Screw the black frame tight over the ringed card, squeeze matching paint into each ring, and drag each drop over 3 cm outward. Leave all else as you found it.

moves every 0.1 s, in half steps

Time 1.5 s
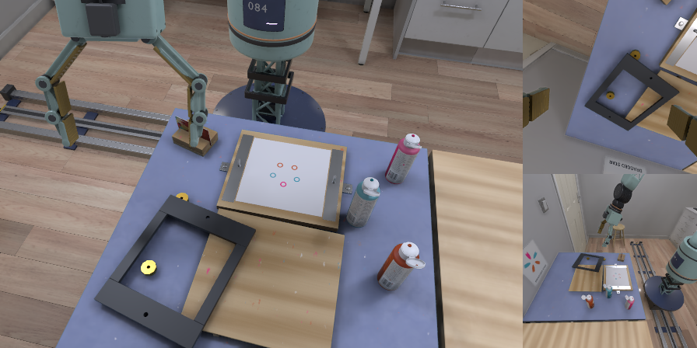C553 R450612351498591459600504504176e473436446

R500500500500500500491
R500502492500496500500
R502506479501488499469
R505510458501478499500
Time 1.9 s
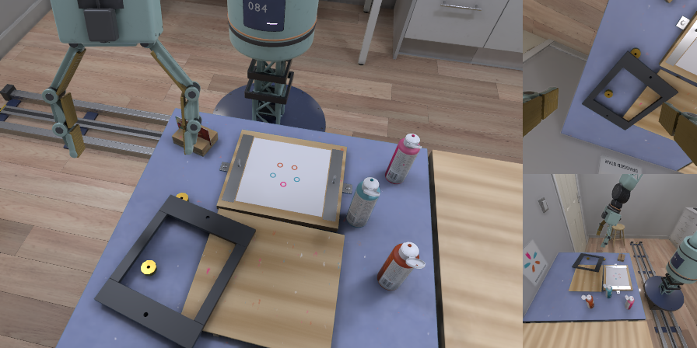C553 R450613348501592460599503510149e472437445

R505514441501468499466
R506516427503460500500
R506518421504458502464
R508520422504456504500
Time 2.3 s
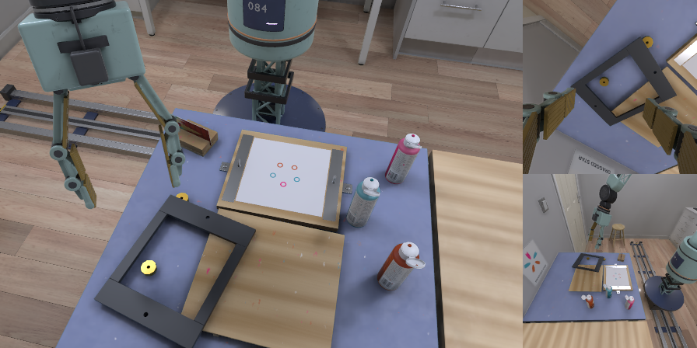C553 R451616335510593464594503534111e469446436

R508522422504456507466
R508524422505458509500
R508526422507458510467
R507530425508456512500
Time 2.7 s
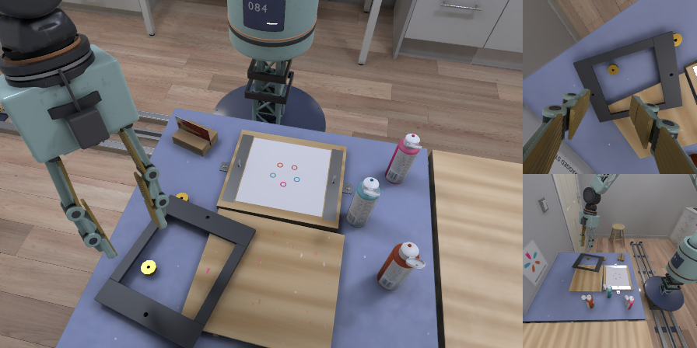C553 R453622317515596476575505566060e468460422

R507538425512456513489
R507548428518456516500
R507556431520456519500
R506552448518464519500
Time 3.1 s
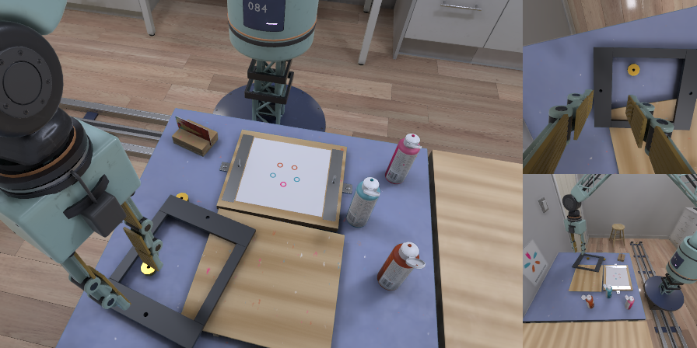C553 R454630304510599493552500585056e471481405

R504540466512476516500
R502522482507488510500
hold
hold
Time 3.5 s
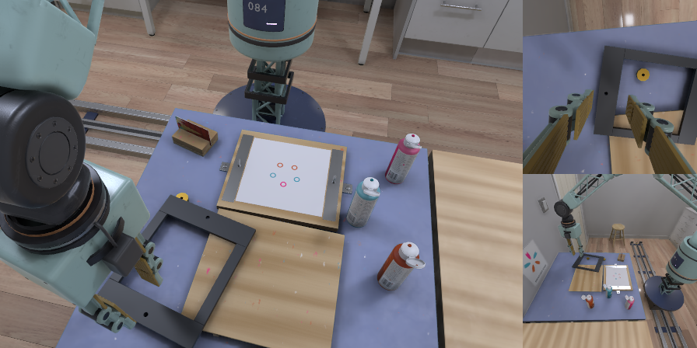C553 R455636300503600502542497591056e475493398

R501496501496500501500
R500500500
R500500500
hold
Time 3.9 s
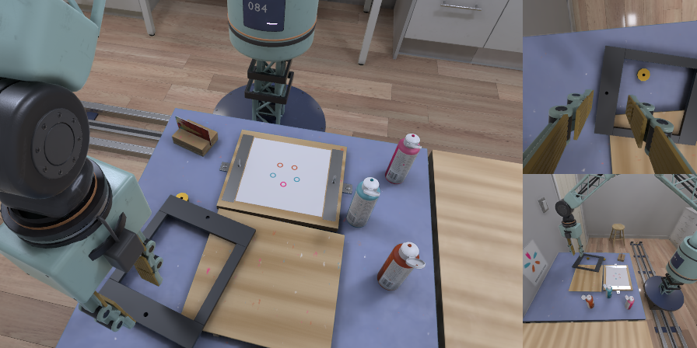C553 R455636300503600500542499591056e475491399

R501508499
R501520499500500500497
R501538499
R500550500497500500500
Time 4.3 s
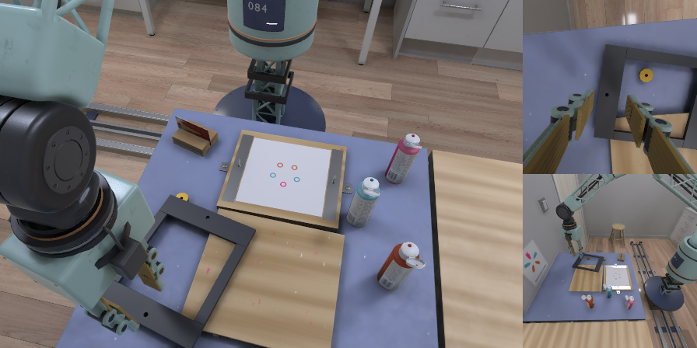C553 R455640299503600501542498591053e475494397

R500552500
R500544500
R500530497
R501518499
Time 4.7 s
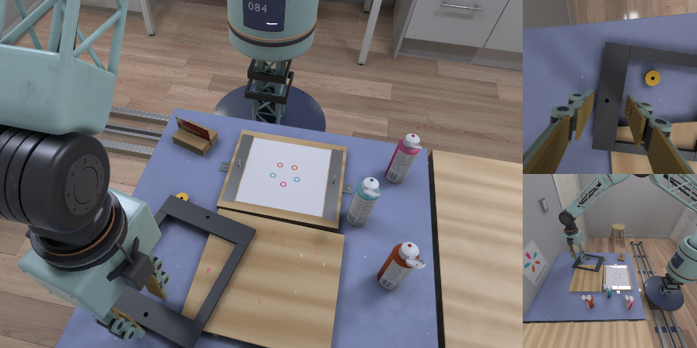C553 R455649299503600499542499591053e474498395

R500512500
hold
hold
hold
R500500500500500500478
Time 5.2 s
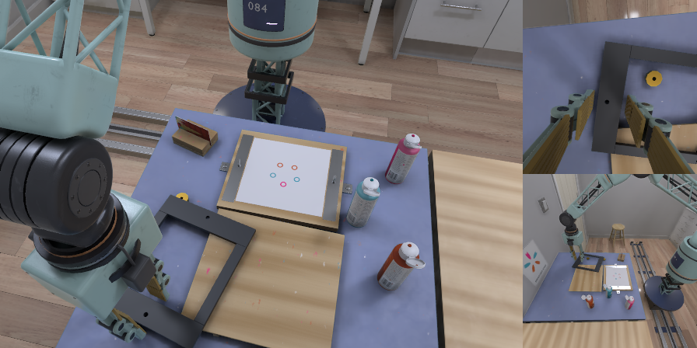C553 R455651299503600499542500591053e474499395

hold
hold
hold
hold
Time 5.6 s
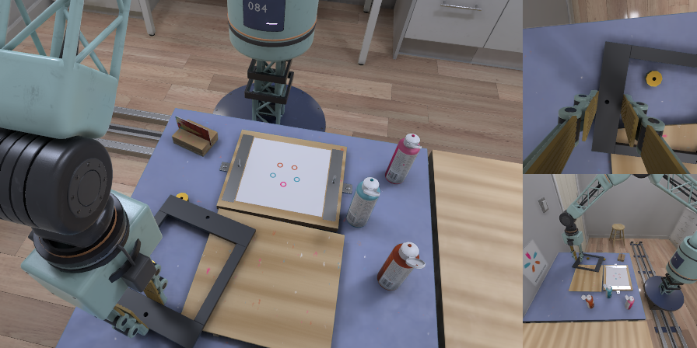C553 R455650299503600499542500591039e474499395

hold
hold
R501500499500500500490
hold
hold
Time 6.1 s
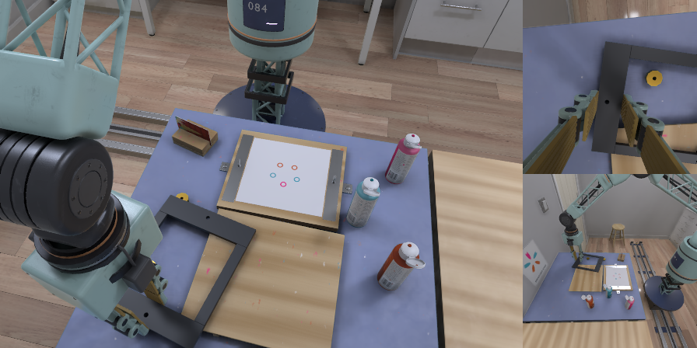C553 R455650299503600499542500591039e474499395

hold
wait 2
R499486501
R501468501501500501500
R507452505501496504500
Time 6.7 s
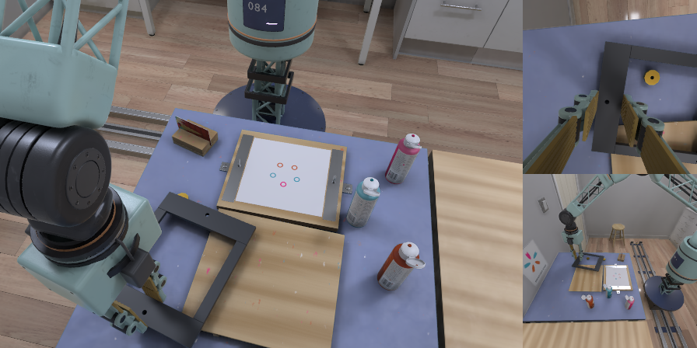C553 R455646299502600499542500591039e475497396

R517450509503488506500
R540466526503472503500
R565482541503458500500
R584494553503446500500
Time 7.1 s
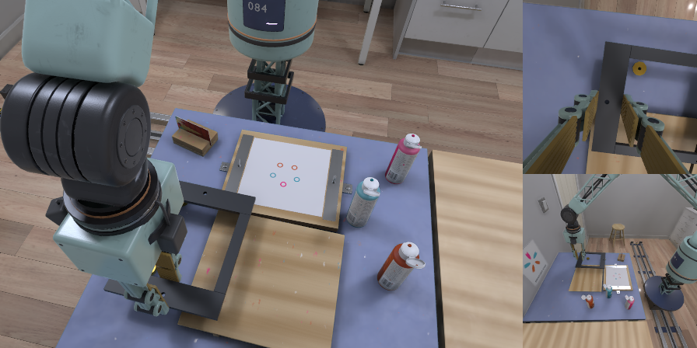C553 R463641304500600498524502597039e481487400

R594496558503440500500
R596498561504438499500
R596498561506438497500
R594498563506438497500
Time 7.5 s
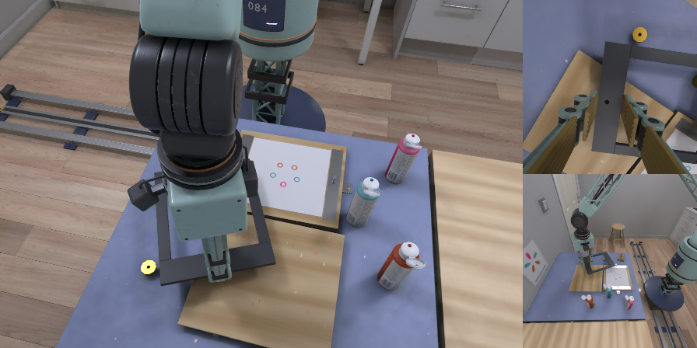C553 R485640318499600497473502596039e493476405

R591498566507440499500
R586498567507442499500
R583498573506442497500
R579498577504442499500
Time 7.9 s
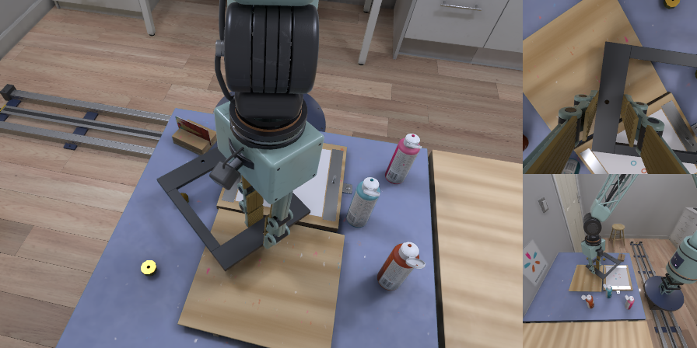C553 R503641333499600498434501575039e504467410

R574498581504444499500
R571498587506446500500
R567500588507446499500
R564498588507448499500
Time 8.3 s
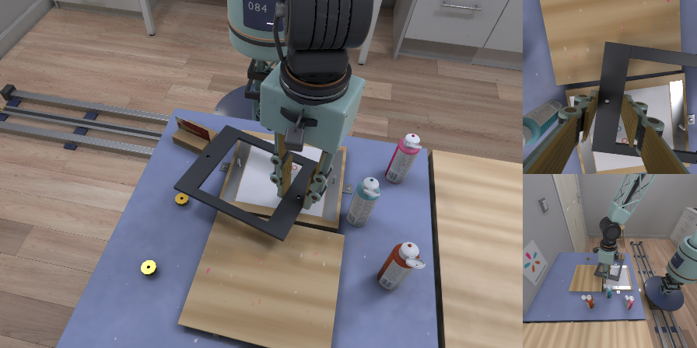C553 R518640351500600498410501543039e513458417

R556500579504454499500
R543498561504464499500
R529498541506476500500
R515500519
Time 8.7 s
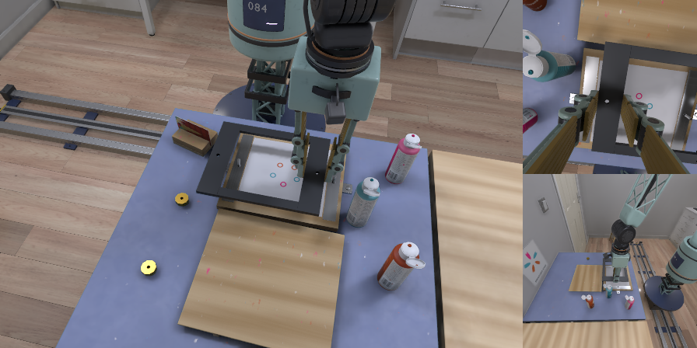C553 R526640363500600499402500520039e519453423

R504500504504498499500
R499500499501500499500
R499498499
R501500499
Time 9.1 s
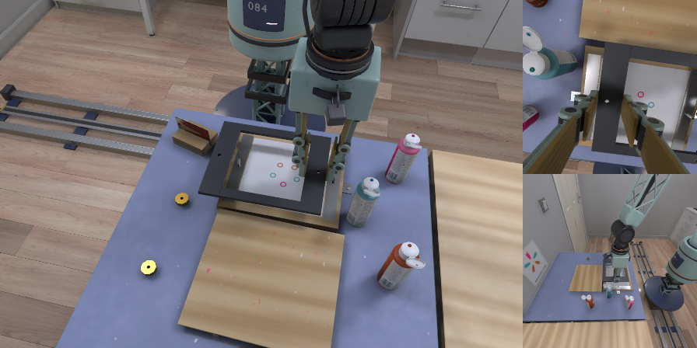C553 R526640363501600500402501520039e519454422

R515504502
R529506506
R541510509
R545512510
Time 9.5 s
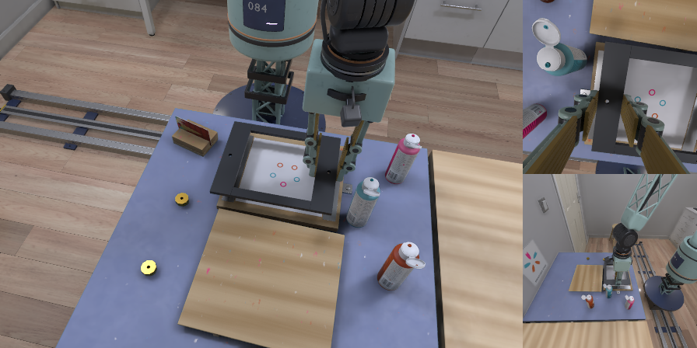C553 R533642364500600500402500520039e523455422

R531514507
R514510503
R503506500
hold
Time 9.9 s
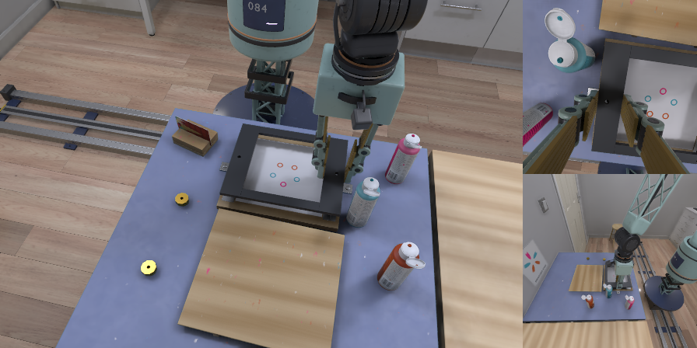C553 R536644365501600500402501520039e526456421

hold
hold
R499500501
R497502503
hold
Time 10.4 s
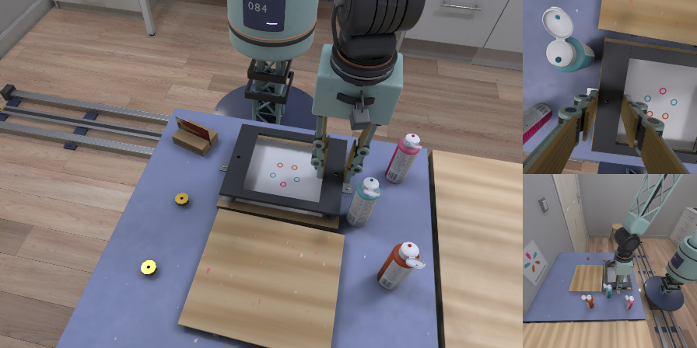C553 R536645365501600500402501520039e526456421

R499504501
R500504500
R500506500
R500506500
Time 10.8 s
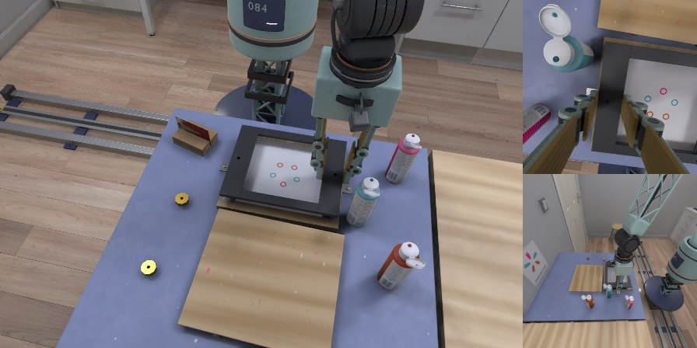C553 R536646365501600500402501520039e526457420

R500508500
R499510499
R499510499
R500510500
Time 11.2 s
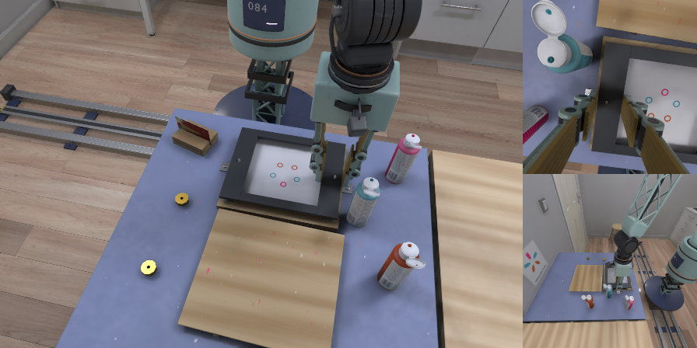C553 R535648365501600501402501520039e526458419

R500510500
R500510500499500501500
R500508500
R500510500
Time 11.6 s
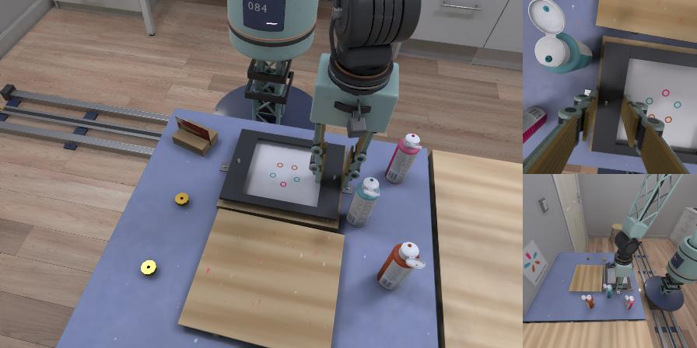C553 R535649365500600500402500520039e526459418

R500512500
R500500500
hold
hold
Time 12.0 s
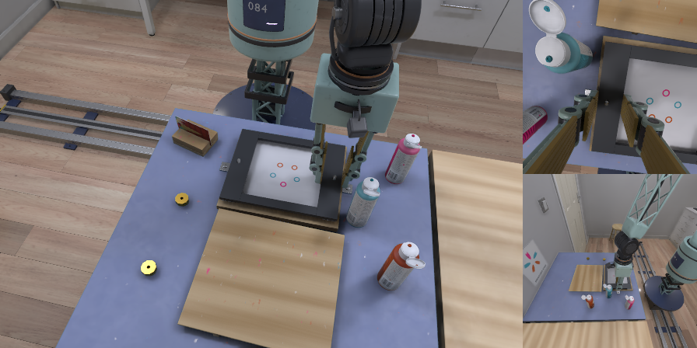C553 R535649365501600500402501520039e526459418

hold
hold
hold
hold
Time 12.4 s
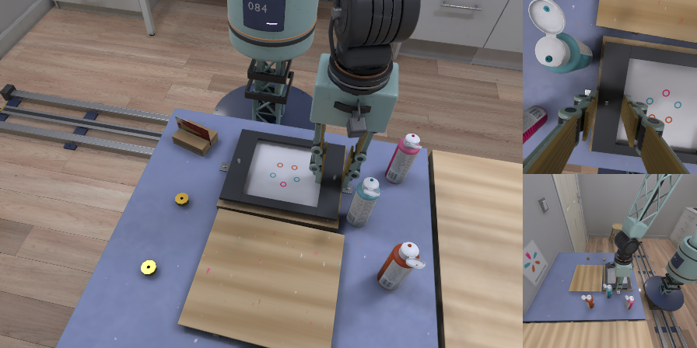C553 R535649365501600500402501520039e526459418

R500504500
R500506500
R500508500
R500510500
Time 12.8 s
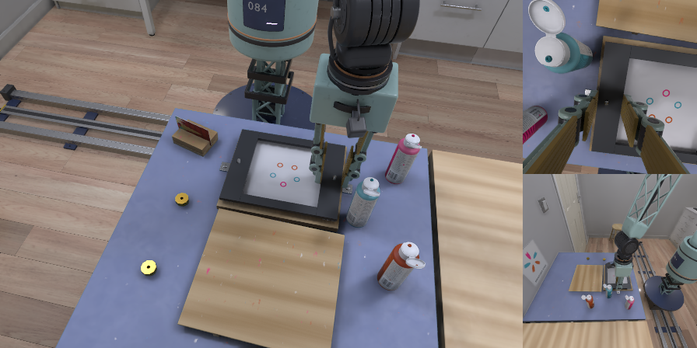C553 R535649365501600500402501520039e526459418

hold
R500512500
hold
R500500500
hold
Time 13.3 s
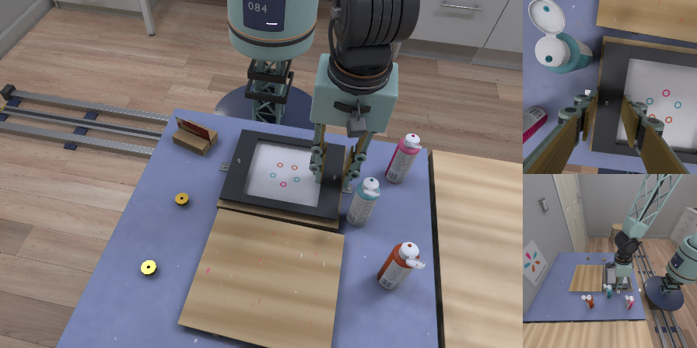C553 R535649365501600500402501520039e526459418

hold
hold
hold
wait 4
R501504501
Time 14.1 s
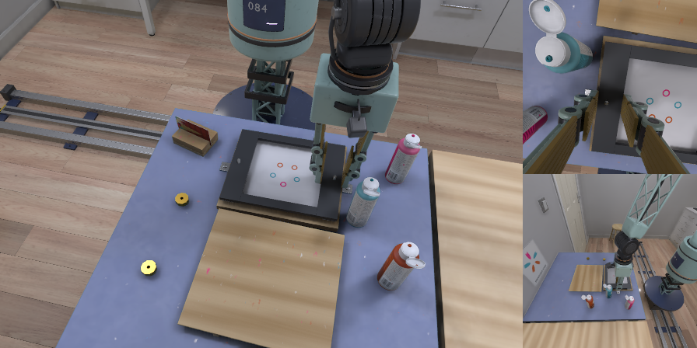C553 R535649365501600500402501520039e526459418

R501506501
R501508501
R500510500
R500512500
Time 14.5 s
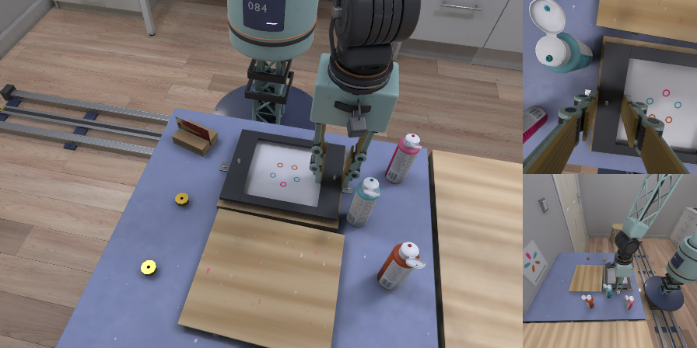C553 R535649365501600500402501520039e526459418

hold
R500500500
hold
hold
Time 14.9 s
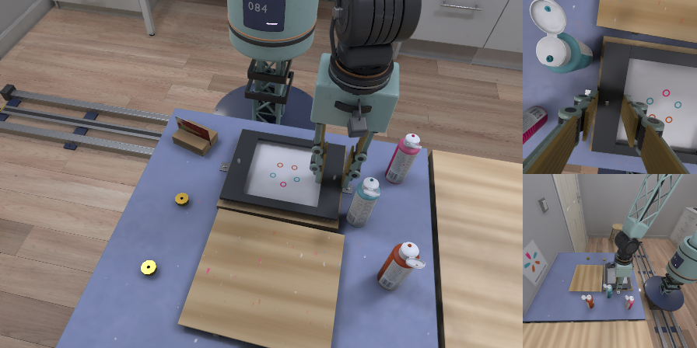C553 R535649365500600500402500520039e527459418

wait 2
R500498500
hold
R501498501
R500498503
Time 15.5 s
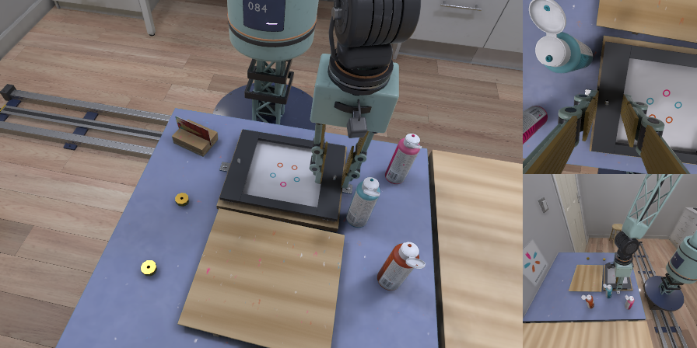C553 R536649366501600500402501520039e526459418

R500500503
R500502500
R500506500
R500506500
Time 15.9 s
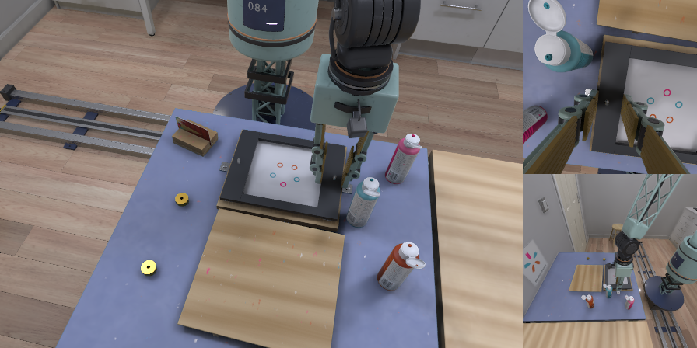C553 R536650366501600500402501520039e527459418

R500504500
R500504500
hold
hold
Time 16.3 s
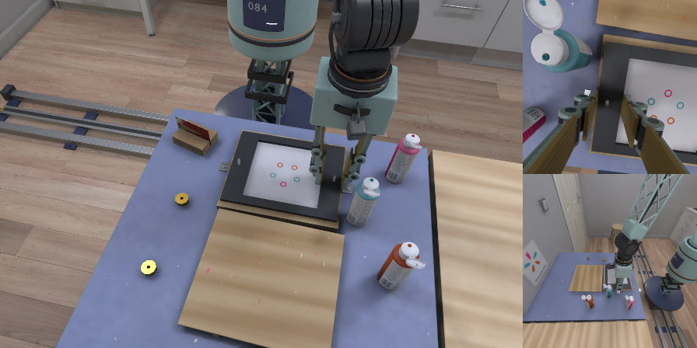C553 R535651366500600500402500520039e527460417

hold
hold
R500500500500500500512
hold
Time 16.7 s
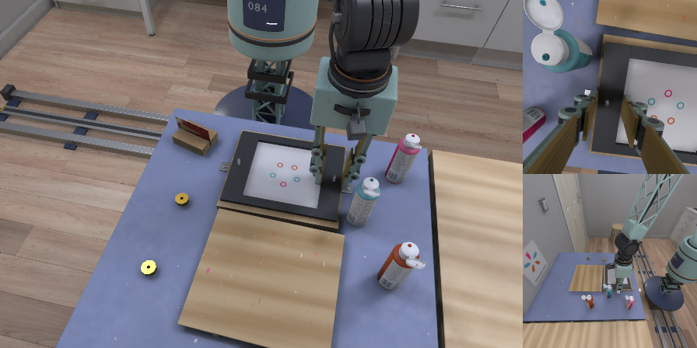C553 R536651366501600500402501520039e527460417

hold
hold
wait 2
R500484500
R497468500500498500500
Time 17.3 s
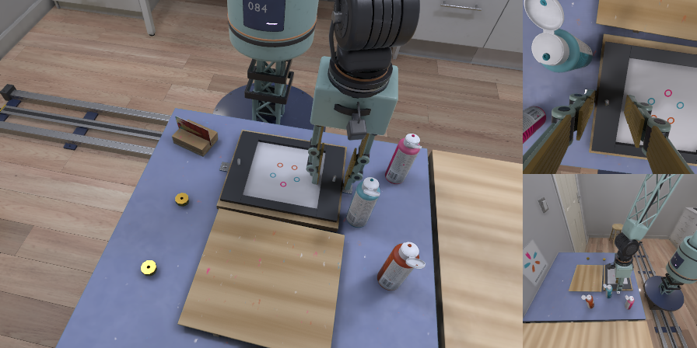C553 R536650366500600500402501520051e527459418

R480454499500492500500
R459454494500482500497
R431468490500468500500
R409486486500456500495
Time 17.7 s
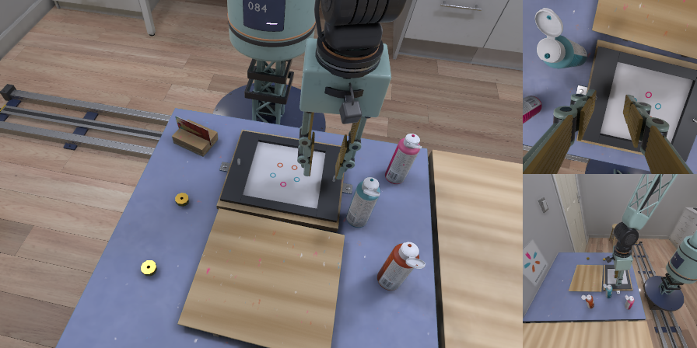C553 R530642365501600499401501511048e520453423

R393498484501450501500
R390500484500450503500
R389500482497448503500
R388500481497448503500
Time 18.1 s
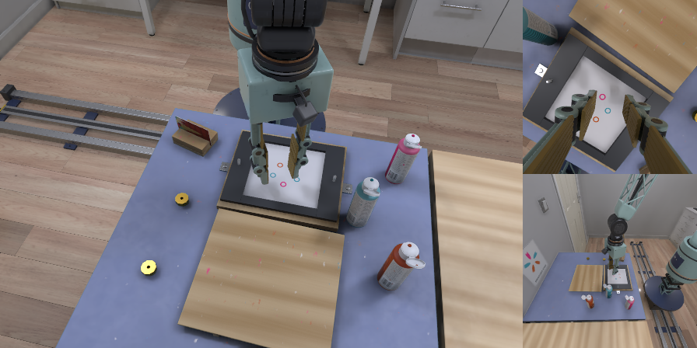C553 R505641361501600499404501470045e505454421

R386500482500448503500
R387500484501448504500
R387502484501446504500
R390502484498446504500
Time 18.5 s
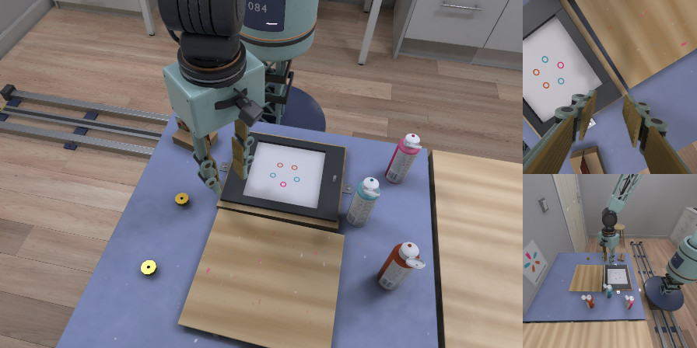C553 R481641358502600500423501436045e489456420

R396504484498450504500
R409508486500456503500
R438520489501472504500
R472528496500488506500
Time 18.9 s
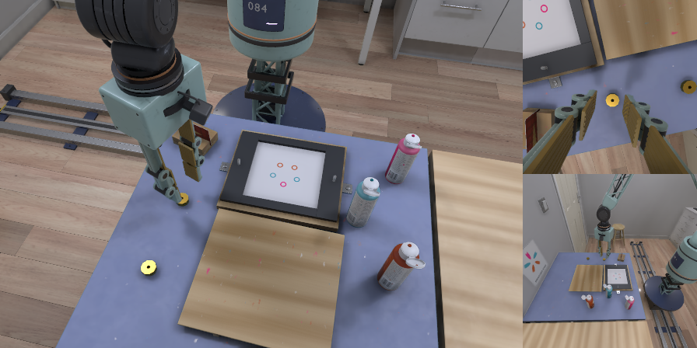C553 R463643355502600501446502416045e477461419

R494520497498496504500
R500508500
hold
hold
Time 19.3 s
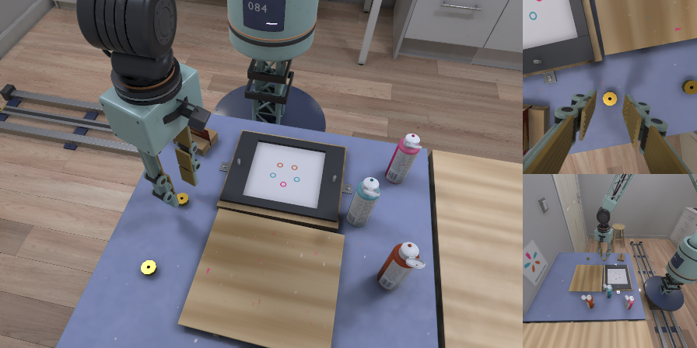C553 R462645355501600500448500415045e477462418

R500504500499508501496
R500510500499516501492
R499520501499524501500
R499526501501528501496
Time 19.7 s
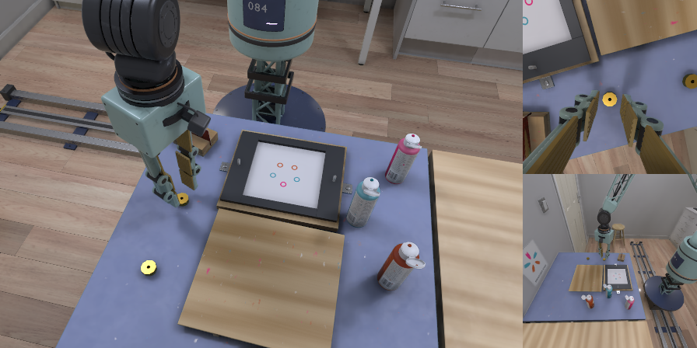C553 R462647355500600499441499419037e477463417

R497528503501522501500
R497528500500512500500
R499524501
R500518500
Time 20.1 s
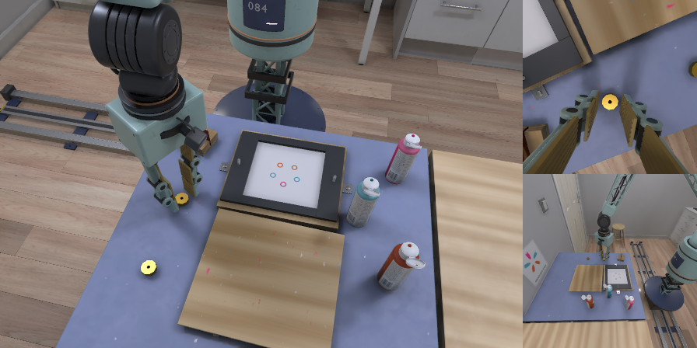C553 R461653355499600500431500428036e476467414

hold
R500502500
hold
hold
R500500500500502500484
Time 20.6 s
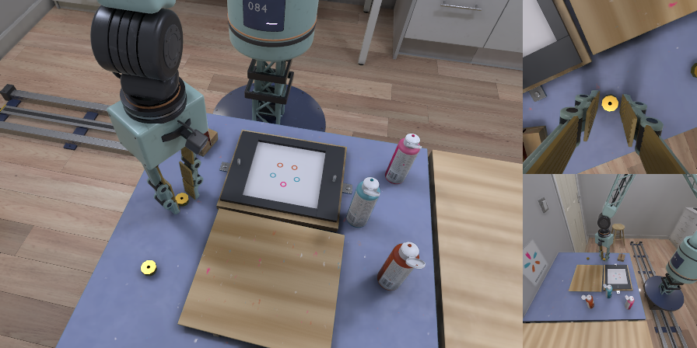C553 R461654355499600500431499428036e476468413

hold
hold
hold
hold
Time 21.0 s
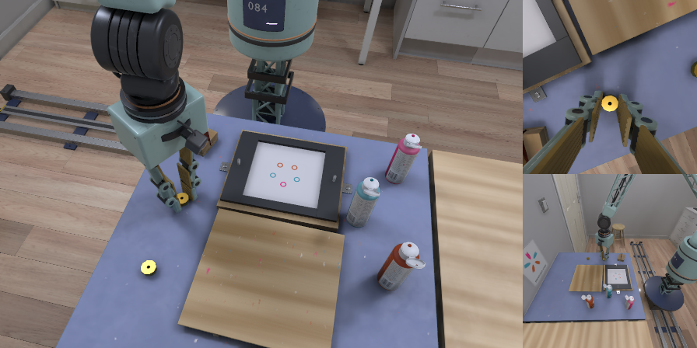C553 R461654355499600500430499428025e476468413

hold
R500500500500500500492
hold
hold
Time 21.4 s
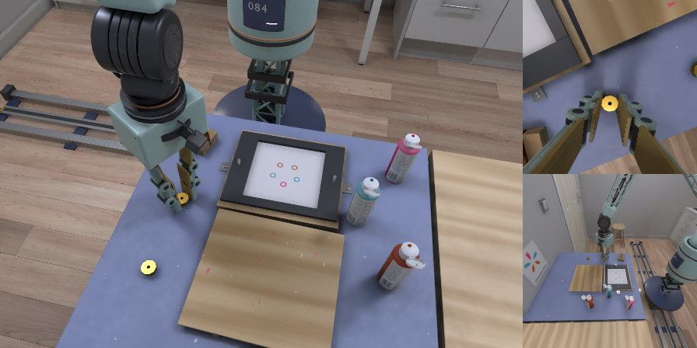C553 R461654355499600500430499428025e476468413

R500484500
R500466500500498500500
R503446503500492500500
R508440506500484500500
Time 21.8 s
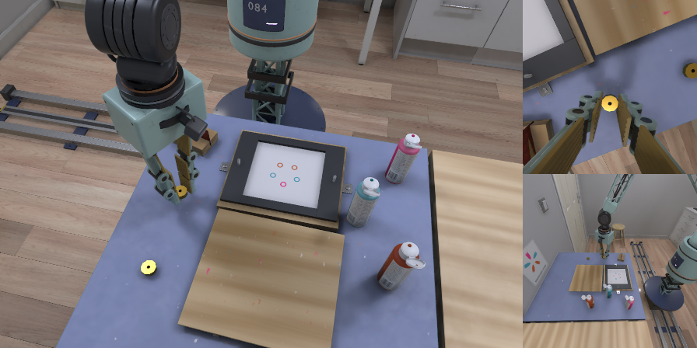C553 R462646355499600499433499426025e477463417

R519452512501464501500
R529472520501444501500
R537492526501426501500
R543496529500416500500
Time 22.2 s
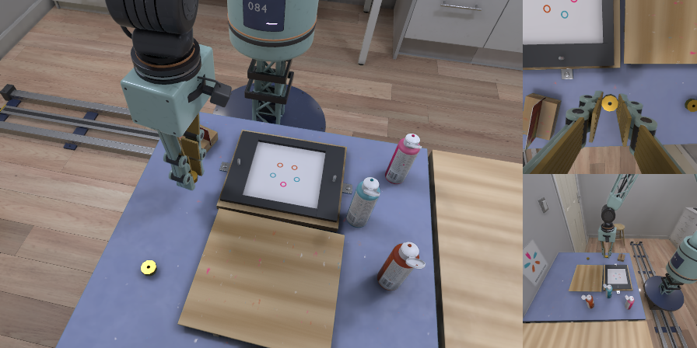C553 R467641359498600499464498407025e481457422

R544500530500412500500
R543502532500412500500
R544500530501412501500
R544498530503412500500
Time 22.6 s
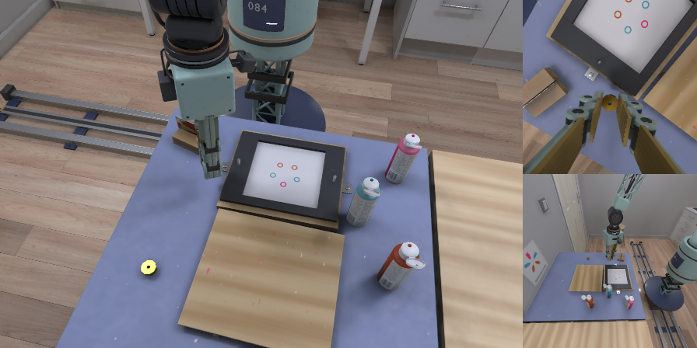C553 R477641366498600497536498407025e487453424

R543500532506412500500
R543500532504412499500
R541500530504416499500
R536502524504428499500
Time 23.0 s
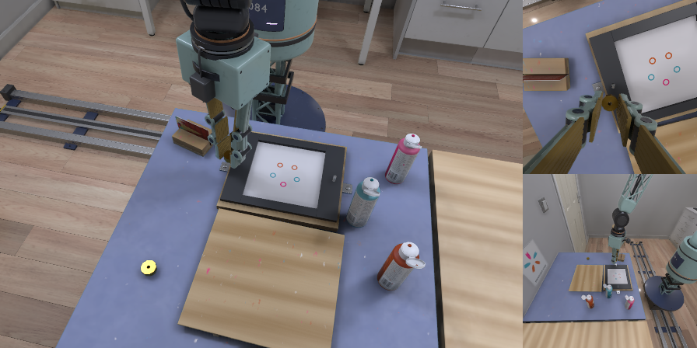C553 R486641373499600499584500445025e492451425

R528506518504444499500
R515512511503468500500
R505514506501484499500
R501510501
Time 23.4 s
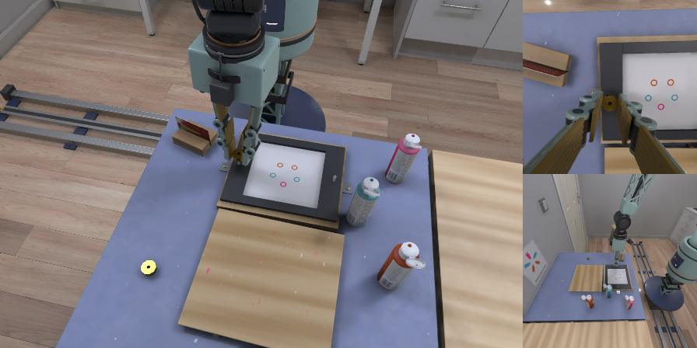C553 R489644375499600500594501465025e495451424

hold
hold
hold
R501502501
R500504503
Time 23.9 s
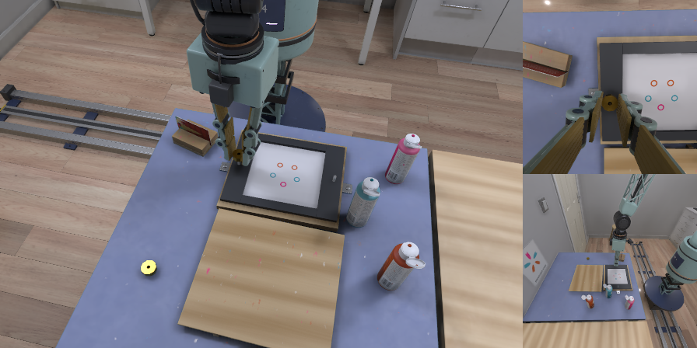C553 R489644375500600500594500465025e495452424

R499506501
R499506501500498500500
R499508501
R499508501
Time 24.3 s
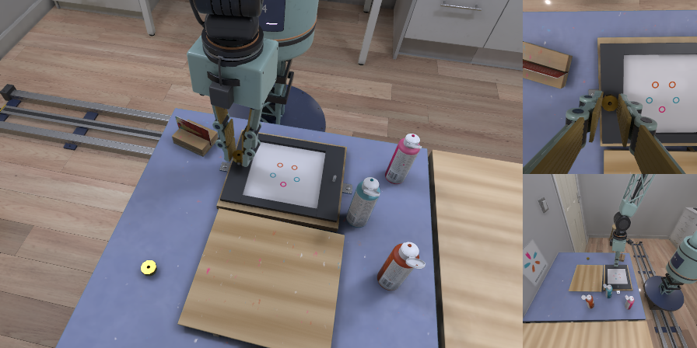C553 R489645375499600500594501465025e494453423

R500508500
R500508500
R500508500
R500508500
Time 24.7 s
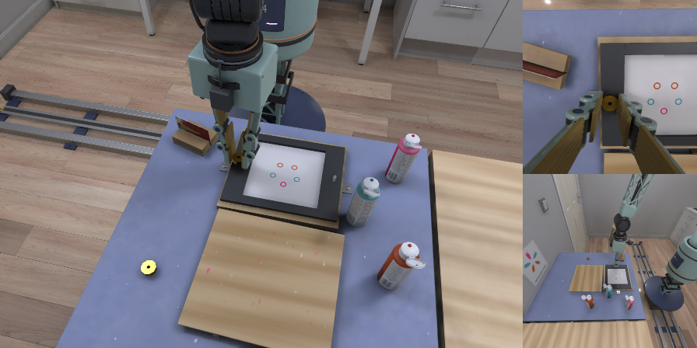C553 R489647375499600500594500465025e494454422

R500508500
R500506500
R500504500
hold
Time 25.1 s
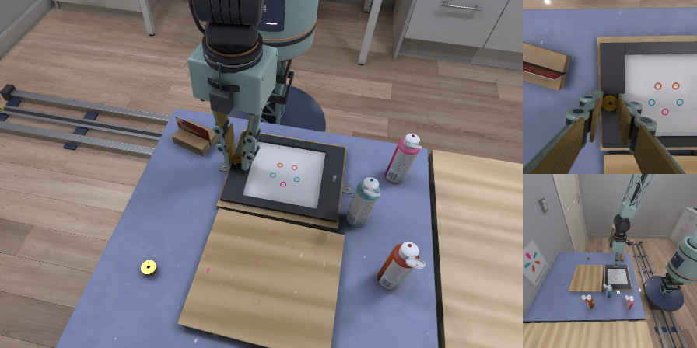C553 R489648375499600500594500465024e494455421

hold
R500504500500534500500
R500504500500568500500
R500502500500584500504
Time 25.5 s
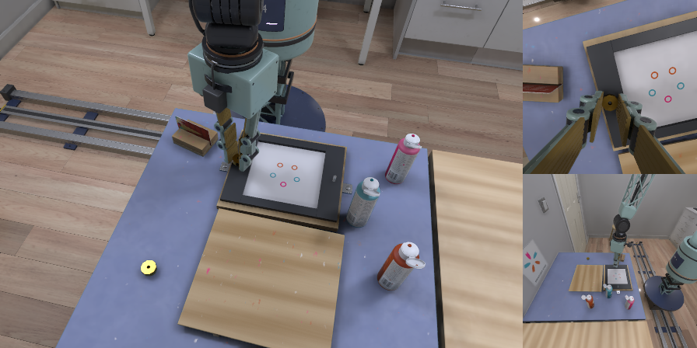C553 R488648375499600500578501438024e494455421

R501502501500586500500
R503502500500586500500
R503502500499586499500
R501502499499584499500
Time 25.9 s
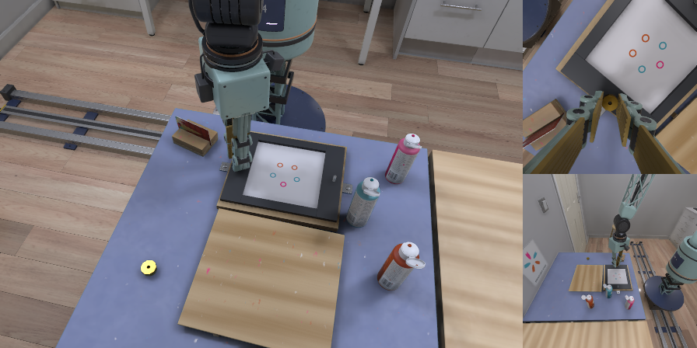C553 R488648375500600500527500404024e494455421

R501502499500584500500
R501502499500586500500
R501502499499586499500
R503502497499586499500
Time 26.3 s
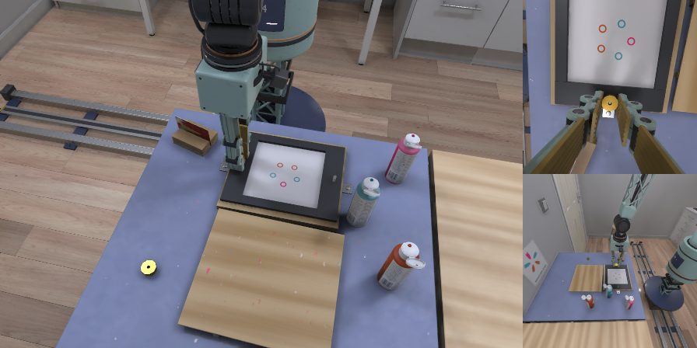C553 R488648375500600500467500406024e494455421

R503502497500586500500
R503502497499586501500
R503502497497584497500
R503502497497586497500
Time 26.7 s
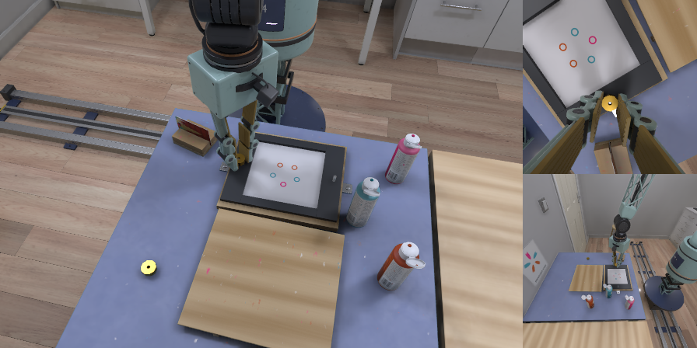C553 R488648376500600500418500442024e494455421

R500502497500586500500
R500502497500586500500
R502502496497586500500
R502502496497586500500
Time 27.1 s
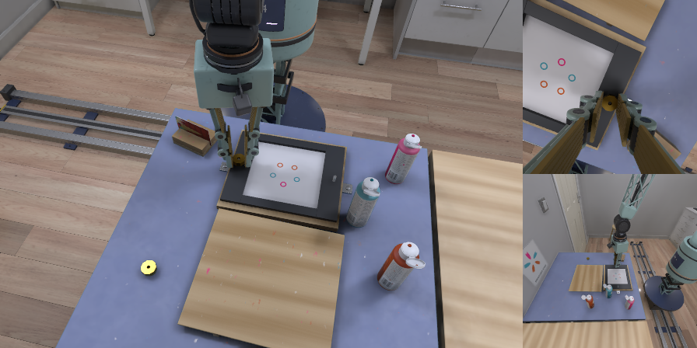C553 R489648376499600500400499501024e494455421

R500502497500586500500
R500502497499586499500
R500502497497586500500
R500502497499586501500
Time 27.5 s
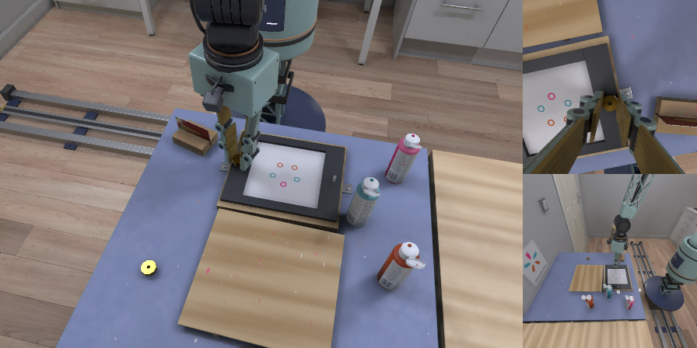C553 R489648376499600500420500559024e494455421

R500502497500584500500
R500502497499584499500
R500502497497586500500
R499502499499586501500
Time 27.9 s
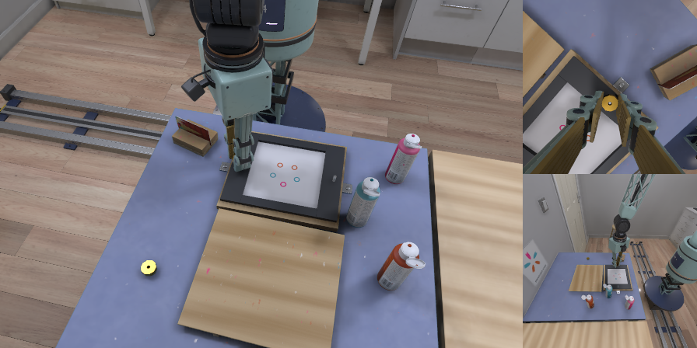C553 R489648375500600500461500592024e494455421

R499502499499586501500
R499502499499586499500
R499502499499586499500
R499502499499586501500
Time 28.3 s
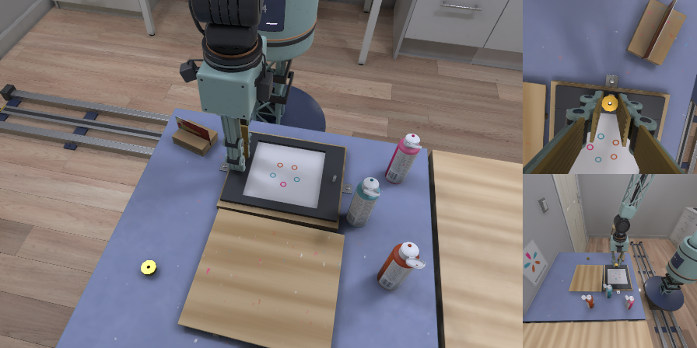C553 R489648375500600500522500597024e494455421

R499502499499584501500
R499502499500584500500
R499502499499586499500
R499502499499586501500
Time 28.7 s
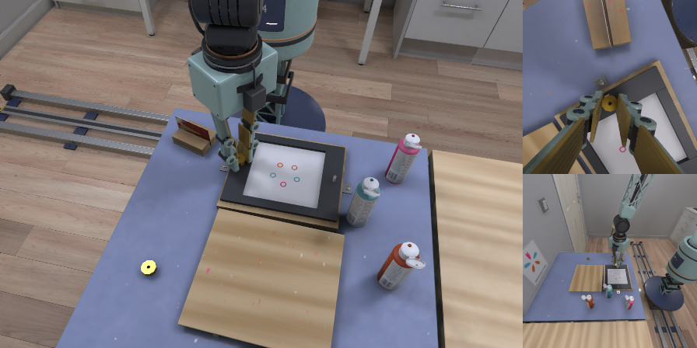C553 R489648375500600500580500560024e494455421

R500502500499586501500
R500502500500584500500
R500502500500568500500
R500502500499536501500
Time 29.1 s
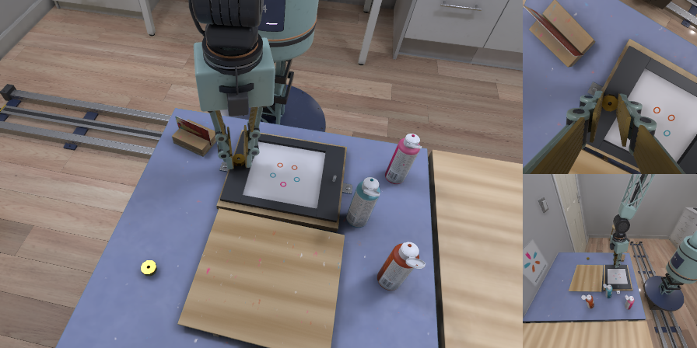C553 R489648375500600500599500511024e494455421

hold
R500502500500502500500
hold
hold
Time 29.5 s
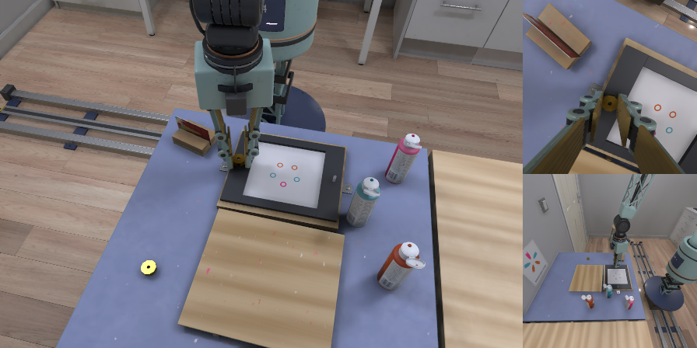C553 R489648375499600500600501509024e494455421

R500502500500498500510
R500500500500498500508
hold
hold
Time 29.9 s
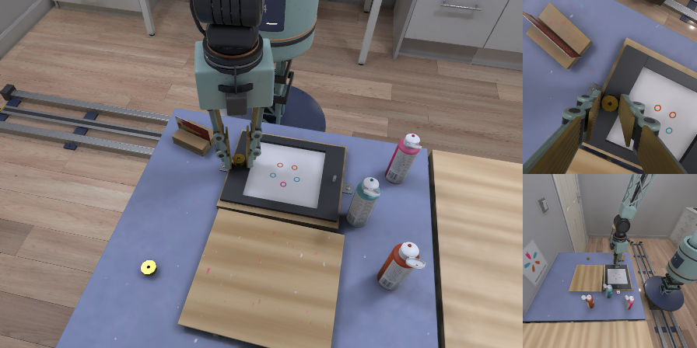C553 R489648375499600500600501510032e494455421

R500500500500484500500
R500500500500454500500
R500500500500428500500
R500500500500418500500
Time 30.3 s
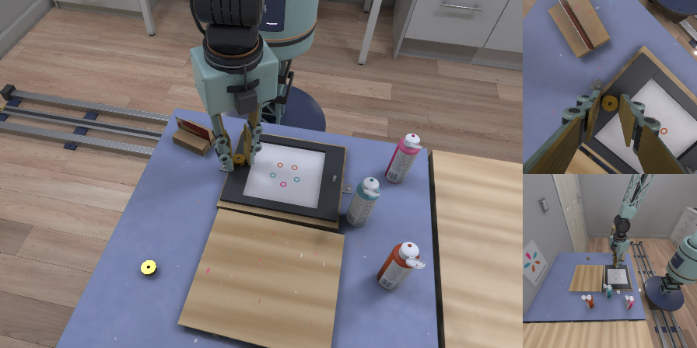C553 R489648375500600500589501545032e494455421

R500500500500416500500
R500500500500416500500
R500500500500418500500
R500500500500418500500
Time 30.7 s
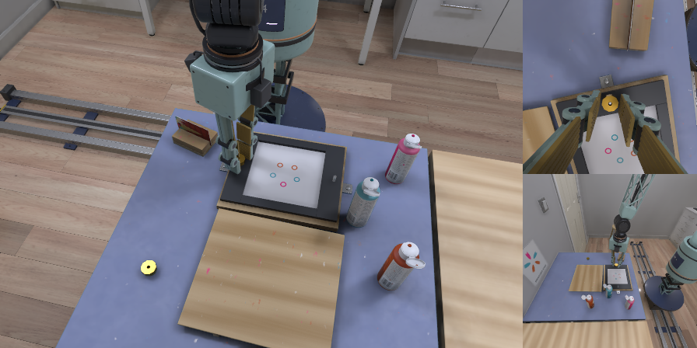C553 R489648375500600500554501584032e494455421

R500500500501418501500
R500500500501418501500
R500500500500418500500
R500500500500418500500
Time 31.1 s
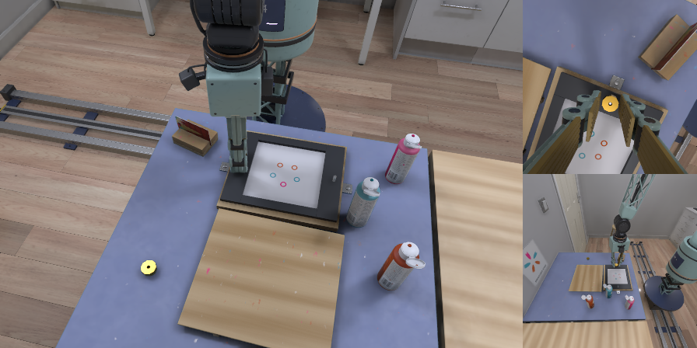C553 R489648375499600500496500600032e494455421

R500500500500418500500
R501500499500418500500
R500500500500416500500
R500500500501418501500
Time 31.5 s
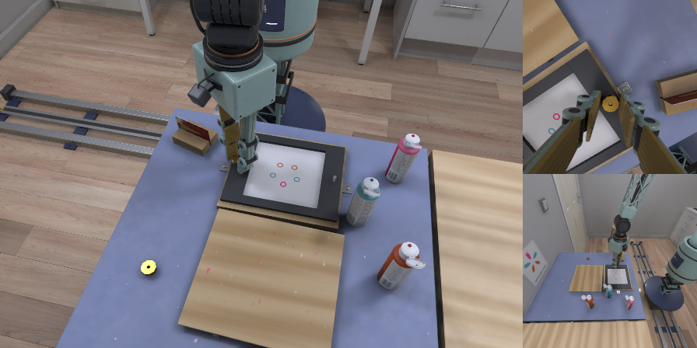C553 R489648375500600499434500575032e494455421

R500500500501418501500
R500500500500416500500
R500500500500418500500
R500500500500418500500
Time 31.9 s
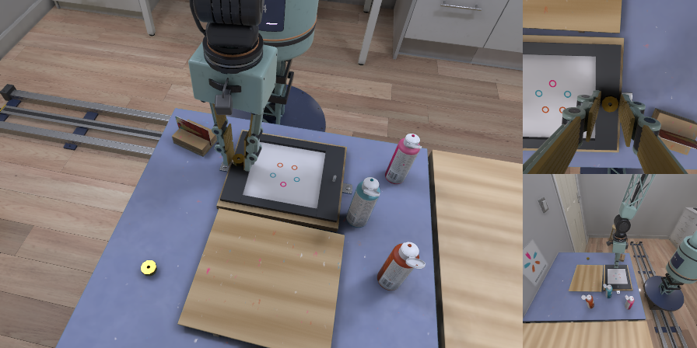C553 R489648375500600499403500524032e494455421

R500500500501418501500
R497500500501418501500
R500500500500416500500
R500500500501418499500
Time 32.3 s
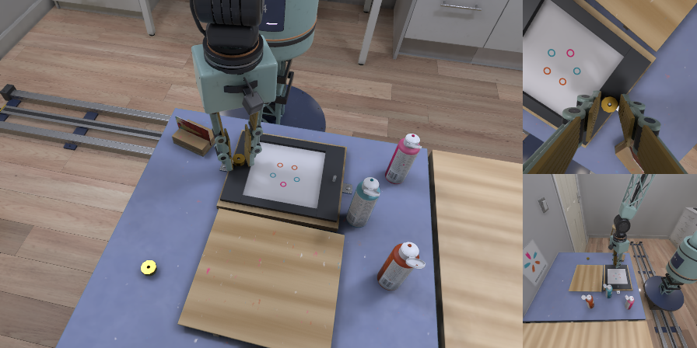C553 R489648375500600500407499464032e494455421

R500500500500418500500
R500500500500418500500
R501500501500418500500
R500500500500416500500
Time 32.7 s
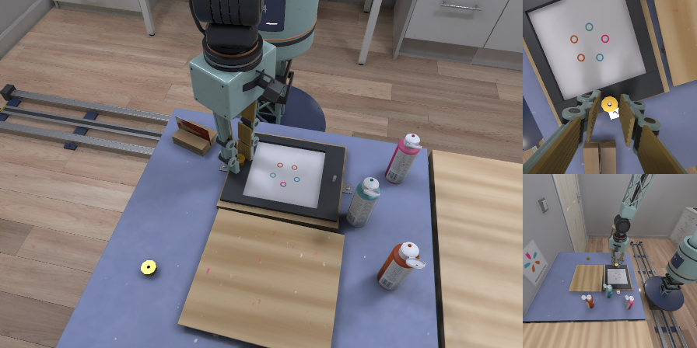C553 R489648375500600500444500417032e494455421

R500500500501418501500
R500500500501418501500
R500500500500418500500
R500500500500418500500
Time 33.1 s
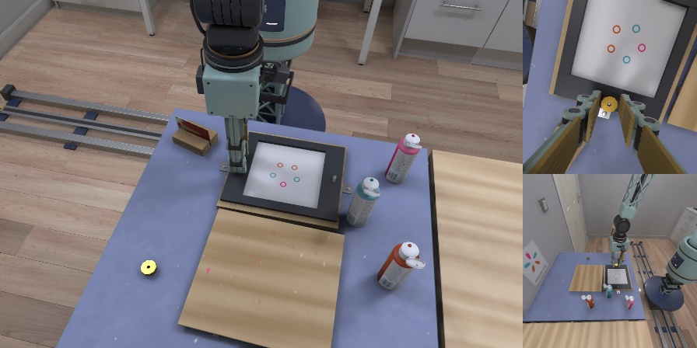C553 R489648375500600500501500400032e494455421

R500500500500424500483
R500500500500452500500
R500500500500482500500
hold
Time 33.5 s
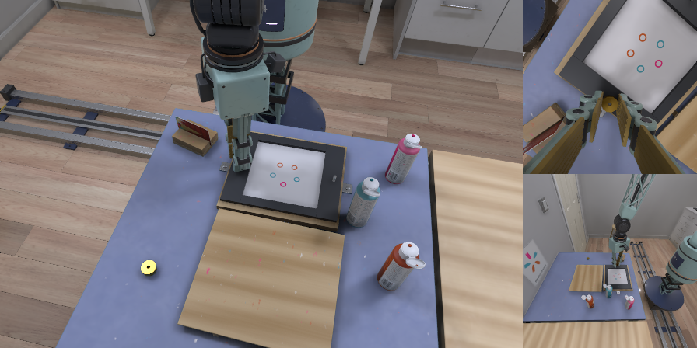C553 R489648375500600500530500405024e494455421

R499500499500506500500
R499498499500534500500
R499498499500566500500
R500498497497582500500
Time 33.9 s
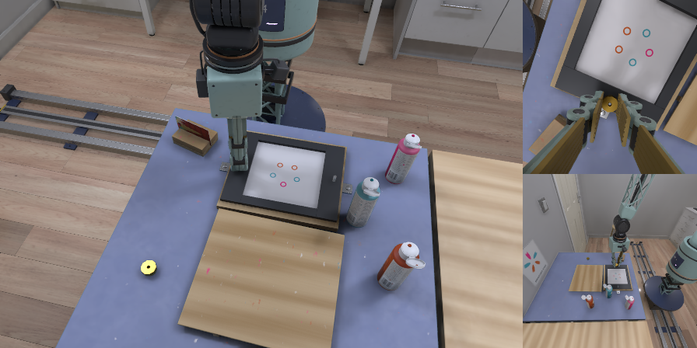C553 R489649375500600500500500400023e494455421

R500498497497586500500
R500498497500586500500
R499498499500586500500
R499498499499586501500
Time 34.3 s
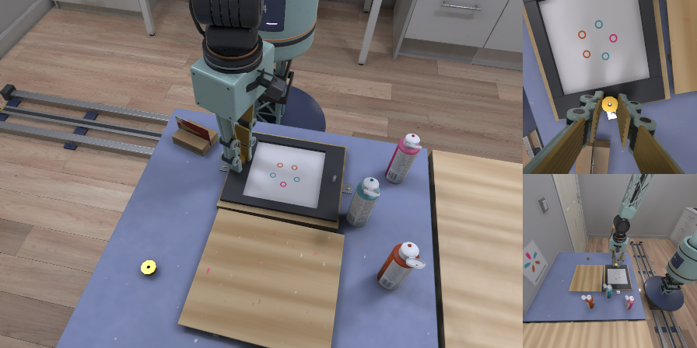C553 R489649375500600500441500419023e494455421

R499498499499586501500
R500498500497584500500
R500498500497584500500
R500498500500586500500
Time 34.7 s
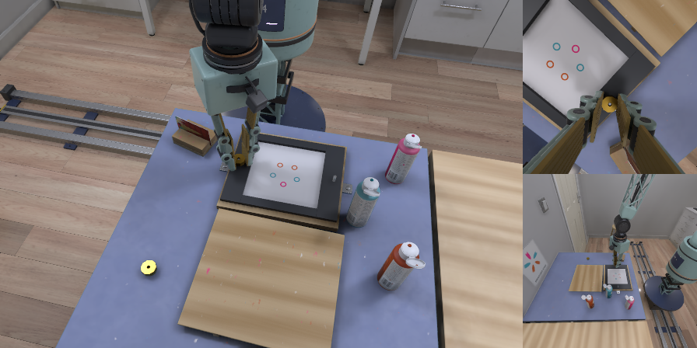C553 R489649375500600500405500469023e494455421

R499498499500584500500
R500498500500584500500
R500498500500584500500
R501498499500586500500
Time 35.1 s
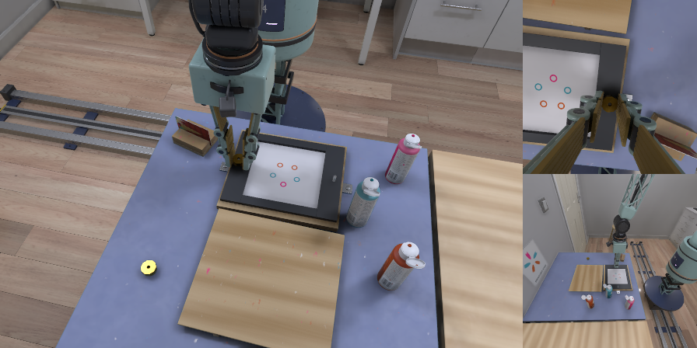C553 R489649375500600500404500529023e494455421

R500498500499586501500
R501498499500584500500
R500498500500584500500
R501498499500584500500
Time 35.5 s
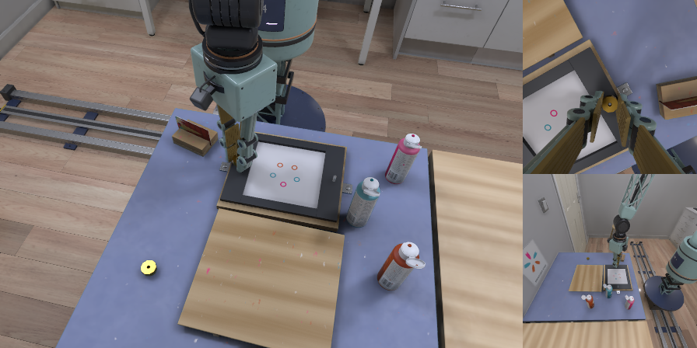C553 R489649375500600500440499580023e494455421

R501498499499584501500
R501498499497584500500
R501498499499584499500
R501498499499586499500
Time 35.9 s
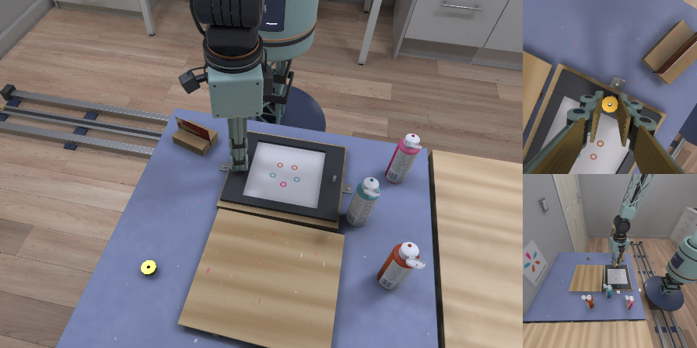C553 R489649375500600500497500600023e494455421

R501498499500586500500
R501498499499584501500
R501498499499584499500
R501498499499584499500
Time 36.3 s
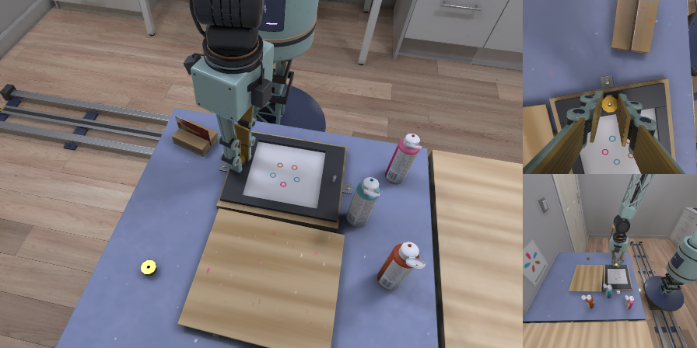C553 R489649375500600500556500583023e494455421

R500498497499584499500
R500498497499584501500
R500498497497584500500
R501498499499586501500
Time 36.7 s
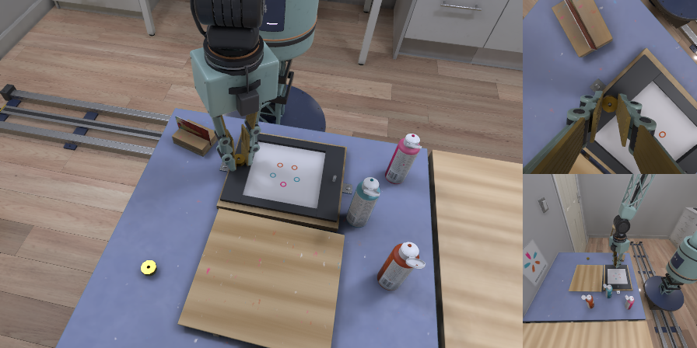C553 R489649375499600500594500535023e494455421

R500498497499574499500
R500498497500540500500
hold
hold
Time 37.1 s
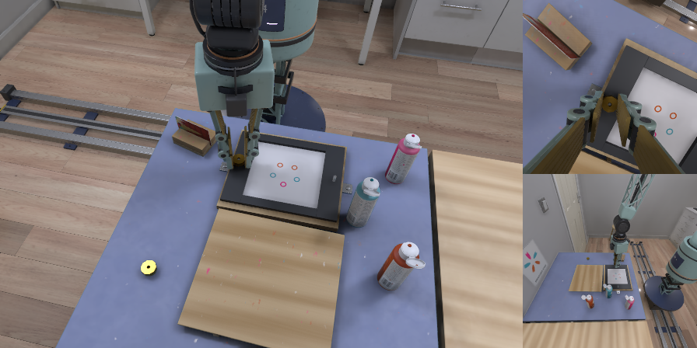C553 R489649375500600501600500509023e494455421

R500496497497498500510
R500494497499494501509
R500494497500466500500
R501494499500434500500
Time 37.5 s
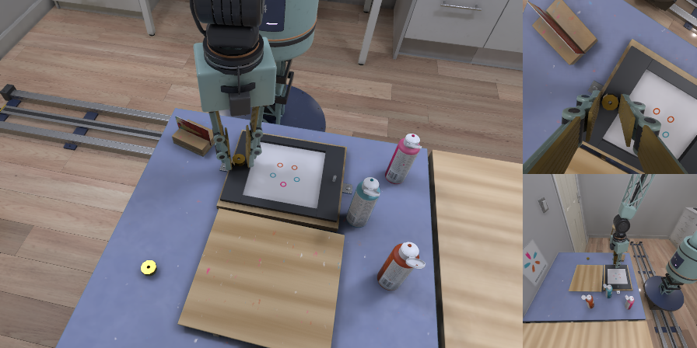C553 R489648375499600500598501518032e494455421

R500498503500418500500
R500500500500416500500
R500500500500416500500
R500500500500416500500
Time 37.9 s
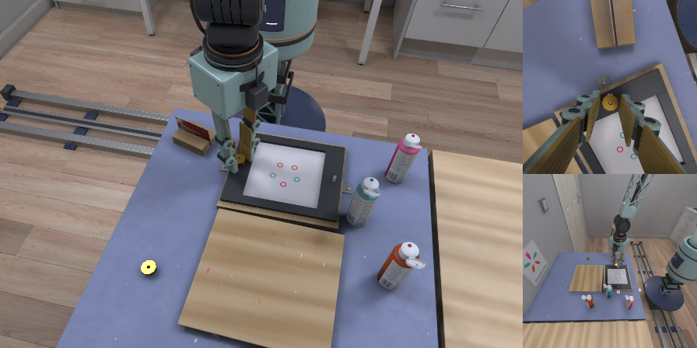C553 R489648375499600500565501576032e494455421

R500500500500416500500
R500500500500416500500
R500500500501418501500
R500500500501418501500
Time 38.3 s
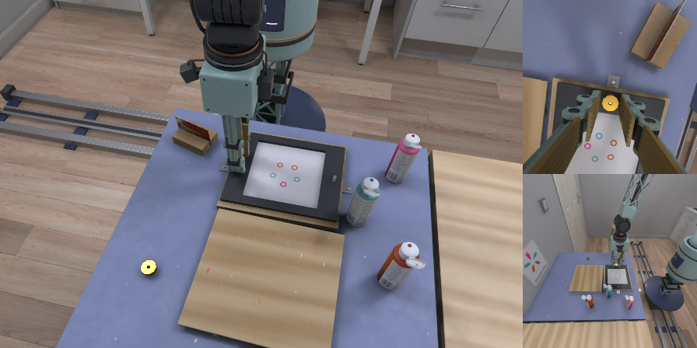C553 R489648375499600500517501599032e494455421

R500500500500418500500
R500500500501416499500
R500500500500418500500
R500500500500418500500
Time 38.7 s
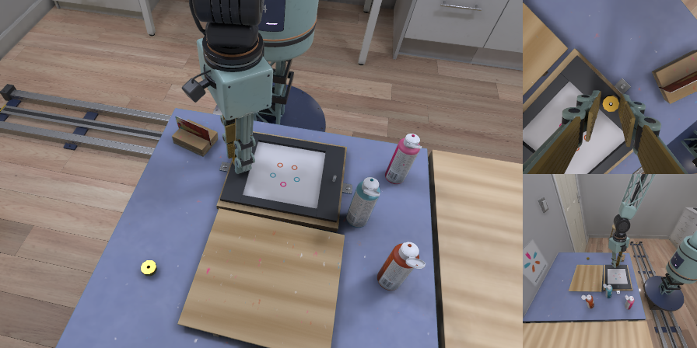C553 R489648375500600500450500587032e494455421

R499500501500418500500
R500500500501418501500
R500500500501416501500
R500500500500416500500
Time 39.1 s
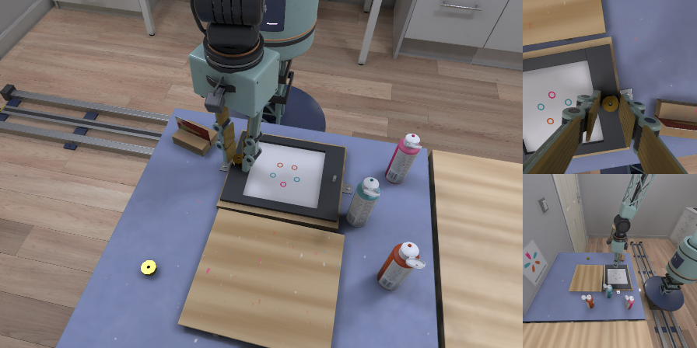C553 R489648375499600500410499543032e494455421

R500500500500418500500
R500500500500418500500
R500500500500418500500
R500500500500416500500
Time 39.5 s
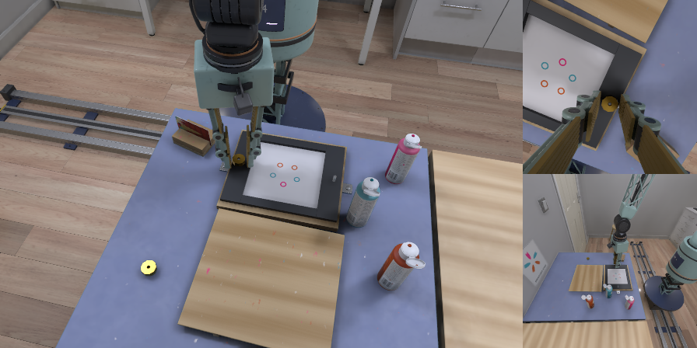C553 R489648375500600500401500483032e494455421

R500500500501418501500
R500500500501418501500
R500500500500418500500
R500500500500418500500
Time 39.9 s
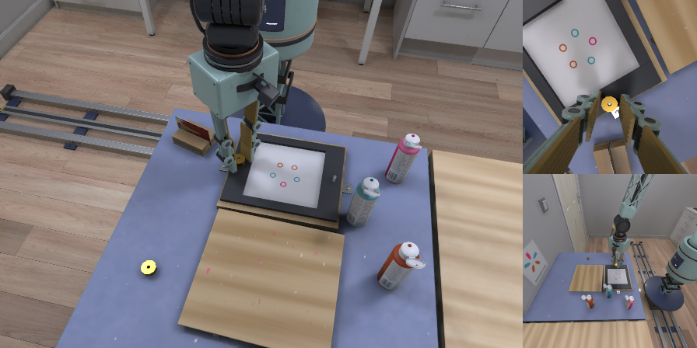C553 R489648375500600500428500430032e494455421

R500500500500418500500
R500500500500416500500
R500500500500416500500
R500500500500418500500
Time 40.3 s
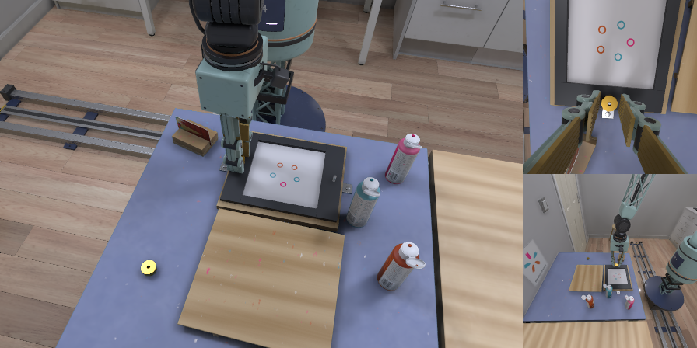C553 R489648375500600500474500403032e494455421

R500500500501418501500
R500500500501418501483
R500500500500438500500
R500500500500470500500
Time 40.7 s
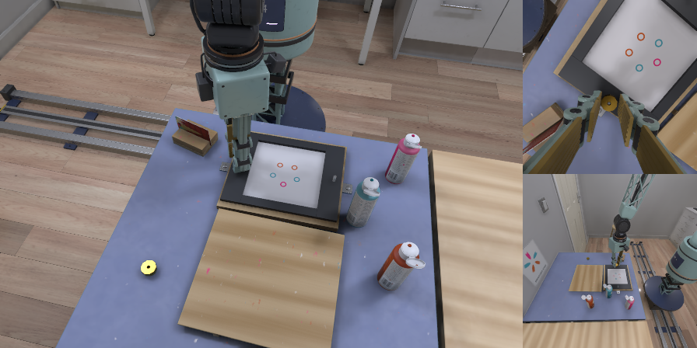C553 R489648375500600500531500405026e494455421

hold
hold
hold
hold
R500500497500524500500
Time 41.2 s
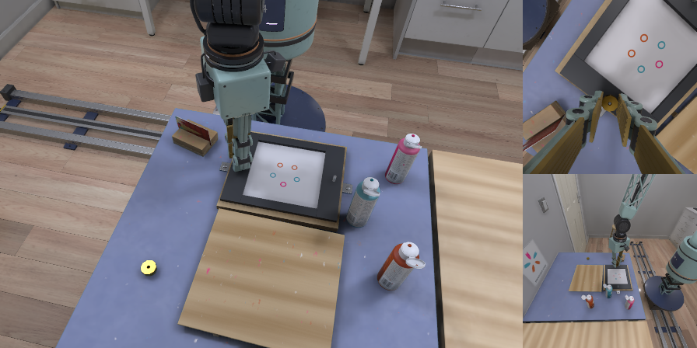C553 R489648375499600500533500405025e494455421

R500500497500556500500
R500500497499578499500
R501500499497586500500
R501500499497588500500
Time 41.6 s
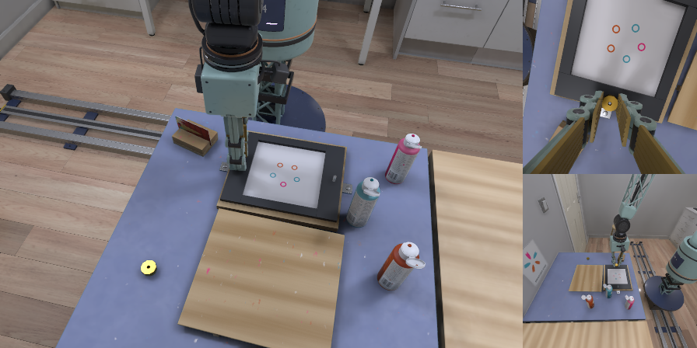C553 R489648375500600500493500400024e494455421

R500500497500588500500
R500500497499586499500
R501500499499586499500
R501500499499586501500
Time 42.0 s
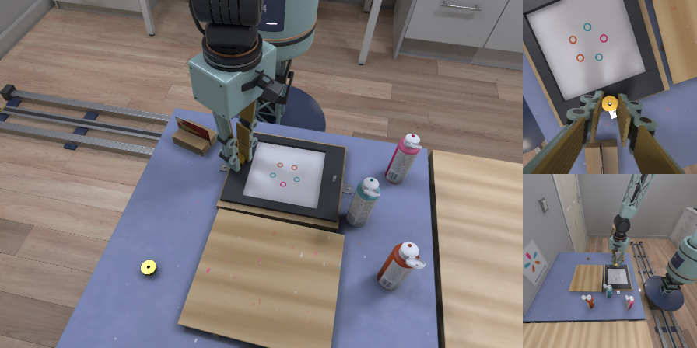C553 R489648375500600500436500423023e494455421

R500500497500586500500
R500500497500588500500
R500500497497588500500
R501500499497586500500
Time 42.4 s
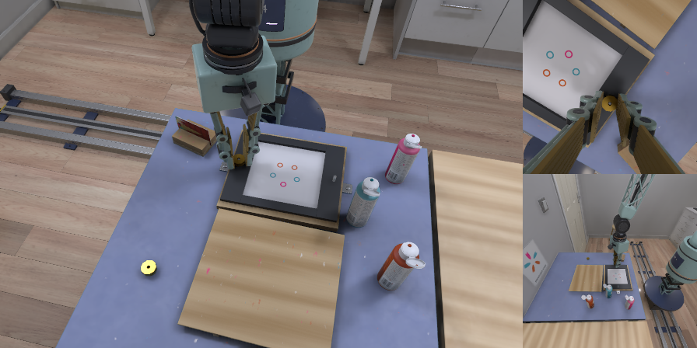C553 R489648375499600500401499483023e494455421

R500500497499586499500
R500500497500588500500
R500500497500586500500
R500500497497586500500
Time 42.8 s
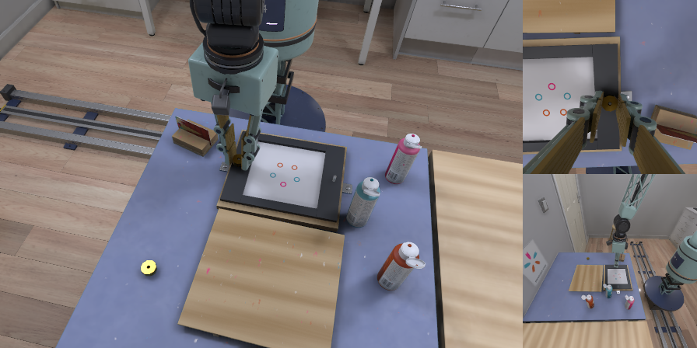C553 R489648375499600500407499537023e494455421

R500500497499586499500
R500500497499586501500
R500500497500584500500
R500500497497586500500
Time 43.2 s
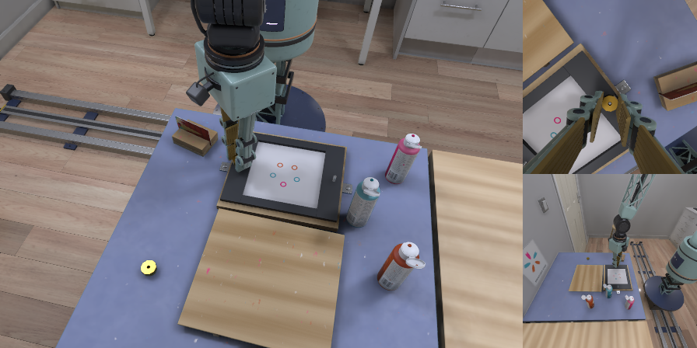C553 R489648375499600500452499588023e494455421

R500500497499586499500
R500500497499586501500
R499498499499584501500
R501498499497586500500
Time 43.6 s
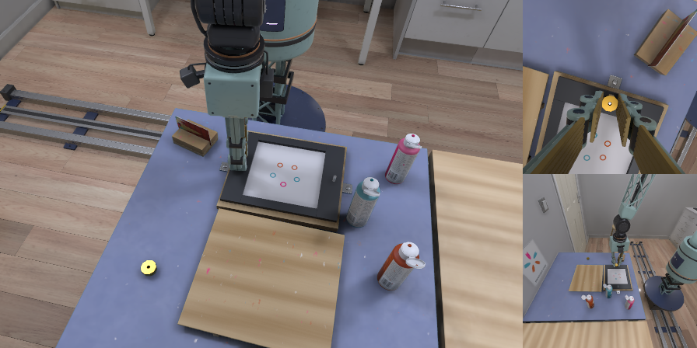C553 R489648375499600501505499600023e494455421

R500498497499586499500
R500500497499586499500
R499500499499584501500
R499500499497584500500
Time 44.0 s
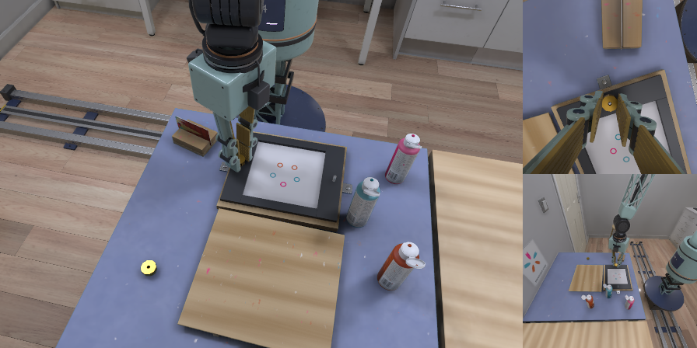C553 R489648375500600501568500574023e494455421

R501500499497586500500
R501500499499584501500
R500498497500582500500
R500498497500558500500
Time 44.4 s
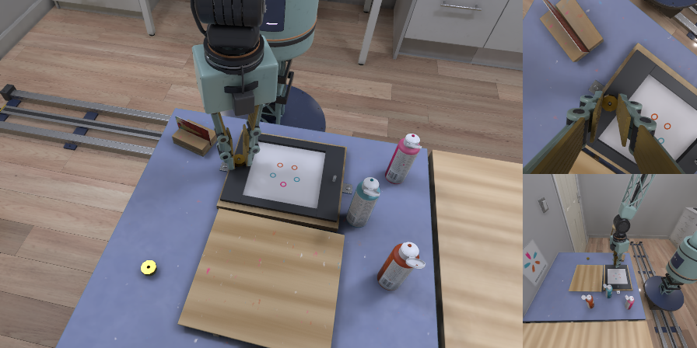C553 R489648375499600501598501521023e494455421

R501498499499526499500
hold
hold
R499498499497500500510
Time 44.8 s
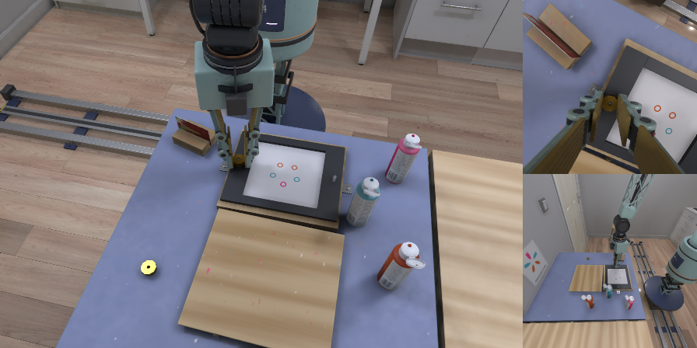C553 R489648375500600501600500510023e494455421

R499498499497500500508
R501498499500500500500
R500500500
R500502500500490500500
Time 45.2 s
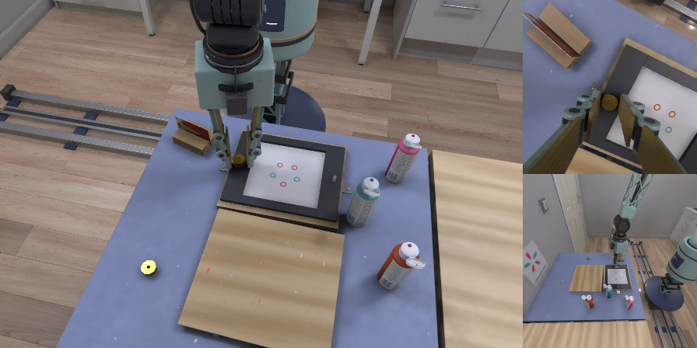C553 R489648375500600500600500510032e494455421

R500502500500458500500
R501500501500430500500
R500500500500418500500
R499500501500416500500
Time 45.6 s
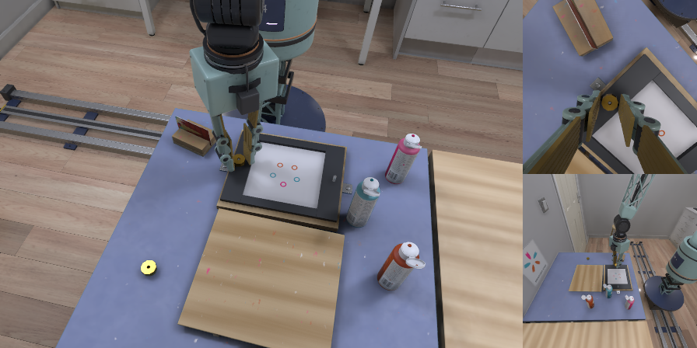C553 R489648375500600500587500550032e494455421

R500500500500414500500
R500500500500416500500
R500500500500416500500
R500500500501416501500
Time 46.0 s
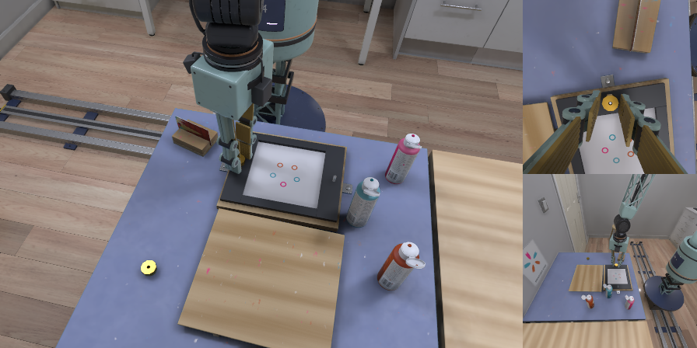C553 R489648375500600500541500591032e494455421

R500500500501416501500
R500500500500416500500
R500500500500416500500
R500498500500416500500
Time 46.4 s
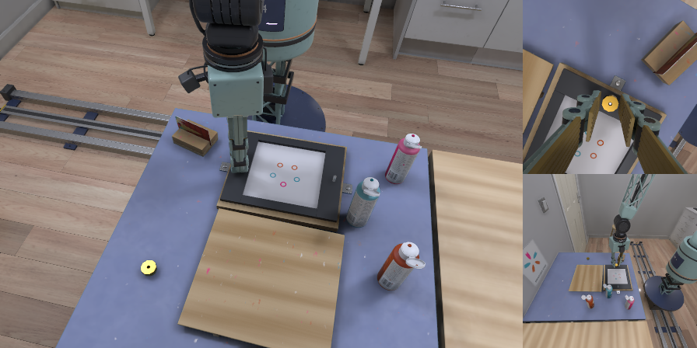C553 R489648375500600500480500598032e494455421

R500500500500416500500
R500500500500416500500
R500500500501416501500
R500500500501416501500
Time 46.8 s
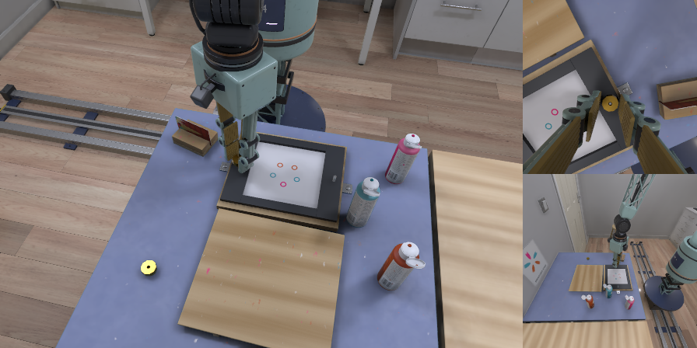C553 R489648375499600500427500569032e494455421

R500500500500416500500
R500500500500416500500
R500500500500416500500
R500500500501416501500
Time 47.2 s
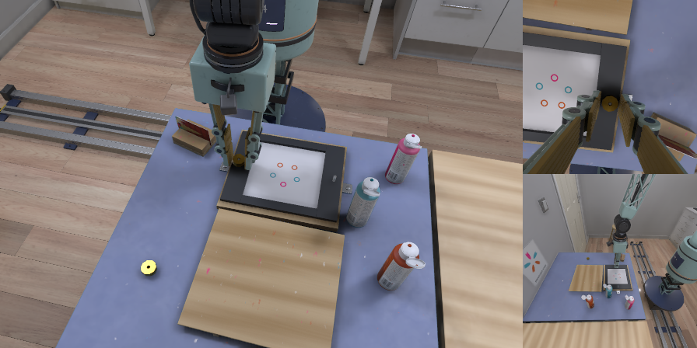C553 R489648375500600499402500521032e494455421

R500500500501416501500
R500500500500416500500
R500500500501414499500
R500500500500416500500
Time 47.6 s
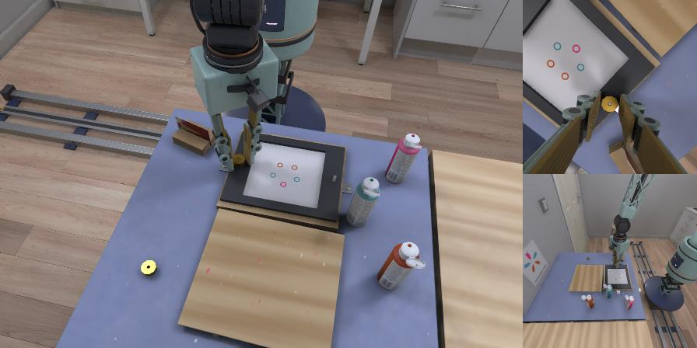C553 R489648375500600500412500453032e494455421

R500500500500416500500
R500500500500416500500
R499500499500416500500
R500500500501416501500
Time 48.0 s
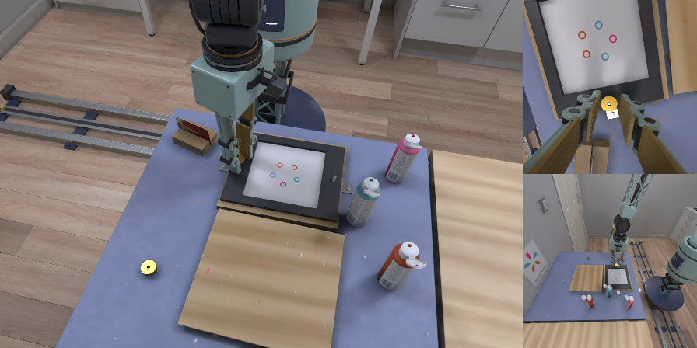C553 R489648375500600500455500411032e494455421

R500500500501416501500
R500500500500416500500
R500500500500416500500
R500500500500418500483
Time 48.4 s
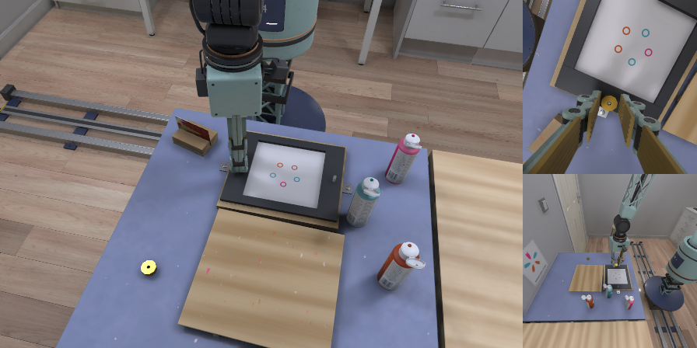C553 R489648375500600500508500400032e494455421

R500500500500444500500
R500500500500476500500
hold
R500500497500502500500
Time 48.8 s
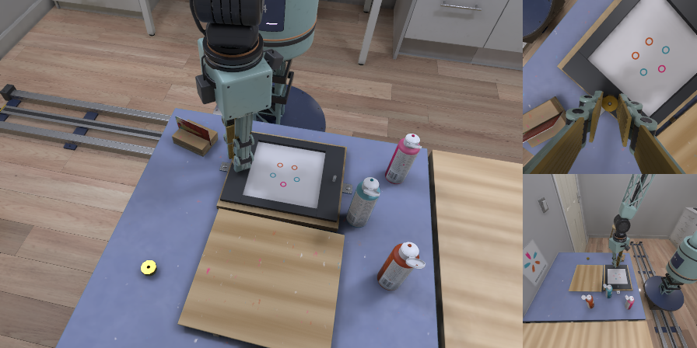C553 R489648375500600500540500409025e494455421

R500500497500530500500
R499500499500562500500
R499500499499582501500
R500500497499586501500
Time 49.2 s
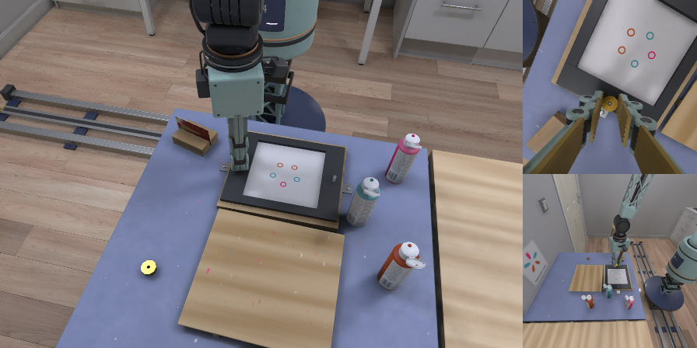C553 R489648375499600500505500400025e494455421

R501500499499586499500
R501500499499586499500
R499500499499586499500
R499500499500586500500
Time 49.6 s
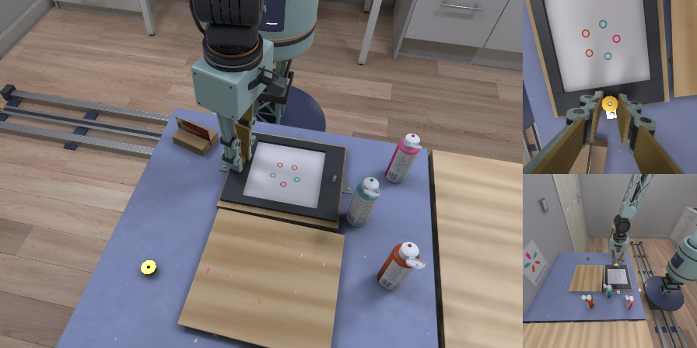C553 R489648375500600500446500416023e494455421

R499500499500586500500
R501500499500584500500
R500500500499584501500
R500500500499584501500
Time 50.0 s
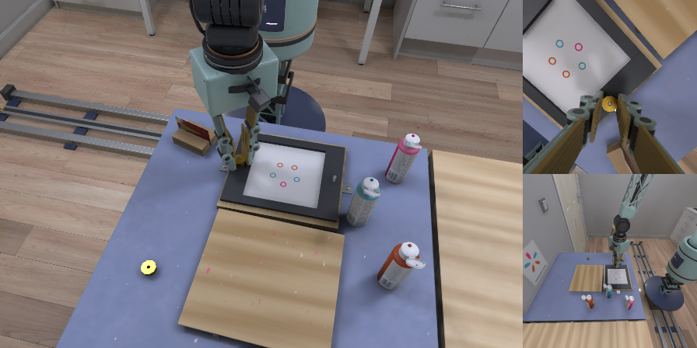C553 R489648375500600500407500464023e494455421

R500500500500584500500
R500500500500584500500
R500500500500584500500
R500500500499584499500
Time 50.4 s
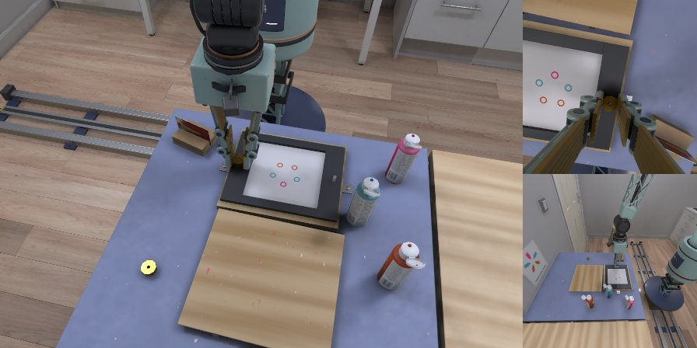C553 R489648375499600500401499517023e494455421

R500500500499586499500
R500500500500584500500
R501500499500584500500
R501500499500584500500
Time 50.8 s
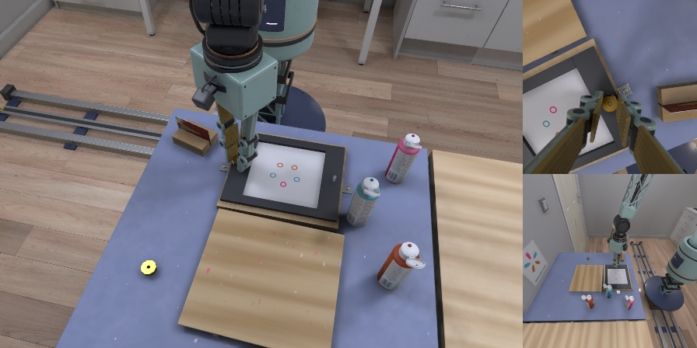C553 R489648375500600500435500576023e494455421

R501500499500586500500
R501500499499584501500
R501500499497584500500
R501500499499584499500
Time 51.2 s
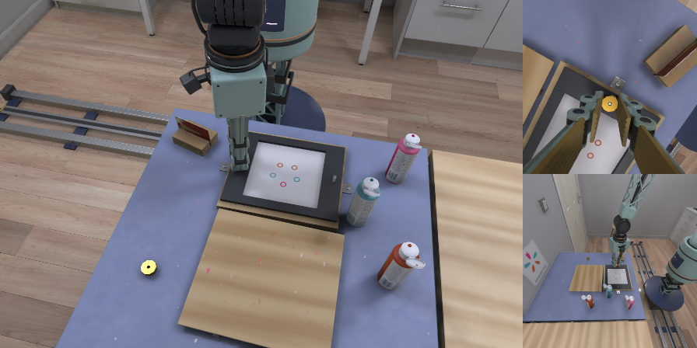C553 R489648375498600500492500600023e495455421

R501500499499584496500
R501500499500586500500
R500500497500586503500
R501500499499584501500
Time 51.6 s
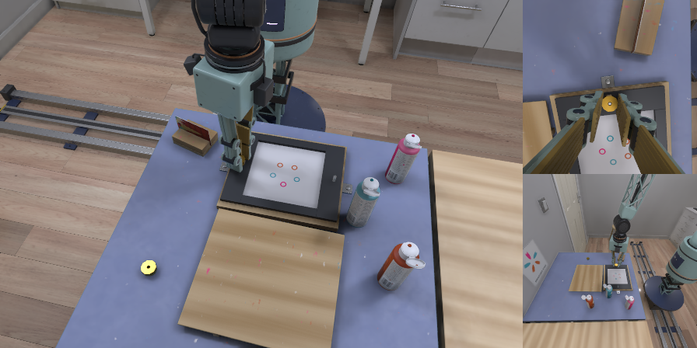C553 R489648375498600501551500586023e495455421

R501500499496584496500
R501500499497584497500
R500500497501584501500
R500500497501584501500
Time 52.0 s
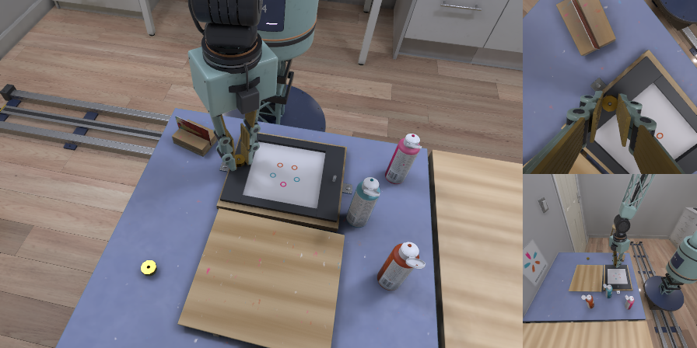C553 R489648375499600501592500540023e494455421

R501500499497568500500
R501500499496536498500
hold
hold
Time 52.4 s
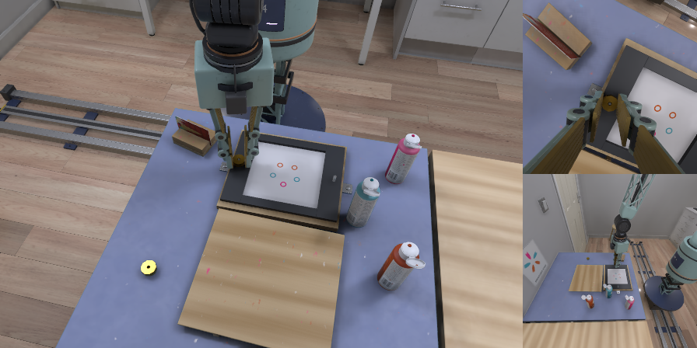C553 R489648375500600500600500509023e494455421

R500500497500498500510
R500500497500498500508
hold
R500500500
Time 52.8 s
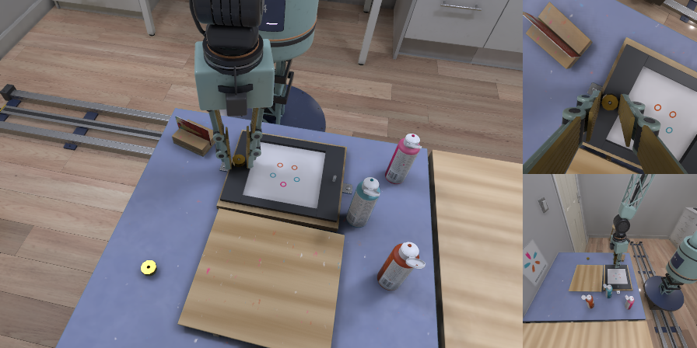C553 R489648375500600500600500509032e494455421

R501500501500496500500
R500500500500470500500
R500500500500438500500
R499500501500418500500
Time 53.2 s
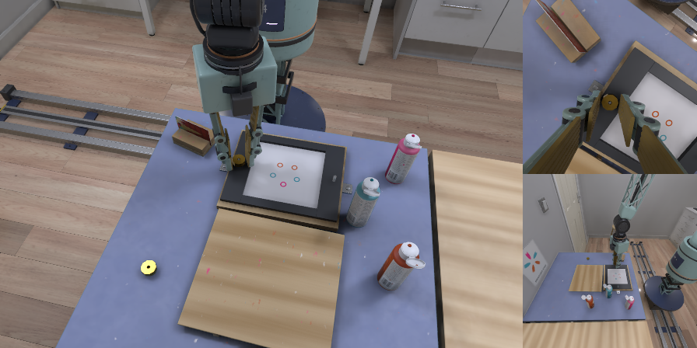C553 R489648375499600500595500531032e494455421

R500500500500416500500
R500500500500416500500
R500500500500416500500
R500500500500416500500
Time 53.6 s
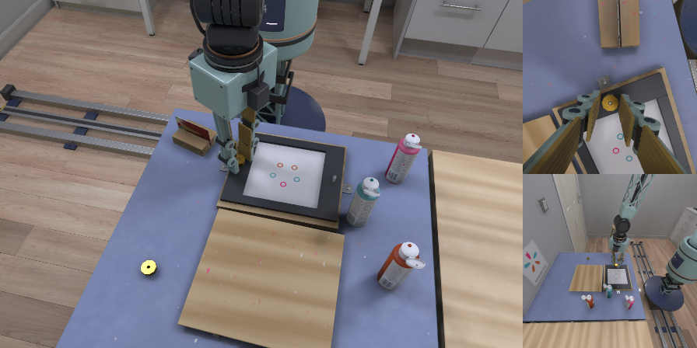C553 R489648375499600500565500576032e494455421

R500500500500416500500
R500500500500416500500
R500500500500418500500
R500500500501416501500
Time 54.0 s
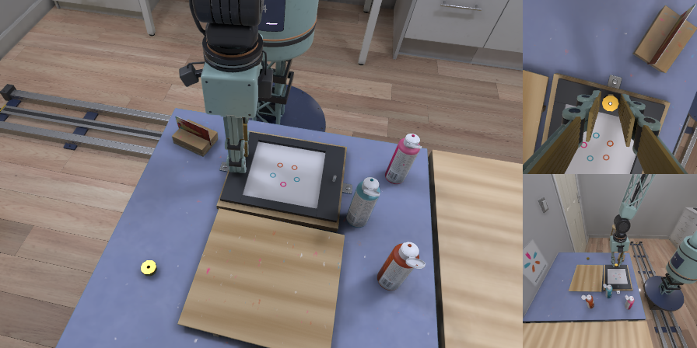C553 R489648375500600500502500600032e494455421

R500500500501416501500
R500500500500416500500
R500500500500416500500
R500500500500418500500
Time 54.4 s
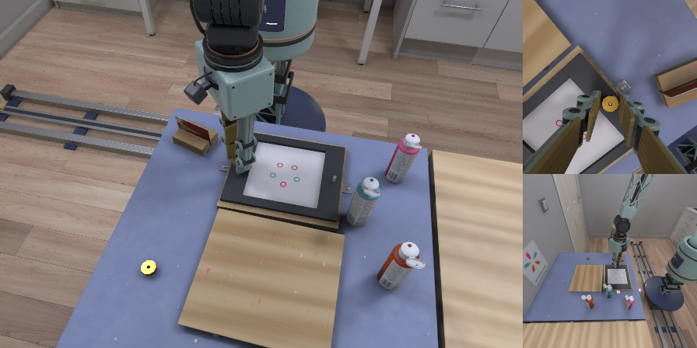C553 R489648375500600500444500583032e494455421

R500500500500416500500
R500500500500416500500
R500500500501416501500
R500500500501416501500
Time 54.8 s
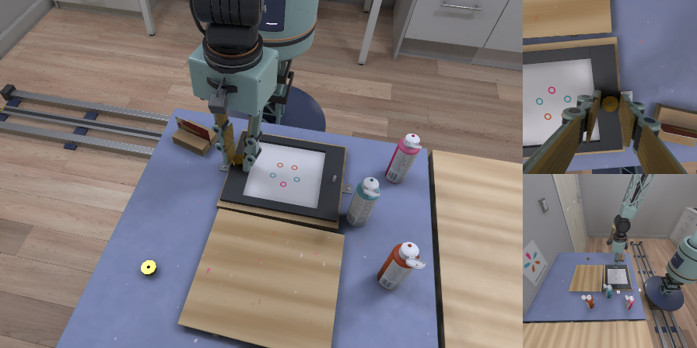C553 R489648375500600500406500535032e494455421

R500500500500416500500
R500500500500416500500
R500500500500418500500
R500500500501418501500
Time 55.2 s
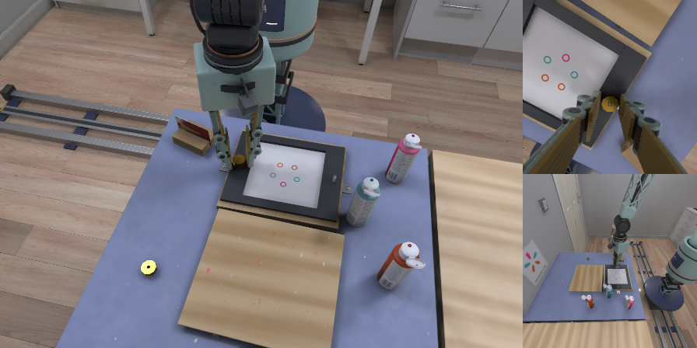C553 R489648375500600500403500475032e494455421

R500500500501416501500
R500500500500416500500
R500500500500416500500
R500500500500416500500
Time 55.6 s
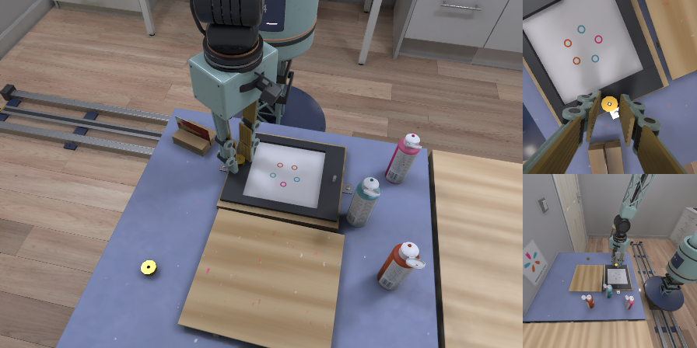C553 R489648375499600500436499423032e494455421

R500500500500416500500
R500500500500418500500
R500500500500418500500
R500500500501416501500
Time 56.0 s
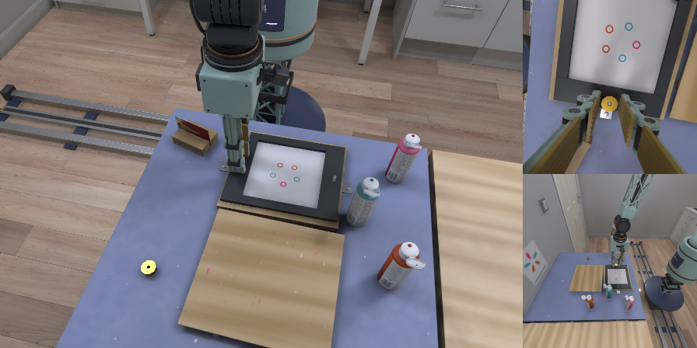C553 R489648375500600499492499400032e494455421

R500500500501416501500
R500500500500416500500
R500500500500426500483
R500500500500454500500
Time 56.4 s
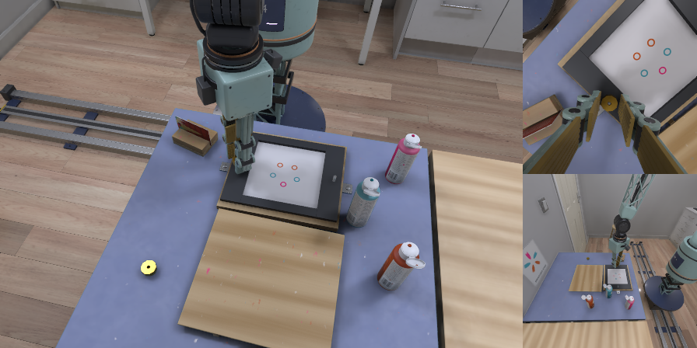C553 R489648375499600500549500413032e494455421

hold
hold
hold
hold
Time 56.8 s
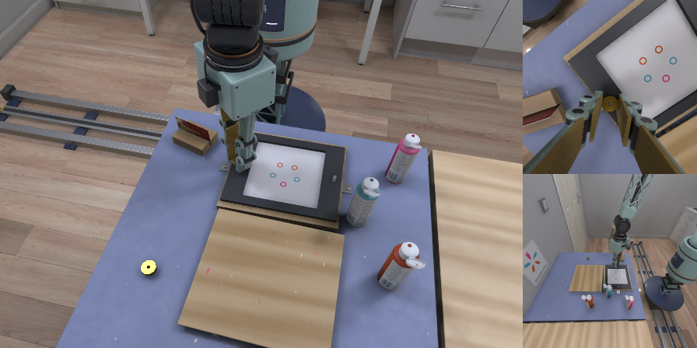C553 R489648375499600500556500417025e494455421

R500500497500508500500
R500500497500538500500
R500500497500570500500
R500500497500586500500
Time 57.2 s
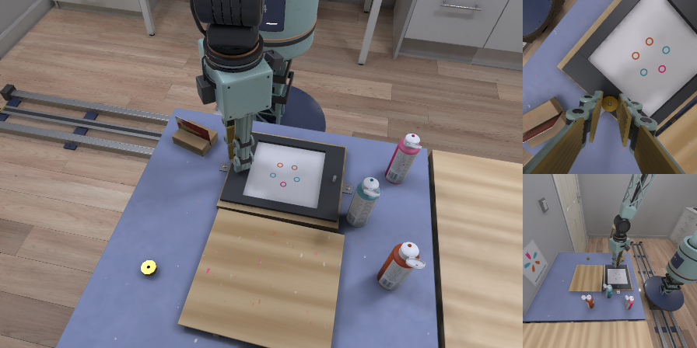C553 R489648375499600500533500406025e494455421

R499500499500588500500
R499500499500586500500
R499500499500586500500
R500500497500586500500
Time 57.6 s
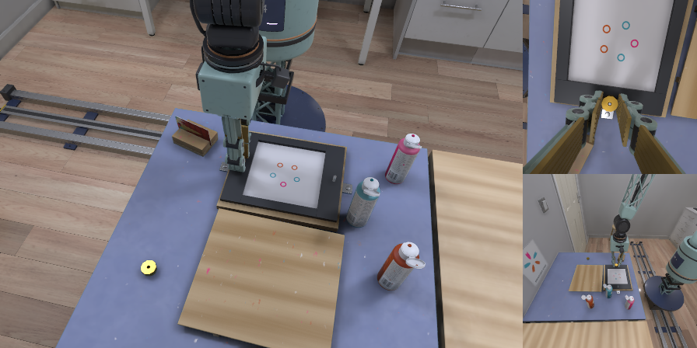C553 R489649375499600500472500404025e494455421

R499500499500586500500
R499500499499586499500
R499500499497588500500
R500500500499588501500
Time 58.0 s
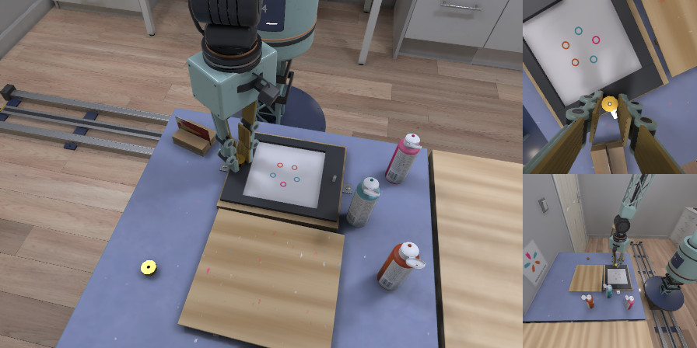C553 R489649375500600499422500438025e494455421

R499500499501588501500
R499500499500586500500
R500500500499584499500
R500500500497584500500
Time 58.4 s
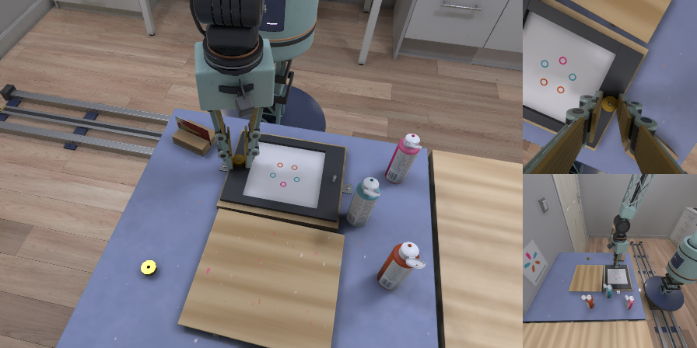C553 R489649375500600500400500496025e494455421

R500500500500584500500
R500500500500586500500
R500500500500586500500
R500500500500584500500
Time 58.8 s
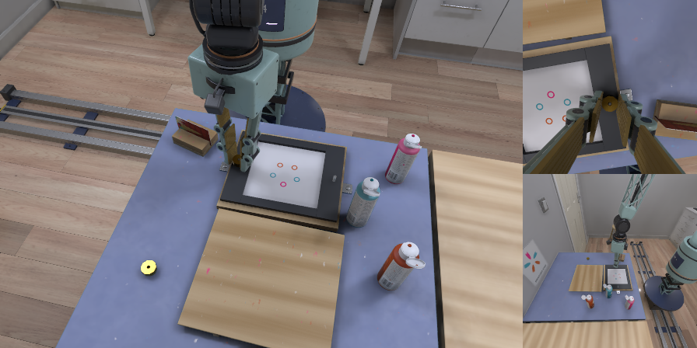C553 R489649375499600500413499549025e494455421

R500500500500584500500
R501500499500584500500
R501500499500584500500
R501500499497584500500
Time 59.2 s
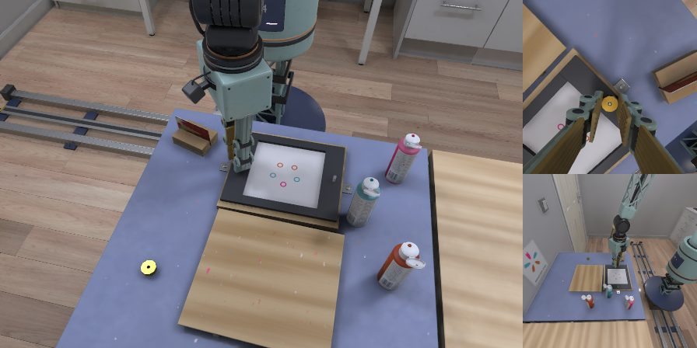C553 R489649375500600500457499590025e494455421

R501500499497584500500
R501500499500584500500
R501500499499586499500
R501498499499584499500
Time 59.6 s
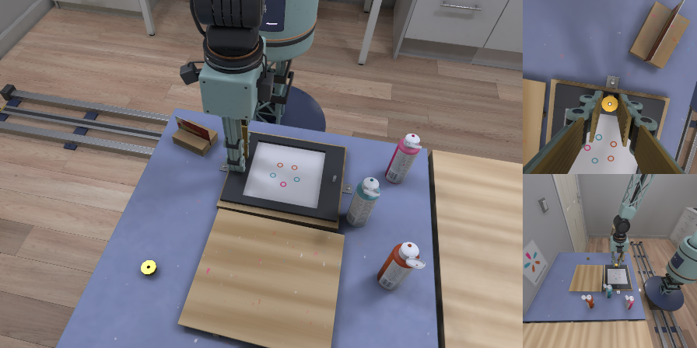C553 R489649375499600500525500597025e494455421

R501498499499584499500
R500500497500584500500
R500500497500584500500
R501500499497584500500
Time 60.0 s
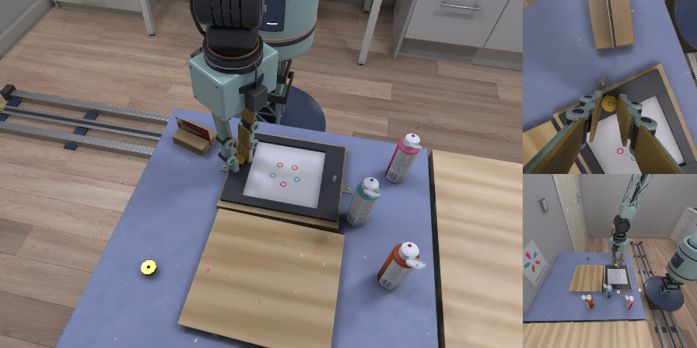C553 R489649375499600501577500564025e494455421

R501500499497584500500
R500500497500574500500
R500500497500558500500
R500500497500536500500
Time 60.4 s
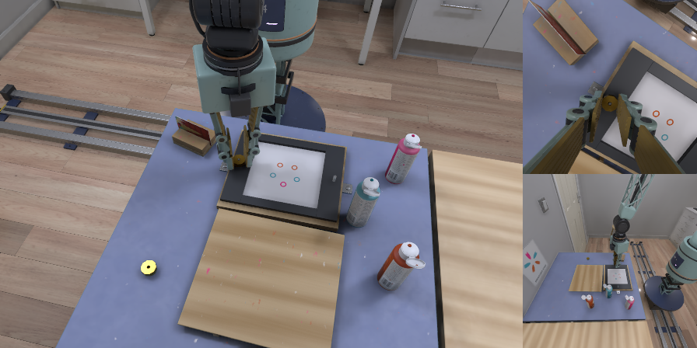C553 R489649375500600501599500516024e494455421

R501498499497516500500
hold
R500498500
R500498500500498500510
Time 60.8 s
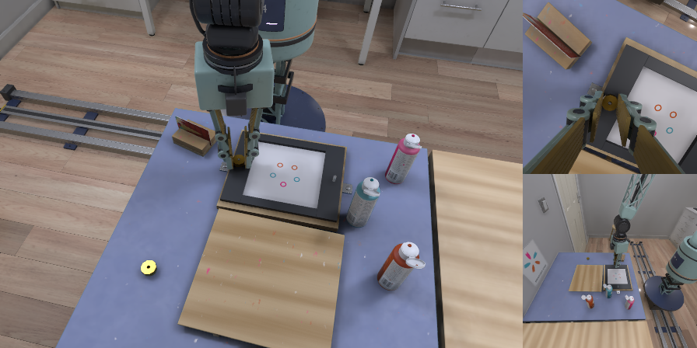C553 R489649375500600500600500509023e494455421

R500498500500498500508
hold
hold
hold
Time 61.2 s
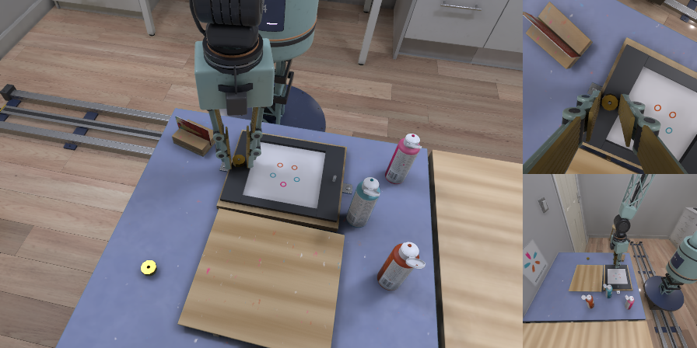C553 R489648375500600500600500510032e494455421

R500502500500476500500
R500500500500442500500
R500500500500420500500
R500500500500416500500
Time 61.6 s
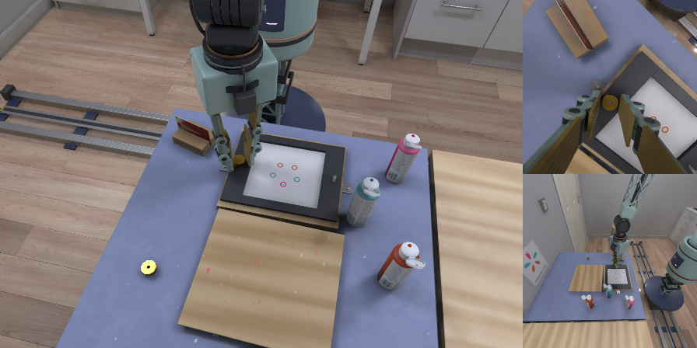C553 R489648375500600500590500543032e494455421

R500500500501416501500
R500500500501416501500
R500500500500414500500
R500500500500416500500
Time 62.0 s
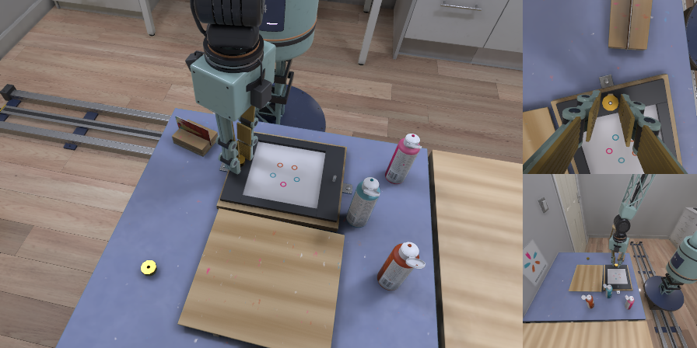C553 R489649375499600500548501588032e494455421

R500500500500416500500
R500500500500416500500
R500500500500416500500
R500500500501416501500
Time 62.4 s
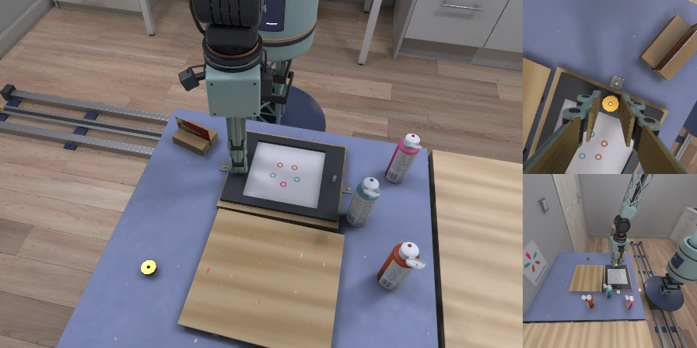C553 R489649375500600499496501600032e494455421

R500500500501416501500
R500500500500416500500
R500500500500416500500
R500500500500416500500
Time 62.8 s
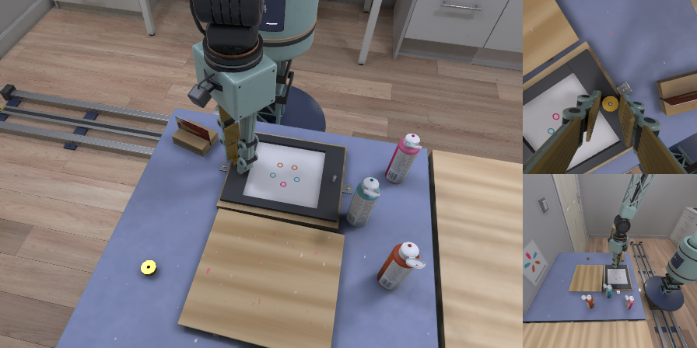C553 R489648375500600499433500574032e494455421

R500500500501416501500
R500500500501416501500
R500500500500416500500
R500500500501416499500
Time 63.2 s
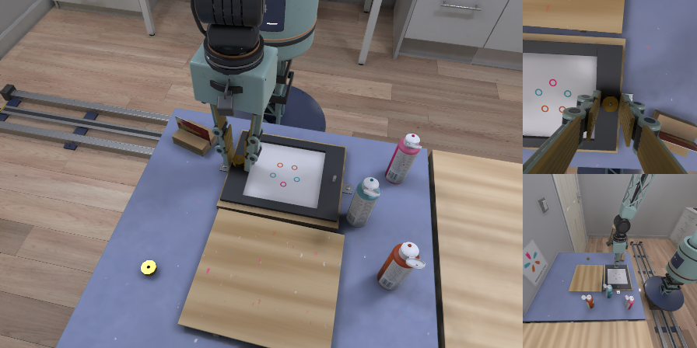C553 R489649375499600500404499529032e494455421

R500500500500416500500
R500500500500416500500
R499500501500416500500
R500500500500416500500
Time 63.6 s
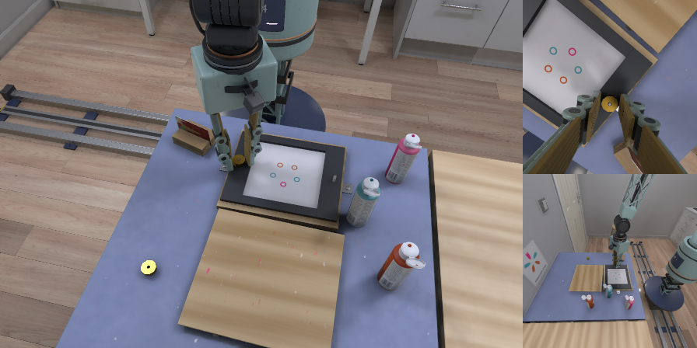C553 R489649375500600500408500461032e494455421

R500500500501416501500
R500500500501416501500
R500500500500414500500
R500500500500416500500
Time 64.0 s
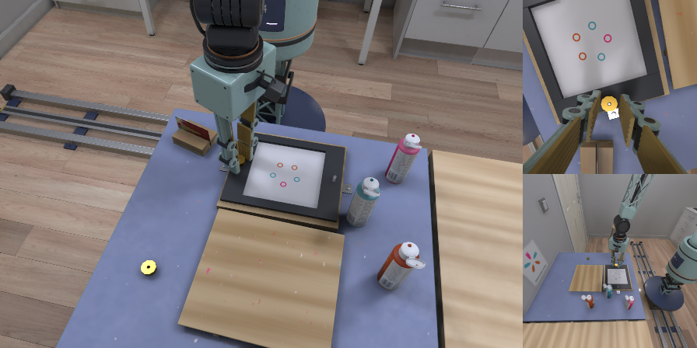C553 R489649375499600500441500419032e494455421

R500500500500416500500
R500500500500416500500
R500500500500416500500
R500500500500416500500
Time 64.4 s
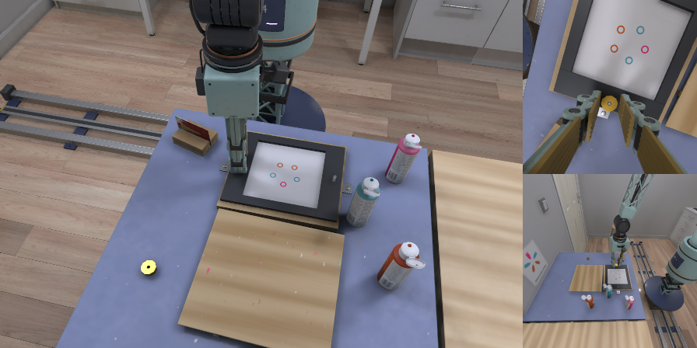C553 R489649375500600500507500400032e494455421

R500500500500416500500
R500500500500416500500
R500500500500416500483
R500500500501438501500
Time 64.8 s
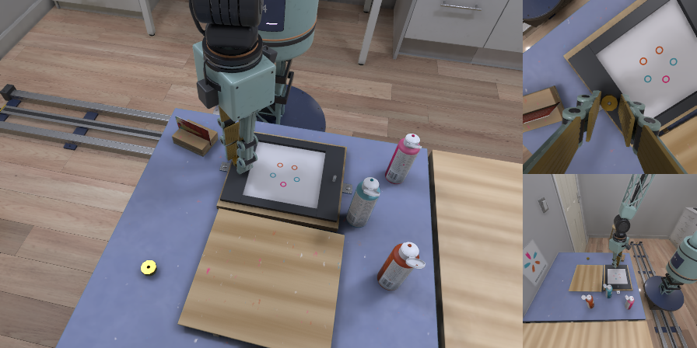C553 R489649375500600500558500418032e494455421

R500500500500470500500
hold
hold
hold
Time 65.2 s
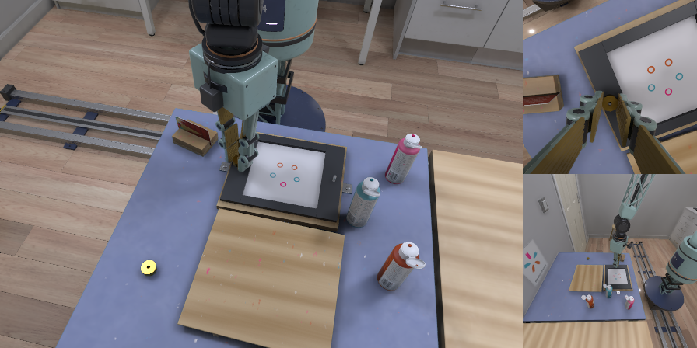C553 R489649375500600500574500433023e494455421

R500500497500502500500
R500500497500524500500
R500500497500556500500
R501500499500578500500
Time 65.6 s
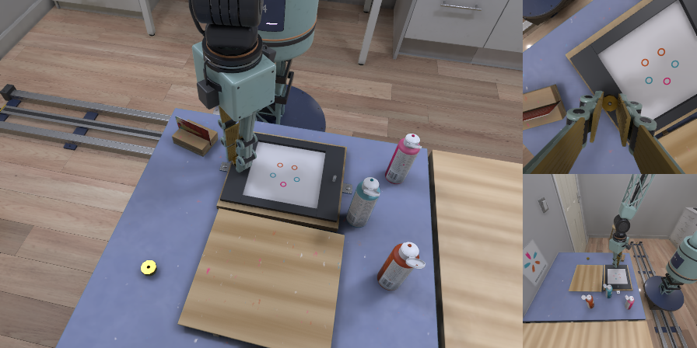C553 R489649375500600500554500416023e494455421

R501500499500584500500
R501500499500586500500
R500500497500586500500
R500500497500588500500
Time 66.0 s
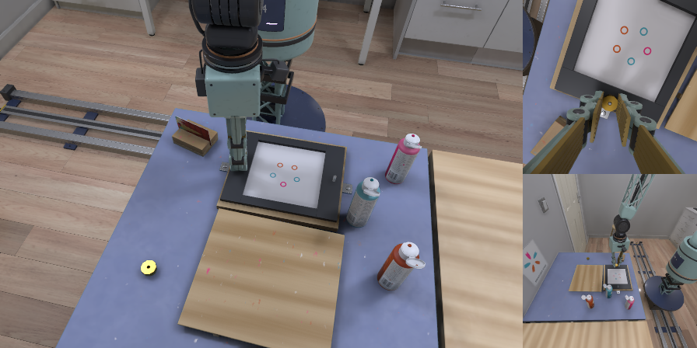C553 R489649375500600500496500400023e494455421

R500500497499588501500
R501500499499586501500
R501500499500586500500
R500500497499588499500
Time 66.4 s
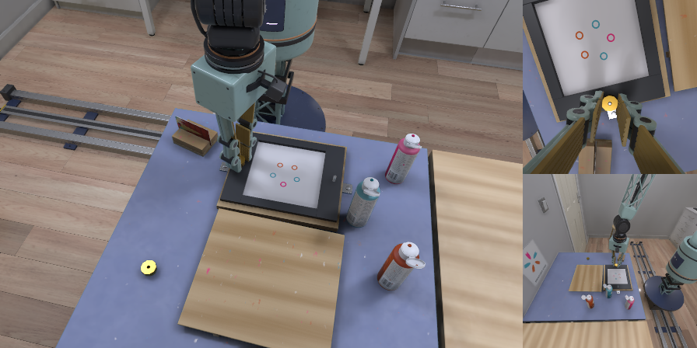C553 R489649375499600501445500417023e494455421

R500500497499586499500
R500500497497586500500
R500500497497586500500
R500500497499586501500
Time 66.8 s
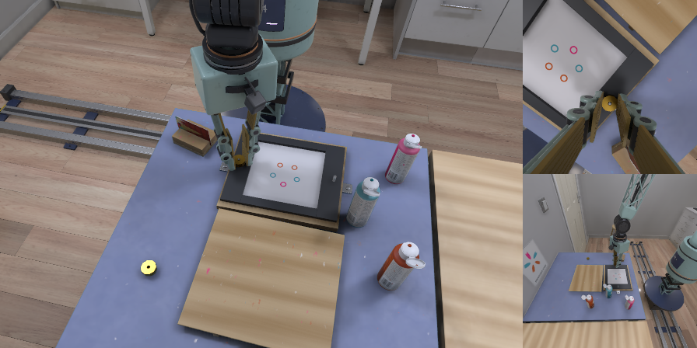C553 R489649375500600500406500465023e494455421

R500500497500586500500
R500500497499586499500
R500500497497586500500
R500500497499580501500
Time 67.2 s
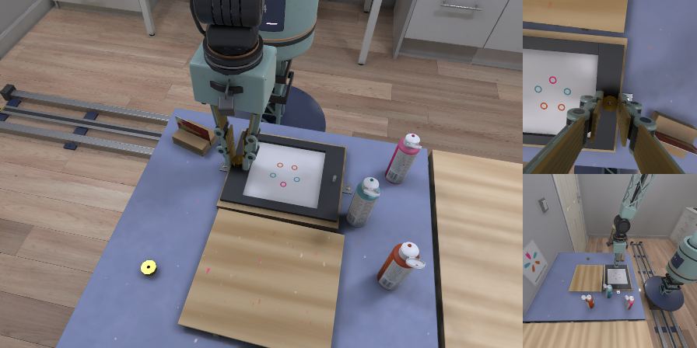C553 R489649375499600500405499532023e494455421

R500500497500572500500
R500500497499566499500
R500500497499560499500
R501500499499556501500
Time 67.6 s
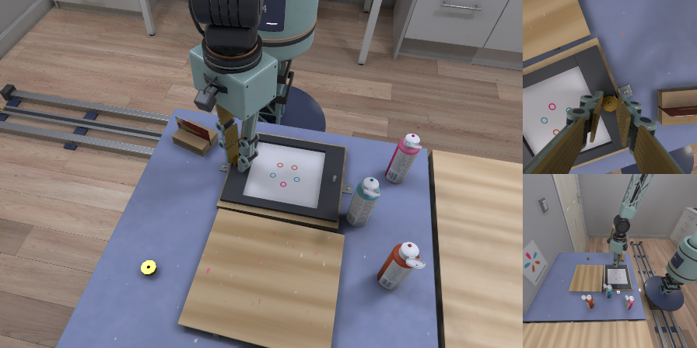C553 R489649375500600500428500570023e494455421

R501500499499554501500
R501500499500556500500
R501500499500556497500
R501500499499546499500
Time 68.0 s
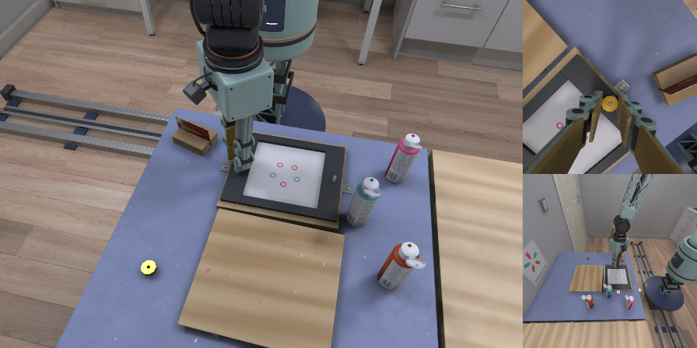C553 R489649375499600501458499591025e494455421

R501500499499532499500
R501500499500522500500
R500500497500520500500
R500500497500520500500
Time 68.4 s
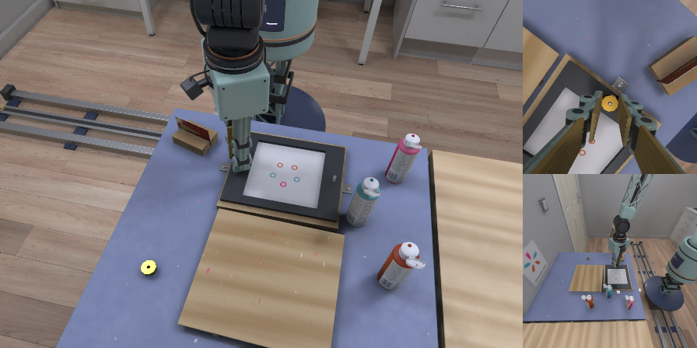C553 R489649375499600501470499595025e494455421

R500500497497520500500
R501500499499528499500
R501500499499542499500
R500500497500550500500
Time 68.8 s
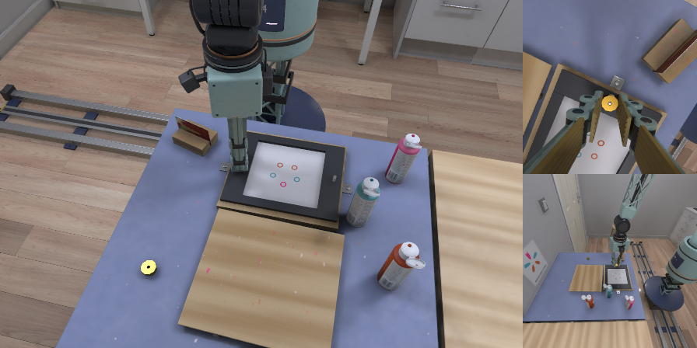C553 R489649375500600500495500600024e494455421

R500500497500552500500
R500500497499552501500
R499500499497552500500
R500500497500554500500
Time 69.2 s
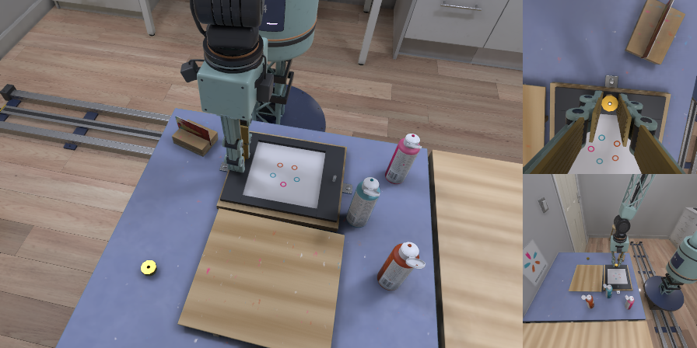C553 R489649375499600500525500597025e494455421

R500498497500556500500
R501500499500546500500
R499500499497532500500
R499500499497522500500
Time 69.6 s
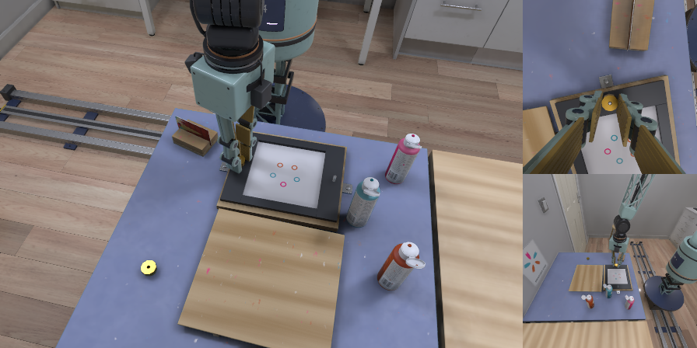C553 R489649375500600500555500584025e494455421

R499498499500518500500
R499498499500518500500
R499498499500518500500
R500500500499526501500
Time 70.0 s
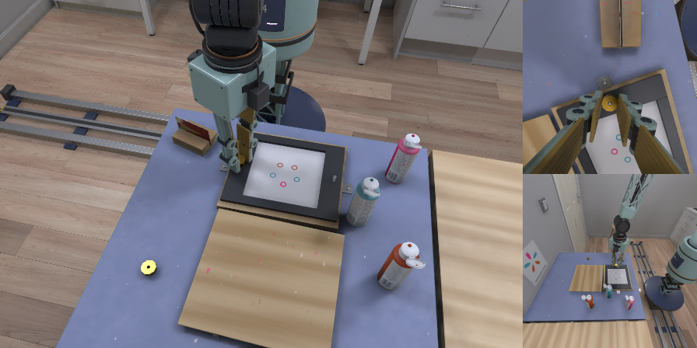C553 R489649375500600500565500576024e494455421

R501500499500540500500
R500498497500548500500
R499498499500550500500
R500500500499554501500
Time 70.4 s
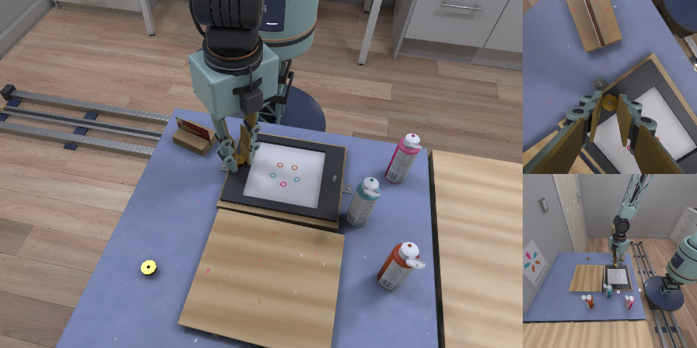C553 R489649375500600500586500551025e494456421

R500500500499554501500
R500500500500544500500
R500500500500530500500
R499500501500520500500
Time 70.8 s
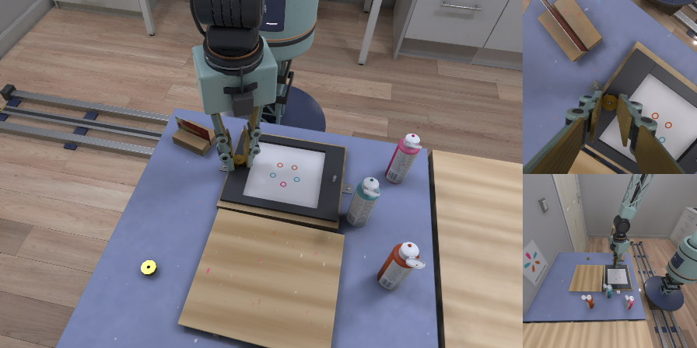C553 R489649375499600500597501526025e494455421

R499500501500518500500
R500500500500518500500
R500498500500516500500
R500498500500512500500
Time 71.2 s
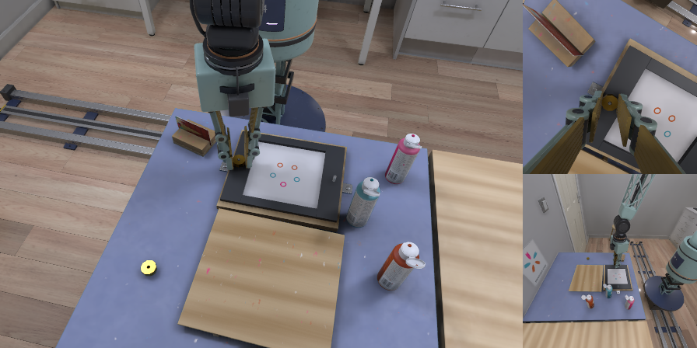C553 R489649375500600500599500514025e494455421

hold
hold
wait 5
R500496500500500500510
R500496500500500500507
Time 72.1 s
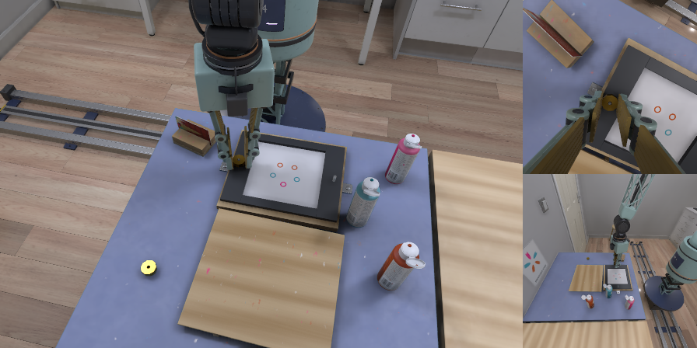C553 R489649375500600500599500512024e494455421

hold
hold
R500502500500490500500
R500500500500458500500
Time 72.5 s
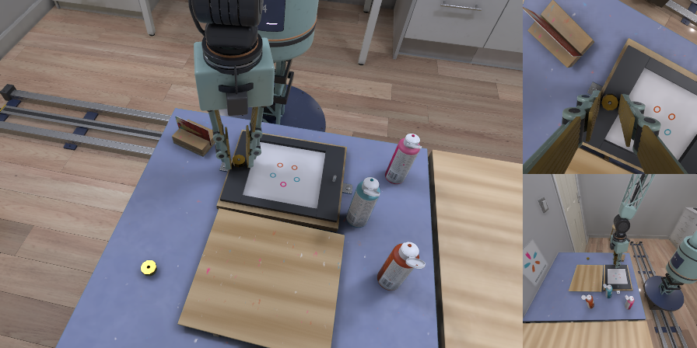C553 R489648375500600500599500515032e494455421

R500500500500428500500
R500500500500416500500
R500500500500416500500
R500500500500416500500
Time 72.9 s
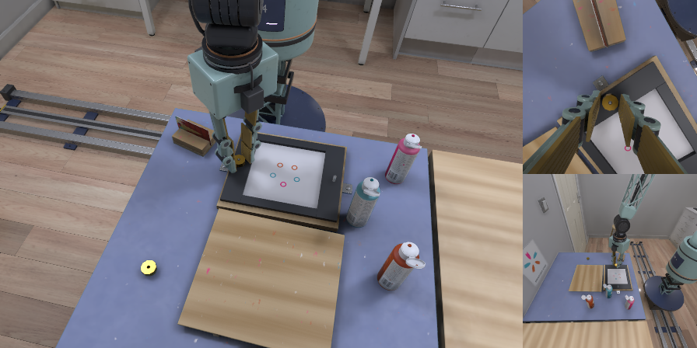C553 R489648375500600500576500565032e494455421

R500500500500414500500
R500500500501414501500
R500500500501416501500
R500500500500416500500
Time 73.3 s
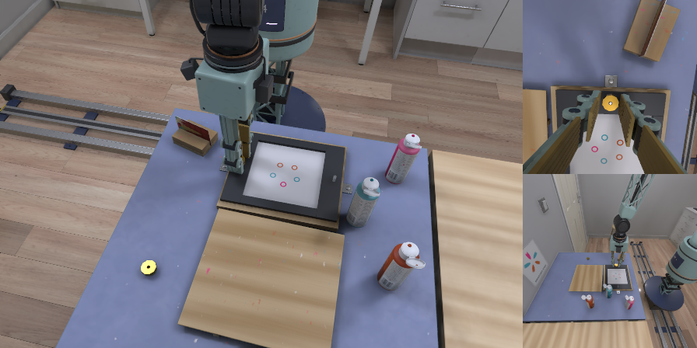C553 R489648375499600500523500597032e494455421

R500500500500416500500
R500500500500426500500
R500500500500456500500
hold
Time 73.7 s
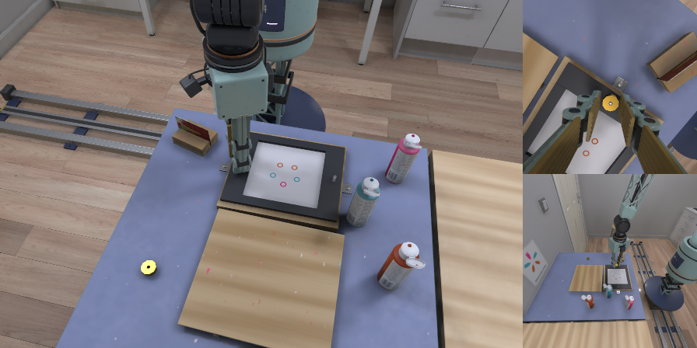C553 R489648375500600500475500597032e494455421

hold
R500500500500500500483
R500500500500500500500
hold
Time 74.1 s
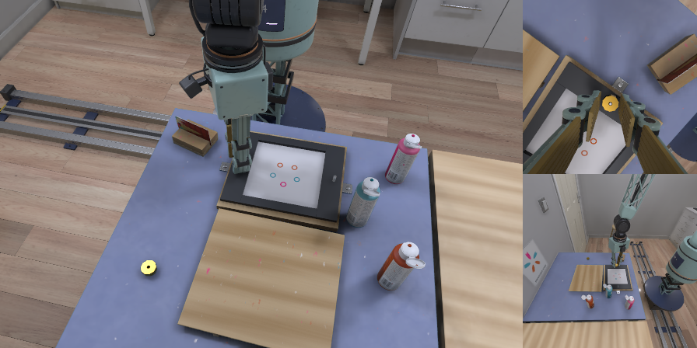C553 R489648375500600500473500596028e494455421

hold
hold
hold
R501500499500506500500
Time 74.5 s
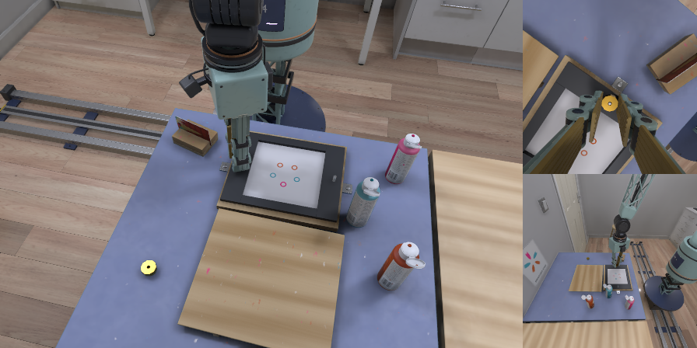C553 R489648375500600500473500596025e494455421

R501500499500524500500
R501500499500542500500
R499500499500552500500
R499500499500552500500
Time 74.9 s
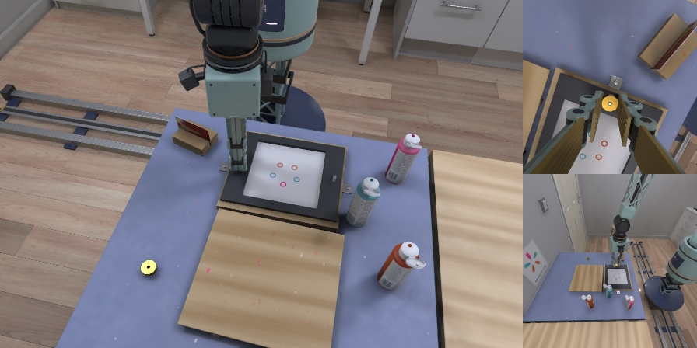C553 R489649375500600501503499600024e494455421

R501500499499550499500
R501500499497550500500
R501500499499554501500
R499500499500550500500
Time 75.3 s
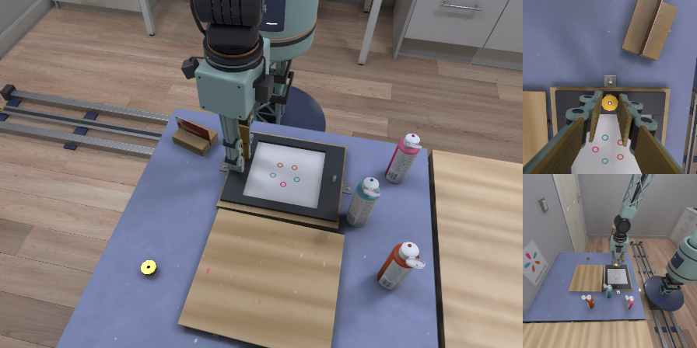C553 R489649375500600500533501595025e494455421

R499500499500538500500
R499500499500526500500
R501500499499518501500
R500500500500516500500
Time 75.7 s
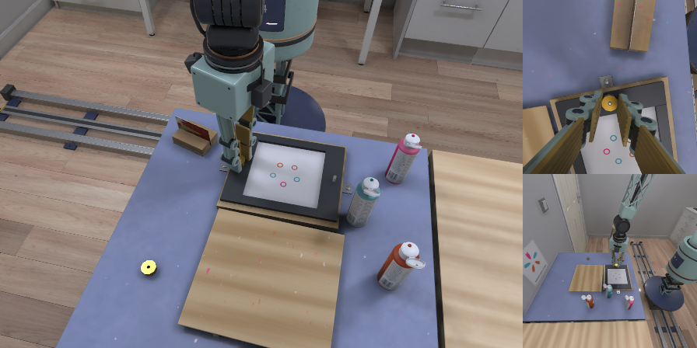C553 R489649375499600500553500585025e494455421

R500500500499516499500
R499498499499522499500
R500498500499534501500
R500498500500544500500
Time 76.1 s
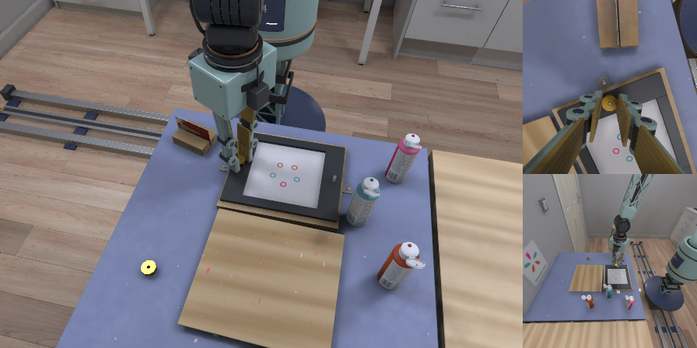C553 R489649375500600500566500575024e494455421

R500498500500548500500
R499500499500548500500
R500500500499552501500
R500500500500550500500
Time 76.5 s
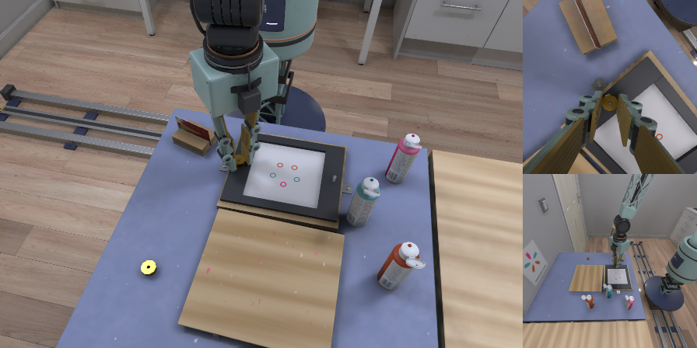C553 R489649375499600500589501545025e494455421

R500500500500538500500
R500500500500526500500
R500500500500520500500
R500500500500518500500
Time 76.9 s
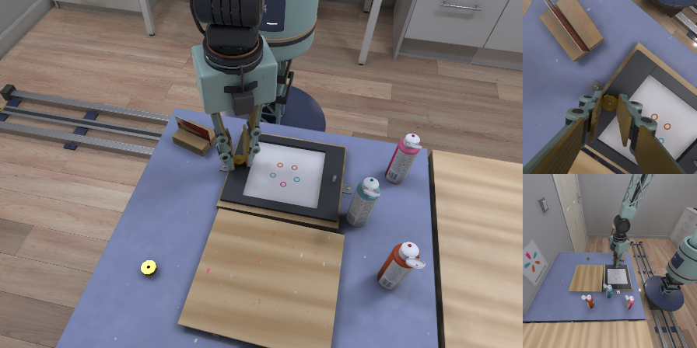C553 R489649375500600500596500528025e494455421

R500500500500518500500
R500500500499518501500
R500498500500522500500
R500498500500522500500
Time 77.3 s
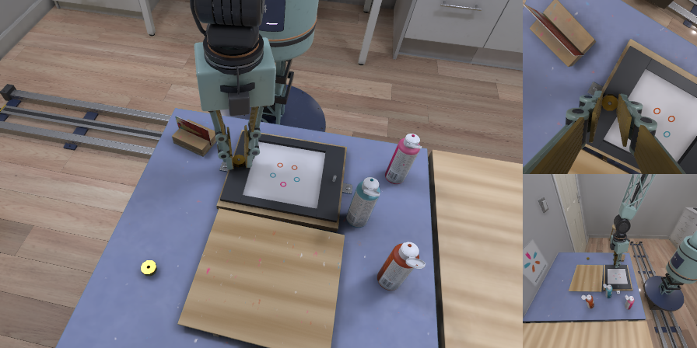C553 R489649375500600500599500513025e494455421

R500500500500514500500
hold
hold
hold
R500498500500500500513
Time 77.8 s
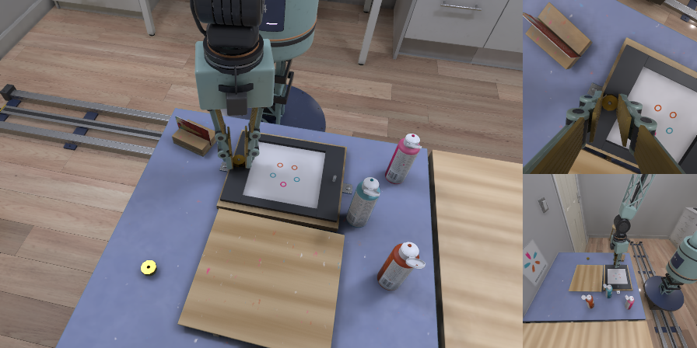C553 R489649375499600500600501509024e494455421

hold
hold
hold
hold
hold
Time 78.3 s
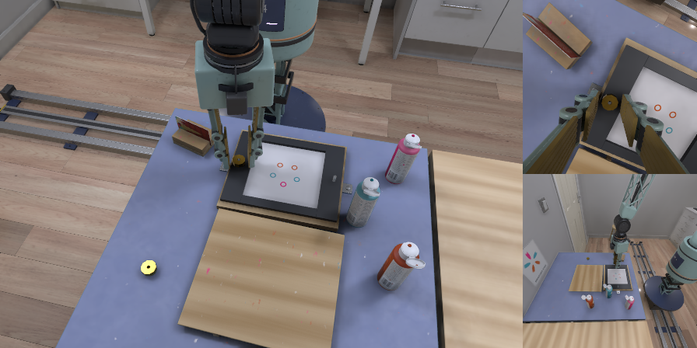C553 R489648375499600500600501509038e494455421

hold
hold
R500502500
hold
R500502500
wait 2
R500486500
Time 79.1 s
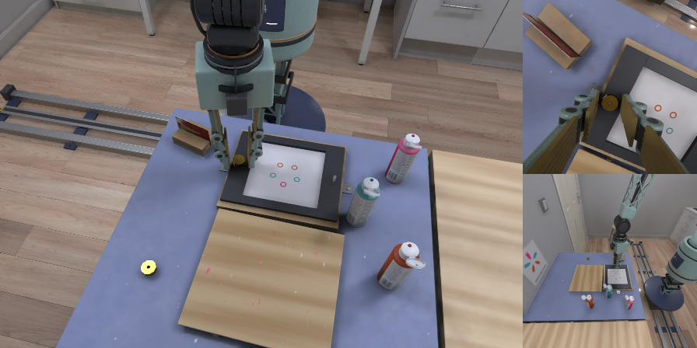C553 R489649375499600500600501509038e494455421

R499472499500496500500
R492464488500482500500
R483468475501464499503
R473480459501444499500
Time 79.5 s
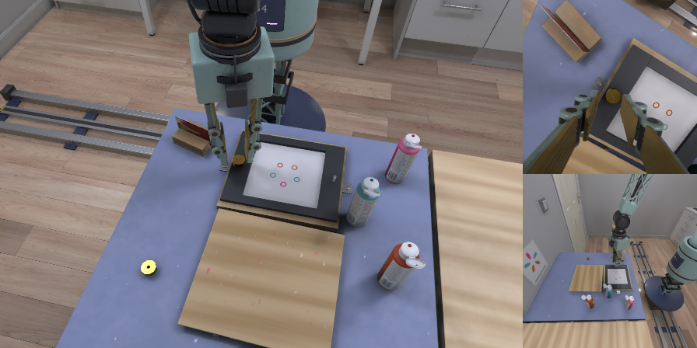C553 R487642373500600500597501522038e493452424

R465490448500428500503
R463500445500422503500
R461502443499420501500
R464502443499420501500
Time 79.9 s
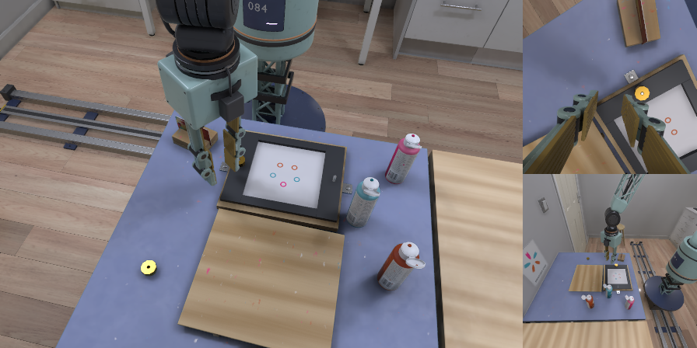C553 R481641363500600500576500564041e489455421

R461500443499420501500
R463500445499420501503
R463500445496422501500
R464502446496422501500
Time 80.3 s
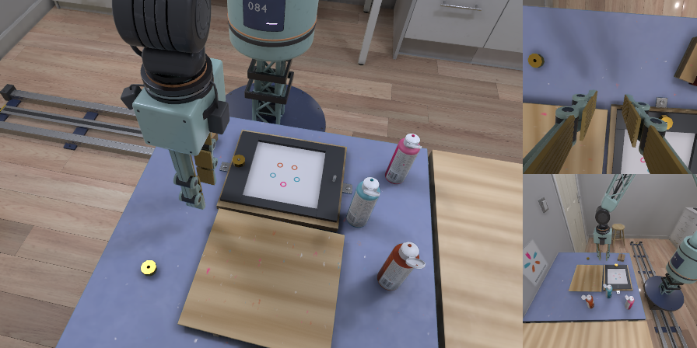C553 R472641350500600500521500598044e484461417

R465502448499424501500
R465500448499424501500
R465500448499424501500
R464502446497422500500
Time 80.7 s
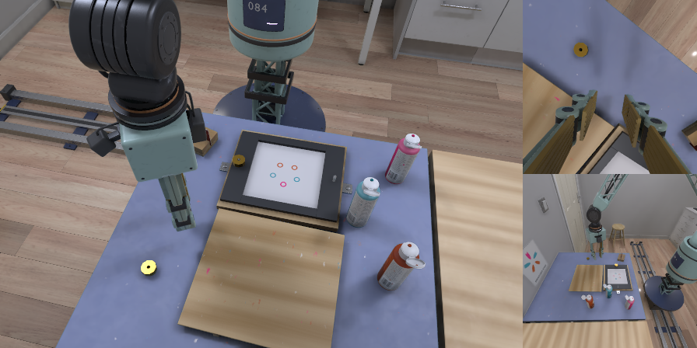C553 R465641339500600500465500594044e480467413

R464502443497420500500
R463502445499420501500
R464500446499422501500
R467502449499426501500
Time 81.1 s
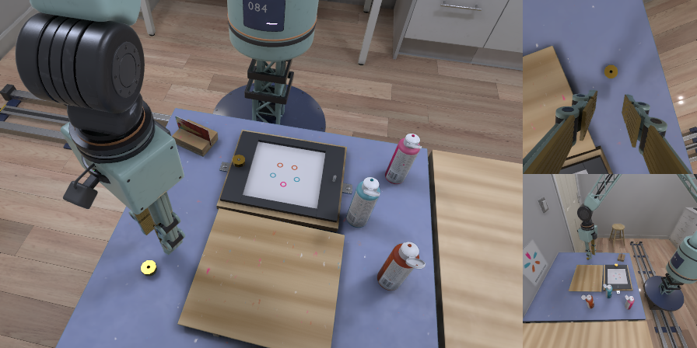C553 R457641327501600501419500559044e476475408

R469506455497432500500
R476512465496448501500
R484522479496472501500
R495522491497490503500
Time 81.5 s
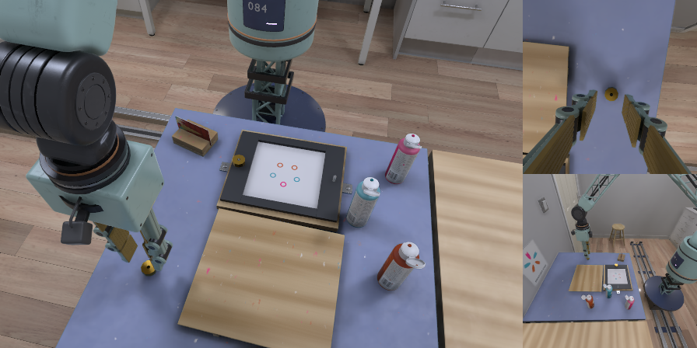C553 R452643320501600501403501526044e473481405

R499514499499498501500
hold
hold
hold
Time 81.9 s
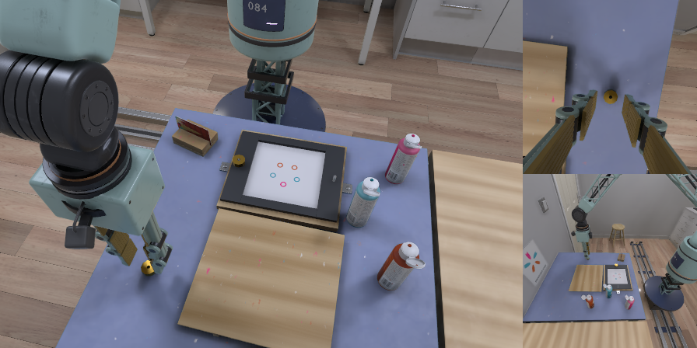C553 R452645319500600500403500524044e473482404

R500514500499504501495
R497526500499508501492
R497536500499510501500
R499534499500508500500
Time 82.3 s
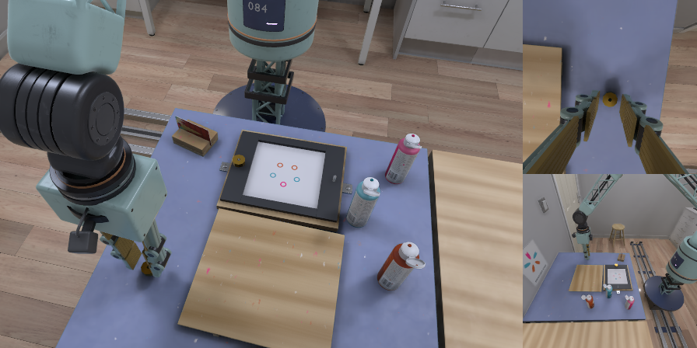C553 R451650319500600500404500528036e473485403

R500526500
R500522500
hold
R500502500
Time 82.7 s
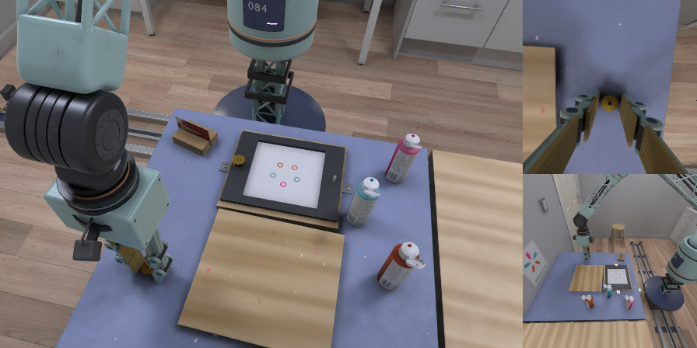C553 R452654319500600500405500530036e472488401

hold
hold
R500500500499500501484
hold
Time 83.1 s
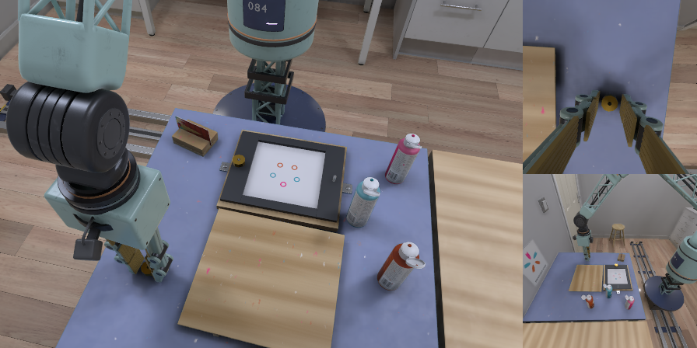C553 R451654319499600500405500530035e472487401

hold
hold
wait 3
R500502500500500500490
hold
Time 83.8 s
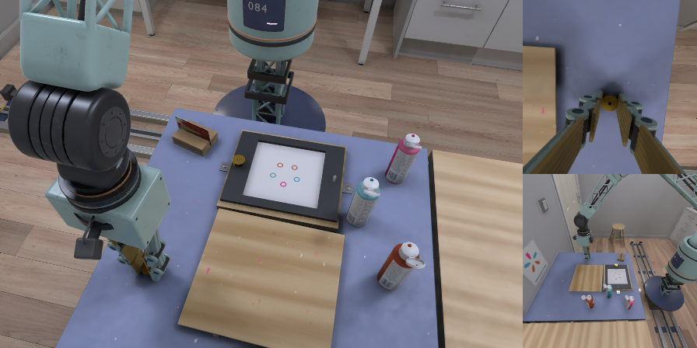C553 R452654319499600499405500530025e472487401

hold
hold
hold
R500486500
R500468500
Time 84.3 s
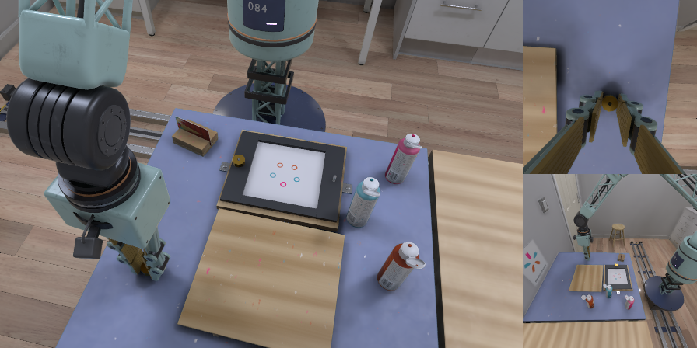C553 R451653319499600499405500530025e472486402

R506446503501494499500
R514440506501486499500
R532452517501466499500
R550470528501446501500
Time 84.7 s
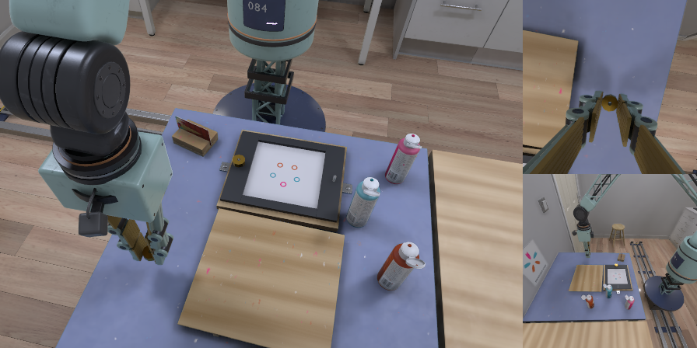C553 R456642322500600499401500513025e475478406

R566490534501428501500
R579496542503416500500
R583500543503408500500
R584500545503406500500
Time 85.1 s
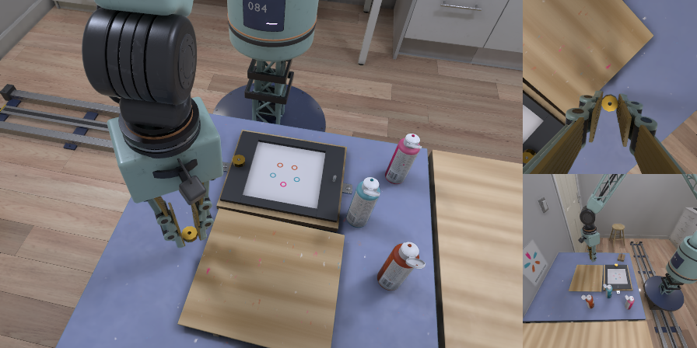C553 R472641330499600499412498452025e484470410

R584500545501406499500
R586500546504406499500
R586500546504406499500
R584498545504406499500
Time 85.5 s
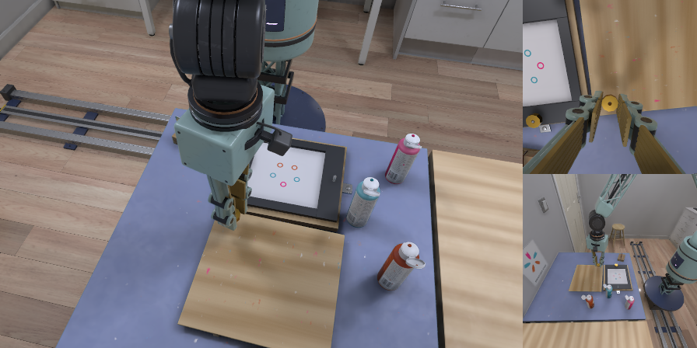C553 R490641340498600499463498407025e496464413

R583500546503406497500
R583500543503406497500
R583500543503406497500
R583498543503406500500
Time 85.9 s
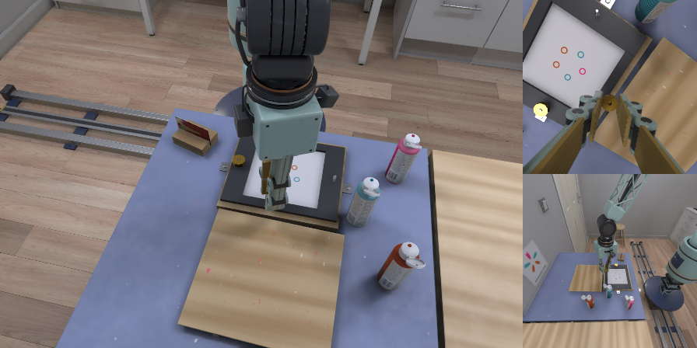C553 R507641349499600499531499405025e506460416

R583500546503404500500
R583498546501404499500
R584500545503404497500
R583500543503408497500
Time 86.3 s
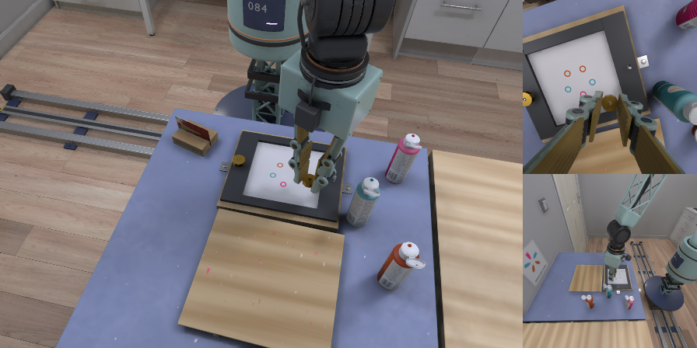C553 R523641358499600498580500441025e518456420

R573502539504418499500
R558502531503434497500
R539508521503452497500
R522512512501472499500
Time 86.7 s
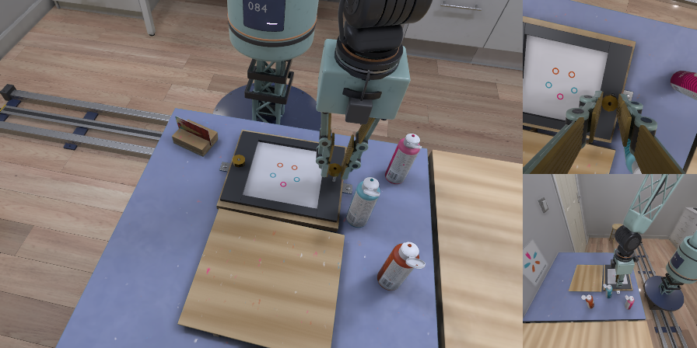C553 R536642365499600499599501490025e527455422

R510514505501488499500
hold
hold
hold
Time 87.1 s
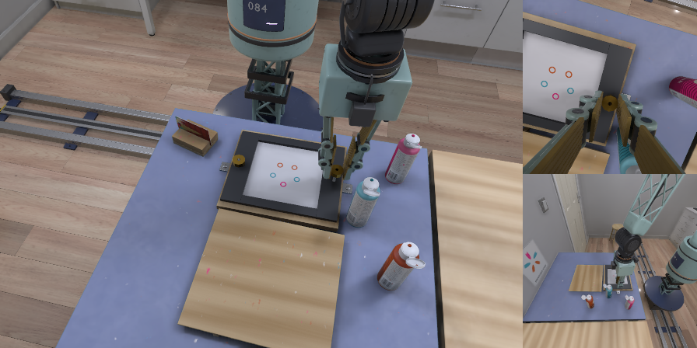C553 R537644365500600500600500492025e527456421

hold
R499502499
R499506499
R500508497499500499500
R501508499
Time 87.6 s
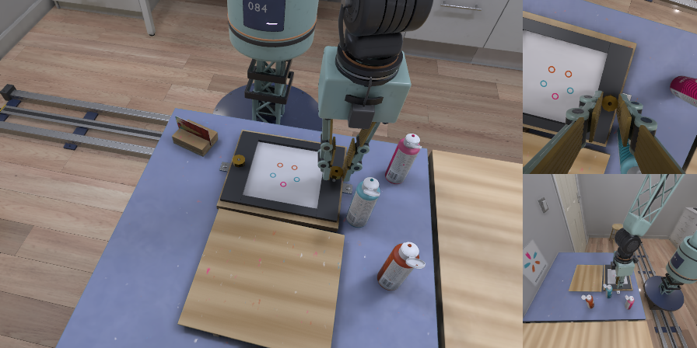C553 R537645365500600500600500492025e527456421

R500508500
R500510500
R499510499
R500510500
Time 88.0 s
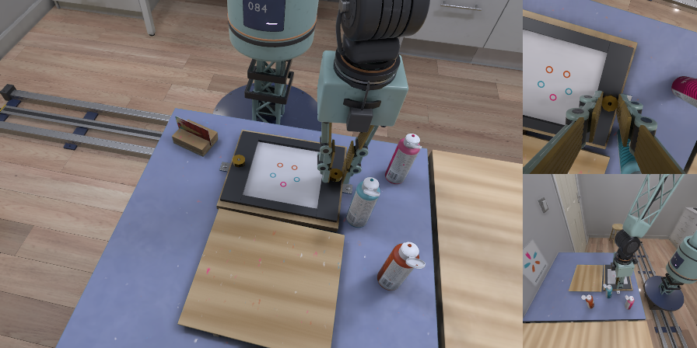C553 R537647365500600500600500492025e527458420

R500508500
R500508500
hold
hold
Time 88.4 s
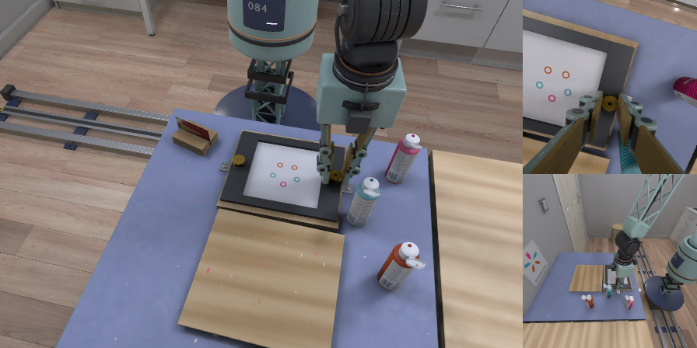C553 R537648365500600499600500492025e527458419

R501504499500536500500
R501504499500570500500
R500504497500584500500
R500504497501586499500
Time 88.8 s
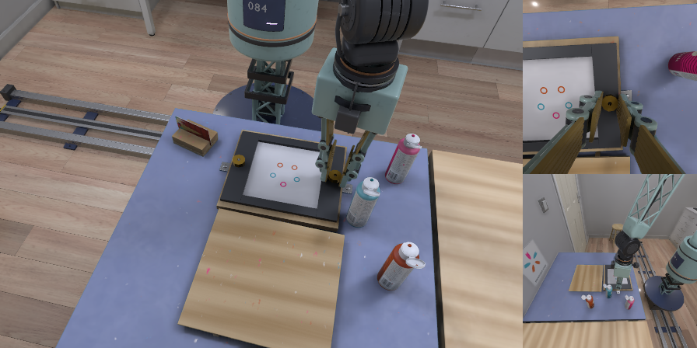C553 R537648365500600499589500454025e528458419

R500504497500586500500
R501504499500586500500
R501504499499584501500
R501504499499584499500
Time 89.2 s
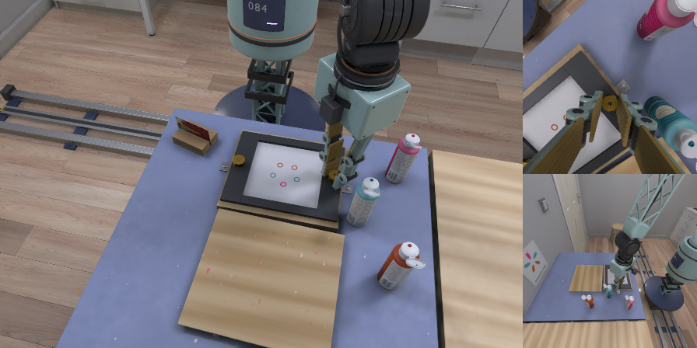C553 R537648365499600500546500411025e528459419

R501504499499586499500
R500504497499586499500
R500504497499586499500
R500502497499586499500
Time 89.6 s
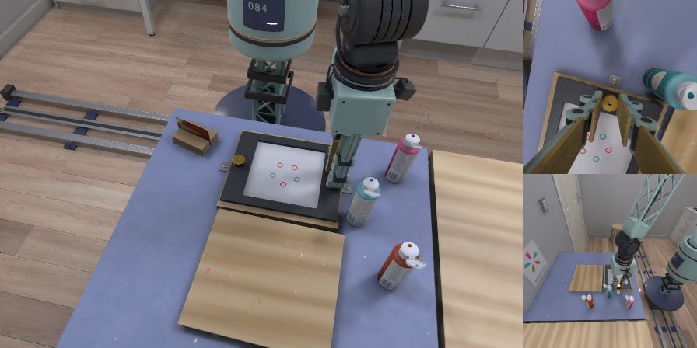C553 R537648365500600500486500401025e528459419

R500502497500586500500
R500502497500586500500
R500502497499586499500
R500502497499586499500
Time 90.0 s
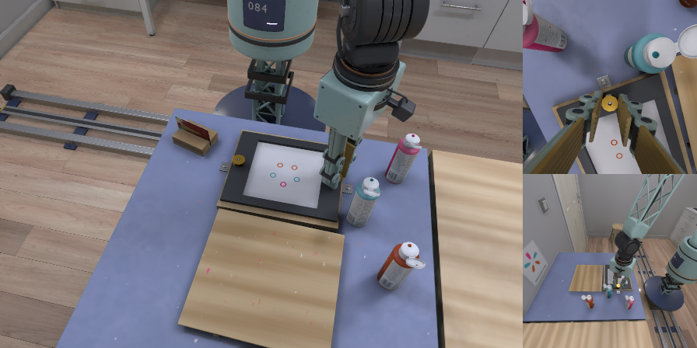C553 R537648365500600500431500428025e528459419

R500502497499586499500
R500502497500586500500
R500502497500586500500
R500502497500586500500
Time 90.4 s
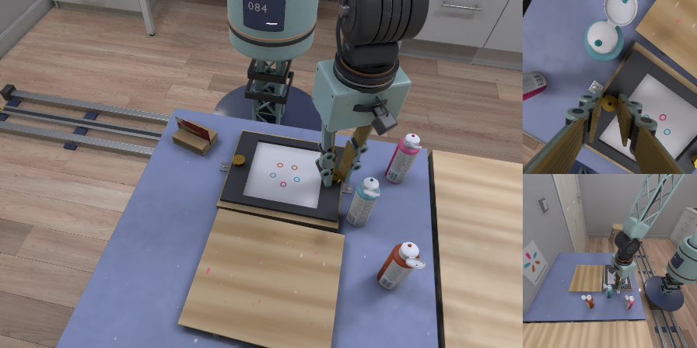C553 R537648365500600500403500474025e528459419

R500502497499584499500
R500502497499586499500
R500502497499586499500
R500502497499586499500
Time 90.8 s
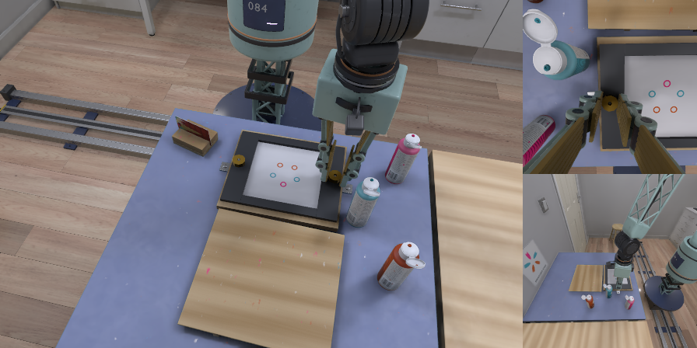C553 R537648365500600500406500535025e528459419

R500502497499586499500
R500502497500584500500
R500502497500586500500
R500502497499586499500
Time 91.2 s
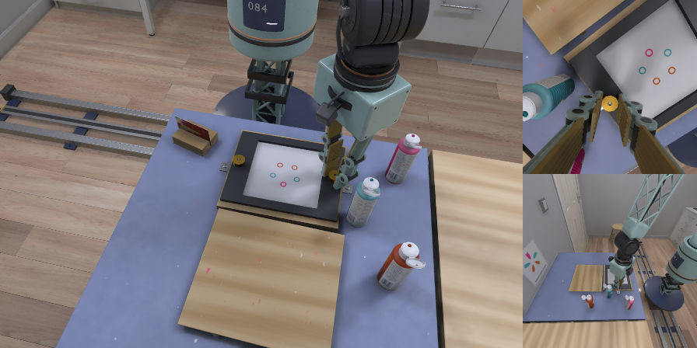C553 R537648365500600500444500583025e528459419

R500502497499586499500
R500502497500586500500
R499502499499584501500
R499502499499584499500
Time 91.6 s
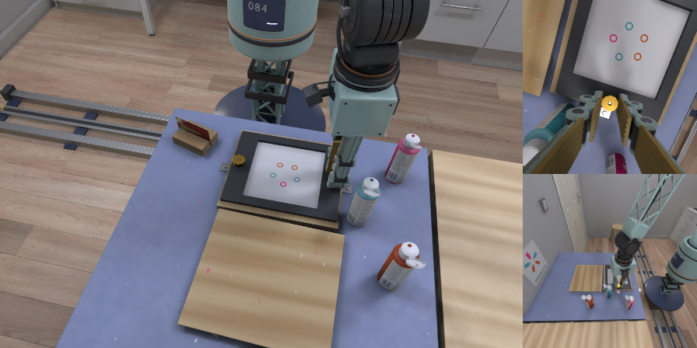C553 R537648365500600500510500599025e528459419

R500502497499586499500
R500502497500588500500
R500502497500586503500
R499502499500584500500
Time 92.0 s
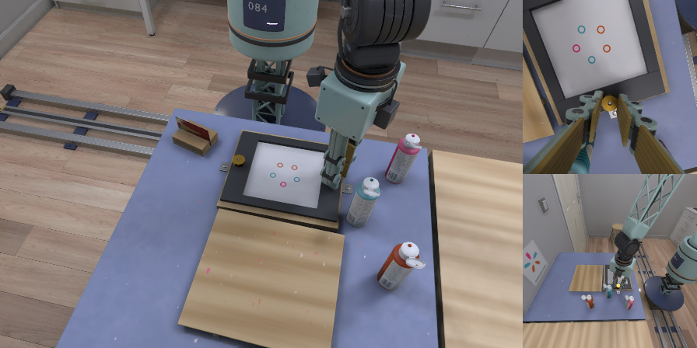C553 R537648365499600500567500575025e528459419

R499502499497584497500
R499502499499570499500
R499502499500536500500
R500502497501510501500
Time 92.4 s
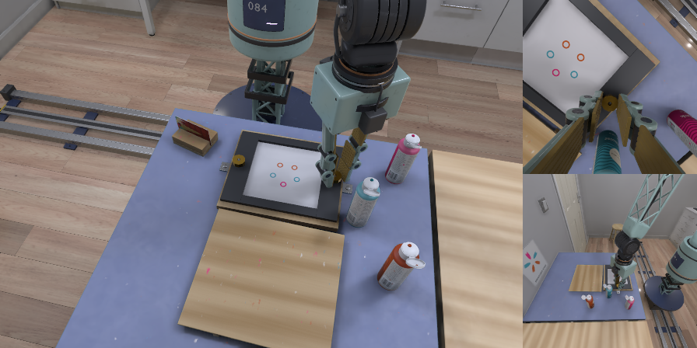C553 R537648365500600500593500537025e527459419

hold
hold
R500500500
hold
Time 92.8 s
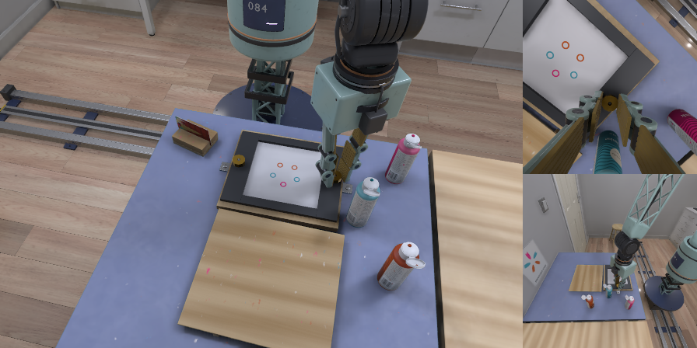C553 R537648365500600500593500537025e527459419

hold
hold
R500500500500500500510
R499502499500500500507
hold
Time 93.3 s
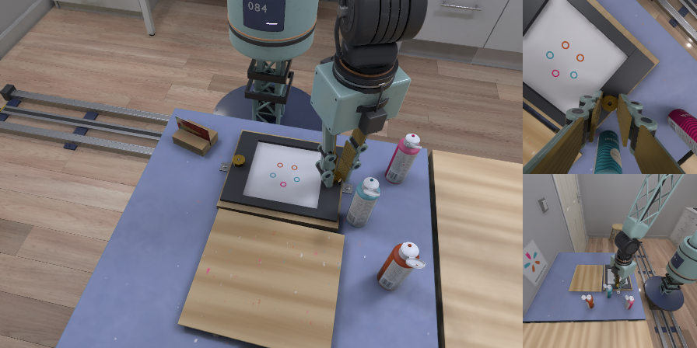C553 R537648365500600500593500537028e527459419

hold
R500500500500490500500
R500500500500460500500
R500500500500430500500
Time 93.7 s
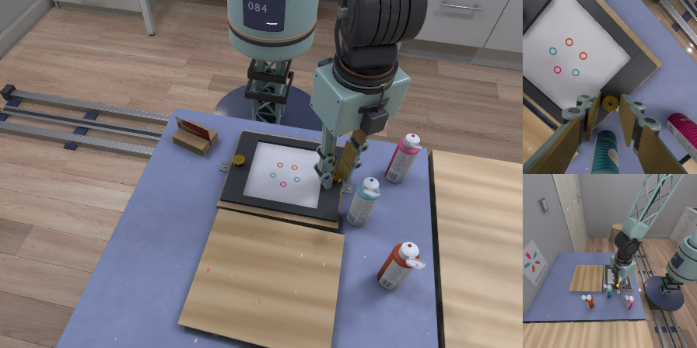C553 R537648365500600500588500548032e527459419

R500500500500416500500
R500500500500416500500
R500500500500416500500
R500500500500416500500
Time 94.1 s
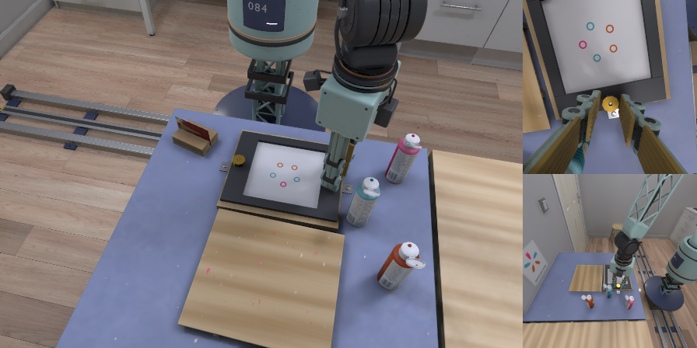C553 R537648365500600500551500586032e527459419

R500500500500416500500
R500500500500416500500
R500500500500416500500
R500500500500416500500
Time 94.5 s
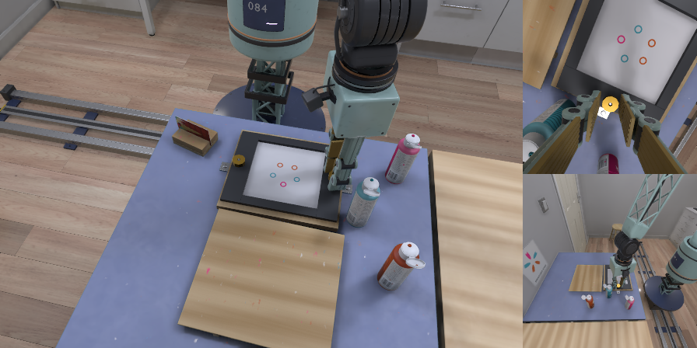C553 R537648365500600500491500600032e527459419

R500500500500416500500
R500500500499414501500
R500500500499416501500
R500500500500416500500
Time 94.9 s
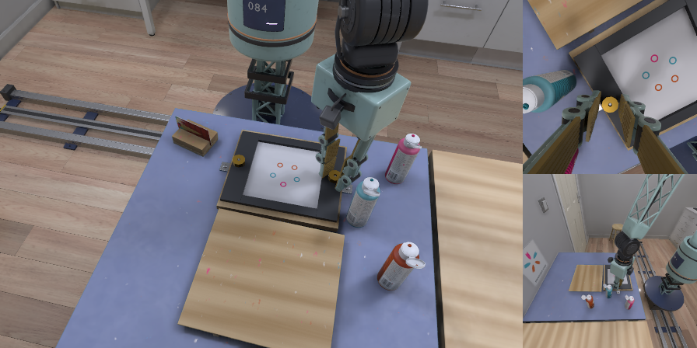C553 R537648365500600499429500571032e528459419

R500500500500416500500
R500500500500416500500
R500500500500416500500
R500500500500416500500
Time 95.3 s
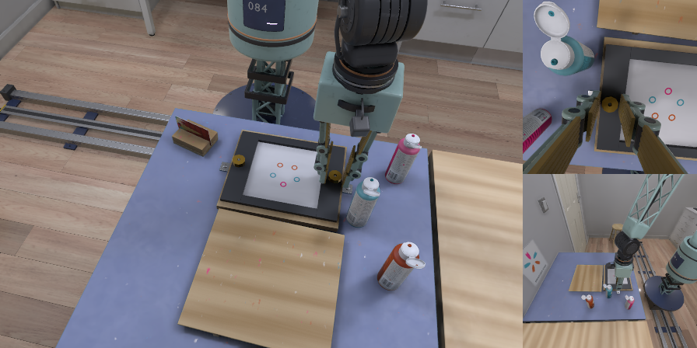C553 R537648365500600499401500516032e527459419

R500500500500416500500
R500500500500416500500
R500500500500416500500
R500500500499416501500
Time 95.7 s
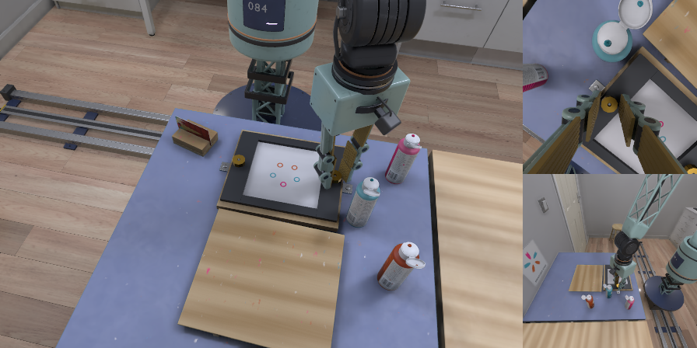C553 R537648365501600500410500456032e527459419

R500500500499416501500
R500500500501416501500
R500500500501416501500
R500500500500416500500
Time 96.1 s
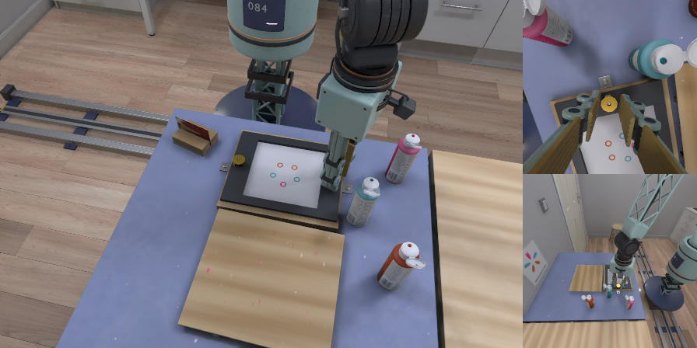C553 R537648365500600500446500416032e528459419

R500500500500416500500
R500500500500416500500
R500500500500416500500
R500500500500416500500
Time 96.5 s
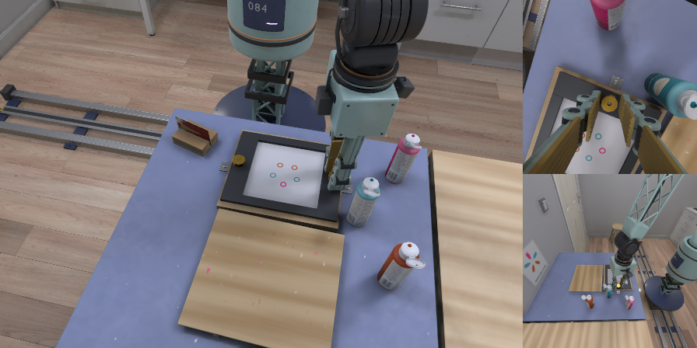C553 R537648365500600500512500401032e528459419

R500500500500416500500
R500500500500416500500
R500500500500416500500
R500500500500416500500
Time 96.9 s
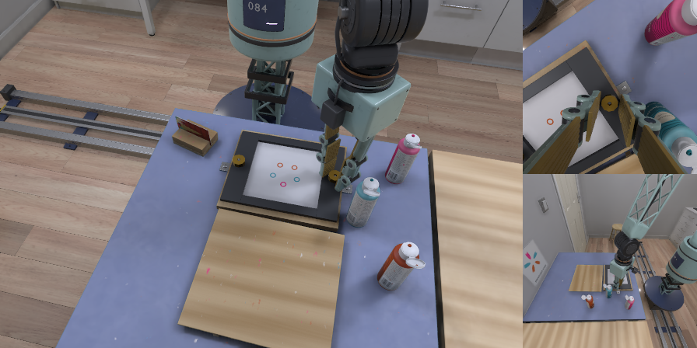C553 R537648365500600500568500426032e528459419

R500500500500416500500
R500500500500416500500
R500500500500416500500
R500500500500432500483
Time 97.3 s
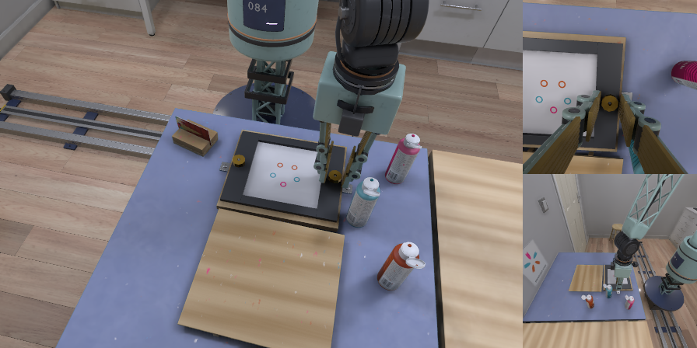C553 R537648365500600500598500479032e528459419

R500500500499464499500
hold
R500500500500500500500
hold
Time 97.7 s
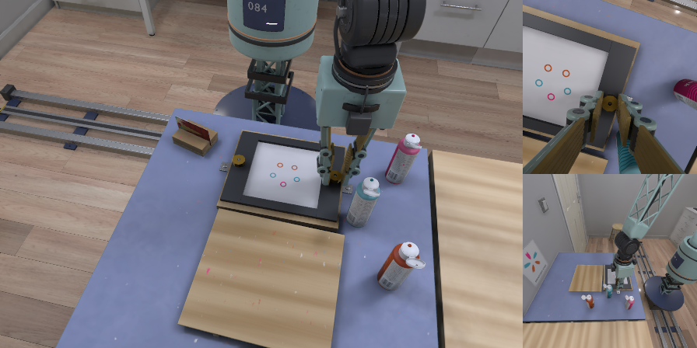C553 R537648365500600500600500496024e527459419

hold
R500500500500516500500
R500500500500548500500
R500500500500574500500
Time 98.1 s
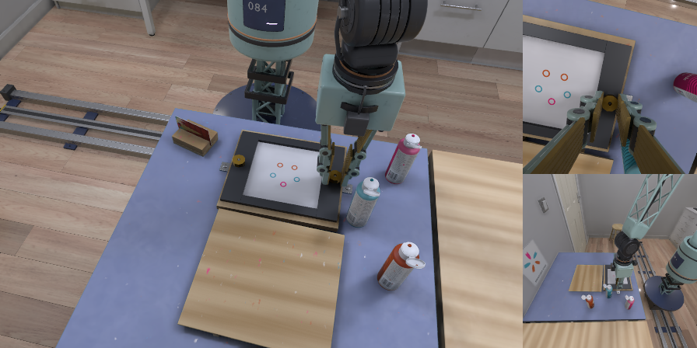C553 R537648365500600500598500480023e527459419

R500500500500584500500
R500500500500584500500
R500500500500584500500
R501500499500584500500
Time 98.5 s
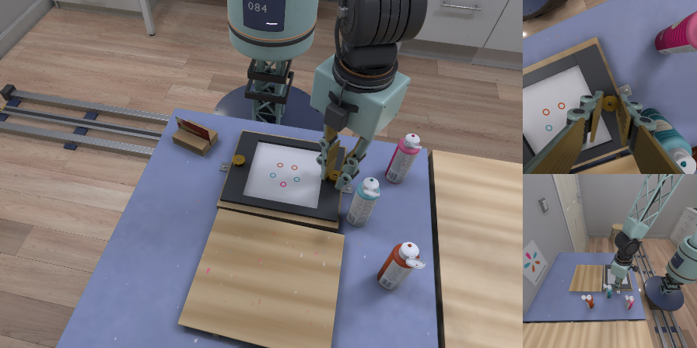C553 R537648365500600500569500427023e528459419

R501500499500584500500
R501500499500584500500
R501500499500584500500
R501500499499586499500
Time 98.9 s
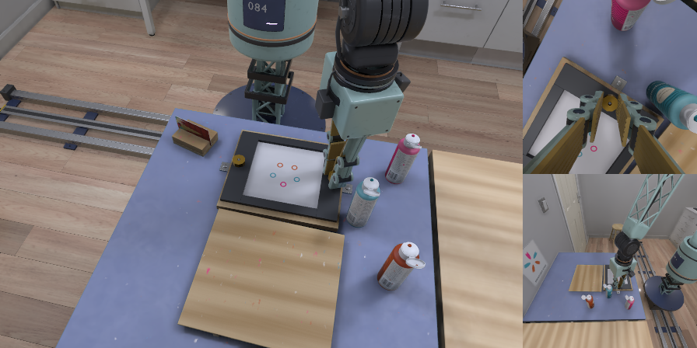C553 R537649365500600500522500402023e528459419

R501500499499586499500
R500500497500584500500
R500500497500584500500
R500500497499584499500
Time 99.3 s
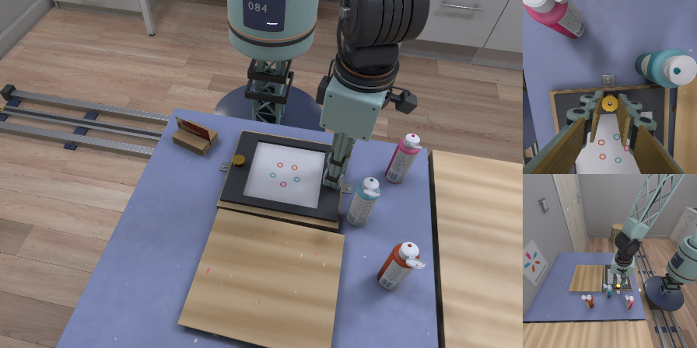C553 R537649365499600500460500408023e528459419

R500500497499584499500
R500500497499584499500
R500500497500584500500
R500500497499584499500
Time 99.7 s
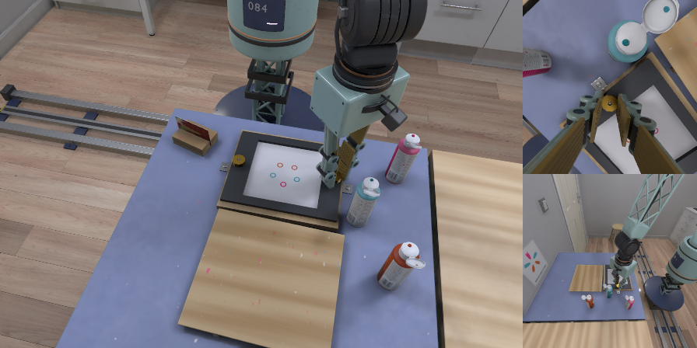C553 R537649365500600500414500448023e528459419

R500500497499586499500
R500500497499584499500
R500500497500584500500
R500500497500586500500
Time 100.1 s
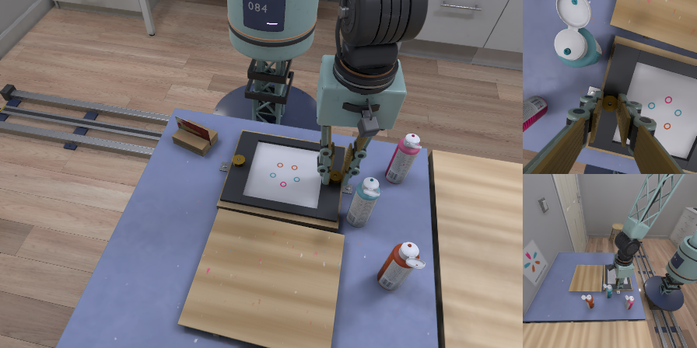C553 R537649366500600500400500507023e528459419

R500500497500586500500
R499500496500584500500
R499500496499584499500
R499500496499584499500
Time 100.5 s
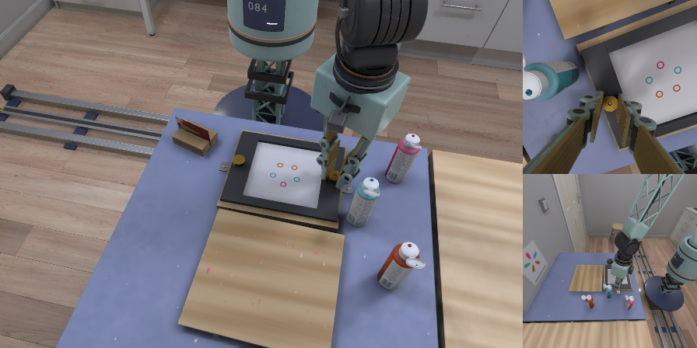C553 R537649365500600500429500570023e528459418

R499500496500584500500
R497500497500584500500
R499500499499586501500
R499500499499584501500
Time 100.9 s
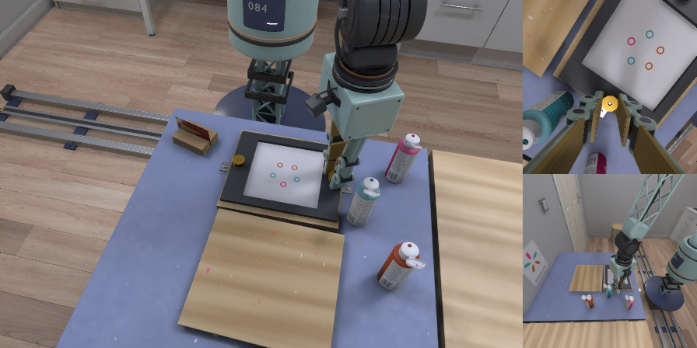C553 R537649365500600500483500598023e528459418

R499500499500584500500
R499500499499584499500
R499500499500584500500
R499500499500584500500
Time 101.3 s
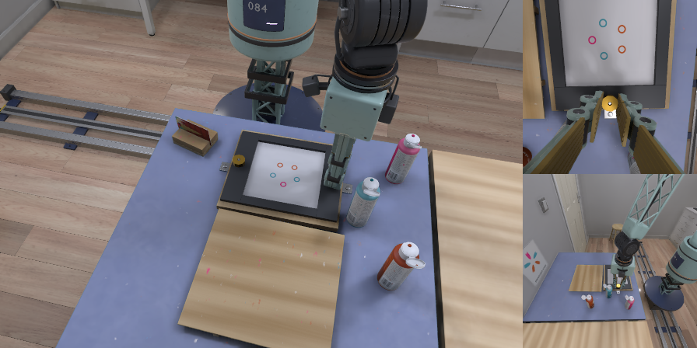C553 R537649365500600500543500590023e528459418

R499500499500586500500
R499500499499584501500
R499500499500584500500
R499500499499564499500
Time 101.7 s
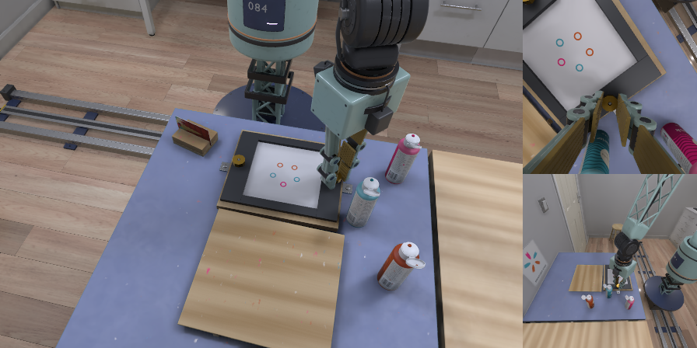C553 R537649365500600500587500549023e527459418

R499498499500530500500
hold
hold
R500498500499500501510
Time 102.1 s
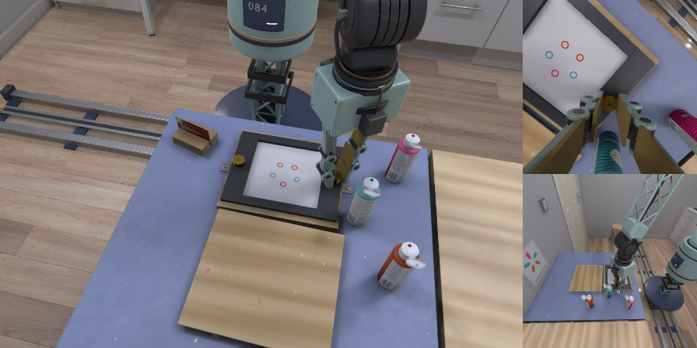C553 R537649365500600500593500536023e527459418

R500496500499494501509
R500496500499466499500
R500496500500434500500
R500500500500418500500
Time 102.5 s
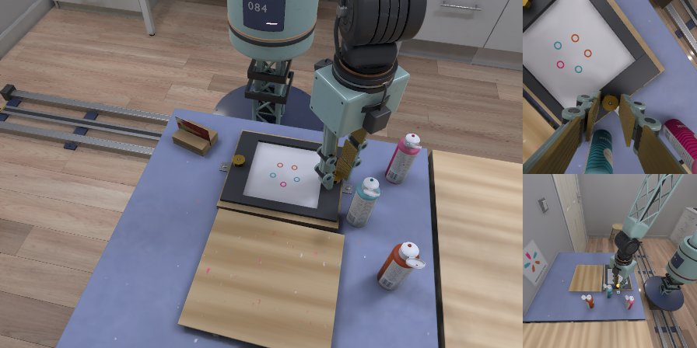C553 R537648365500600500586500551033e527459419

R500500500500416500500
R499500501500416500500
R500500500500414500500
R500500500500416500500
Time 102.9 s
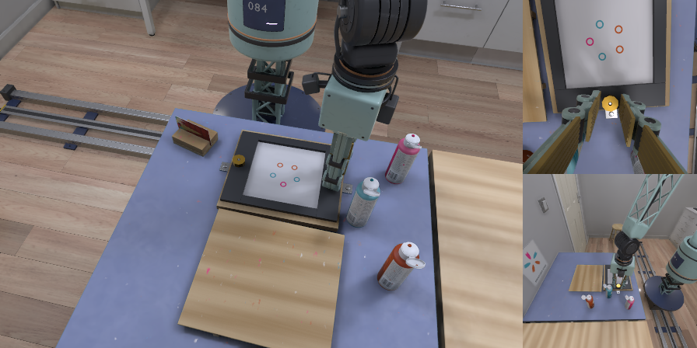C553 R537648365500600500533500595032e527459419

R500500500500416500500
R500500500499416501500
R500500500499416501500
R500500500500416500500
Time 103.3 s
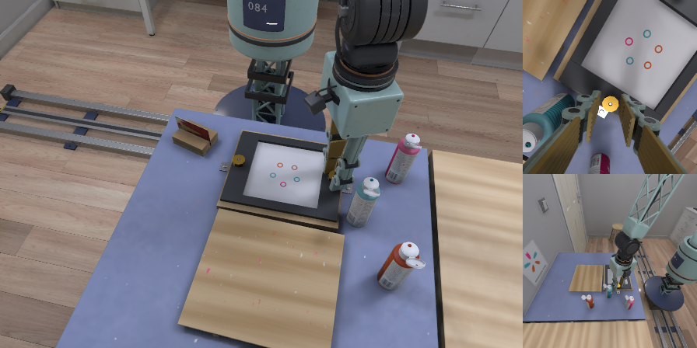C553 R537648365500600499472501596032e528459419

R500500500500416500500
R500500500500416500500
R500500500500416500500
R500500500501416501500
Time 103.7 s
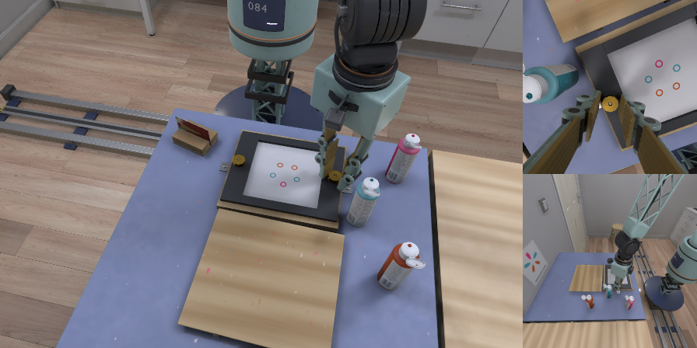C553 R537648365500600499421501562032e527459419

R500500500501416501500
R500500500500416500500
R499500499500416500500
R500500500500416500500
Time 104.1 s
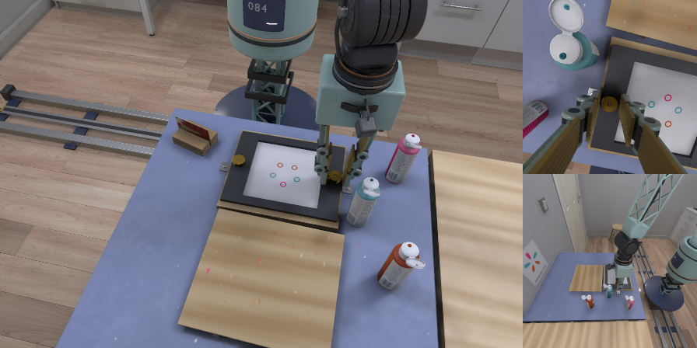C553 R537648365500600500400500504032e527459419

R500500500500416500500
R500500500500416500500
R500500500500416500500
R500500500500416500500
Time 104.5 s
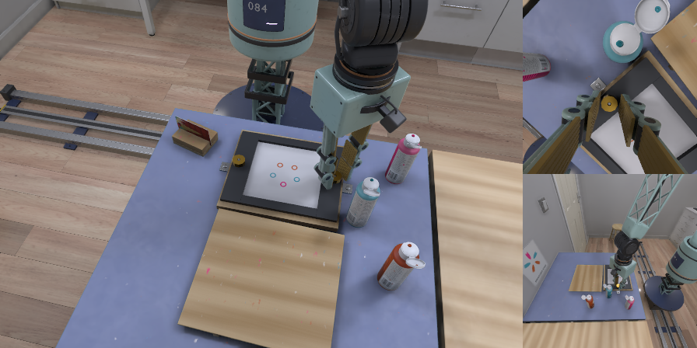C553 R537648365500600500416500445032e527459419

R500500500500416500500
R500500500500416500500
R500500500499416501500
R500500500499416501500
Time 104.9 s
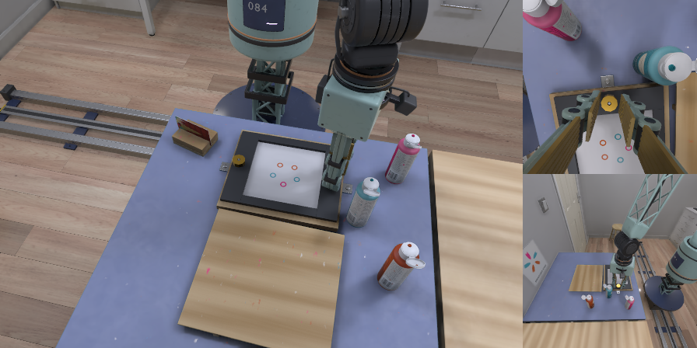C553 R537648365500600500464500407032e528459419

R500500500500416500500
R500500500500416500500
R500500500500416500500
R500500500500416500500
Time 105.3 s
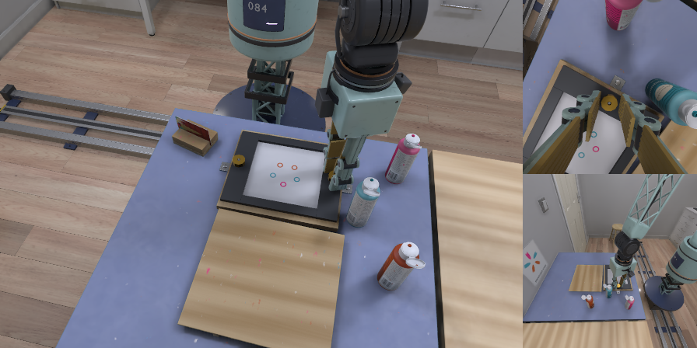C553 R537648365500600500525500403032e528459419

R500500500500416500500
R500500500500416500500
R500500500500416500500
R500500500500416500500
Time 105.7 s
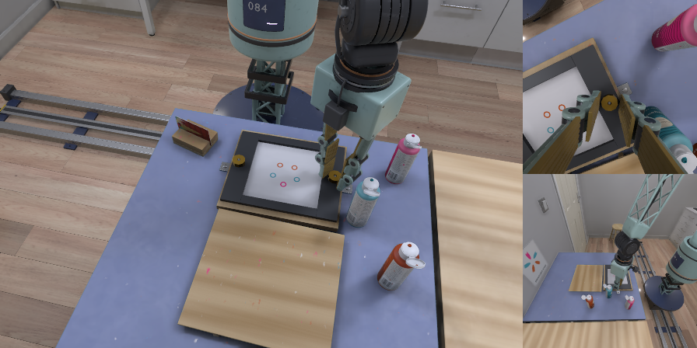C553 R537648365500600500576500435032e527459419

R500500500500416500500
R500500500500416500500
R500500500500426500483
R500500500500456500500
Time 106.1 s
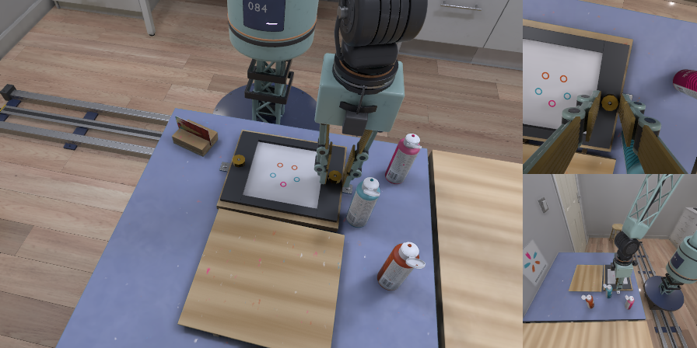C553 R537648365500600500599500489032e527459419

hold
hold
hold
hold
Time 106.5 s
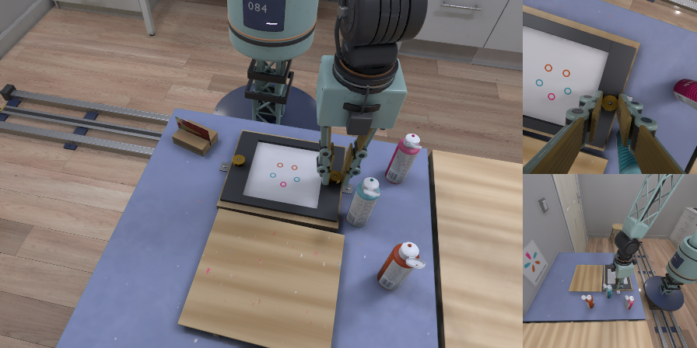C553 R537648365500600500600500495025e527459419

R500500500500510500500
R500500500500540500500
R500500500500570500500
R500500500500584500500
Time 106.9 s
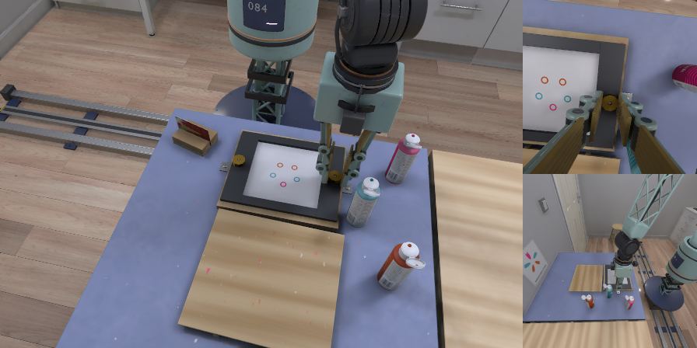C553 R537648365500600500597500476025e527459419

R500500500500586500500
R500500500500584500500
R500500500500584500500
R501500499500584500500
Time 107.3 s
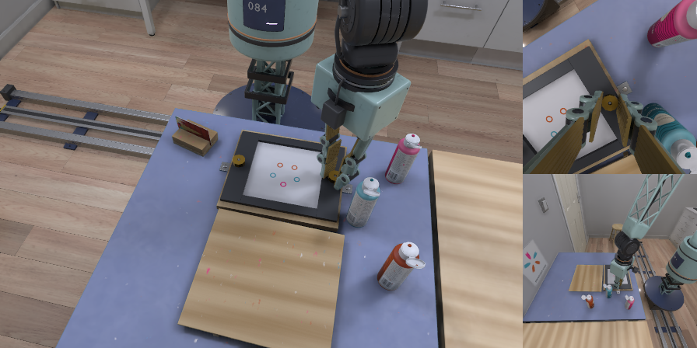C553 R537648365500600500565500424025e528459419

R501500499500584500500
R501500499500584500500
R501500499499584499500
R501500499499584499500
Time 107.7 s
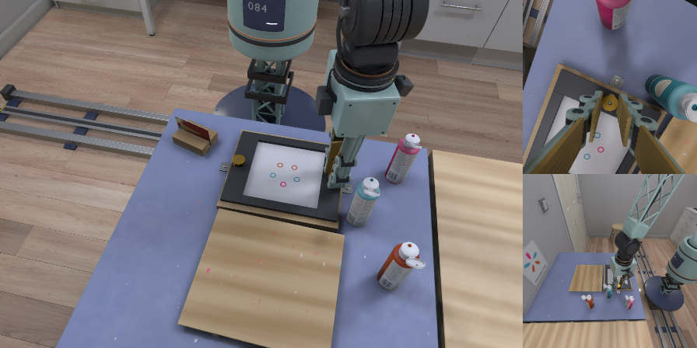C553 R537648365500600500501500400025e528459419

R501500499500584500500
R500500497500584500500
R500500497499584499500
R500500497497586497500
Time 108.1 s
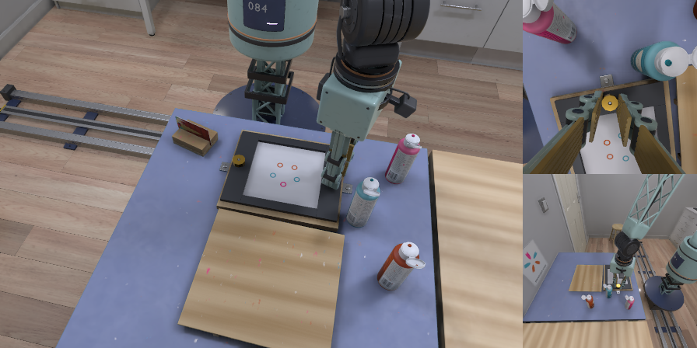C553 R537648365500600500443500418025e528459419

R500500497499586499500
R502500496500584500500
R502500496500584500500
R502500496499584499500
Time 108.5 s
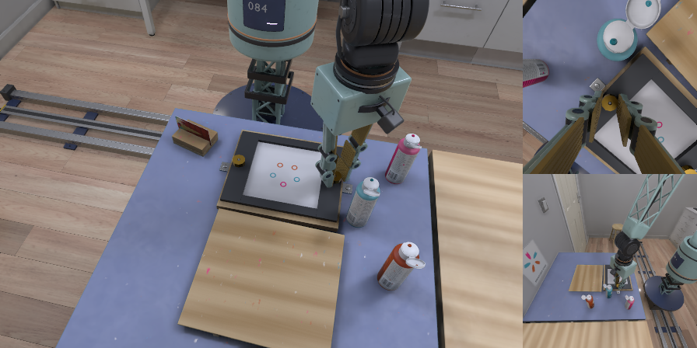C553 R537648366500600500406500467025e528459419

R500500497499584499500
R500500497499584499500
R499500496500584500500
R499500496499584499500
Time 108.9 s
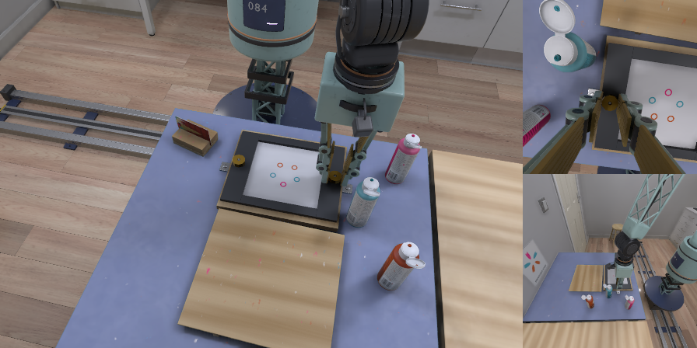C553 R537648366500600500404500527025e528459419

R499500496499586499500
R500500497500584500500
R500500497500584500500
R499500496499584501500
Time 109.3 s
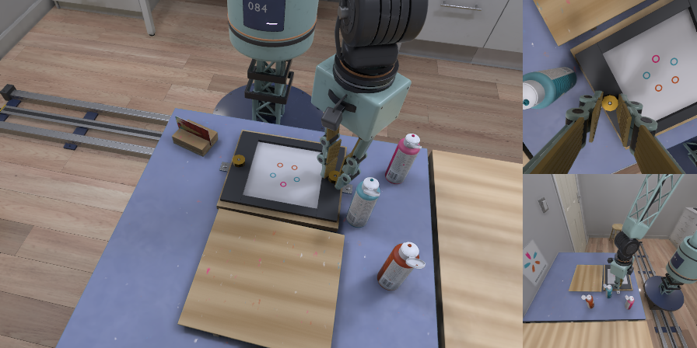C553 R537648365500600500432500573025e527459419

R497500497499584501500
R497500497499584499500
R499500499499584499500
R499500499499584501500
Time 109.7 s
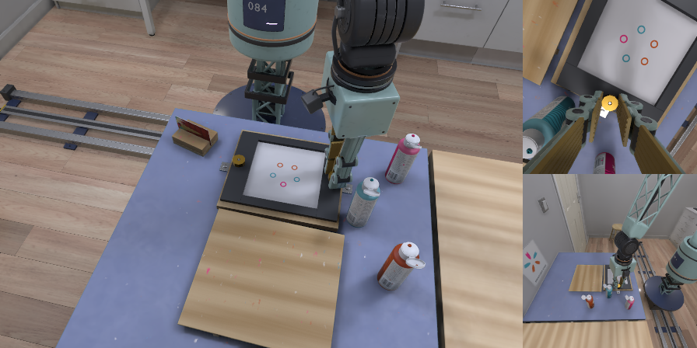C553 R537648365501600500487500599025e527459419

R499500499500586503500
R499500499500584500500
R499500499499586496500
R499500499500586500500
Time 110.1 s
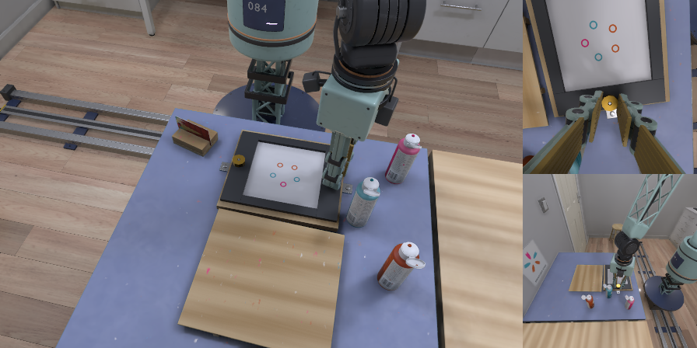C553 R537648365501600500554500584025e527459419

R499500499501586501500
R499500499500584500500
R499500499499568499500
R499500499499538499500
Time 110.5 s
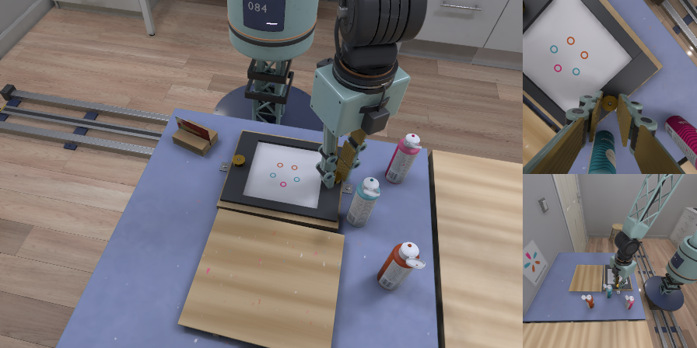C553 R537648365501600500591500541025e527459419

hold
hold
R500500500500500500500
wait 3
R500500500500500500510
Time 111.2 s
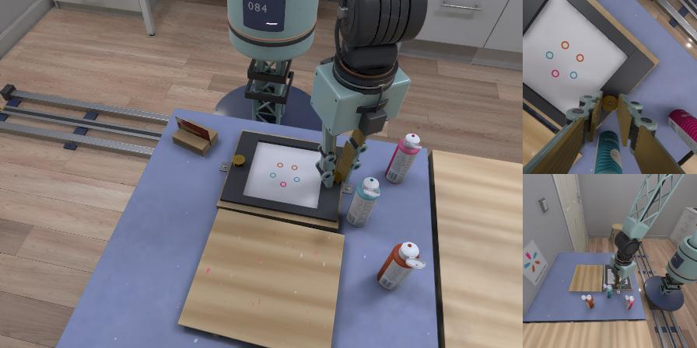C553 R537648365500600500593500536025e527459419

R500500500500500500507
hold
hold
hold
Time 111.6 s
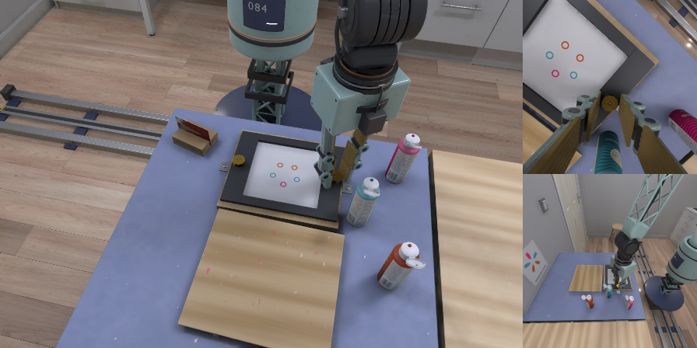C553 R537648365500600500593500536032e527459419

R500500500500476500500
R499500499500442500500
R499500499500420500500
R500500500500414500500
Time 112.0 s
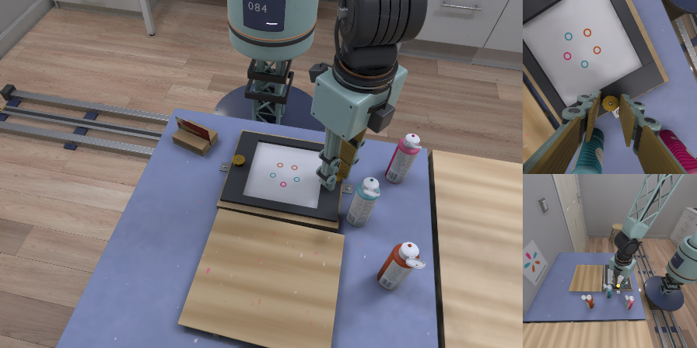C553 R537648365500600500570500572032e527459418

R500500500499416501500
R500500500499416501500
R500500500500416500500
R500500500500414500500
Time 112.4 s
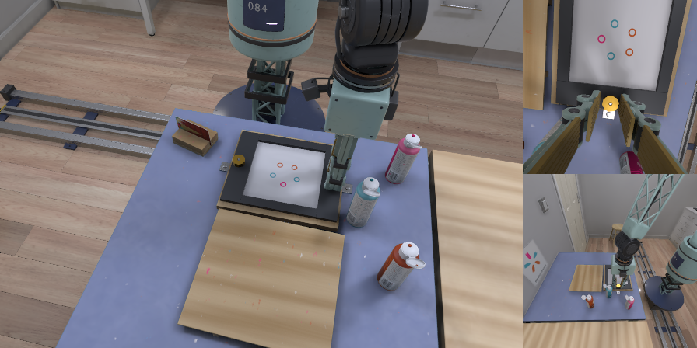C553 R537648365500600500515500599032e528459419

R500500500500416500500
R500500500500416500500
R500500500500416500500
R500500500500416500500
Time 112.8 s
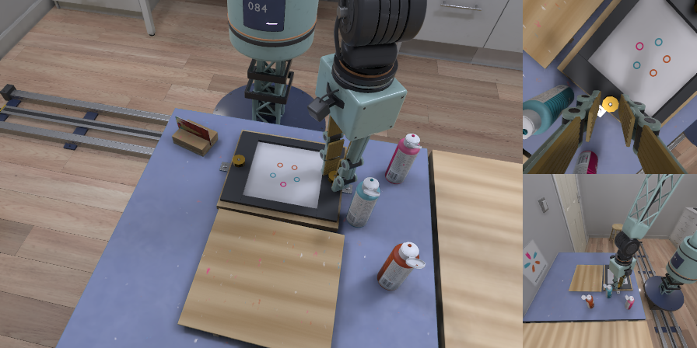C553 R537648365500600499462501592032e527459419

R500500500500416500500
R500500500500416500500
R500500500500416500500
R500500500500416500500
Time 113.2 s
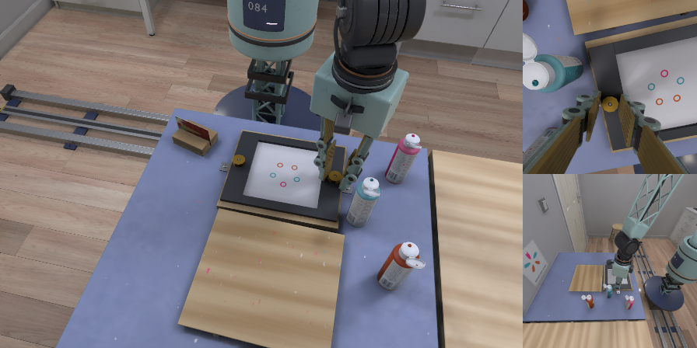C553 R537648365501600500415501553032e527459419

R500500500500416503500
R500500500499416501500
R500500500500416500500
R500500500500416500500
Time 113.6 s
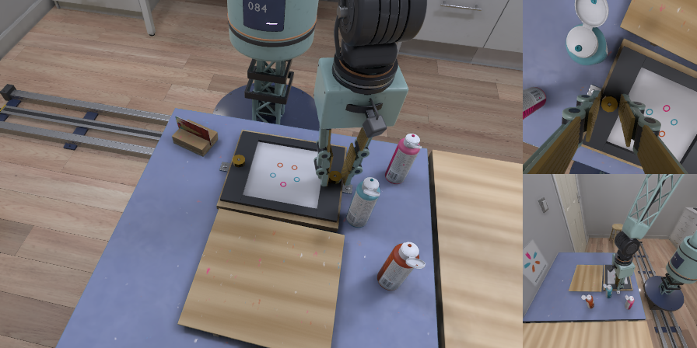C553 R537648365500600499400500494032e527459419

R500500500500416500500
R500500500500416500500
R500500500500416500500
R500500500500416500500
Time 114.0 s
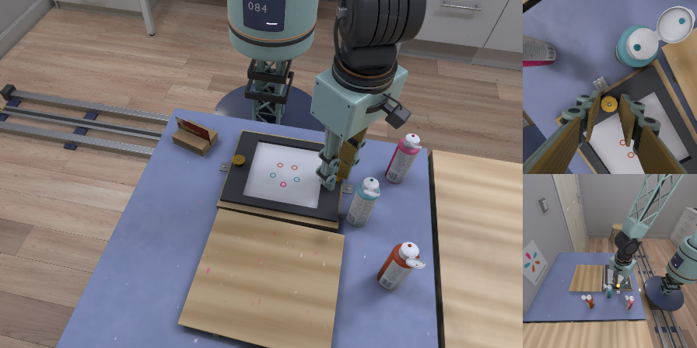C553 R537648365501600500428500431032e527459419

R500500500499416501500
R500500500499416501500
R500500500500414500500
R500500500500416500500
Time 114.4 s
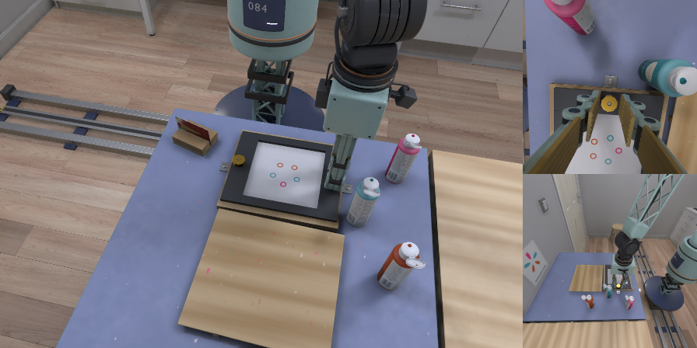C553 R537648365500600500474500403032e527459419

R500500500500416500500
R500500500500416500500
R499500499499416501500
R500500500499416501500
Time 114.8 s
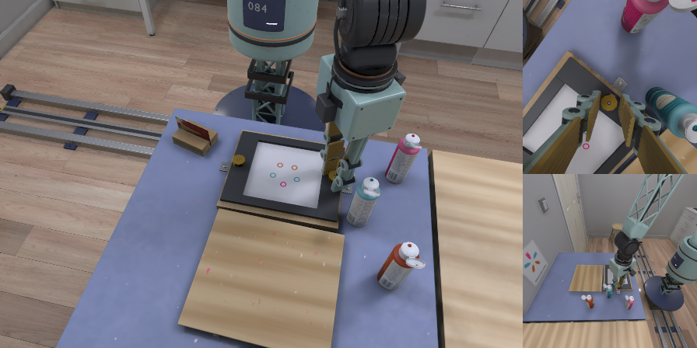C553 R537649365500600499542499409032e527459419

R501498501500416500500
R500500500501416501500
R500502500500416500500
R500500500500416500500
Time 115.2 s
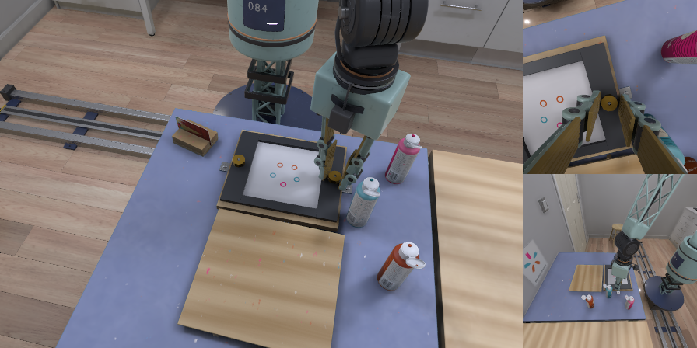C553 R537649365500600500587500450032e528459419

R499500499500416500500
R500500500500418500483
R500500500500446500500
hold
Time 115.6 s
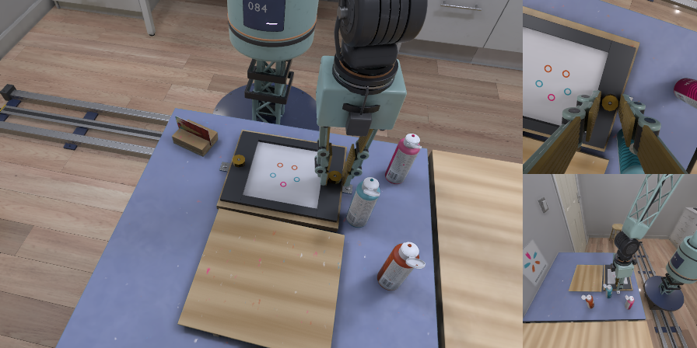C553 R537648365500600500600500495029e527459419

R500500500500498500500
hold
hold
R500500500500504500500
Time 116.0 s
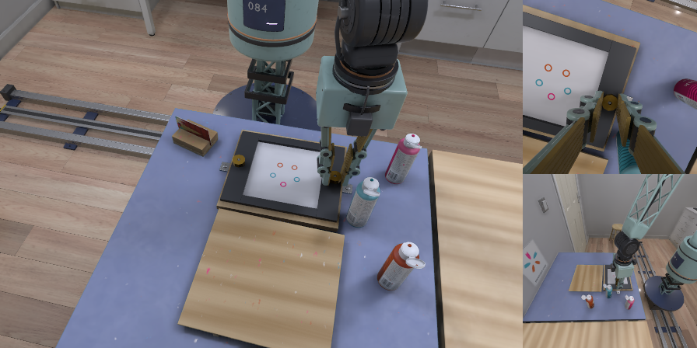C553 R537648365500600500600500495023e527459419

R500500500500532500500
R500500500500564500500
R500500500500580500500
R500500500500584500500
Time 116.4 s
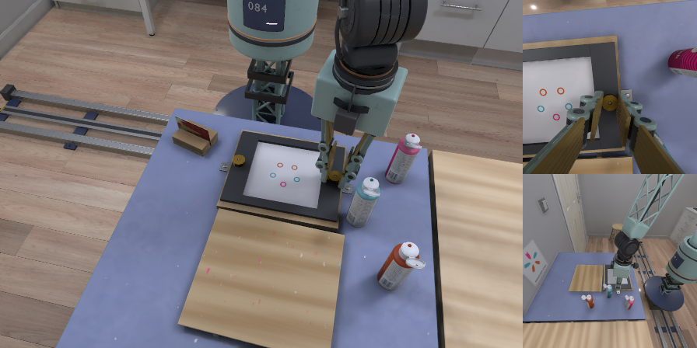C553 R537648365500600500588500452023e527459419

R500500500500584500500
R500500500500584500500
R500500500500584500500
R501500499500584500500
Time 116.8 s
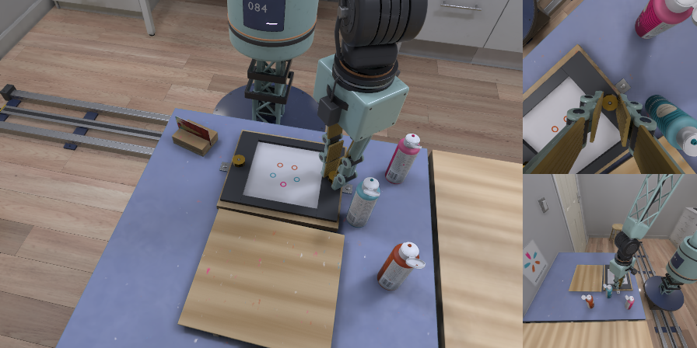C553 R536648365500600500550500413023e527459419

R501500499500584500500
R501500499500584500500
R501500499499584499500
R501500499499586499500
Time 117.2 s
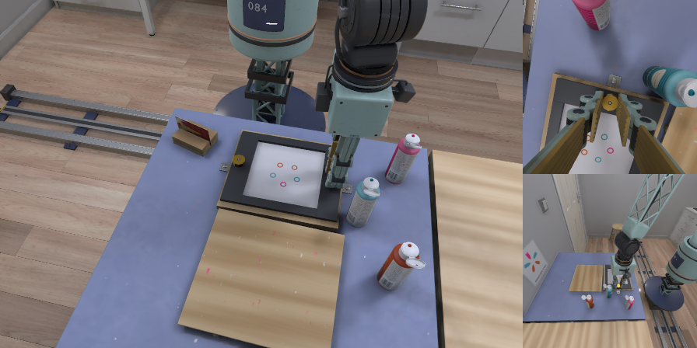C553 R536648365500600500483500402023e527459419

R501500499500586500500
R503500497500584500500
R502500496499584499500
R502500496499584499500
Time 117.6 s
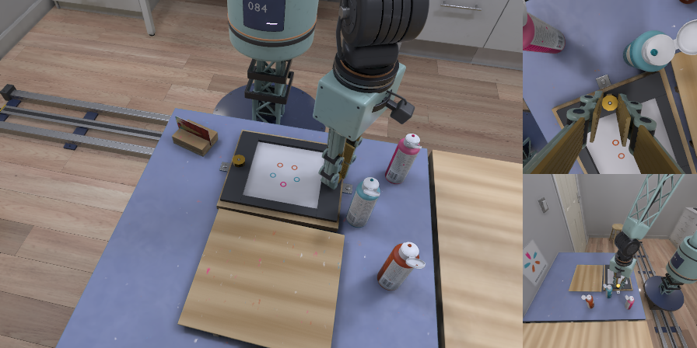C553 R537649365499600500434500425023e528459419

R502500496499584499500
R502500496499584499500
R502500496499584499500
R502500496499584499500
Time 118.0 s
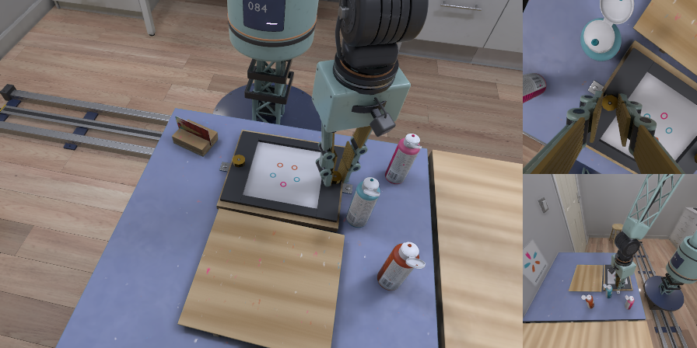C553 R537649366500600500403500477023e528459419

R502500496499584499500
R499500496499586499500
R499500496499584499500
R499500496500584500500
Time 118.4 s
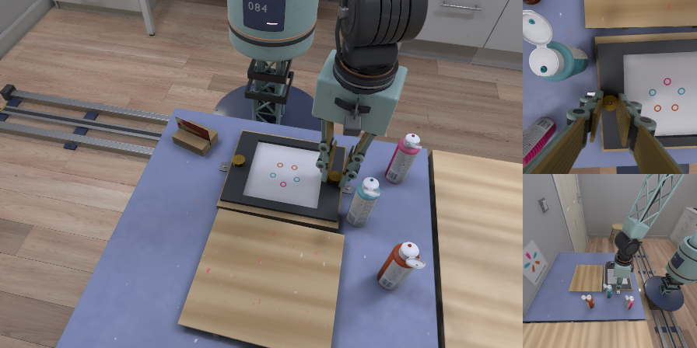C553 R537649366500600500411500545023e528459419

R499500496500584500500
R499500496497584500500
R499500496497584500500
R499500496500584500500
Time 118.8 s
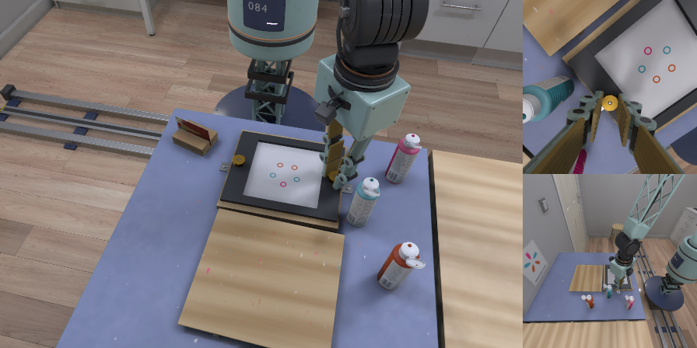C553 R537649365500600500447500585023e528459419

R497500497500584500500
R497500497499584501500
R497500497499586501500
R499500499499586499500
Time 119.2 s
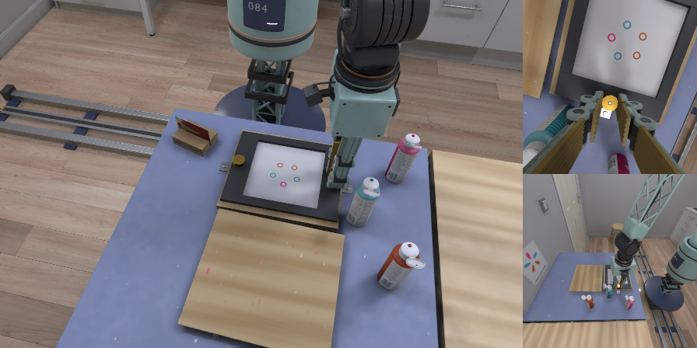C553 R537649365500600500506500600023e528459418

R499500499499584499500
R499500499500584503500
R499500499501584501500
R499500499499584499500
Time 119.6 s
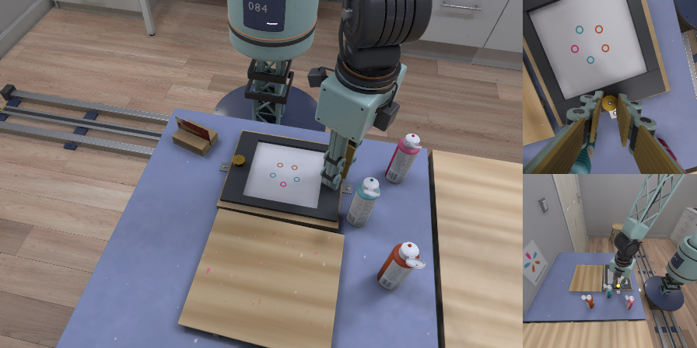C553 R537649365500600500568500573023e528459418

R499500499497584497500
R499500499500578500500
R499500499501548501500
hold
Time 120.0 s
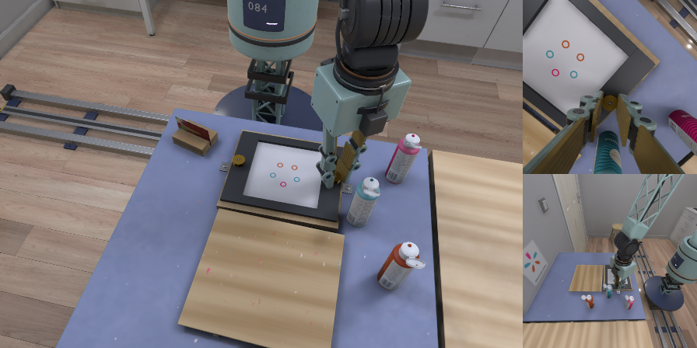C553 R537649365500600500593500537023e528459418

hold
R500500500500500500510
R500500500500500500508
hold
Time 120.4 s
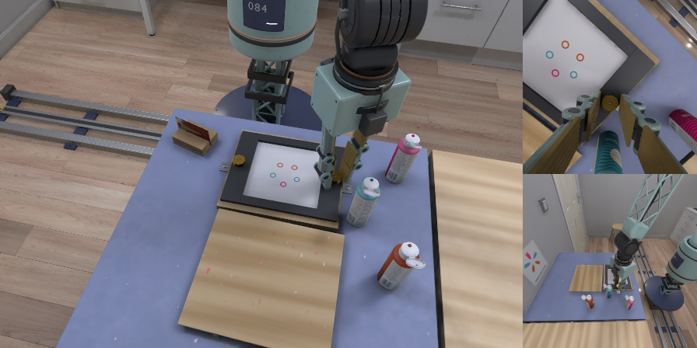C553 R537649365500600500593500537034e528459418

hold
hold
R500500500500478500500
R500500500500446500500
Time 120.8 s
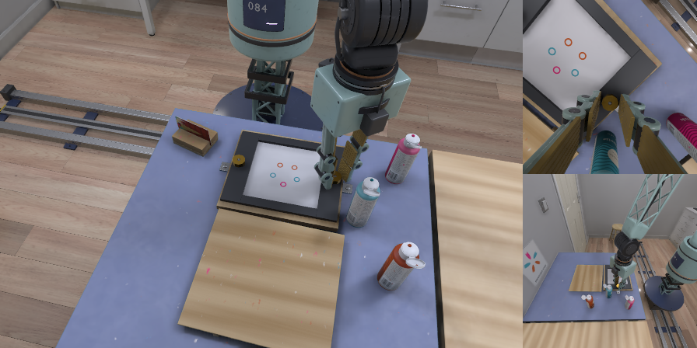C553 R537649365500600500588500547032e528459418

R500500500500422500500
R500500500500416500500
R500500500500416500500
R500500500500416500500
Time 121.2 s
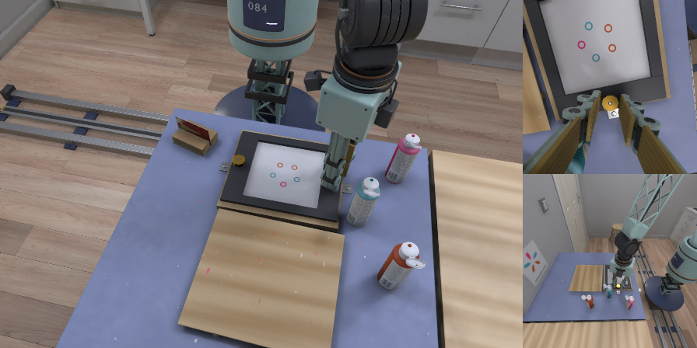C553 R537649365500600500546500589032e528459418

R500500500500414500500
R500500500500416500500
R500500500500416500500
R500500500500416500500
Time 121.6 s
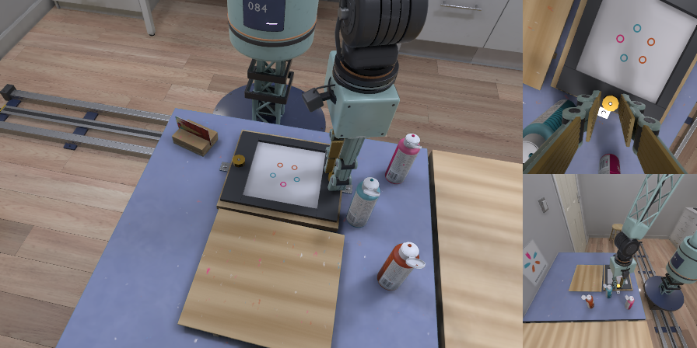C553 R537649365500600500485500599032e528459418

R500500500500416500500
R500500500500416500500
R500500500500416500500
R500500500500416500500
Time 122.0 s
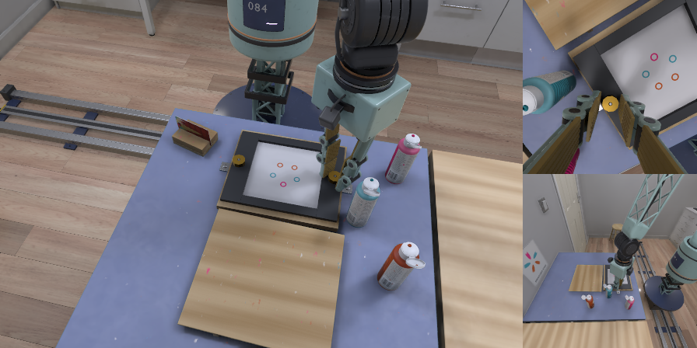C553 R537649365500600500431500572032e528459418

R500500500500416500500
R499500499500416500500
R499500499500416500500
R500500500500416500500
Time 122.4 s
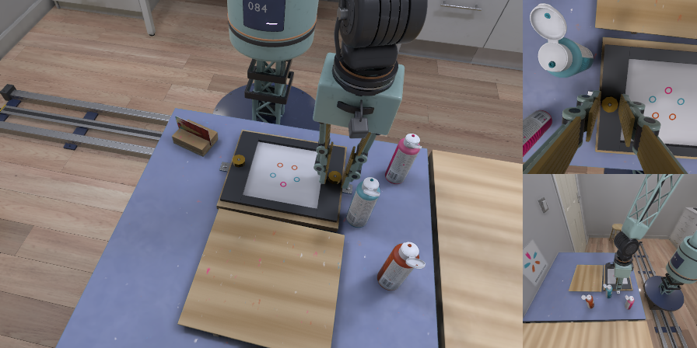C553 R537649365500600500402500518032e527459418

R500500500499416501500
R500500500499416501500
R500500500500416500500
R500500500500416500500
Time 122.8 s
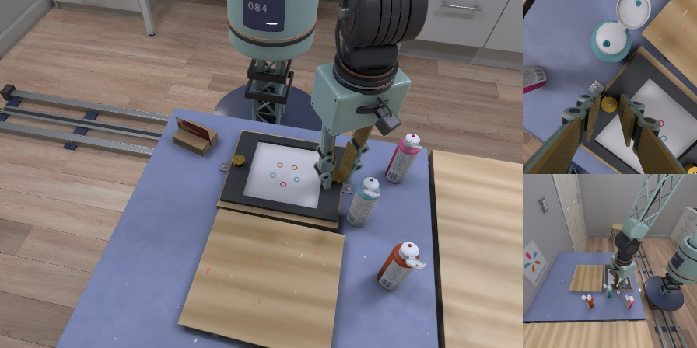C553 R537649365500600500406500465032e528459418

R500500500500414500500
R501500501500416500500
R500500500500416500500
R499500501500416500500
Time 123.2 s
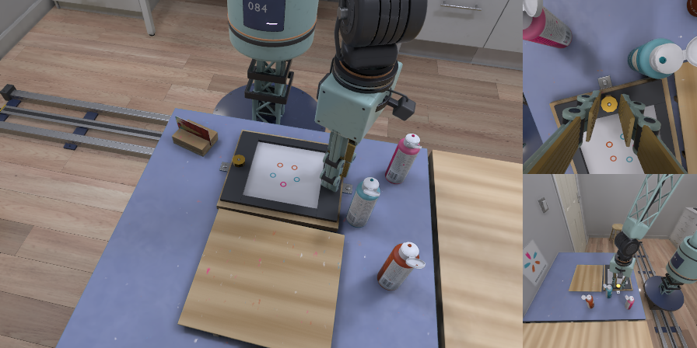C553 R537649365500600500444500417032e527459418

R499500501500414500500
R500500500500416500500
R500500500499416501500
R500500500499416501500
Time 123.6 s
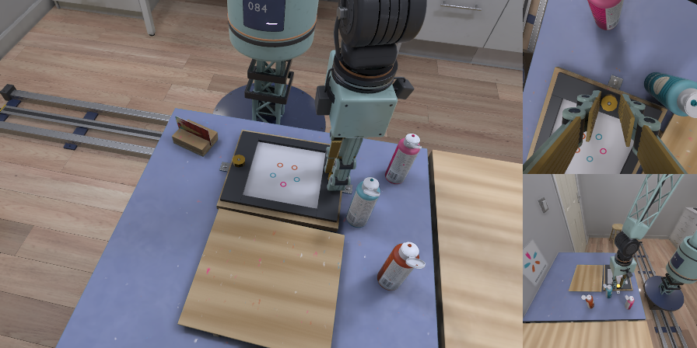C553 R537649365500600499511499401032e527459418

R500500500500416500500
R500500500500416500500
R500500500500416500500
R500500500500416500500
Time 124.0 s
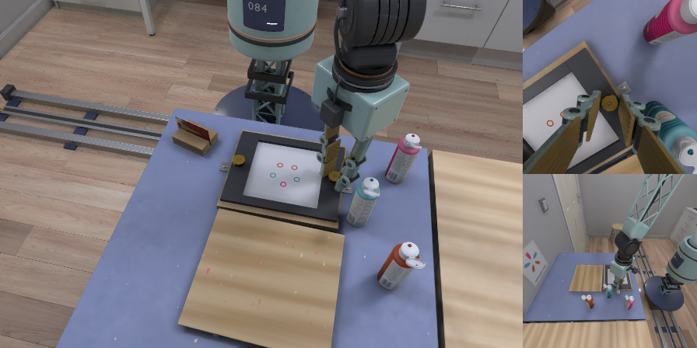C553 R537649365500600500566499425032e527459418

R500500500500416500500
R500500500500416500500
R500500500499414501500
R499500499499416501483
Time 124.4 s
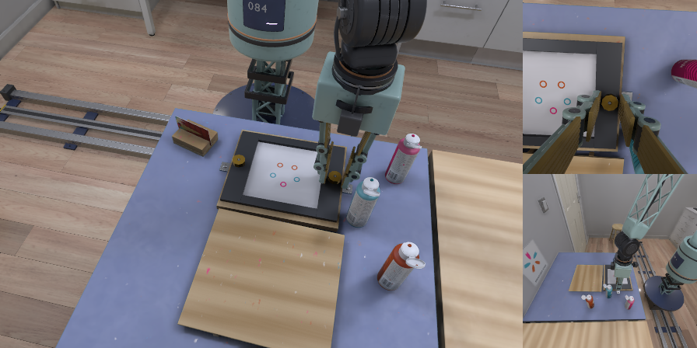C553 R537649365500600499598500478032e527459418

R500500500500444500500
R500500500500478500500
hold
hold
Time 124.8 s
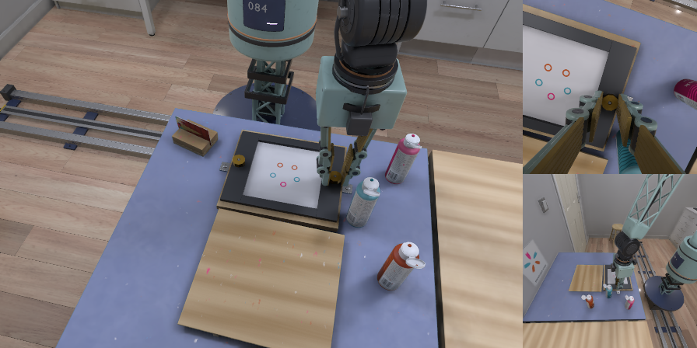C553 R537649365500600499600500495025e527459419

hold
R500500500500502500500
R500500500500528500500
R500500500500560500500
R500500500500580500500
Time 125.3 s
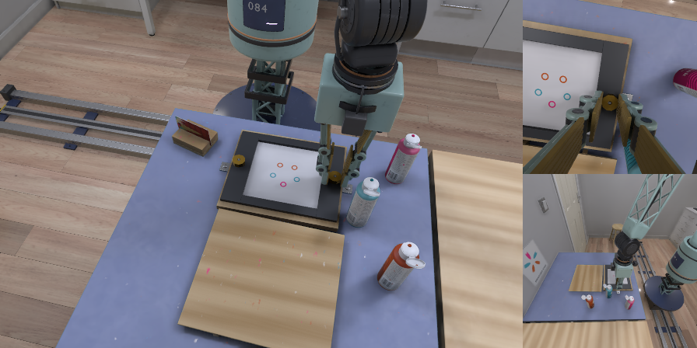C553 R537649365500600499597500475025e528459419

R500500500501584499500
R500500500501584499500
R500500500500586500500
R500500500499584501500
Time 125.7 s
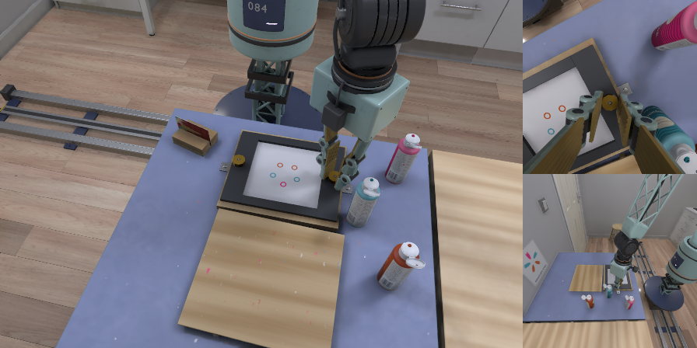C553 R536649365500600500564500423025e527459418

R501500499500584500500
R501500499500584497500
R501500499500586497500
R501500499499584501500
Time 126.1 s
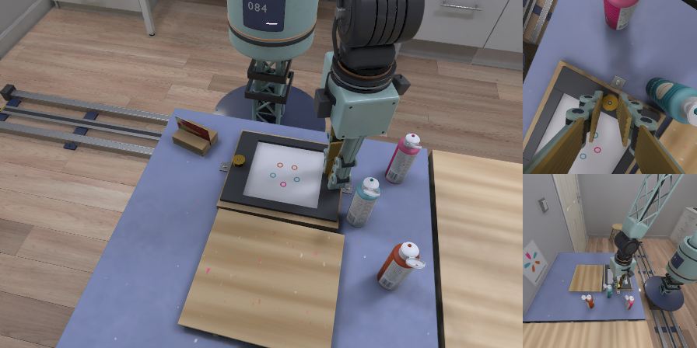C553 R536649365500600500507500400025e527459418

R501500499500582500500
R503500497499584499500
R503500497499584499500
R502500496500584500500
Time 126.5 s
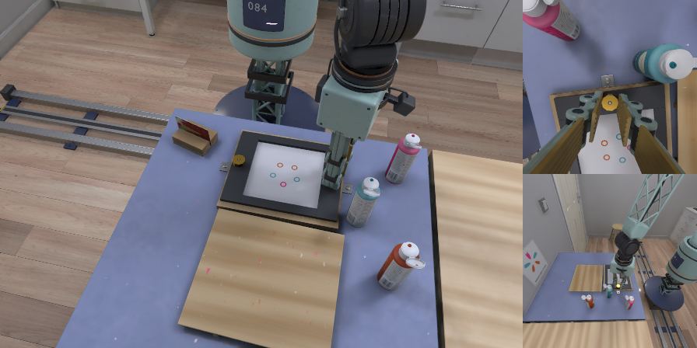C553 R536649365500600500454500411025e528459418

R500500497499584499500
R502500496497586497500
R502500496499584499500
R502500496501584501500
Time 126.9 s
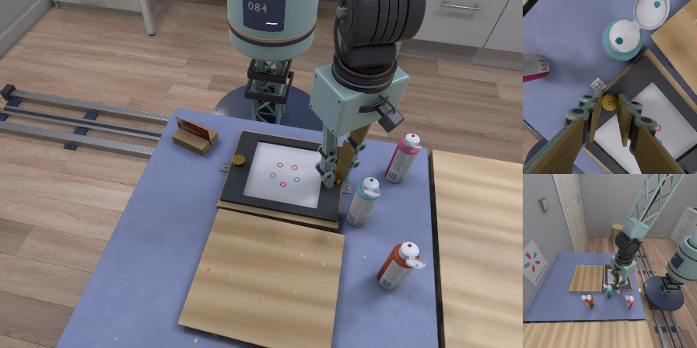C553 R537649366500600500408500461025e528459419

R502500496500584500500
R500500497496584498500
R500500497497584500500
R499500496499584499500
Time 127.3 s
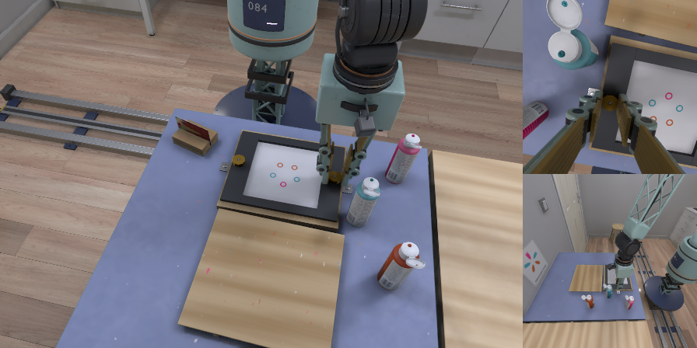C553 R537649366500600499402500522025e528459419

R499500496501584499500
R499500496499582499500
R500500497499580501500
R499500496499572501500
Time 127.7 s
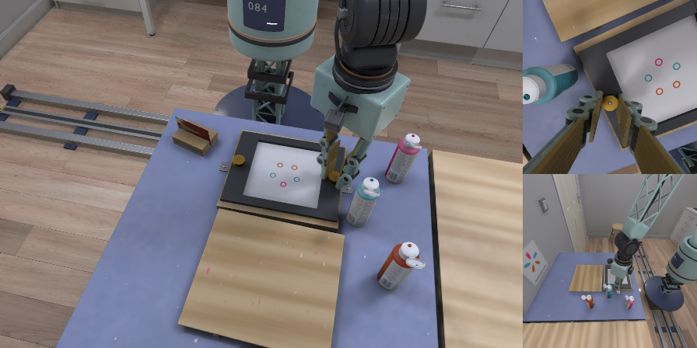C553 R537649365500600500427500568025e528459418

R500500497500566500500
R497500497499560499500
R497500497499554501500
R497500497499550501500
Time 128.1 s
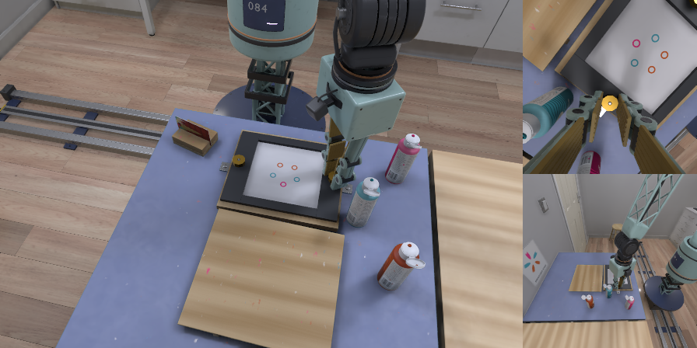C553 R537649365501600500471500596025e527459418

R499500499499548501500
R499500499500550500500
R500500497500550500500
R500500497500548500500
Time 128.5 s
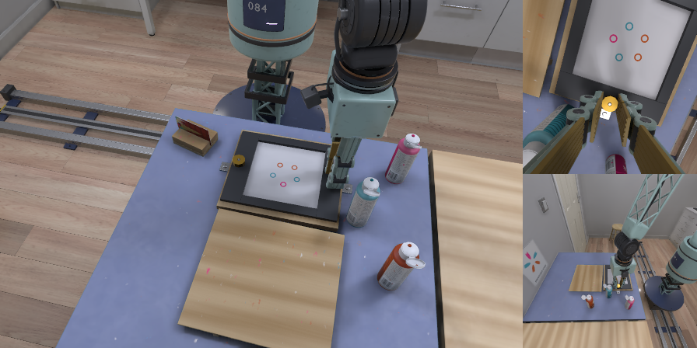C553 R537649365500600500507500600023e527459418

R500500497499548499500
R500500497500550500500
R500500497500550500500
R500500497500550500500
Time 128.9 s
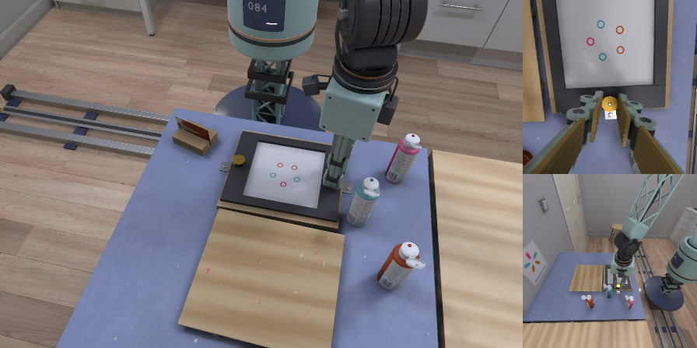C553 R537649365500600501542500591023e528459418

R500500497499550499500
R500500497497550500500
R500500497497550500500
R500500497500550500500
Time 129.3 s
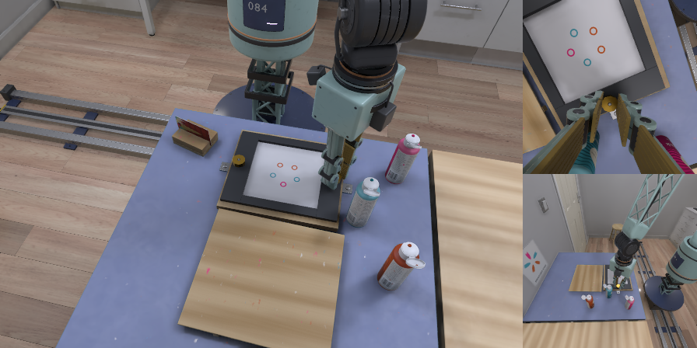C553 R537649365500600500571500570023e528459418

R500500497500550500500
R500500497500550500500
R500500497497548500500
R500500497499532499500
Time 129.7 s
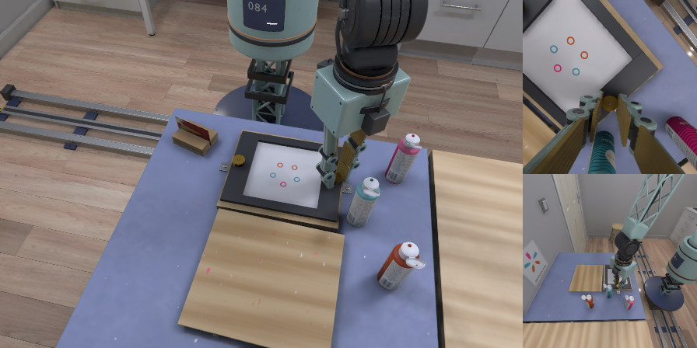C553 R537649365500600500591500542024e528459418

R499500499500514500500
hold
hold
R500500500500502500510
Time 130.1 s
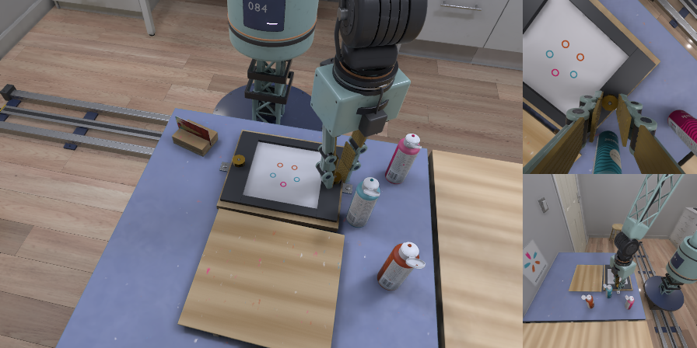C553 R537649365500600500593500537024e527459418

R500500500500502500507
hold
hold
R500500500499498501500
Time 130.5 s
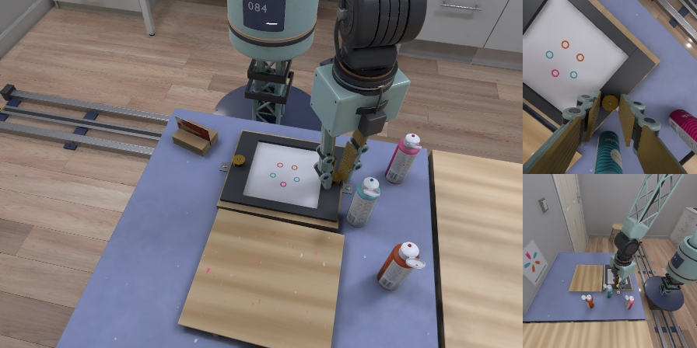C553 R537649365500600500593500537032e527459418

R500500500499470501500
R500500500500438500500
R500500500500420500500
R500500500500416500500
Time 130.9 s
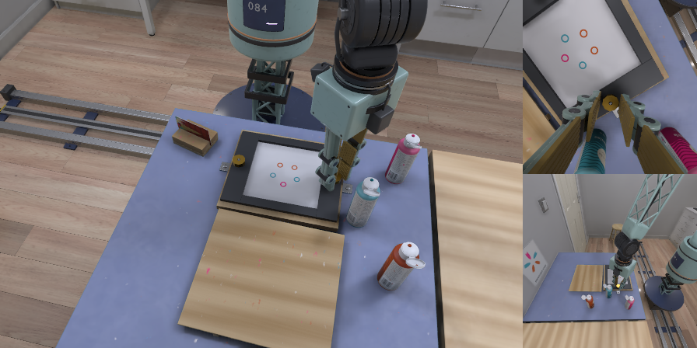C553 R537649365500600500574500568032e528459418

R500500500500418500500
R500500500500418500500
R500500500500418500500
R500500500500418500500
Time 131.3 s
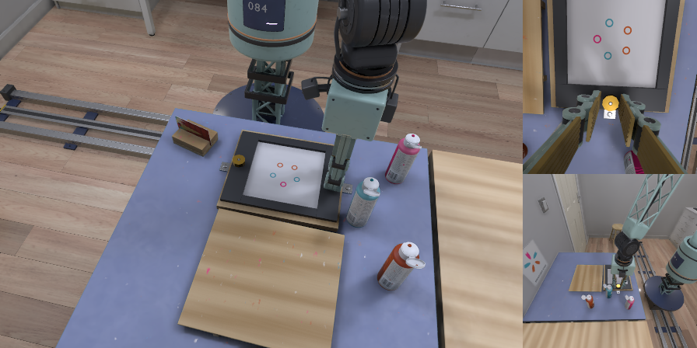C553 R537649365500600499522500598032e527459418

R500500500500416500500
R500500500500416500500
R500500500500418500500
R500500500500434500500
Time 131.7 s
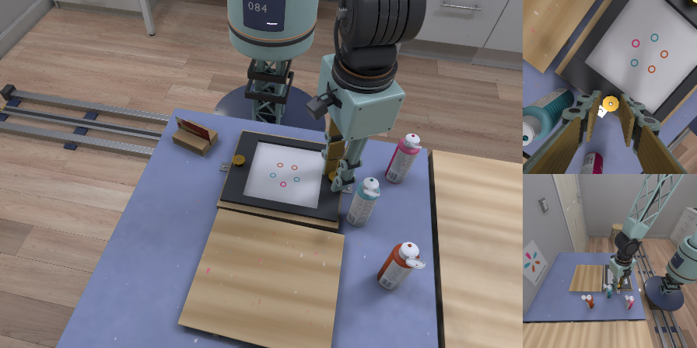C553 R537649365501600500469501595032e527459418

R499500501500464500500
hold
hold
R500500500500502500483
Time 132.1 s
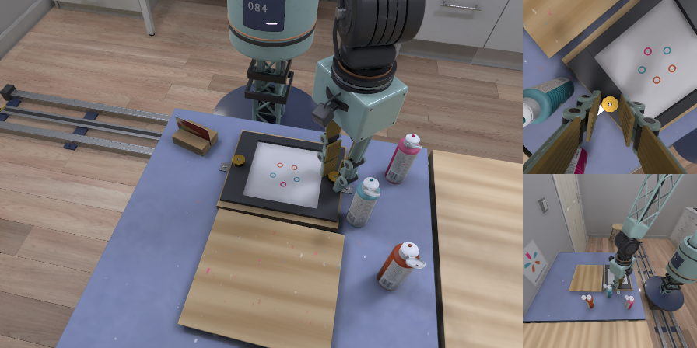C553 R537649365501600500448501585032e527459418

hold
hold
R501500499
hold
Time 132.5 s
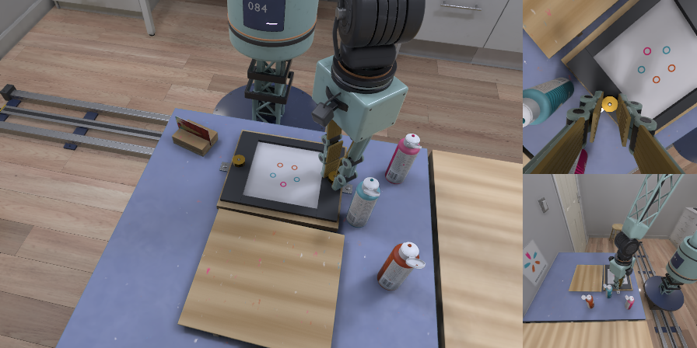C553 R537649365501600500448500585024e527459418

hold
R501500499499510501500
R501500499500528500500
R501500499500546500500
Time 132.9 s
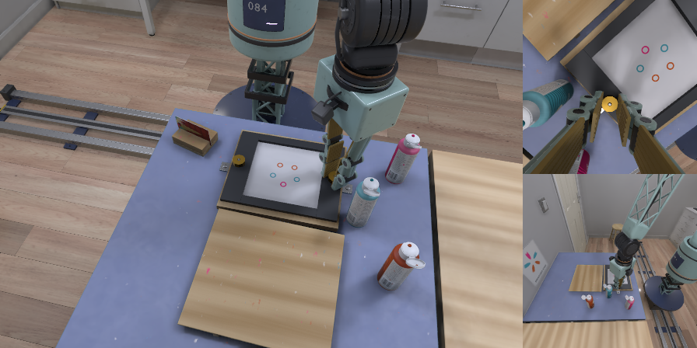C553 R537649365500600500454500589024e528459418

R500500497500554500500
R501500499499556499500
R501500499499554499500
R500500497499552499500
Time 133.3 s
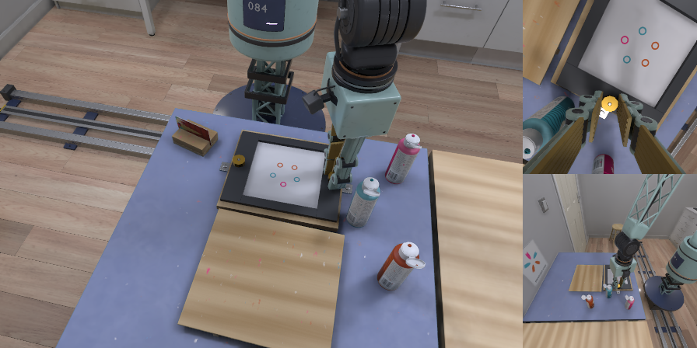C553 R537649365500600499490501599025e527459418

R500500497500552500500
R500500497500552500500
R501500499500552500500
R500498497500550500500
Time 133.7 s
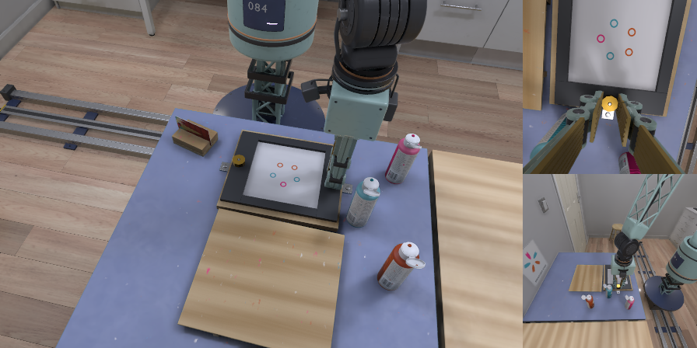C553 R537649365500600500526500597024e528459418

R500500497499552501500
R499500499497554500500
R500500497499554499500
R499498499500554500500
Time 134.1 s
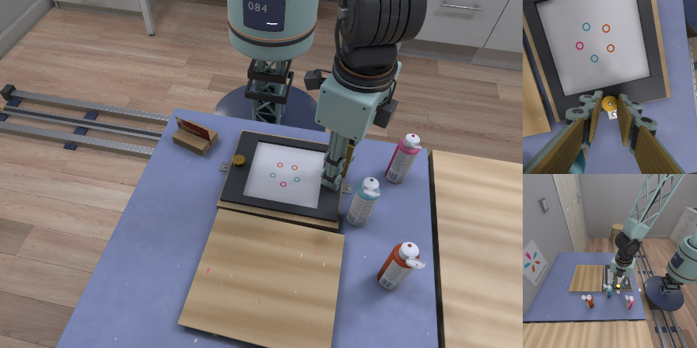C553 R537649365500600500559500581025e528459418

R500498497500554500500
R500498497499552501500
R499498499500550500500
R499498499500546500500
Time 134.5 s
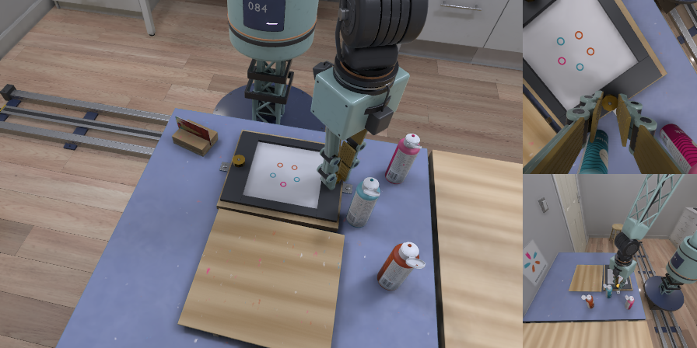C553 R537649365500600500584500554024e528459418

R499500499500536500500
R499500499499528501500
R499500499500516500500
hold
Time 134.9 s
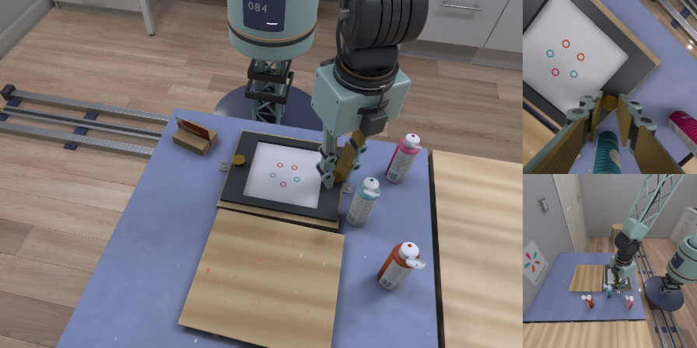C553 R537649365500600500592500538024e528459418

hold
R500500500500500500500
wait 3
R500500500500500500514
hold
hold
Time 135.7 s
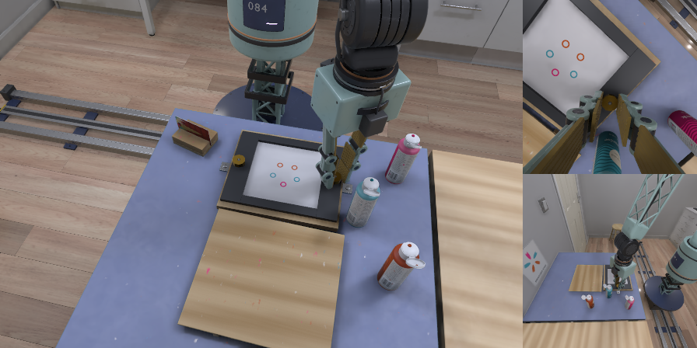C553 R537649365500600500593500538025e528459418

hold
hold
hold
R500486500500502500500
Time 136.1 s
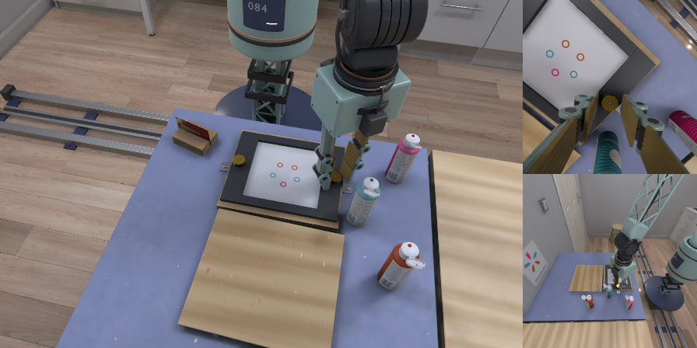C553 R537649365500600500593500538039e528459418

R500470500499502499500
R503454503496498496500
R505454506492492491500
R507468507492488488500
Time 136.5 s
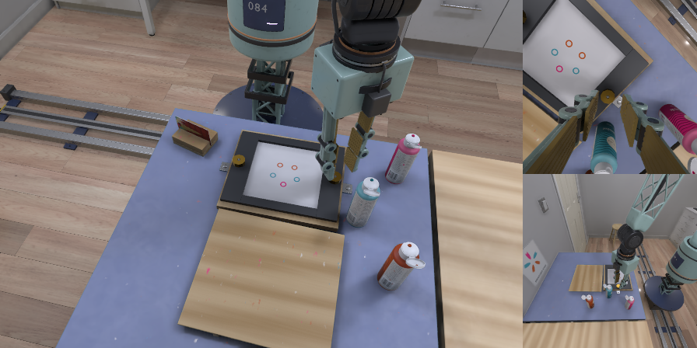C553 R538640366504600496591498541039e526453424

R508482509492488486500
R508492509492488486500
R508492509491486484500
R508494509491488484500
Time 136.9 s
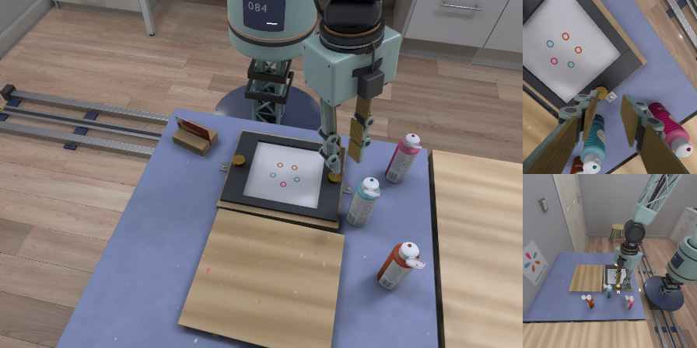C553 R539638368515598490587492549039e521449427

R508498506492488486500
R508496509493488487500
R508496506491488487500
R507498507491488487500
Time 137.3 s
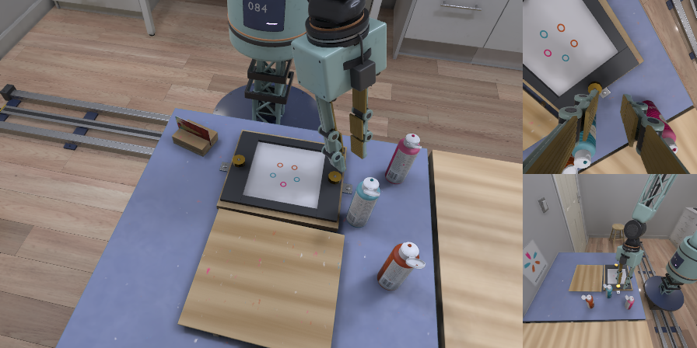C553 R541638369524596486581488557039e517448428

R507496507491488487503
R510498507491488484500
R510496507488486484500
R510496507488486484500
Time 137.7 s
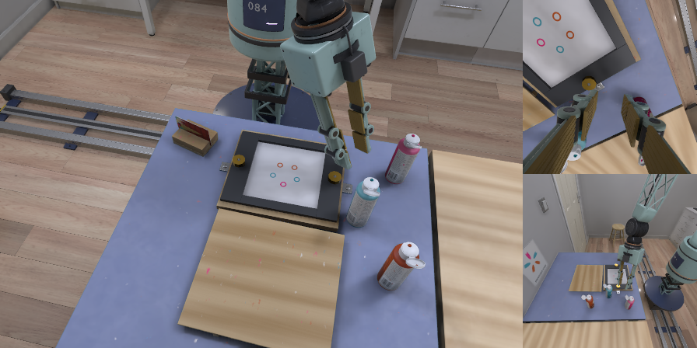C553 R543637371535592481574485565042e512448427

R509496510488486484504
R509496510485484484500
R512498513481482479500
R516496515478480476508
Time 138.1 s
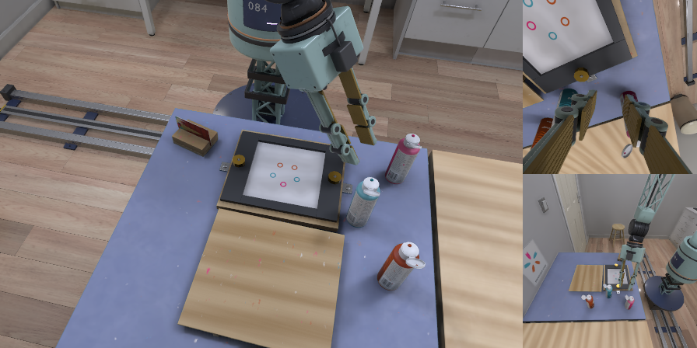C553 R545636374548584476564485575049e506450425

R518494516473478473500
R520492519467474470507
R519494521463474469500
R520494519463476469503
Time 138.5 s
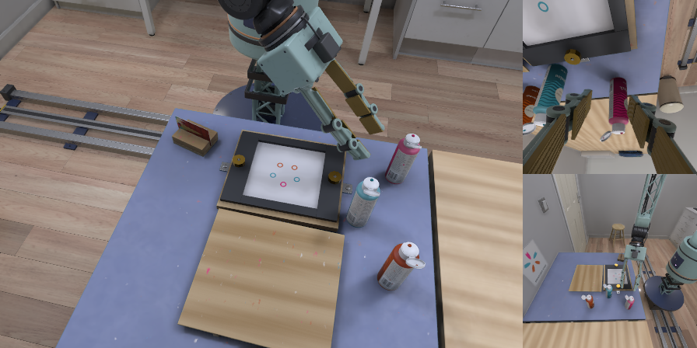C553 R549635377567567467549494587063e496458418

R516492518471480475500
R512494513480484481500
R508498509489490485500
hold
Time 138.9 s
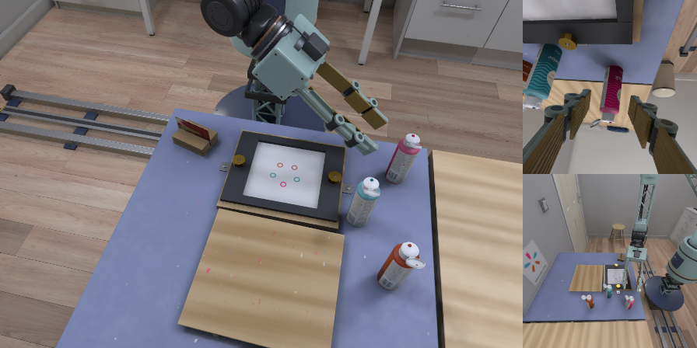C553 R551633379576555466540501591064e488468411

hold
hold
R510506496
R520514492501498501497
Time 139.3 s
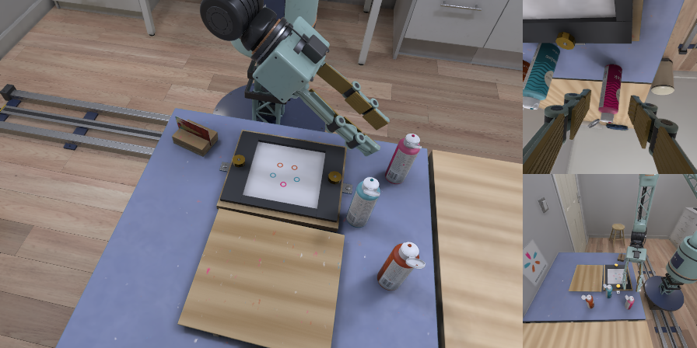C553 R553634379577554466540500592064e487470409

R533522486
R542528483503498500494
R547532484
R545532481500500500497
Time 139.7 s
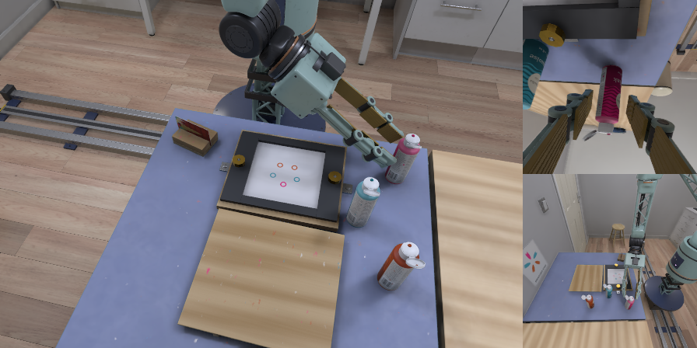C553 R562640376578555469538499592055e495475405

R539526483
R533524486499502501495
R526518490
R517512492
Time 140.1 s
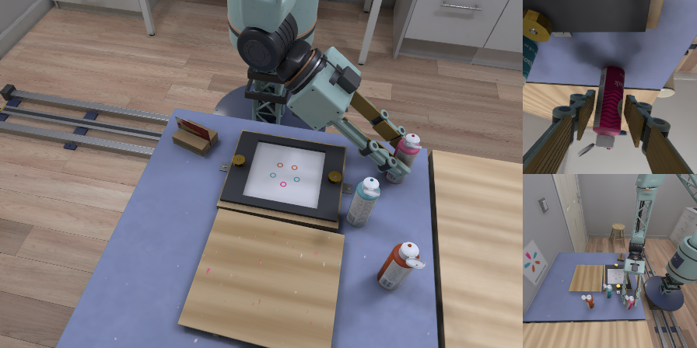C553 R568645373577555468539499592050e502480401

R507506496500500500500
hold
hold
R500500500500500500485
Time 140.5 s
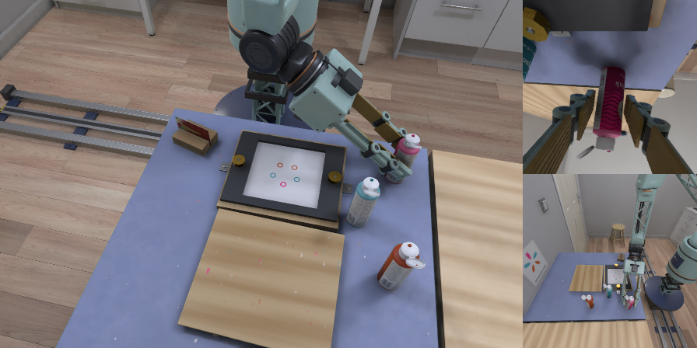C553 R568645372577555468539499592050e503481401

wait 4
R500500500500500500495
hold
hold
R499486501
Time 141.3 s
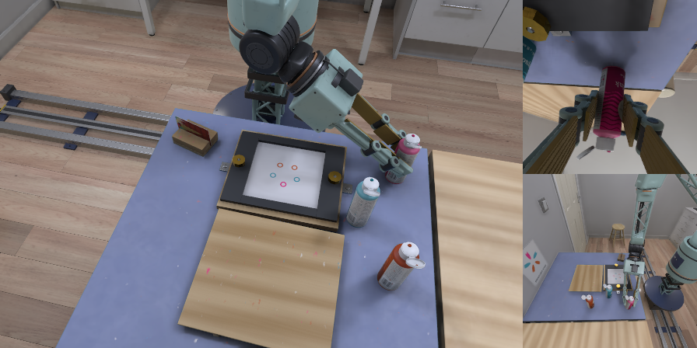C553 R569645372577555468538499592038e503481401

R491470505497500500500
R468456516493496504500
R444452524486490505500
R434458525473478512500
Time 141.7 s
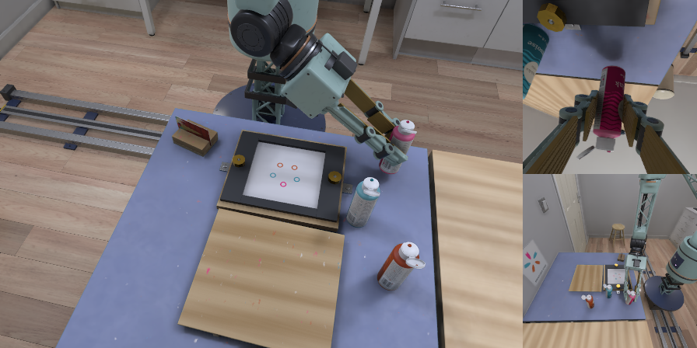C553 R562638375577555467536506593038e498473406

R434466517460470515500
R440474509451462521500
R442478505445460523500
R445484499442460523500
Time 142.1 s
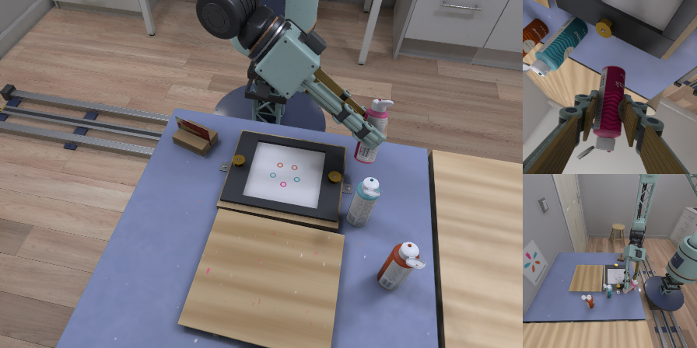C553 R551632378577554467514536592038e485467412

R448488494442460523500
R450492487444460524500
R451496482442460526500
R453500478441462524500
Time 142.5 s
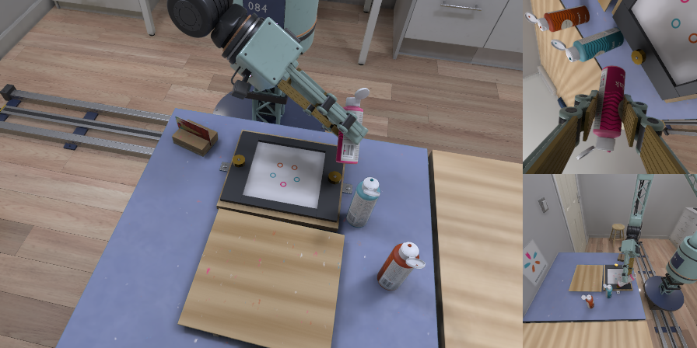C553 R539630375578554467476574563038e476467414

R456504475442462523500
R457510471444462524500
R459514467442462526500
R461518460441462524500
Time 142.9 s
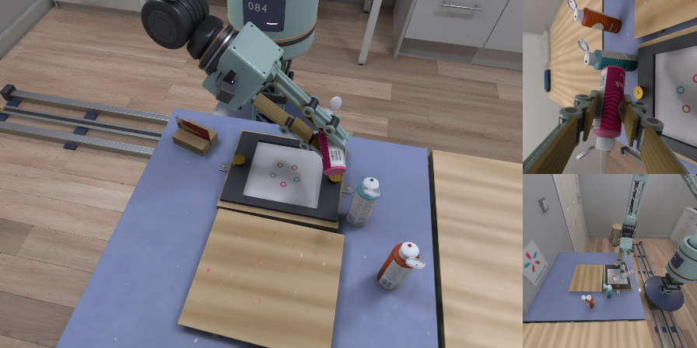C553 R529632370578553467450585518038e468470414

R464522455441464524500
R465528448441464524500
R470534443444464524500
R478536447445466523500
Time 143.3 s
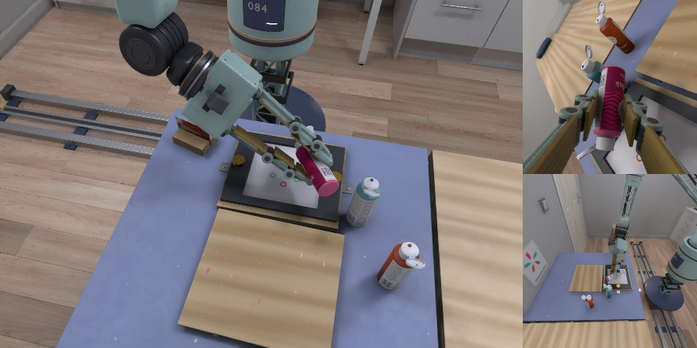C553 R522637359579552468439572467038e463478410

R486534456448470520500
R495524474454476518500
R503516494461480514500
R507508507468484510500
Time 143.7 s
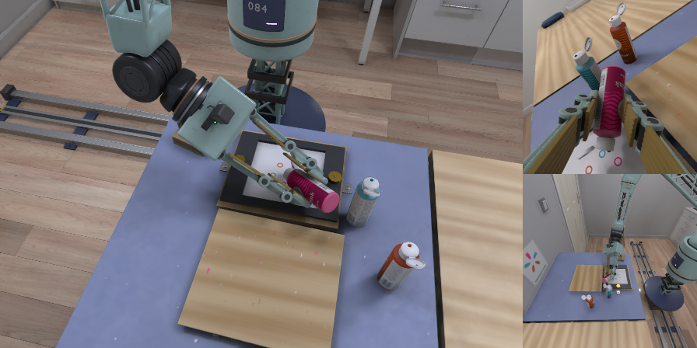C553 R521643353580551467442548434038e462485406

R507506510477488508500
R505504506487492504500
hold
hold
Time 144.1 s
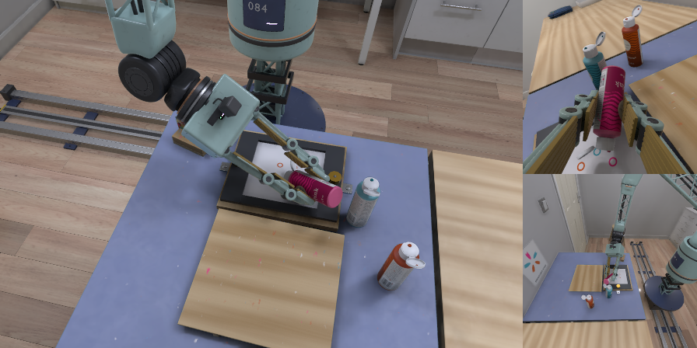C553 R522644354580550466445538425038e462486405

hold
R500496500501500501490
R501494499501498501506
R501494499
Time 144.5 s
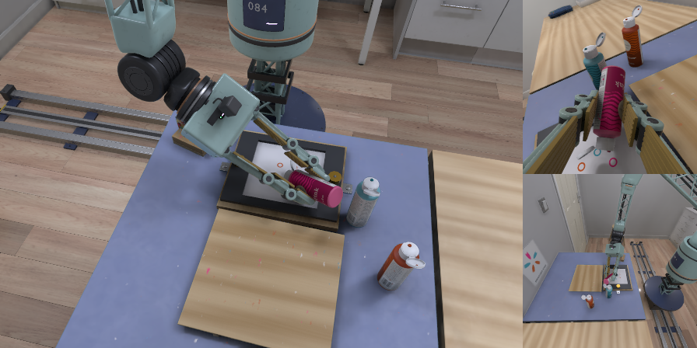C553 R522643354580550466445538426038e462485405

R499496499
R499494499
R497494497504504499500
R493496490523516492500
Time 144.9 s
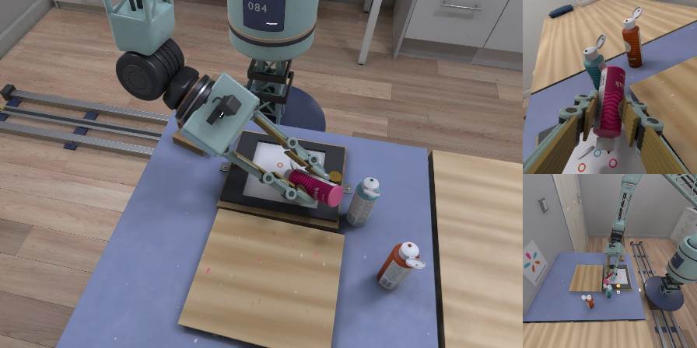C553 R522642354580551467445539426038e462484406

R485498481544528486500
R481496477556536484500
R478494479559538487500
R477494483557540488500
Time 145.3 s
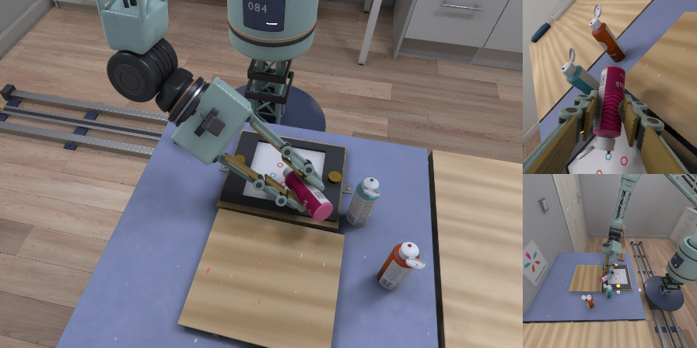C553 R518642350578554468437567460038e463482407

R477496486557542488500
R479500492553540487500
R482502498546534491500
R486502499531524493500
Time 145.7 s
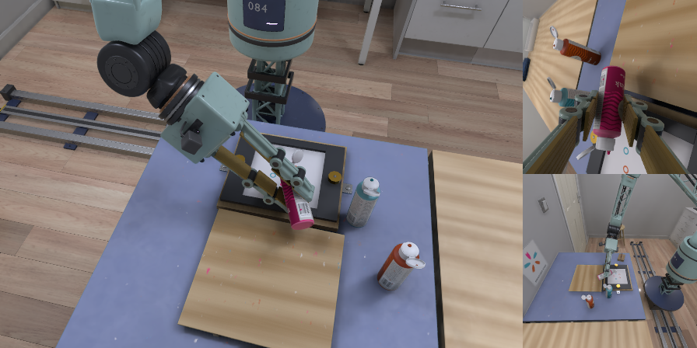C553 R514642348574560469439579507038e463479409

hold
R499500499503502500500
hold
R500500500500500500500
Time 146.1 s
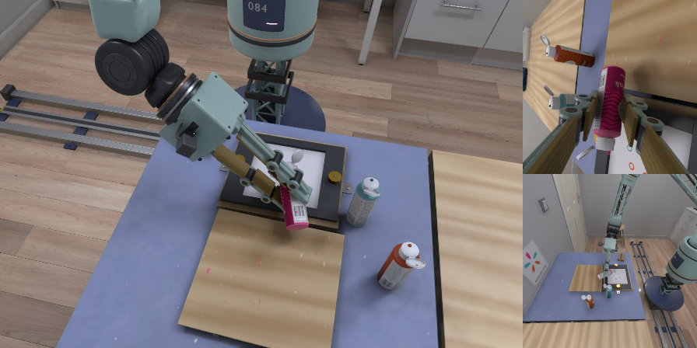C553 R513642348573561470440579515038e463478410

R501500499496498501500
R504498499489492502500
R511498500476482503500
R517498504461472508500
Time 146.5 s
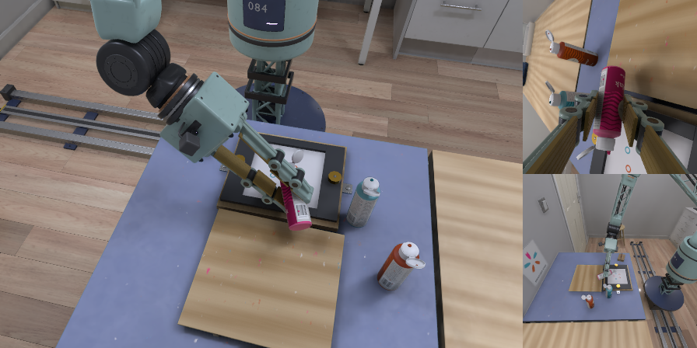C553 R514642348574560469438578504038e463479409

R520498507450466511500
R522498512446462512500
R521504514446462512500
R519506515449466512500
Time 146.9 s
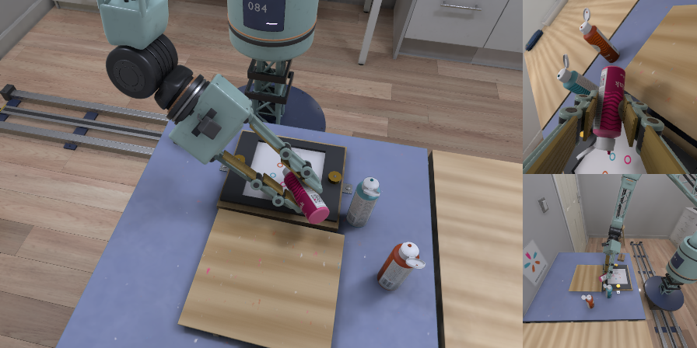C553 R518642350577555467436565459038e463482407

R515508516456470511500
R512506516463476510500
R509506513470480509500
R508506512476484506500
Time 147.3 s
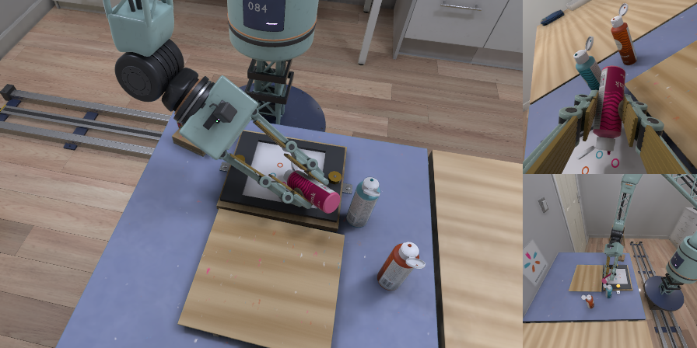C553 R521643353579551466442545432038e462485406

R507504507484488504490
R504500504
R501496501499498501500
R500494500
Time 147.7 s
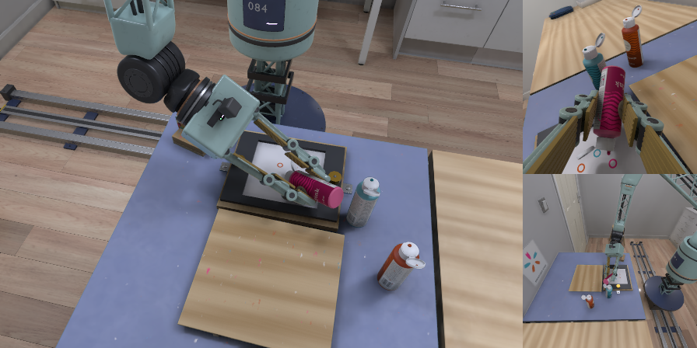C553 R522643354580550467445539426038e462486405

R500494500500500500506
R500494500500500500500
hold
R500496500
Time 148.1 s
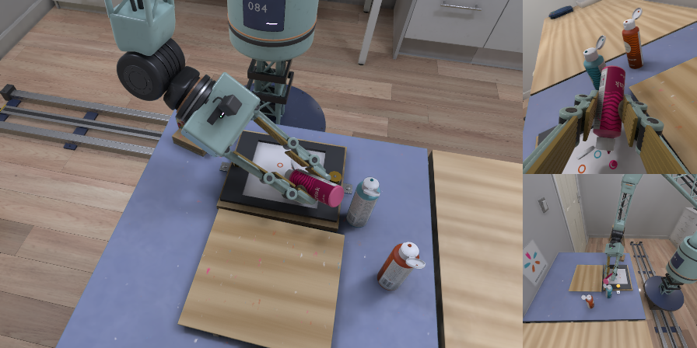C553 R522642354580550467445538426037e462485406

R496496496510508496500
R488496487534522490500
R483498478552532485500
R478496476557536485500
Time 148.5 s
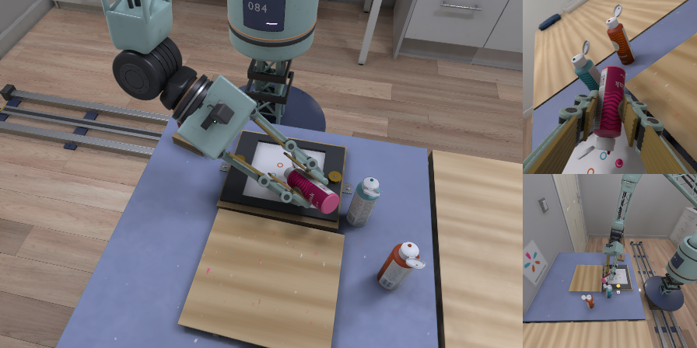C553 R521642352579552467440552439038e463483407

R478496479556538487500
R478496485557540488500
R476500489559542487500
R479502495551538488500
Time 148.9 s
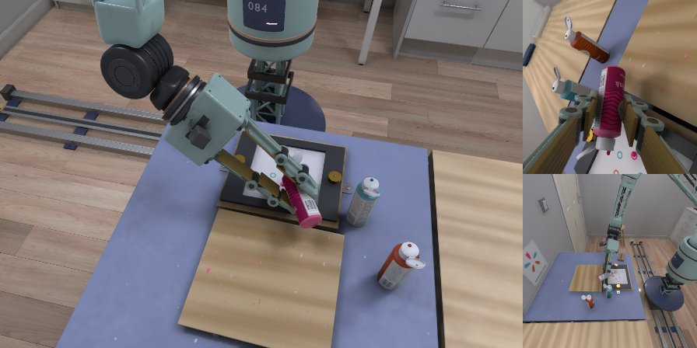C553 R515641348575558469437577491038e463480409

R482502498540532490500
R490502498523518495500
hold
hold
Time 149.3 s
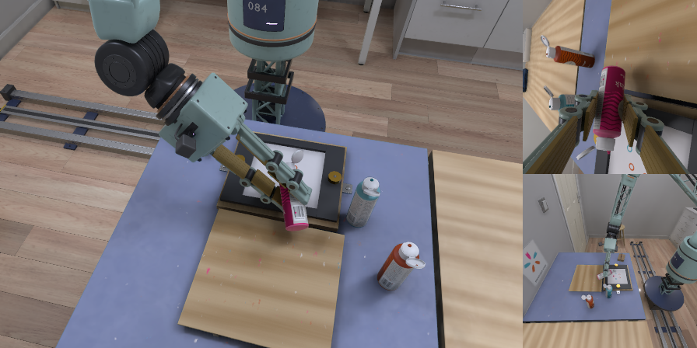C553 R513642347573561469440579515038e463479409

R500498500500500500500
R500498500
hold
R501498501501502499500
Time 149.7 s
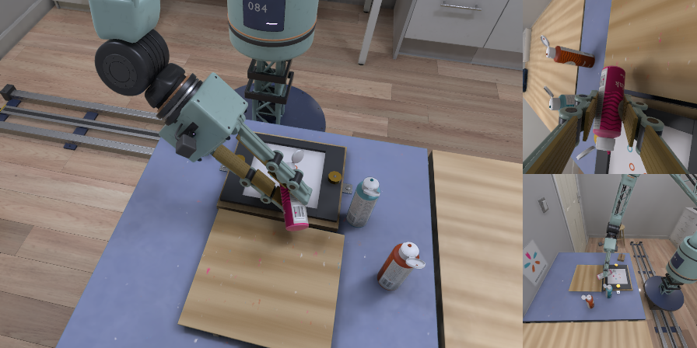C553 R513642347573561469440579515038e463478409

R508492509507506496500
R518480519514512492500
R532466535527520488500
R547456549540530482500
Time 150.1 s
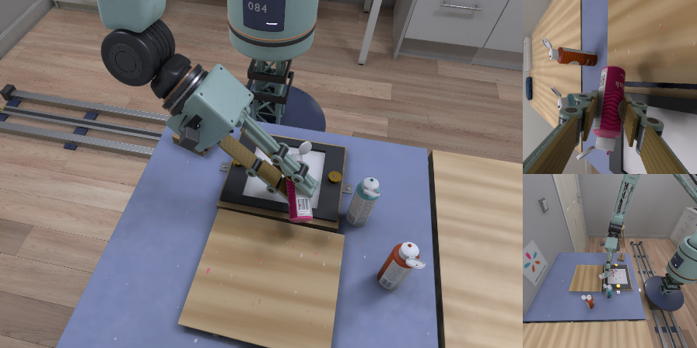C553 R515639350573561469445580525038e466474412

R561458555549536477500
R567464552554540473500
R573476547555540471500
R575484543555540471500
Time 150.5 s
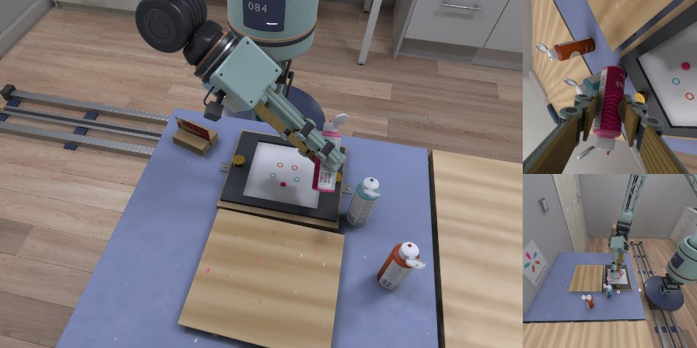C553 R530630362574560469475567569038e474465416

R578494537555540471500
R579502533555540471500
R581510529554540470500
R583518522552540471500
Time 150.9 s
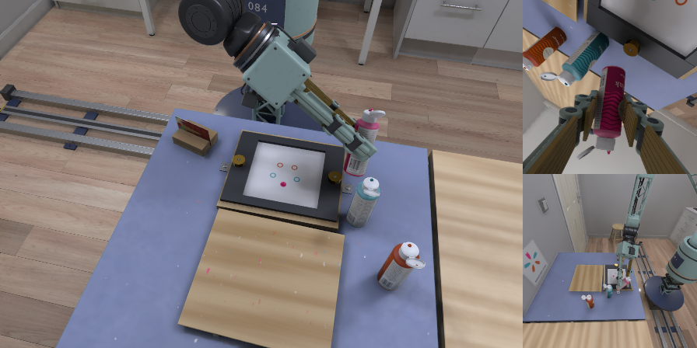C553 R547631369576557469511535593038e485466413

R583530516549538474500
R586538511543534479500
R576544506530522486500
R562542503514512492500
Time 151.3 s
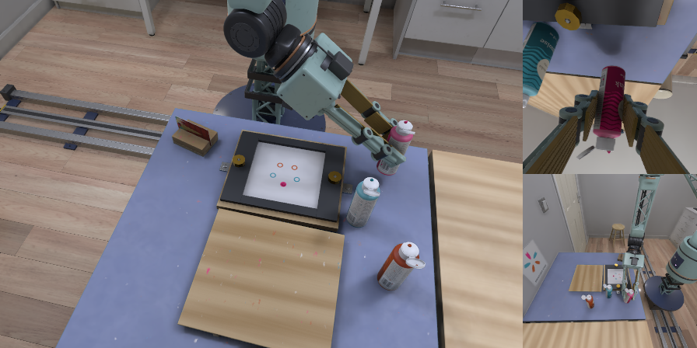C553 R562637372577555468535504593038e499473406

R534536499504504496500
R513528499501502499500
R500516500
hold
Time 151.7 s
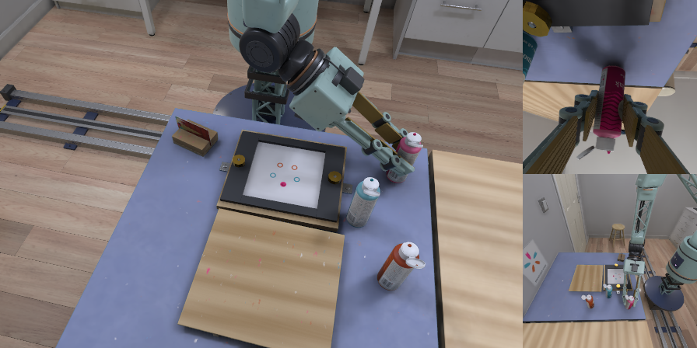C553 R569644372578554468539499592038e503480401

hold
hold
R500502500
R499504501
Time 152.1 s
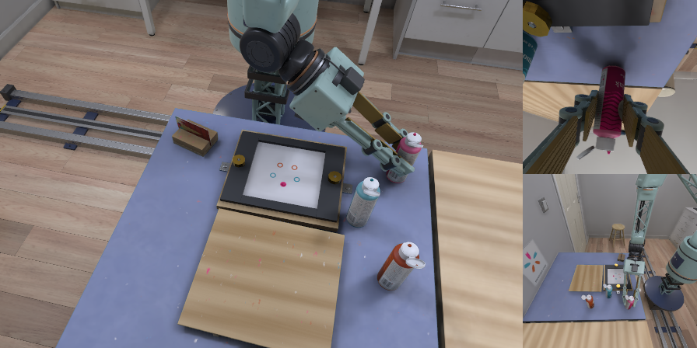C553 R569644372577555468539499592038e504480402

R499506501
R499504501499500501520
hold
hold
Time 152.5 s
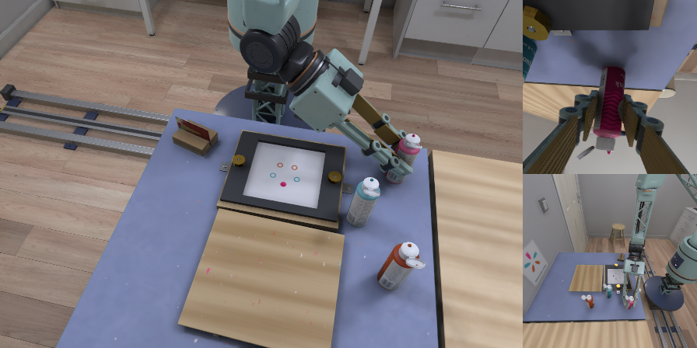C553 R569645372577555468539500592038e504481401

hold
R500502500
hold
hold
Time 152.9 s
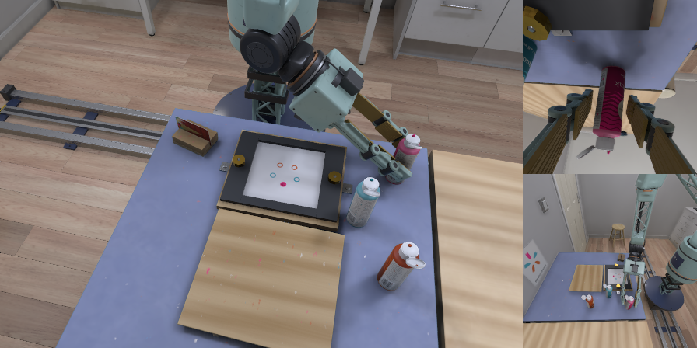C553 R569645372577555468539500592058e504481401

hold
R490492504
R477484510
R460470518
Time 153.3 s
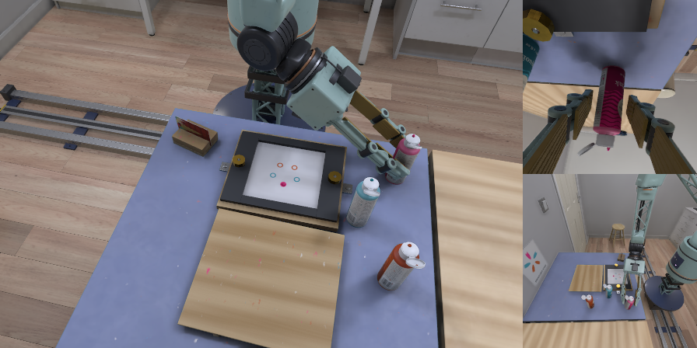C553 R567644373577555468539500592058e501479402

R447462522
R437456523
R436456518501498499500
R435462503
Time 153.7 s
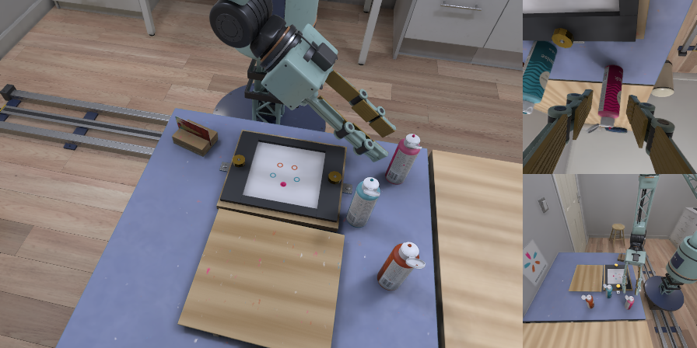C553 R556636377577555467539500592058e490471409

R431468487501498499503
R428476463
R427480444500500500505
R426484435
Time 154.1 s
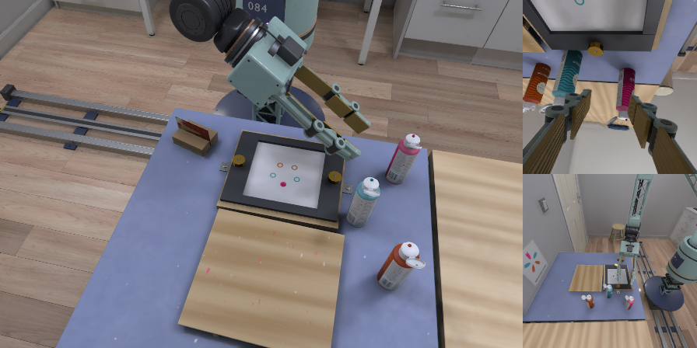C553 R541630373577555468538499592063e478466414

R428484433
R435488438
R451496447
R479514459
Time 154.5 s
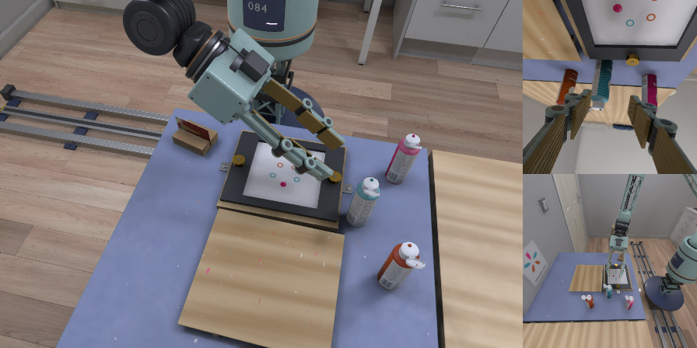C553 R526627358578555469538499593063e469467416

R506530471
R521534481
R520528490
R512514495
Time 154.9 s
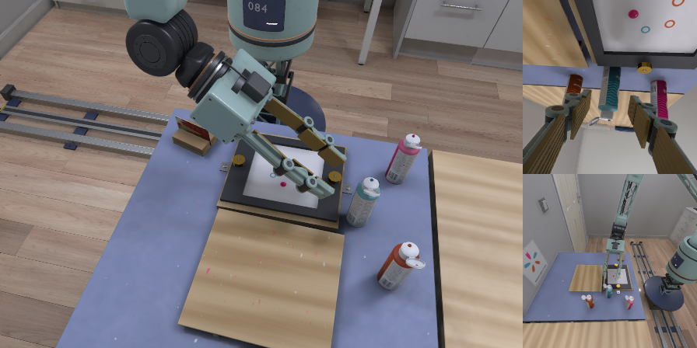C553 R528633354578555469538499593063e471473411

R504506499
hold
hold
R513510493
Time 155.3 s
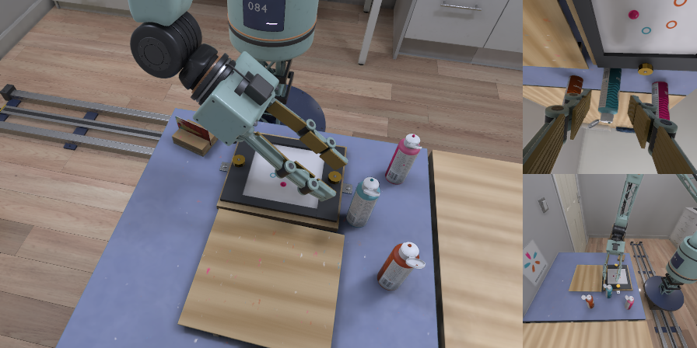C553 R529634354577555468539500592063e471473410

R527518488500500500496
R543530482
R552534480499500499492
R553538478
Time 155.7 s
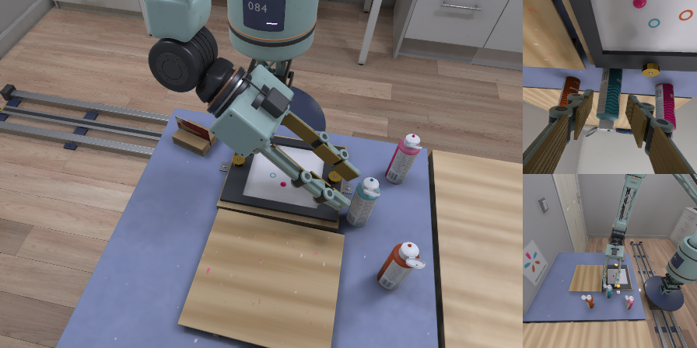C553 R535638351577555468538500592056e477479405

R548536481499502501495
R536524486
R524516491
R512508495
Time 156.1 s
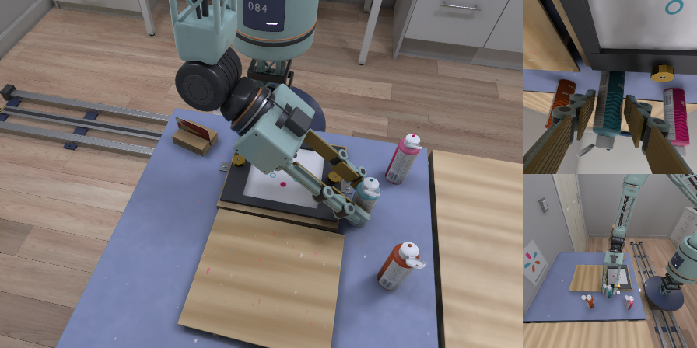C553 R545645347577555468539500592050e484484401

hold
hold
hold
R499498499500500500485
hold
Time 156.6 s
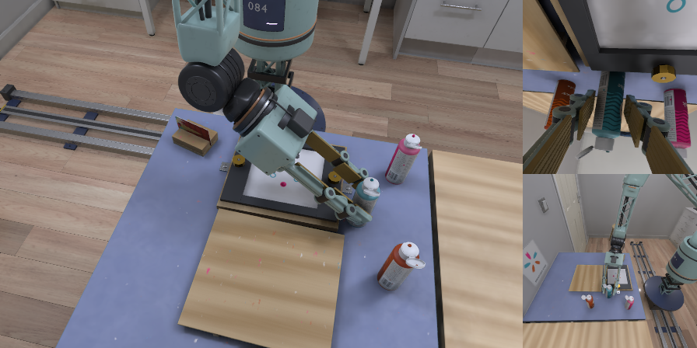C553 R545645347577555467539500592050e484484401

R500500500
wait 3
R500500500500500500494
hold
hold
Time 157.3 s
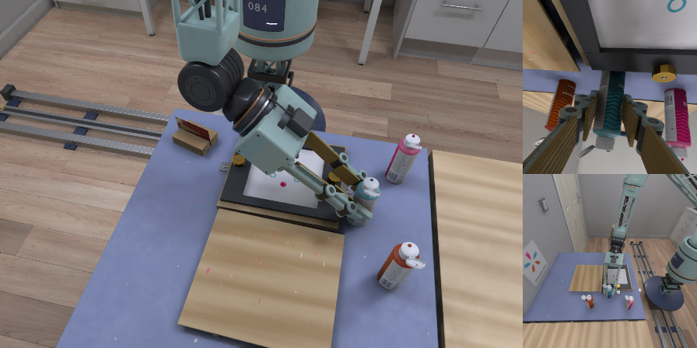C553 R545645347577555467539500592038e484484401

R501486501
R500466506
R499440523499498501500
R500422541496496501500
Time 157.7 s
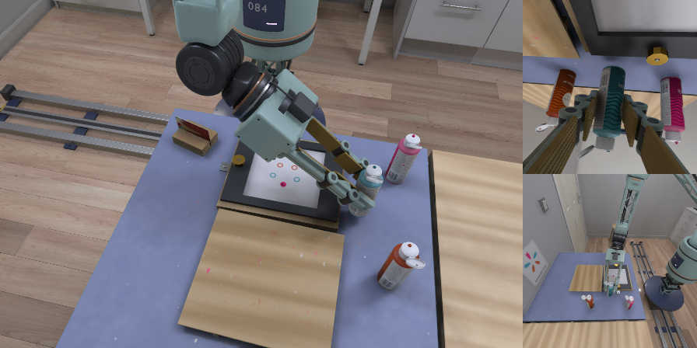C553 R545637350577555467539502592038e485478405

R501410551491494502500
R499406555490490504500
R496406555478480509500
R492410556465470513500
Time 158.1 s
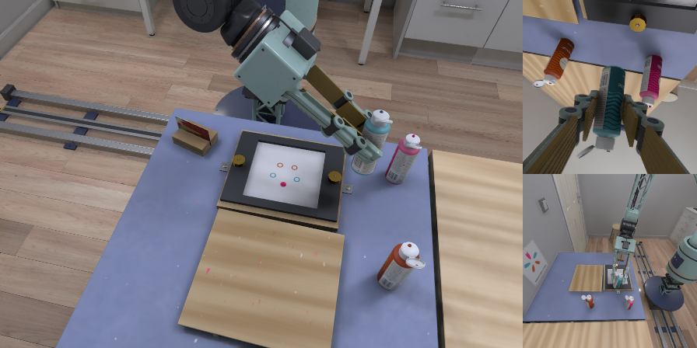C553 R544617361576555466530516594038e485459419

R486418553454462518500
R484428547447458522500
R481442542444456522500
R479456533444458522500
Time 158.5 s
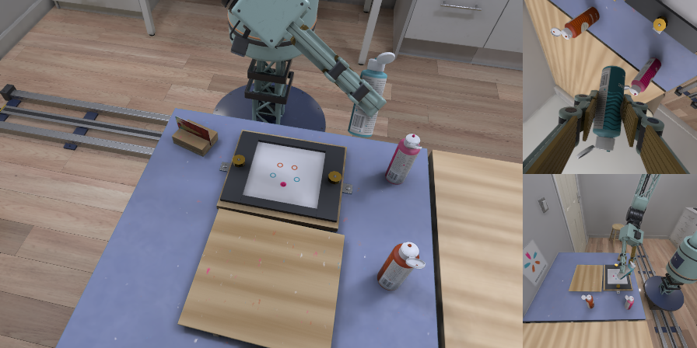C553 R541603371577555466499554584038e484445433

R473472524442458523500
R472484517442458523500
R471502507442458523500
R469516501442458523500
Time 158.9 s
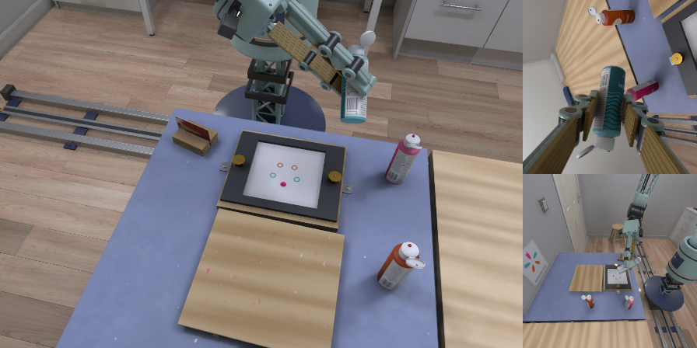C553 R536600374578553466470578554038e479443437

R465530494444460524500
R464542487444462524500
R461558479444462524500
R460572471444462524500
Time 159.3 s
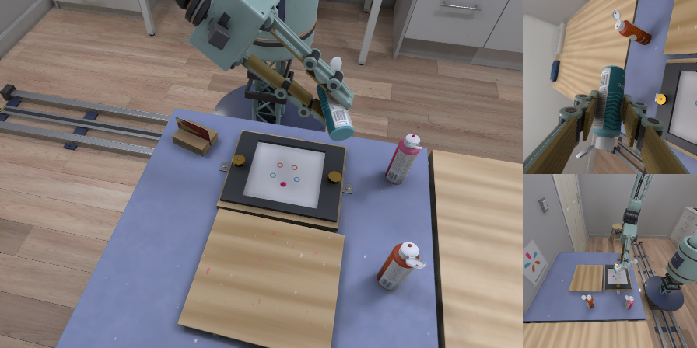C553 R527611371579552467445583500038e471451430

R458582466447464525500
R458588460450470522500
R461594457458474519500
R466594458464478517500
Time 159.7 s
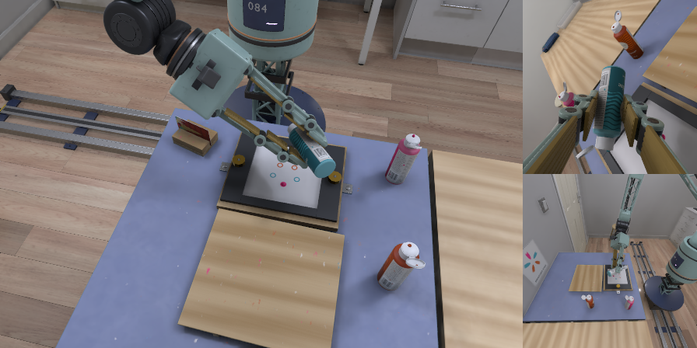C553 R519630363580551469440569460038e462469417

R475582464467482517500
R481566474467484514500
R491544490467484514500
R500526500467482514500
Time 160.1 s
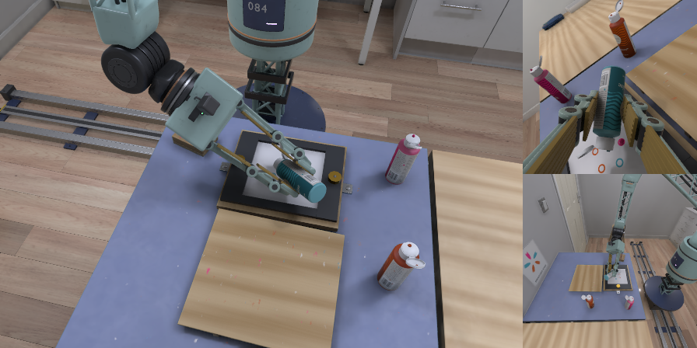C553 R515643358580550467442551436038e457484408

R508512509471484513500
R507506510478488509500
R505502506489492502500
hold
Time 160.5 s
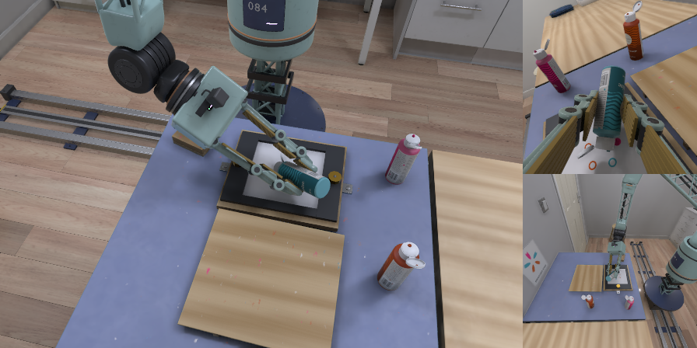C553 R517644360580550467445539426038e457485407

R500500500
R499500501500500500500
hold
R500500500
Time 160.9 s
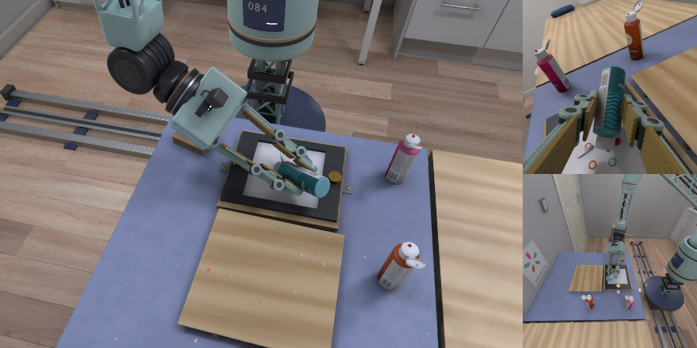C553 R517644360580550467445539426038e456485407

R500500500500500500490
R500498497
R499496499499500501500
R499494499
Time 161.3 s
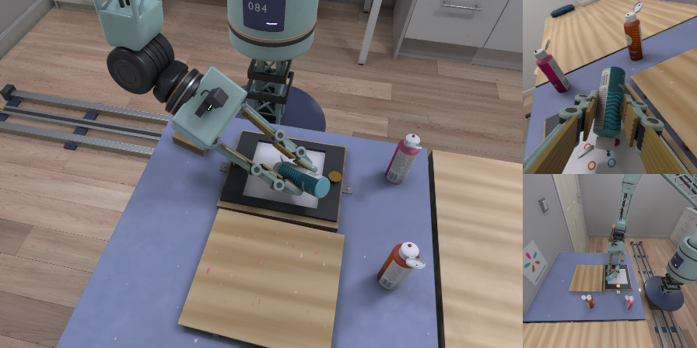C553 R517643359580550467445538425037e457485408

R500494500499500501505
R500494500
R500494500
R500494500
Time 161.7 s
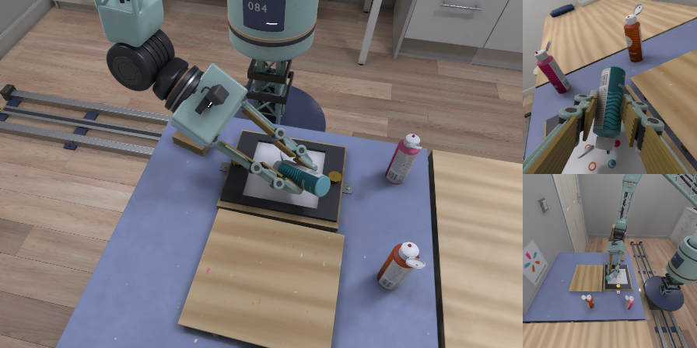C553 R516642359580550466445537425038e457484408

R499496499504502499500
R492496488524516491500
R484498479546528485500
R480498478556536484500
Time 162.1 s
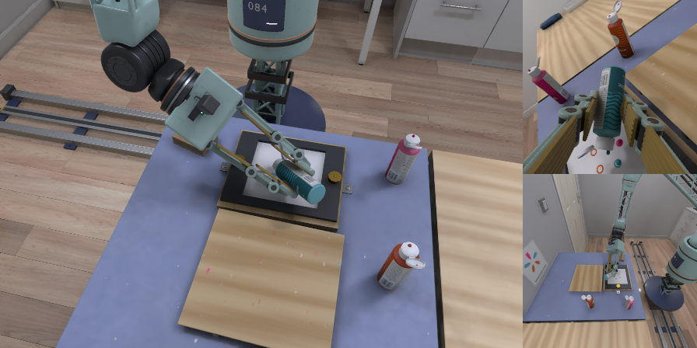C553 R514642356579552467440557444038e457483409

R478496479557538488500
R479496484557540488500
R478500488559542487500
R479502492553540487500
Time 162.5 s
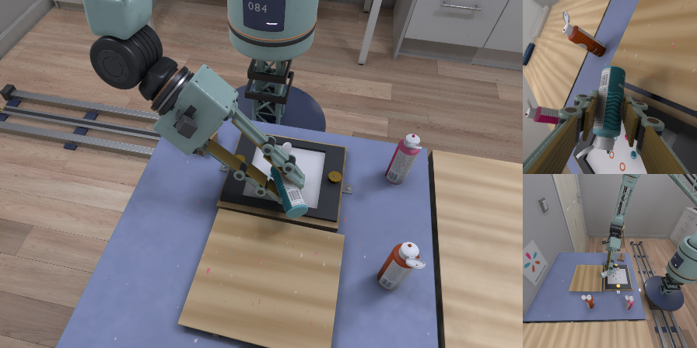C553 R510642354575558468436575485038e458479411

R480500496544534489500
R486502499531524493500
hold
R500500500503502500500
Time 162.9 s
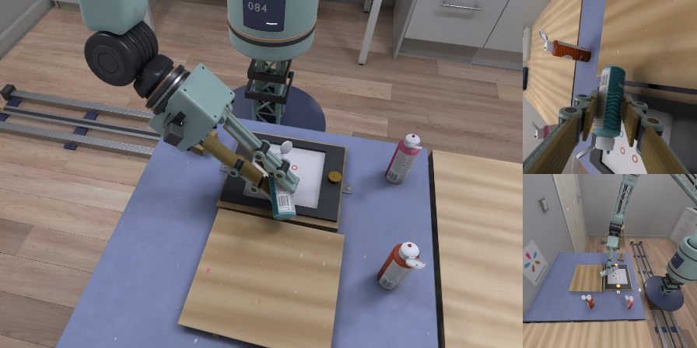C553 R508642353573561469441579515038e458478412

hold
hold
R516500496500500500500
R534500493
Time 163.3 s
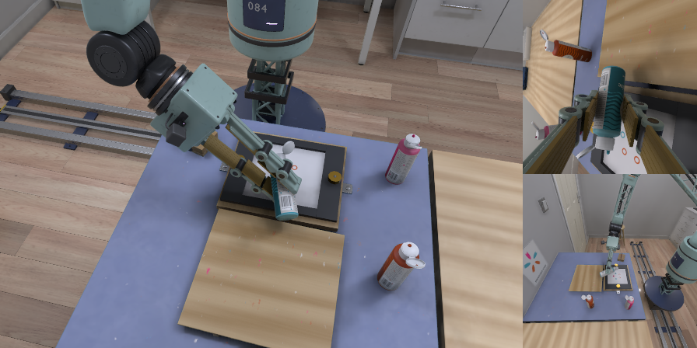C553 R508642353573561469441579515038e459477412

R557500488499498501500
R564498487491494502500
R553498492473480506500
R534496501454468509500
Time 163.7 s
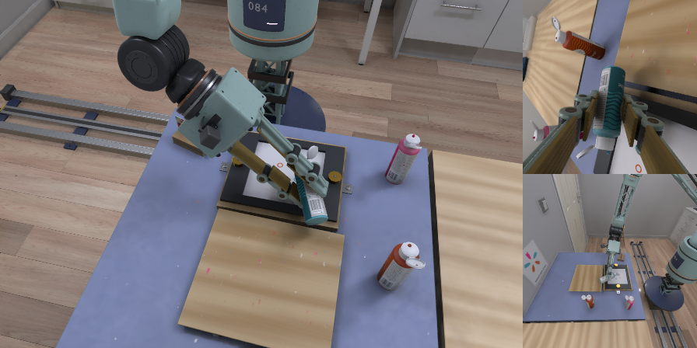C553 R521642351574560469436577498038e468477409

R522498509444460510500
R521500511443460512500
R519504512446462512500
R519504518449466512500
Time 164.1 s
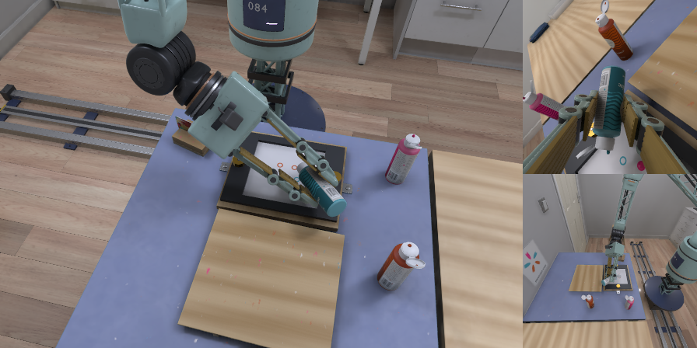C553 R525642353577555467437564456038e468481407

R516508518456472511500
R512508516463476510500
R508506512471480507500
R507504510480486505490
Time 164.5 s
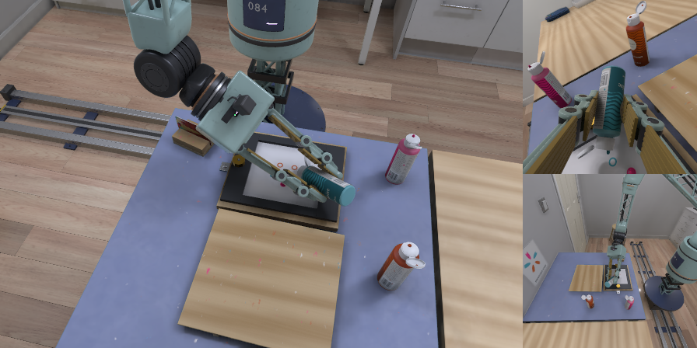C553 R528643356580550466444541429038e467484405

R505500506489492502500
R503498503496496501500
R500496500
R500496500501500501505
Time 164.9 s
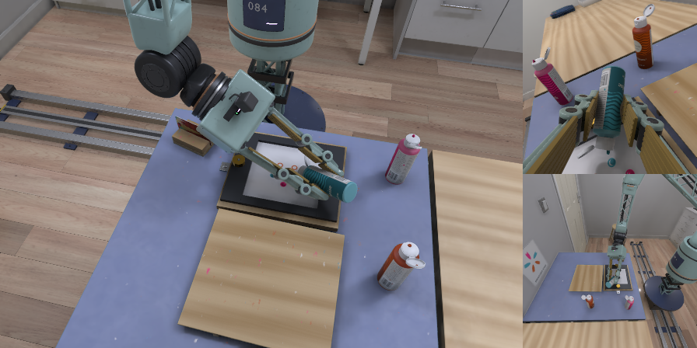C553 R528643357580550467445538426037e467485404

R500494500
R500494500
R500494500
R499494499501502499500
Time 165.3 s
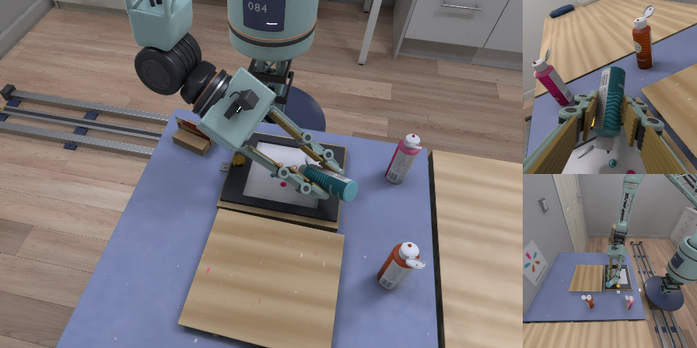C553 R528642357580551467445539426038e467483405

R492496491520514492500
R485498481542526486500
R481498477556534484500
R478498479559536487500
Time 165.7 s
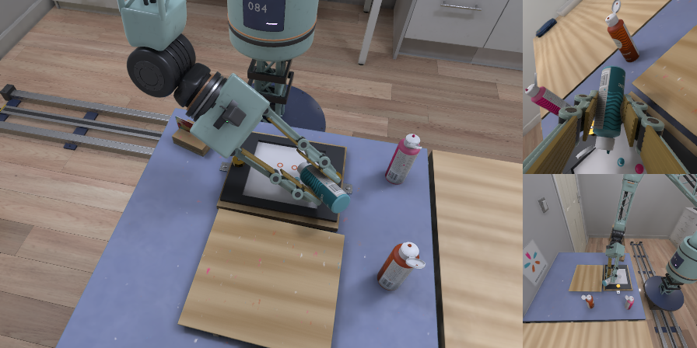C553 R526642354579553468439560448038e467482406

R477498483557540488500
R478498488557542488500
R479500492554540488500
R480502496547536489500
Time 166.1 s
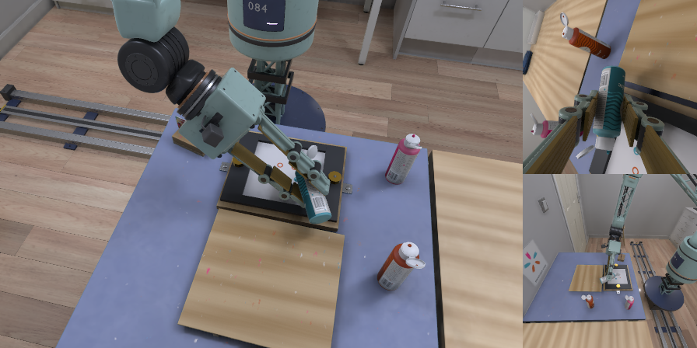C553 R521642351574560469438578501038e468478408

R486502497534526493500
hold
R499500501
R501500501500502500500
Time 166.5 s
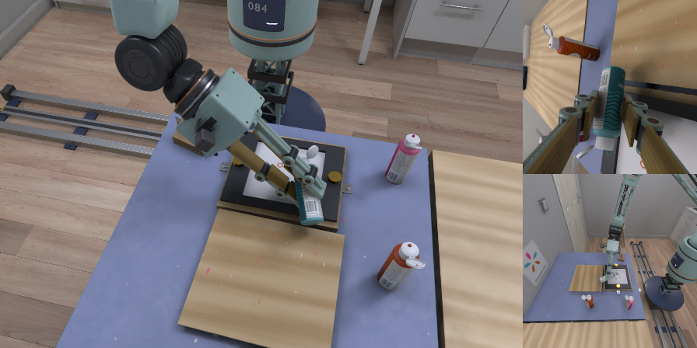C553 R519642351573561470440579515038e468477409

hold
R500500500
R500496500503502497500
R504486499509506495500
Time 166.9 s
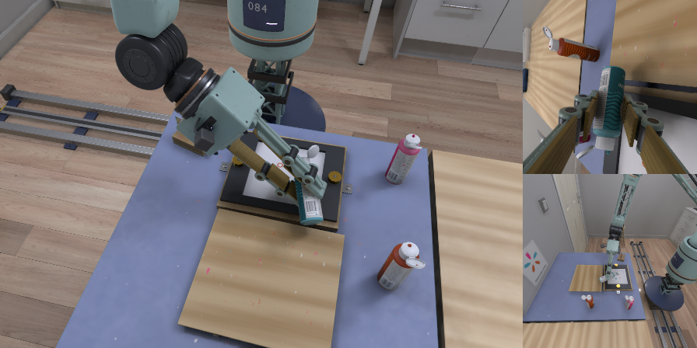C553 R520641351573561469441579518038e468477409

R514474498520514490500
R523462498532526484500
R529456496542534481500
R531458496548538475500
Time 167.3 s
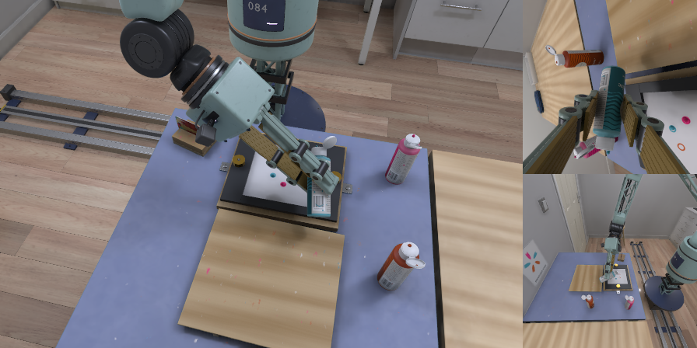C553 R525633350574561470457576548038e471471412

R533470494551538472500
R534480493551540472500
R534486493549540474500
R533494494549542474500
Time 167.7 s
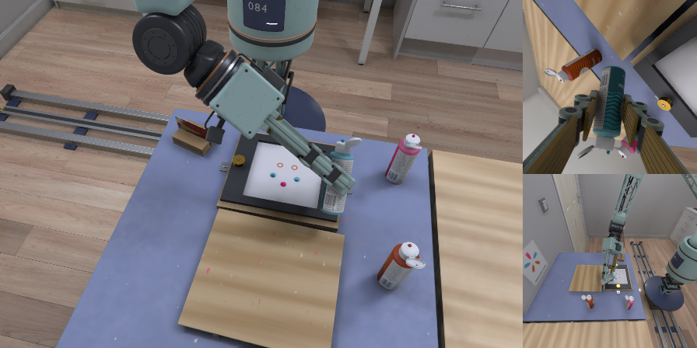C553 R532630349576558470489556582038e476469412

R533502494551542472500
R534512496552540474500
R534520493551540475500
R533528494548540475500
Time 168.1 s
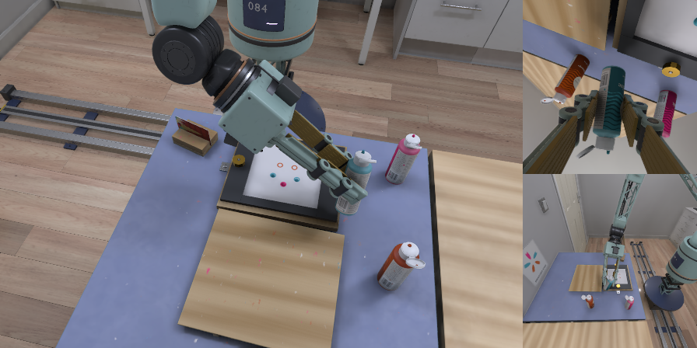C553 R539632347577556469523521595038e480472409

R531538496541534479500
R531548496528522486500
R524548497514512492500
R513538499506506497500
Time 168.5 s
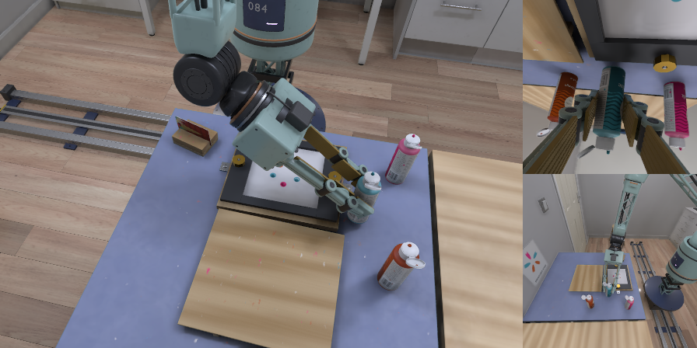C553 R545642347578554468538500592038e484481403

R503522500
hold
R500502500
hold
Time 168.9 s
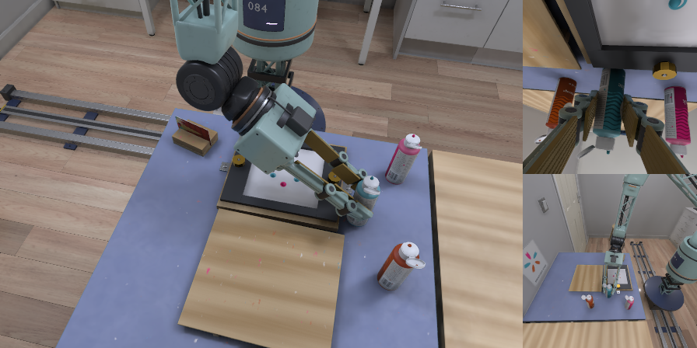C553 R545644347577554467539501592038e484483401

hold
R500500500
R500502500
R501504501
R501504501501502501520
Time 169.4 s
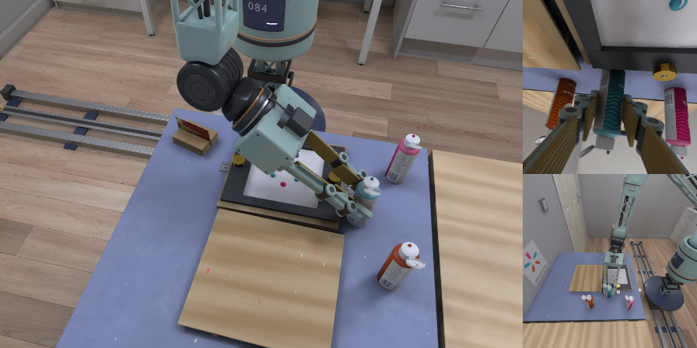C553 R545645347577554467539501592038e484484401

hold
R500500500500500500500
hold
hold
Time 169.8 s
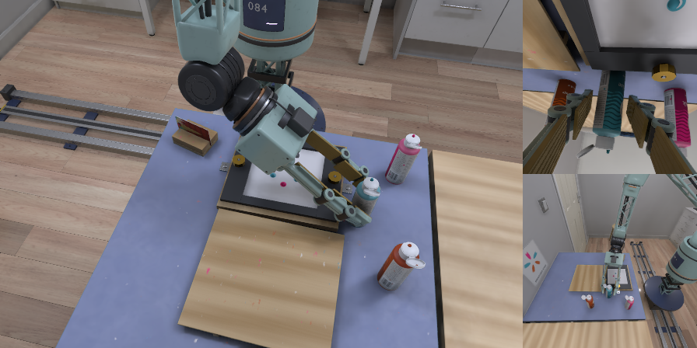C553 R545645347577555467539500592058e484484401

R500500500
hold
hold
hold
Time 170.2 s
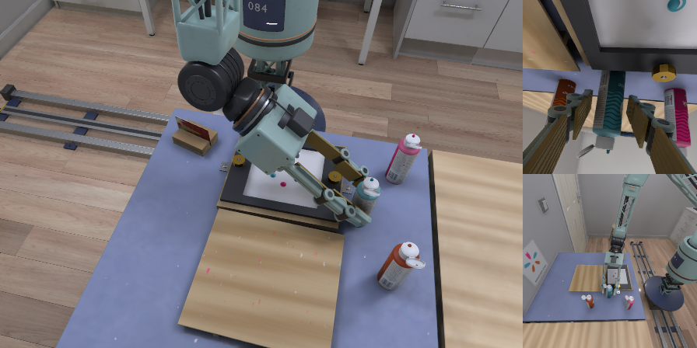C553 R545645347577555467539500592058e484484401

R488492505
R473482512
R451466521
R439456526
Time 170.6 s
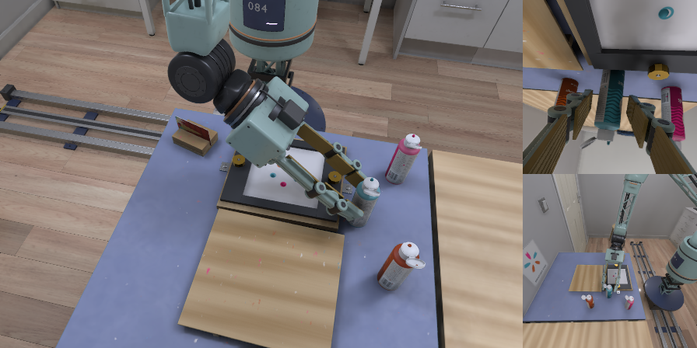C553 R540641349577555467539501592058e480480404

R434450528
R434450523
R446456503501494499500
R458458478501490499503
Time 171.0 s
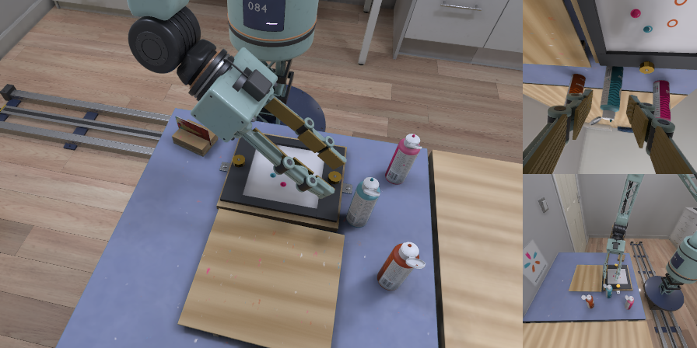C553 R526631353577554467539501592058e470471412

R478464444503486500500
R494464416503484500504
R504466398500482500500
R506470397499484499500
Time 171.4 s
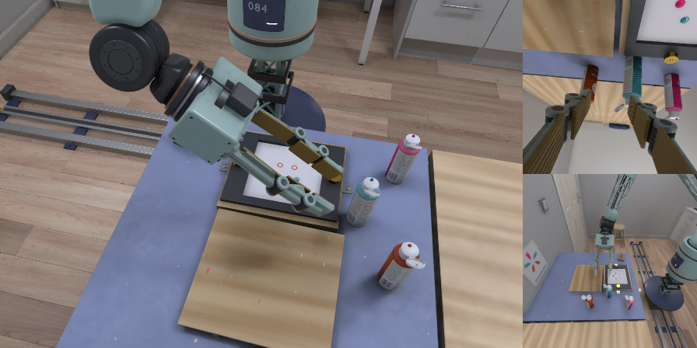C553 R524623338580555478527499596062e471473411

R510476407499486499500
R516490423497490497500
R528514447496496498500
R535536470
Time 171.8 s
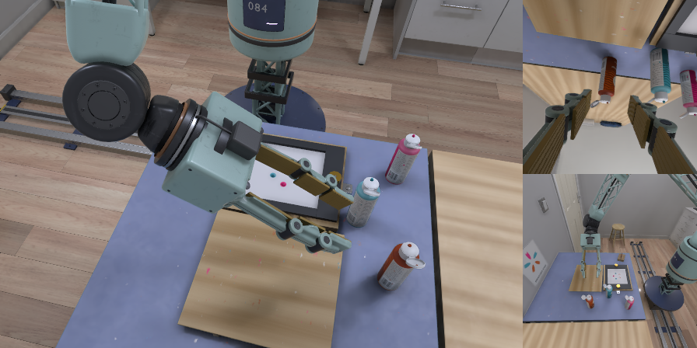C553 R526620323582555486518498598062e474481404

R543550485
R543554491
R537548493
R527534497499502499500
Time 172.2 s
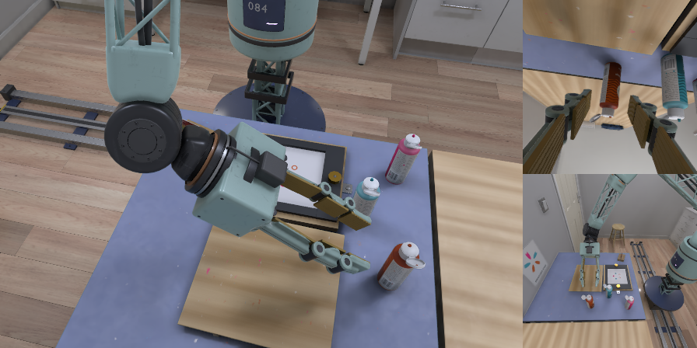C553 R535632319582555485518499598062e479489399

R514518498
hold
R500500500
hold
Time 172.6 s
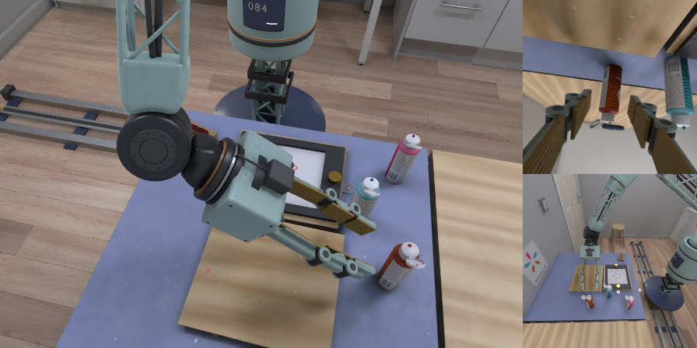C553 R537634319583554485519499598062e480491398

R503502500
R513510499
R528518498500500500497
R544528495
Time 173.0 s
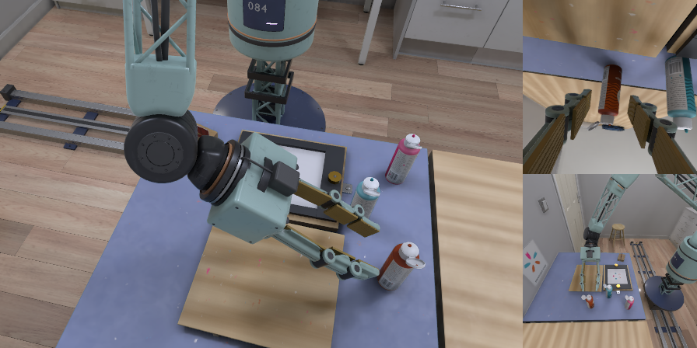C553 R540636319582554485519499598062e482492397

R554534491499500501493
R556536490
R551534491499502501494
R539526492500502500500
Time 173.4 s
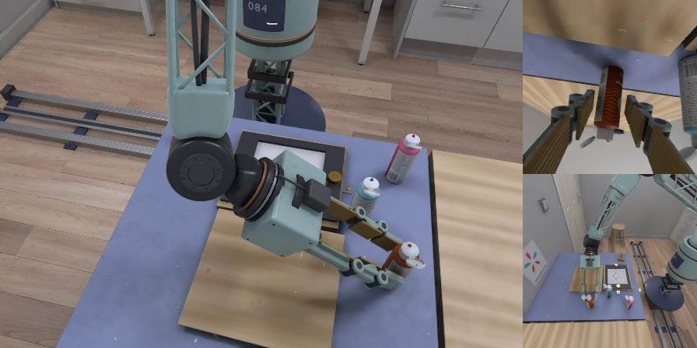C553 R551643317582555485519500598049e489497393

R526516495
R511508498
hold
hold
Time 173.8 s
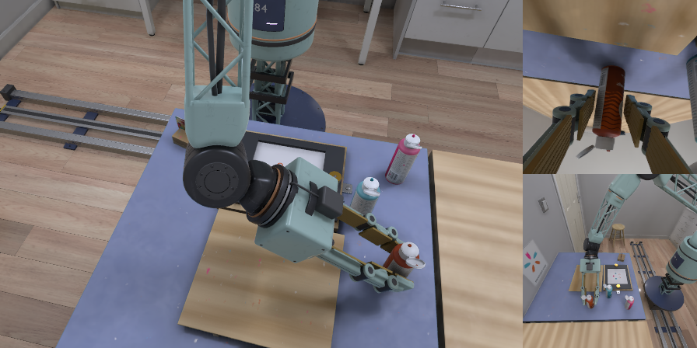C553 R555645316582555484519500598050e492499392

hold
R500500500500500500485
hold
hold
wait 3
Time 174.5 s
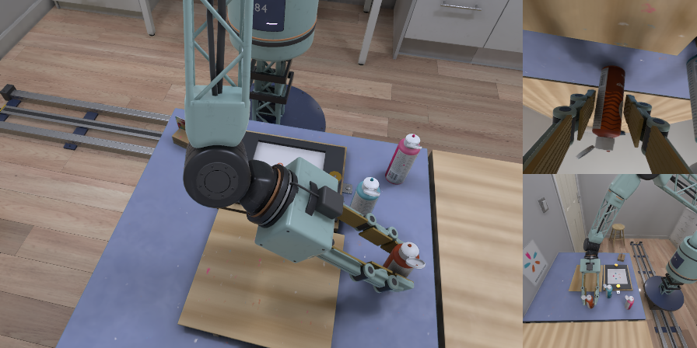C553 R555645316582555484519500598049e492499392

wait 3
R500500500500500500494
hold
hold
R497486500
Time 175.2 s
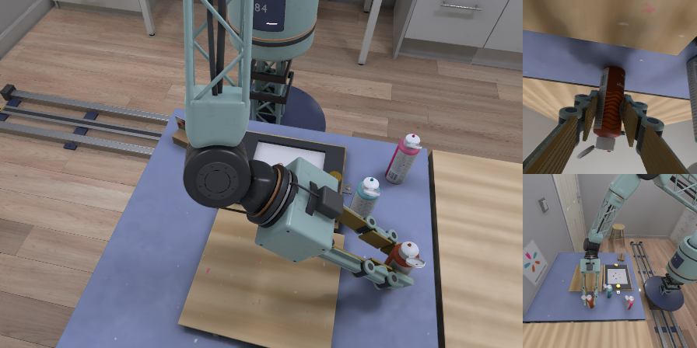C553 R555645316582555484519500598038e492499392

R490470501497500500500
R464456506493496501500
R439454513487490504500
R427458521473480506500
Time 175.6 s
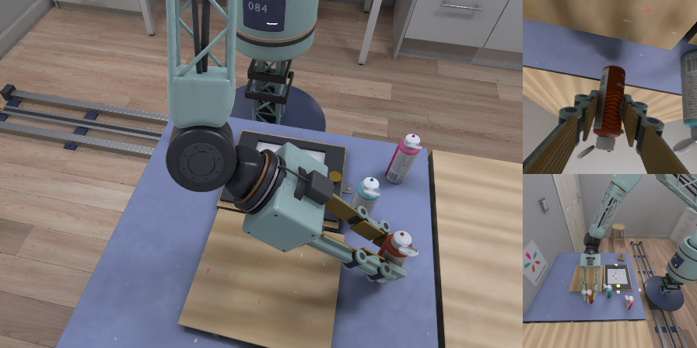C553 R548638317582555483517505598038e487492396

R432464524459470508500
R439472529447464510500
R443478533441460513500
R449484536439460513500
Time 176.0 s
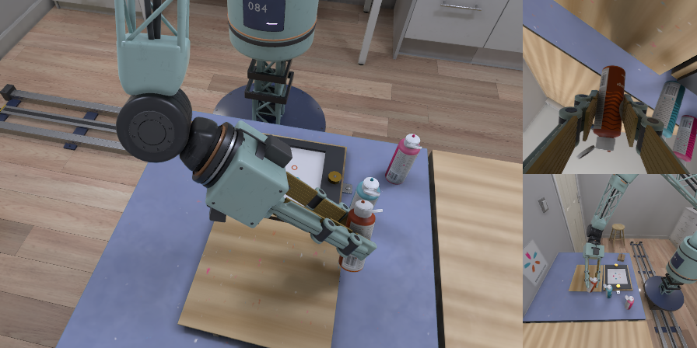C553 R535631323582555482492541591038e478486401

R454488539441458513500
R461492541441458513500
R464494544441458513500
R470500547441460513500
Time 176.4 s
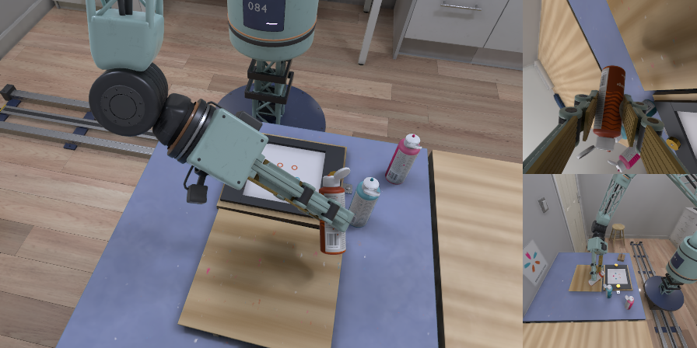C553 R527630330582554481468570563038e472481405

R472504550443462512500
R479510551444462513500
R481512553444460513500
R485516555444460513500
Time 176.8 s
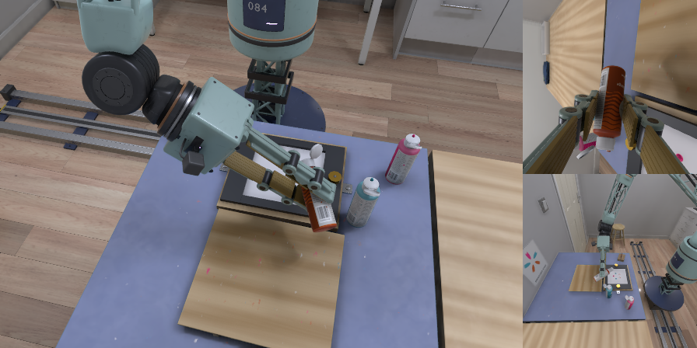C553 R521631342582554480448584511038e466479408

R489518556444462513500
R495522559446462512500
R499528561449462512500
R504532561449464512500
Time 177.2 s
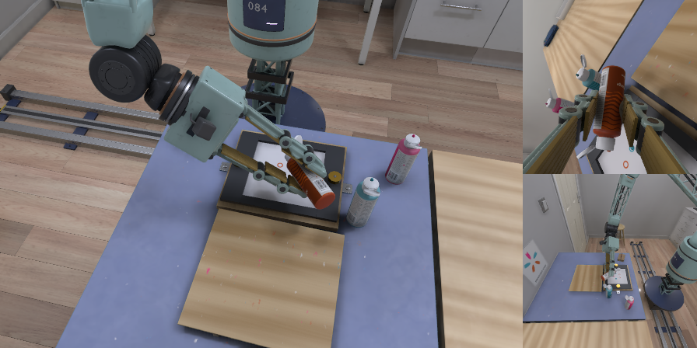C553 R519635353583553480444576469038e462480409

R510534561449464512500
R510532556451466512500
R511524542457470509500
R509514527464476506500
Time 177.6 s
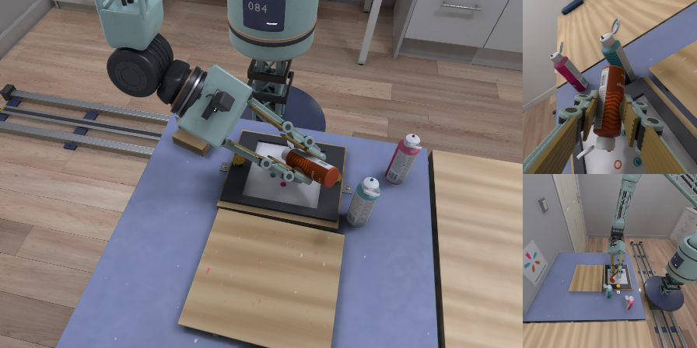C553 R521642366583551480452550428038e460484407

R506508516471480504500
R504504510481486503500
R503500506
R501500501497498500500
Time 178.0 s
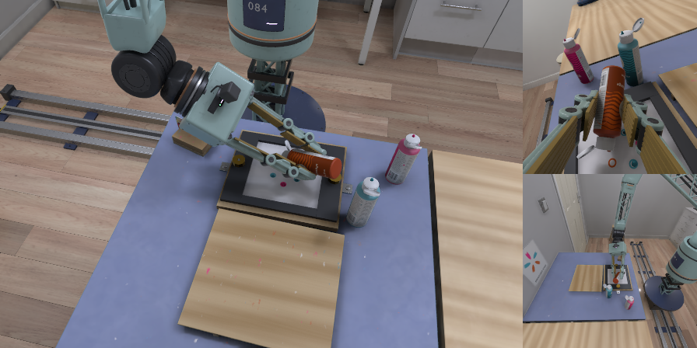C553 R522643368584550481458538417038e459485407

R500500500
hold
R500498503501500499490
hold
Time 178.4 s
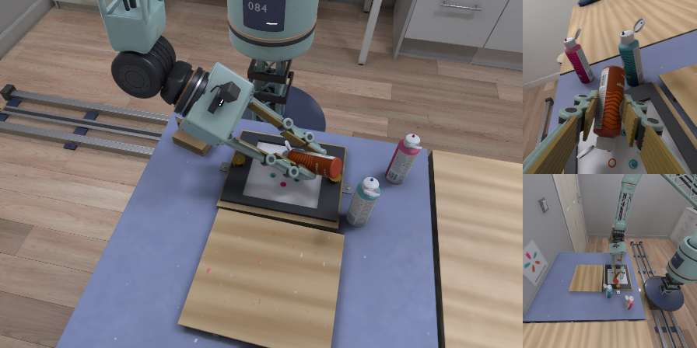C553 R522643368584550481459538417038e459485407

hold
R500496500
R500494500501500499505
R500494500
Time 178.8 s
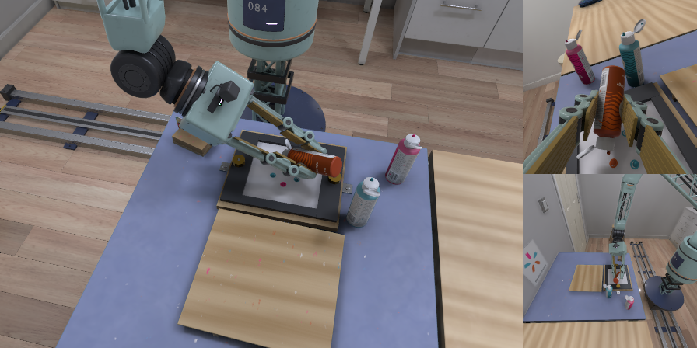C553 R522643368585550481459538417037e459485407

R500496500500500500500
R500494500
R497494497510506499500
R491498484533520497500
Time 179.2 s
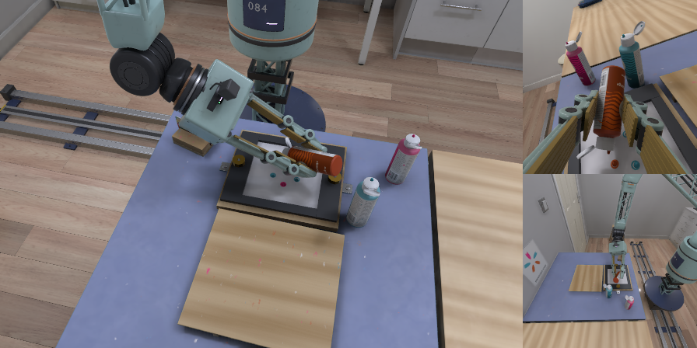C553 R522642368584550481458540419038e459484407

R487500474551530494500
R486498472558536495500
R484498477558538498500
R481498482558540498500
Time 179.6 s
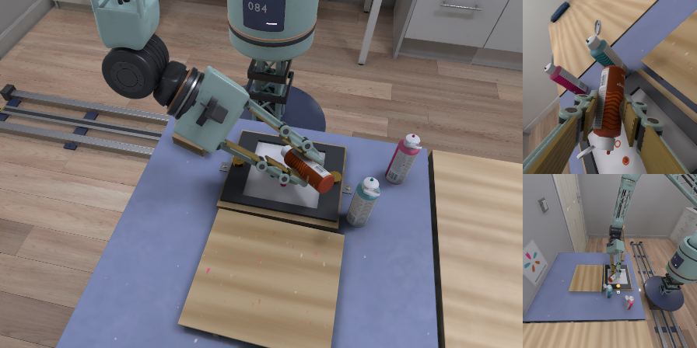C553 R519641363582555482444569453038e461482408

R478500485560542497500
R479500489554538497500
R483500494543532499500
R489502497527520500500
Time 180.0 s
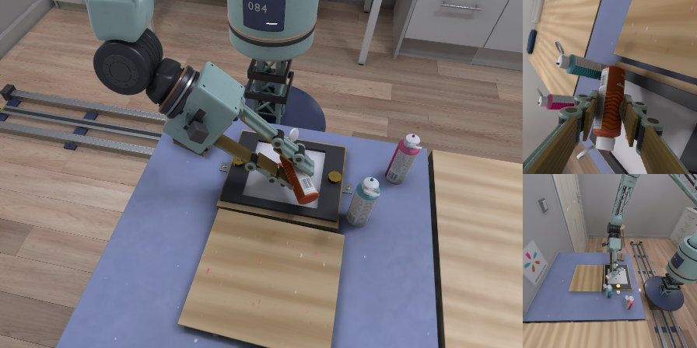C553 R515642361578560483439579499038e461479410

hold
hold
hold
R516498496
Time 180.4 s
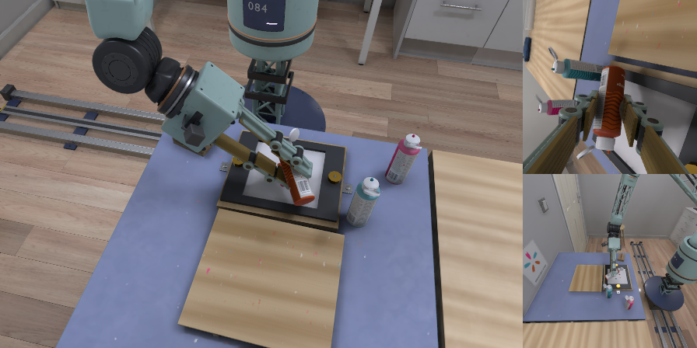C553 R514642361577561483439579505038e461478410

R530498494497500500500
R543498493490494501500
R543498496477486502500
R534498501462474503500
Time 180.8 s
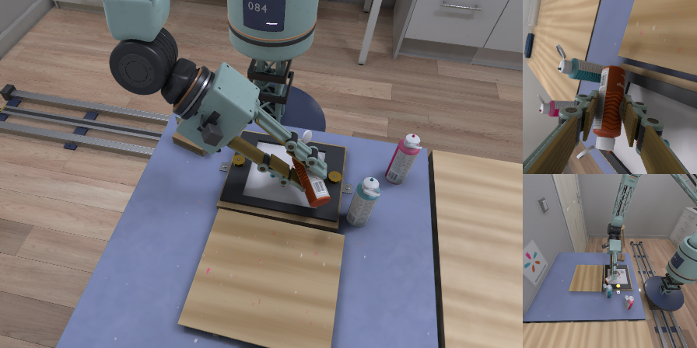C553 R522642359578560482438578495038e467478409

R524498508450464502500
R519500515445460502500
R519502518442462502500
R516504518446466503500
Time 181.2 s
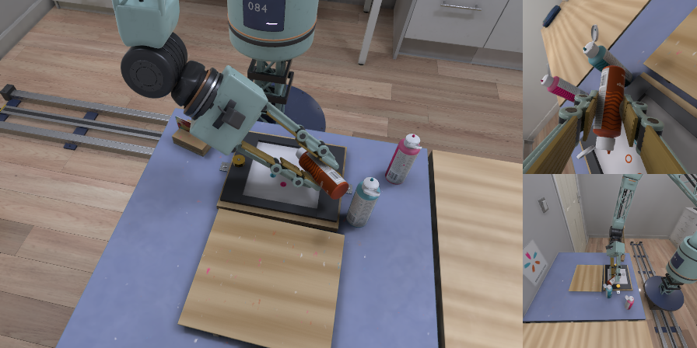C553 R527642362581555481444566450038e467481407

R512504519453470502500
R511506517462474503500
R508506514467478503500
R507506513474484502500
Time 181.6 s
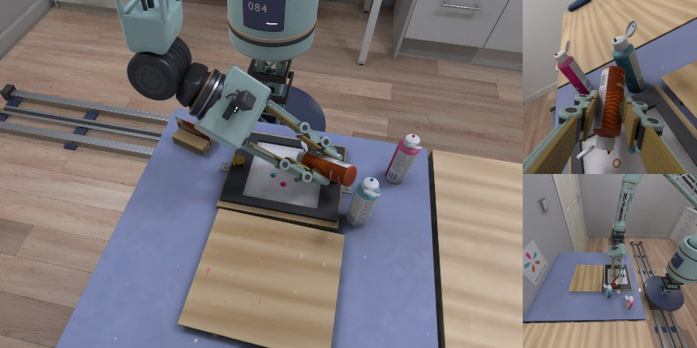C553 R529643365584551480455546423038e465484405

R504504510480488502490
R501500507
R500496503497496500500
R500494500
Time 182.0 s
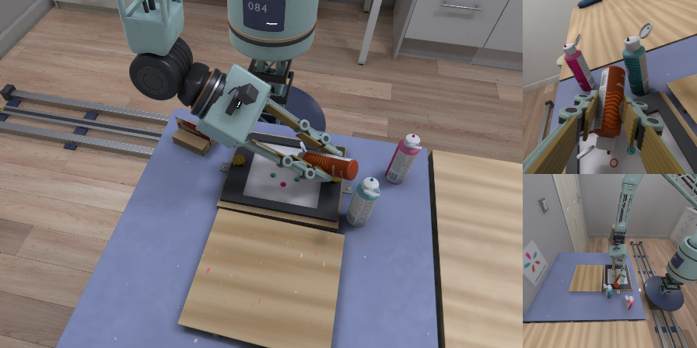C553 R530643367585550480458538417038e465485405

R501496499500500500505
R500496500
R500494500
hold
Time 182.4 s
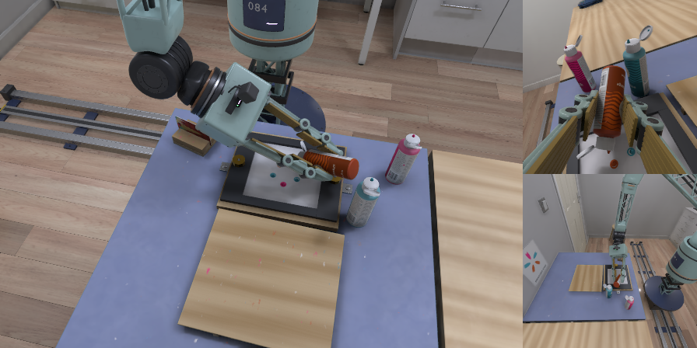C553 R530642367585550480459538417038e465484405

R499494499504502499500
R493496487524514497500
R488498478547528495500
R484500474558534495500
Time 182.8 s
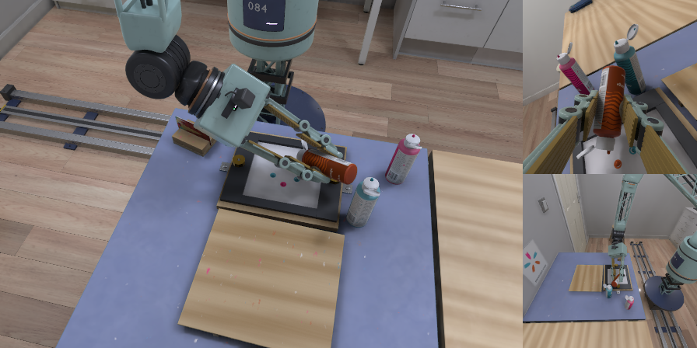C553 R529641365584551481452552430038e465483406

R484498477560538497500
R483498478560540497500
R482500484560542497500
R481502488555540498500
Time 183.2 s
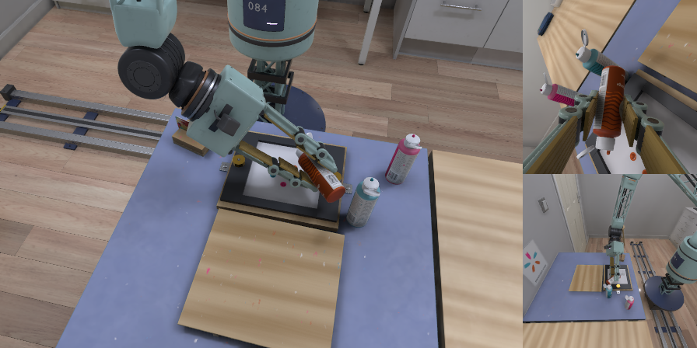C553 R525641360580557482440576474038e467480407

R482500492547534498500
R487500495531524499500
R493500498516512499500
hold
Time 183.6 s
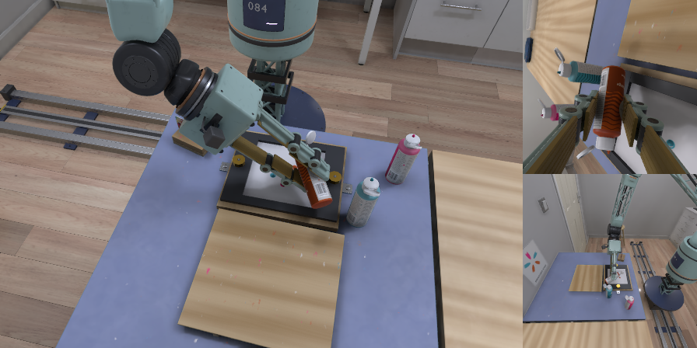C553 R522642359578561482439579505038e467478409

hold
hold
R498490486506504497500
R494480470516510496500
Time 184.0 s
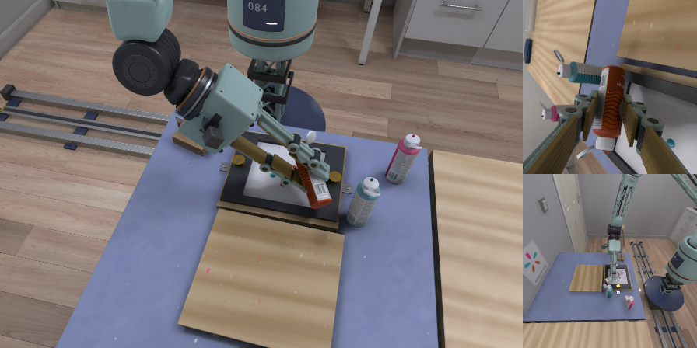C553 R522641358578560482440579507038e467478409

R491468449529518493500
R492462432536526492500
R499462425542532489500
R507468428544536486500
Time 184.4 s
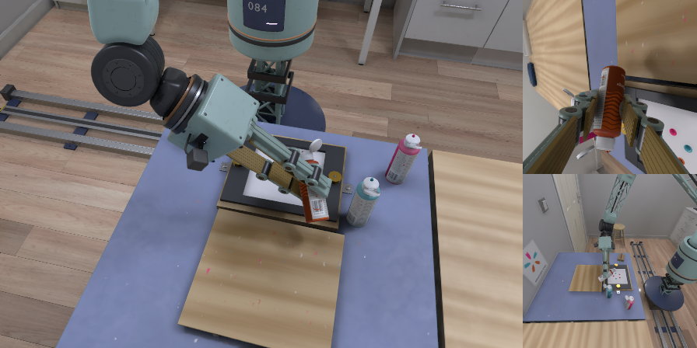C553 R521634345578561486447576537038e469477409

R516476428549540485500
R521482432550542484500
R531488433552542485500
R541496438554544485500
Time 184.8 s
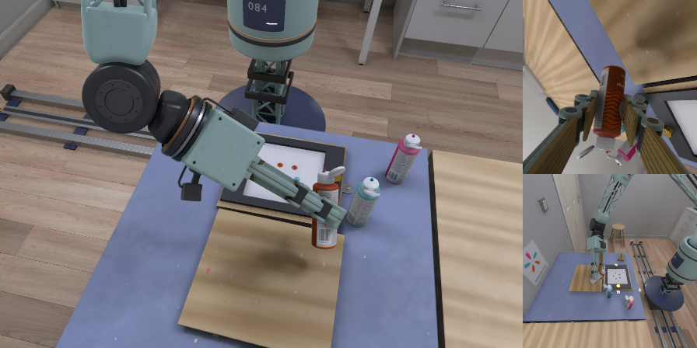C553 R525630331580559487469558575038e473481405

R552506441556546484500
R562516449557548483500
R571524456556546484500
R579534465549542485500
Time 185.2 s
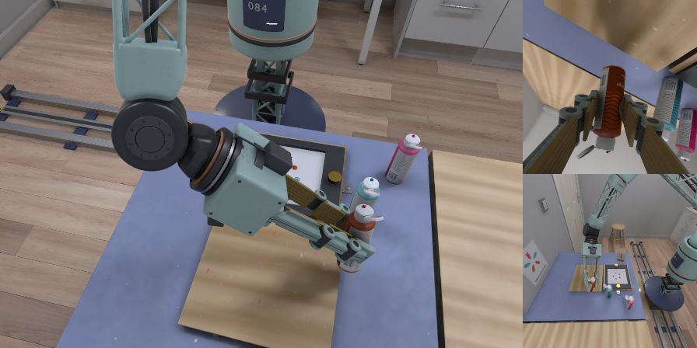C553 R537632320581557487501521598038e481489399

R583542475540534488500
R576544485524522491500
R558540493510512496500
R534532499
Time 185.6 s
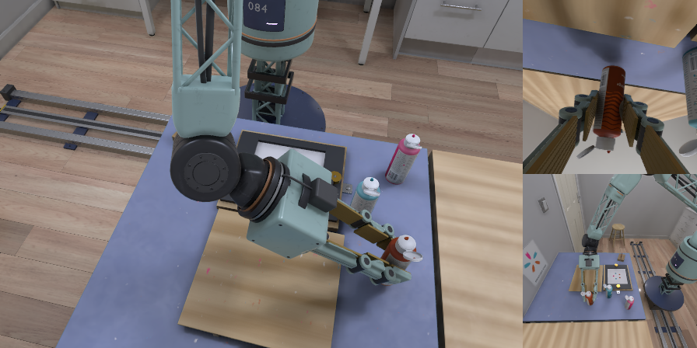C553 R552640316582555486517501599038e491496394

R513524502
R501512501
hold
hold
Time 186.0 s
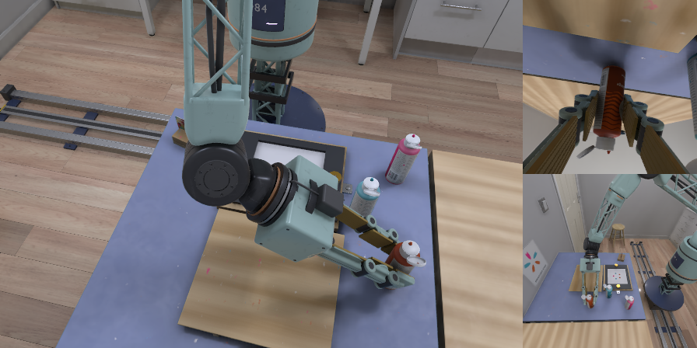C553 R555644316582555484519501598038e492498392

R500502500501500501500
R500504500503500500500
R500506503
R500506503501500499520
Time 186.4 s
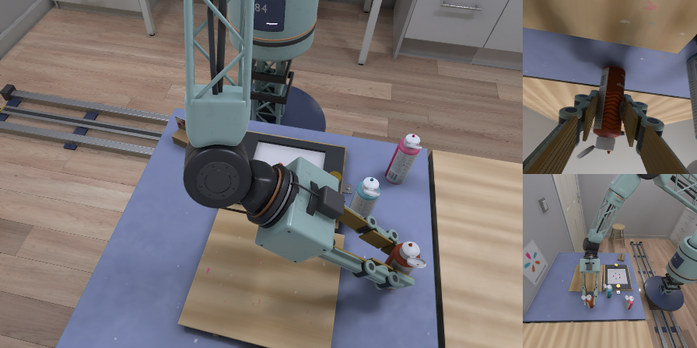C553 R555645316582555485518499598038e492499392

hold
hold
hold
hold
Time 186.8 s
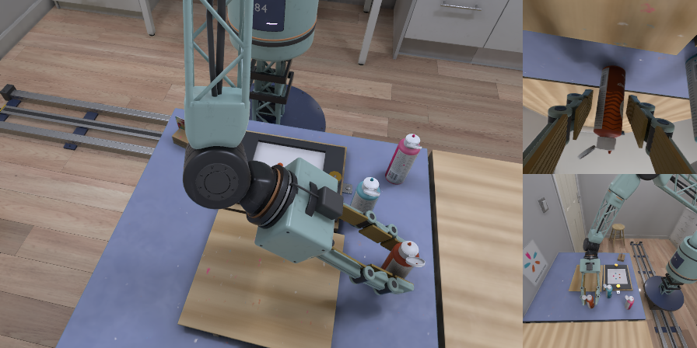C553 R555645316582555485519499598058e492499392

hold
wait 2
R487492501
R471482504
R450466511
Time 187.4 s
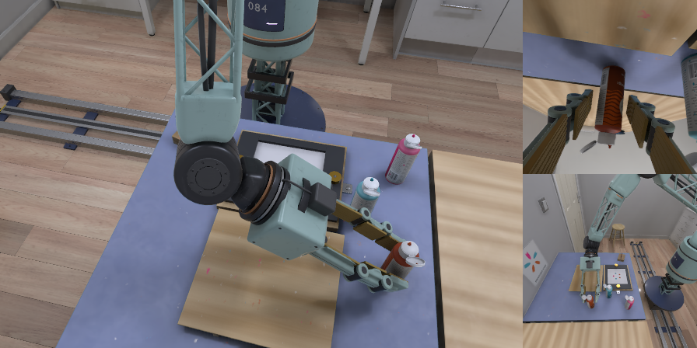C553 R551643317582555485519499598058e490498393

R436458513
R427454518500500500500
R424460526501502501500
R423468541
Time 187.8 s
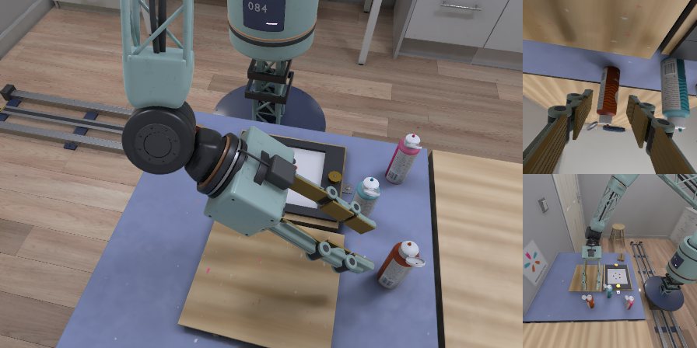C553 R537635321582555483520499598058e480490398

R421478553501502501497
R421490565501504501500
R420494573501506501496
R420498576501506501500
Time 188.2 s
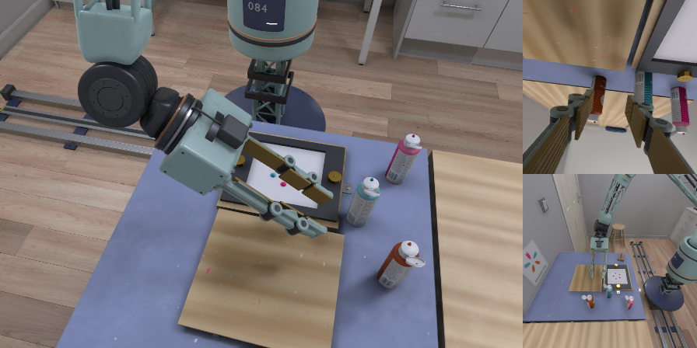C553 R519631335580556478526500597054e468481406

R420498576504506502500
R420498576504504502500
R420496576504504502500
R422498577503504503500
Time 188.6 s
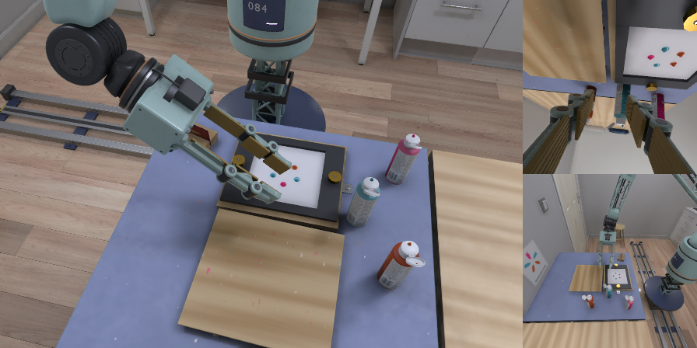C553 R502631351579556474531500595054e455475415

R422498577503504503496
R420498576503504503500
R420500576504504502495
R420498576504504502500
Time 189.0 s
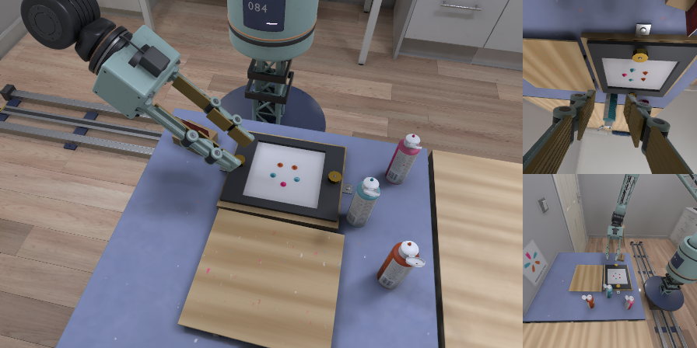C553 R487630365577557470536500593049e442471425

R420498576504506502500
R419498577504506504500
R419498577504504504497
R420498576504504502500
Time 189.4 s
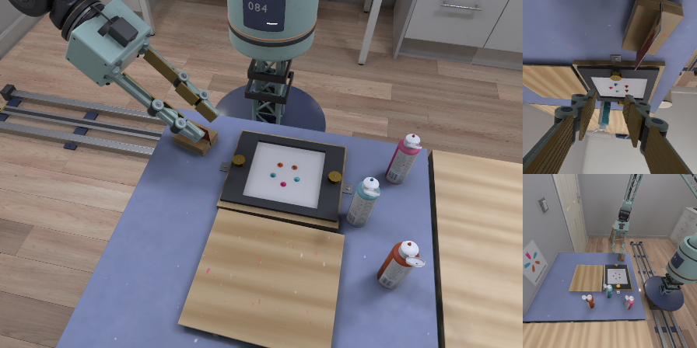C553 R468629383574559466542500591046e428467437

R420498576504506502500
R420498576503506503500
R420498576503504503500
R429502568503504503500
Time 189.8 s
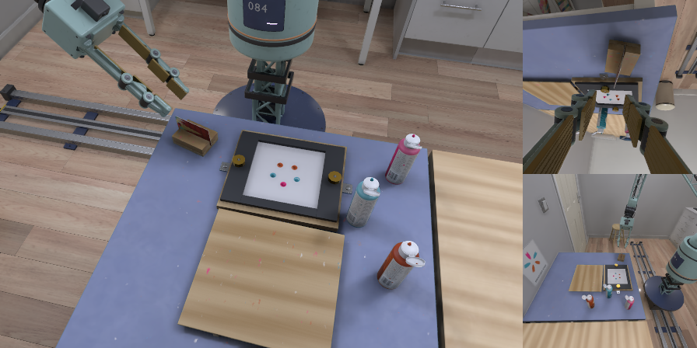C553 R451629399571559462547500588046e415465450

R442506556504504502500
R472520534
R495536513
R513540496501500501497
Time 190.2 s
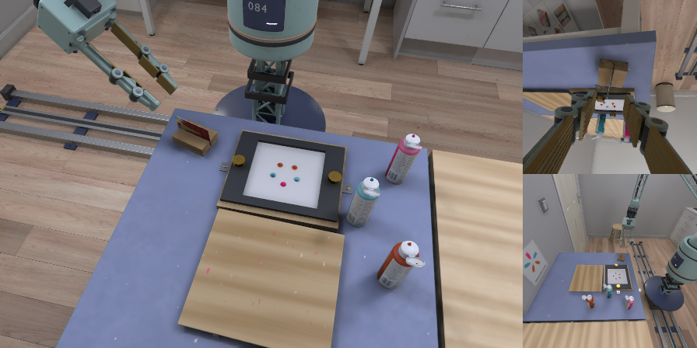C553 R447634404570560462548499588046e408467455

R517532492501500501497
R513518493
hold
hold
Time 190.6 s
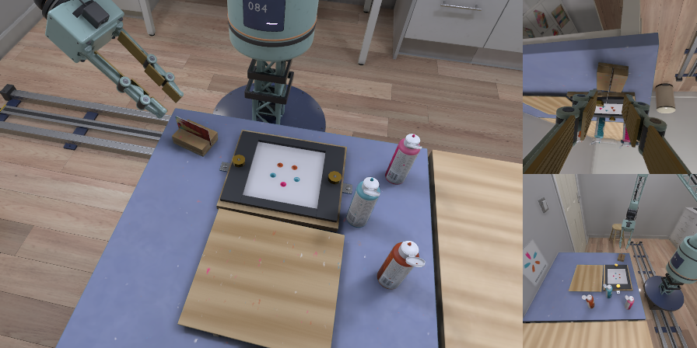C553 R449637404570560462548499588043e408471452

hold
hold
hold
R507512496500500500492
R516522491499500501481
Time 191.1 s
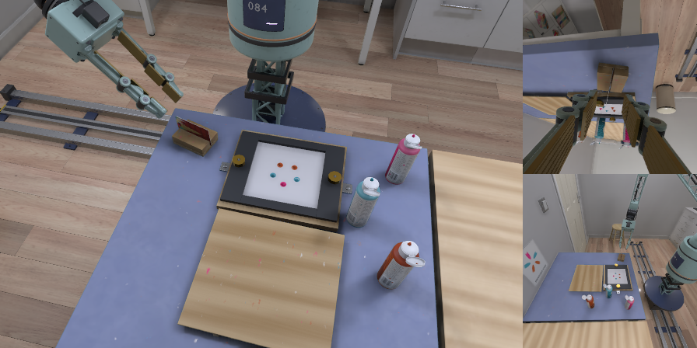C553 R449637403570560462548499588043e408471452

R526532484
R530534483500502500487
R532534482
R530528483
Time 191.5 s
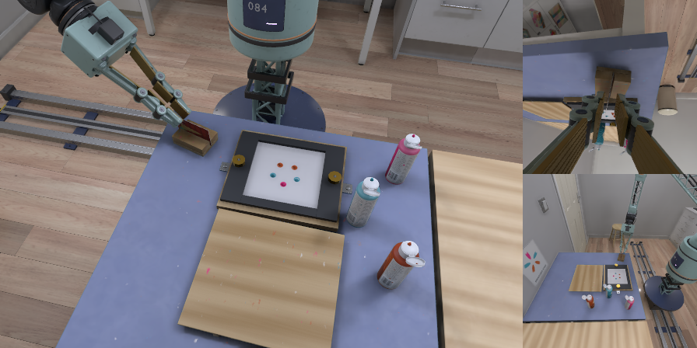C553 R455644400570560462549499587019e409477445

R526520487499500501500
R517514489
R507506496
hold
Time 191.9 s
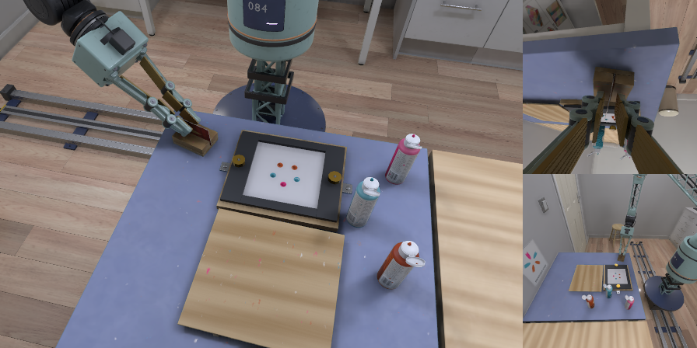C553 R459648398570560461548500587019e410479441

R500500500
hold
R500500500500500500481
hold
hold
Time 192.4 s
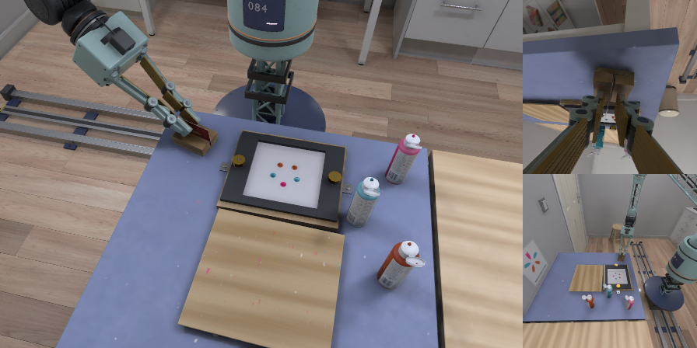C553 R459648398570560461549500587018e410479441

hold
hold
hold
hold
hold
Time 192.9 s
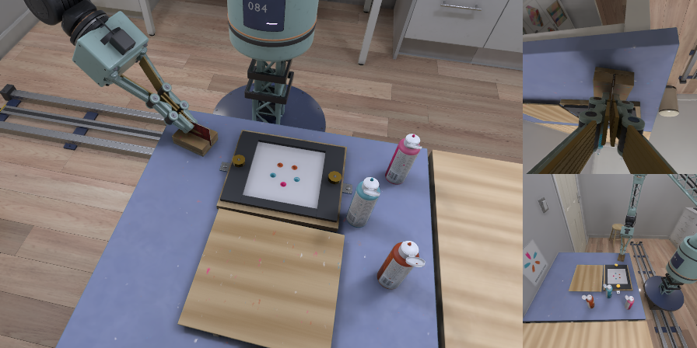C553 R459648398570560461549500587000e410479441

R500490500
R500476500
R501462501500500503500
R504456499501498507500
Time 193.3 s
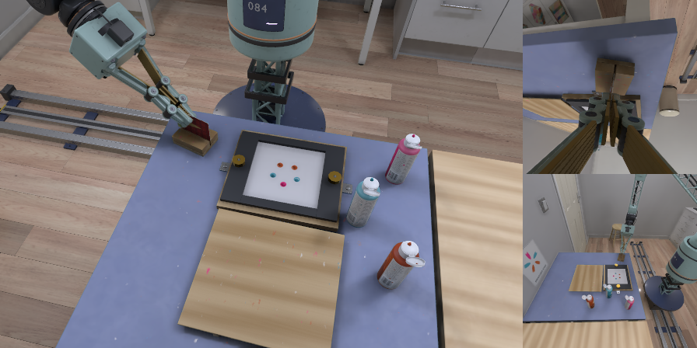C553 R459643398569561461549501587000e412475443

R516454494502494520500
R529454487503488533500
R543460485504486543500
R546474482504484545500
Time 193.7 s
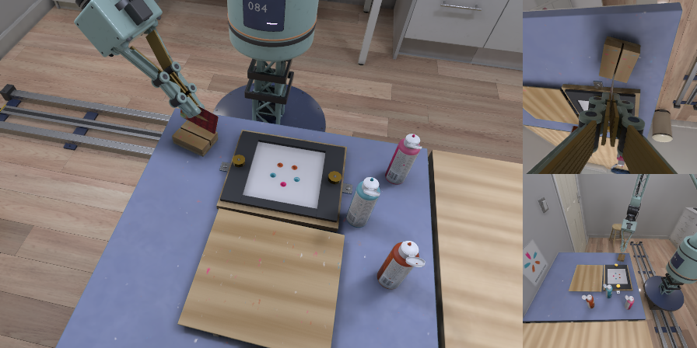C553 R466633395555576467541510591000e432456445

R550484481505482544500
R550490481504482543500
R550490481502482541500
R548490481501482540500
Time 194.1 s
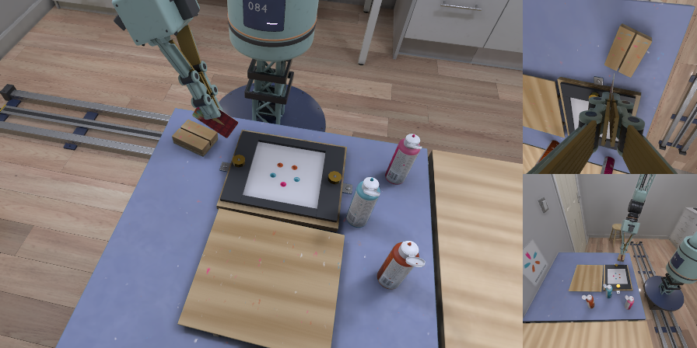C553 R476631391534590474524519595000e459443444

R548490481501484540500
R548492481501484540500
R549492482500482538500
R548492481500482538500
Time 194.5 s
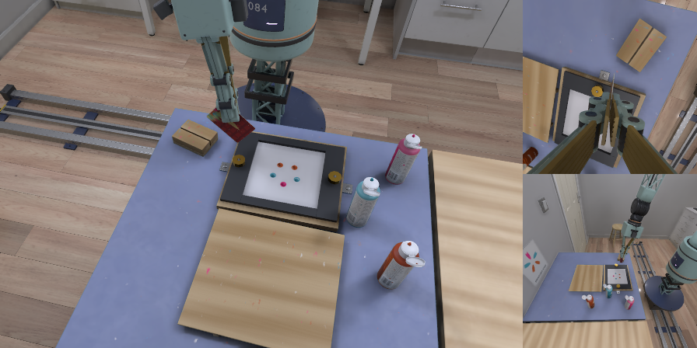C553 R486630388511597477505522597000e482436444

R549490482498482537500
R548490481498484537500
R549492479497484538500
R550492481497484538500
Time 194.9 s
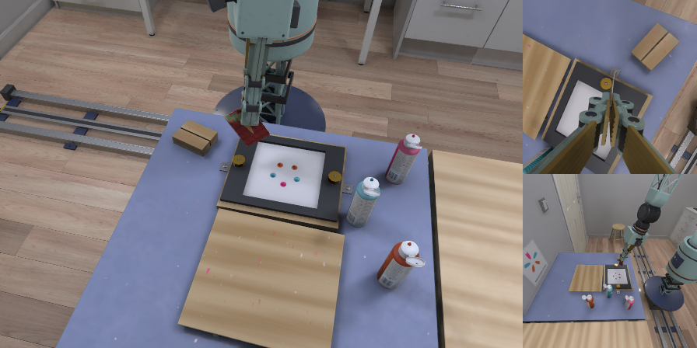C553 R496628384488596475487523596000e504435443

R550490478497482538500
R550492478497484538500
R552496480498484540500
R550504478498484540500
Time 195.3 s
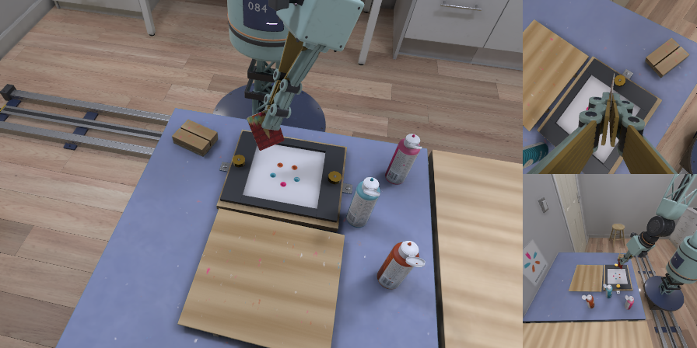C553 R505627380468590472472519594000e525438440

R548524478501484543500
R542546483502486541500
R526556490504492529500
R509552498504496513500
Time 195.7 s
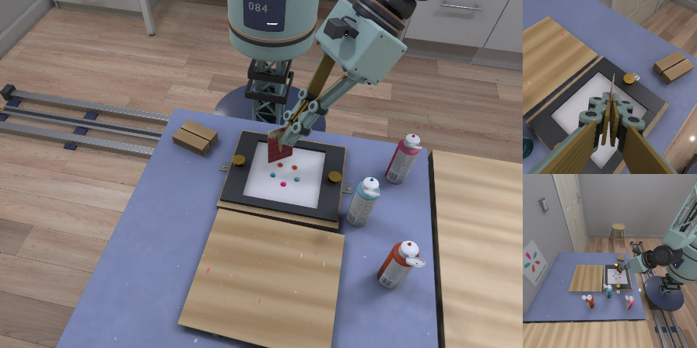C553 R514635377446579470460507591000e547452430

R499542499
R500532500
R500516503
hold
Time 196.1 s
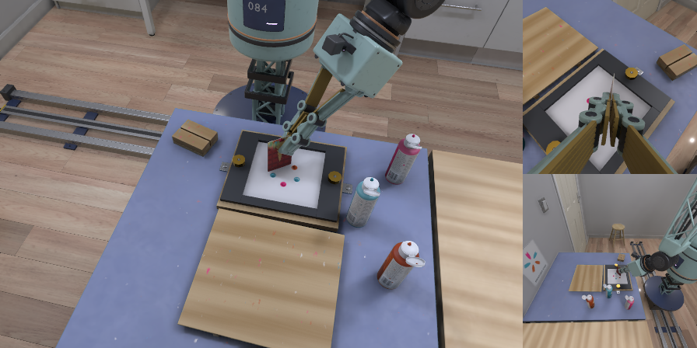C553 R514641377447579470459507591000e550458425

hold
hold
R497502497503500494500
R494502497503500492500
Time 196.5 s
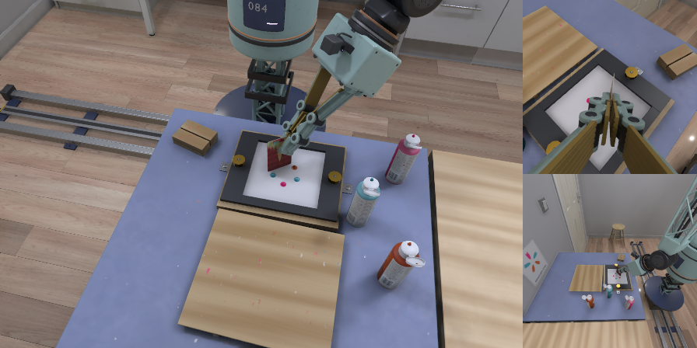C553 R513641377449581471459506591000e549458425

R496504498
R500506500
hold
hold
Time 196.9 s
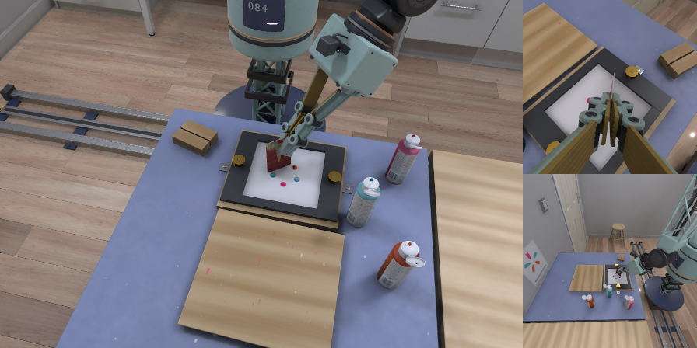C553 R513641377450582471459507591000e547457425

R500502500501500499500
hold
hold
R501506501498500504500
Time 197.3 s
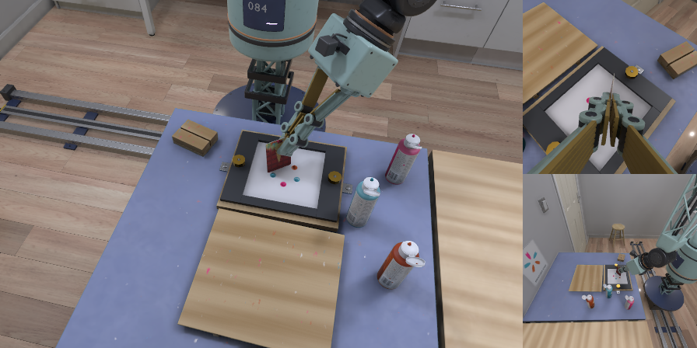C553 R513641377450582472459507591000e546457425

R506508503497502508500
R507506502497502508500
R503504500
hold
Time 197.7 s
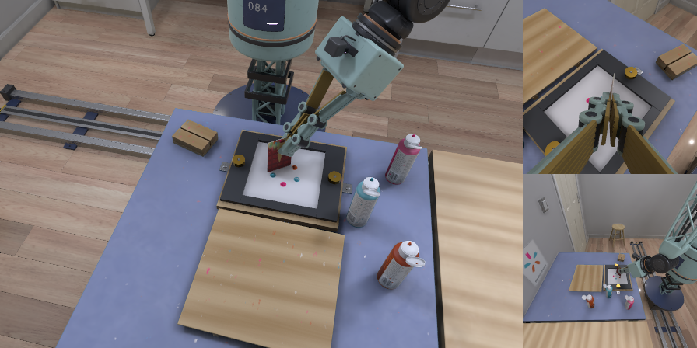C553 R514642377445578470460506591000e551460424

hold
R498504504500498497500
R497504508
R494504514
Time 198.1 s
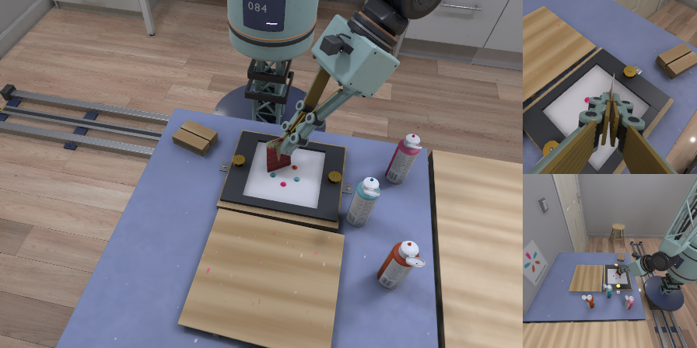C553 R513642378447580470459507591000e550459425

R492504515
R492502518
R492500518
R492502518
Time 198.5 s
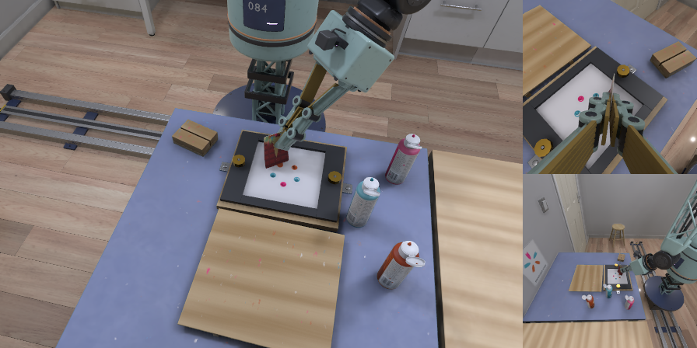C553 R512642381448580470459508591000e549458425

R491502517
R489502518
R491500519
R492502518
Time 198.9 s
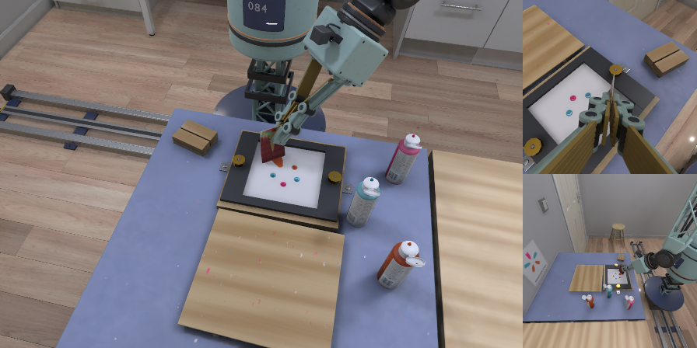C553 R510642385448580470459508591000e549458425

R492502518
R491502517
R492500515
R495496510
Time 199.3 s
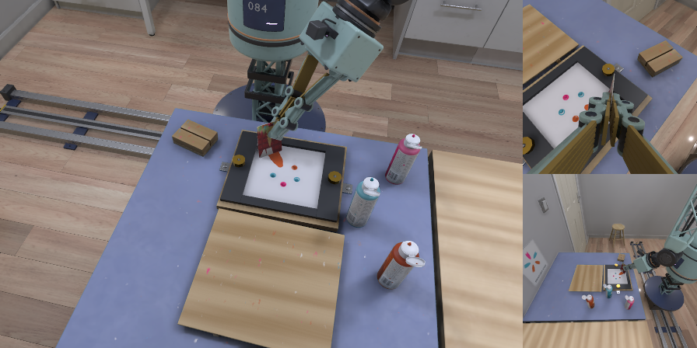C553 R508642388448580470459508591000e548457426

R499494501
R502496493
R505502487
R508504485
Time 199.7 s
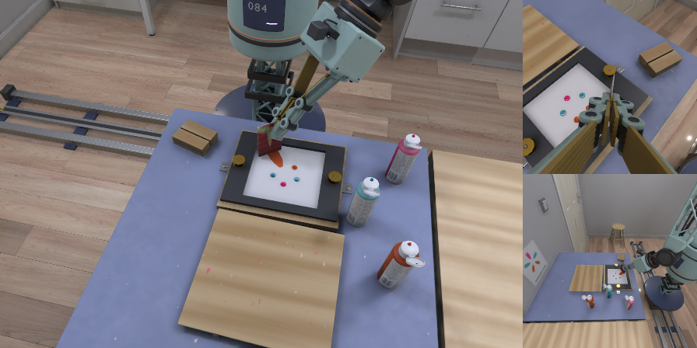C553 R509642387447580471459507591000e548457426

R508504485
R508504485500500500500
R508504485
R506498486
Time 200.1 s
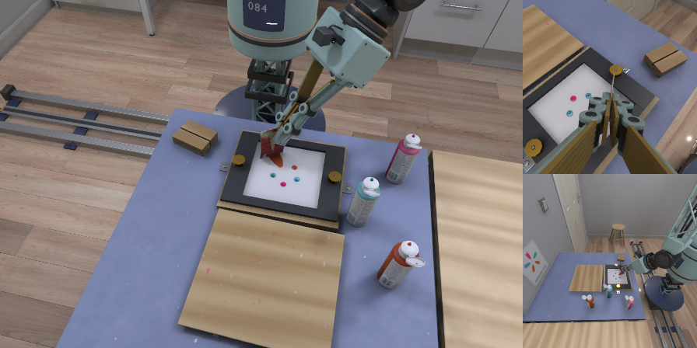C553 R510642384447580471460506591000e549458425

R503490489
R502480493
R503476494500498500500
R502482496504484502500
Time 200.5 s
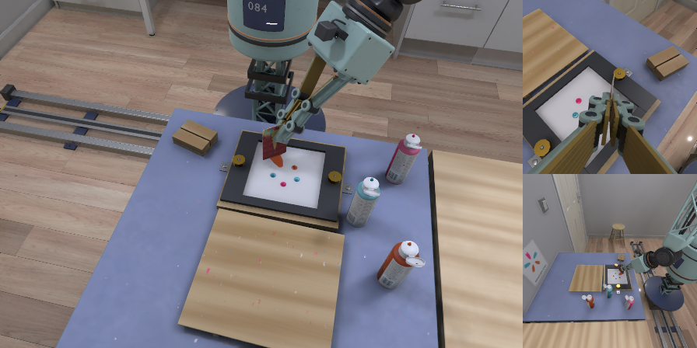C553 R511638382448580470458506590000e548455428

R502490496507466502500
R500494494510448502500
R503494494511438503500
R503496494513438502500
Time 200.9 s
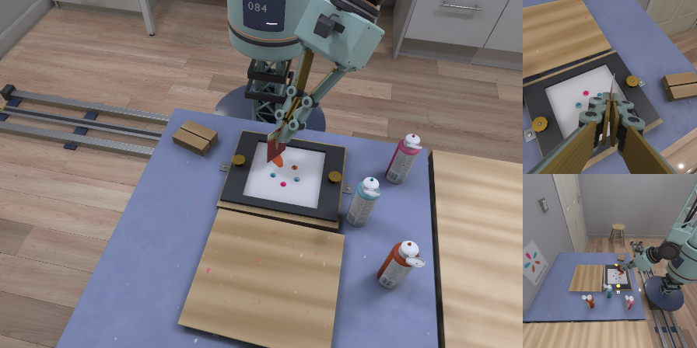C553 R511637381457581460431499573000e543451430

R504496496511438500500
R503496494510440499500
R503496494509440498500
R505496493507442499500
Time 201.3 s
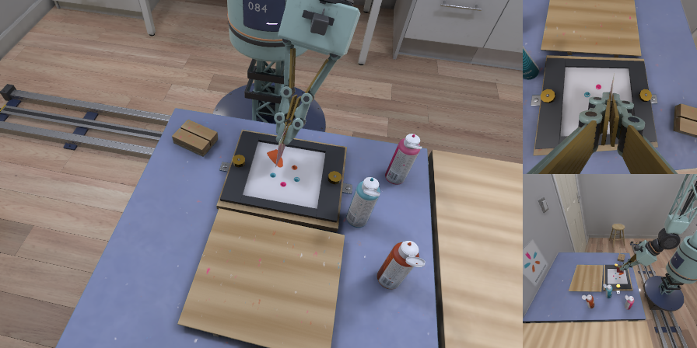C553 R512636380477584451405493531000e531447430

R505496493504442499500
R503498492501442499500
R500502492500444497500
R503502492499444496500
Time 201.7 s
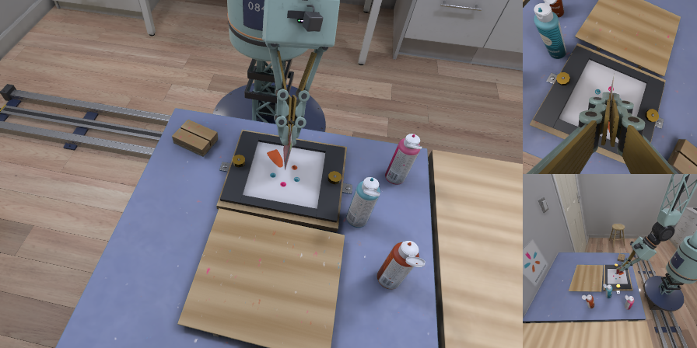C553 R513636379498585447401492491000e517446430

R503504492499444496500
R502504493496444496500
R502506493492444494500
R502506493490444493500
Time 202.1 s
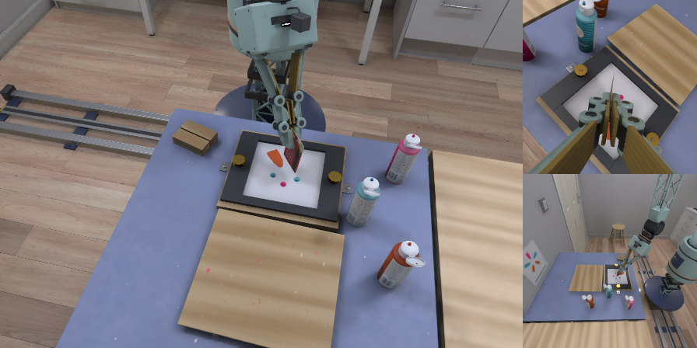C553 R514637378517584448410492458000e500448427

R502506493492450491500
R502508496495458491500
R499514496496474493500
R497522497499488496500
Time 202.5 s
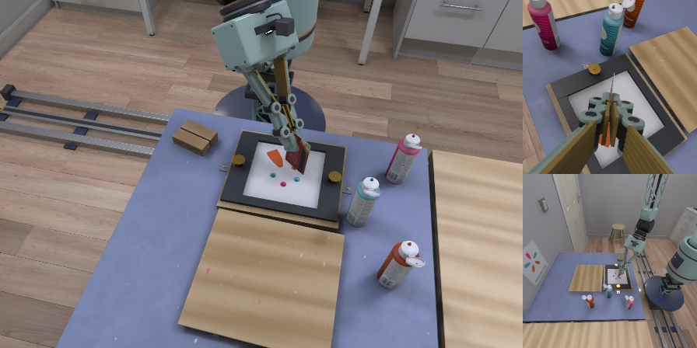C553 R515639377536580452426493433000e486452424

R499520499
hold
hold
hold
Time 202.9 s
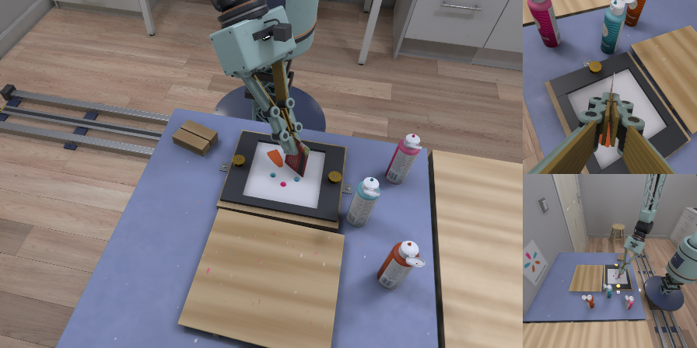C553 R514641377537580452426494433000e484455422

R500500497
hold
hold
R500500497
hold
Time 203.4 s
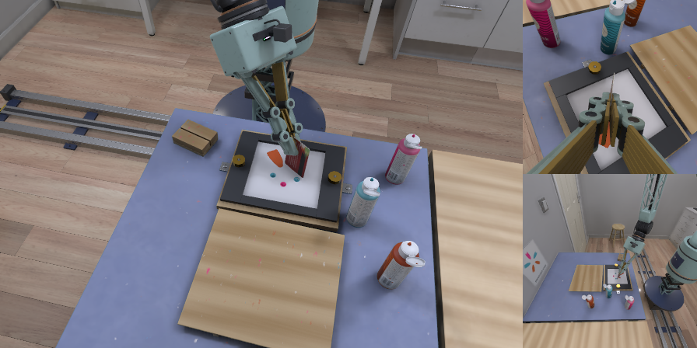C553 R514641377536580452426493433000e485455422

hold
hold
R499502501
R500506503
R501506501499500499500
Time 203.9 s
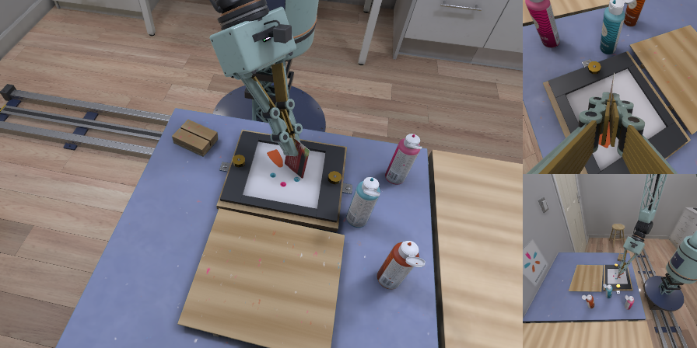C553 R514641377536580452426493433000e485456422

R500506500
R503504503
R505504506
R511502509
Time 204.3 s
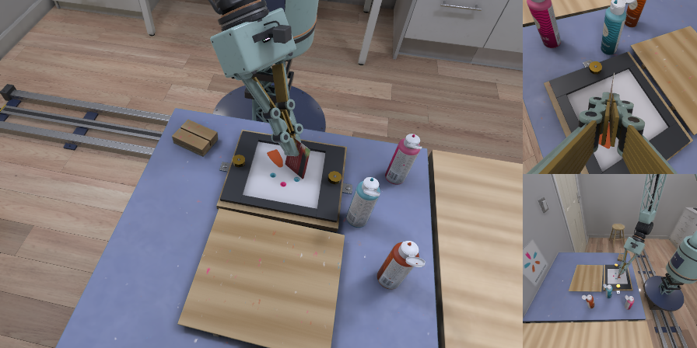C553 R515642377537579451426493433000e484457421

R514502512501500501500
R515502513
R515502513
R515502513
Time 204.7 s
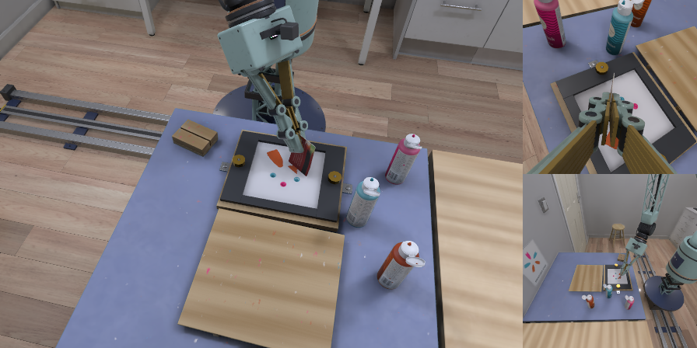C553 R517642379536580451426493433000e487457420

R515502513
R515502513
R515502513
R514502512
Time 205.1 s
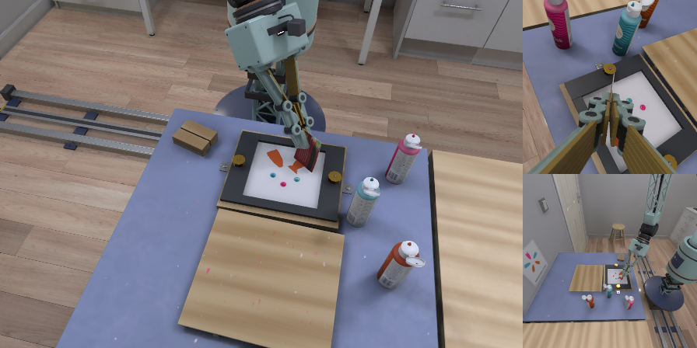C553 R520642382536580451426493433000e490457420

R514500512
R515500513
R514500512
R508498506
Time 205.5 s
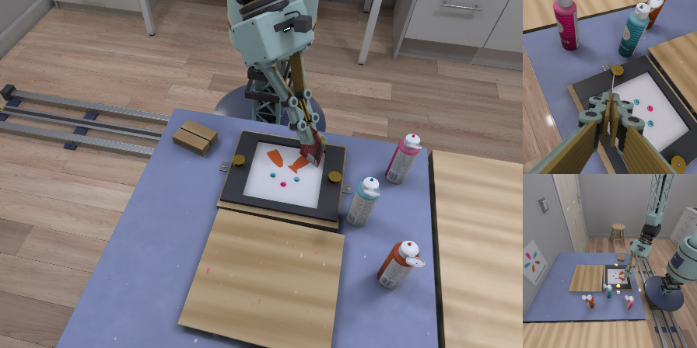C553 R523642385536580452426493433000e492457420

R501494501
R493496495
R489500491
R488504490
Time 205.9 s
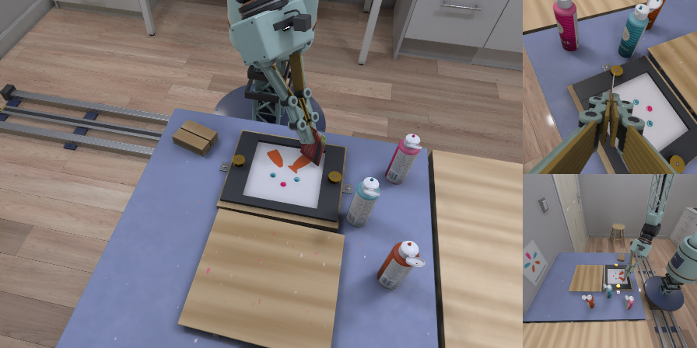C553 R523641384537580452426493433000e491456421

R489504488
R488504487
R486502488
R489496491
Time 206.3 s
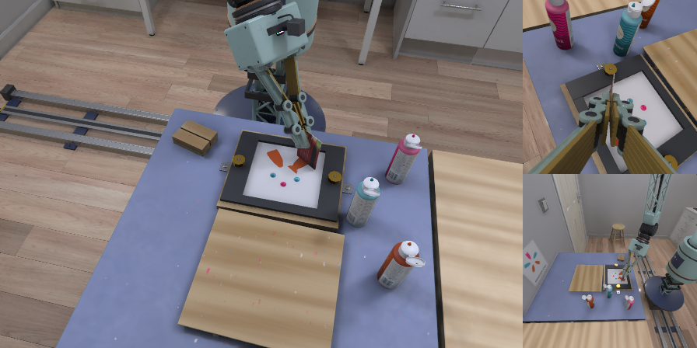C553 R520642382537580452426493433000e489456420

R492488494
R495480494
R496476493500500500500
R491482484500492492500
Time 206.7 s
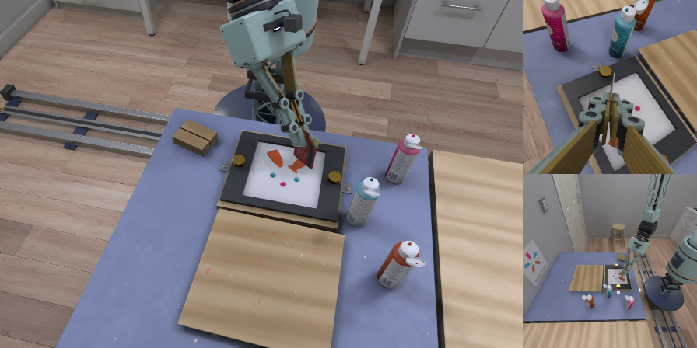C553 R519638380537580452426493433000e488453424

R484490477501484483500
R479498471502476479500
R479498471501472480500
R477498472501468486500
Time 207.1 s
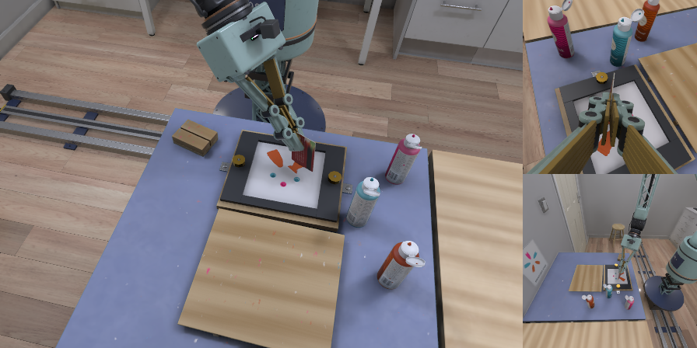C553 R515637375552575460437502423000e475456424

R477500472503466492500
R479500471503464497500
R479502471504462504500
R478504474505460509500
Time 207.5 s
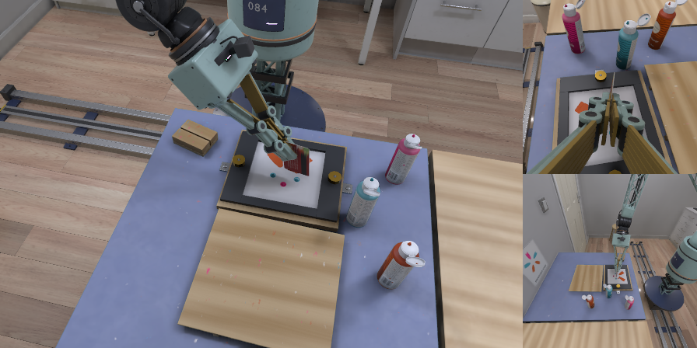C553 R511637369563575477460506409000e469461421

R481504477505462512500
R485510481504470513500
R493518490
R499522496498496504500
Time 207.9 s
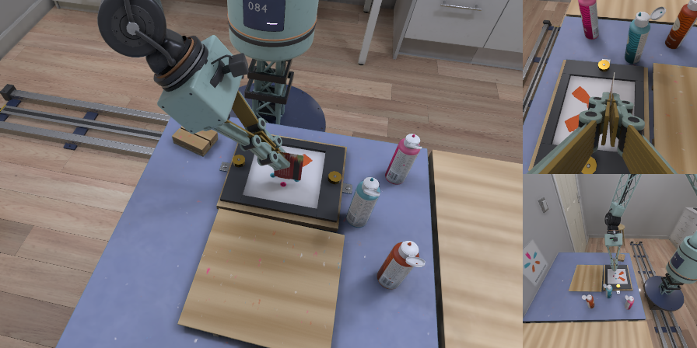C553 R507639365560579493479508402000e470464418

R501516501499500501500
hold
hold
R500498500
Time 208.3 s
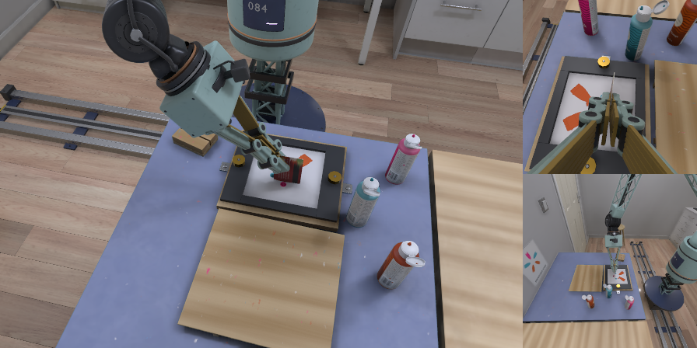C553 R508641365560580493479507402000e470465417

hold
hold
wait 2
R501504501
R501508501
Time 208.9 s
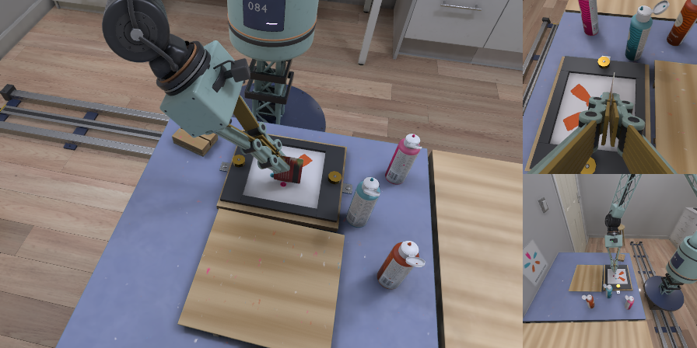C553 R508641365560580493479507402000e470465417

R500508500
R499506499
R497504497
R498504491
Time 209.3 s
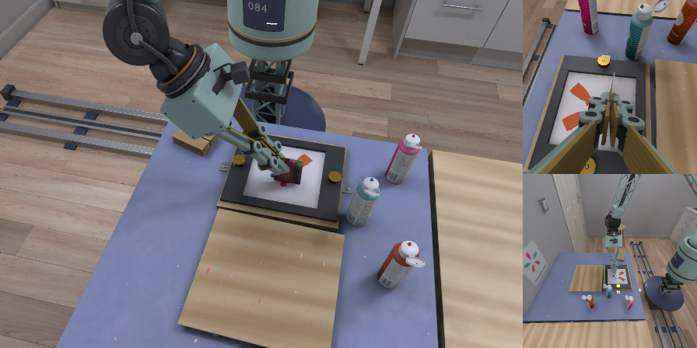C553 R508642365560579493479507402000e470466416

R496504487
R495502483
R497502481500500500500
R498502480
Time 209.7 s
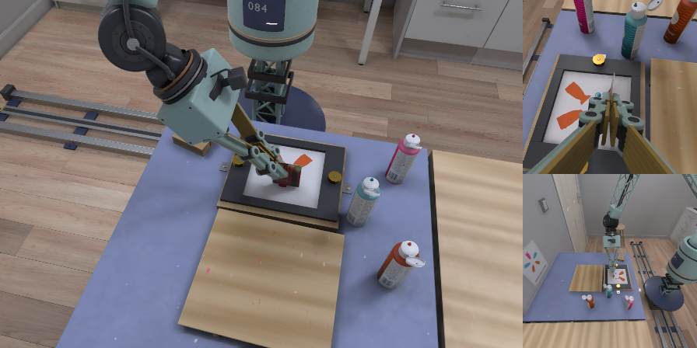C553 R507642362560579494480508402000e470468415

R498502480
R495502480
R495502480
R495502480
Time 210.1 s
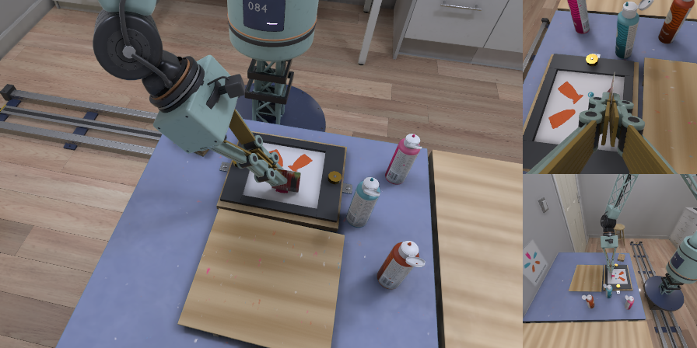C553 R506642359561579494480508402000e470469414

R497500481
R497500481
R497500481
R497500481
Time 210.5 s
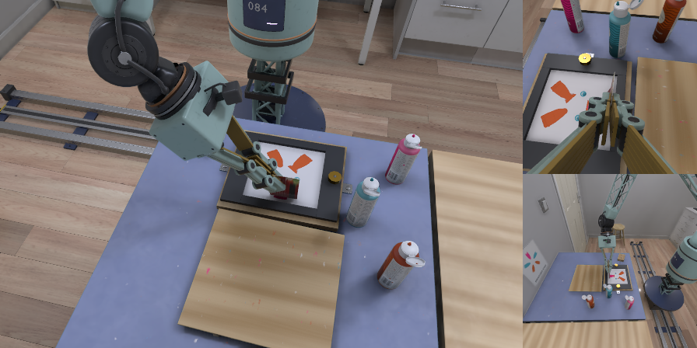C553 R505642354560579494480508402000e470471413

R498496489
R500494497
R501496507
R504500513
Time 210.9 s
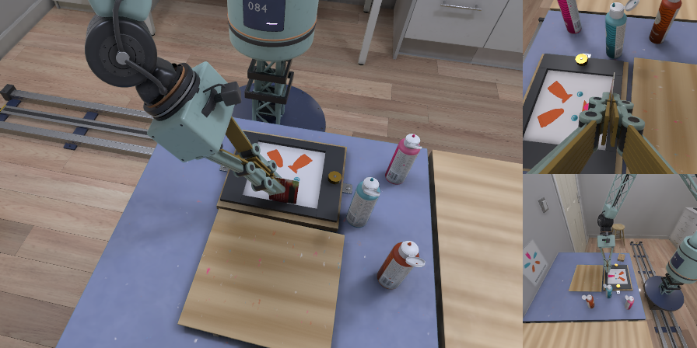C553 R505641353560580493480507402000e470470413

R504502516
R504504516
R504504516
R504504516
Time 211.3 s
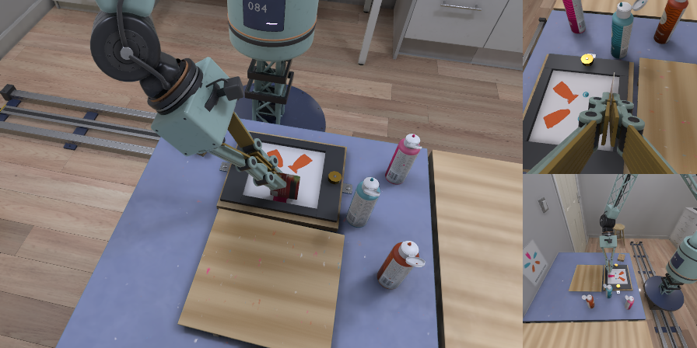C553 R506642357560579493479507402000e470469414

R502498514
R502490511
R502480509
R503476506501502499500
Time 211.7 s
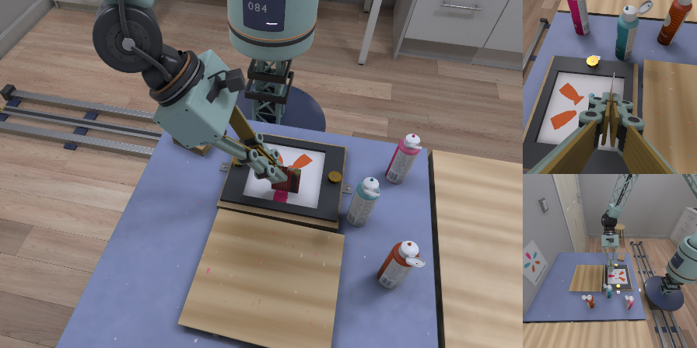C553 R506640359560579493479507402000e470467416

R501482507502516493500
R501492510503532486500
R499496514504546480500
R501498516504554478500
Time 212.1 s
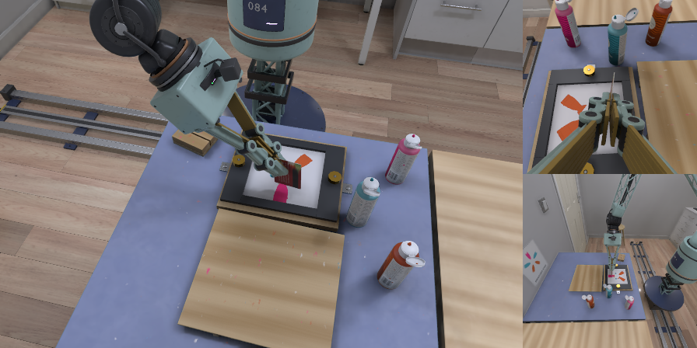C553 R507637361563576485465510407000e467464419

R501496518505558482500
R501498518505556487500
R499498520506552492500
R499500517506550497500
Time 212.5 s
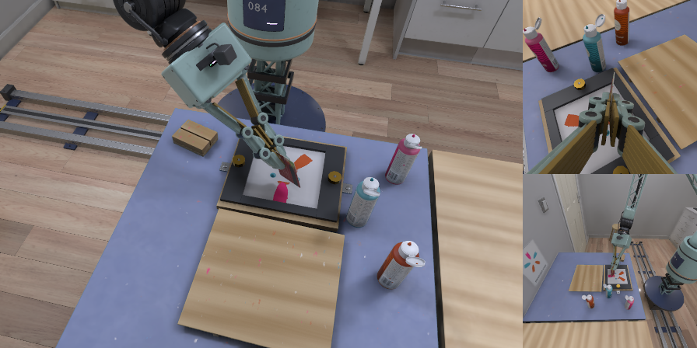C553 R507637365560570461432519429000e464462421

R499500517507550502500
R501500518507546507500
R501502518507544510500
R501502518507540513500
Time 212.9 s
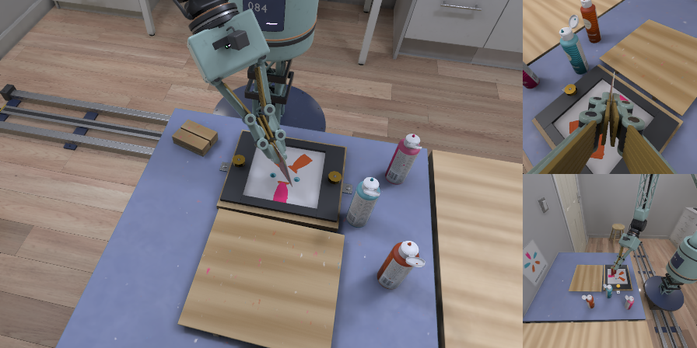C553 R507637369541572444410520461000e474458422

R501502518506538516500
R501504518508534520500
R501506516508530520500
R501512510506522516500
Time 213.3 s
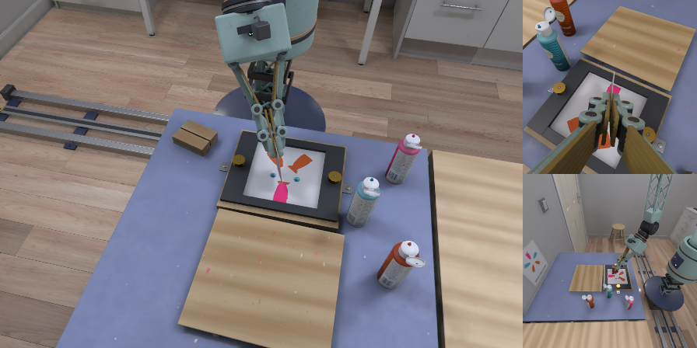C553 R506638373518578440402511484000e490453423

R501520504
R501520499
hold
hold
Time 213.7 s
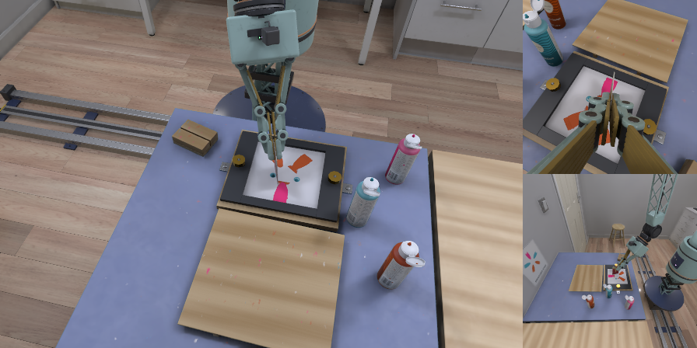C553 R506641374512580441401507489000e495455421

hold
hold
hold
R501504499
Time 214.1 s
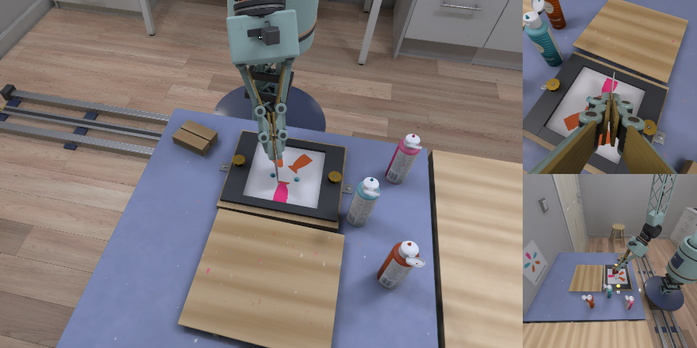C553 R506641374513580441401507489000e495455421

R501508499
R501508499
R500506500
R494504500
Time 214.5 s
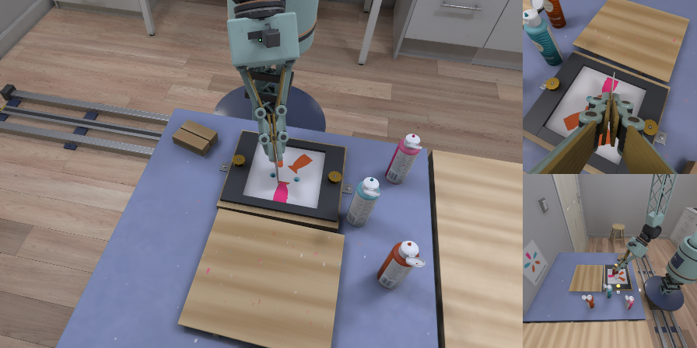C553 R506642374513580441401507489000e495456419

R490504498
R487504498
R485502498
R482502498
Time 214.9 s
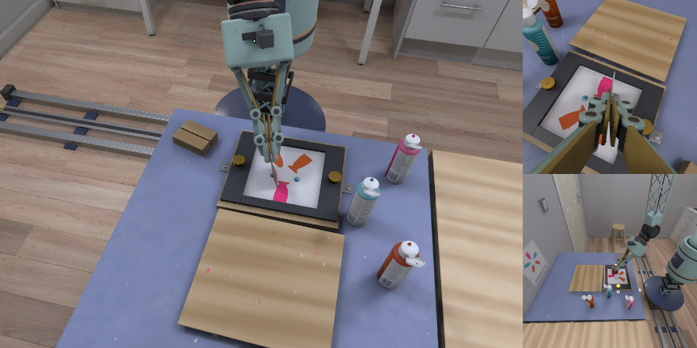C553 R504642373513580441401508489000e493457419

R482502498
R482502498
R482500498
R482500498
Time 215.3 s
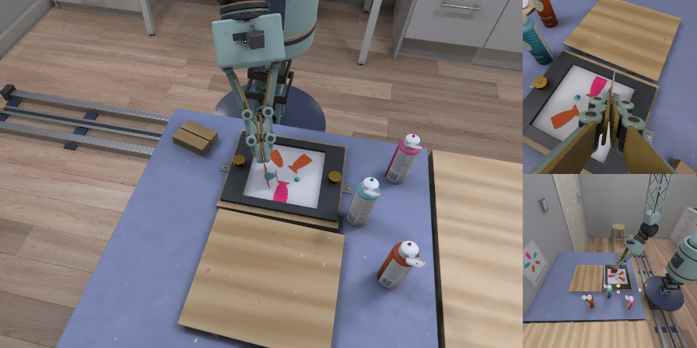C553 R500642373513580441401508488000e489457420

R482502498
R483502499
R483502499
R483502499
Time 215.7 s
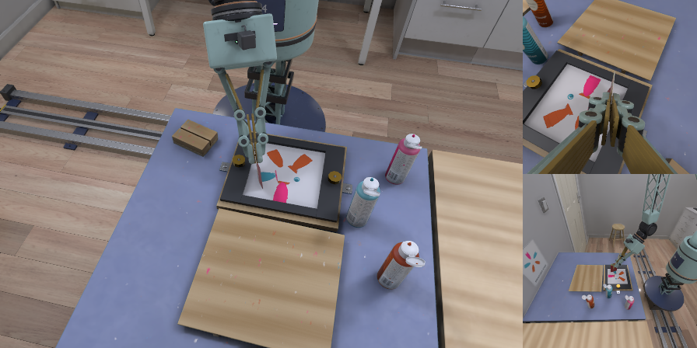C553 R496642373513580441401508488000e485457421

R485500498
R490496498
R499492499
R508496500
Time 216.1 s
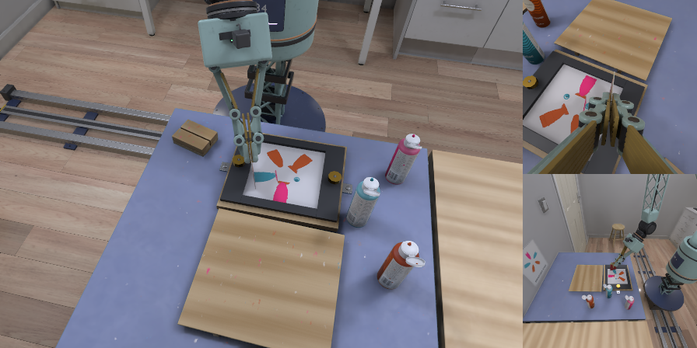C553 R495641372513580441401508489000e484456422

R514500501
R517504501
R515504502
R515504502
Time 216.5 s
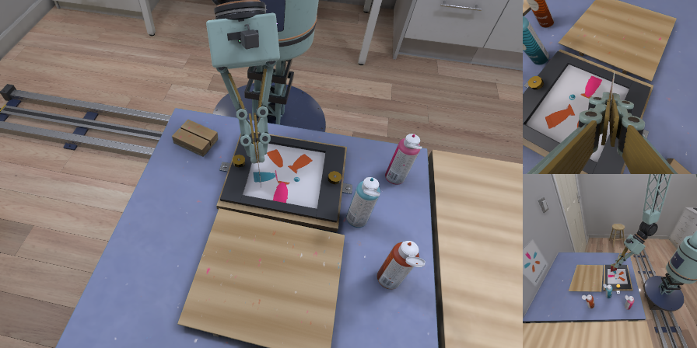C553 R498642373512580441401507489000e487456421

R515502502
R515496502
R513488502
R507480502
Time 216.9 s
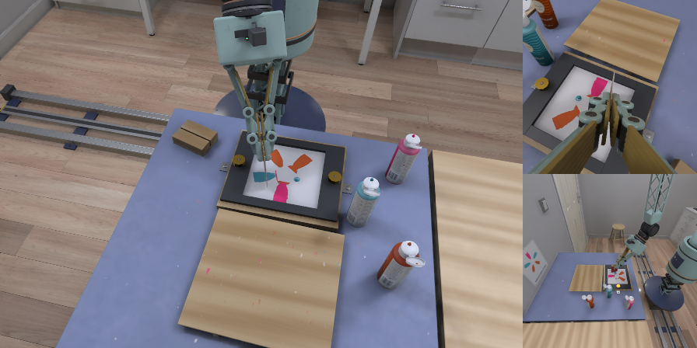C553 R501640373512580441401507489000e490455421

R507476499501502501500
R517482495503512506500
R529492496502524511500
R536498494502532514500
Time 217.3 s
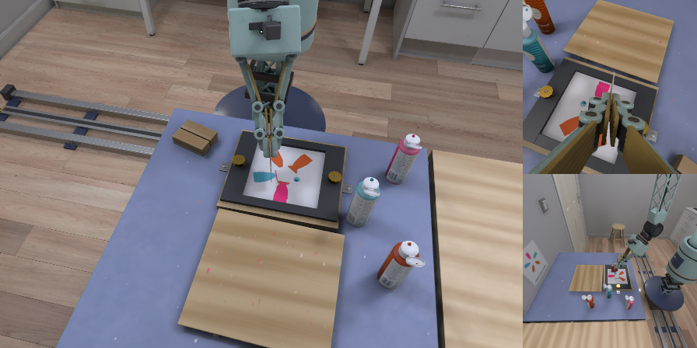C553 R505637372503581441400504499000e499451424

R537496496501534516500
R538496497502536514500
R538500497501536513500
R538500497500538511500
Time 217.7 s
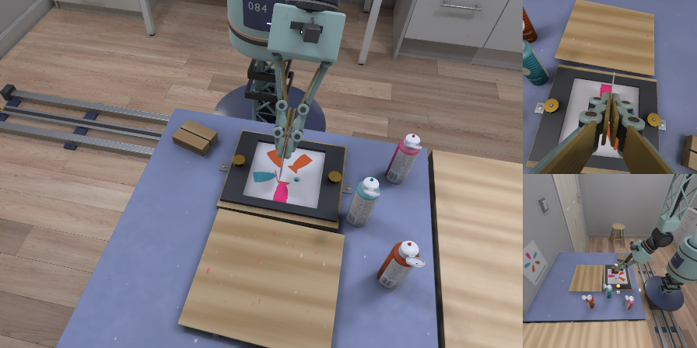C553 R513637372483581444403496523000e523450426

R537502496498540507500
R536504497500538506500
R531506499501534504500
R521514500500524503500
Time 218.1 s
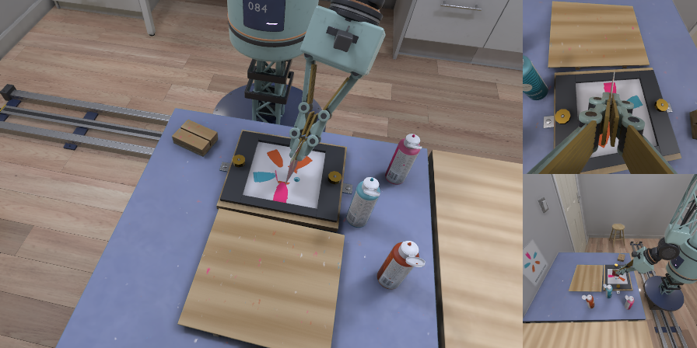C553 R519638371468580449411493545000e541453428

R511522500
R501520499
hold
hold
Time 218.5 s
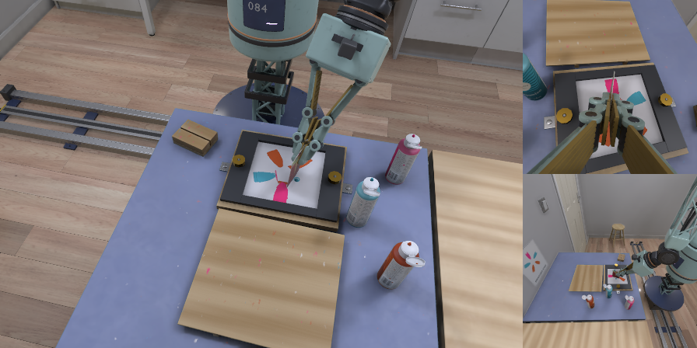C553 R520641371465579450413493549000e545456425

R500500500501500499500
hold
hold
R500504500
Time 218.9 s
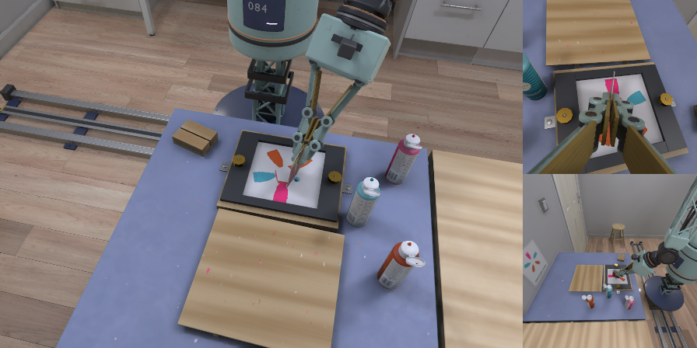C553 R520641371465580451413493550000e545456426

R500506500
R500508500
R500506500
R503504497
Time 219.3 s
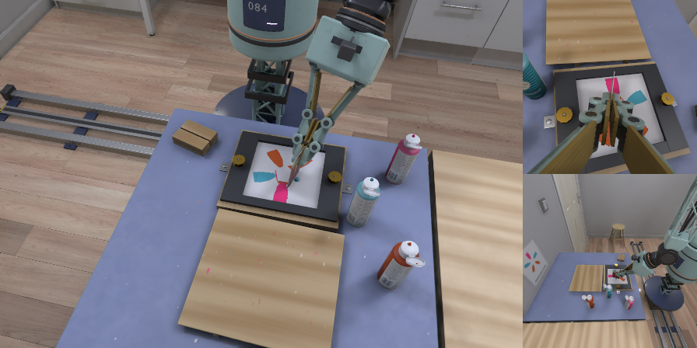C553 R520642371465580450413493549000e545457425

R506504495
R512504492
R514502492
R516502491
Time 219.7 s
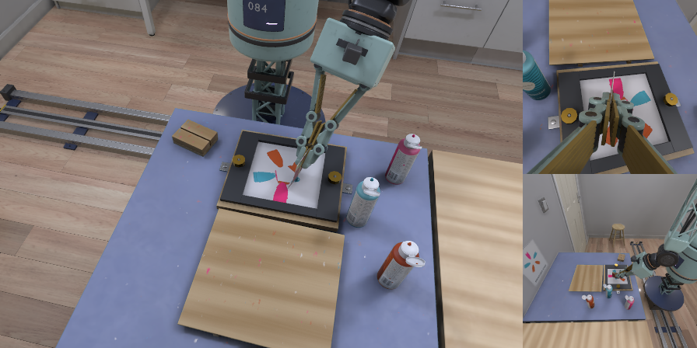C553 R522642370465580451414492550000e547457425

R517500489
R517502489
R516500491
R515500489
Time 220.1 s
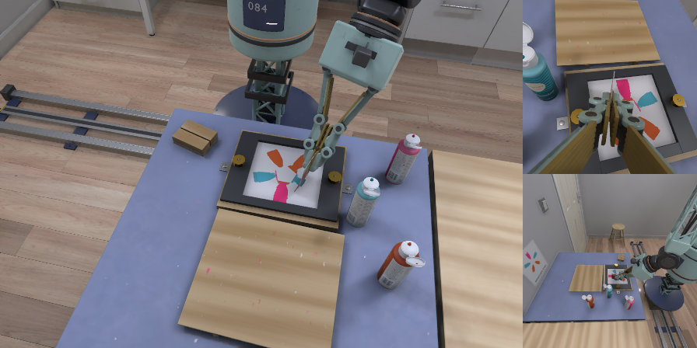C553 R525642368465580451414492550000e549458425

R515500489
R515502489
R516502491
R516502491
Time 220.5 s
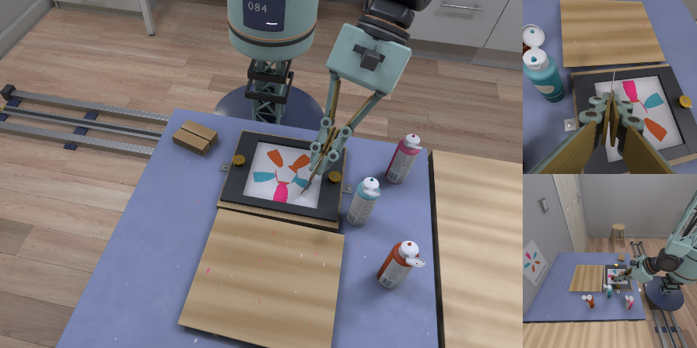C553 R528642366465580451414492550000e551458426

R516500491
R510494493
R503486497
R499478501
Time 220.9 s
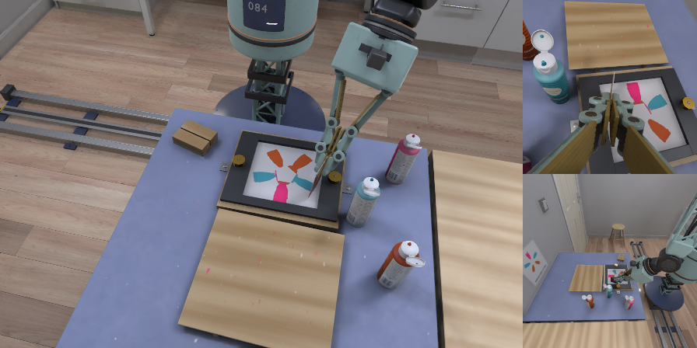C553 R531641365465580451413493550000e552457427

R497476503
R499484501
R499494499
hold
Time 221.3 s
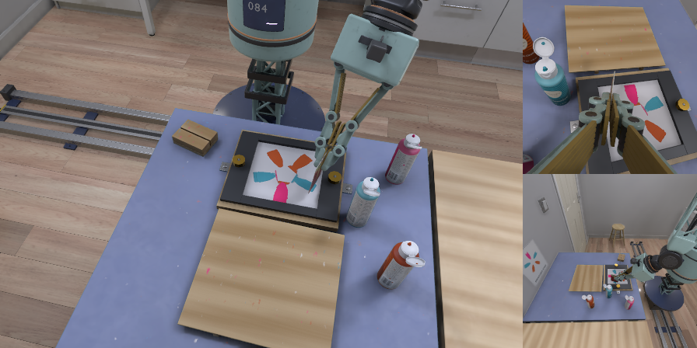C553 R530638365466580451413493549000e550454429

hold
R500484500499502496500
R494468503499506490500
R471456516505516476500
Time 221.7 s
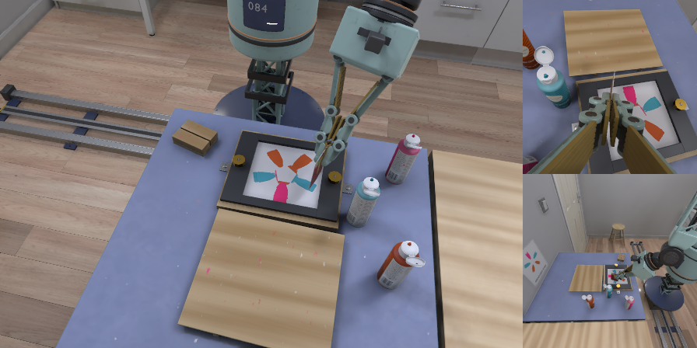C553 R529633366468581452415497552000e548451432

R445458526512526462500
R428472534515530457500
R426488535515530457500
R426500535514532460500
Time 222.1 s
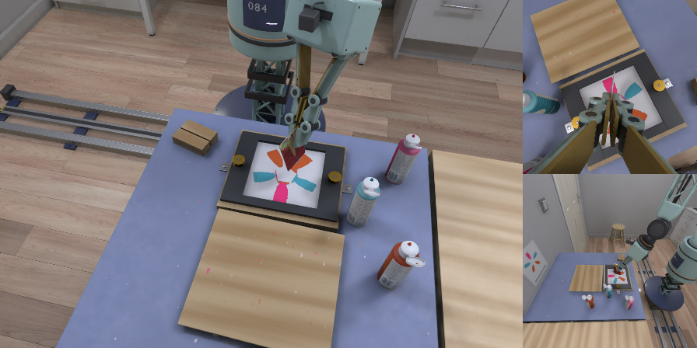C553 R515628372484592464430515570000e526439439

R428502537516532461500
R430504537514532462500
R431506534513530464500
R432506535513532464500
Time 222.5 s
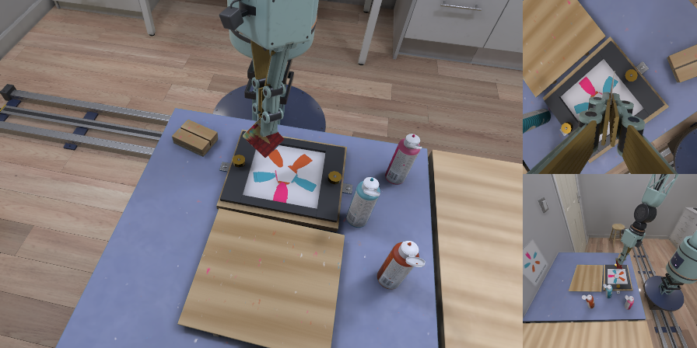C553 R501628379502597475453523585000e504436441

R435506535512532462500
R435504530510530464500
R435506533510530464500
R436504531510530464500
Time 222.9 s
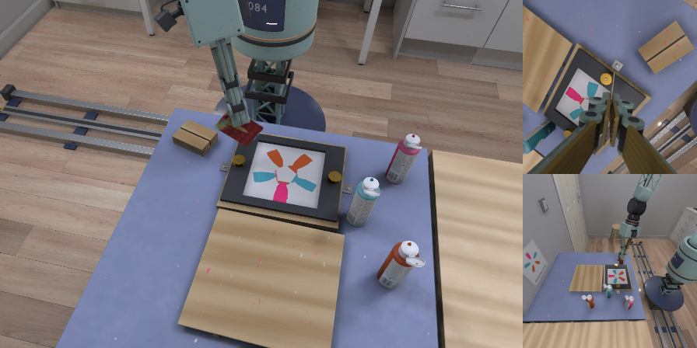C553 R487629386523595479480525595000e482437442

R438504530507530464500
R438504530507530464500
R439502529506528462500
R439502529507528461500
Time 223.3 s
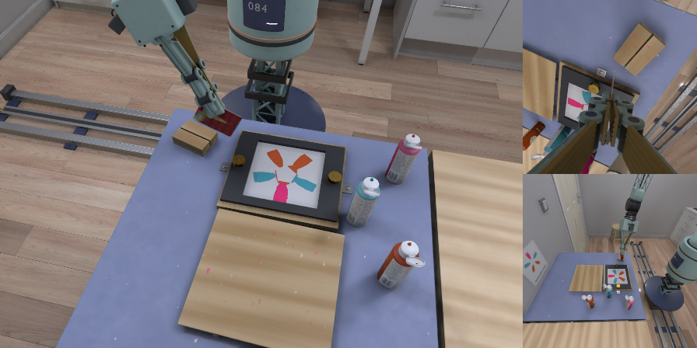C553 R475629392543587477507522597000e459443444

R439504529507528461500
R436504528506530459500
R436504531502530458500
R436506531502530458500
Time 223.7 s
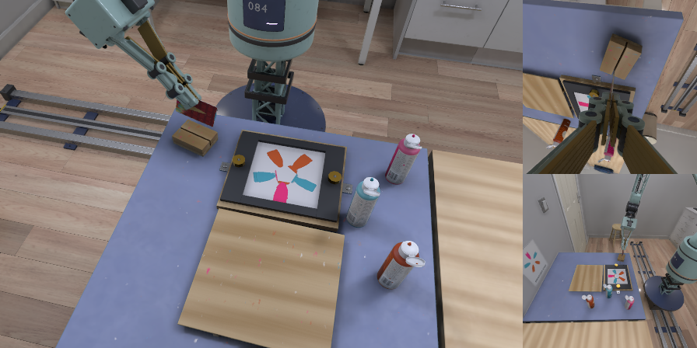C553 R463629397559575470531514594000e433453448

R434520531503526462500
R432540530504524469500
R450550522502516479500
R477546510502508490500
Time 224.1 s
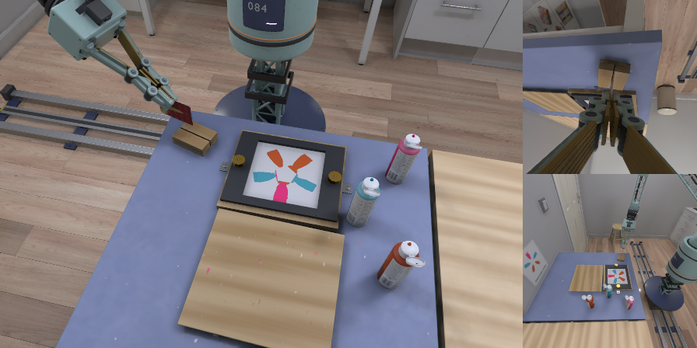C553 R449637403570559460548502588000e409469452

R497532503504502499500
hold
hold
hold
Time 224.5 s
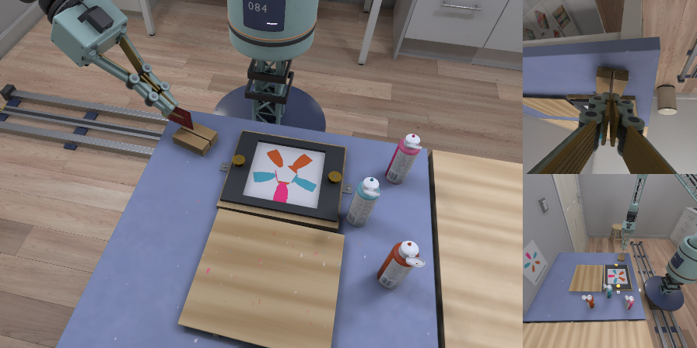C553 R449640403570560461549501587000e406473451

R510502493
R519502488
R525504485
R525502485
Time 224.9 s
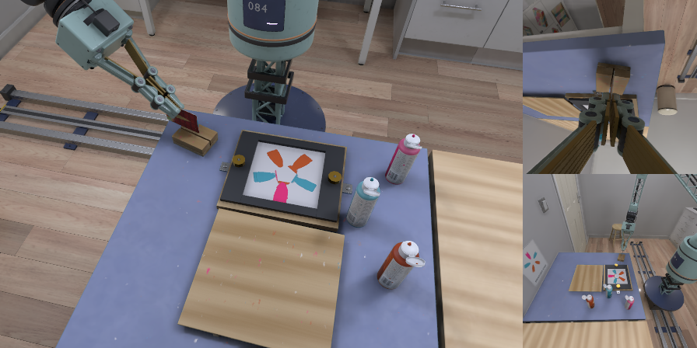C553 R453640401570560461548501587000e409473448

R526504484
R526504484
R520504490500500500500
R514504492
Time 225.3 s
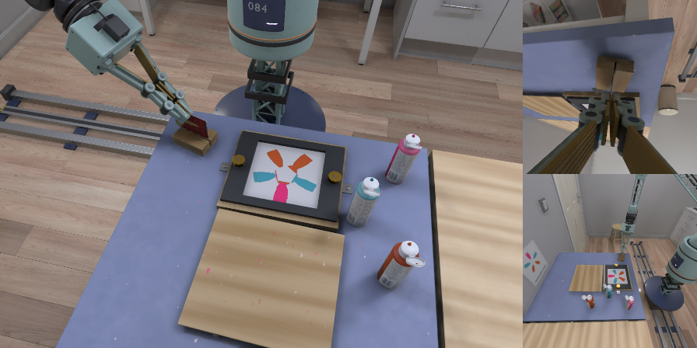C553 R458641398570560461548500588000e412473445

R507502496
hold
hold
hold
hold
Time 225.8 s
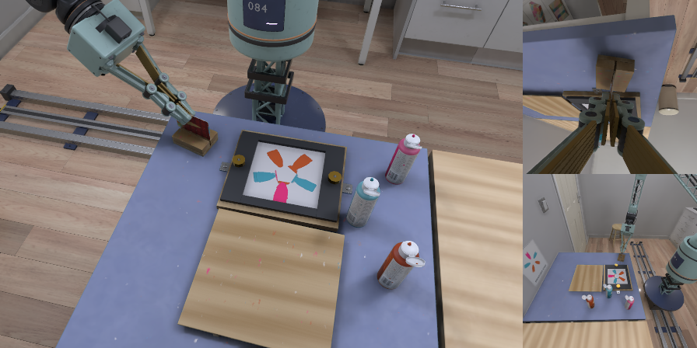C553 R459641398570560461548501587000e413474444

R499502501
R499504501
R500506500
R500506500
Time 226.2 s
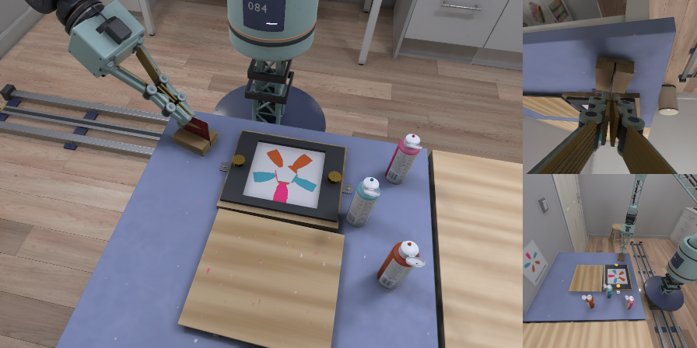C553 R459642398570560461548501588000e412474444

R500506500
R499506501
R500508500
R500508500
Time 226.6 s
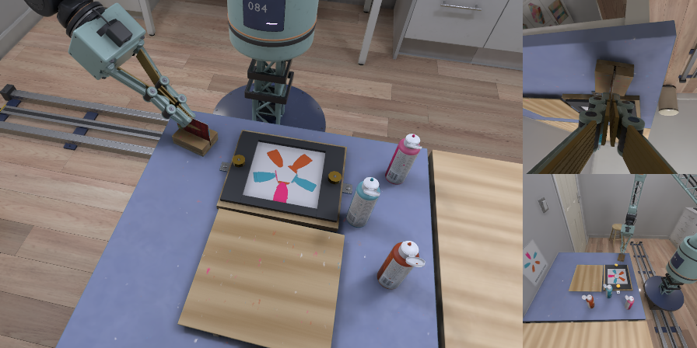C553 R458644398570560461548501588000e411476443

R500510500
R500512500501500501500
R500510500
R500506500
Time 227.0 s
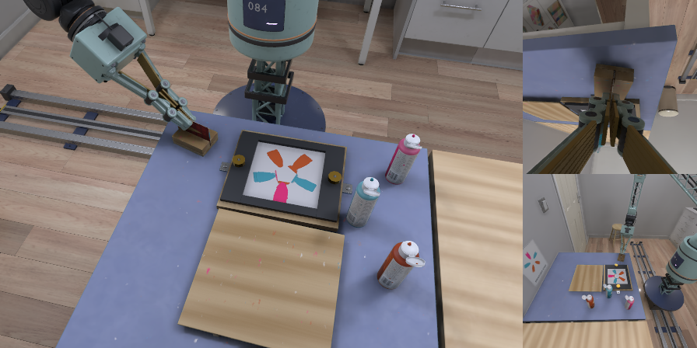C553 R459646398569561461548500588000e411477442

hold
R500502500
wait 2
R500500500500500500514
hold
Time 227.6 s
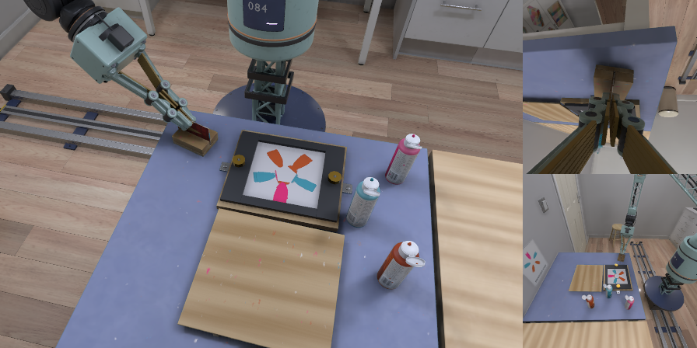C553 R458646398569561461548500588000e411478442

hold
hold
R499498501500500500503
R491492505
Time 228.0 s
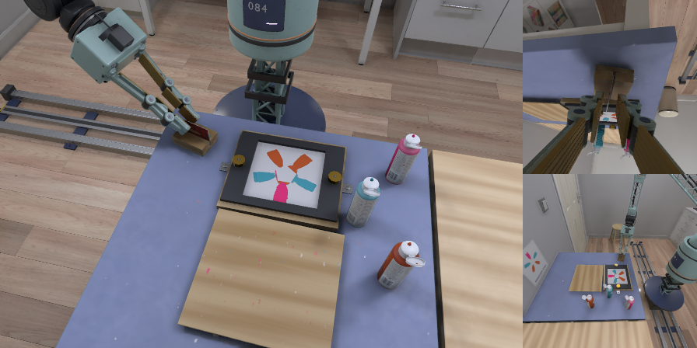C553 R458646398569561461548500588023e411477442

R483484511500500500506
R470472517
R461462522501500499506
R457450524
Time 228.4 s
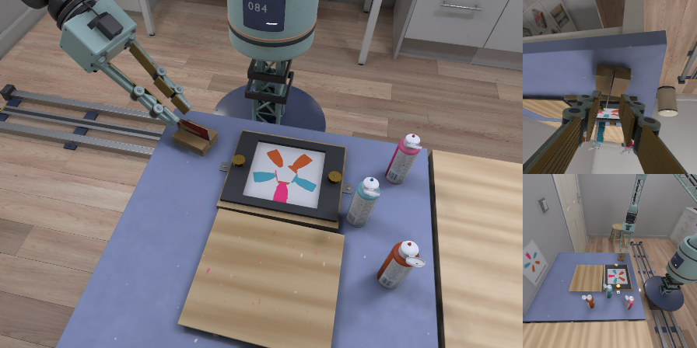C553 R453641402569561461549500587035e409473448

R455442525500500500506
R457436524
R461438522
R472452514
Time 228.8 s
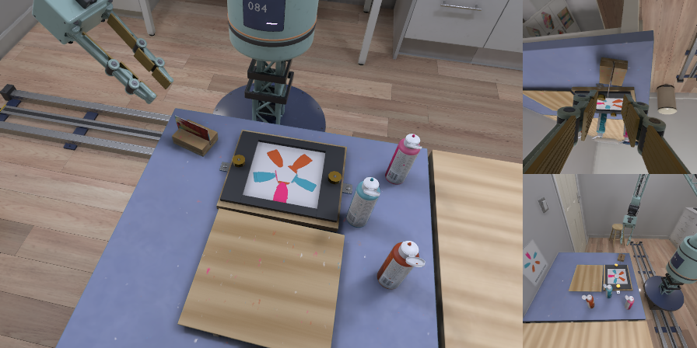C553 R444628407569561461549501587042e410462460

R481468509
R493486504
R497496500500500497503
R500500500
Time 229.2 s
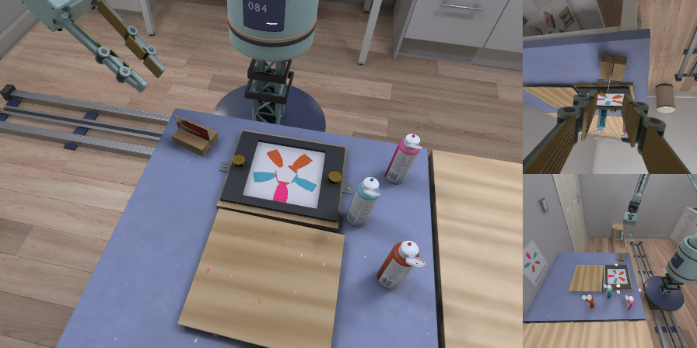C553 R441624408569561461549500587042e410459463

hold
hold
hold
hold
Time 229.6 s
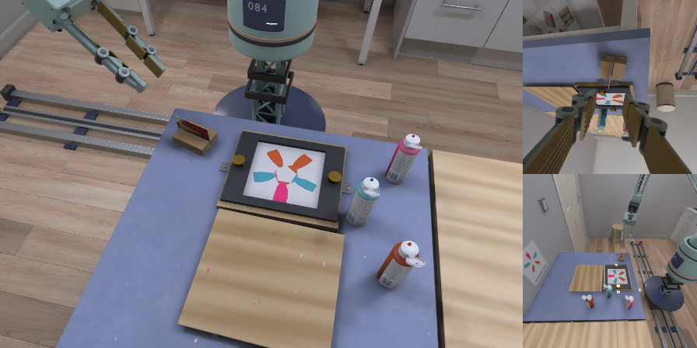C553 R441624408569561461549500587045e410460463

hold
hold
hold
hold
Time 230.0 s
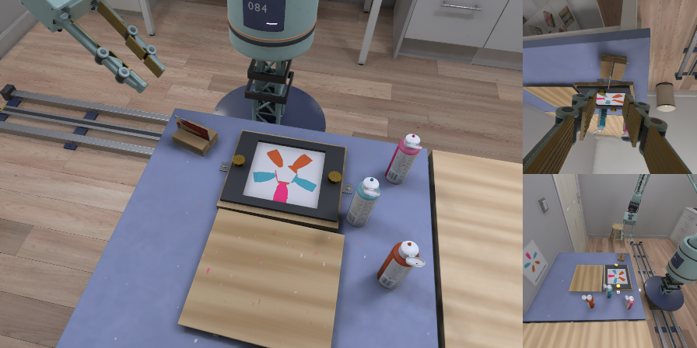C553 R441624408569561461549500587045e410460463

done
